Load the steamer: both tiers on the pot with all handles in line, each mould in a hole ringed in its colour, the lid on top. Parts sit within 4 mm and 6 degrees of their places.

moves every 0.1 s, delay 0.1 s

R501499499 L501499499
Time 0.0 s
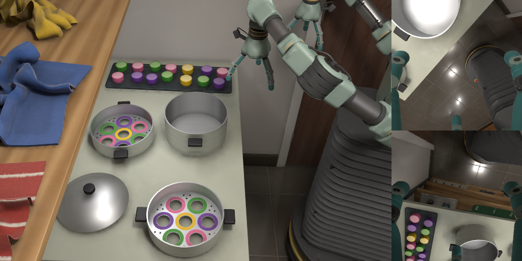C544 R597693579500600500466500406142t500418647i571541647m429541647e643660625 L543692519500600500534500594142t500582647i571459647m429459647e578650459

B501499502
B503496509
B506493518
B509489527
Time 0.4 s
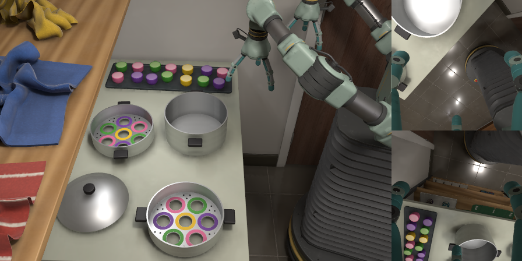C544 R595693578500600500468500405142t500418647i571541647m429541647e641660625 L543692517500600500532500595142t500582647i571459647m429459647e578650459

B513486535
B516483544
B519480552
B521477559
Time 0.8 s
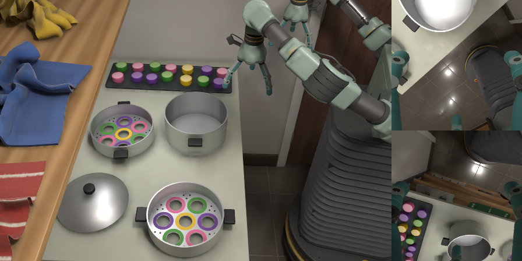C544 R584693576500600500479500402142t500418647i571541647m429541647e626660628 L539692509500600500521500598142t500582647i571459647m429459647e580650456

B523475564
B525474569
B527472574
B529470579
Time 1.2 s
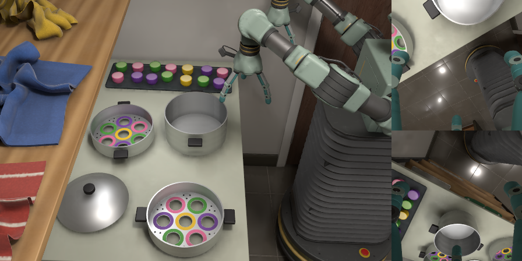C544 R565693569500600500498500400142t500418647i571541647m429541647e598660628 L534692495500600500502500600142t500582647i571459647m429459647e585650450

B530469581
B530469582
B530469583
B530469583
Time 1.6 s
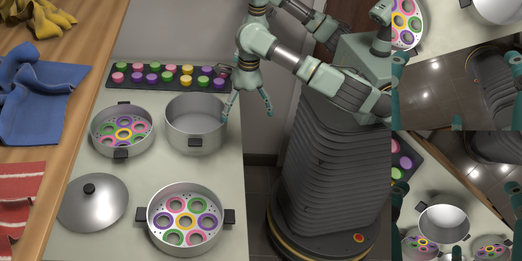C544 R544693556500600500522500403142t500418647i571541647m429541647e563660621 L533692476500600500478500597142t500582647i571459647m429459647e593650445

B530470581
B529470579
B528471575
L502499500 B526473571
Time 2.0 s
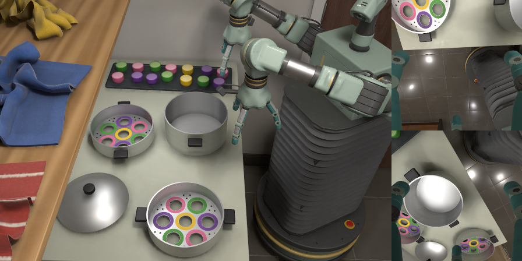C544 R528693537500600500545500411142t500418647i571541647m429541647e530660605 L536692457500600500455500589142t500582647i571459647m429459647e602650442

B524475566
B521477560
B519480553
B516483545
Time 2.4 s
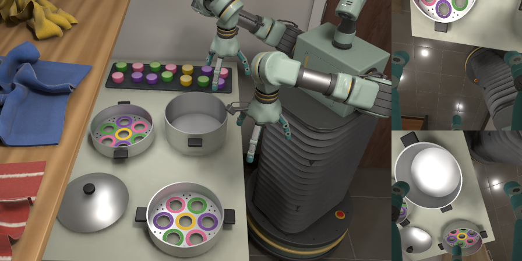C544 R519693520500600500561500421142t500418647i571541647m429541647e507660586 L541692443500600500439500579142t500582647i571459647m429459647e610650440

B513485537
B510488529
B507492521
B504496512
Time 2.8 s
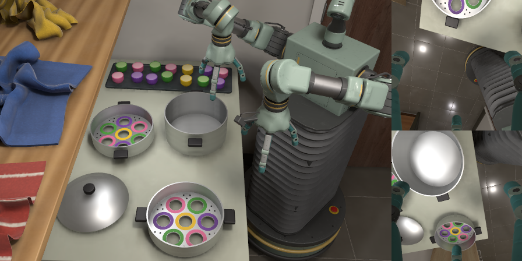C544 R515693510500600500569500428142t500418647i571541647m429541647e495660573 L545692436500600500431500572142t500582647i571459647m429459647e614650441

hold
hold
hold
hold
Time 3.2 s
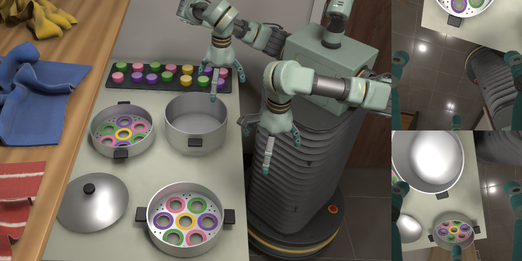C544 R515693509500600500570500429142t500418647i571541647m429541647e493660570 L547692435500600500430500571142t500582647i571459647m429459647e615650440

hold
R491505503500496500500t500503500i497498500m503499500
R482511505500491500500t500512500i490494500m510494500
R468520509500485500500i490494500m510494500
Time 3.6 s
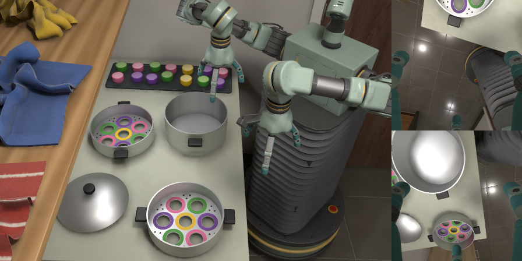C544 R513694509500600500572500430142t500420647i568539647m431540647e493660571 L546692435500600500430500571142t500582647i571459647m429459647e615650441

R457526511500480500500t500510499i491495499m509495499
R450530513500478500500t500506499i497498499m503498499
R448532513500477501500t500505500i496498500m504498500
R448532513499476501500t500501501i490495501m510494501
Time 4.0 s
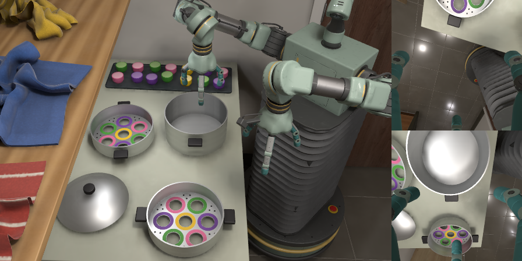C544 R499703513501600500586500449117t500434646i558533646m442534646e490665578 L546692435500600500430500571142t500582647i571459647m429459647e615650441

R449532513500476501500t500497500i498499500m502499500
R448532513500476500500t500502500i495497500m505497500
R448532513500476501500t500502500i503502500m497502500
R448532513500476501500t500502500
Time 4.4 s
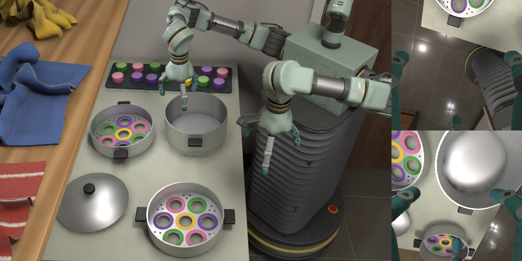C544 R480715517501600500597499475108t500435647i552530647m448530647e487671585 L546692435500600500430500571142t500582647i571459647m429459647e615650441

R448532513499476501500m497502500
R449532513500476501500
R449532513500476501500
R449532513500476501500
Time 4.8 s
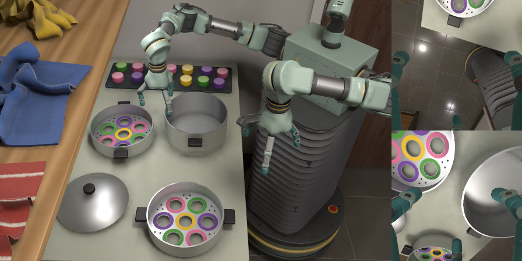C544 R462727521501600500600499503112t500436647i555532647m445532647e485676587 L546692435500600500430500571142t500582647i571459647m429459647e615650441

R448531512500476501500
R448531513500475501500
R449531513500475501500
R450531513499476501500
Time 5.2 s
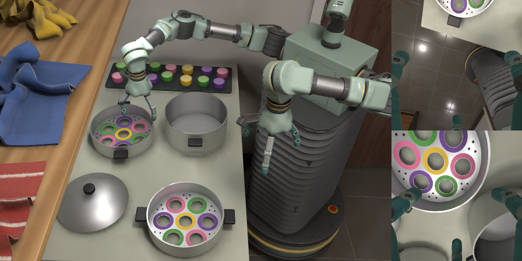C544 R444738526501600500595499531112t500436647i555532647m445532647e484682584 L546692435500600500430500571142t500582647i571459647m429459647e615650441

R452530512499477501500
R461524510500481501500
R471517507500486501500
R484509504500492501500
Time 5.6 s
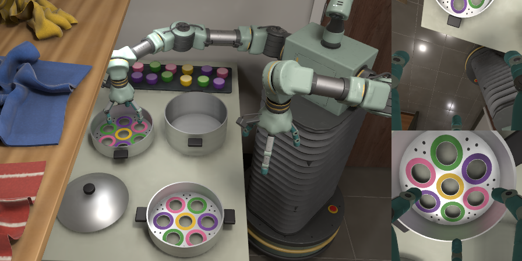C544 R428748529501600500584499554112t500436647i555532647m445532647e483688574 L546692435500600500430500571142t500582647i571459647m429459647e615650440

hold
hold
hold
hold
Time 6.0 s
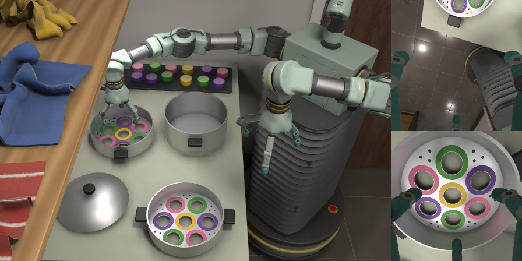C544 R424750530500600500581500558112t500436647i555532647m445532647e484691568 L546692435500600500430500571142t500582647i571459647m429459647e615650440

hold
L502499500
hold
R505497501
R506496501
R506496501
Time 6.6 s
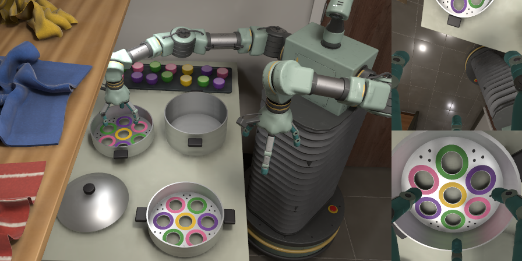C544 R424750530500600500581500558112t500436647i555532647m445532647e484691569 L546692435500600500430500571142t500582647i571459647m429459647e615650441

hold
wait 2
L502498500
R503493501e501497494 L502494500e496497501
R503486501e501490494 L502487500e496489501
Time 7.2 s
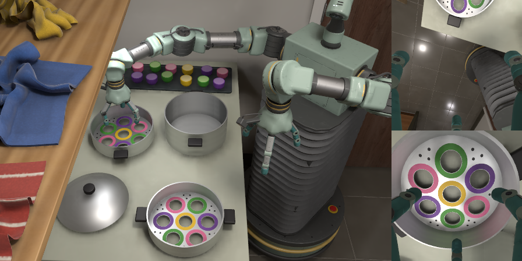C544 R425750530500600500581500558112t500436647i555532647m445532647e484690570 L546692435500600500430500571142t500582647i571459647m429459647e615650441

R503476501e501482494 L502478501e496481501
R503469500e501476493 L502470501e495475503
R503468500e501475492 L502468501e495474503
R503470500e501476492 L502471500e495475502
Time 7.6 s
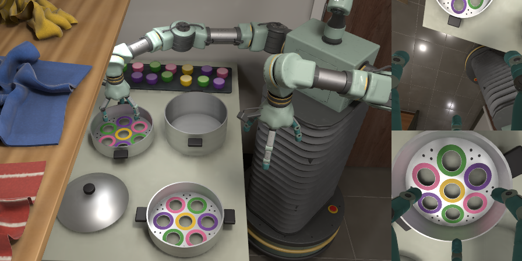C544 R425743530500600500581500558112t500436647i555532647m445532647e484685571 L546686435500600500430500571142t500582647i571459647m429459647e615644441

R503474501e501477493 L502474500e496476501
R503475501e501478494 L502475500e496477500
R503474501e501477494 L502474500e496477500
R503472501e501477493 L502473500e496476501
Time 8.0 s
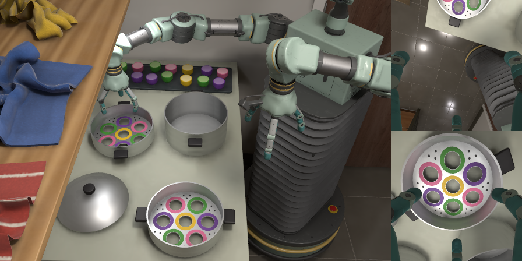C544 R425734530500600500581500558112t500436647i555532647m445532647e484675570 L546676435500600500430500571142t500582647i571459647m429459647e615635441

R503473501e501477493 L502474500e496476501
R503474500e501478493 L502475500e496477500
R503479500e500480494 L502480501e497480497
Re500488494 L502488500e497487497
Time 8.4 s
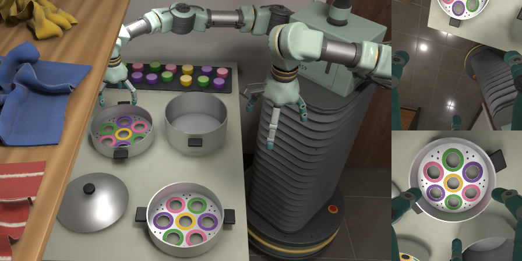C544 R425725530500600500581500558112t500436647i555532647m445532647e484667571 L546667435500600500430500571142t500582647i571459647m429459647e615626441

L502495500e497495498
hold
hold
hold
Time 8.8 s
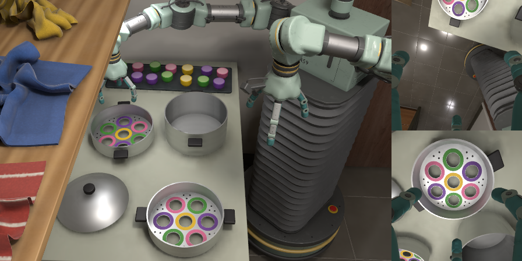C544 R425723530500600500581500558112t500436647i555532647m445532647e484663571 L546665435500600500430500571142t500582647i571459647m429459647e615623440

R503496501
hold
R503497501 B500500503
B499498513
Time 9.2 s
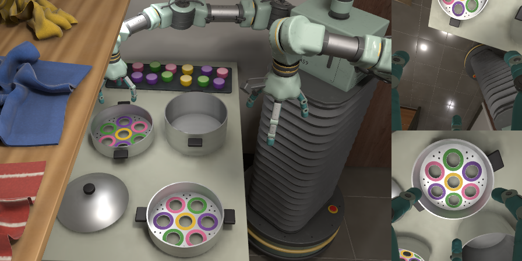C544 R425722530500600500581500558112t500436647i555532647m445532647e484663571 L546665435500600500430500571142t500582647i571459647m429459647e615623440

B497496530
B495494546
B494493558
B494492565
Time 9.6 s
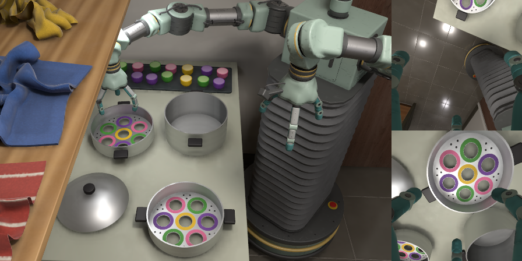C544 R428723513500600500575500566112t500436647i555532647m445532647e482663562 L558665431500600500423500564142t500582647i571459647m429459647e624623442

B494491567
B494492563
B495493554
B496495540
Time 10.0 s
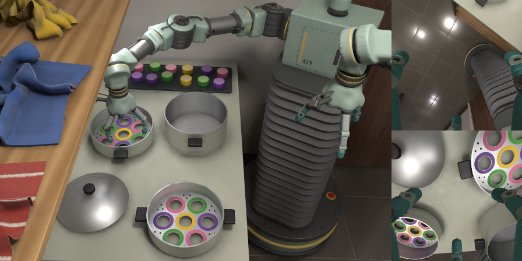C544 R437722485500600500563500578112t500436647i555532647m445532647e483663540 L580665426500600500413500549142t500582647i571459647m429459647e645623450

B497497523
hold
hold
hold
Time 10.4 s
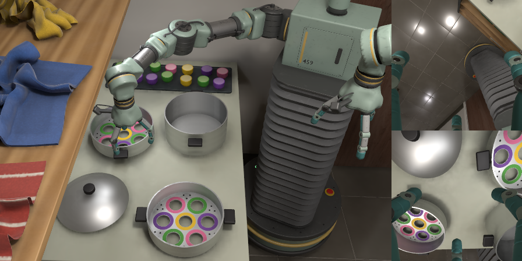C544 R443722473500600500556500583112t500436647i555532647m445532647e484663531 L590665425500600500409500542142t500582647i571459647m429459647e653623454

hold
hold
hold
R500502511500502500500
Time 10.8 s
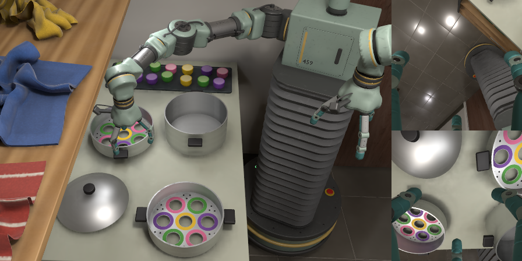C544 R443722473500600500556500583112t500436647i555532647m445532647e484663531 L590665425500600500410500543142t500582647i571459647m429459647e652623454

R496508521500504500500
R491516536500506500500
R487521547500508500500
R484525554500509500500
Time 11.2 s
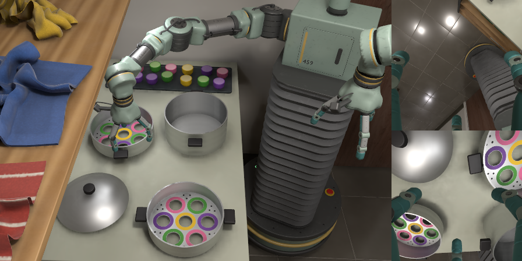C544 R441726480500600500560500580112t500436647i555532647m445532647e481664537 L590665425500600500410500543142t500582647i571459647m429459647e653623454

R484526556500510500500
R484526556500510500500
R484525556500510500500
R483526556500510500500
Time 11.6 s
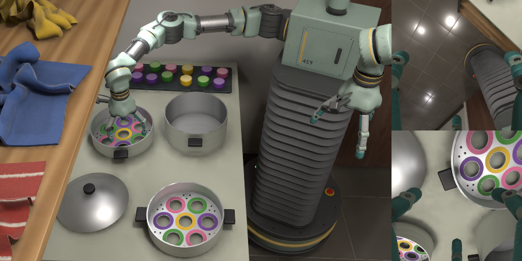C544 R435734496500600500568500573112t500436647i555532647m445532647e474668556 L590665425500600500410500543142t500582647i571459647m429459647e653623454

R483526556500511500500
R483525555500510501500
R484523552500510501500
R488519543500508500500
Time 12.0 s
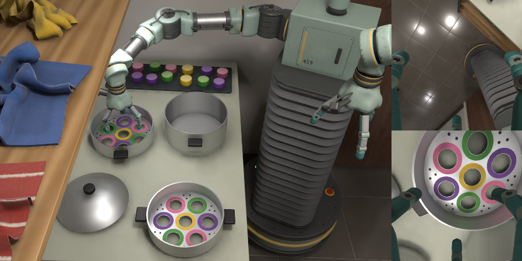C544 R428745518500600500577500563112t500436647i555532647m445532647e472673571 L590665425500600500410500543142t500582647i571459647m429459647e653623454

R492514531500506500500
R496507518
hold
hold
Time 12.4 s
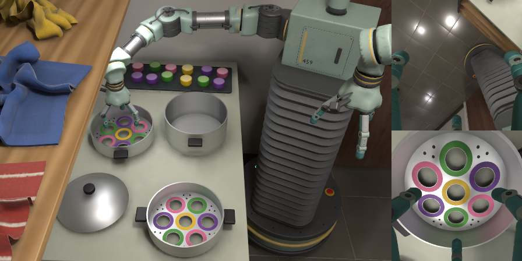C544 R425750527500600500581500558112t500436647i555532647m445532647e472676579 L590665425500600500410500543142t500582647i571459647m429459647e653623454

hold
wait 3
R501498500
hold
hold
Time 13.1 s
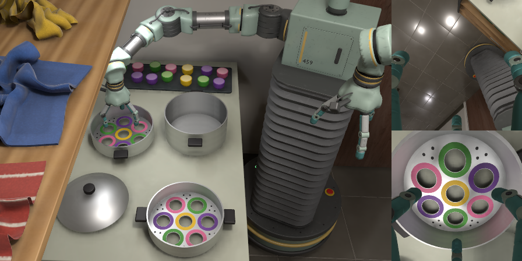C544 R425750528500600500582500558112t500436647i555532647m445532647e472676579 L590665425500600500410500543142t500582647i571459647m429459647e652623454

R501498500
hold
hold
hold
R502506500
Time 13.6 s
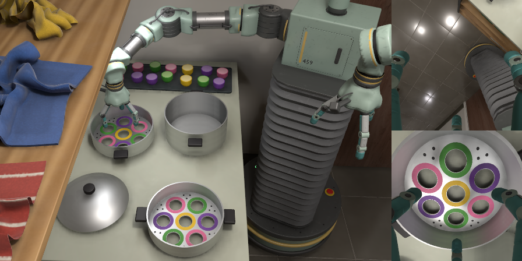C544 R424750528500600500581500558112t500436647i555532647m445532647e472676579 L590665425500600500410500543142t500582647i571459647m429459647e652623454

R502516499
R502531499499500500500
R502540498
R502542499
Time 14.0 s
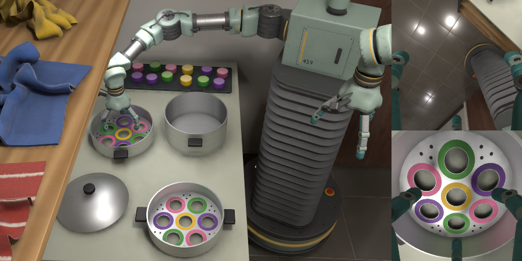C544 R424757527500600500581500558112t500436647i555532647m445532647e472678577 L590665425500600500410500543142t500582647i571459647m429459647e653623454

R502537500
R502528501
R502520500
R502511501
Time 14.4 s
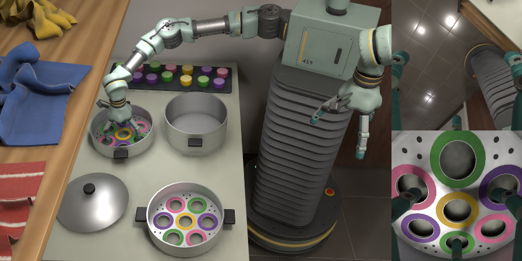C544 R425770527500600500581500558112t500436647i555532647m445532647e472684574 L590665425500600500410500543142t500582647i571459647m429459647e652623454

hold
hold
Rt500506500i498498500m503498500
Rt500514500i491494500m509494500
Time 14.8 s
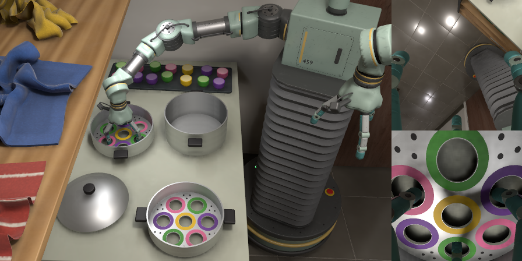C544 R425772527500600500581500558112t500436647i555532647m445532647e473686573 L590665425500600500410500543142t500582647i571459647m429459647e653623454

Rt500512500m509494500
Ri490494500m509494500
Rt500492500i490494500m510495500
Rt500495500i497498500m503499500
Rt500502500i491495500m509495499
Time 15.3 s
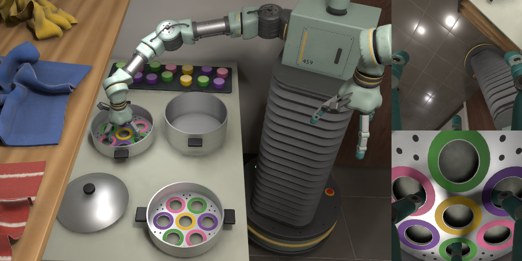C544 R425772527500600500581500558094t500445647i548528647m453527647e473686572 L590665425500600500410500543142t500582647i571459647m429459647e652623454

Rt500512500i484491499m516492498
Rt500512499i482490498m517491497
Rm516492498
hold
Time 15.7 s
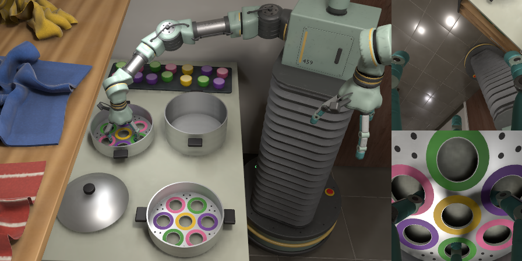C544 R425772527500600500582500558090t500445647i547526647m456525646e473686572 L590665425500600500410500543142t500582647i571459647m429459647e652623454

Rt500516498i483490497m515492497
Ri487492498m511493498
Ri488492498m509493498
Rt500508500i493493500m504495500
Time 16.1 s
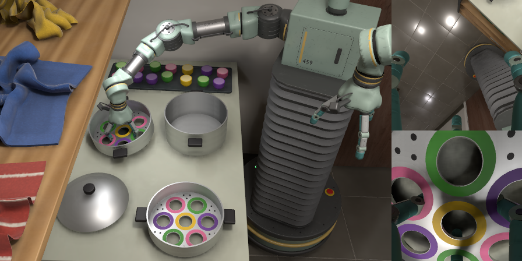C544 R425773527500600500581500558070t500451646i536521645m467519645e473686573 L590665425500600500410500543142t500582647i571459647m429459647e652623454

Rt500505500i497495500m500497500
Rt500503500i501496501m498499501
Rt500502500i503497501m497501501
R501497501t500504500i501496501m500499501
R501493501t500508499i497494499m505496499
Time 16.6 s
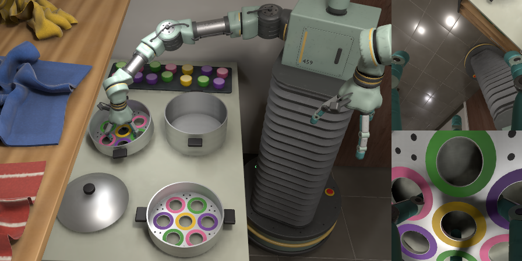C544 R425772527500600499581500558073t500450646i537521646m464519646e473686573 L590665425500600500410500543142t500582647i571459647m429459647e653623454

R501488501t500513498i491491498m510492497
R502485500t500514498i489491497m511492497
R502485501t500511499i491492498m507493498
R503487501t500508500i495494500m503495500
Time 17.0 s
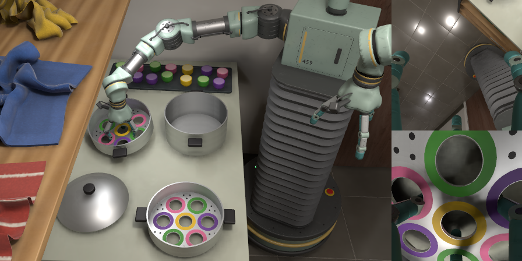C544 R424771527500600499581500558071t500451646i537520645m466518645e472685573 L589665425500600500410500543142t500582647i571459647m429459647e653623454

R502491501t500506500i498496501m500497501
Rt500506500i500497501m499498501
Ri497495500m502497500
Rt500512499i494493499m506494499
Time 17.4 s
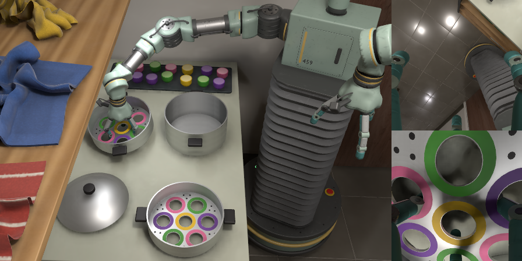C544 R424768527500600499581500558074t500449647i539520646m464519646e472684574 L590665425500600500410500543142t500582647i571459647m429459647e653623454

Rt500513498i491491498m508492498
R503491501t500514498
R504481501t500510499i493493499m505494499
R508466501t500508499i496495499m502495499
R516452501499501501500t500507500i498496500m500496500
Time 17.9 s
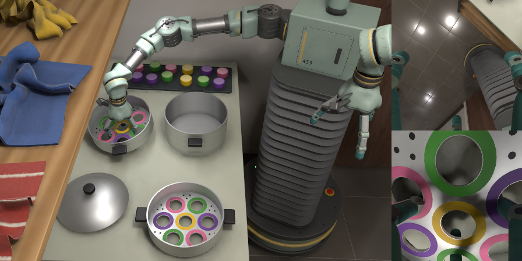C544 R425766527500600500582500558071t500450646i537519645m465518646e472683575 L590665425500600500410500543142t500582647i571459647m429459647e653623454

R526445502498502502500t500506500i499497500m500497500
R535444503498503503500t500507500i498496500m502497500
R544451504498503503500t500513498i494493499m507494498
R553460504498503503500t500515498i491491498m509492498
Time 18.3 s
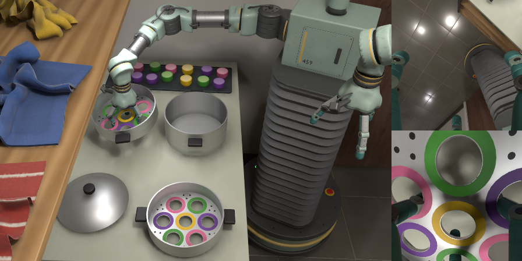C544 R432750527498600498583503556073t500449647i538519646m464518646e472676586 L590665425500600500410500543142t500582647i571459647m429459647e653623454

R559469504498502502500
R563476504498502502500t500510499i494493499m505494499
R565483504498502502500t500508499i497495500m502496500
R567489505497502502500t500507499i499496500m500497500
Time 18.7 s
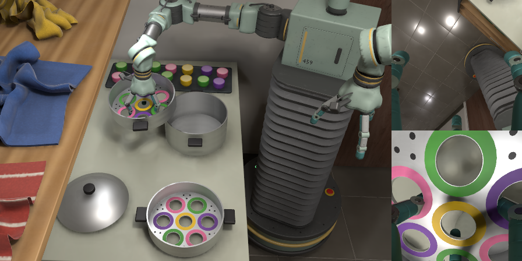C544 R447740528494600496584507554071t500450646i537519645m465517645e475673599 L590665425500600500410500543142t500582647i571459647m429459647e652623454

R568494505497502502500t500506499i499497500m500498500
R568498505498503502500t500507500m502497500
R567501505498503502500t500511499i495495499m504495499
R565502504498503501500t500512499i493493499m506494499
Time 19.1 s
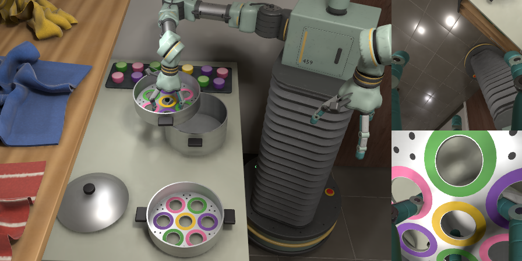C544 R469737530491599493585512551073t500449646i538519646m464518646e476674605 L590665425500600500410500543142t500582647i571459647m429459647e652623454

R557503504498502501500t500512499m507494498
R545504503498501501500t500509499i495493499m506494499
R530503503t500508499i497494499m504495499
Rt500507500i498495500m502496500
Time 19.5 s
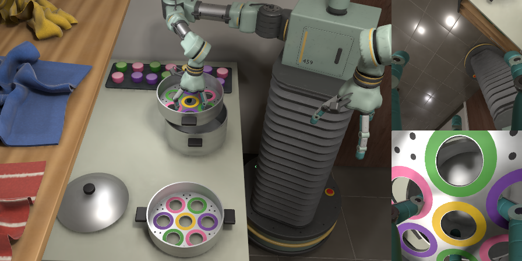C544 R492738531488599491586515548071t500450646i537519645m465517645e476674603 L590665425500600500410500543142t500582647i571459647m429459647e652623454

Ri498496500m501497500
Rm502496500
Rt500512498i495494499m504495499
Rt500513498i493493499m506493498
R502499500t500512499
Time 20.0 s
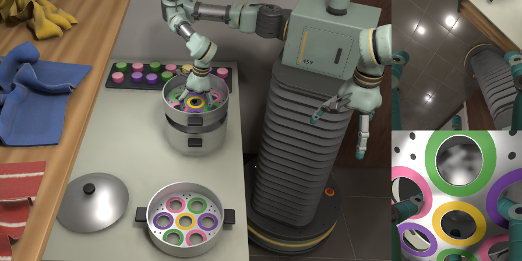C544 R495739531488599490586515548072t500450646i538519646m464518646e475675602 L590665425500600500410500543142t500582647i571459647m429459647e652623454

R502507500t500509499i495493499m504494499
R502515500t500507500i497495500m502496500
R502520501499500501500m501497500
R502519501t500507499i497496500m501497500
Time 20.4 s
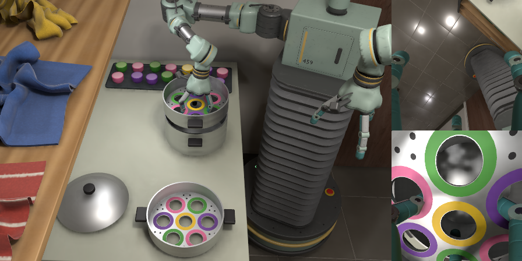C544 R496743531488599490586515548072t500450646i538519646m464517646e475675601 L590665425500600500410500543142t500582647i571459647m429459647e652623454

R502516501t500511499i495494500m503495500
R502513501t500509499i495495499m504496499e498500494
R502508501t500503500i498498500m502498500
R501502500500500500500t500499500i501500500m499500500
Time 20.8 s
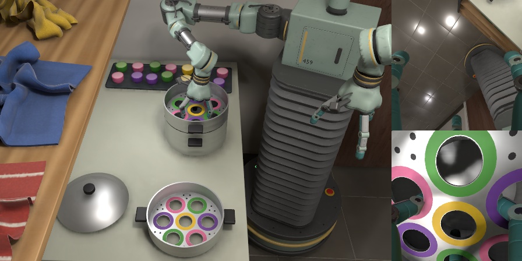C544 R496749531487599489586516548073t500450646i538519646m464518646e475676601 L590665425500600500410500543142t500582647i571459647m429459647e652623454

Rt500497500i502501500m498501500
Rt500497500i503501500m497501500
Rt500496500i504502500m496502500
Rt500489500i513509500m485510500
Rt500489500i514510500m484511500
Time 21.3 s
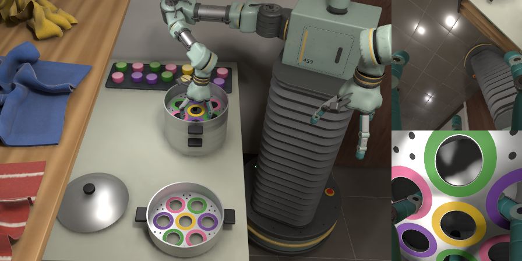C544 R496750531488599489586516548080t500446646i541521646m461519646e475676600 L590665425500600500410500543142t500582647i571459647m429459647e652623454

Rt500494500i510508500m488509500
Rt500499500 L502499501
Rt500501500m498502500
hold
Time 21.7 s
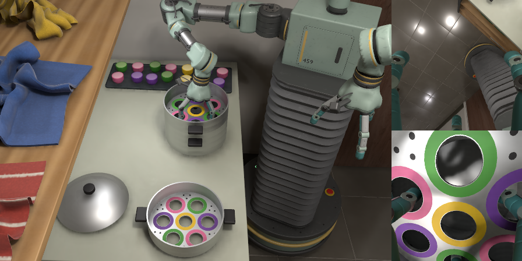C544 R496750531488599489586516548109t500436647i554531646m446530646e475676600 L590665425500600500410500543142t500582647i571459647m429459647e652623454

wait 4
R501487501
R501473501
R499456505
R496445510501500499500t500505500i496498500m505498500
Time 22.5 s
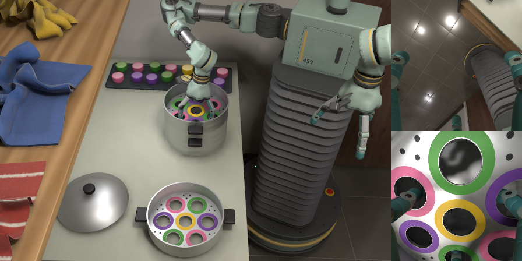C544 R496746531488599489586516548109t500437646i554531646m446531646e475675601 L590665425500600500410500543142t500582647i571459647m429459647e652623454

R488443522t500513500i489494500m511494500
R480447533502500498500i489494500m511494500e515500538
R473460544502501497500t500508500i489494500m511494500e521508547
R469473551503500496500i490494500m510494500e525513548
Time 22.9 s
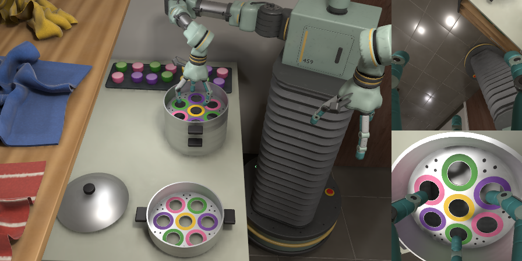C544 R492728537488599490586515548089t500448647i546526646m454526646e478673611 L590665425500600500410500543142t500582647i571459647m429459647e652623454

R466486555503500496500t500503500i496498500m504498500e528513548
R464494556503500497500t500506500i496498500m504498500e529510544
R464501557503500497500t500504500i497498500
R464506557503500497500t500505500
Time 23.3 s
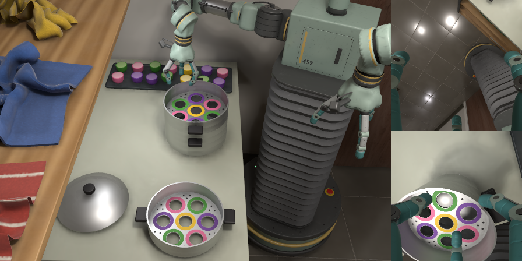C544 R482722553493599492587510548075t500451647i538522646m462522646e488677628 L590665426500600500410500543142t500582647i571459647m429459647e652623454

R464512557503500497500t500501500i499499500
R465518556503500497500t500505499i494497499m506496499e524501526
R465523555t500503500i499500500m501499500e521502521
R466526553503500498500t500505499i495497499m505497499e515502514
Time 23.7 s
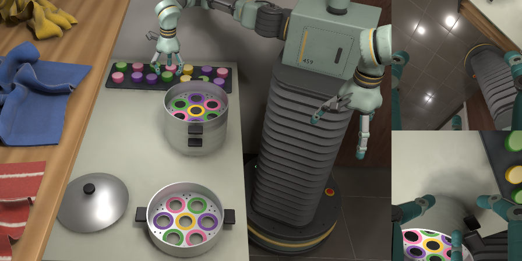C544 R467726575498600496588504548067t500457646i535520646m465520646e498678640 L590665425500600500410500543142t500582647i571459647m429459647e652623454

R466526553503500498500t500500501i502501501m498501501e511501510
R467526553503500497500
R467527554503500497500
R467527553503500497500m499501500
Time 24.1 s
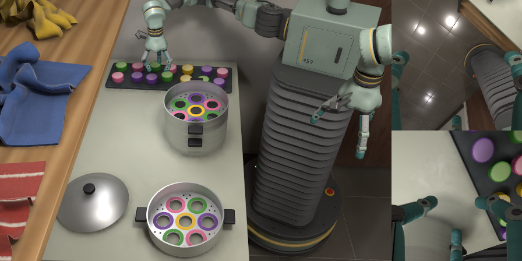C544 R455735593502600499588499548064t500459647i534520647m466520647e503678645 L590665425500600500410500543142t500582647i571459647m429459647e652623454

R466526553502500498500e493503494
R466526553502501498500e490504491
R466526553502501498500e485506486
R467526553503500497500e480506480
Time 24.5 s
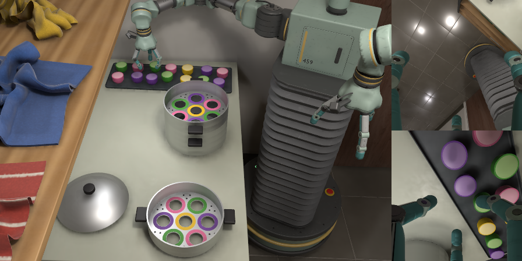C544 R443745611506600501588495548065t500459647i535520647m465520647e502679644 L590665425500600500410500543142t500582647i571459647m429459647e652623454

R468525551503500497500
R470525548503500498500
R475520541
R481514531502500500500
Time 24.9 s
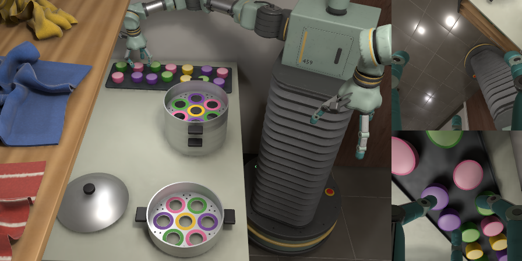C544 R432755628510599504587489547066t500459647i535520647m465520647e494681636 L590665425500600500410500543142t500582647i571459647m429459647e652623454

R489506520
hold
hold
R501498501
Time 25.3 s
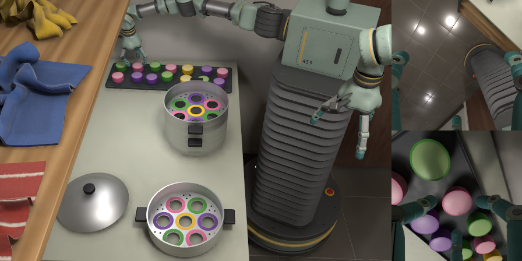C544 R426759637511599505587488547066t500459647i535520647m465520647e489682628 L590665425500600500410500543142t500582647i571459647m429459647e652623454

hold
hold
hold
R503507501
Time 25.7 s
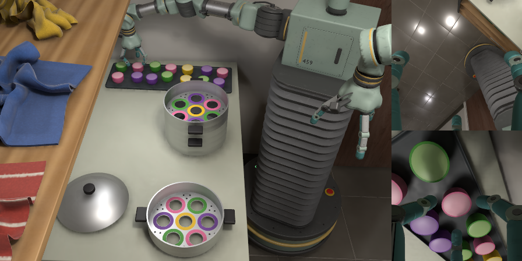C544 R426759637511599505587488547066t500459647i535520647m465520647e488682628 L590665425500600500410500543142t500582647i571459647m429459647e652623454

R505515501
R505520502
R503519501
R502512501
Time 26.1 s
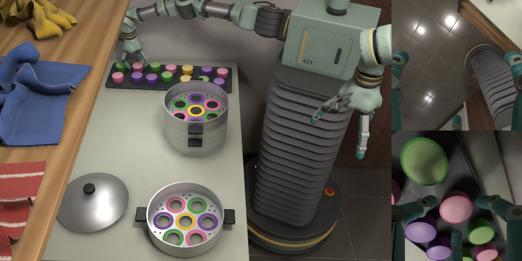C544 R427764637511599506587488547066t500459647i535520647m465520647e488684627 L590665425500600500410500543142t500582647i571459647m429459647e652623454

hold
hold
Rt500505500i496498500m504498500
Rt500513500i489494500m510494500
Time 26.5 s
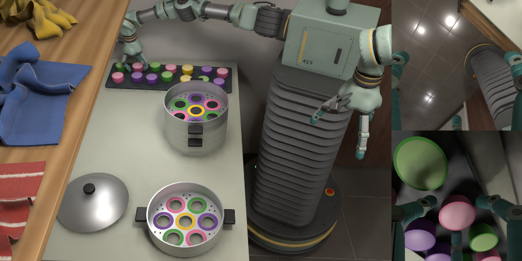C544 R427767637511599506587488547065t500459647i535520647m465520647e487686626 L590665425500600500410500543142t500582647i571459647m429459647e652623454

Rm510494500
Rt500504499i495497499m505497499
Rt500505497i492495496m508495497
R502499500t500509496i488493495m511493495
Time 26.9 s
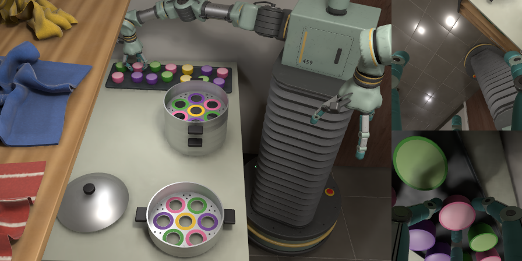C544 R427767637510599505587488547050t500468647i528517647m471517647e487686626 L590665425500600500410500543142t500582647i571459647m429459647e652623454

R503497499i489494496m511494496
R506488496
R510478491
R519471482e518485528
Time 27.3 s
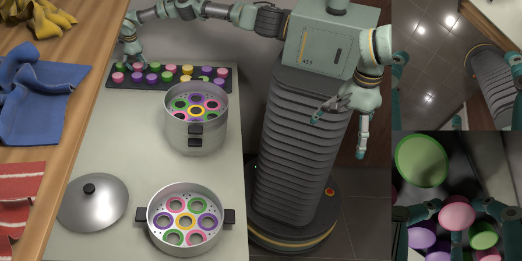C544 R428765637511599506587488547048t500468646i528516646m472516646e488685627 L590665425500600500410500543142t500582647i571459647m429459647e652623454

R527467472e523486532
R534467463500500500500
R539468457
R542469454
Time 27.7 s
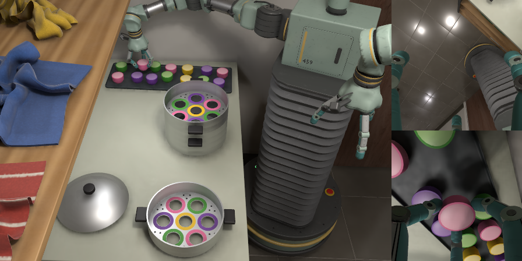C544 R436755627510599506587488547048t500468646i528516646m472516646e496680638 L590665425500600500410500543142t500582647i571459647m429459647e652623454

R543470452e515490515
R543471452e513494512
R544472452e508497507
R544472453e503496503
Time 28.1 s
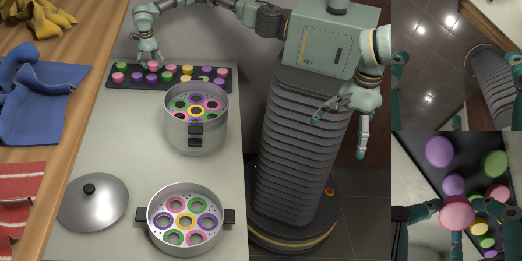C544 R450746611510599506587488547048t500468646i528516646m472516646e503676645 L590665425500600500410500543142t500582647i571459647m429459647e652623454

R544472452500499499500e499495500
R544472453e494496495
R543471453e490500491
R543471453
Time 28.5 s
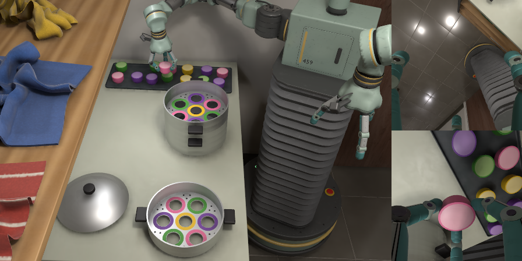C544 R465736594510599506587488548048t500468646i528516646m472516646e504675646 L590665425500600500410500543142t500582647i571459647m429459647e652623454

R543471453
R543472453
R543472453
R544475452
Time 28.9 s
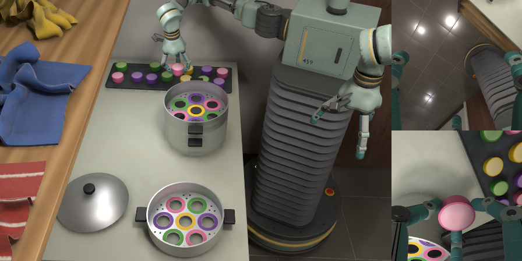C544 R479727578510599506587488548048t500468646i528516646m472516646e499674641 L590665425500600500410500543142t500582647i571459647m429459647e652623454

R545480451e468504458
R546486450
R546492450
R546496450
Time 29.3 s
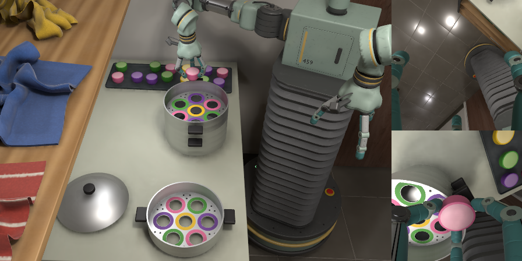C544 R494721561510599506587488548048t500468646i528516646m472516646e488675628 L590665425500600500410500543142t500582647i571459647m429459647e652623454

R545498451499499499500
R540499458
R531499468
R520499480
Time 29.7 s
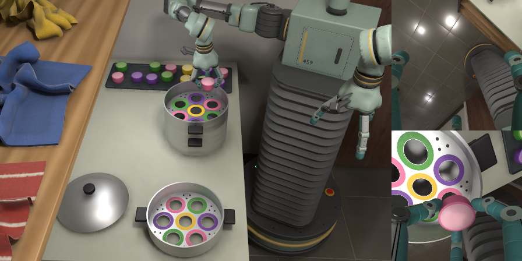C544 R508721544510599506586488549048t500468646i528516646m472516646e477672608 L590665425500600500410500543142t500582647i571459647m429459647e652623454

hold
hold
hold
hold
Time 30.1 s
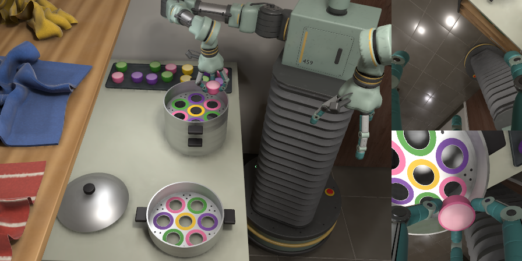C544 R512721541511599506586487549048t500468646i528516646m472516646e475671600 L590665425500600500410500543142t500582647i571459647m429459647e652623454

R502499500
hold
hold
R501506501
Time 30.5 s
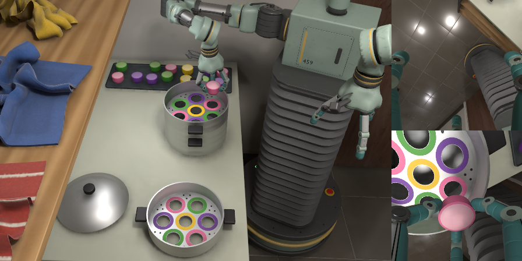C544 R512721541511599506586487549048t500468646i528516646m472516646e475671600 L590665425500600500410500543142t500582647i571459647m429459647e652623454

R501515501
R501528502
R501535502
R501535501
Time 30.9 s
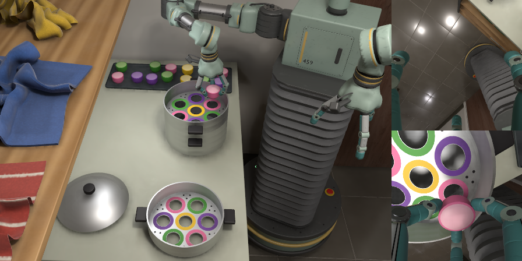C544 R512727541511599506586487549048t500468646i528516646m472516646e475672600 L590665425500600500410500543142t500582647i571459647m429459647e652623454

R501530501
R501522501
R501516501500500501500t500506499i492495498m508495498
Rt500502499i497498499m503498499
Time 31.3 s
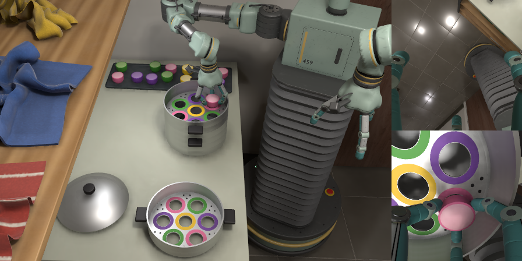C544 R512738541511599506586487549048t500468646i528516646m472516646e475675601 L590665425500600500410500543142t500582647i571459647m429459647e652623454

R502503501t500499500i501500500m499500500
Rt500498500i502501500m498501500
Rt500497500i503502500m497502500
Rt500497500
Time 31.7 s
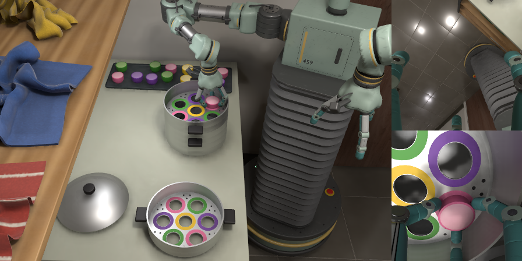C544 R512740541511599506586488549052t500466646i529516647m470517646e475675601 L590665425500600500410500543142t500582647i571459647m429459647e652623454

Ri502502500
Rt500498500i502501500m499501500
R501497500
R500486500i501501500
R499474502
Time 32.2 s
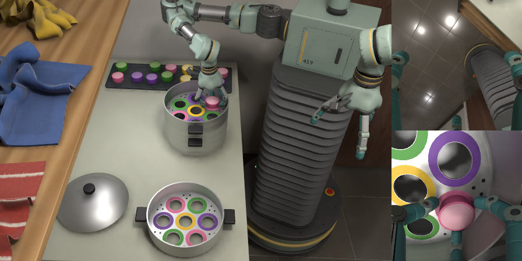C544 R512739541511599506586488549059t500462646i533518647m468518646e475675601 L590665425500600500410500543142t500582647i571459647m429459647e652623454

R491466510500501501500
R481464520499502501500t500497500i503502500m497502500
R469471532499504501500
R459480541498505502500e526504558 Le497500500
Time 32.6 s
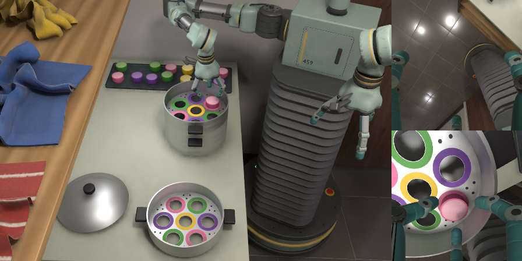C544 R507729545510599505587489548062t500461646i534520647m466519646e477673606 L590665425500600500410500543142t500582647i571459647m429459647e652623454

R453488547498505502500e531507560
R451494549498505503500e533506554
R451500549499505503500e533504548
R451506548499505503500e531501540
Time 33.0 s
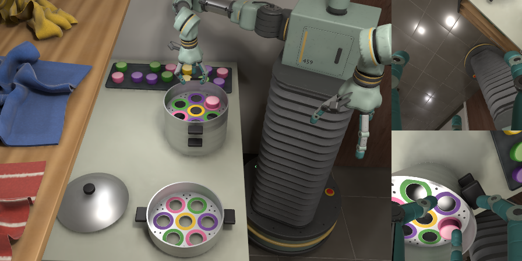C544 R491725560508600502590492542065t500460646i535521647m465520646e487675627 L590665426500600500410500543142t500582647i571459647m429459647e652623454

R452514547499504503500e529501534
R453521546498504503500e526501528
R454525546498505503500e523504523
R454527545498505503500e518506517
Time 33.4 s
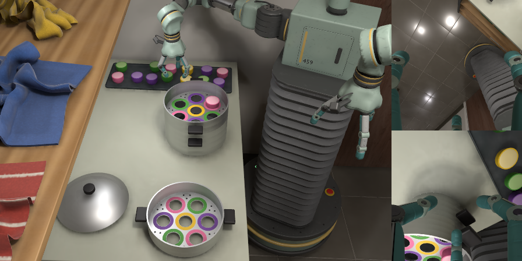C544 R476729574506600500592494538065t500459646i535521647m465520646e498676640 L590665425500600500410500543142t500582647i571459647m429459647e652623454

R454528545498505503500e514507513
R454529545498505503500e509508507
R455529545498505503500e505508504
R455527544498505503500e501509500
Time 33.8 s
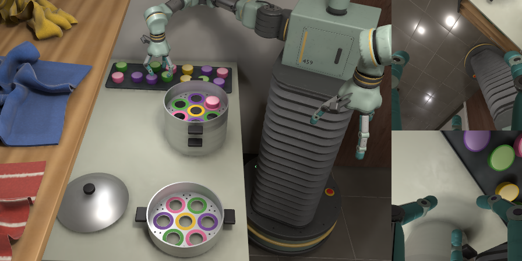C544 R458741591503600496595498532065t500459646i535521647m465520646e503678645 L590665425500600500410500543142t500582647i571459647m429459647e652623454

R455528544498505503500e495510495
R455527544498505503500e492511492
R455527543498505503500e489512488
R457526542498505503500
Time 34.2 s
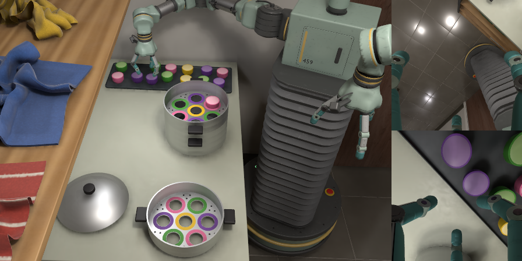C544 R444749604501600494596501527065t500459646i535521647m465520646e503681644 L590665425500600500410500543142t500582647i571459647m429459647e652623454

R465521535499504503500
R474515526500503503500
R486507515500502502500
R494501507
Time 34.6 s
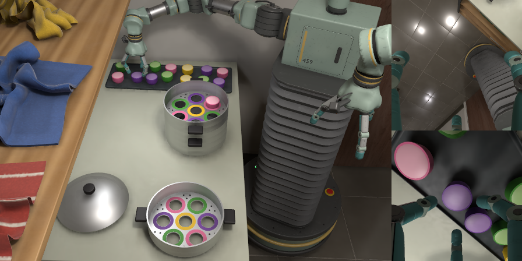C544 R430758617498600492597503522065t500459646i535521647m465520646e498684640 L590665425500600500410500543142t500582647i571459647m429459647e652623454

hold
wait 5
R501499500
hold
hold
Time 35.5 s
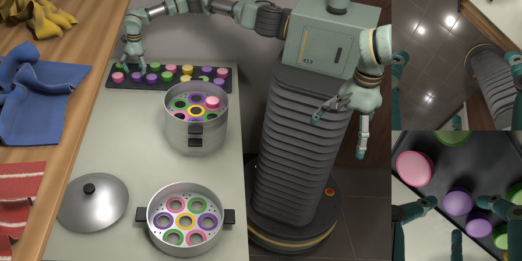C544 R428759618497600492598504521065t500459646i535521647m465520646e497684639 L590665425500600500410500543142t500582647i571459647m429459647e652623454

hold
R501507500
R501515500
R501521500
R501519501
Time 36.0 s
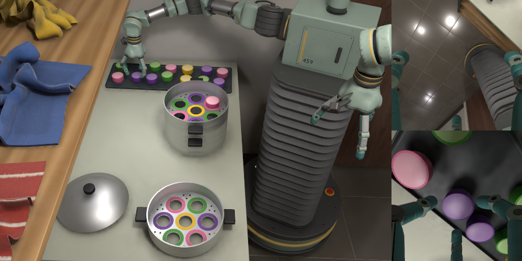C544 R428762618497600492598504521065t500459646i535521647m465520646e497685638 L590665425500600500410500543142t500582647i571459647m429459647e652623454

R502513500
hold
R502500501
Rt500504500i497498500m503498500
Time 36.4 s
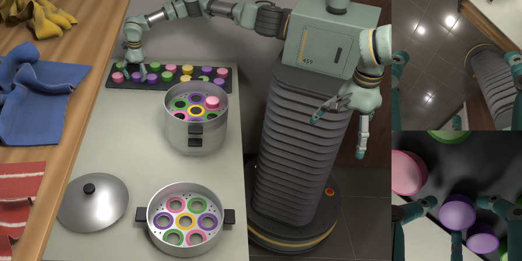C544 R428767618497600492598504521065t500459646i535521647m465520646e496688637 L590665425500600500410500543142t500582647i571459647m429459647e652623454

Rt500512500i490494500m510494500
Rt500512500i490494500m510494500
Rt500502500i497498500m503499500
Rt500504499i494496498m506497498
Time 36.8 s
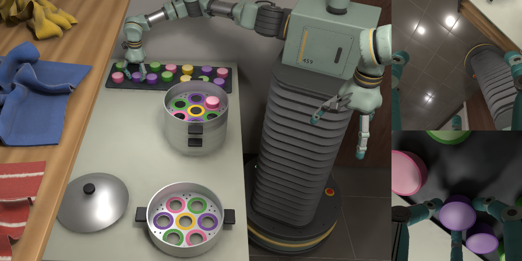C544 R428767618497600492598504521050t500468647i529517647m471516647e496688637 L590665425500600500410500543142t500582647i571459647m429459647e652623454

Rt500507497i489494496m510494496
R501497499t500509497i489494496m511494496
R503487497t500508497e501498502
R507476491500499500500e505495506
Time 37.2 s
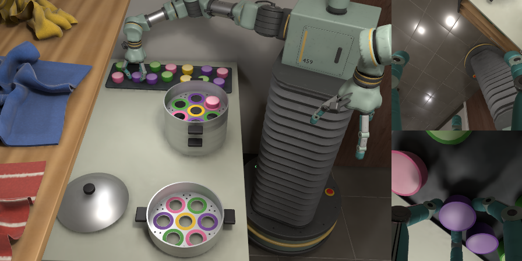C544 R428767618497600492598504521048t500469646i529517646m472516646e496688637 L590665425500600500410500543142t500582647i571459647m429459647e652623454

R516467480500498500500t500507498
R523462467500497500500
R530462458500496500500
R532463453500496500500
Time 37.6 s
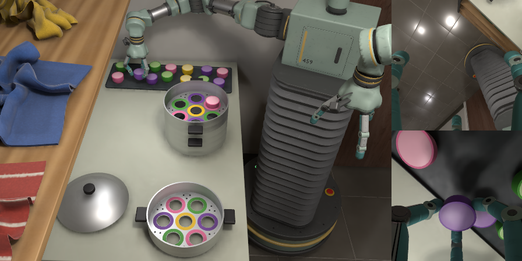C544 R433756611497600492597504524048t500469646i528517646m472516646e499685640 L590665425500600500410500543142t500582647i571459647m429459647e652623454

R534464451500496500500e503491504
R534465450500496500500e498493499
R534466450499496499500e495494496
R534466450499495499500e491494492
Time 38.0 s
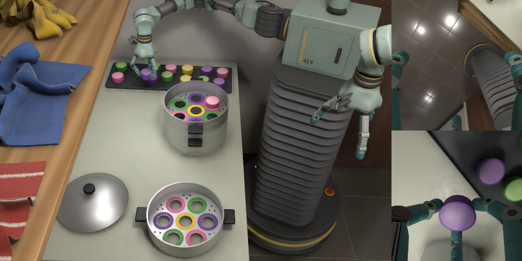C544 R443746596497600492596505528048t500469646i528517646m472516646e501681643 L590665425500600500410500543142t500582647i571459647m429459647e652623454

R534466450499495499500
R534465450500495500500
R534465450500496500500
R534466451500496500500
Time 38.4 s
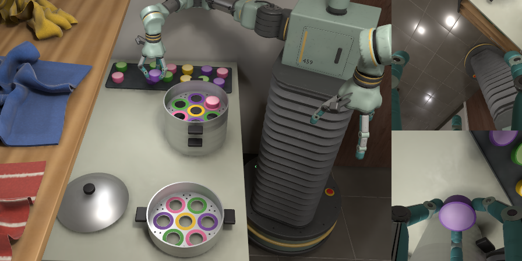C544 R456733576498600492594505534048t500469646i528517646m472516646e498678640 L590665425500600500410500543142t500582647i571459647m429459647e652623454

R534467451500496499500
R535468450500495499500e474496466
R536475448500495499500
R537482446499496500500
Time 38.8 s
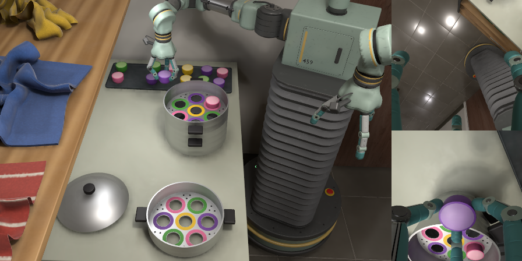C544 R466724561499600492593504538048t500469646i528517646m472516646e490675631 L590665425500600500410500543142t500582647i571459647m429459647e652623454

R538491444499496500500
R539496444500496500500
R539499444500495500500
R539500444500495500500
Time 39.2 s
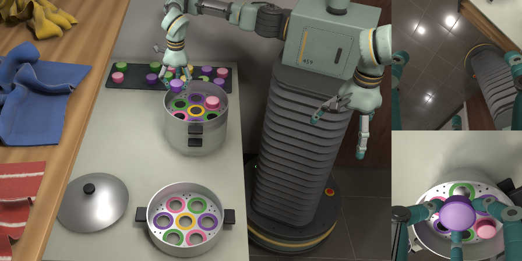C544 R480720539499600492590505543048t500469646i528517646m472516646e481673616 L590665425500600500410500543142t500582647i571459647m429459647e652623454

R538501444499496499500
R536500447499496499500
R530500457
R523499468499497500500
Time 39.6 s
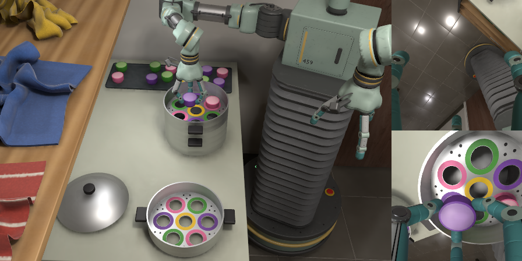C544 R490721522500600492588504547048t500469646i528517646m472516646e474671595 L590665425500600500410500543142t500582647i571459647m429459647e652623454

R514499482e498495474
hold
hold
hold
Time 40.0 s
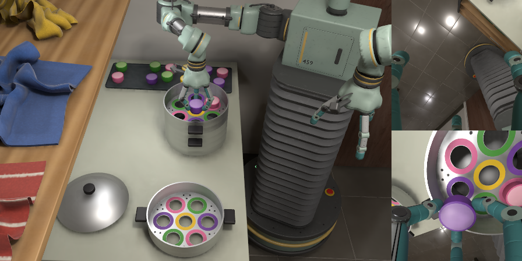C544 R496721514500600491587504549048t500469646i528517646m472516646e472669585 L590665425500600500410500543142t500582647i571459647m429459647e652623454

hold
hold
R501507501
R501516501
R500528501
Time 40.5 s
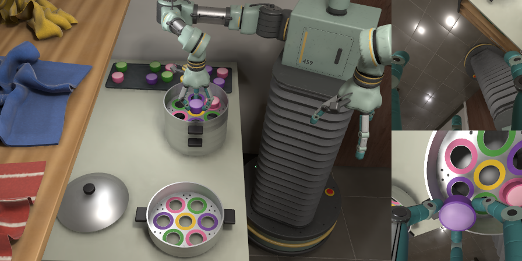C544 R496721514500600491587504549048t500469646i528517646m472516646e472669585 L590665425500600500410500543142t500582647i571459647m429459647e652623454

R500535501
R501535501i490493496m509494497
R501530501
R502522501
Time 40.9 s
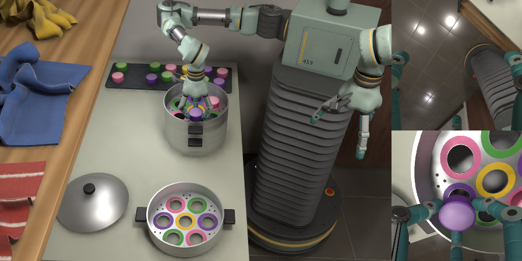C544 R496732514500600491587504549048t500469646i528516646m472516646e472673585 L590665425500600500410500543142t500582647i571459647m429459647e652623454

R501516501t500505499i493495498m507496498
R501509501t500502499i498498499m503499499
Rt500499500i501501500m499501500
Rt500498500i502501500m498501500
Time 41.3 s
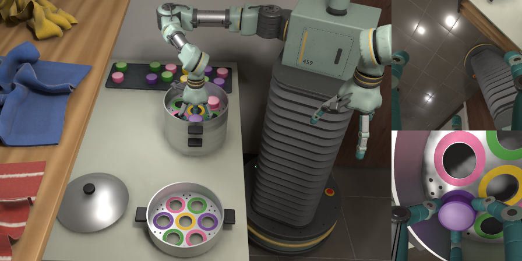C544 R496739514500600491587504549048t500468646i529516646m472515646e472676586 L590665425500600500410500543142t500582647i571459647m429459647e652623454

Rt500497500i502502500m497502500
Rt500497500i503502500
Rt500497500i502501500
Rm499501500
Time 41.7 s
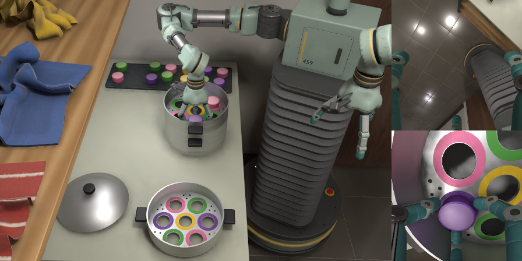C544 R496740514500600491587504549056t500464646i532518646m469518646e472676586 L590665425500600500410500543142t500582647i571459647m429459647e652623454

R502496500m499501500
R502486501t500499500i500501500
R500475502
R493468510501501500500
R485467519501502500500t500497500i503502500m497502500
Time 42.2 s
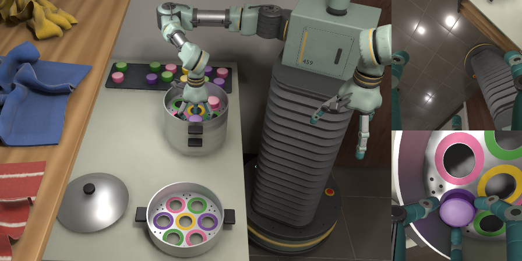C544 R496738514500600491587504549059t500463646i532519646m468518646e472675586 L590665425500600500410500543142t500582647i571459647m429459647e652623454

R473474533502503501500
R464481544502504501500
R458488551503504501500
R457490553503505501500t500499500
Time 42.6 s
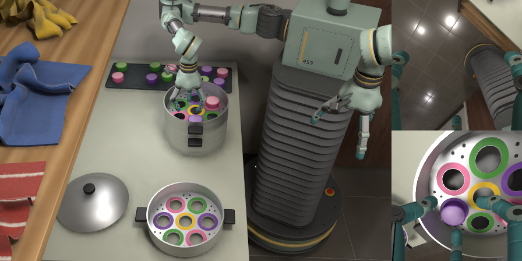C544 R488727523499600493588504547064t500460646i535521646m465520646e474672597 L590665425500600500410500543142t500582647i571459647m429459647e652623454

R456493553503505501500
R456495552503505501500
R456498553503504501500
R456502553503504502500
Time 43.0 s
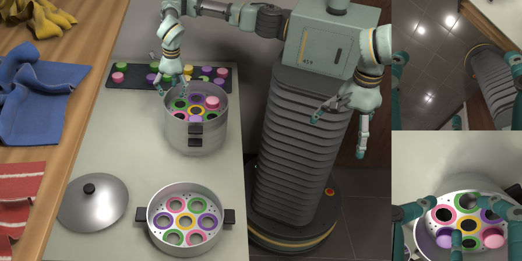C544 R474725539499600495591503542065t500459646i535521646m465520646e480673614 L590665425500600500410500543142t500582647i571459647m429459647e652623454

R457509553503504502500e516504528 Le497501499
R457516551502505502500e515506524
R459521550502505502500
R459524550503505502500
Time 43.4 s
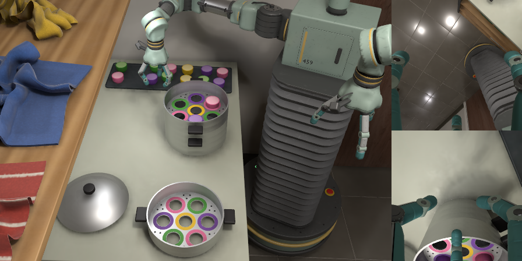C544 R458727557497600499593503538065t500459646i535521646m465520646e486675625 L590665425500600500410500543142t500582647i571459647m429459647e652623454

R459524550503504502500
R459524549503504502500
R459524549502505502500e502502502
R459525549502505502500e500505499
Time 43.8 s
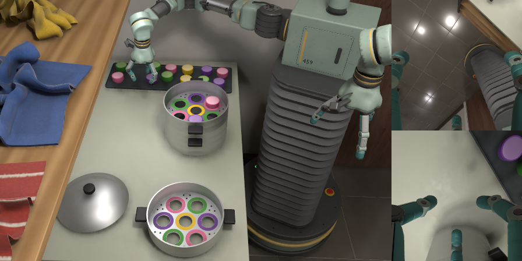C544 R442737576496600502595503532065t500459646i535521646m465520646e489675630 L590665425500600500410500543142t500582647i571459647m429459647e652623454

R459524550502505502500e496504495
R460524550503504502500e492504489
R460524550503504502500e490504485
R460524549503505502500e486505478
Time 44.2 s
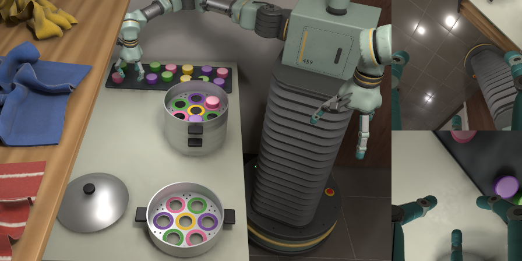C544 R427746593495600505596504527065t500459646i535521646m465520646e489676629 L590665425500600500410500543142t500582647i571459647m429459647e652623454

R460524547502505502500
R462522545502504502500
R469517539502504503500
R476510530
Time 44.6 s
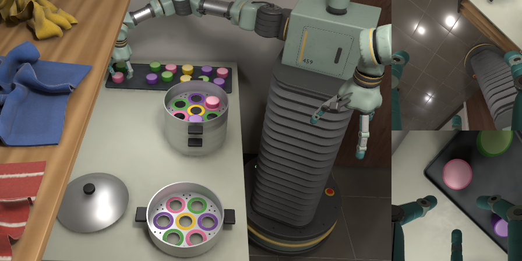C544 R413755610495600507598504522065t500459646i535521646m465520646e483678620 L590665425500600500410500543142t500582647i571459647m429459647e652623454

R485504519
R493499509501501502500
hold
hold
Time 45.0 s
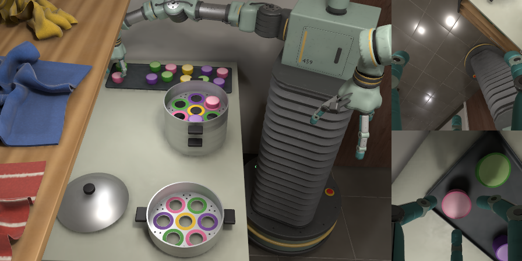C544 R406759618493599509598505520065t500459646i535521646m465520646e478678609 L590665425500600500410500543142t500582647i571459647m429459647e653623454

R502498500
hold
hold
hold
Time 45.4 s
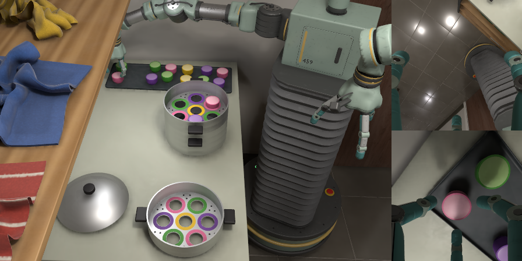C544 R406759618492599509598506519065t500459646i535521646m465520646e478678609 L590665425500600500410500543142t500582647i571459647m429459647e653623454

hold
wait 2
R504497500
R505496500
hold
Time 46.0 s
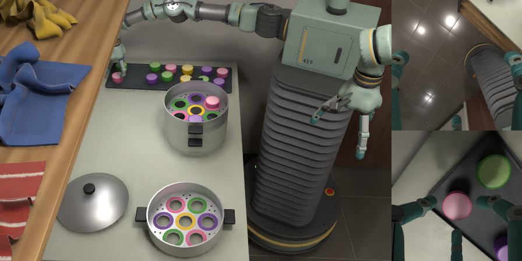C544 R406759618492599509598506519065t500459646i535521646m465520646e478678609 L590665425500600500410500543142t500582647i571459647m429459647e652623454

hold
hold
hold
R502507500
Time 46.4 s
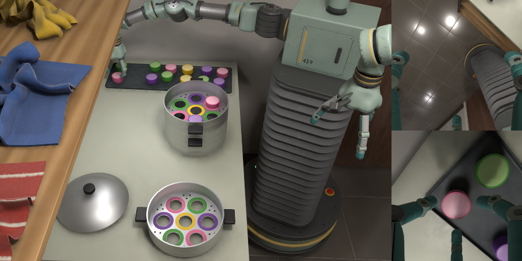C544 R406758618492599509598506519065t500459646i535521646m465520646e479678611 L590665425500600500410500543142t500582647i571459647m429459647e652623454

R502516500
R501521501
R501520501
R502513500e499513489
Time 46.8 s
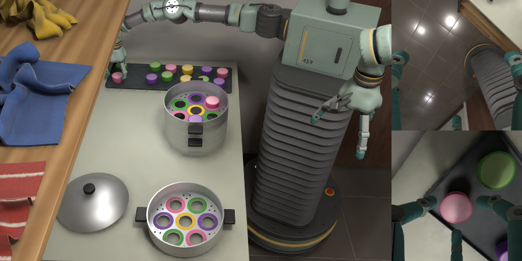C544 R406763618492599509598506519065t500459646i535521646m465520646e477680606 L590665425500600500410500543142t500582647i571459647m429459647e652623454

hold
R503500500
Rt500504500i497498500m503498500
Rt500512500i490494500m510494500
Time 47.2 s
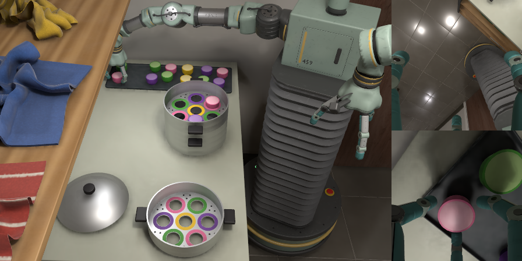C544 R406767618492599509598506519065t500459646i535521646m465520646e477683604 L590665425500600500410500543142t500582647i571459647m429459647e652623454

hold
Rt500502500i498498500m502499500
Rt500502498i496497498m504497498
Rt500506498i491495497m509495497
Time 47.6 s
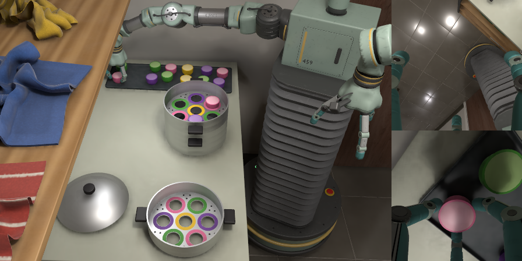C544 R406767618492599509598506519050t500468647i529517647m471517647e476683604 L590665425500600500410500543142t500582647i571459647m429459647e652623454

R503496500t500507498i491495497
R507488496500498500500m509495497
R510479492500496500500
R518473482499492500500e514480540
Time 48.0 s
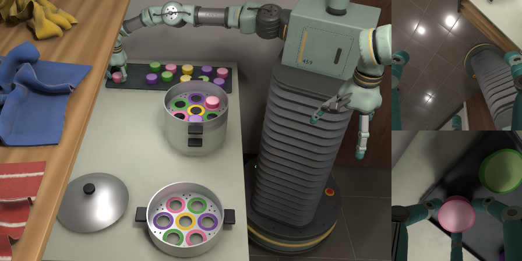C544 R407766617492599509598506520049t500468646i528516646m472516646e477682605 L590665425500600500410500543142t500582647i571459647m429459647e652623454

R524471473499488500500e518482541 Le498498499
R530470464500484500500
R535469458500481500500
R538468452500479499500
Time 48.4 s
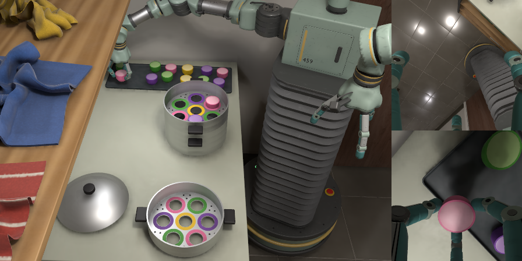C544 R414758609492599507595505531049t500468646i528516646m472516646e483675620 L590665425500600500410500543142t500582647i571459647m429459647e653622454

R540468450499479499500
R541468450499478499500
R542469450499478499500
R542469450499478499500
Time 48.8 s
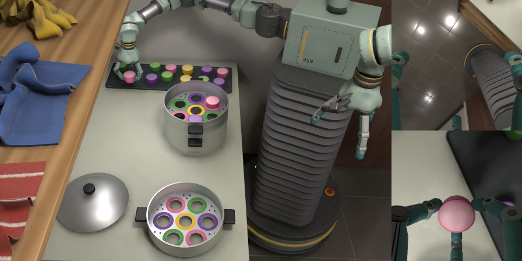C544 R426747593491599505584505553049t500468646i528516646m472516646e488671628 L590665425500600500410500543142t500582647i571459647m429459647e653622454

R542470450500479499500e499498498
R542470450500479500500
R542470450500478500500
R542469450499478500500
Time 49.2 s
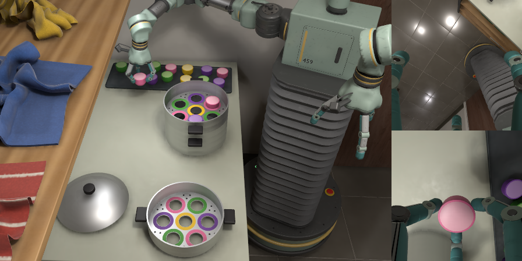C544 R440738575490599503568505573049t500468646i528516646m472516646e489669629 L590665425500600500410500543142t500582647i571459647m429459647e652622454

R542470450499478499500
R542470450499478500500
R542471450500478500500
R542474449500479500500
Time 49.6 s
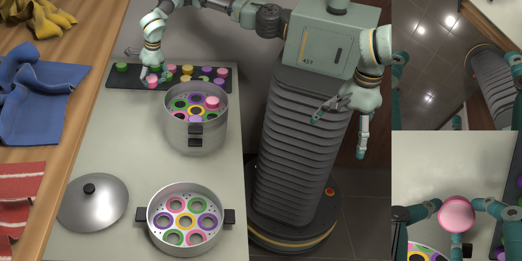C544 R452729560490599500550505587049t500468646i528516646m472516646e485669624 L590665425500600500410500543142t500582647i571459647m429459647e652622454

R543481448500479500500
R544488447499479501500i492496497m508494497
R544494447499478501500
R541497451500480501500
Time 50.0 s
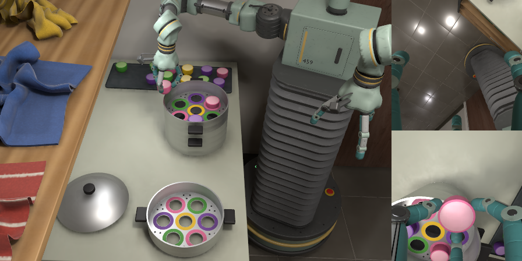C544 R466721542490599497526505596049t500468646i528516646m472516646e479671611 L590665425500600500410500543142t500582647i571459647m429459647e652622454

R533499461500484501500
R524499473500489501500
R513499486
hold
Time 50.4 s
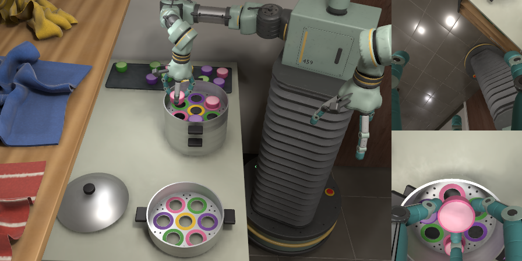C544 R480721525489599495502506600048t500468646i527516645m471515646e474675596 L590665425500600500410500543142t500582647i571459647m429459647e652622454

hold
hold
hold
R502498500
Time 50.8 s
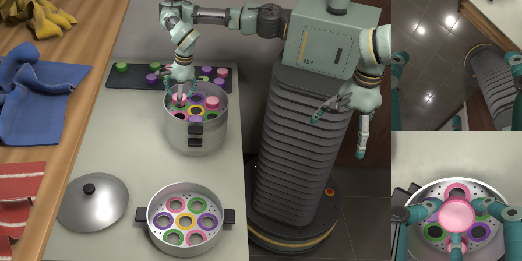C544 R481721523489599494501506600048t500468646i527516645m471515646e473676594 L590665425500600500410500543142t500582647i571459647m429459647e652622454

hold
R502501501
R501509501
R500519501
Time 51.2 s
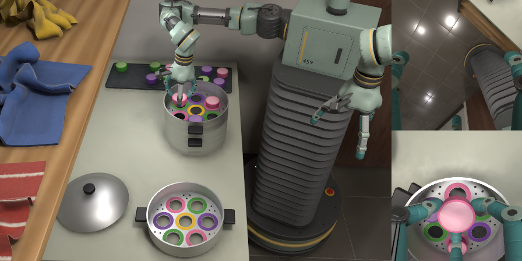C544 R481721523489599494501506600048t500468646i527516645m471515646e473676594 L590665425500600500410500543142t500582647i571459647m429459647e652622454

R499530501e500504503
R499536501
R500534501
R501527501
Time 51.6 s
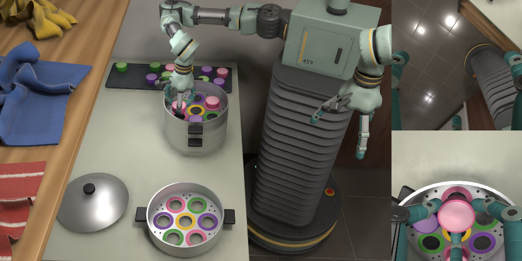C544 R481732523489599494501506600048t500468646i527516645m471515646e474677596 L590665425500600500410500543142t500582647i571459647m429459647e652622454

R502520501
R502513501t500504499i496498499m505497499
R502507501t500501500i499500500m501499500
Rt500499500i501501500m499501500
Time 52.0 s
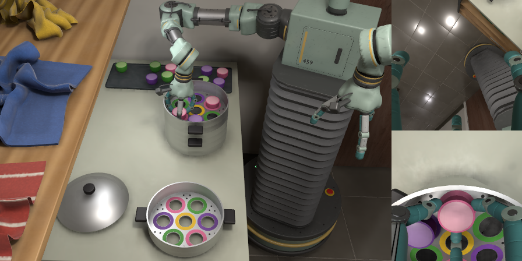C544 R481739524489599494501506600049t500467646i528516646m471516646e474679596 L590665425500600500410500543142t500582647i571459647m429459647e652622454

Rt500497500i502501500m498501500
Rt500497500i502501500m498501500
hold
Ri502501500m499501500
Rt500499500m499501500
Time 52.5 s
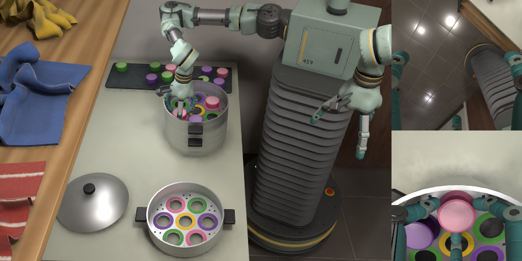C544 R481740524489599494501506600055t500464646i530518646m469517646e474679596 L590665425500600500410500543142t500582647i571459647m429459647e652622454

R501493500t500498500i502501500m499502500
R501482501
R499470503
R495461511500502500500i501500500
R488460521500506500500t500497500i503502500m497502500
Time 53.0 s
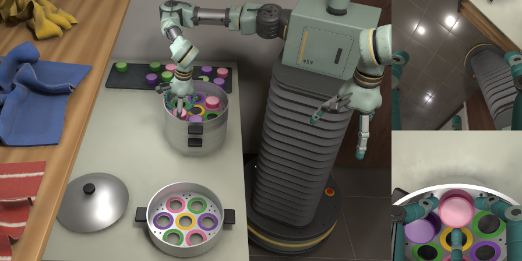C544 R480735524489599494501506600059t500462646i532519646m468519646e474678596 L590665425500600500410500543142t500582647i571459647m429459647e652622454

R479469536500510500500i503502500
R471480549501513500500i503501500
R466489557501514500500i501501500
R464495559501515500500i501500501
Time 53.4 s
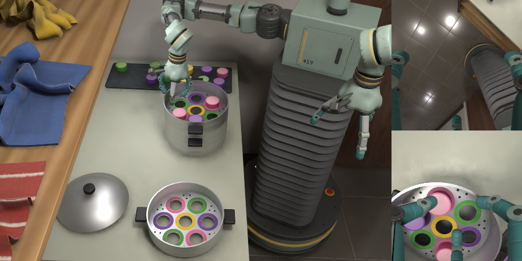C544 R474724534489599495510506599065t500459646i535520646m465520646e477673607 L590665425500600500410500543142t500582647i571459647m429459647e652622454

R464502559500516501500
R465509558500516501500e523490539
R466515558501515501500e522493534
R466519557501515501500e520497529
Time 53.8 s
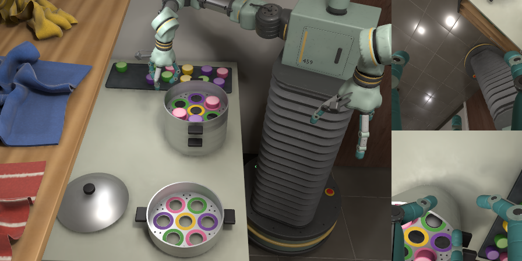C544 R461725554488599498528505596066t500459646i536520647m465520646e485668624 L590665425500600500410500543142t500582647i571459647m429459647e652622454

R466520557501515501500e519498526
R466521557500516501500
R466521557500515502500
R466521557500515502500
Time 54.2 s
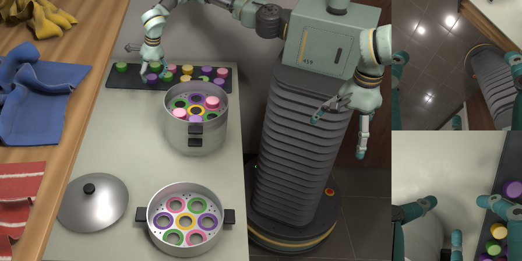C544 R449732573487599501545505589066t500459646i536520647m465521646e492667634 L590665425500600500410500543142t500582647i571459647m429459647e652622454

R466520556501515502500
R466520556501516502500e504506505
R466521556501516502500e501509502
R466521557500515502500e499511500
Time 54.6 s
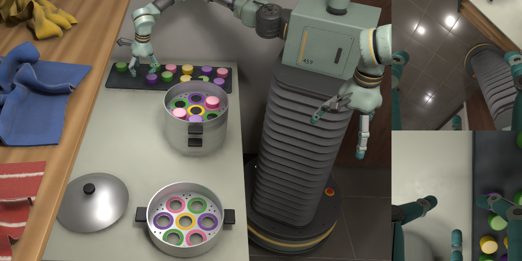C544 R437740593486599504560505580066t500459646i536520647m465521646e496667638 L590665425500600500410500543142t500582647i571459647m429459647e652623454

R466520557500515502500e495512496
R466520557500515502500
R466520556500515503500
R466521555500515503500
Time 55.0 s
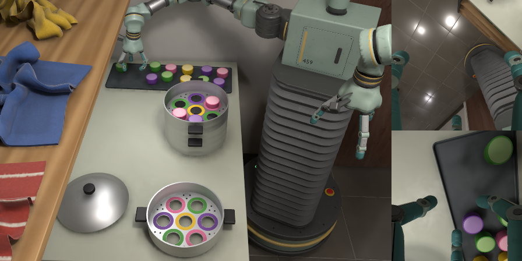C544 R426747610486599506572506569066t500459646i536520647m465521646e495671637 L590665425500600500410500543142t500582647i571459647m429459647e652622454

R467520554501515503500
R470518550501513502500
R476514541501511502500
R482507530501508503500
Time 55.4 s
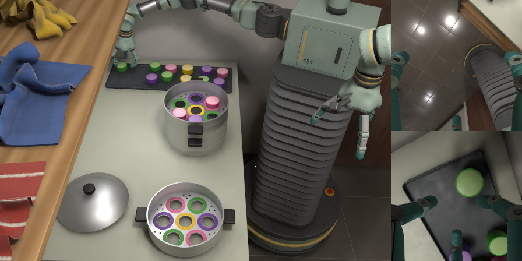C544 R414755629485599508583508555066t500459646i536520647m465521646e489676629 L590665425500600500410500543142t500582647i571459647m429459647e652623454

R489500517
R496497508
hold
hold
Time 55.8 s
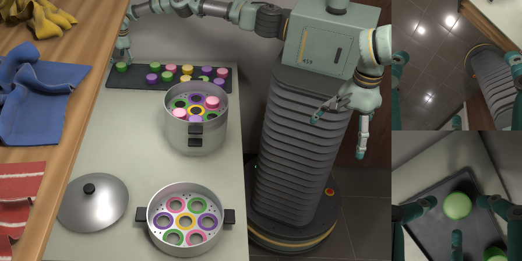C544 R408758638484598510587509548066t500459646i536520647m465521646e484679621 L590665425500600500410500543142t500582647i571459647m429459647e652623454

hold
hold
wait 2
R502498499
hold
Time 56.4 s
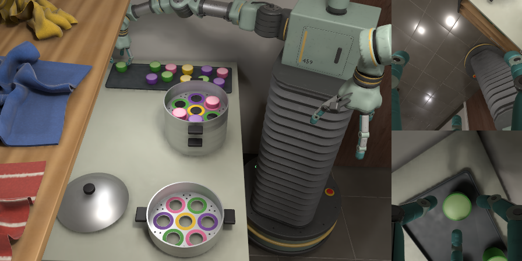C544 R407758638484598510587509547066t500459646i536520647m465521646e484679621 L590665425500600500410500543142t500582647i571459647m429459647e652622454

hold
hold
R503503500
R503507500
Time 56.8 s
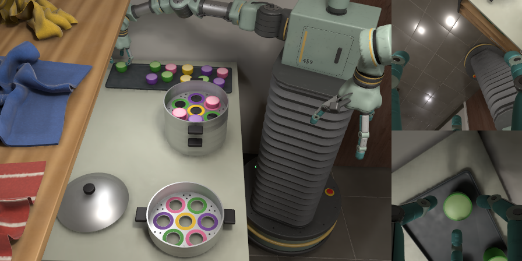C544 R407758638484598510588509547066t500459646i536520647m465521646e484679621 L590665425500600500410500543142t500582647i571459647m429459647e652622454

R503509500499500500500
R503510500e491501482
R503511500e489500478
R502512501e489504475
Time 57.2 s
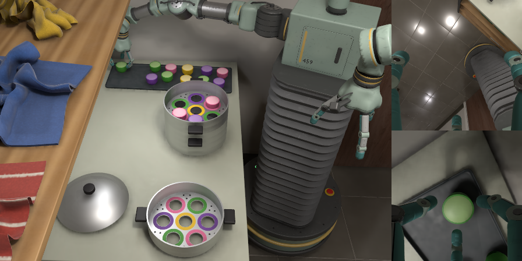C544 R407762638484598509588510547066t500459646i536520647m465521646e482680618 L590665425500600500410500543142t500582647i571459647m429459647e652622454

R502513500e491511478
R502511500e494513484
hold
hold
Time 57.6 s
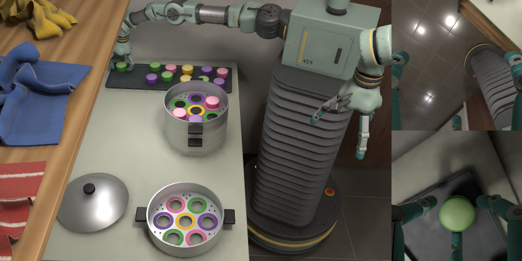C544 R407767639484598510587509548066t500459646i536520647m465521646e479682611 L590665425500600500410500543142t500582647i571459647m429459647e652623454

Ri499500500
Rt500509500i492496500m507495500
Rt500511501i489494500m510494501
Rt500511500m510494500
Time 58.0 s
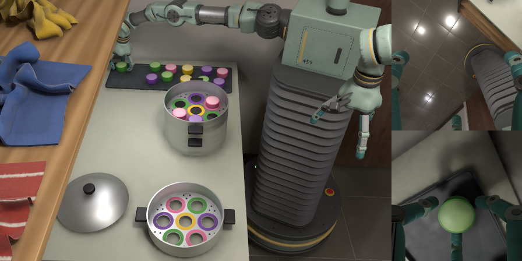C544 R408767639484598510588510547057t500464646i532518647m468518646e479683610 L590665425500600500410500543142t500582647i571459647m429459647e652623454

Rt500503499i495497499m504498499
Rt500505498i492495497m507496497
Rt500508497i488493495m511494496
R505495499500501499500
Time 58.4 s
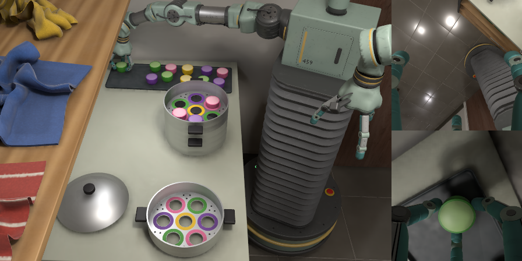C544 R407767639484598510588510547049t500468647i528516647m471516647e479683610 L590665425500600500410500543142t500582647i571459647m429459647e652623454

R507491498i490494496
R506488496500500500500
R506489494
R506488494
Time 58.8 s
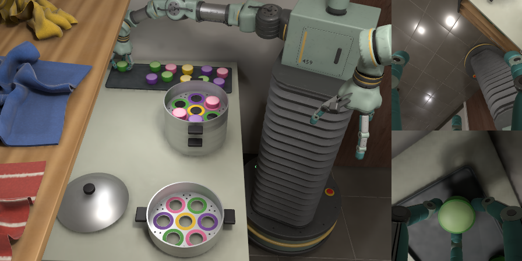C544 R409765638485598509588509547048t500468646i528516646m471516646e480680614 L590665425500600500410500543142t500582647i571459647m429459647e652623454

R506486494e510493519
R511484488e515490527
R517481479
R523479472
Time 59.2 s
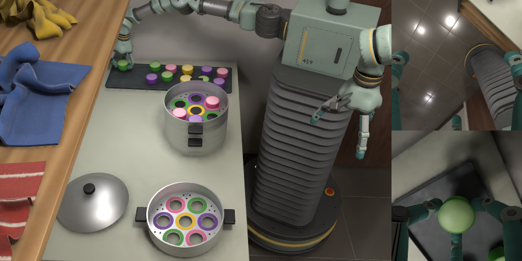C544 R410762635485598509588509547048t500468646i528516646m472516646e484677622 L590665425500600500410500543142t500582647i571459647m429459647e652623454

R528475465
R534473457
R538472450500499501500e518478520
R541472448e514482515
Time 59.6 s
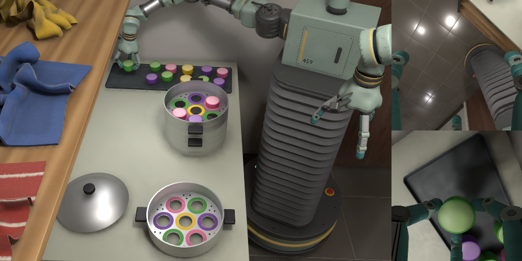C544 R420754622484598510588509547048t500468646i528516646m472516646e492669633 L590665425500600500410500543142t500582647i571459647m429459647e652622454

R541472447500499500500e511485510
R542472448e507486505
R542472447e503489501
R542472447e499490497
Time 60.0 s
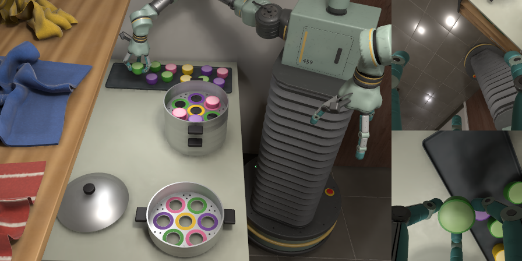C544 R434745604483598510587510548048t500468646i528516646m472516646e497662638 L590665425500600500410500543142t500582647i571459647m429459647e652623454

R542472448e496495495
R541472448499499499500
R541473448
R541473448
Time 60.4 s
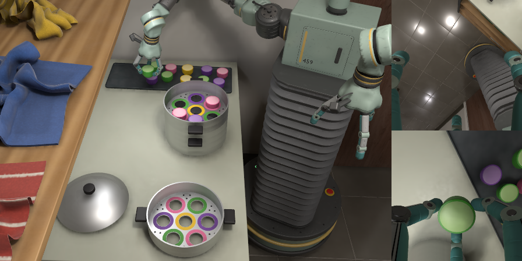C544 R448735585483598510587510548048t500468646i528516646m472516646e496660637 L590665425500600500410500543142t500582647i571459647m429459647e652622454

R542473448
R541472448500500500500
R542474448
R542475447500499500500
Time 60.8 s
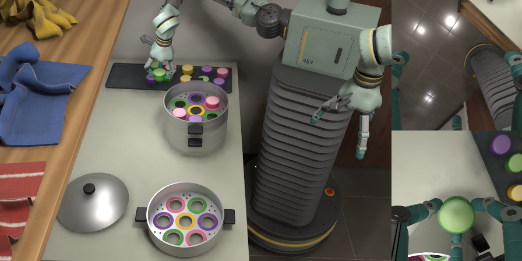C544 R461726567483598510587510549048t500468646i528516646m472516646e491660631 L590665425500600500410500543142t500582647i571459647m429459647e652622454

R542481447
R542488447
R537495454i490495497m510494496
R530498464
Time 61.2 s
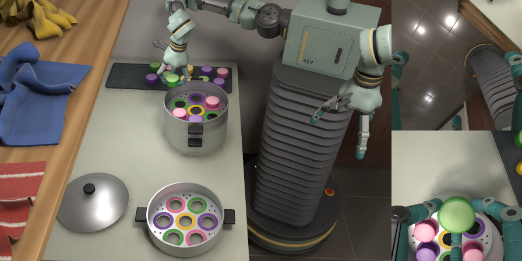C544 R475721549483598510586510550048t500468646i528516646m472516646e481667616 L590665425500600500410500543142t500582647i571459647m429459647e652622454

R519498478
R510498490
hold
hold
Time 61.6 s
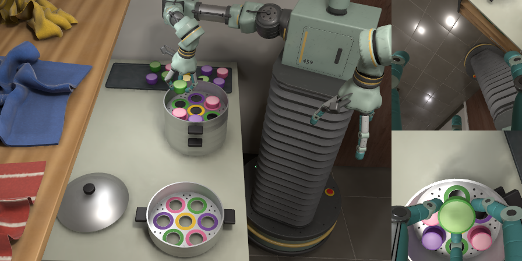C544 R481721541483598510586510549048t500468646i528516646m471516646e476675603 L590665425500600500410500543142t500582647i571459647m429459647e652622454

hold
hold
hold
hold
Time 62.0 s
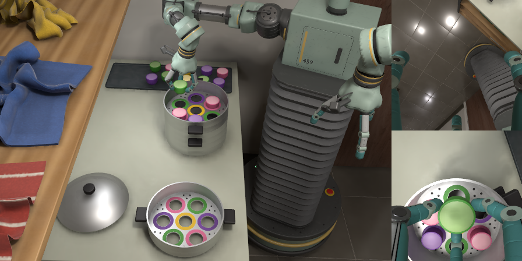C544 R481721541484598509586510550048t500468646i528516646m471516646e476675603 L590665425500600500410500543142t500582647i571459647m429459647e652622454

R501499502
R500499502
hold
hold
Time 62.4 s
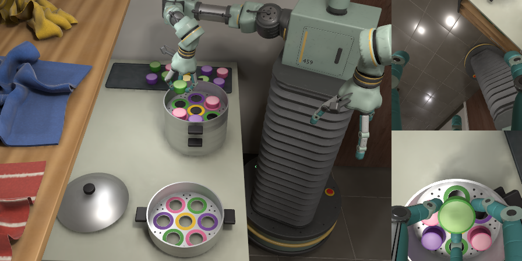C544 R481721541483598509586510550048t500468646i528516646m471516646e476675603 L590665425500600500410500543142t500582647i571459647m429459647e652622454

hold
R501507501i491494497
R501516501
R501529501
R501536501
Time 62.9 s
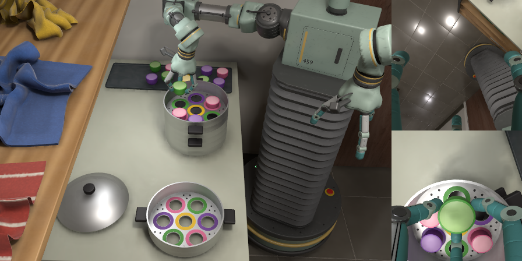C544 R481723541484598510586510550048t500468646i528516646m471516646e476675604 L590665425500600500410500543142t500582647i571459647m429459647e652622454

R501536501
R501530501
R501522501
R501515501t500506498i493496498m508496498
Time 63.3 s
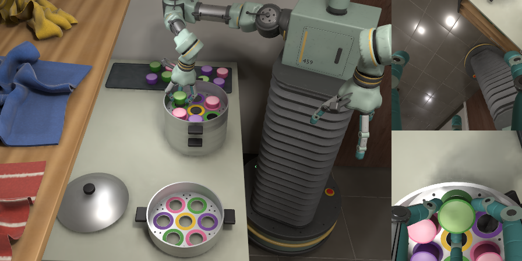C544 R481735541484598510586510550048t500468646i528516646m471516646e476677605 L590665425500600500410500543142t500582647i571459647m429459647e652622454

R501508501t500502499i498498499m503499499
Rt500499500i501500500m499500500
Rt500498500i501501500m498501500
R501500501t500497500i502502500m496502501
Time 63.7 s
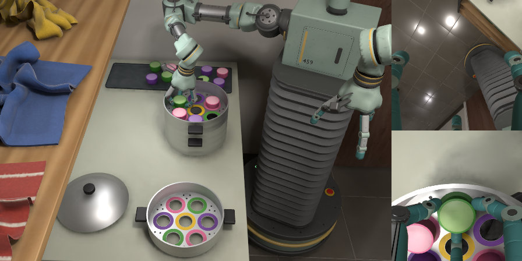C544 R481740541484598509586510550050t500467646i529516646m472516646e476677605 L590665425500600500410500543142t500582647i571459647m429459647e652622454

Rt500497500i502502500
Rm495503501
Rm494503501
R501499501m494503501
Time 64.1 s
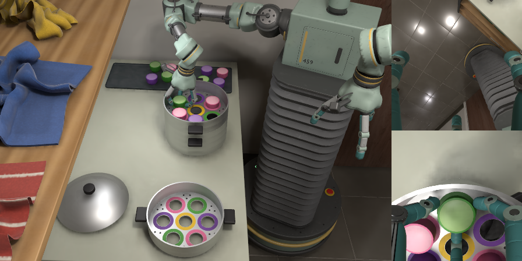C544 R481740541484598509586510550055t500463646i531518646m471516645e476677605 L590665425500600500410500543142t500582647i571459647m429459647e652622454

R501492501m493503502
R502482501m493504502
R502470501
R502463501i501501500m501500500
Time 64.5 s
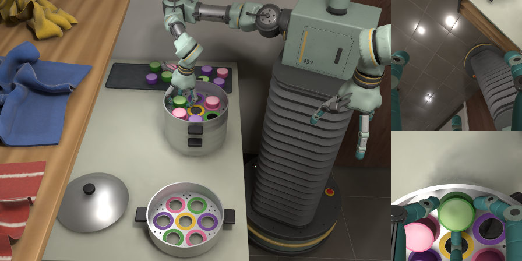C544 R481739542484598509586509550058t500463646i532518646m466518646e476677605 L590665425500600500410500543142t500582647i571459647m429459647e652622454

R501465501t500499500m503499500
R501472501
R501483501
hold
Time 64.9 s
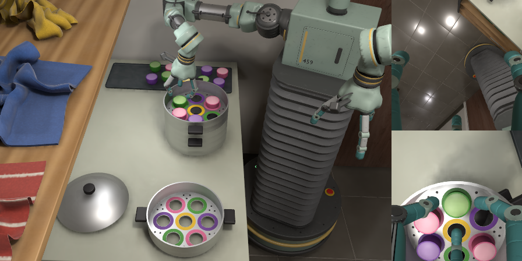C544 R481727542483598509586510550060t500462647i532519646m466519647e476675605 L590665425500600500410500543142t500582647i571459647m429459647e652622454

hold
hold
B501501499
B505506493
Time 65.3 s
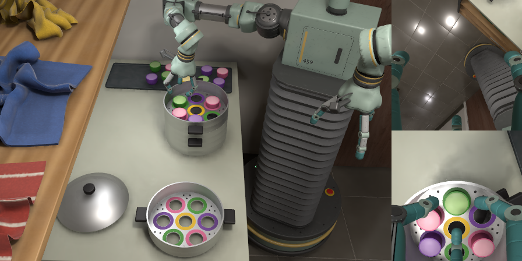C544 R481725542484598509586510550060t500462647i533519646m467519647e476675605 L590665425500600500410500543142t500582647i571459647m429459647e652622454

B513515481
B523525467
R503498495 B532534456
B538541448
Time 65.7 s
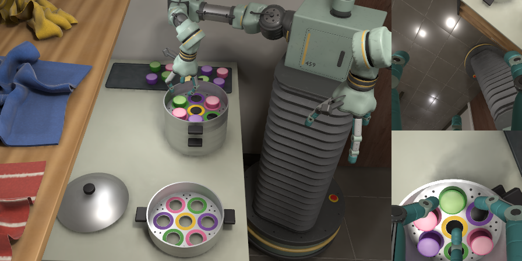C544 R482725543484598510589510545060t500462647i533519646m467519647e481676604 L585664421500600499412500547142t500582647i571459647m429459647e650623445

B542544444
B542544443
B539541446
B534535452
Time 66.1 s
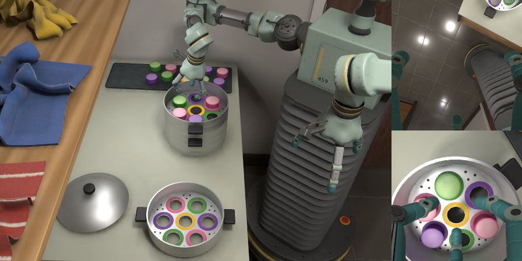C544 R490725539486598513595510530060t500462647i533519646m467519647e498676602 L572665402500600501421500561142t500582647i571459647m429459647e638623418

B527528463
B517519475
B507508489
hold
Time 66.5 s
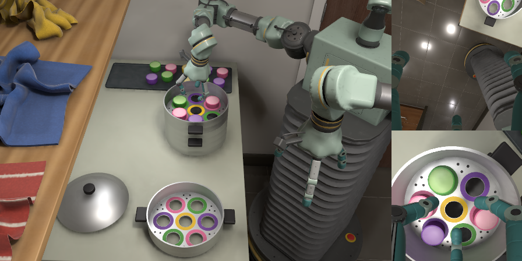C544 R494725537488598515598510518060t500462647i533519646m467519647e510675600 L559665392500600501429500570142t500582647i571459647m429459647e628622400

hold
hold
hold
hold
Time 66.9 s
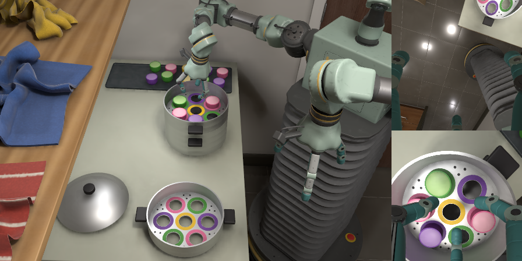C544 R494725540488598514598510518060t500462647i533519646m467519647e511675600 L559664394500600500429500570142t500582647i571459647m429459647e628622400

hold
hold
hold
hold
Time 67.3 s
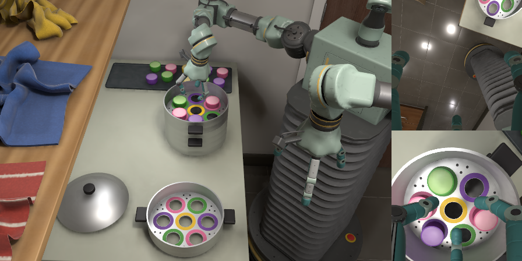C544 R494725538488598515598510518060t500462647i533519646m467519647e510675599 L559665392500600500428500570142t500582647i571459647m429459647e627622400

hold
hold
hold
R505498510500503500500t500497500i503502500m498501500
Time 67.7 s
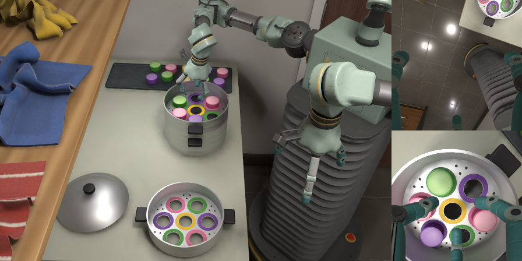C544 R494725539488598514598510518060t500462647i533519646m467519647e510675599 L559665393500600500429500570142t500582647i571459647m429459647e627622400

R510497522499507500500
R517495539498512500500
R522494550498515500500
R525493557497518500500m499501500
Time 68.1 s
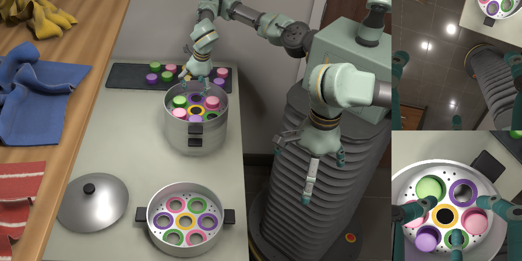C544 R497724547489598514599510510065t500459646i535520646m465520647e516669606 L559665393500600500429500570142t500582647i571459647m429459647e627622400

R526494559497519499500e562463541
R525501559497520499500
R524511558498520499500
R523523554498520499500 L501499500
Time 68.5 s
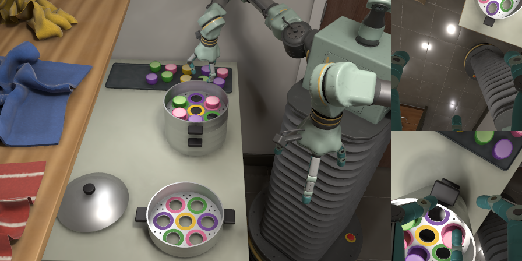C544 R505724567493599513599509487066t500459646i535521646m465521647e537655621 L559665393500600500429500570142t500582647i571459647m429459647e627622400

R521533550499520499500
R520539547499520499500
R519542546499520500500e531510512
R520542545499519500500e531513512
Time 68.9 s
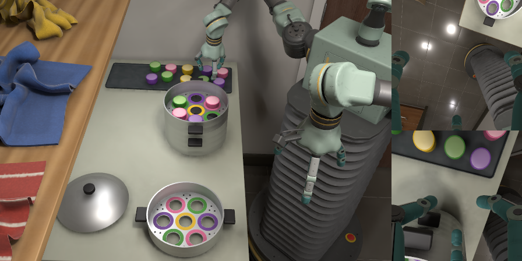C544 R511734582497599513594508466066t500459646i535521646m465521647e554652628 L559665393500600500429500570142t500582647i571459647m429459647e627622400

R520542545499519500500e528515510
R520542544500519499500e523516508
R518539542500518499500e520516507
R515532534500514499500e515515505
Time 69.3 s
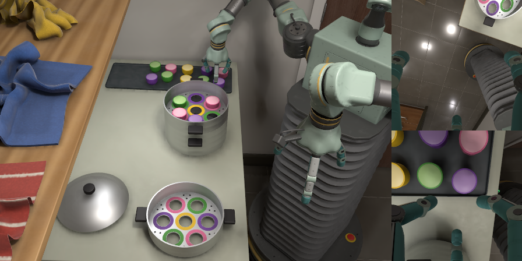C544 R519751600500599512582506443066t500459646i535521646m465521647e565657632 L559665393500600500429500570142t500582647i571459647m429459647e627622400

R511523525500511500500
R507513514
hold
R502500502
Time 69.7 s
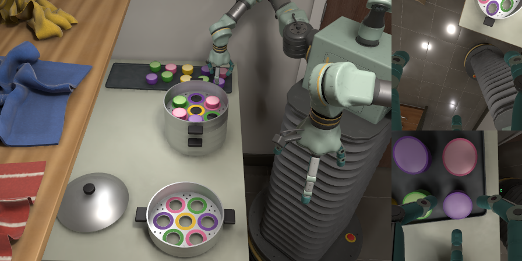C544 R522759608502599511575506434066t500459646i535521646m465521647e570661634 L559665393500600500429500570142t500582647i571459647m429459647e627623400

hold
hold
R502507499
R502516498501500500500
R502521498
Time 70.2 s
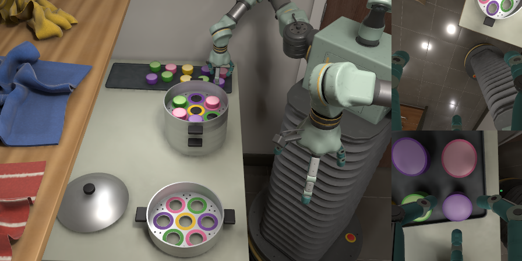C544 R522760608502599512575506434066t500459646i535521646m465521647e570662634 L559665393500600500429500570142t500582647i571459647m429459647e627623400

R501520499
R501513500
hold
hold
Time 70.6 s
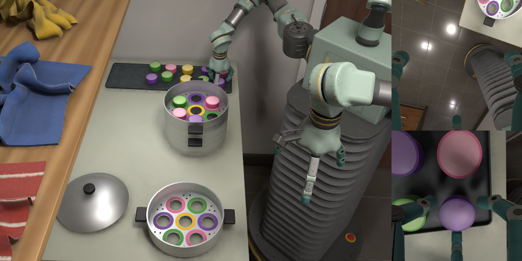C544 R522767608503599512575506434066t500459646i535521646m465521647e566666634 L559665393500600500429500570142t500582647i571459647m429459647e627623400

Rt500504500i497498500m504498500
Rt500512500i490494500m511494500
Rt500512500i490494500
Rt500502500i497498500m503498499
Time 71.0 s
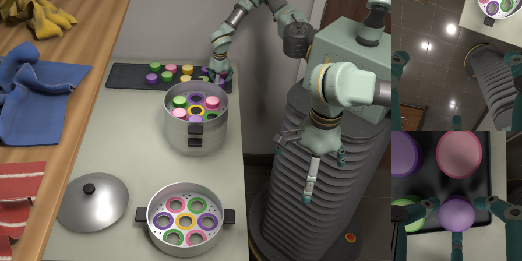C544 R522767608502599513575507434052t500467647i530517647m471517647e566666634 L559665393500600500429500570142t500582647i571459647m429459647e627623400

Rt500503498i495497498m506496497
Rt500507497i490494496m510494496
R501497499
R500487496
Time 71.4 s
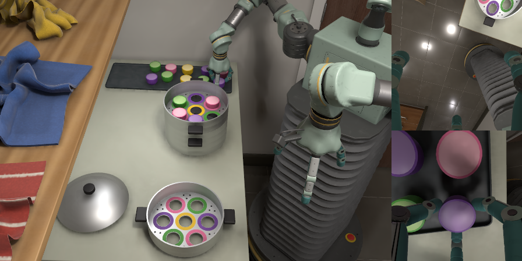C544 R522767608503599513575506434049t500468646i528516646m472516646e566666634 L559665393500600500429500570142t500582647i571459647m429459647e627623400

R498475491500499500500
R493461481500498500500
R487453470500497500500e488484496
R484448460500496500500
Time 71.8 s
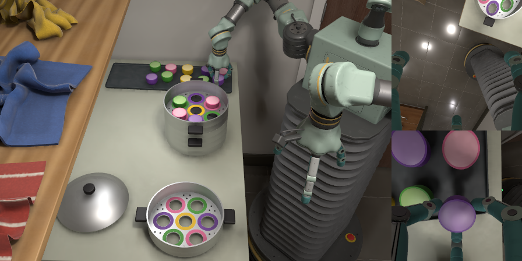C544 R520758604502599512576507435048t500468646i528516646m472516646e566662633 L559665393500600500429500570142t500582647i571459647m429459647e627623400

R482448456500495500500
R482448455500495500500
R482448455499495500500
R482448455499495500500
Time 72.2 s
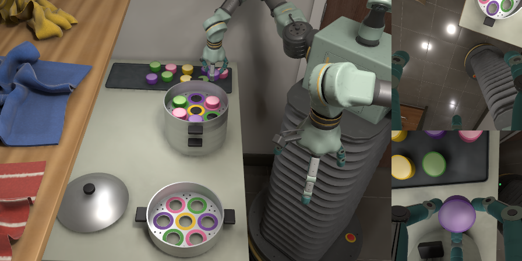C544 R514741589501599513579507439048t500468646i528516646m472516646e558657631 L559665393500600500429500570142t500582647i571459647m429459647e627622400

R481450454499495500500e459501484
R479457450500495500500
R477465445500495500500
R475478441500495500500
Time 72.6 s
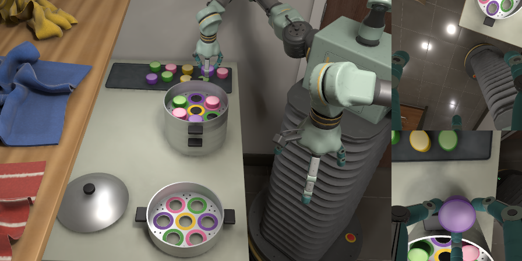C544 R506725573501599513583506444048t500468646i528516646m472516646e545656626 L559665393500600500429500570142t500582647i571459647m429459647e627622400

R475488441500495500500
R480495450499496500500
R486498462499497500500
R493499478
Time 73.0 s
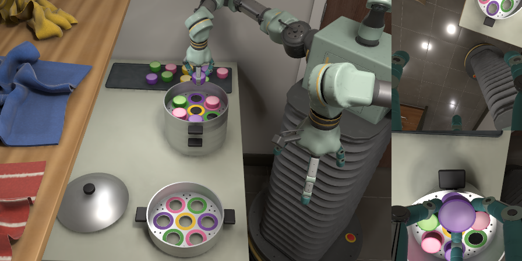C544 R498721554501599513586506449048t500468646i528516646m472516646e524663613 L558665393500600500429500570142t500582647i571459647m429459647e627622400

hold
hold
hold
hold
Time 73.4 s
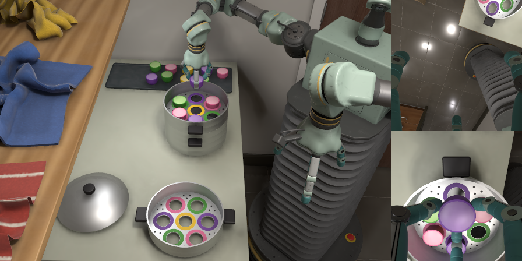C544 R497721550500599512586506449048t500468646i528516646m472516646e519666609 L559665393500600500429500570142t500582647i571459647m429459647e628622400

hold
R501507500
R501516501
R501528502
R500535502
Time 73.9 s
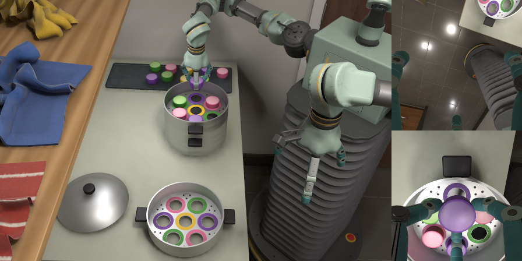C544 R496722550500599512586506449048t500468646i528516646m472516646e519667609 L559665393500600500429500570142t500582647i571459647m429459647e627622400

R500535501
R501530500
R502522500
R502515500t500505499i493496498m507496498
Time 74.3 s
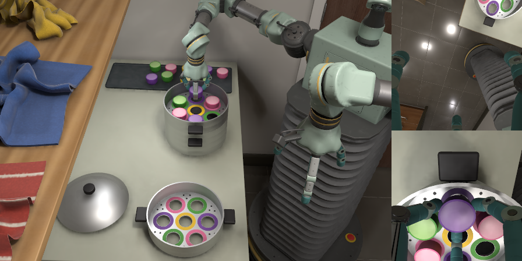C544 R496735550501599512586506449048t500468646i528516646m472516646e519667609 L559665393500600500429500570142t500582647i571459647m429459647e627622400

R502508500t500502499i498499499m502499499
Rt500499500i501500500m499500500
Rt500498500i502501500m498501500
Rt500497500i503501500m497502500
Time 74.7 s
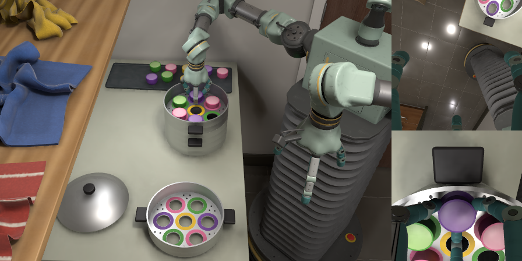C544 R496740550500599512586506449050t500467646i529517646m471516646e519668609 L559665393500600500429500570142t500582647i571459647m429459647e627622400

Rt500497500i502501500
hold
Rm498501500
R501497500m498501500
R501487500
R501475501
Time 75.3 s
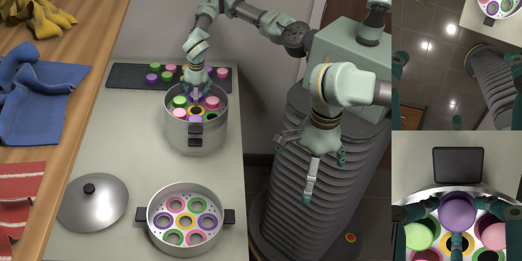C544 R496739550500599512586506449057t500463646i532518646m468518646e519668609 L559665393500600500429500570142t500582647i571459647m429459647e627622400

R502461506t500499500i501501500
R504455515499500500500t500496500i504503500m497502500e514488511
R506461532498500499500e530481524
R509473548497500499500
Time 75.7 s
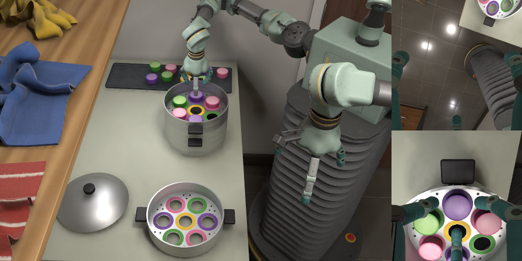C544 R496729552500599512586506449060t500462646i533519646m467519646e521665611 L559665393500600500429500570142t500582647i571459647m429459647e627622400

R510487561496501498500
R511497566496501498500
R510509565496501498500
R510520562496501498500e547494521
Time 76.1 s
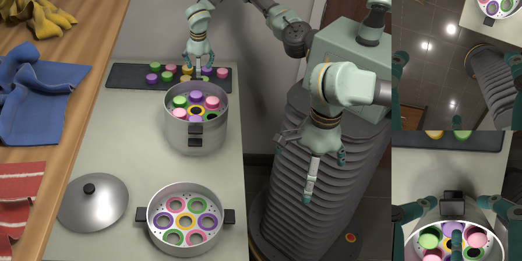C544 R499723573503600507586501449065t500460646i536520646m465520646e539656622 L559664393500600500429500570142t500582647i571459647m429459647e627622400

R509533556496501499500
R508543551496501499500
R508549547496500499500
R508551544496500498500
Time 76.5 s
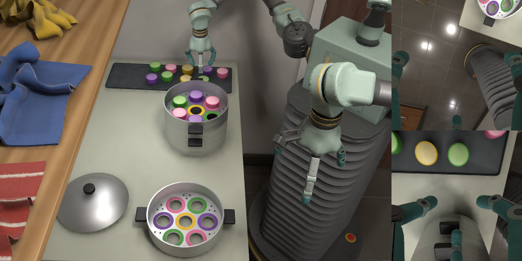C544 R502735592505600502585497448065t500460646i536520646m465520646e554655629 L559665393500600500429500570142t500582647i571459647m429459647e627622400

R507550543497500498500e509518506
R507548540497501499500e506521505
R506540533498501499500e504520504
R505529525498501500500e501514502
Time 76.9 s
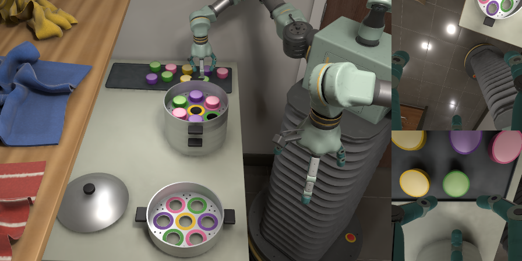C544 R504753606507600497585492448065t500460646i536520646m465520646e558661631 L559665393500600500429500570142t500582647i571459647m429459647e627622400

R503516514499500500500e500508501
R502506506
hold
hold
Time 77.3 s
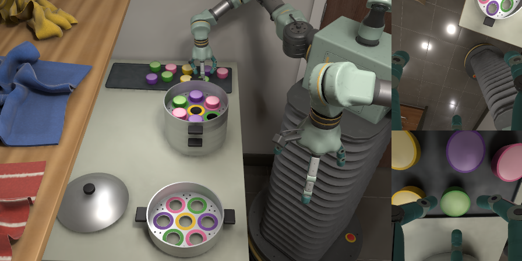C544 R505759611507600495585491448065t500460646i536520646m465520646e559665632 L559665393500600500429500570142t500582647i571459647m429459647e627622400

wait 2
R501507501
R501515501
R501521501
R500520500
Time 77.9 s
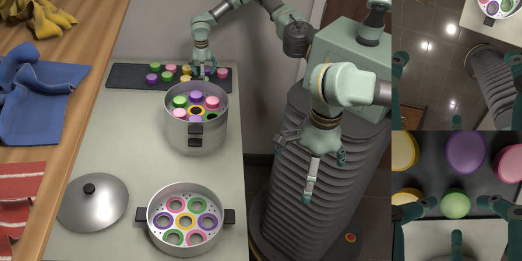C544 R505761611507600496585491447065t500460646i536520646m465520646e558666632 L559665393500600500429500570142t500582647i571459647m429459647e627622400

R501513500
R501505500
hold
Rt500503501i497498501m503498501
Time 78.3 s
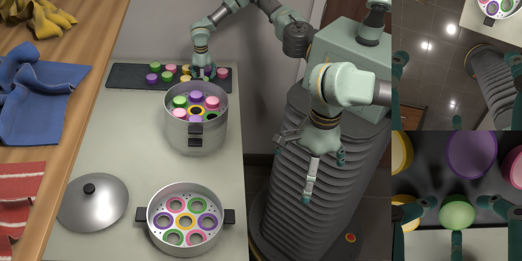C544 R504767611507600496585491448065t500460646i536520646m465520646e556668631 L559665393500600500429500570142t500582647i571459647m429459647e627622400

Rt500511501i490494501m510494501
Rt500511500i490494500
Rt500502499i497498499m503498499
Rt500504498i494497497m506497497
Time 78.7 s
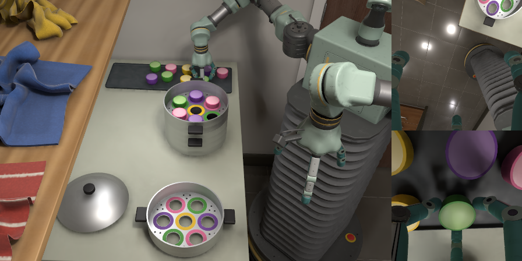C544 R504767611507600496585491448053t500466647i530517647m470517647e556668631 L559665393500600500429500570142t500582647i571459647m429459647e627622400

Rt500508497i490494496m510494496
R501497499t500509498i489494497m510494497
R502487496
R502474491
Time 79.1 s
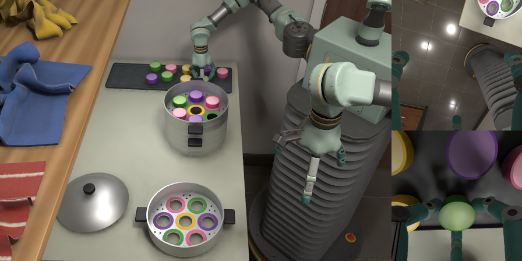C544 R504767611507600496585491448048t500468646i528516646m472516646e556668631 L559665393500600500429500570142t500582647i571459647m429459647e627622400

R503461479e505484500
R504452466e503484499
R505448456
R506447452
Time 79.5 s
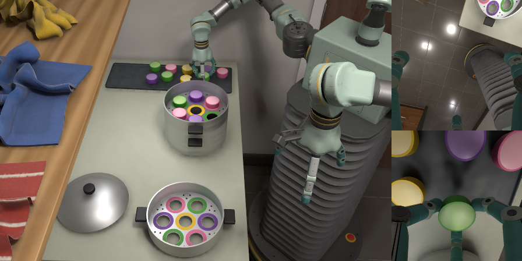C544 R505756605507600496585492447048t500468646i528516646m472516646e558663631 L559665393500600500429500570142t500582647i571459647m429459647e627622400

R506447451
R506448451500499500500
R505449450e483493493
R506451448
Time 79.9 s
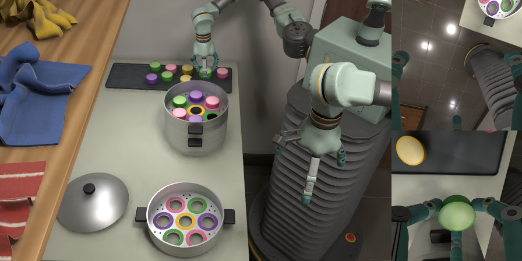C544 R506738589507600496585492448048t500468646i528516646m472516646e557657630 L559665393500600500429500570142t500582647i571459647m429459647e627622400

R506457444
R507466439i491493497m510495497
R507478434499499499500
R507488431
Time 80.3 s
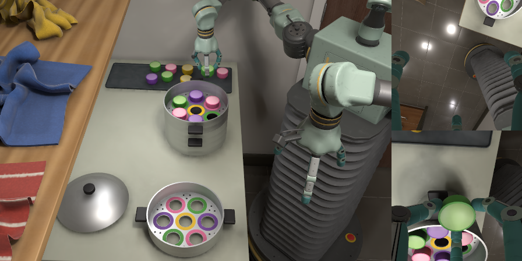C544 R508724570507600497585492448048t500468646i528516646m472516646e547657627 L559665393500600500429500570142t500582647i571459647m429459647e627622400

R507495430
R507498429
R508499430
R508499433
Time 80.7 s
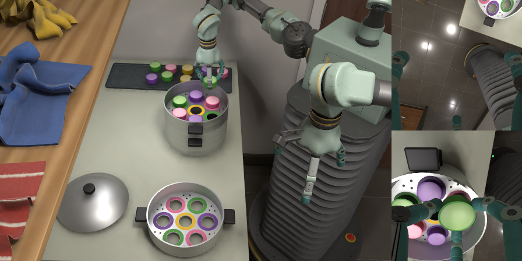C544 R509721546508600496586492449048t500468646i528516646m472516646e526664615 L559665393500600500429500570142t500582647i571459647m429459647e627622400

R507498444
R505498458
R503498476
hold
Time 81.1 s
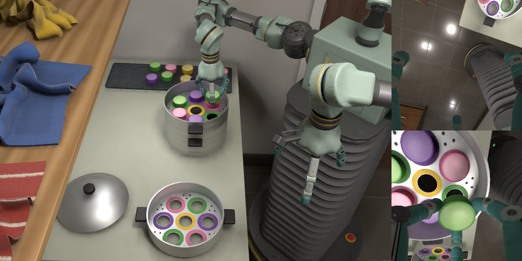C544 R511721525508600496586491449048t500468646i528516646m472516646e509675597 L559665393500600500429500570142t500582647i571459647m429459647e627622400

hold
hold
hold
Rm509494497
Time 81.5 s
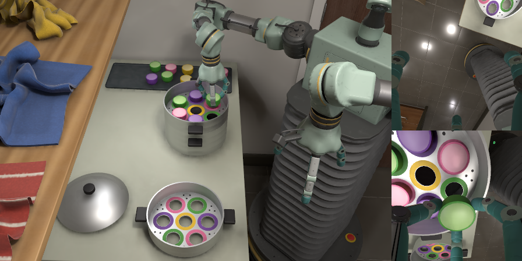C544 R511721523508600496586491449048t500468646i528516646m472516646e507676594 L559664393500600500429500570142t500582647i571459647m429459647e628622400

R502503500
R502511500
R502522500
R502533500
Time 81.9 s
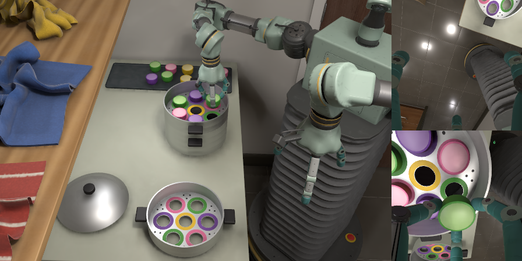C544 R511722523508600496586491449048t500468646i528516646m472516646e507677594 L559665393500600500429500570142t500582647i571459647m429459647e627622400

R502536500
R501533500
R501526500
R501519500
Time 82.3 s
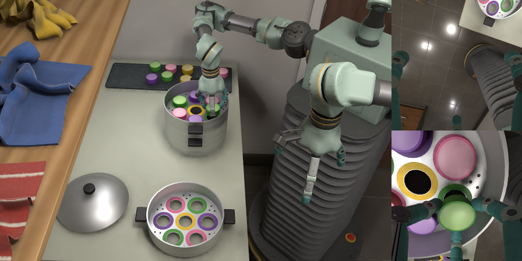C544 R512734523508600496586491449048t500468646i528516646m472516646e508679595 L559665393500600500429500570142t500582647i571459647m429459647e627622400

R502512500t500504499i495497499m504497499
Rt500501500i499500500m500500501
R502501500t500499500i501501500m499501500
Rt500497500i502501500m498501500
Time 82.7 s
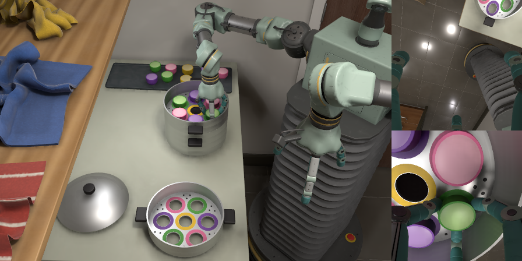C544 R511740523508600496586491449049t500468647i529516646m472516646e508680596 L559665393500600500429500570142t500582647i571459647m429459647e627622400

Rt500496500i503501500m497502500
Ri503501500m497502500
Rt500497500
hold
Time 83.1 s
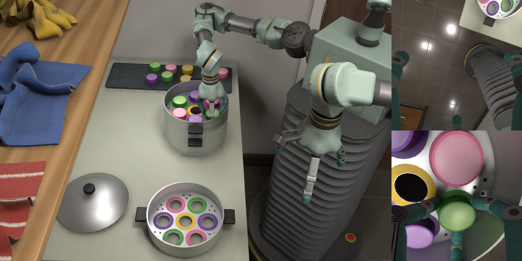C544 R512740523508600496586491449056t500464647i532518647m469518647e508680596 L559665393500600500429500570142t500582647i571459647m429459647e627622400

R501492500t500498500
R501481501
R499470507
R497466517i500501500
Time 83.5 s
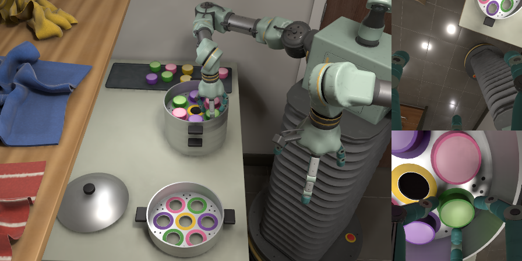C544 R511737523508600496586491449059t500462646i533518647m468518647e508680596 L559665393500600500429500570142t500582647i571459647m429459647e627622400

R492469533501499501500t500497500i503502500m497502500
R488477549
R484485560501499502500e544466547
R483489566i501501500
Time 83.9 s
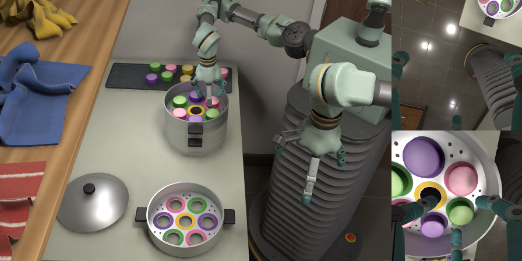C544 R508727535507600496586492450064t500460646i535520647m465520647e514672604 L559665393500600500429500570142t500582647i571459647m429459647e627622400

R482492567501500502500
R482494568
R481497567501500502500
R481501567e540481520
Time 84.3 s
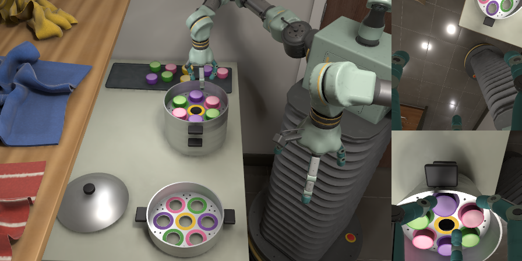C544 R501725558505600497586494450065t500459646i535520647m465520647e532660619 L559665393500600500429500570142t500582647i571459647m429459647e627622400

R482507567501499502500e533488515
R483514566e527493512
R484523562502499502500e518498508
R485533556e510505506
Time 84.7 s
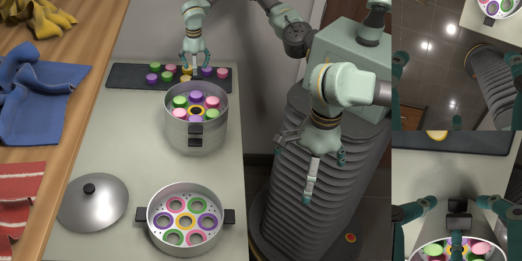C544 R495729580504600497587495450065t500459646i535520647m465520647e545655625 L559665393500600500429500570142t500582647i571459647m429459647e627622400

R486541552502500502500
R487546549
R488548547501500502500
R488547546501500502500
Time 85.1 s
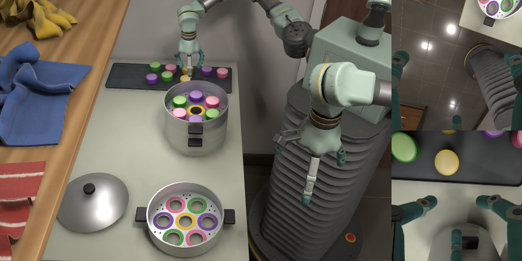C544 R489743599503600499587497450065t500459646i535520647m465520647e548657627 L559665393500600500429500570142t500582647i571459647m429459647e627622400

R490542541502500502500
R492532533502500502500
R495521521
R498509511
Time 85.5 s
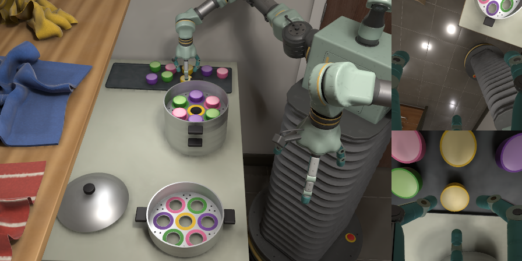C544 R485757612501600500587499451065t500459646i535520647m465520647e545662626 L559665393500600500429500570142t500582647i571459647m429459647e627622400

hold
hold
hold
hold
R501507498e496508499
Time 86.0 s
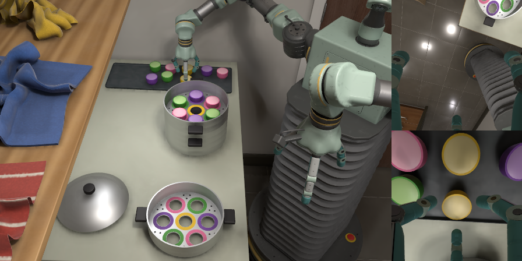C544 R485759614500600500587500451065t500459646i535520647m465520647e544663626 L559665393500600500429500570142t500582647i571459647m429459647e627622400

R501516496
R501521496
R501520498
R502512499
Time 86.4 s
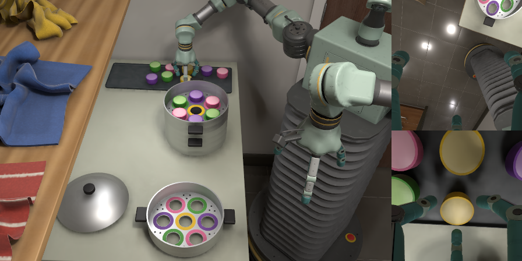C544 R485764613500600500587500451065t500459646i535520647m465520647e542666626 L559665393500600500429500570142t500582647i571459647m429459647e627622400

hold
R501500500
Rt500504500i496498500m504498500
Rt500512500i490494500m510494500
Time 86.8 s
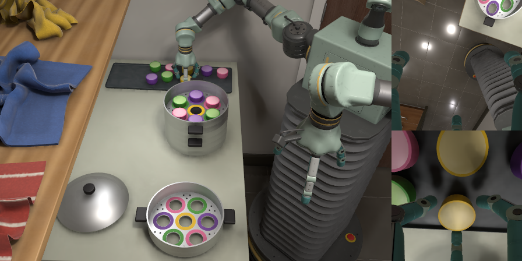C544 R485767613500600500587500450065t500459646i535520647m465520647e541667625 L559665393500600500429500570142t500582647i571459647m429459647e627622400

Rt500512500i490494500m510494500
Rt500502499i496498499m504498499
Rt500504498i493496497m507496497
Rt500508497i488493496m511494496
R502497499i489494497
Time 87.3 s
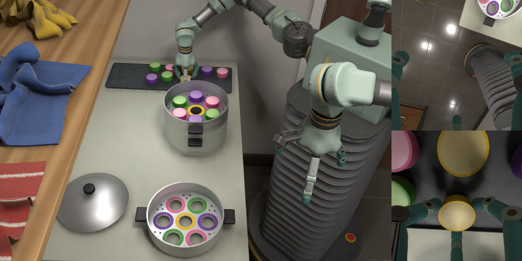C544 R485767613500600500587500450050t500467646i529516646m472516646e541667625 L559665393500600500429500570142t500582647i571459647m429459647e627622400

R502487498500499501500
R503475494500498501500
R504461483500496500500
R506452471500494500500e508484502
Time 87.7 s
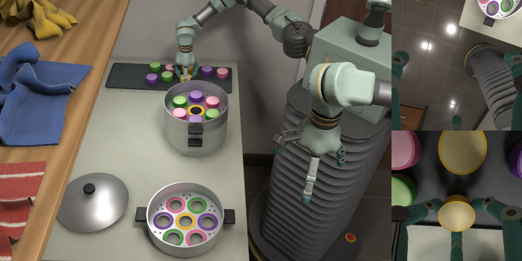C544 R485764612500600500587500451048t500468646i528516646m472516646e542666626 L559665393500600500429500570142t500582647i571459647m429459647e627622400

R507448462500492500500e507484501
R507448457500491500500
R508449455500490500500
R508449454499490500500
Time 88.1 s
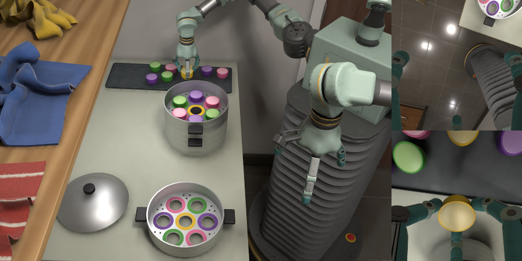C544 R487748601500600501591501459048t500468646i528516646m472516646e546660626 L559665393500600500429500570142t500582647i571459647m429459647e627622400

R508449454499490500500
R508450453499490500500
R509456449500489499500e481498490
R510463445500489499500
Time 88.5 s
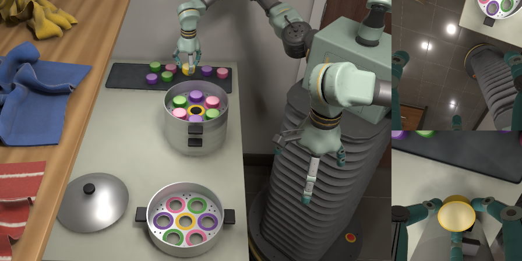C544 R489731585499600500595501470048t500468646i528516646m472516646e545654625 L559665393500600500429500570142t500582647i571459647m429459647e627622400

R510474439500490500500
R511484436500490500500
R511492434500490500500
R511497434499490500500
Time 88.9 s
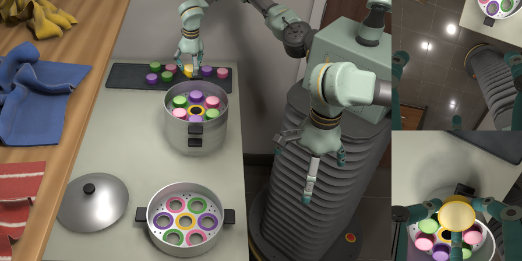C544 R492721565500600501598500482048t500468646i528516646m472516646e535656620 L559665393500600500429500570142t500582647i571459647m429459647e627622400

R511500434499490500500
R511501437499491500500i490493496m509494497
R509501448500492500500
R508500462500495500500
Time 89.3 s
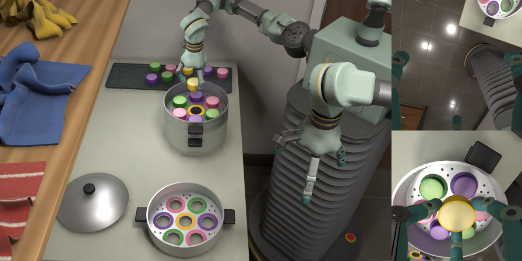C544 R495721542500600500600500494048t500468646i528516646m472516646e518667608 L559665393500600500429500570142t500582647i571459647m429459647e627622400

R505499478500497500500
hold
R502498498499499500500
hold
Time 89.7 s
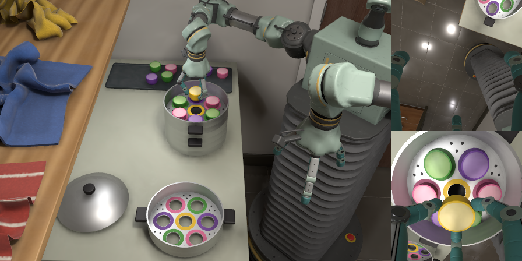C544 R496721532500600501600500499048t500468646i528515646m472515646e510675599 L559665393500600500429500570142t500582647i571459647m429459647e627622400

hold
R501499500
R501504500
R502511500
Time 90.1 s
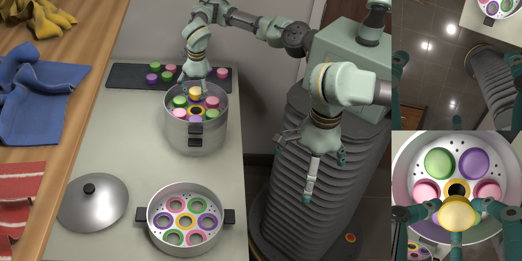C544 R496721532500600500600500499048t500468646i528515646m472515646e511675600 L559665393500600500429500570142t500582647i571459647m429459647e627622400

R502522501
R502533502
R502537501
R502534501
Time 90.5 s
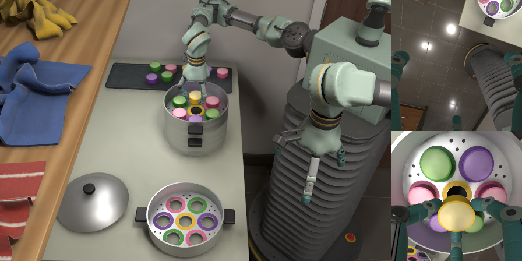C544 R496726532500600500600500499048t500468646i528515646m472515646e511675601 L559665393500600500429500570142t500582647i571459647m429459647e627622400

R501526500
R501519500
R501512500t500504499i495497499m505497499
Rt500499500i499500500m501500500
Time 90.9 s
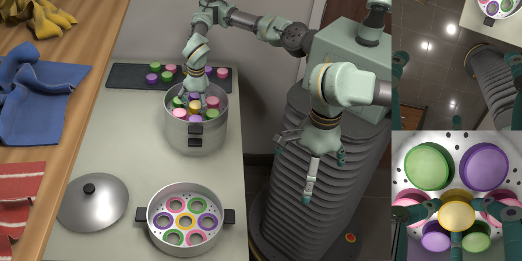C544 R496738532500600500600500499048t500468646i528515646m472515646e512676601 L559665393500600500429500570142t500582647i571459647m429459647e627622400

Rt500499500i501501500m499501500
Rt500497500i502501500m498501500
Rt500497500i503502500m497502500
hold
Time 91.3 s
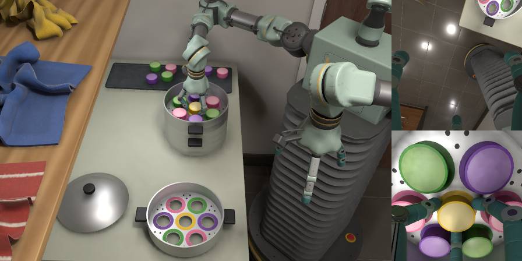C544 R496740532500600500600500499052t500465646i529517646m471516646e512676601 L559665393500600500429500570142t500582647i571459647m429459647e627622400

Ri503501500m498501500
Rt500499500i502501500m498501500
Rm499501500
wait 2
R501487498
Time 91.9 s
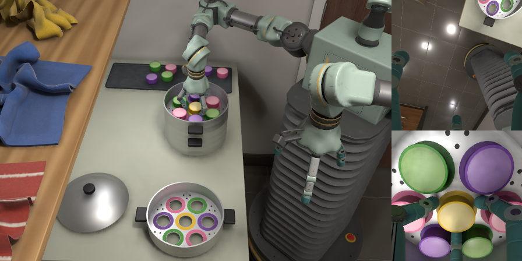C544 R496740532500600500600500499059t500462646i533518647m468518646e512676601 L559665393500600500429500570142t500582647i571459647m429459647e627622400

R501475493
R500466478
R500465462t500495500i504503500m496503500e473522457
R498468447t500487500i511507500m489507500e466526440
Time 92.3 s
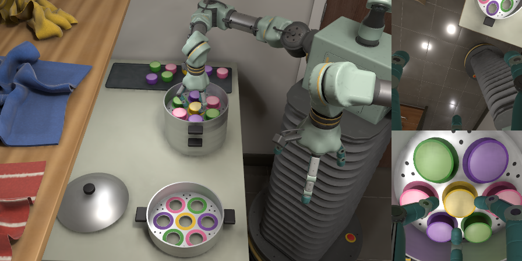C544 R496733528500600500600500499059t500462646i533519647m467519646e510678599 L559664393500600500429500570142t500582647i571459647m429459647e627622400

R497474438t500480500i517511500m482511500e465519429
R497482433t500479500i519511500m480511500e469513427
R498491431e474501427
R498498431t500493500e480498430
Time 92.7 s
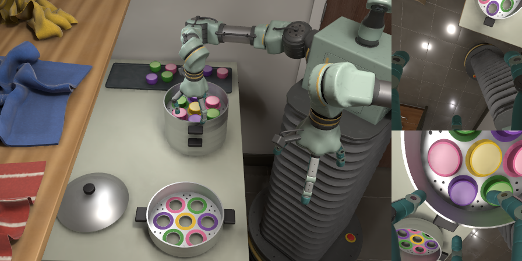C544 R494725507500600500600500499103t500440647i551530647m448530647e499685578 L559665393500600500429500570142t500582647i571459647m429459647e627622400

R498504432e485498431
R498511433500499501500e490501433
R497517434e495505434
R497521434e499507437
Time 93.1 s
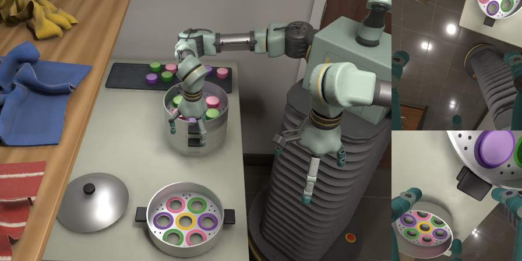C544 R493726486500600500600500500112t500436647i555532647m444532647e493684554 L559665393500600500429500570142t500582647i571459647m429459647e628622400

R497524435e504513435
R497525436e508515436
R498526436e511510438
R498525436e515506437
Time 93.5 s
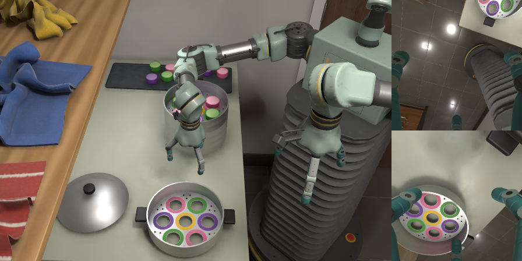C544 R492736461500600501600500500112t500436647i555532647m444532647e493688533 L559665393500600500429500570142t500582647i571459647m429459647e628622400

R497525436
R497525437
R497525441499499500500
R499521452
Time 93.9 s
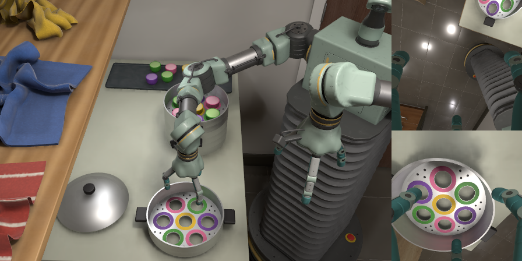C544 R490745439500600501600500500112t500436647i555532647m444532647e499689511 L559665393500600500429500570142t500582647i571459647m429459647e628622400

R499515465e524500457
R500507480e515496473
hold
hold
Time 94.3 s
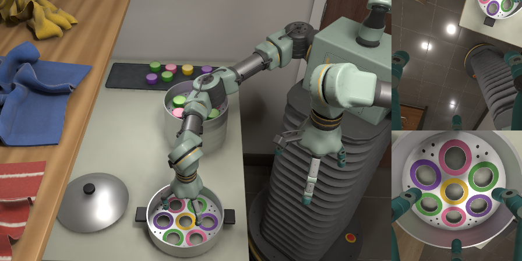C544 R490750427500600501600500501112t500436647i555532647m444532647e507690496 L559665393500600500429500570142t500582647i571459647m429459647e628622400

hold
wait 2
R501499501
R501501501
R500508502500501500500
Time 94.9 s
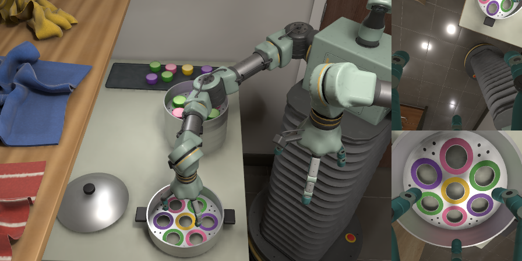C544 R490750426500600500600500501112t500436647i555532647m444532647e507689495 L559665393500600500429500570142t500582647i571459647m429459647e628622400

R499517502
R497531503500502500500
R497540503500503501500
R498543503
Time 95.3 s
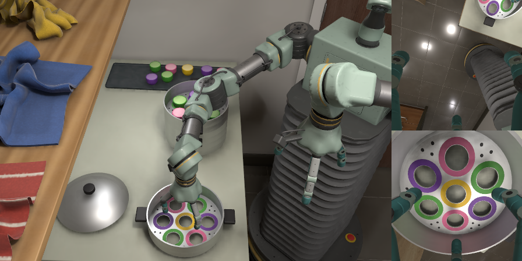C544 R489754426500600500600500500112t500436647i555532647m444532647e508692495 L559665393500600500429500570142t500582647i571459647m429459647e628622400

R500538501
R501529501
R501520501
R502511502
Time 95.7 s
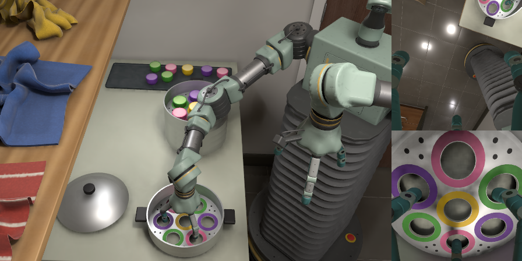C544 R488770427500600500600500498112t500436647i555532647m444532647e512700493 L559665393500600500429500570142t500582647i571459647m429459647e628622400

hold
hold
Rt500506500i497498500m504498500
Rt500514500i490494500m511494500
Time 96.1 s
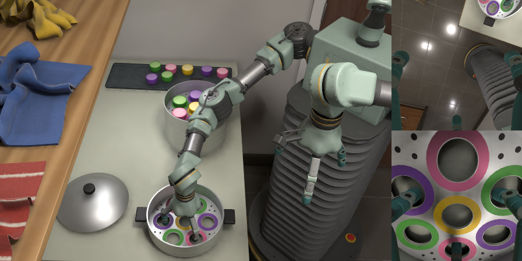C544 R488772427500600500600500498112t500436647i555532647m444532647e513701493 L559665393500600500429500570142t500582647i571459647m429459647e628622400

R501500501i489494500
R501500501500500500500t500507500i489494500m511494500
R501500501t500492500i499499500m506497500
Rt500497500i493496500m506497500
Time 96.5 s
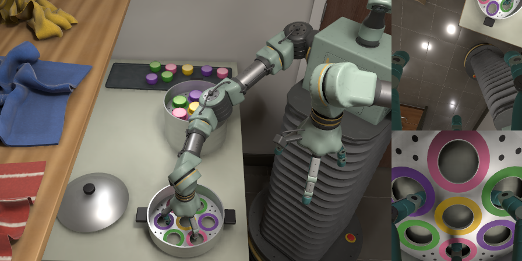C544 R488772427500600500600500498094t500447647i549528646m452528646e513701492 L559665393500600500429500570142t500582647i571459647m429459647e628622400

Rt500505500i486492500m513493500
Rt500512500i480489499m518490499
hold
Rt500514499i479489497m520489497
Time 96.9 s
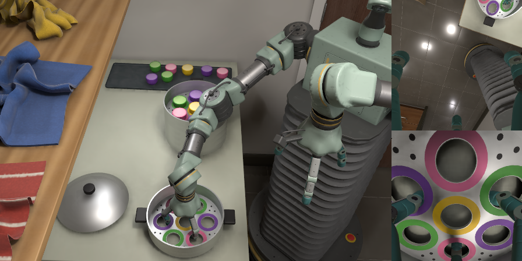C544 R488772427500600500600500498092t500444647i547526646m454526646e513701492 L559665393500600500429500570142t500582647i571459647m429459647e628622400

Ri483490497m517490497
Rt500514499i488491498m512492498
Ri493493499m507493499
hold
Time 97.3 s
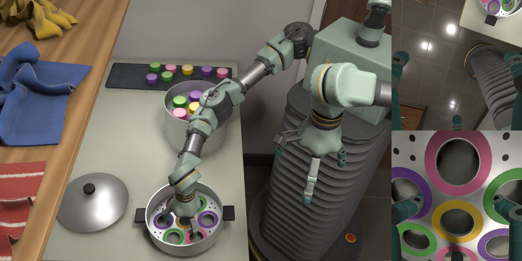C544 R488773427500600500600500498074t500449647i536522645m464522645e513701492 L559665393500600500429500570142t500582647i571459647m429459647e628622400

hold
R501494502i494492499m506492499
R501489502
R500485502
R501484501t500510499i494492499m506492499
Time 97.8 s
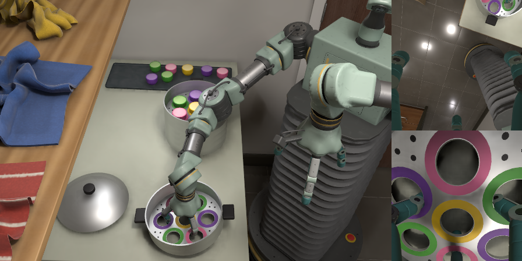C544 R488772427500600501600500498074t500448647i537521645m464521645e513701493 L559665393500600500429500570142t500582647i571459647m429459647e628622400

hold
R502491501
Rt500511499i494492499m505491499
hold
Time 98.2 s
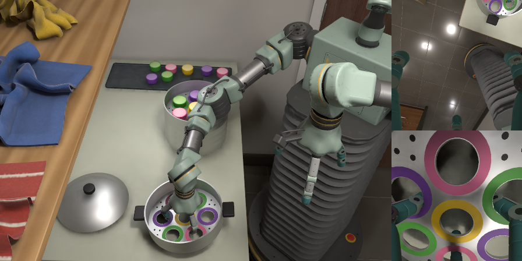C544 R488768427500600500600500498074t500448647i537520645m464520645e511699493 L559665393500600500429500570142t500582647i571459647m429459647e628622400

hold
Rt500511499i495492499
hold
R502497502
R502496503
hold
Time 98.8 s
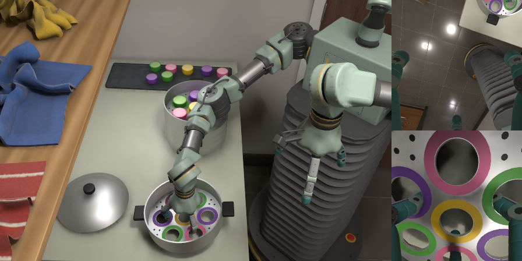C544 R488768427500600500600500498075t500447646i537518645m463518645e511699493 L559665393500600500429500570142t500582647i571459647m429459647e628622400

Ri496493499m505492499
hold
hold
R502486504500499500500
R502474508499496500500
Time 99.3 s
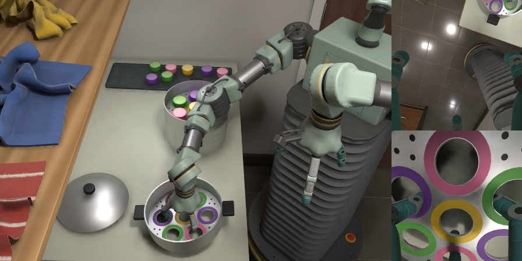C544 R488768427500600500600500498075t500447646i538518645m462518645e511699494 L559665393500600500429500570142t500582647i571459647m429459647e628622400

R502461519499490500500
R503456531499484500500
R504455541499480500500
R505455545498478500500
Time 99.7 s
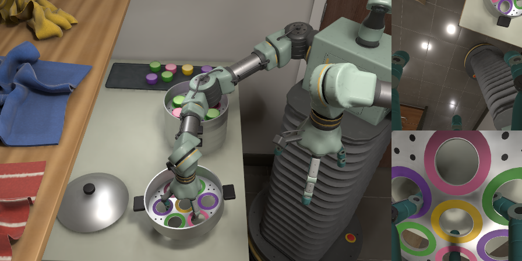C544 R488756434499600499599501510075t500447646i538518645m462518645e505694502 L559665393500600500429500570142t500582647i571459647m429459647e628622400

R505457547498477500500e478481548
R505458547499477500500
R505458546499477501500
R505459546499477501500t500512499i497494500
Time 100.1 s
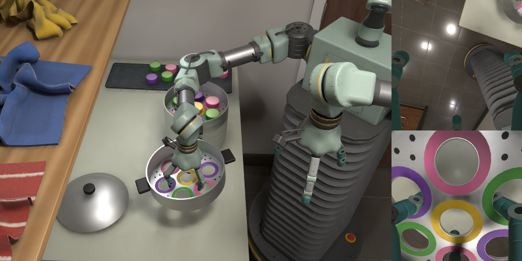C544 R490744447499600497594502533075t500447646i538518645m462517645e496687520 L559665393500600500429500570142t500582647i571459647m429459647e628622400

R505463548499477501500
R505468551499477500500
R505473554499477501500
R506478556499477501500t500513499i494493499
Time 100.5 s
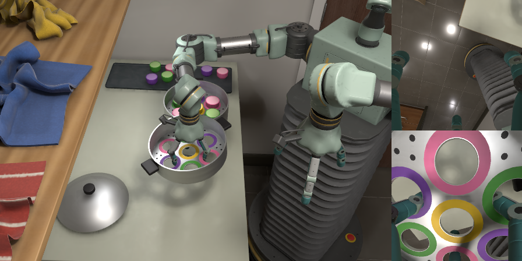C544 R491732464499600495582504558075t500448646i539518646m462517645e492679537 L559665393500600500429500570142t500582647i571459647m429459647e628622400

R506482558499477501500
R506484558499477501500
R506487559499477501500t500511499
R506490559498477502500
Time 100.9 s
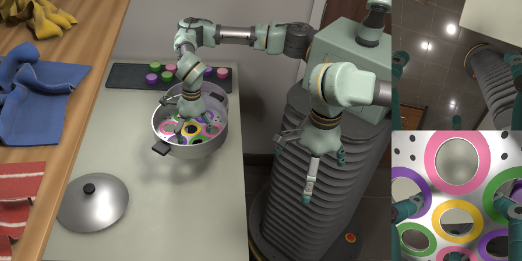C544 R492725486499600493560506580075t500448646i539518646m462517645e493675557 L559665393500600500429500570142t500582647i571459647m429459647e628622400

R506493559498477502500
R507495559499477502500
R507496559499477502500
R506497559499477502500
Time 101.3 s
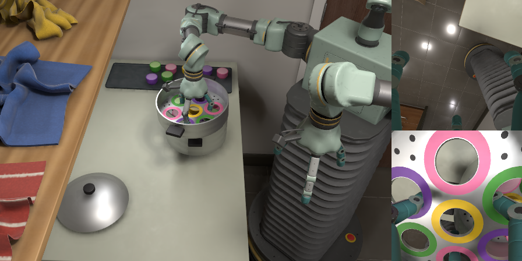C544 R494723506499600490536509593075t500448646i539518646m462517645e499673579 L559665393500600500429500570142t500582647i571459647m429459647e628622400

R506497559499478503500
R506498556499479503500
R505499546499482502500
R505500534499487501500
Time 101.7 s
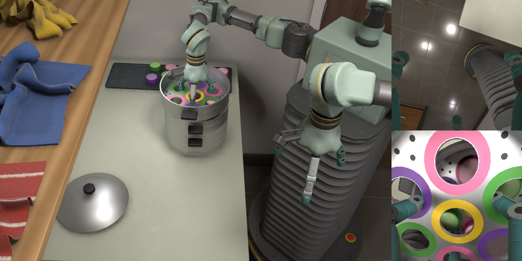C544 R495723526499599488510512599075t500448646i539518646m462517645e510673599 L559665393500600500429500570142t500582647i571459647m429459647e628622400

R503500519500492501500
hold
R502498502
hold
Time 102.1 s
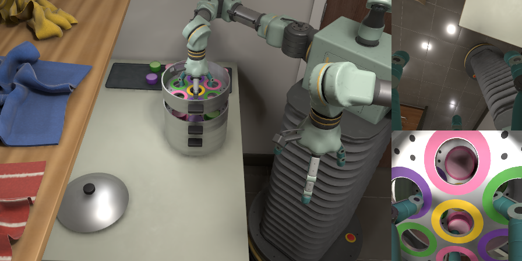C544 R496724532499599488501512599075t500448646i539518646m462517645e517672607 L559665393500600500429500570142t500582647i571459647m429459647e627622400

Rt500512499m505494500
hold
hold
hold
R501498499
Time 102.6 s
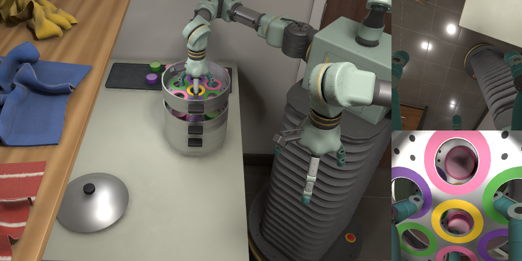C544 R496724533499599488501512599076t500448646i539518646m462518646e517672607 L559665393500600500429500570142t500582647i571459647m429459647e627622400

hold
hold
hold
R502506499500501500500
R503514499499502500500
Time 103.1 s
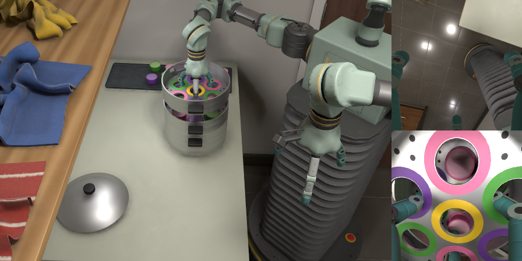C544 R496724532499599488501512599076t500448646i539518646m462518646e516672607 L559665393500600500429500570142t500582647i571459647m429459647e627622400

R503519499
R502517500
R502514500
R502512500t500509499i496495499m504495499
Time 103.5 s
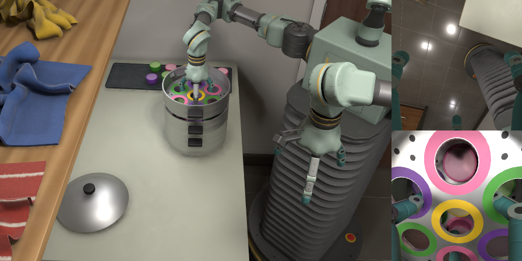C544 R496730532499599487502513599076t500448646i539518646m462518646e517673607 L559665393500600500429500570142t500582647i571459647m429459647e627622400

R502508500t500503500i498498500m502498500
Rt500499500i501500500m499500500
Rt500498500i502501500m498501500
Rt500497500i503501500m497501500
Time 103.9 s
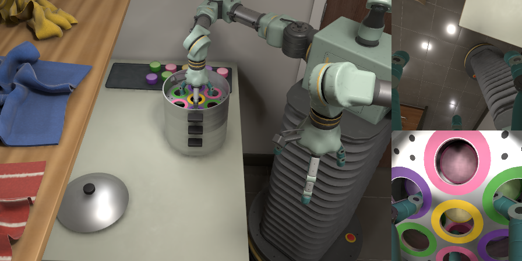C544 R496734532499599487503513599079t500446646i540519646m461519646e517673607 L559665393500600500429500570142t500582647i571459647m429459647e627622400

Rt500496500i503502500m497502500
Rt500489500i513510500m486510500
Ri513511500m486511500
Rt500496500m490509500
Rt500501500i504504500
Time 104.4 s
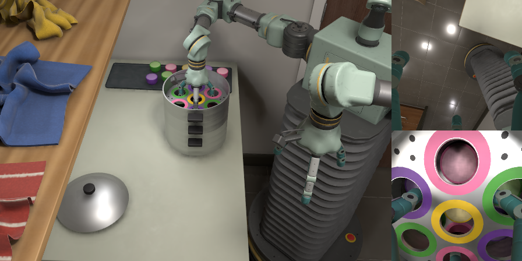C544 R496734532499599487503513599103t500436647i551527646m449527647e517673607 L559665393500600500429500570142t500582647i571459647m429459647e627622400

Ri501502500m499502500
hold
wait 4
R501487500
R502474501
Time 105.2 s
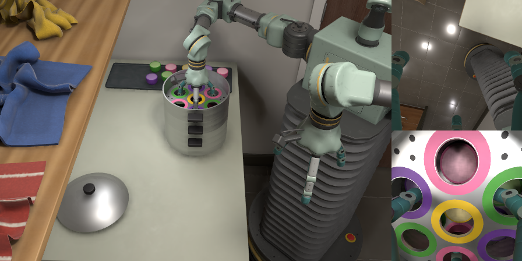C544 R496734532499599487502513599110t500437647i555531646m446531646e517673607 L559665393500600500429500570142t500582647i571459647m429459647e627622400

R503458506500501500500
R506449514501502500500t500505500i495498500m504498500
R510447527501504500500t500513500i489494500m511494500
R514451539502505500500i489494500m511494500
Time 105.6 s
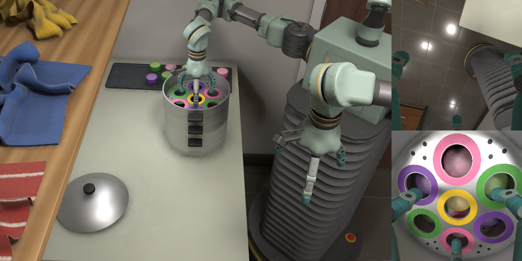C544 R497723534499599487503513599108t500438647i554531646m446531646e518672608 L559665393500600500429500570142t500582647i571459647m429459647e627622400

R517463550502506500500i489494500m511494500e532500529
R519475556502507500500t500504500i489494500m510494500e541501532
R520488560502507500500t500503500i496498500m504498500e549504535
R521497562502507501500t500505500i496498500m504498500
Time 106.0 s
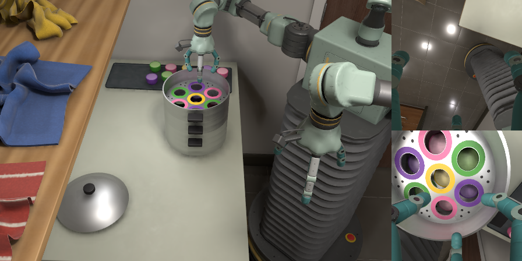C544 R501709549498599489510511599079t500450647i540523646m460523647e529671617 L559665393500600500429500570142t500582647i571459647m429459647e627622400

R521502563502507501500m503498500
R521506563502508501500t500505500i497498500e566501529
R521515560502508500500t500505500e565504524
R519525557502507500500t500503500i496498500m504498500e561507518
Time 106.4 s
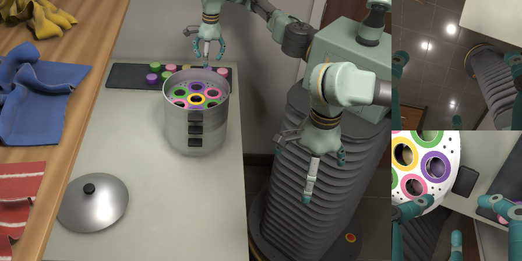C544 R508709571496600491519509598070t500455647i536521646m464521647e550672629 L559665393500600500429500570142t500582647i571459647m429459647e627622400

R518535552502507500500t500507499i490494498m510495498e558512512
R516540549502507501500t500501500i501500500m500501500e552517508
R515544547502507501500m497502500
R516546546502507501500i505503501
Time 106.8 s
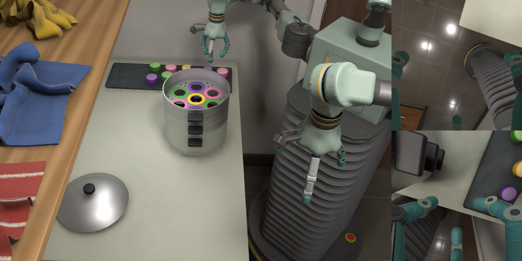C544 R514720589495600493527508596057t500461646i530517646m470518646e571676635 L559665393500600500429500570142t500582647i571459647m429459647e627623400

R516546545502507501500
R516544544502507502500e538520497
R514539538502506501500e530521496
R511533532502505501500e524506498
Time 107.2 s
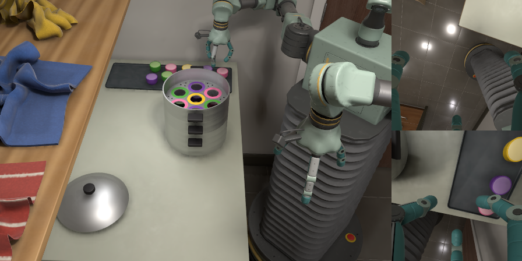C544 R519736605494600496535506593065t500459647i535520647m465521646e587682635 L559665393500600500429500570142t500582647i571459647m429459647e627623400

R509528527502504501500e514475501
R510529529501505501500e507457502
R512533534501506501500e503457501
R513534535501506501500e501473500
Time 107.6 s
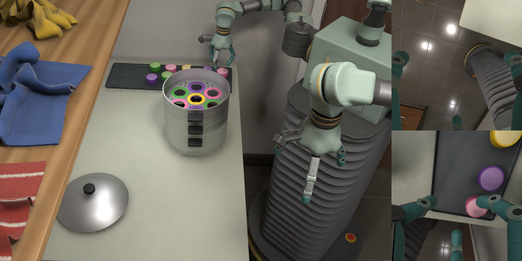C544 R522748616493600498540505592065t500459647i535520647m465521646e593678635 L559665393500600500429500570142t500582647i571459647m429459647e627622400

R511529530501505502500e502486500
R507518520
R504508511
hold
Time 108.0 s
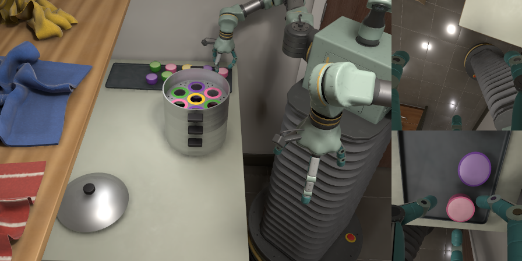C544 R525758626492600499545505589065t500459647i535520647m465521646e594671635 L559664393500600500429500570142t500582647i571459647m429459647e627622400

hold
hold
hold
R505506500e500499500
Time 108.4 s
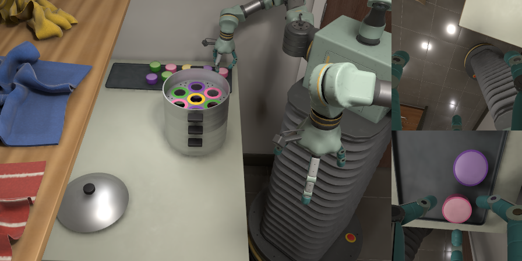C544 R525759627491600499546505589065t500459647i535520647m465521646e594671635 L559665393500600500429500570142t500582647i571459647m429459647e627622399

R508514500e497502500
R508520500e495499501
R505520500e491498501
R503514500
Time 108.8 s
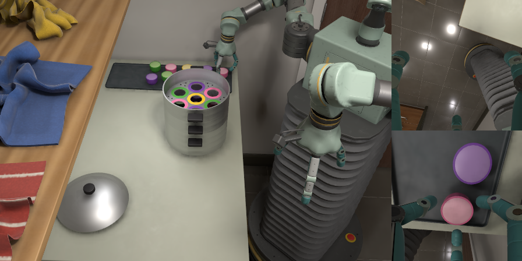C544 R527763627491600499546505589065t500459647i535520647m465521646e594672635 L559665393500600500429500570142t500582647i571459647m429459647e627623400

hold
R501501500
Rt500504500i496498500m503498500
Rt500512500i490494500m510494500
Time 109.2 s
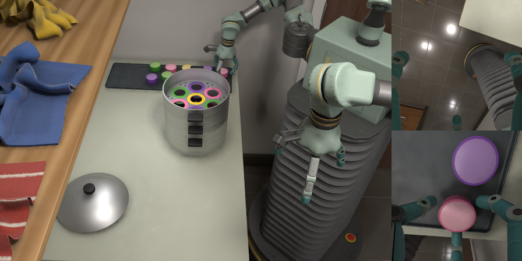C544 R527767627491600499546505589065t500459647i535520647m465521646e592671635 L559665393500600500429500570142t500582647i571459647m429459647e627622400

Rt500512500i490494500
Rt500502500i497498500m502498500
Rt500503498i494497497m504497498
Rt500507497i490494496m509495497
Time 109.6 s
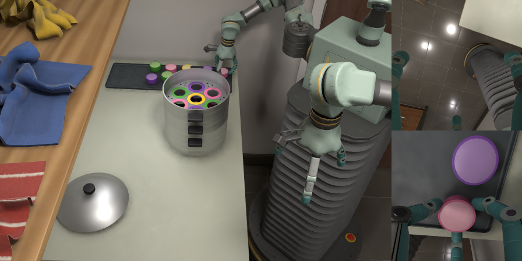C544 R527767627491600499546505589050t500468647i529517647m471517647e592671635 L559665393500600500429500570142t500582647i571459647m429459647e627622400

R501497500t500508497m510495497
R500487497e496485500
R498475492500499500500e491470499
R493463481500497500500i491494497e481455497
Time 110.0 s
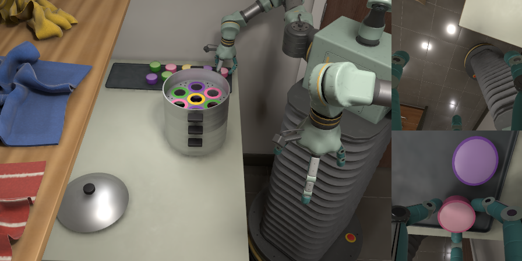C544 R527766627491600499546505589048t500468646i528516646m472516646e592670635 L559665393500600500429500570142t500582647i571459647m429459647e627622400

R487455470500496500500e478455495
R483451460500494500500e477461494
R482451456500494500500e479469494
R482451455500493500500e480474494
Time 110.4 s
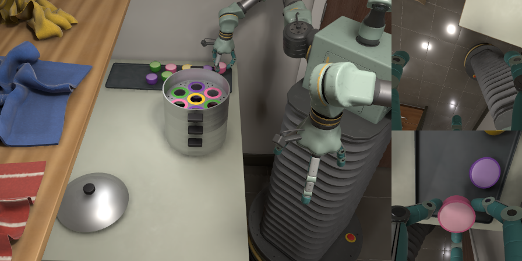C544 R523753619491600499542504591048t500468646i528516646m472516646e586656634 L559665393500600500429500570142t500582647i571459647m429459647e627623400

R482451456500493500500
R482451455500493500500
R481451455499493500500e475486494
R481451455499493500500e473490494
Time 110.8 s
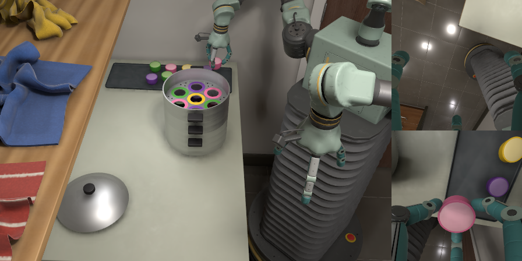C544 R516736603491600499534504594048t500468646i528516646m472516646e579647631 L559665393500600500429500570142t500582647i571459647m429459647e627622400

R481451455499494500500e470490493
R482451455500493500500e466487490
R481452454500493500500
R480457452500493500500
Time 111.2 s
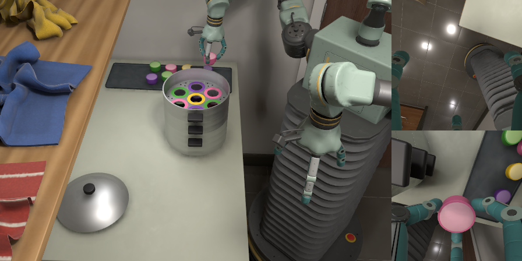C544 R509720588492600498527504596048t500468646i528516646m472516646e569642629 L559665393500600500429500570142t500582647i571459647m429459647e627622400

R478463448499494500500
R476474444499493500500e444494478
R475483440499493501500
R474492438499493501500
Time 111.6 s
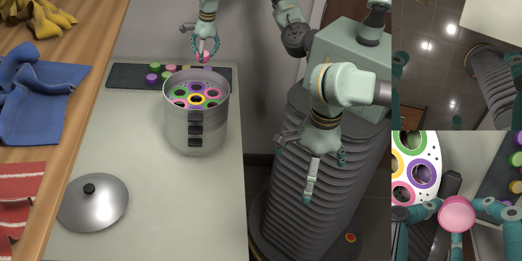C544 R503708573492600498520504598048t500468646i528516646m472516646e553638623 L559665393500600500429500570142t500582647i571459647m429459647e627622400

R474497438499493501500
R477500445500494500500
R480500452500495500500
R483500458499496501500
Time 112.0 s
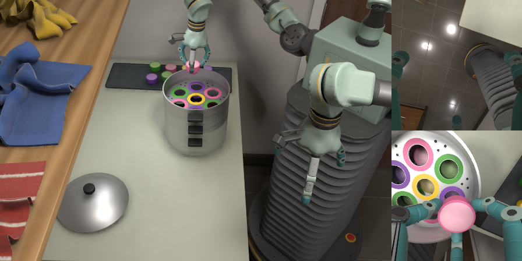C544 R492705549492600497511504599048t500468646i528516646m472516646e531642613 L559665393500600500429500570142t500582647i571459647m429459647e627622400

R484499462499496501500
R485499464499496501500e472496468
R486499465499496500500e479479465
R487500466499496500500e484473464
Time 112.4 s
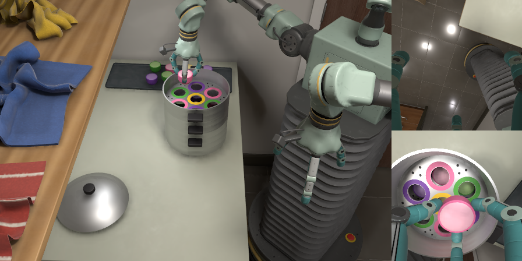C544 R486706536492600497506503600048t500468646i528516646m472516646e518646602 L559665393500600500429500570142t500582647i571459647m429459647e627622400

R488500469i492493497m509494497
R492499477499497501500
R496498487
hold
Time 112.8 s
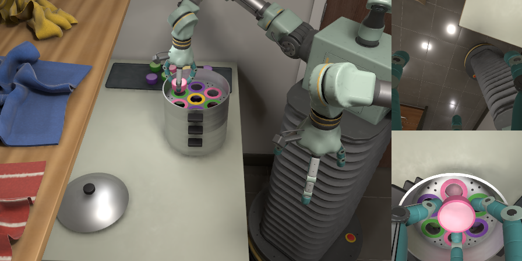C544 R481706525493600497502504600048t500468646i528515646m472516646e513638591 L559665393500600500429500570142t500582647i571459647m429459647e627622400

hold
hold
hold
R502507500
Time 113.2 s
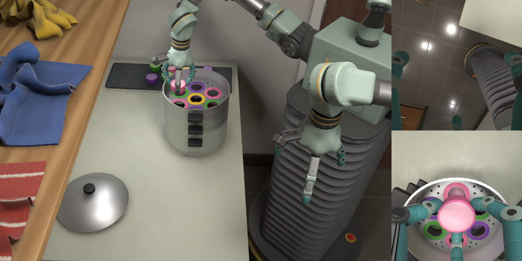C544 R481706524492600496501504600048t500467646i528515646m472516646e513638591 L559665393500600500429500570142t500582647i571459647m429459647e627622400

R502516500
R502528501
R502535501
R502535501
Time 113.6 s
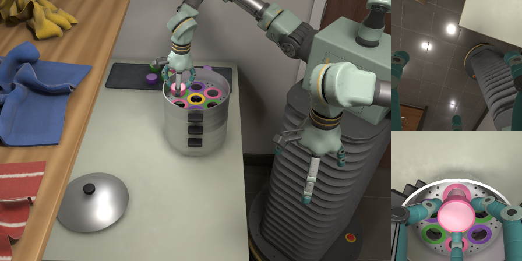C544 R481710523492600496501504600048t500467646i528515646m472516646e512640591 L559665393500600500429500570142t500582647i571459647m429459647e627622400

R502530501
R502522501
R502515501t500505499i493496498m506495498
R502508500t500502499i498499499m502498499
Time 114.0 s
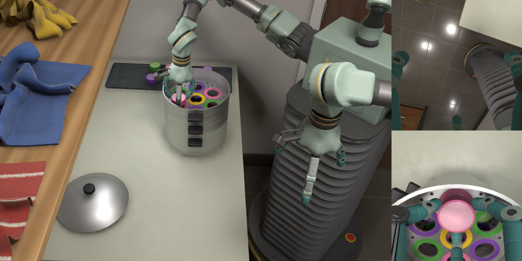C544 R481723524492600496501504600048t500467646i528515646m472516646e510645590 L559665393500600500429500570142t500582647i571459647m429459647e627622400

Rt500499500i501500500m499501500
Rt500498500i502501500m498502500
Rt500497500i503501500m497502500
Ri502501500m498501500
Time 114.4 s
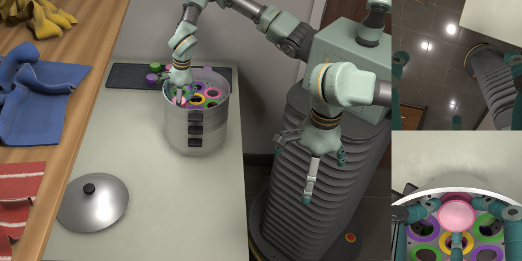C544 R481725524492600496501504600052t500466646i530516646m471517646e509646590 L559665393500600500429500570142t500582647i571459647m429459647e627622400

Ri502501500m498501500
Rt500499500i501502500
R501497501i501502500m498501500
R501487501
R501476503500501500500
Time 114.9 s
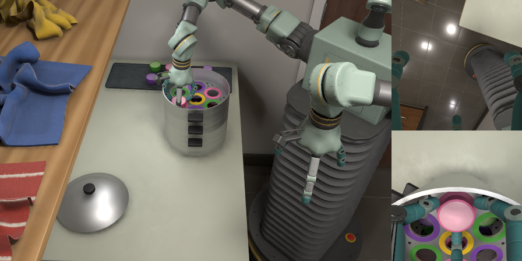C544 R481725524492600496501504600058t500463646i532518646m468519646e509646590 L559665393500600500429500570142t500582647i571459647m429459647e627622400

R500466512500502500500e509494511
R498463523500504499500t500496500i503502500m497502500e513500520
R495470537499505499500e515514528
R493480546499506498500e519511530
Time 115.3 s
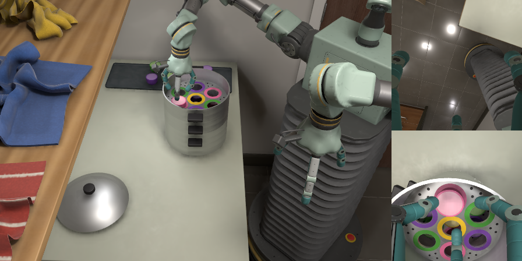C544 R480714528493600495504505600062t500461646i534519646m466520646e512645594 L559665393500600500429500570142t500582647i571459647m429459647e627622400

R492488553499507498500e524498527
R491492558500509498500e529486525
R491497562500509498500
R491503564500510498500
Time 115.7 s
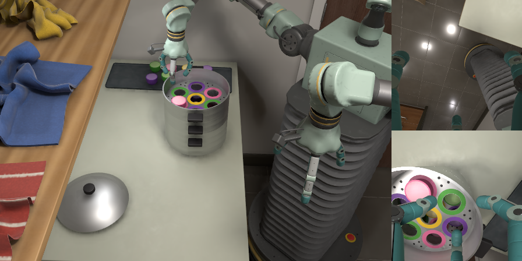C544 R476711546495600494513506599066t500459646i535520646m465521646e521646605 L559665393500600500429500570142t500582647i571459647m429459647e627622400

R491513564500510497500
R491524561500510497500
R491533557500510497500
R491539554500509498500
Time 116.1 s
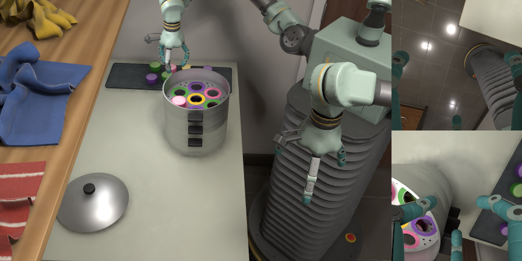C544 R473716567497600494525507597066t500459646i535520646m465521646e530643612 L559665393500600500429500570142t500582647i571459647m429459647e627622400

R492541552500509498500
R492541552500509498500
R492541551500510498500
R492541552500510498500
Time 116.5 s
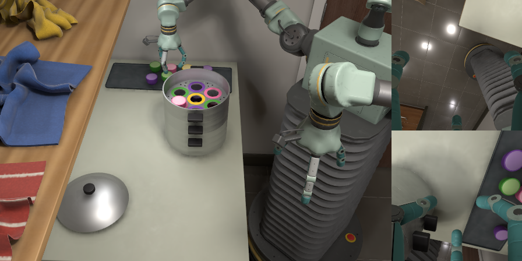C544 R469730586500600493535506593066t500459646i535520646m465521646e531646614 L559665393500600500429500570142t500582647i571459647m429459647e627622400

R492541552500510498500
R492541552500509498500
R492541551500509498500
R492540550500509498500
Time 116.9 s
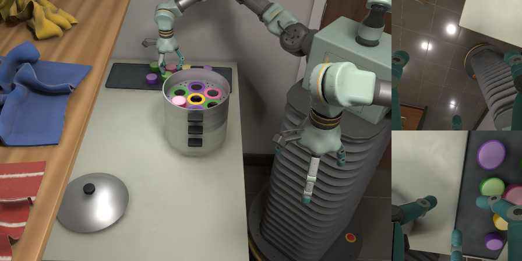C544 R466745603502600492546506589066t500459646i535520646m465521646e529654615 L559665393500600500429500570142t500582647i571459647m429459647e627622400

R493536545501508498500
R495528535501507499500
R497518524
hold
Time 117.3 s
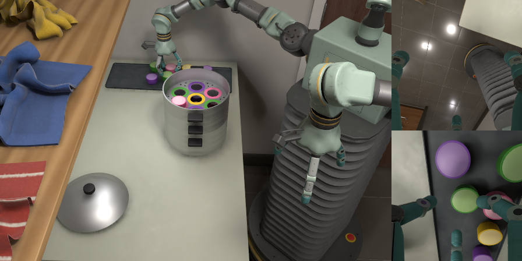C544 R463758618504600492554505584066t500459646i535520646m465521646e523664612 L559665393500600500429500570142t500582647i571459647m429459647e627622400

R500501505500501500500
hold
hold
hold
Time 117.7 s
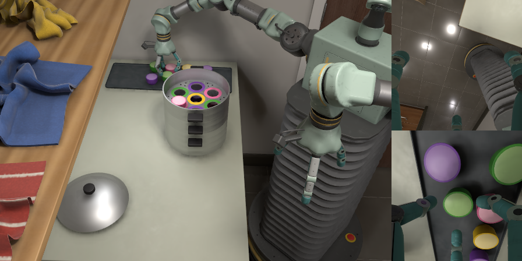C544 R463759620504600492556505583066t500459646i535520646m465521646e521666611 L559665393500600500429500570142t500582647i571459647m429459647e628622400

R502506500500497500500
R502513500500494500500
R503520500500493500500
R502521500
R502515500
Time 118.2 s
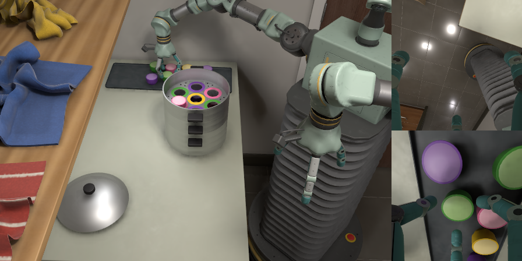C544 R463762620504600492552505585066t500459646i535520646m465521646e520669610 L559665393500600500429500570142t500582647i571459647m429459647e627622400

hold
hold
Rt500503501i497498501m503498501
Rt500511501i490494501m510494501
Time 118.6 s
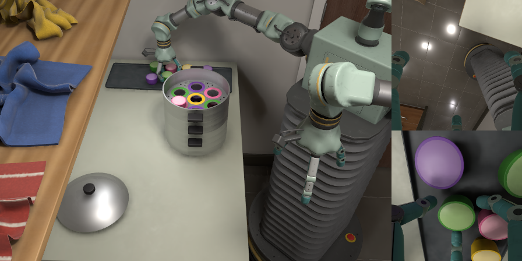C544 R463767620505600492550504587066t500459646i535520646m465521646e519671609 L559665393500600500429500570142t500582647i571459647m429459647e627622400

Rt500511500i490494500m510494500
Rt500503499i497498499m503498499
Rt500505498i493496497m506496497
Rt500508497i489493496m510494496
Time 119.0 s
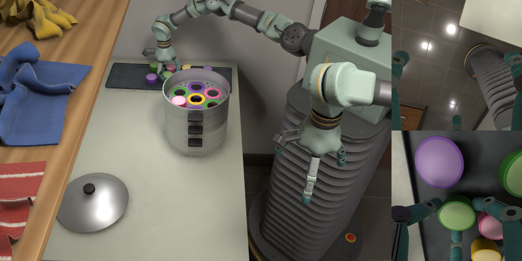C544 R463767620505600492550504587050t500467647i529517647m471517647e519671609 L559665393500600500429500570142t500582647i571459647m429459647e627622400

R502496499t500509498m511494497
R502487498
R504476495500499501500
R509463485500497501500i489494496
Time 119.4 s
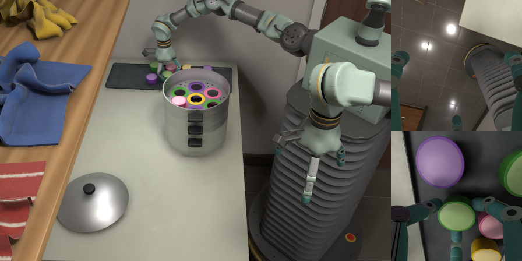C544 R463767620505600492550504587048t500468646i528516646m472516646e519671609 L559665393500600500429500570142t500582647i571459647m429459647e627622400

R515454474500495500500e522467515
R519450465500494500500e525463514
R521449461500493500500
R522450459500493500500
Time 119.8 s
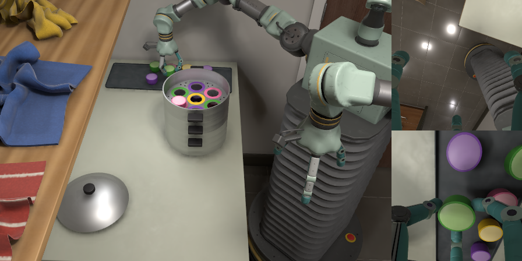C544 R467753613505600493546504589048t500468646i528516646m472516646e526660614 L559665393500600500429500570142t500582647i571459647m429459647e628622400

R523451458500493500500
R523452457500493500500
R523452458500492500500
R523451458500492500500
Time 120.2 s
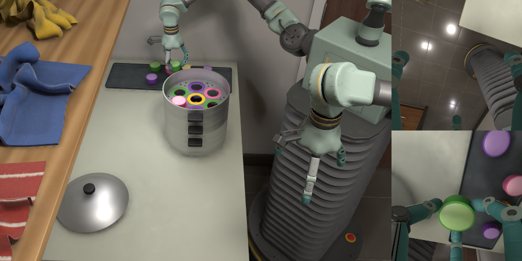C544 R474736598505600494538504592048t500468646i528516646m472516646e534647616 L559665393500600500429500570142t500582647i571459647m429459647e627622400

R523451458499492499500
R523452457499493499500e509480496
R524453456499493499500i490493497m510495497e507482495
R525458454500493500500e504484494
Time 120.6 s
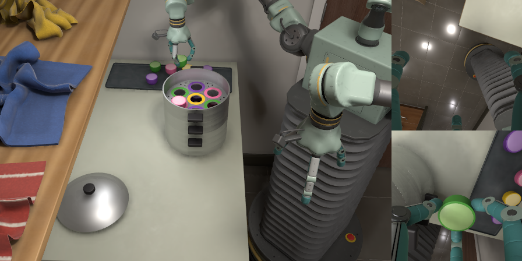C544 R481720584506600494529504596048t500468646i528516646m472516646e539637615 L559665393500600500429500570142t500582647i571459647m429459647e627622400

R527464451500492500500
R529475447500492500500
R530485444499492500500
R531493442499493500500
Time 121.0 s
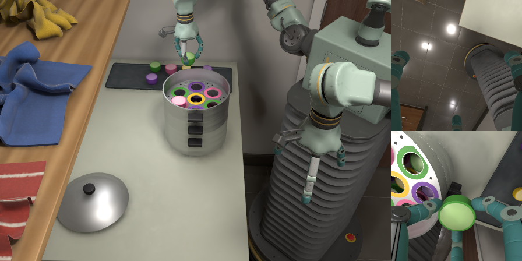C544 R490708567506600495521504598048t500468646i528516646m473516646e540632613 L559665393500600500429500570142t500582647i571459647m429459647e627622400

R531497441499493499500
R531499441499493499500
R531499441499493499500
R531499442499493500500
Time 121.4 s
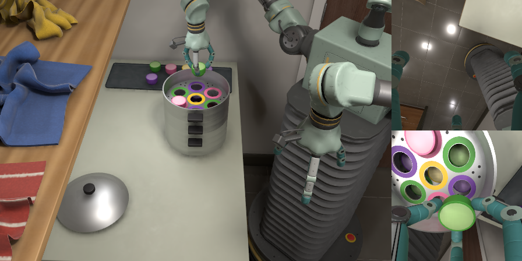C544 R498706549507600495513504599048t500468646i528516646m473516646e532633608 L559665393500600500429500570142t500582647i571459647m429459647e627622400

R530499445499493500500
R525499454499494500500
R519499466499496500500
R512498480
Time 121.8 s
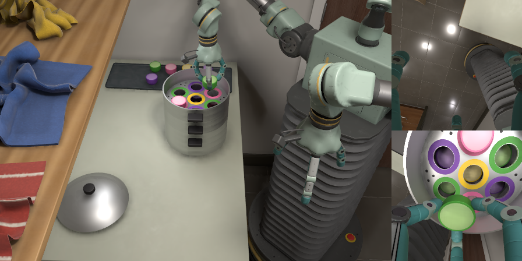C544 R509707528507600496504503600048t500468646i528516646m473516646e521634598 L559665393500600500429500570142t500582647i571459647m429459647e627622400

R506498492499499500500
hold
hold
R501499500
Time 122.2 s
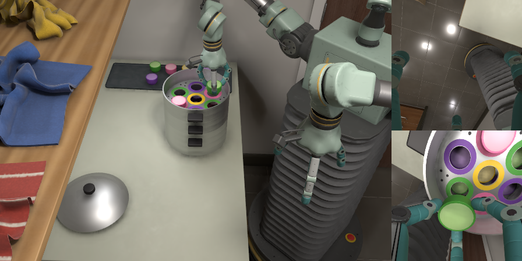C544 R512706523507600496502504600048t500468646i528516646m473516646e518632594 L559665393500600500429500570142t500582647i571459647m429459647e627622400

hold
hold
R502506500
R502515501
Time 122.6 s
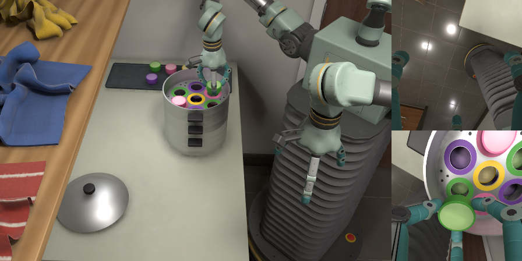C544 R512707523507600496502504600048t500468646i528516646m473516646e518632594 L559665393500600500429500570142t500582647i571459647m429459647e627622400

R502528501
R501536501
R502536501
R502530501t500508497m509494497
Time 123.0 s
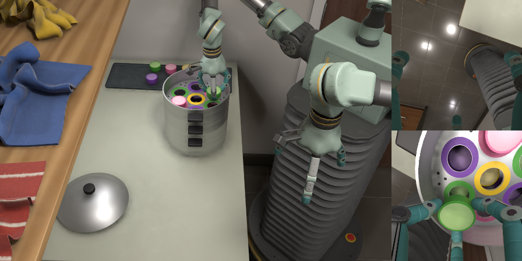C544 R512713523507600496502504600048t500468646i528516646m473516646e515636593 L559665393500600500429500570142t500582647i571459647m429459647e627622400

R502522500
R503515500t500506498i492495497m506495498
R502508500t500502499i497498499m502499499
Rt500499500i501500500m500501500
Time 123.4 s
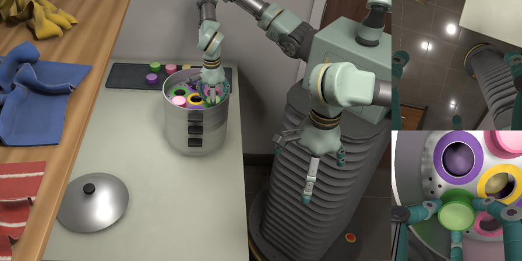C544 R512724523507600496502504600048t500468646i528516646m473516646e512640591 L559665393500600500429500570142t500582647i571459647m429459647e627622400

R501500501t500498500i502501500m499501500
Rt500497500i503502500m497502500
Rt500497500i503502500m497502500
Rm497502500
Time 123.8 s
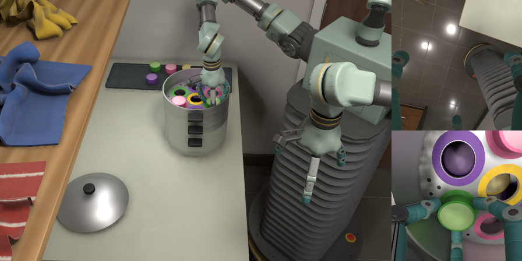C544 R512725523507600496502504600053t500465646i531517646m471517646e512641591 L559665393500600500429500570142t500582647i571459647m429459647e627622400

hold
R502496500t500499500m498501500
R502487501m498501500
R502476503
R501467511500502500500m498500500
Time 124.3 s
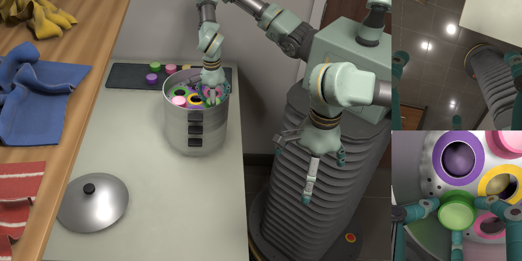C544 R512724523507600496502504600058t500463646i533518646m469519646e512640591 L559665393500600500429500570142t500582647i571459647m429459647e627622400

R501466522500505500500t500497500i503502500m497501500
R501473534500508500500e531492532
R501482543501510500500e539483531
R501487550501511500500e547477531
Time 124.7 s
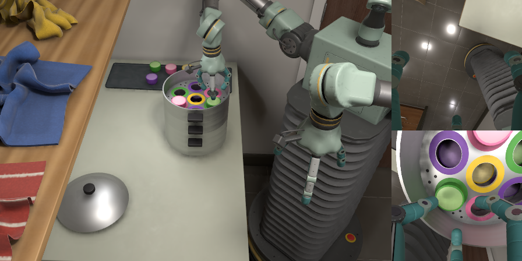C544 R512714529507600495506505600063t500460646i534519646m466520646e520638600 L559665393500600500429500570142t500582647i571459647m429459647e627622400

R500489557501513501500e554477531
R500491563501514501500e559480531
R500495567501515500500e559483528
R501500568501516500500
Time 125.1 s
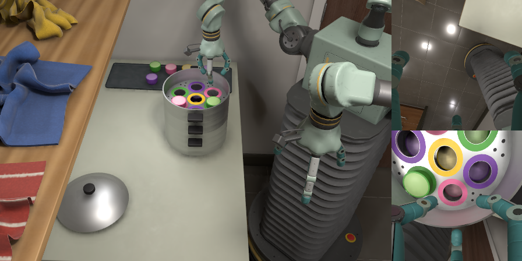C544 R511711547506600494521504598065t500460646i535520646m465520646e538630611 L559665393500600500429500570142t500582647i571459647m429459647e627622400

R500505568501516500500
R500511567501516500500
R500518564501516500500
R500526561501516500500
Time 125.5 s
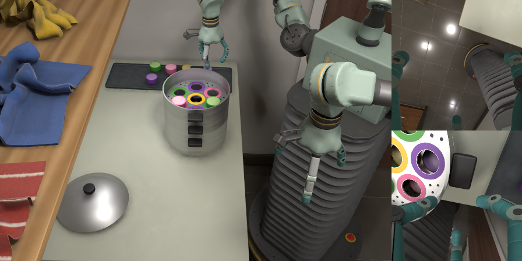C544 R511712571505600493539504592065t500460646i535520646m465520646e557627618 L559665393500600500429500570142t500582647i571459647m429459647e627622400

R500534557501515500500
R500540554501515501500
R500542552500515501500
R501543551500516500500
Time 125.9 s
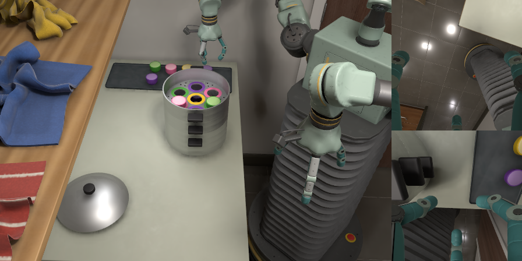C544 R510723591504600493555504583065t500460646i535520646m465520646e564631623 L559665393500600500429500570142t500582647i571459647m429459647e627622400

R501543551500515500500
R500543550501515500500
R500543550501515500500
R500543550501516500500
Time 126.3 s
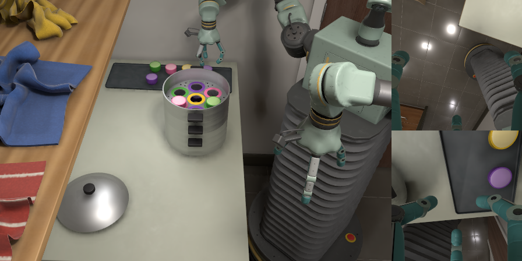C544 R510738608502600492569504572065t500460646i535520646m465520646e564639627 L559665393500600500429500570142t500582647i571459647m429459647e627622400

R500542550500515500500
R500538545500514501500
R501530536500511501500
R501520525501507501500
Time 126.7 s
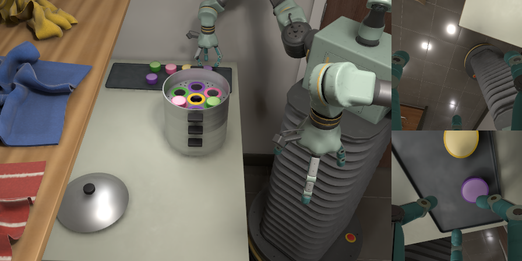C544 R509753625501600491581504558065t500460646i535520646m465520646e563649630 L559665393500600500429500570142t500582647i571459647m429459647e627622400

R501510514501504500500
hold
hold
hold
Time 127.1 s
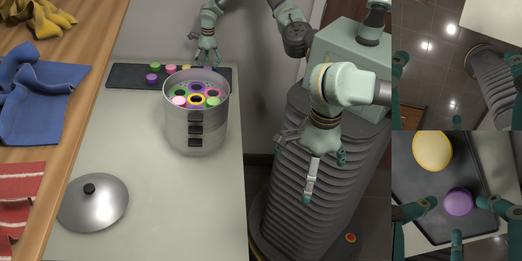C544 R509759632500600491585504553065t500460646i535520646m465520646e562654631 L559665393500600500429500570142t500582647i571459647m429459647e627622400

hold
R501507499
R501515499
R501521499
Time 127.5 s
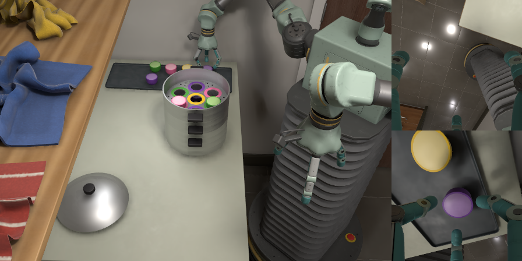C544 R509760632500600492585504552065t500460646i535520646m465520646e561654631 L559665393500600500429500570142t500582647i571459647m429459647e627622400

R501519500
R501513501
hold
hold
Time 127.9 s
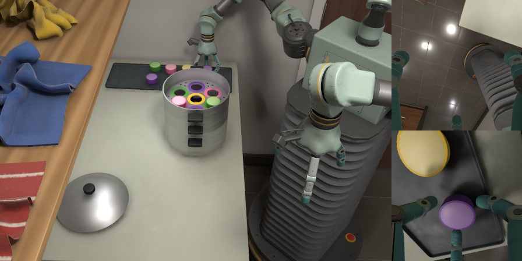C544 R509767632500600491585504552065t500460646i535520646m465520646e559658631 L559665393500600500429500570142t500582647i571459647m429459647e627622400

Rt500503500i496498500m503498500
Rt500511500i490494500m510494500
Rt500511500i490494500
Rt500502500i497499500m503498500
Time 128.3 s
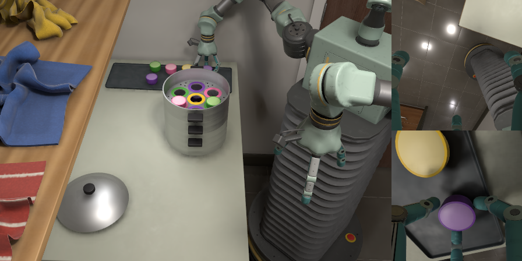C544 R509767632500600492585504552052t500466646i530517647m471517646e559659631 L559665393500600500429500570142t500582647i571459647m429459647e627622400

Rt500503499i494497498m506497498
Rt500507497i490494496m510494496
R502497499
R501487496
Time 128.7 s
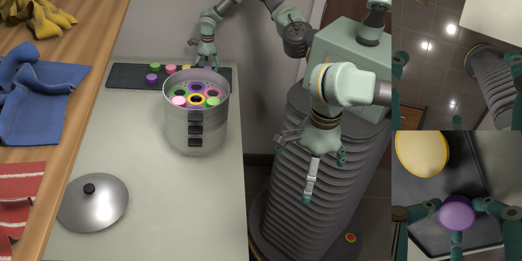C544 R509767632500600492585504552048t500468646i528516646m472516646e559659631 L559665393500600500429500570142t500582647i571459647m429459647e627622400

R501475490
R499462478e508476497
R498454465e507469494
R497449456
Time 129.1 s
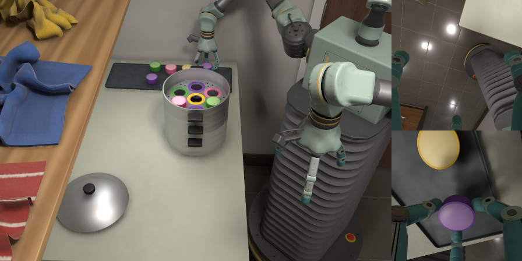C544 R509759627500600492585504552048t500468646i528516646m472516646e560654630 L559665393500600500429500570142t500582647i571459647m429459647e627622400

R496449451500501500500
R495450450
R496450450499501500500
R496450450
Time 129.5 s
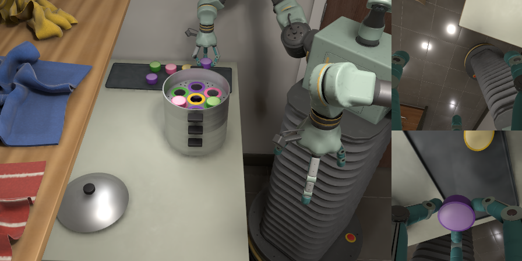C544 R507744613500600492586504552048t500468646i528516646m472516646e562641627 L559665393500600500429500570142t500582647i571459647m429459647e627623400

R496450450e498478489
R496450449e496480489
R496450449499501500500e494482489
R497451449
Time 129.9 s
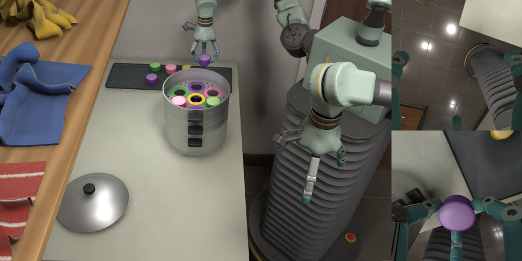C544 R505725593500600492586504551048t500468646i528516646m472516646e562632623 L559665393500600500429500570142t500582647i571459647m429459647e627622400

R496453448
R496460444
R495468439
R495480434500501500500
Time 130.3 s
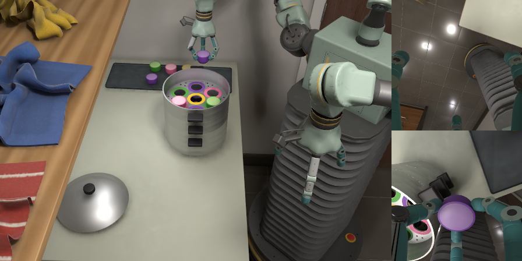C544 R503710575500600492586504551048t500468646i528516646m472516646e558626618 L559665393500600500429500570142t500582647i571459647m429459647e627622400

R494488432
R494495431
R494497430
R494499430
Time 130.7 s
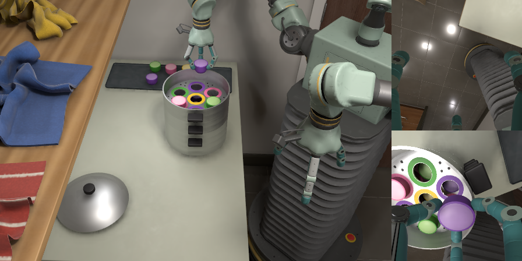C544 R500706551500600493587504550048t500468646i528516646m472516646e543625611 L559665393500600500429500570142t500582647i571459647m429459647e627622400

R494499430
R494499431498501501500
R494498434
R496498445
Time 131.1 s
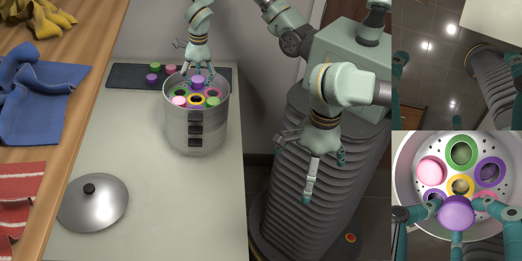C544 R498707528500600492587504549048t500468646i528516646m472516646e525627597 L559665393500600500429500570142t500582647i571459647m429459647e627622400

R497498459499501500500
R499498476
R500498490499500500500
Ri491493497
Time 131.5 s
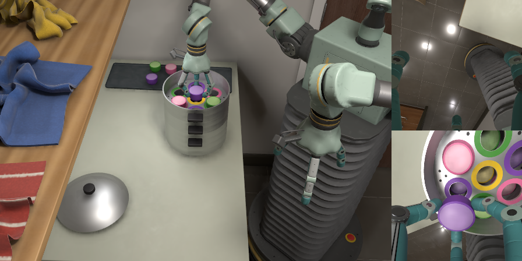C544 R496707515500600492587504548048t500468646i528516646m472516646e517624583 L559665393500600500429500570142t500582647i571459647m429459647e627622400

hold
hold
hold
R502506499
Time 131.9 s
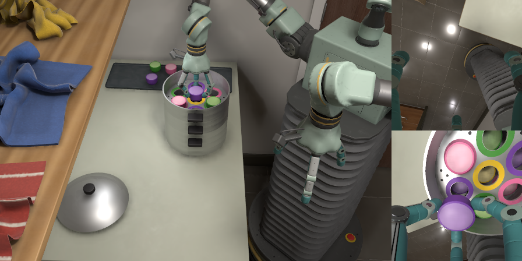C544 R496707514500600491587504549048t500467646i529515646m473516646e517624583 L559664393500600500429500570142t500582647i571459647m429459647e627622400

R502516500
R502528501
R501536501
R501535501
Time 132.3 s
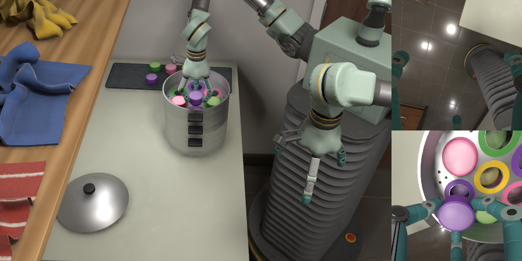C544 R496713514500600491587504549048t500467646i529515646m473516646e515626582 L559665393500600500429500570142t500582647i571459647m429459647e627622400

R501530500i491495497m508494497
R502522500
R502515500t500505499i493496498m506496498
R502508501t500502500i498498500m502499500
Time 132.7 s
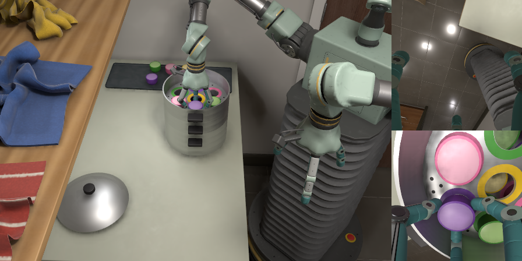C544 R496724514500600491587504549048t500467646i528515646m472515646e511631580 L559665393500600500429500570142t500582647i571459647m429459647e627622400

Rt500499500i501500500m500501500
Rt500498500i502501500m498501500
R502499500t500497500i503501500m498502500
Ri502501500m498501500
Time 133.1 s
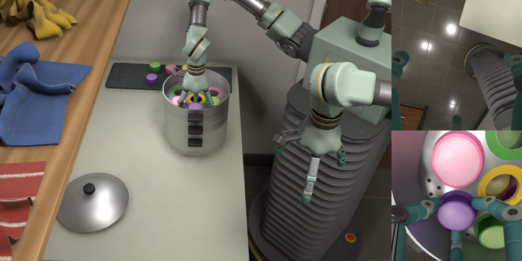C544 R496725514500600491587504549053t500465646i531516646m471517646e510632580 L559665393500600500429500570142t500582647i571459647m429459647e627622400

Rt500499500i502501500m498501500
Ri501502500m498501500
R502496501
R502487501i501502500
R501476503i501501500
R498468512t500499500
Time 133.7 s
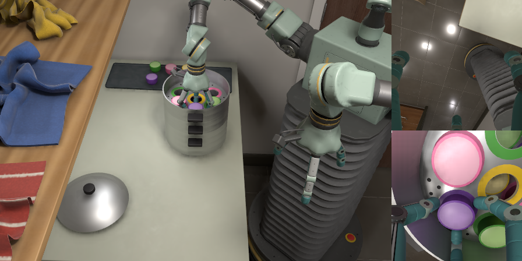C544 R496724514500600491587504549057t500464646i532518646m468518646e510632580 L559665393500600500429500570142t500582647i571459647m429459647e627622400

R495467525501500500500t500496500i503502500m496502500
R491474541
R488482554502500499500
R486488562502501499500
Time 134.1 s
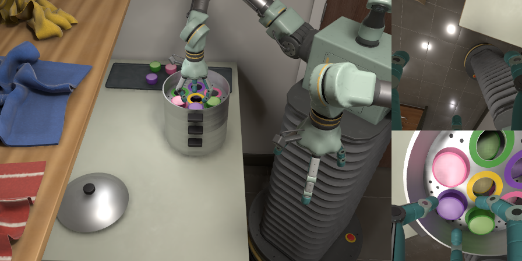C544 R494714521500600492587504549063t500461646i534520646m466520646e517629588 L559665393500600500429500570142t500582647i571459647m429459647e627622400

R486490566503501499500
R485492567
R485494567503500499500t500499500
R485497567503500499500
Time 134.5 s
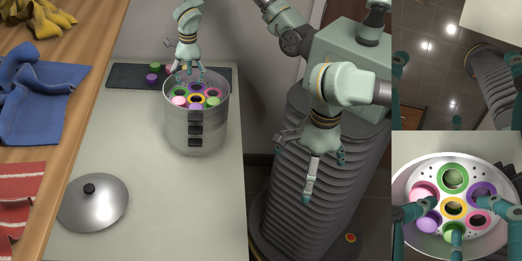C544 R489711543501600493588502548065t500460646i535520646m465520646e527630602 L559665393500600500429500570142t500582647i571459647m429459647e627622400

R485501567503500499500
R485507566503500499500
R486514565503500499500
R486523562503500499500
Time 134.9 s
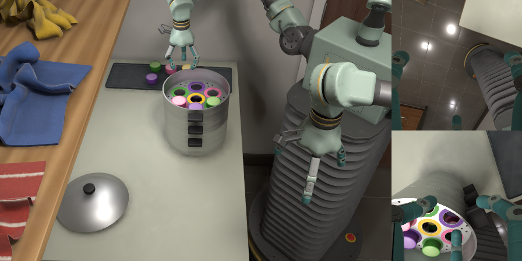C544 R483712565503600495588500548066t500459646i535520646m465520646e535629608 L559665393500600500429500570142t500582647i571459647m429459647e627622400

R487530559503501499500
R488536555
R488538553502500499500
R488539553502500499500
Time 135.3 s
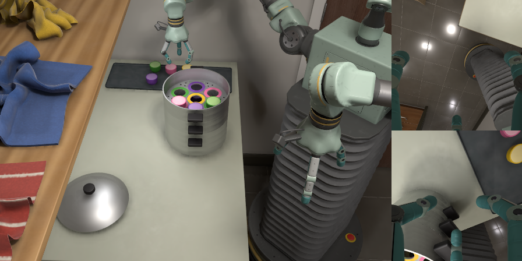C544 R479720584504600498588498548066t500459646i535520646m465520646e536633611 L559665393500600500429500570142t500582647i571459647m429459647e627622400

R488540553503500499500
R488540553
R489540553503500500500
R488539553503500500500
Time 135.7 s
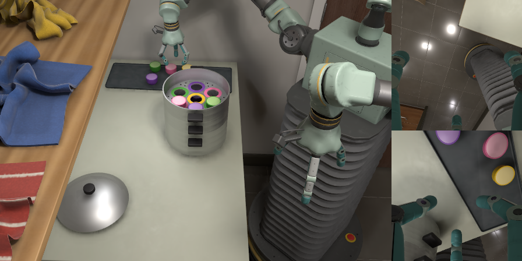C544 R473736604506600500588495547066t500459646i535520646m465520646e532643613 L559665393500600500429500570142t500582647i571459647m429459647e627622400

R489539553
R488538552502501499500
R489537549502501499500
R491530540502500500500
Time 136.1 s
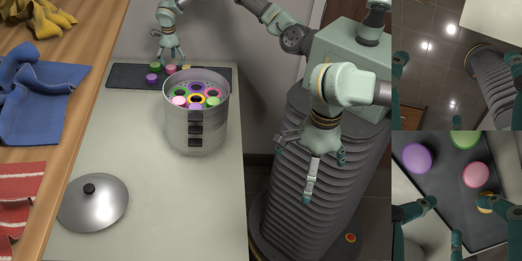C544 R469750623507600502588493547066t500459646i535520646m465520646e526655613 L559665393500600500429500570142t500582647i571459647m429459647e627622400

R494521530502500500500
R497511517
hold
hold
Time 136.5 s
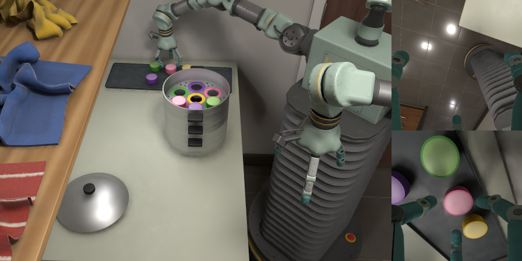C544 R466759634508600503588491546066t500459646i535520646m465520646e520667610 L559665393500600500429500570142t500582647i571459647m429459647e628622400

hold
hold
hold
R503507500
R504515500
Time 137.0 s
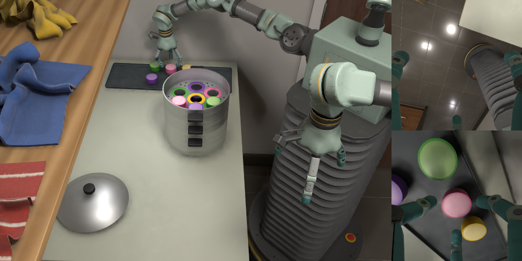C544 R466759635508600504588491546066t500459646i535520646m465520646e520668610 L559665393500600500429500570142t500582647i571459647m429459647e627622400

R504520500
R502519500
R502513500
hold
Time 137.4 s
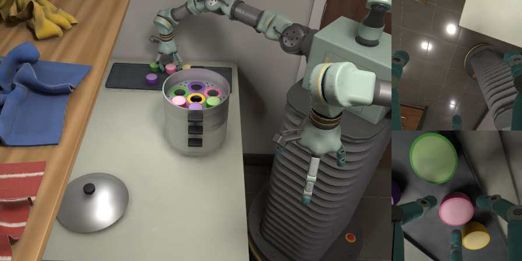C544 R466765635508600504588491546066t500459646i535520646m465520646e518671609 L559665393500600500429500570142t500582647i571459647m429459647e627622400

hold
Rt500503500i497498500m503499500
Rt500511500i490494500m510495500
Rt500511500i490494500
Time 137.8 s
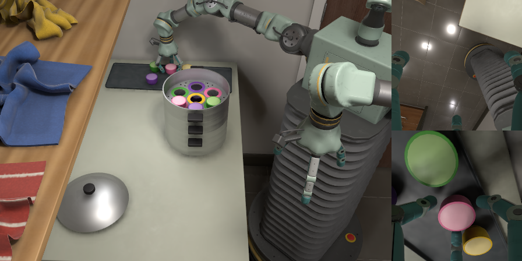C544 R466767635508600504588491546065t500460646i535520646m465520646e518673608 L559665393500600500429500570142t500582647i571459647m429459647e628622400

Rt500501500i498499500m501499500
Rt500502499i495497498m504497499
Rt500506498i491495497m509495497
R502497499t500508498i490494497m511494497
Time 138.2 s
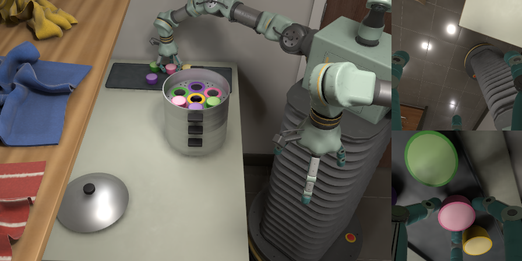C544 R466767635508600504588491546051t500466646i529516646m471517646e518673608 L559665393500600500429500570142t500582647i571459647m429459647e627622400

R503487496
R506476491i491495497m509495497
R511464480
R517457468
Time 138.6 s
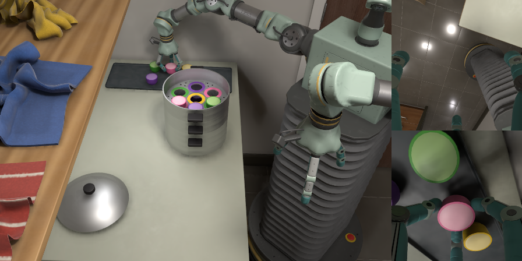C544 R467764634508600504588491546048t500467646i528515646m472516646e519669609 L559665393500600500429500570142t500582647i571459647m429459647e627622400

R522453458e525449511
R524453454500499500500e525452508
R525454453500499500500
R525455453
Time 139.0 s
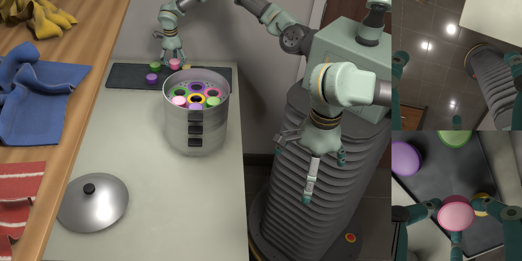C544 R473750621507600504588491546048t500467646i528515646m472516646e528652613 L559665393500600500429500570142t500582647i571459647m429459647e628622400

R525455452
R525455452
R525454452
R525454453
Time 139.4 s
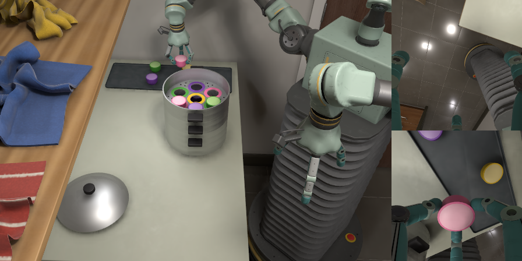C544 R481735605507600505588492547048t500467646i528515646m472516646e535637613 L559665393500600500429500570142t500582647i571459647m429459647e627622400

R525454453499499500500
R525455453
R525457451e513476490
R526461450
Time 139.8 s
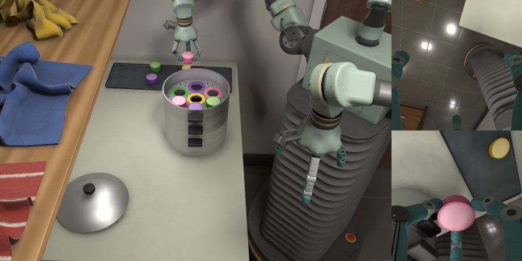C544 R489719589507600504588492548048t500467646i528515646m472516646e542625610 L559665393500600500429500570142t500582647i571459647m429459647e627622400

R527468447
R529476444
R530485441500499499500
R531492439
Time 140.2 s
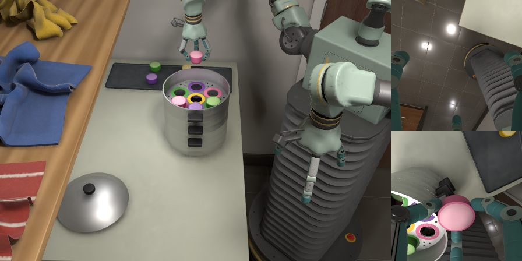C544 R497708571507600504587492548048t500467646i528515646m472516646e545618606 L559665393500600500429500570142t500582647i571459647m429459647e627622400

R531497440
R530499443
R525499453
R519499465
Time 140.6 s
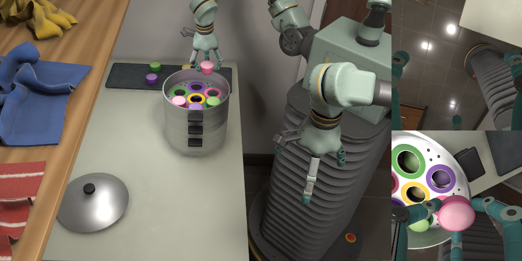C544 R507706550508600505587491549048t500467646i528515646m472516646e539616599 L559665393500600500429500570142t500582647i571459647m429459647e627622400

R511499480
R506499491
hold
hold
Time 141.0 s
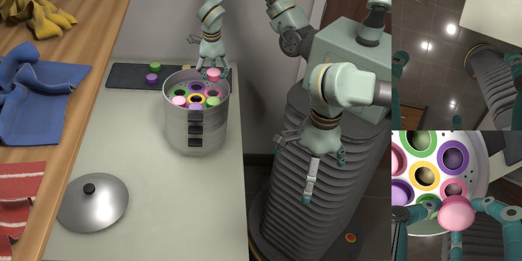C544 R512707541508600505587491549048t500467646i528515646m472516646e534615595 L559665393500600500429500570142t500582647i571459647m429459647e627622400

hold
hold
R501506500
R501515501
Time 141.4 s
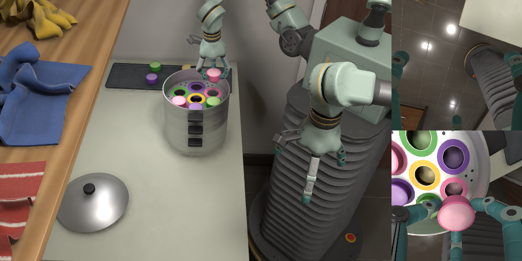C544 R512707541508600504587491549048t500467646i528515646m472516646e534615595 L559665393500600500429500570142t500582647i571459647m429459647e627622400

R501528501
R501535501
R501535501
R502530501
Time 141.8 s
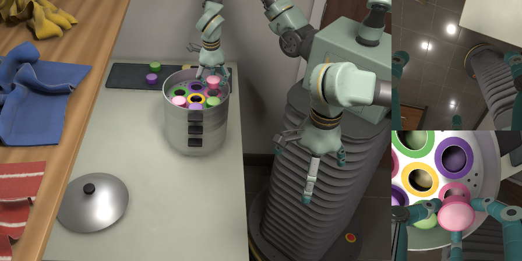C544 R512716541508600505587491549048t500467646i528515646m472516646e529619595 L559665393500600500429500570142t500582647i571459647m429459647e627622400

R501522500
R502515500t500505498i493497498m507496498
R502508500t500502499i498499499m502499499
Rt500499500i501500500m499500500
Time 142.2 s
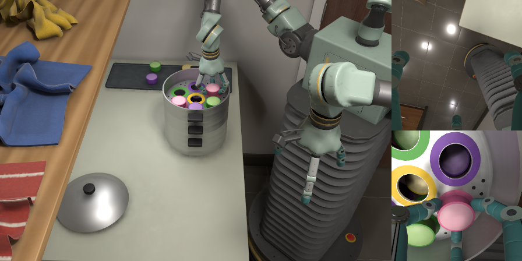C544 R512725541508600505587491549049t500467646i528515646m472516646e524624594 L559665393500600500429500570142t500582647i571459647m429459647e627622400

Rt500498500i502501500m498501500
Rt500497500i503502500m497502500
Rt500497500
Ri502502500
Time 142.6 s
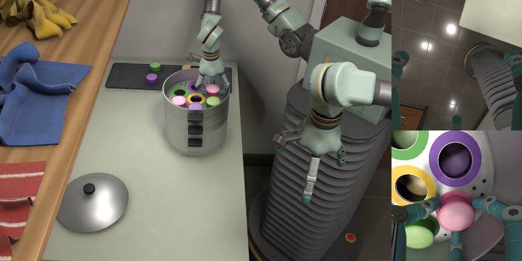C544 R512725541508600504587491549055t500464646i530517646m469517646e523625593 L559665393500600500429500570142t500582647i571459647m429459647e627622400

Ri502501500m499501500
R501496500
R501487501
R500475502t500499501
R494466509500503501500
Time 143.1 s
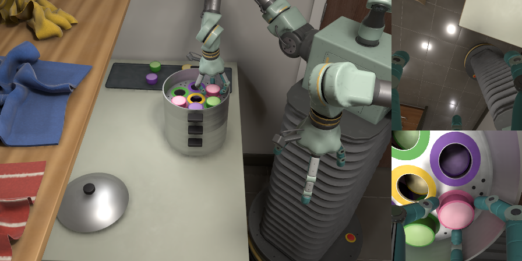C544 R512723541508600504587491549058t500463646i533518646m468519646e524624594 L559665393500600500429500570142t500582647i571459647m429459647e627622400

R486463518501506501500t500497500i503502500m497502500
R474469531501511502500t500497500
R465479542502514502500
R459488549502517502500
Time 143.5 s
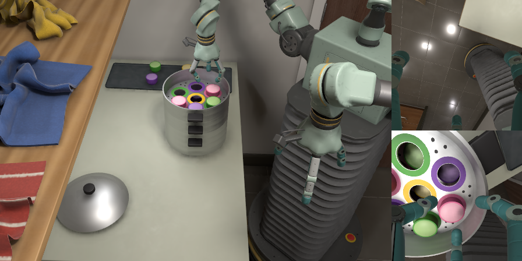C544 R506712548507600504591492541064t500460647i535520646m466520646e533619597 L559665393500600500429500570142t500582647i571459647m429459647e627622400

R456493551502517502500
R456498551502518502500
R457504550502518503500
R460515548503518503500
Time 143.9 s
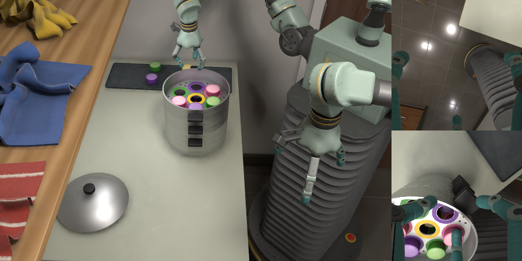C544 R492710563506600505597493524065t500459647i535520646m465520646e537619601 L559665393500600500429500570142t500582647i571459647m429459647e627622400

R462526545503517503500
R464536543502517503500
R465541541502517503500
R467543540502518503500
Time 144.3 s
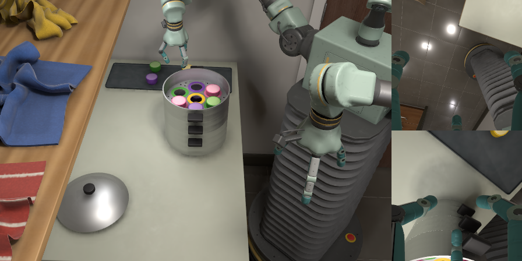C544 R476720581504600506600496501065t500459647i535520646m465520646e532626603 L559665393500600500429500570142t500582647i571459647m429459647e627622400

R467543539502518503500
R468543538502517503500
R467542538502517504500
R467542539502517504500
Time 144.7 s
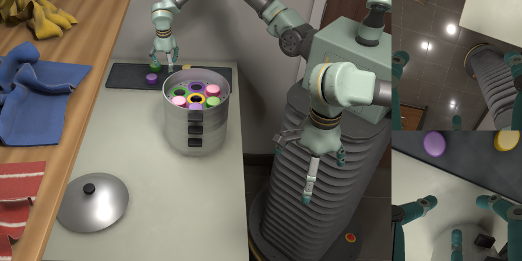C544 R464735594503600507598498480065t500459647i535520646m465520646e524639604 L559665393500600500429500570142t500582647i571459647m429459647e627622400

R466542539501517504500
R467542538501517503500
R469540536501516503500
R476533530501514503500
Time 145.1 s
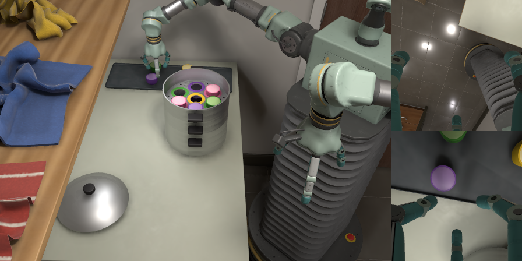C544 R452750607501600508592502460065t500459647i535520646m465520646e516657604 L559665393500600500429500570142t500582647i571459647m429459647e628622400

R484524523501511502500
R493513514
R499505506
hold
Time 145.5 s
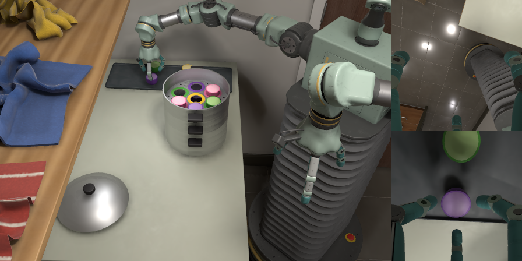C544 R446759615500600508586504450065t500459647i535520646m465520646e513679603 L559665393500600500429500570142t500582647i571459647m429459647e628622400

hold
hold
hold
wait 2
R504498499
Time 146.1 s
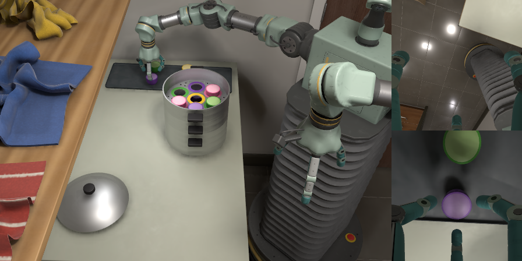C544 R445759615500600509586504450065t500459647i535520646m465520646e513680603 L559665393500600500429500570142t500582647i571459647m429459647e628622400

hold
hold
R504497500
hold
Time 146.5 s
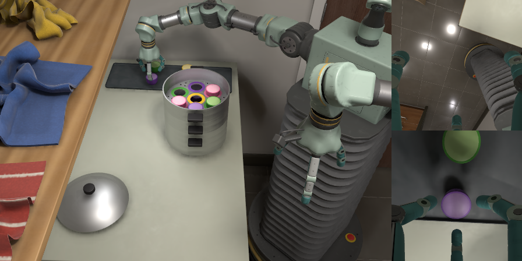C544 R446759615500600509586504450065t500459647i535520646m465520646e513680603 L559665393500600500429500570142t500582647i571459647m429459647e628622400

hold
hold
R502507501
R501515501
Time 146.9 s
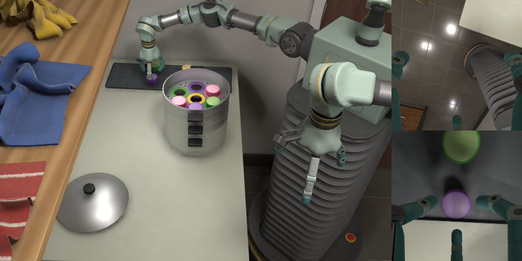C544 R446759615500600509586504450065t500459647i535520646m465520646e513679603 L559665393500600500429500570142t500582647i571459647m429459647e628622400

R502521500
R502520500
R502513500
hold
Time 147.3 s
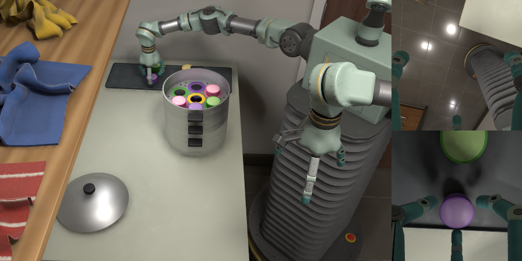C544 R445766615500600508586504450065t500459647i535520646m465520646e513686601 L559665393500600500429500570142t500582647i571459647m429459647e628622400

R503500499
Rt500504500i497499501m503498501
Rt500512500i490495501m510494501
Rt500512500i490494500m510494500
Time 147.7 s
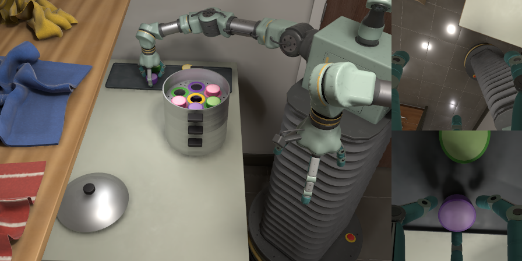C544 R445767615500600509586504450062t500461647i534520647m466519647e513688600 L559665393500600500429500570142t500582647i571459647m429459647e628622400

Rt500502499i497498499m503498499
Rt500503498i494496497m505497497
Rt500507497i490494496m509495496
R503496500t500509498i490494497m510495497
R505486498t500508498
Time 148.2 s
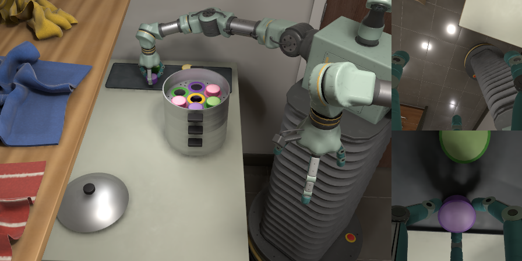C544 R445767615500600509586504450049t500467646i529516646m472516646e513688600 L559665393500600500429500570142t500582647i571459647m429459647e628622400

R508474494500500501500
R514465485
R520462477e502427504
R526461470e504428499
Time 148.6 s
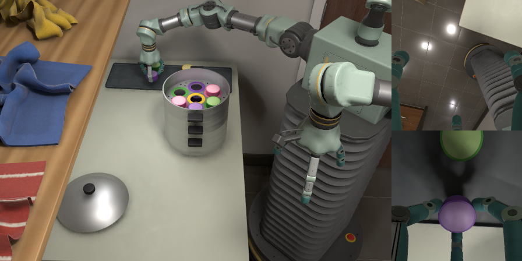C544 R446761613499600509587505450048t500468646i528517646m473516646e514677603 L559665393500600500429500570142t500582647i571459647m429459647e628622400

R531458466
R534454463
R537452461499501499500
R537451459
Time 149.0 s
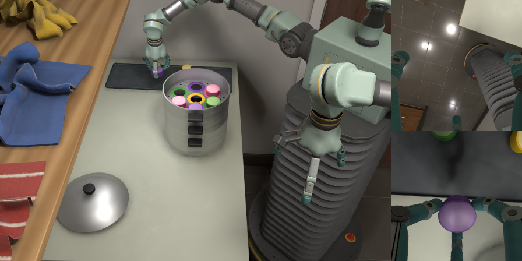C544 R454749604499600509586506450048t500468646i528517646m473516646e516652603 L559665393500600500429500570142t500582647i571459647m429459647e628622400

R536451459e520453495
R535450458e521457494
R534450458e521460493
R534450458m508494497e521461490
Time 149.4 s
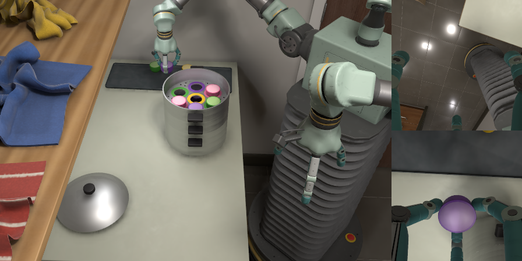C544 R467731588499600509586505449048t500468646i528517646m473516646e524633601 L559665393500600500429500570142t500582647i571459647m429459647e627622400

R535451459
R535452458
R537456456
R538463454
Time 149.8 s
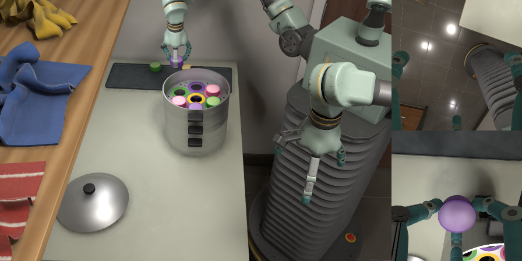C544 R478715574499600509586505449048t500468646i528517646m472516646e532619598 L559665393500600500429500570142t500582647i571459647m429459647e627622400

R540477451e509482487
R540490452500501499500e499495493
R534499460e493502496
R524502472
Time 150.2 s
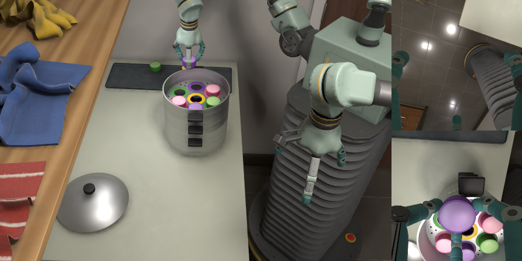C544 R491706557500600509586505449048t500468646i528517646m472516646e537612594 L559665393500600500429500570142t500582647i571459647m429459647e627622400

R514501485
hold
hold
Ri491493497
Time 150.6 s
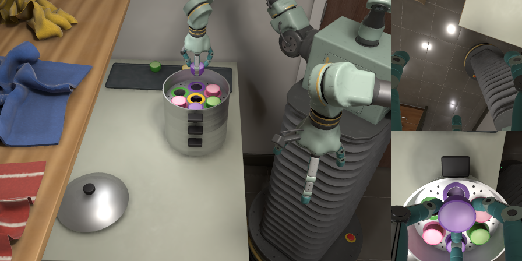C544 R497706550500600509586505449048t500468646i528517646m472516646e536612593 L559665393500600500429500570142t500582647i571459647m429459647e627622400

hold
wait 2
R501499500
R500499500
hold
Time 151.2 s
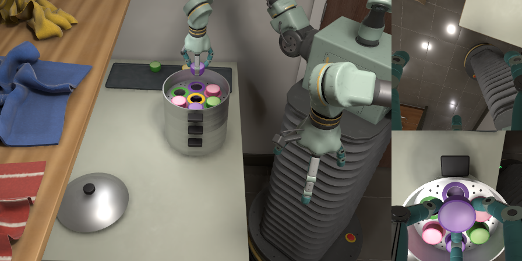C544 R497707550500600509586504449048t500468646i528516646m472516646e536612593 L559665393500600500429500570142t500582647i571459647m429459647e627622400

hold
hold
R501506500
R500516501
R500528501
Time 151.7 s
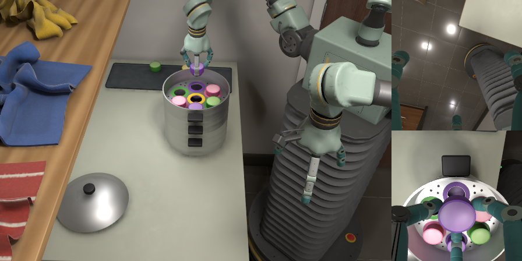C544 R497707550500600509586504449048t500468646i528516646m472516646e535613593 L559665393500600500429500570142t500582647i571459647m429459647e627622400

R499536501
R500535500
R501530500
R502522500
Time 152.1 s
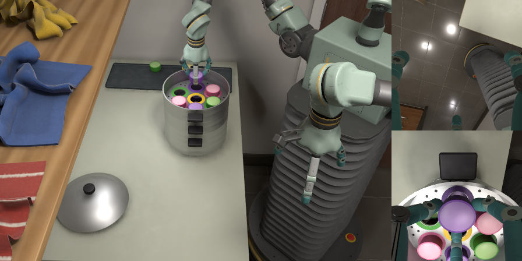C544 R496717550500600509586504449048t500468646i528516646m472515646e529618592 L559665393500600500429500570142t500582647i571459647m429459647e627622400

R502515500500500501500t500506498i494495498m506496498
R502508500t500502499i498498499m502499499
Rt500499500i501500500m499500500
Rt500498500i502501500m498501500
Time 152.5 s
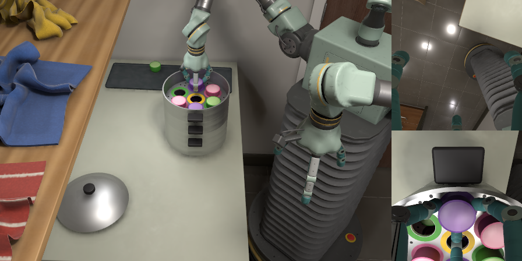C544 R496725550500600509586504449049t500468646i529516646m472516646e525622592 L559665393500600500429500570142t500582647i571459647m429459647e627622400

Rt500497500i503502500m497501500
Rt500497500m497501500
Rm498501500
Rt500498500m498502500
R502497500
R501487500
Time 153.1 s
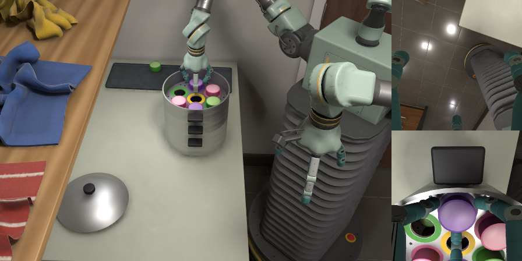C544 R496725550500600509586505449057t500463646i532518646m468518646e525622592 L559665393500600500429500570142t500582647i571459647m429459647e627622400

R501474501
R498460506500498500500
R495453514500496500500t500497500i503502500m497502500
R487460529500492501500
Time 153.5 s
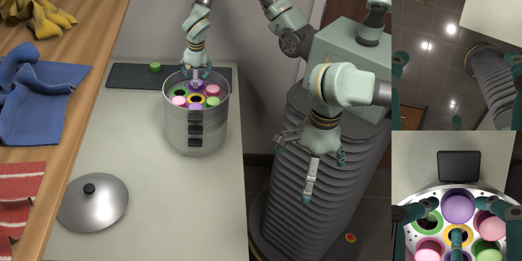C544 R496719550500600509586505449059t500462646i532518646m467519646e529618593 L559665393500600500429500570142t500582647i571459647m429459647e627622400

R479473544501489501500
R472488555501487501500
R469499560502485501500
R469513559502485501500
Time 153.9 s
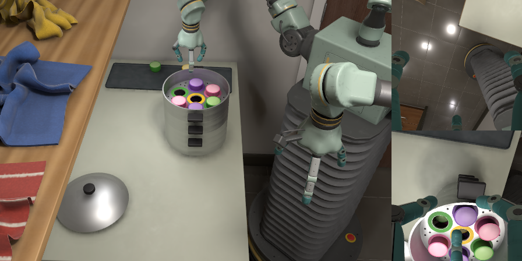C544 R489708563498600509591506459065t500460646i535520646m465520646e538615598 L559665393500600500429500570142t500582647i571459647m429459647e627622400

R471524556502484501500
R473533553502485502500
R474536552502485502500
R474537552502485502500
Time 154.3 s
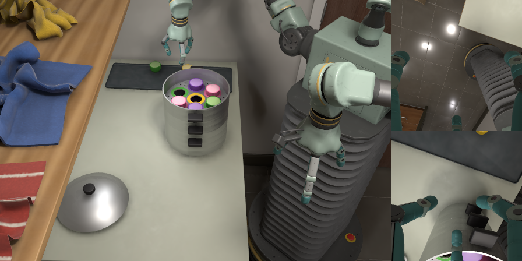C544 R479714580496599509596506474065t500460646i535520646m465520646e537622604 L559665393500600500429500570142t500582647i571459647m429459647e627622400

R473537552502485502500
R473538551503485502500
R474538551503485502500
R474538551503485501500
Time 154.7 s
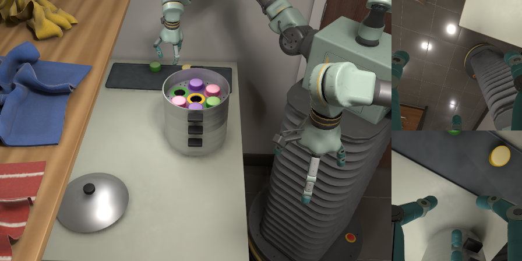C544 R470727598493599510599508491065t500460646i535520646m465520646e532634609 L559665393500600500429500570142t500582647i571459647m429459647e627622400

R474537551503485501500
R474537551503485501500
R474537552503485502500
R474537551503485502500
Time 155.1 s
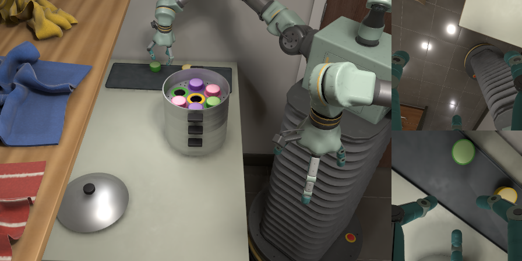C544 R459742618490599511599509511065t500460646i535520646m465520646e526648611 L559665393500600500429500570142t500582647i571459647m429459647e627622400

R475535548503486502500
R479528540503488501500
R485520529503491501500
R492511517
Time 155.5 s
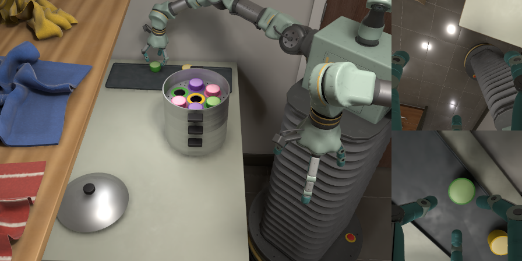C544 R450754633487598511596510526065t500460646i535520646m465520646e519667609 L559665393500600500429500570142t500582647i571459647m429459647e627622400

hold
hold
hold
hold
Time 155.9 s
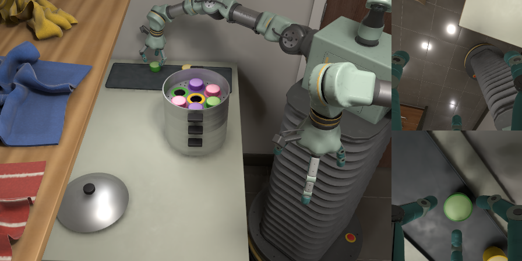C544 R447758639486598513594510532065t500460646i535520646m465520646e516674607 L559665393500600500429500570142t500582647i571459647m429459647e628622400

hold
hold
R502498500
R503498499
hold
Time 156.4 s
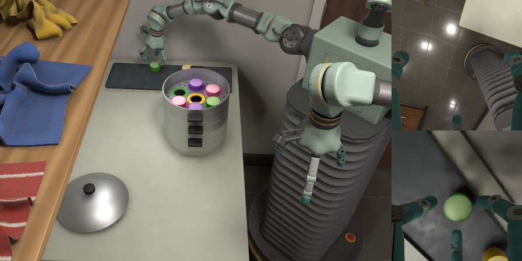C544 R447758639486598513594510532065t500460646i535520646m465520646e516674606 L559665393500600500429500570142t500582647i571459647m429459647e628622400

hold
hold
R503507501
R503517501
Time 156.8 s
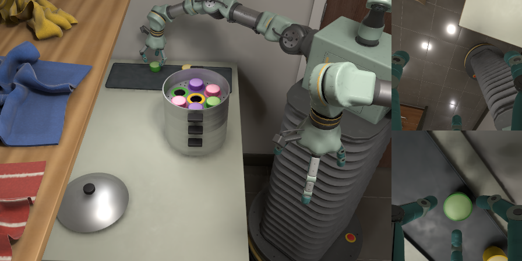C544 R447758639485598513594510532065t500460646i535520646m465520646e517673607 L559665393500600500429500570142t500582647i571459647m429459647e628622400

R503523500
R502522499
R502514500
R503506500500499500500
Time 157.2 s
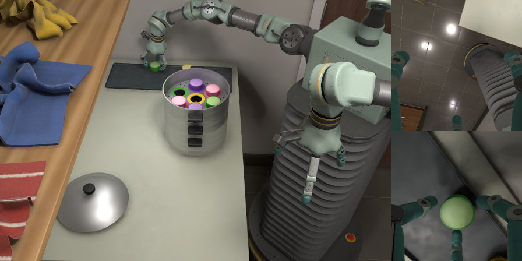C544 R447766639486598513594510532065t500460646i535520646m465520646e515678605 L559665393500600500429500570142t500582647i571459647m429459647e627622400

hold
Rt500503500i497498500m503498500
Rt500511500i490494500m510494500
Rt500511500
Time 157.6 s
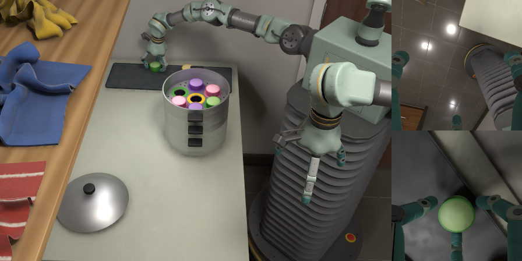C544 R448767639486598513594510533062t500461646i534519646m466520646e515680604 L559665393500600500429500570142t500582647i571459647m429459647e628622400

Rt500501500i499499500m501499500
Rt500502499i496498499m503498499
Rt500505498i491495497m508495497
R502497499t500507498i490494497m510495497
R503488496
R505477490
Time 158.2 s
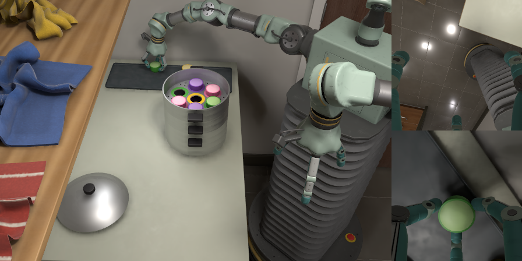C544 R448767639486598513594509533049t500467646i528516646m471516646e515680604 L559665393500600500429500570142t500582647i571459647m429459647e628622400

R510466478500499500500
R515460465500498500500
R518458454500497500500
R520459449499497500500
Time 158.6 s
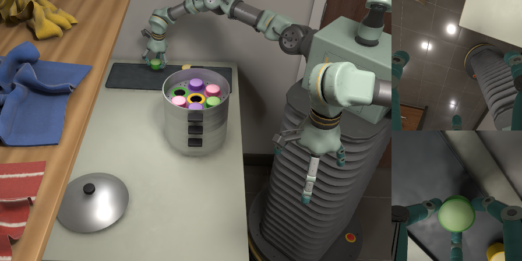C544 R450758633486598513594509534049t500467646i528516646m472516646e519667609 L559665393500600500429500570142t500582647i571459647m429459647e628622400

R520460447499497500500e517458505
R520461447499497500500
R519461447499497500500
R520461448500497500500
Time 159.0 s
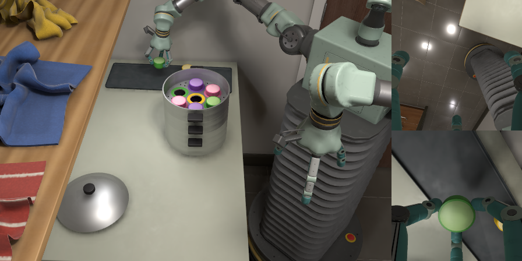C544 R456745615485598512592510537049t500467646i528516646m472516646e526650611 L559665393500600500429500570142t500582647i571459647m429459647e627622400

R520461448500497500500
R520460447500497500500
R520460447499497500500
R520461448499497499500
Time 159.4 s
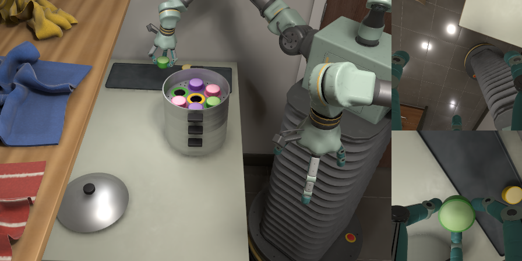C544 R461733600484598512591510540049t500467646i528516646m472516646e530637609 L559665393500600500429500570142t500582647i571459647m429459647e627622400

R520461448499497499500
R520461448500497500500
R520461448500497500500
R520462448500496500500
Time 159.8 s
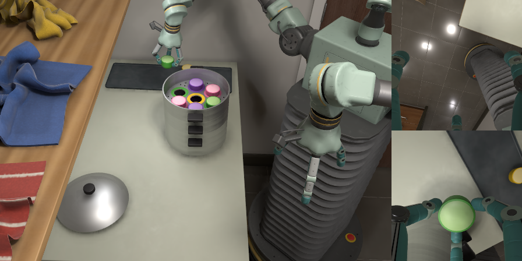C544 R467720582484598511590510543049t500467646i528516646m472516646e532628605 L559665393500600500429500570142t500582647i571459647m429459647e627622400

R521466446
R521471444499497500500
R522482442499497500500
R521492443499497500500
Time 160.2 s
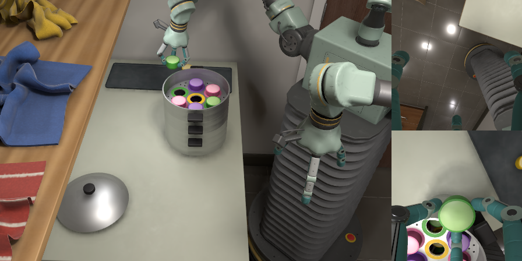C544 R475707561483598511588510547049t500467646i528516646m472516646e532620598 L559665393500600500429500570142t500582647i571459647m429459647e627622400

R518500452499497499500
R514502465
R509501480
hold
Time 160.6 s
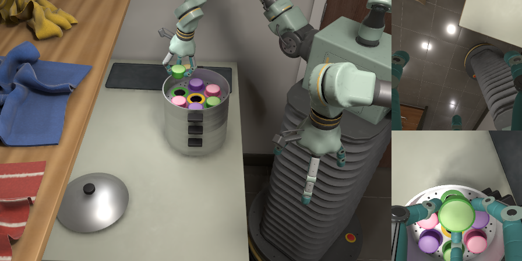C544 R481706543484598510586510549049t500467646i528516646m472516646e527618591 L559665393500600500429500570142t500582647i571459647m429459647e627622400

hold
Rm508495498
hold
hold
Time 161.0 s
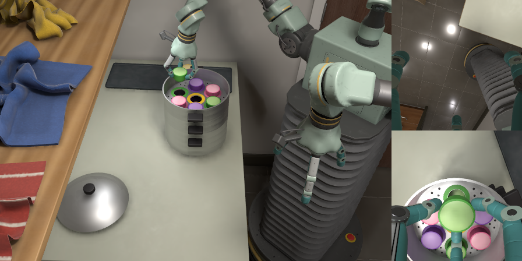C544 R482706541484598509586510550049t500467646i528516646m472516646e527618590 L559665393500600500429500570142t500582647i571459647m429459647e627622400

hold
R500506500
R499515501
R499528501
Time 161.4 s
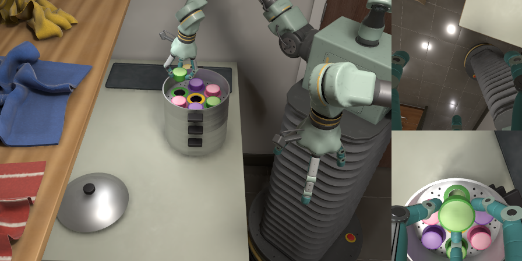C544 R481707541484598509586510550049t500467646i528516646m472516646e526618590 L559665393500600500429500570142t500582647i571459647m429459647e627622400

R499535501
R500535501
R501529500
R501521500500500501500
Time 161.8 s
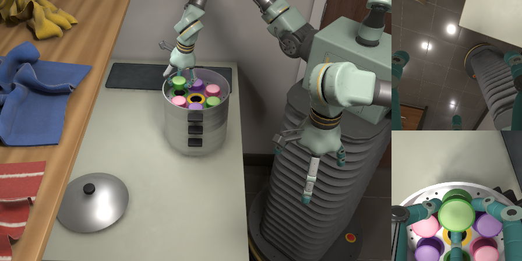C544 R480716541484598509586510550049t500467646i528516646m472516646e521624589 L559665393500600500429500570142t500582647i571459647m429459647e627622400

R502515500t500505499i493496498m506497498
R502508500t500502499i498499499m502499499
Rt500499500i501500500m499500500
Rt500497500i502501500m498501500
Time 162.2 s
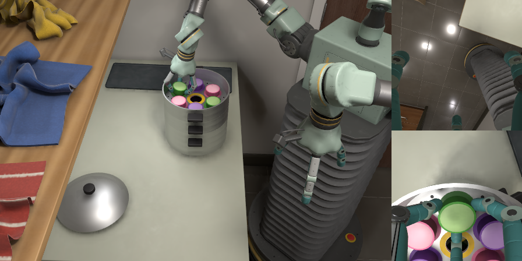C544 R481724541483598509586510550049t500468646i528516646m471516646e518627588 L559665393500600500429500570142t500582647i571459647m429459647e627622400

Rt500496500i503501500m498501500
Rm498501500
hold
hold
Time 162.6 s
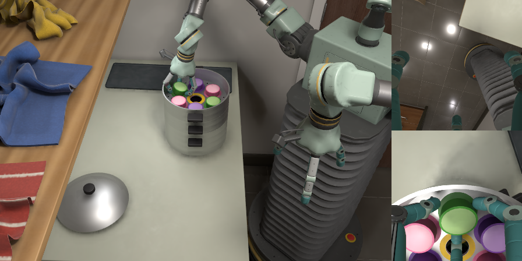C544 R480725541483598509586510550055t500464646i531517646m469518646e518628588 L559665393500600500429500570142t500582647i571459647m429459647e627622400

R502496501
R502488501
R502478501i501501500
R502464500t500499500
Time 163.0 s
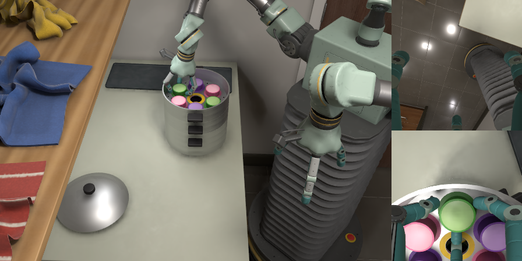C544 R480724541483598509586510550057t500464646i532517646m468518646e518627589 L559665393500600500429500570142t500582647i571459647m429459647e627622400

R502455500t500499501m499501501
R502457500t500499501
R502466500m500501500
R502480500
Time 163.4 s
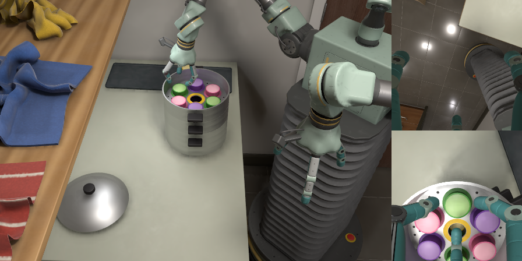C544 R480711541483598509586510549059t500463646i532518646m467519647e524620589 L559665393500600500429500570142t500582647i571459647m429459647e627622400

hold
hold
hold
hold
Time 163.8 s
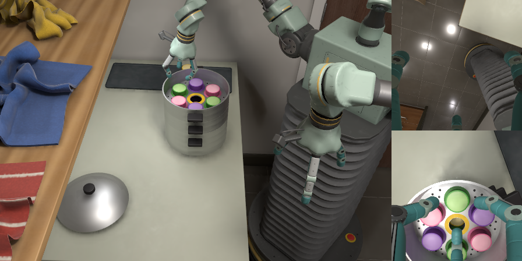C544 R481706541483598509586510550059t500462647i532518646m468519646e526618589 L559665393500600500429500570142t500582647i571459647m429459647e627622400

hold
B503501504
B512502514
B524505528
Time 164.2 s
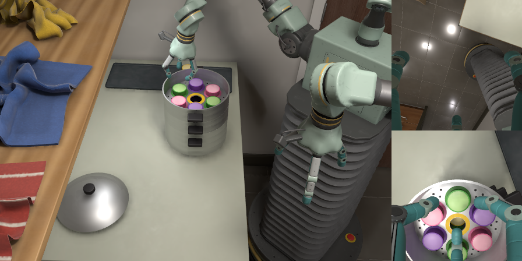C544 R480706540483598509586510550059t500462647i532518646m468519646e526618589 L560664392500600500428500569142t500582647i571459647m429459647e628622400

B535507540
B542509548
B543509549
B539508545
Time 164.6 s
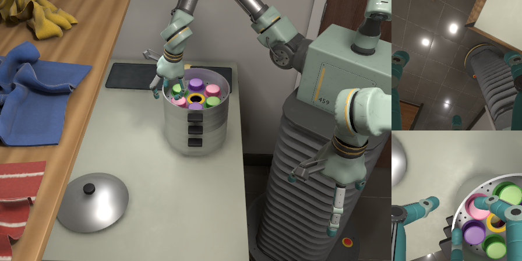C544 R469707507482598507579510560059t500462647i532518646m468519646e511618565 L566665370500600500420500560142t500582647i571459647m429459647e632623388

B530506535
B518504522
hold
hold
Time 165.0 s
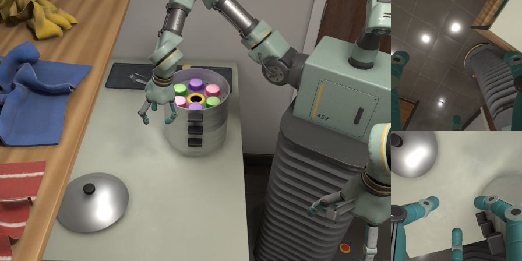C544 R465706482482598506573510567059t500462647i532518646m468519646e499618542 L574665355500600501415500552142t500582647i571459647m429459647e640622378

hold
hold
hold
hold
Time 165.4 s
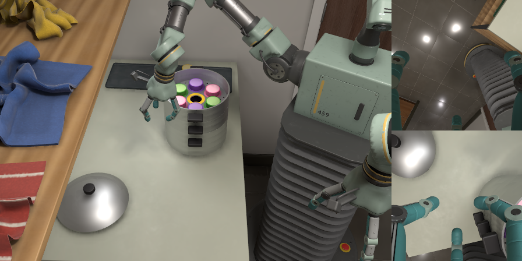C544 R465706485482598505573510567059t500462647i532518646m468519646e499618541 L574664358500600500415500553142t500582647i571459647m429459647e639622378

hold
hold
hold
hold
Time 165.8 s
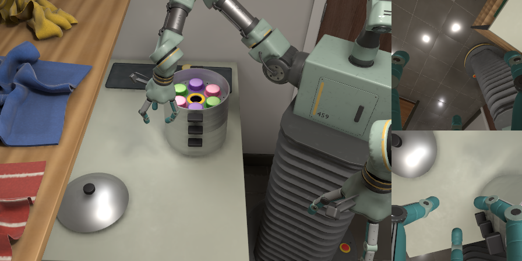C544 R465706484482598506573510567059t500462647i532518646m468519646e499618541 L573665356500600500415500553142t500582647i571459647m429459647e639622378

hold
hold
R503499512500501500500t500497500i502502500m497501500
R505498526499502500500i503502500
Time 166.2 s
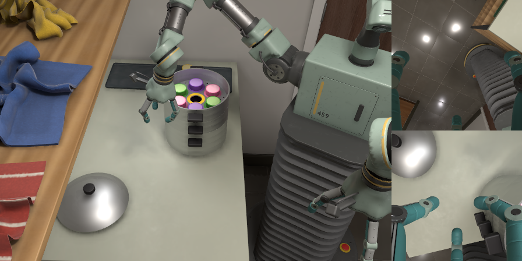C544 R465706484482598505573510567059t500462647i533518646m468519646e499618541 L573665356500600500415500553142t500582647i571459647m429459647e639622378

R508497546498503499500t500497500 L503498502
R510497559497504499500
R511498568497505498500
R512499570497505498500
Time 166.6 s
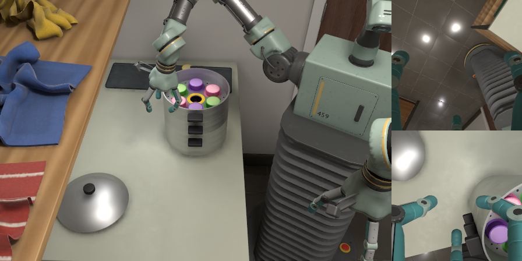C544 R467706500483598503576511564065t500459647i535520646m465520646e505619553 L574664357500600500415500553142t500582647i571459647m429459647e639622378

R512499570498505498500
R512500570498505498500 L501500499
R511500570498505498500
R511500571498505498500
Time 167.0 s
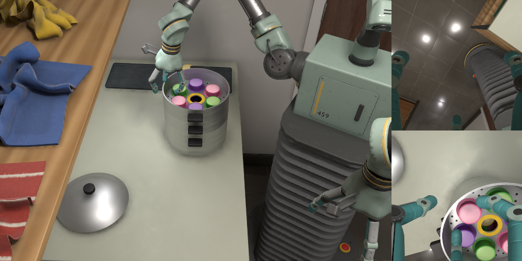C544 R470706524485599501580511559065t500459647i535520646m465520646e521619569 L574665356500600500415500553142t500582647i571459647m429459647e639622378

R511500571498505498500
R511500571498505498500
R512500570498505498500
R511500570498505498500e534521525
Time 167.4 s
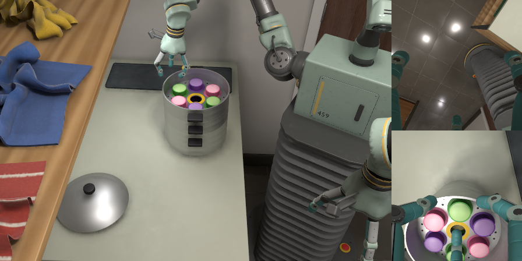C544 R473707545487599498583511555065t500459647i535520646m465520646e537621579 L574664357500600500415500553142t500582647i571459647m429459647e639622378

R511504570498505498500e532544535
R511511569498505498500e528568542
R510520567498505498500e523579539
R510529564498505498500e517584531
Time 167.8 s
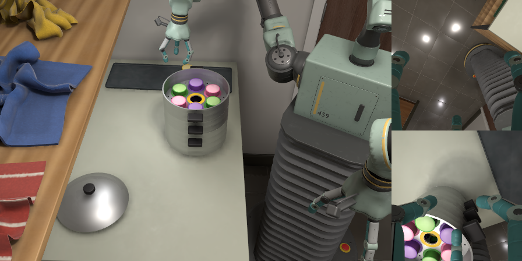C544 R477709572490599496587511549065t500459647i535520646m465520646e549634590 L574665356500600500415500553142t500582647i571459647m429459647e639622378

R509536559498505498500e510584522
R509540556499505497500e507588515
R508542554499505497500e502583507 Le499500500
R508544553499505497500e497571501
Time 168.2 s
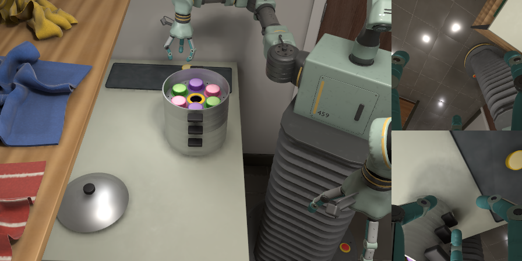C544 R480722592492599493590510543065t500459647i535520646m465520646e555663600 L574664357500600500415500553142t500582647i571459647m429459647e639622378

R508545554498506498500e497554497
R508544554499505498500e493533497
R509543555499505498500e491522496
R509544554499505497500e484517495
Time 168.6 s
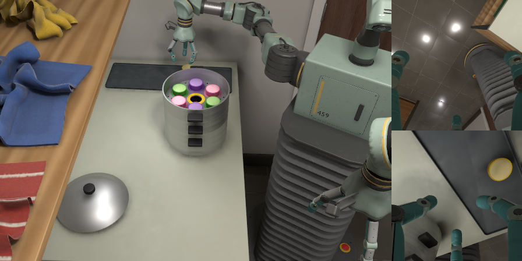C544 R482737610494599490592509537065t500459647i535520646m465520646e554684599 L574664357500600500415500553142t500582647i571459647m429459647e639622378

R508543554499505498500e477516494
R507541550499505498500e470515492
R506536541
R505527528500503499500
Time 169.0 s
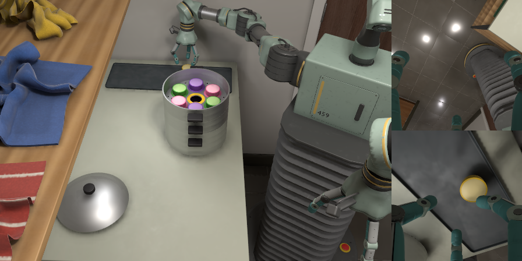C544 R485753628497599488595507532065t500459647i535520646m465520646e547689598 L574665356500600500415500553142t500582647i571459647m429459647e639622378

R503516515
R502506507
hold
hold
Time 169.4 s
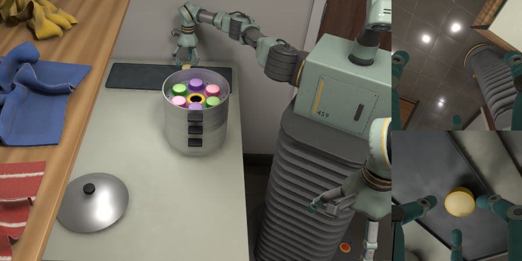C544 R486759634497599488595506530065t500459647i535520646m465520646e541692596 L574665356500600500415500553142t500582647i571459647m429459647e639622378

hold
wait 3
R500499500
hold
hold
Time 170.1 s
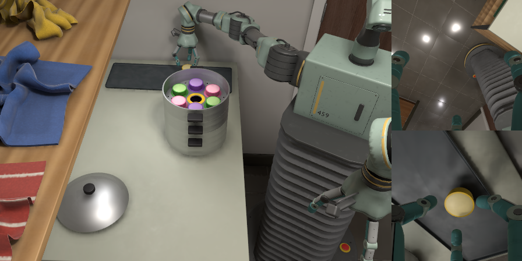C544 R486759634497599489595506530065t500459647i535520646m465520646e541692595 L574665357500600500415500553142t500582647i571459647m429459647e639622378

hold
R502506500499496500500
R503513500499493500500
R503520500
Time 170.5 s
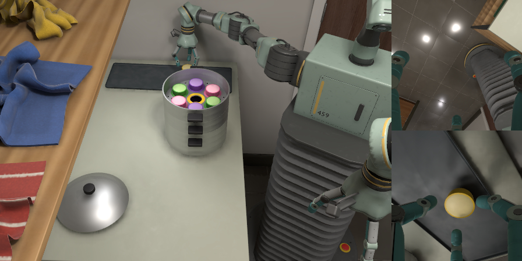C544 R486760634498599488595506532065t500459647i535520646m465520646e540692595 L574665356500600500415500553142t500582647i571459647m429459647e639622378

R503522500500496500500
R502516500
hold
R501501501
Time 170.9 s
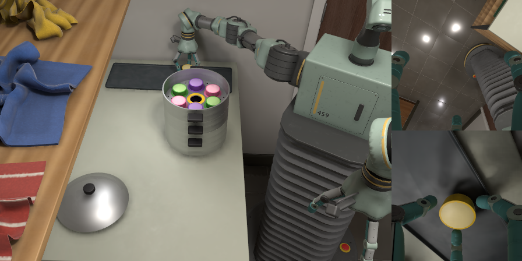C544 R486767634498599487593506536065t500459647i535520646m465520646e538696594 L574665357500600500415500553142t500582647i571459647m429459647e639622378

Rt500504500i497498500m503498500
Rt500512500i490494500m510494500
Rt500512500m510494500
Rt500502500i498499500m502499500
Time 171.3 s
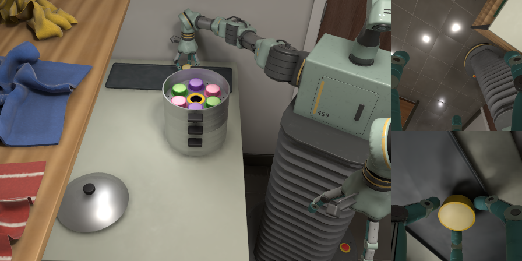C544 R486767634498599488593506537052t500467647i530517646m470517647e537696593 L574665356500600500415500553142t500582647i571459647m429459647e639622378

Rt500503498i495497498m505497498
Rt500507497i491495497m510494496
Rt500508497i490494496m511494496
Ri490495497e500504498
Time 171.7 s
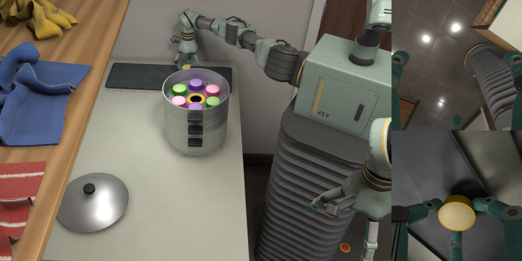C544 R486767634498599488593506537049t500468646i529516646m472516646e537696593 L574665357500600500415500553142t500582647i571459647m429459647e639622378

Rt500507498e499509497
hold
Re498511495
R502494499500499500500
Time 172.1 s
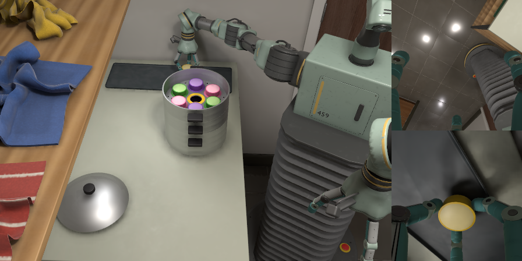C544 R486767634498599488593506537048t500468646i528516646m472516646e537698593 L574665356500600500415500553142t500582647i571459647m429459647e639623378

R502484495500497500500
R502472488501493500500
R503462477501488501500
R505457467501482501500
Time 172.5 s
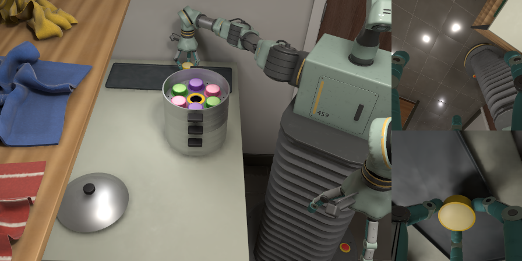C544 R486761632499599488591506541048t500468646i528516646m472516646e540699594 L573665357500600500415500553142t500582647i571459647m429459647e639622378

R506456461501479501500e530483511
R506460461501479500500e524483508
R505466466501482500500e516485506
R504472472500484500500e507501501
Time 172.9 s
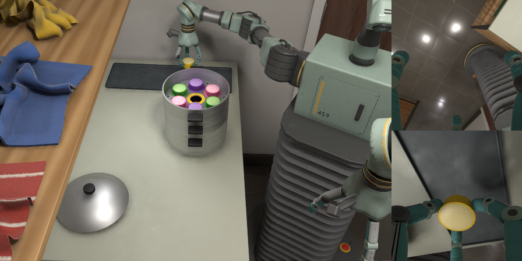C544 R487749620500600490581506559048t500468646i528516646m472516646e551693598 L574665356500600500415500553142t500582647i571459647m429459647e639622378

R503474475500486500500e500517496
R504470472500484500500e497522494
R504465466500481501500e498510497
R505460461500479500500e500491502
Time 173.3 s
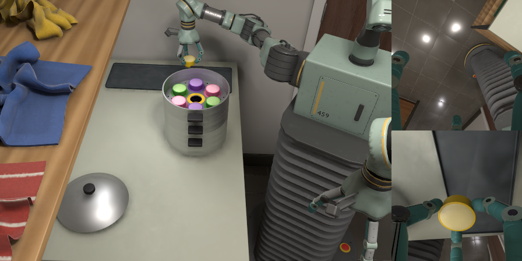C544 R489738609502600492566505575048t500468646i528516646m472516646e553696597 L574664357500600500415500553142t500582647i571459647m429459647e639622378

R505459459500478500500e500479505
R506458459501477499500e498471506
R505458459500477500500i491494497m509494497e496470505
R505459459500477499500e494469504
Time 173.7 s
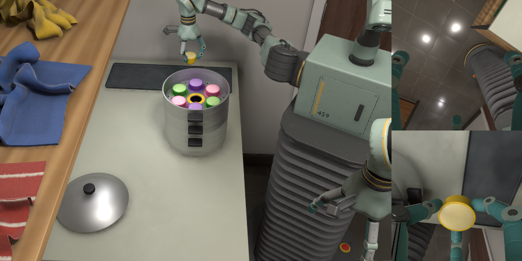C544 R490724595504600494544504590048t500468646i528516646m472516646e554691598 L574665356500600500415500553142t500582647i571459647m429459647e639623378

R505460458500478499500e489471502
R505462457500477499500e487472501
R506466454499477499500
R507473451499477499500
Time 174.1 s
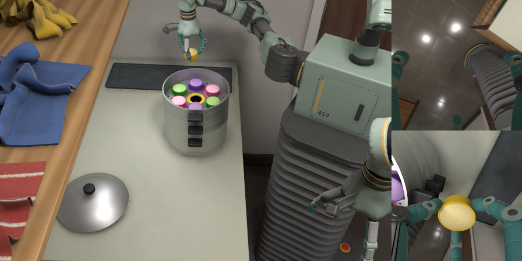C544 R491713583506600495522503598048t500468646i528516646m472516646e551681599 L574664357500600500415500553142t500582647i571459647m429459647e639622378

R507479448499478499500e480480497
R507487446499478499500e478482495 Le499499500
R507494445499478499500e474484493
R507499443499477499500e471486492
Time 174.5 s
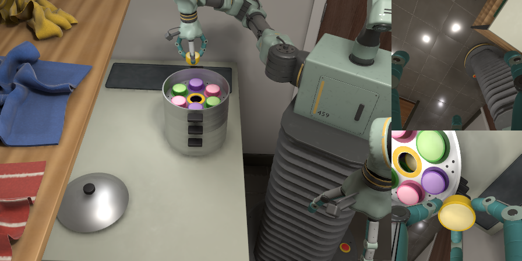C544 R493705565508600497495503600048t500468646i528516646m472516646e545673598 L574664356500600500415500553142t500582647i571459647m429459647e639622378

R507501443499477499500e467488490
R507501444498478498500e461491486
R507502446498479498500e458497484
R506501455498483499500e463497484
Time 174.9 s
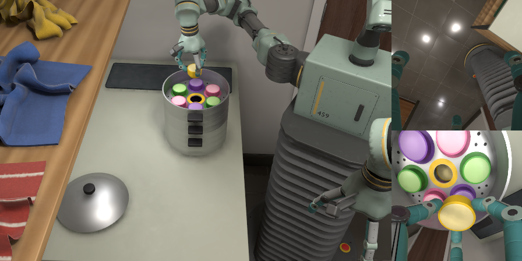C544 R495705543511599499465505594048t500468646i528516646m472516646e534669595 L574665356500600500415500553142t500582647i571459647m429459647e639622378

R505501467499487499500e471498487
R504500481499492500500e482499491
Re491499495
R502498498499499500500
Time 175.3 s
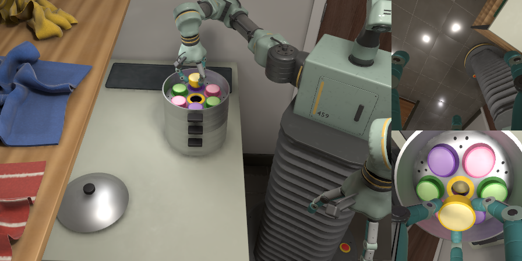C544 R496706532512599500452506587048t500468646i528516646m472516646e523668591 L574665356500600500415500553142t500582647i571459647m429459647e639622378

hold
hold
hold
R501507501
R501516501
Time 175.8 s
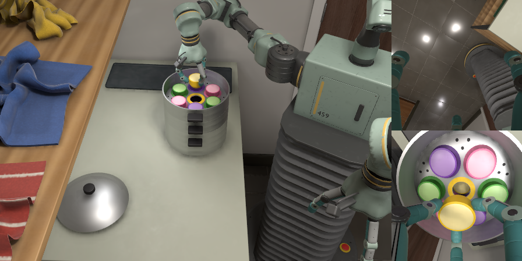C544 R496706532512599499451506587048t500468646i528516646m472516646e523668591 L574664357500600500415500553142t500582647i571459647m429459647e639622378

R501529502
R502536502e503520502 Le499501500
R502536501e503520501
R502531501e502517500
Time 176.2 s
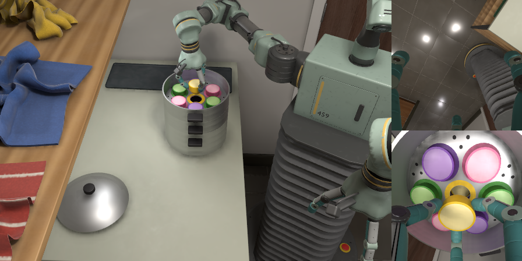C544 R496713532512599500451506587048t500468646i528516646m472516646e524672591 L574665356500600500415500553142t500582647i571459647m429459647e639622378

R501523500e501511500
R502516500t500505499i493495498m507496498e500508499
R501508500t500502500i498498500m502499500e499505499
Rt500499500i501501500m499500500
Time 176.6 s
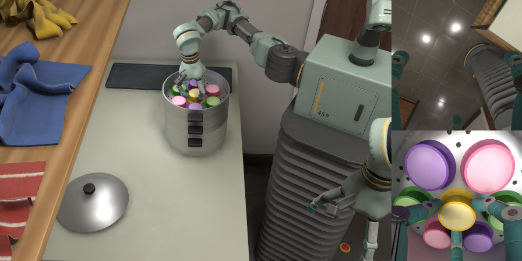C544 R496724532512599500451506587049t500468646i528516646m472516646e526677592 L574665356500600500415500553142t500582647i571459647m429459647e639622378

Rt500498500i502501500m498501500
Rt500497500i503502500m497502500
hold
hold
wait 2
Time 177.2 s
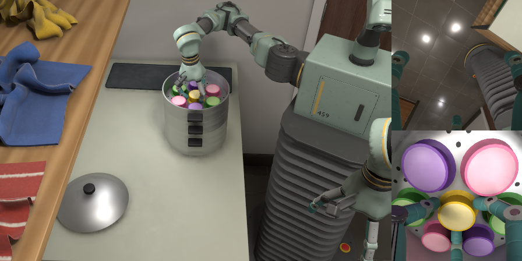C544 R496725532512599499451506587056t500464646i531517646m468518646e526678592 L574665356500600500415500553142t500582647i571459647m429459647e639622378

Ri502501500
hold
Ri502501500
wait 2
R501488500i501501501
R498477497500501500500
R489468488500503501500t500499500
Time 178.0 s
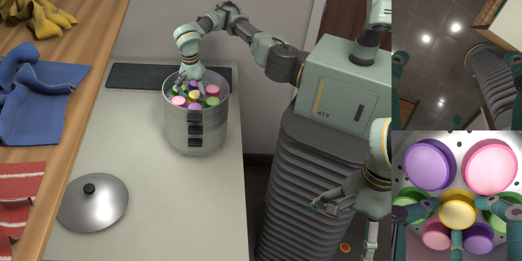C544 R496724532512599499451506587057t500464646i533519646m468518646e526677592 L574665357500600500415500553142t500582647i571459647m429459647e639622378

R479467478501506502500t500502500i497499500m502499500e463489480
R468470467501508503500m503499500e453491471
R461475460501510503500t500506498i493496498m507496498e446493463
R456482456500511503500t500501500i499499500m501500500e447494459
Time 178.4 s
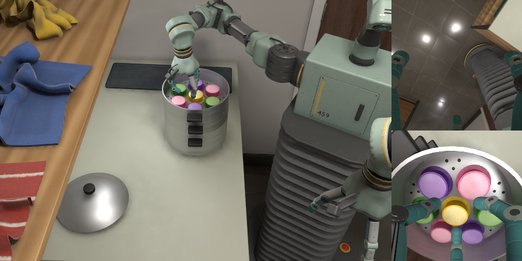C544 R488713525510600500457505590053t500466646i531518646m470517646e516673587 L574665356500600500415500553142t500582647i571459647m429459647e639622378

R455489455500512503500t500503499i496497499m504498499e450497457
R455497454500512504500t500498501i501501501m498501501
R456503454500512505500m498501501
R456512455500512505500
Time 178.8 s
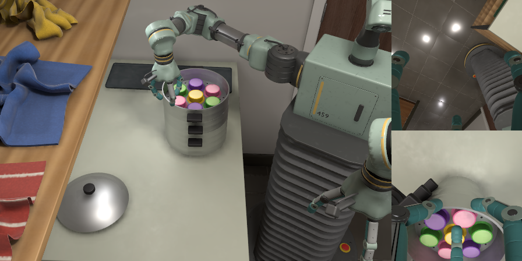C544 R474710511507600499469503595047t500468646i528516646m473516645e499671573 L573665356500600500415500553142t500582647i571459647m429459647e639622378

R457518457500511504500
R457523458500511504500
R458525458500511504500
R458526458499512504500
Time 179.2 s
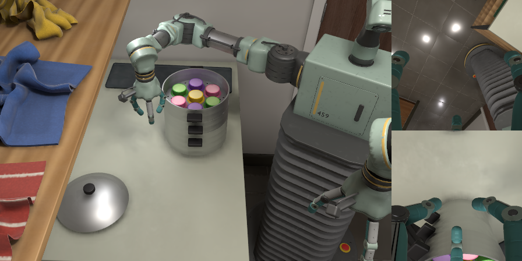C544 R456717494502600499483502599051t500466646i529517646m471517646e487672558 L574665356500600500415500553142t500582647i571459647m429459647e639622378

R458526458499512504500
R458526458499512505500
R458526458499511505500
R458526458499511505500e483509446
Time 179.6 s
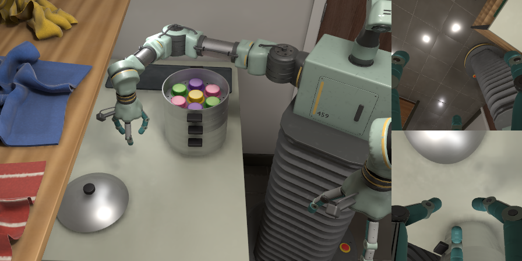C544 R441726479498600498498502600051t500466646i529517646m471517646e479673543 L574665356500600500415500553142t500582647i571459647m429459647e639622378

R458526458498511504500e486509443
R458526458498512504500
R458525458498512504500
R460525460499511505500
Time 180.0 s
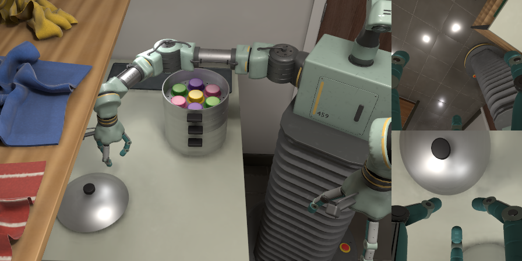C544 R428735466494600497509503600051t500466646i529517646m471517646e474676524 L574664356500600500415500553142t500582647i571459647m429459647e639622378

R462523462499510505500
R468519469499508504500
R476514477499506503500
R487507487499504502500
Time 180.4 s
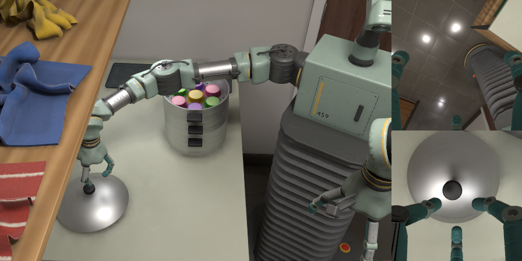C544 R413744451490599497523505597051t500466646i529517646m471517646e474681500 L574665356500600500415500553142t500582647i571459647m429459647e639622378

hold
hold
R502498502
hold
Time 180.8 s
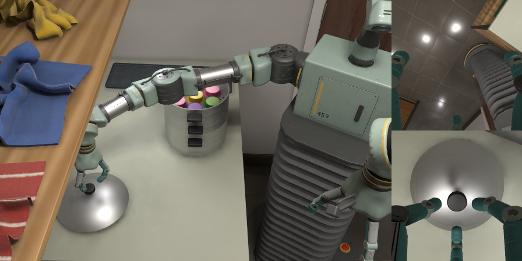C544 R410746449489599497525506597051t500466646i529517646m471517646e475682491 L574664356500600500415500553142t500582647i571459647m429459647e640622378

hold
hold
hold
R505497501
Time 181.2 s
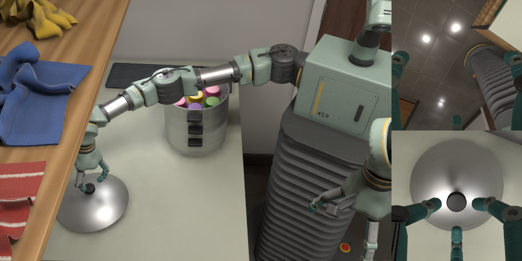C544 R410746449489599497525506597051t500466646i529517646m471517646e475682491 L574665356500600500415500553142t500582647i571459647m429459647e639622378

hold
hold
hold
hold
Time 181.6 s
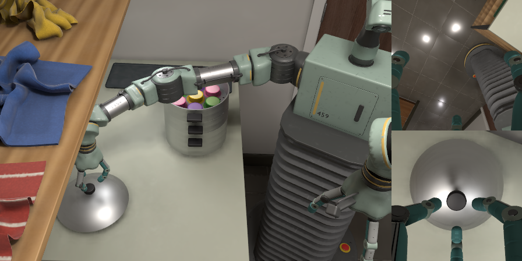C544 R410746449489599497525506597051t500466646i529517646m471517646e475682492 L574664357500600500415500553142t500582647i571459647m429459647e639622378

R501507499499500503500
R498517498498500505500
R498524499498500505500
R499524500
R502516501500500502500
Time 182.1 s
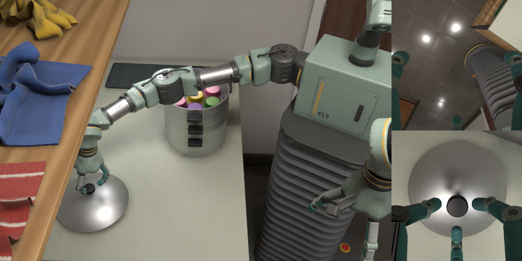C544 R409751448485599496525508597051t500466646i529517646m471517646e475685494 L574664356500600500415500553142t500582647i571459647m429459647e639622378

hold
R503501501
Rt500504500i497498500m503498500
Rt500511500i490494500m510494500
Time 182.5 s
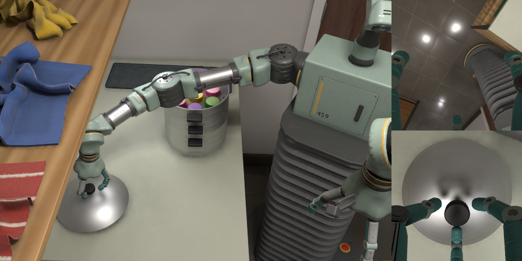C544 R409755448483598496525509597051t500466646i529517646m471517646e475687494 L574665356500600500415500553142t500582647i571459647m429459647e639622378

Rt500511500i490494500m510494500
Rt500511500i490494500m510494500
Rt500503499i497498498m503498498
Rt500508496i488493494m511494494
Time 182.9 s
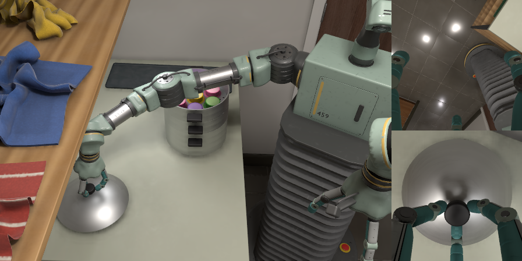C544 R409756448483598496525509597034t500475647i522513647m479512647e475687494 L574664356500600500415500553142t500582647i571459647m429459647e639622378

Rt500515492i479488488m519489489
Rt500516492i479488488m519489489
Rt500513494i482489491m517491492
Ri482489491
Rm516491492
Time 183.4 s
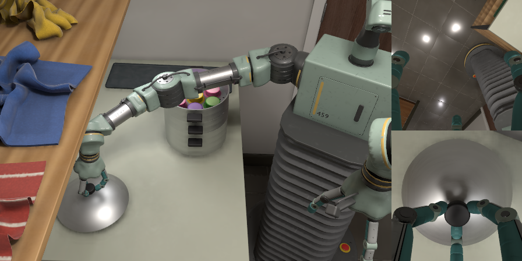C544 R409756448483598496525508597031t500477646i521513646m480511646e475687494 L574665356500600500415500553142t500582647i571459647m429459647e639622378

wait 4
R502496500
hold
hold
hold
R504486503
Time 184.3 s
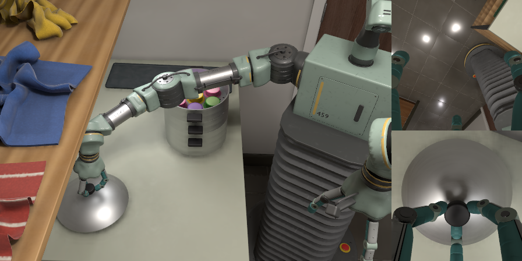C544 R409755448483598496525508597031t500477646i521513646m480511646e475687493 L574665356500600500415500553142t500582647i571459647m429459647e640622378

R507474506
R515460514i483488491m517492492
R525453523t500514494i481487490m518491491
R533450531t500516492i479486487m520490489
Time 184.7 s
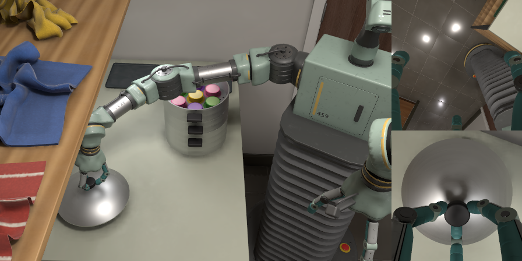C544 R410749450483598496524509597031t500477646i521513646m480511646e474684499 L573665356500600500415500553142t500582647i571459647m429459647e640622378

R537450534t500518491i476485485m522488487
R538451535t500519490i475484484m524487486
R538452535t500519491i475484485
R538452535
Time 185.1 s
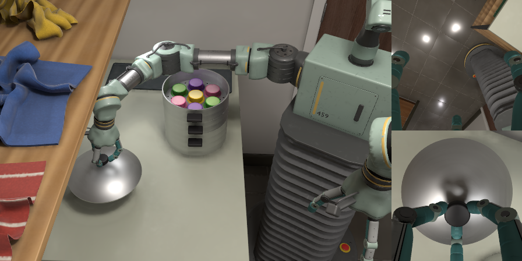C544 R423731462482598495525509597030t500477645i521512646m480511645e474676521 L574664357500600500415500553142t500582647i571459647m429459647e640622378

R538452535
R538452535
R538452535
R538452535
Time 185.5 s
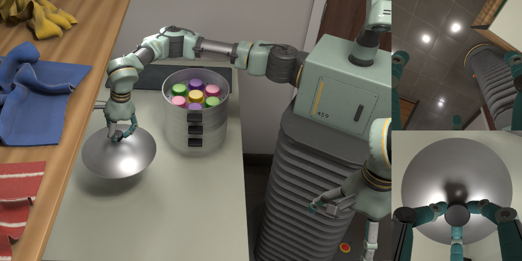C544 R435715474482598495525509597030t500477645i521512646m480511645e477671537 L574665356500600500415500553142t500582647i571459647m429459647e639622378

R538452535
R538453535
R539455536
R542464539
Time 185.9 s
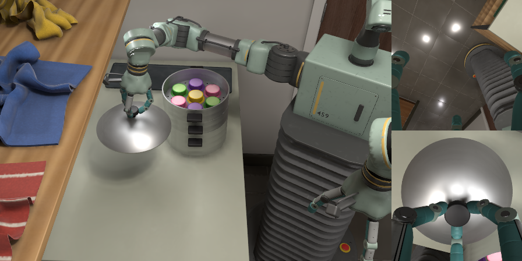C544 R446702484482598495525509597030t500477645i521512646m480511645e482670548 L574664356500600500415500553142t500582647i571459647m429459647e639622378

R546475542
R549486545
R550491546e529502542 Le496502500
R551494547e536497546
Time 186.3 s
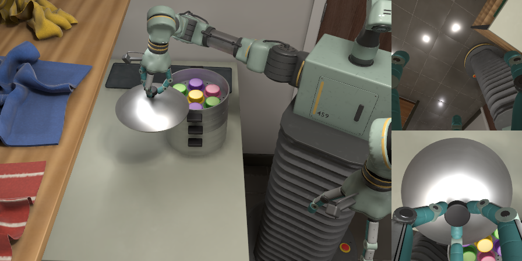C544 R461693498482598495525509596030t500477645i521512646m480511645e488671559 L574665356500600500415500553142t500582647i571459647m429459647e639622378

R551494547e542491548
R551494547e547490547
R550494546e553489547
R549495546e560489546
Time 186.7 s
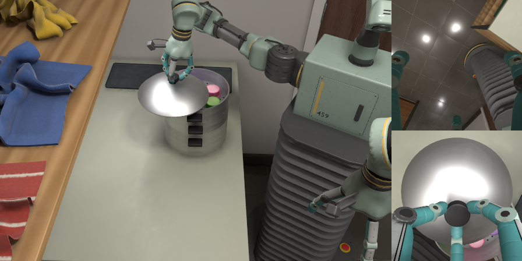C544 R480691516482598495525509597030t500477645i521512646m481511645e502670576 L574664357500600500415500553142t500582647i571459647m429459647e639622378

R547495543e563489542
R539497536e558491534
R529499526e546493524
R517500515e527495512
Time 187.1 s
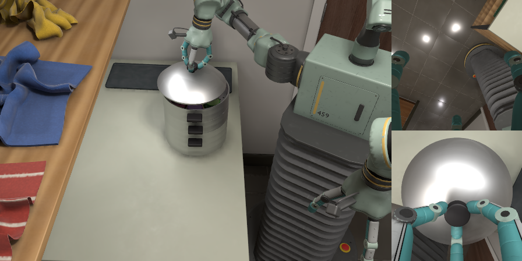C544 R495691530483598495525509597030t500477645i521512646m481511645e523667590 L574664357500600500415500553142t500582647i571459647m429459647e639622378

Re511498505
hold
hold
hold
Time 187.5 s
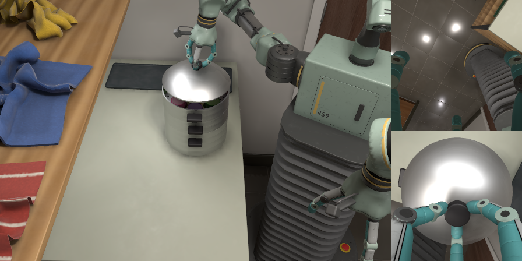C544 R497691533483598496525509597030t500477645i521512646m481511645e530666593 L573665356500600500415500553142t500582647i571459647m429459647e639622378

hold
hold
R502498500i475483484m523488487
R501499500
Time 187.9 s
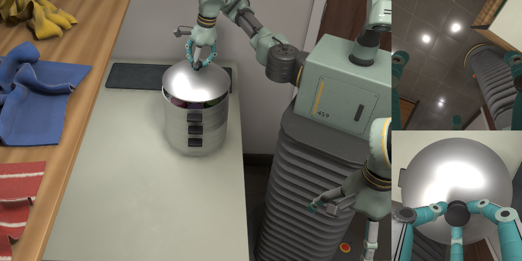C544 R497691533483598496525509597030t500477645i521512646m481511645e530666593 L574664357500600500415500553142t500582647i571459647m429459647e639622378

hold
hold
hold
hold
R502504499
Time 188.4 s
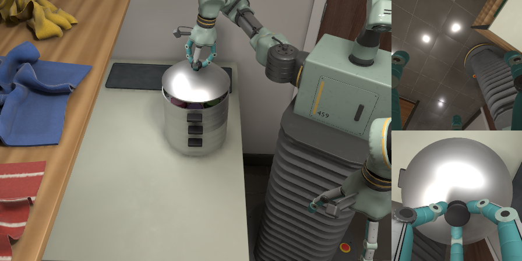C544 R497691533483598496525509597030t500477645i521512646m481511645e530666593 L574665356500600500415500553142t500582647i571459647m429459647e639622378

R501510498501500499500
R501514498
R501514499
R502512500
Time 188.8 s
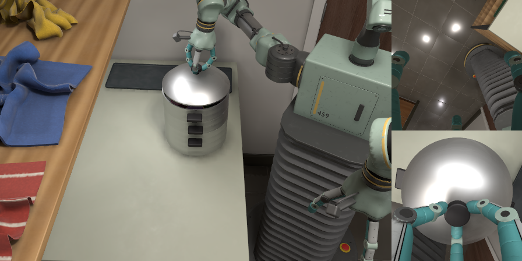C544 R497695532484599496525507597030t500477645i521512646m481511645e529667593 L574665356500600500415500553142t500582647i571459647m429459647e639622378

R502510500t500514493i481487489m518491491
Rt500505498i493495497m506497498
Rt500499500i501500500m499500500
Rt500498500i501501500m498501500
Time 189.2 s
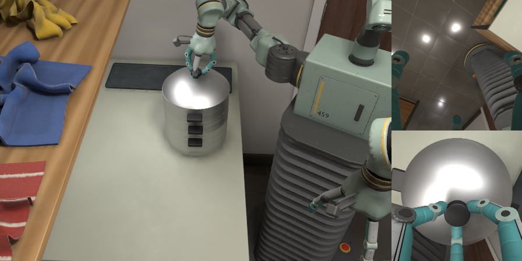C544 R497699532484599496525508597032t500476646i522512646m480512646e530670594 L574665357500600500415500553142t500582647i571459647m429459647e639622378

R502500501t500497500i502502500m497502500
Rt500497500i502502500m496502500
Rt500494500i505503500m494503500
hold
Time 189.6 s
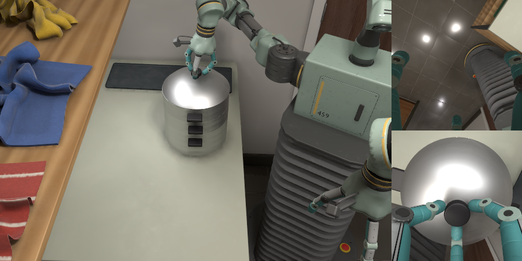C544 R497699532484599496525507597040t500472646i525514646m477514646e530670594 L574665356500600500415500553142t500582647i571459647m429459647e639622378

Rt500496501m496502501
hold
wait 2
R501489500t500492500i507504500m492505500
R501479499t500490500i509505500m491505500
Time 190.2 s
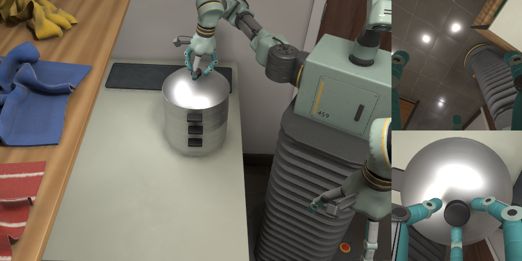C544 R497699532484599496525507597049t500467647i529516646m472516647e530670594 L574665356500600500415500553142t500582647i571459647m429459647e639622378

R501469494
R502466487m496502500e484472491
R501471473e468473481
R501478460e454476471
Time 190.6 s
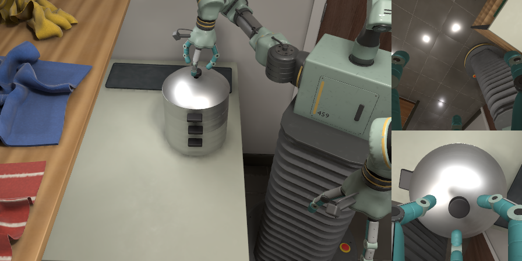C544 R497691531484599496525507597069t500458647i537521646m464521647e527663592 L574664357500600500415500553142t500582647i571459647m429459647e639622378

R500485451e445480463
R500489449e446482459
R501492457e457485464
R502494469e469491473
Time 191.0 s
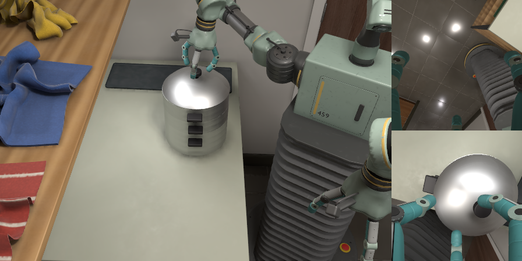C544 R496684516484599497525507597070t500457647i537521646m463521647e511655581 L573665356500600500415500553142t500582647i571459647m429459647e639622378

R502496484
hold
R502498499499500500500
hold
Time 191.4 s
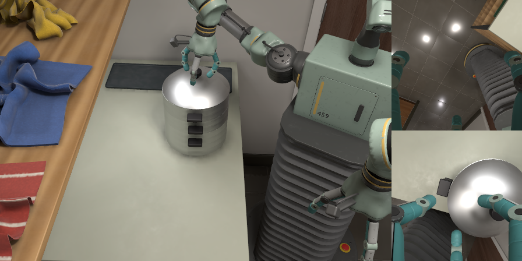C544 R496683507484599497525507597070t500457647i537521646m463521647e503653574 L574665356500600500415500553142t500582647i571459647m429459647e639622378

hold
R501499500
hold
hold
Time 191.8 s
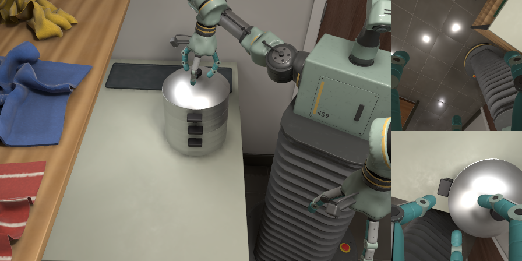C544 R496683507484599496525508597070t500457647i537521646m463521647e503653574 L574664357500600500415500553142t500582647i571459647m429459647e639622378

hold
hold
hold
hold
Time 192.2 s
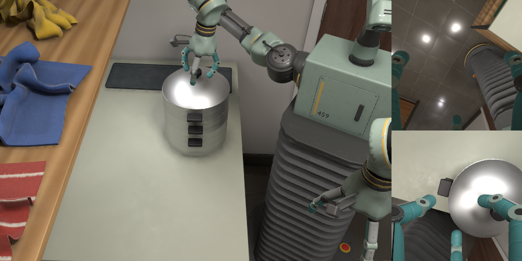C544 R496683507484599496525508597070t500457647i537521646m463521647e503653574 L574665356500600500415500553142t500582647i571459647m429459647e639622378

hold
hold
hold
hold
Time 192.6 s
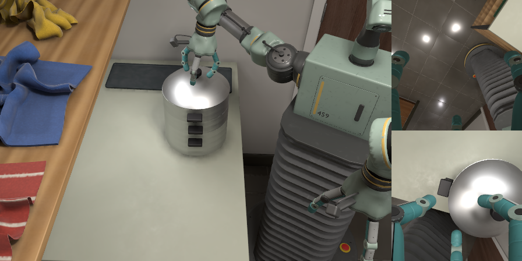C544 R496683507484599496525508597070t500457647i537521646m463521647e503653574 L574665356500600500415500553142t500582647i571459647m429459647e639622378

done
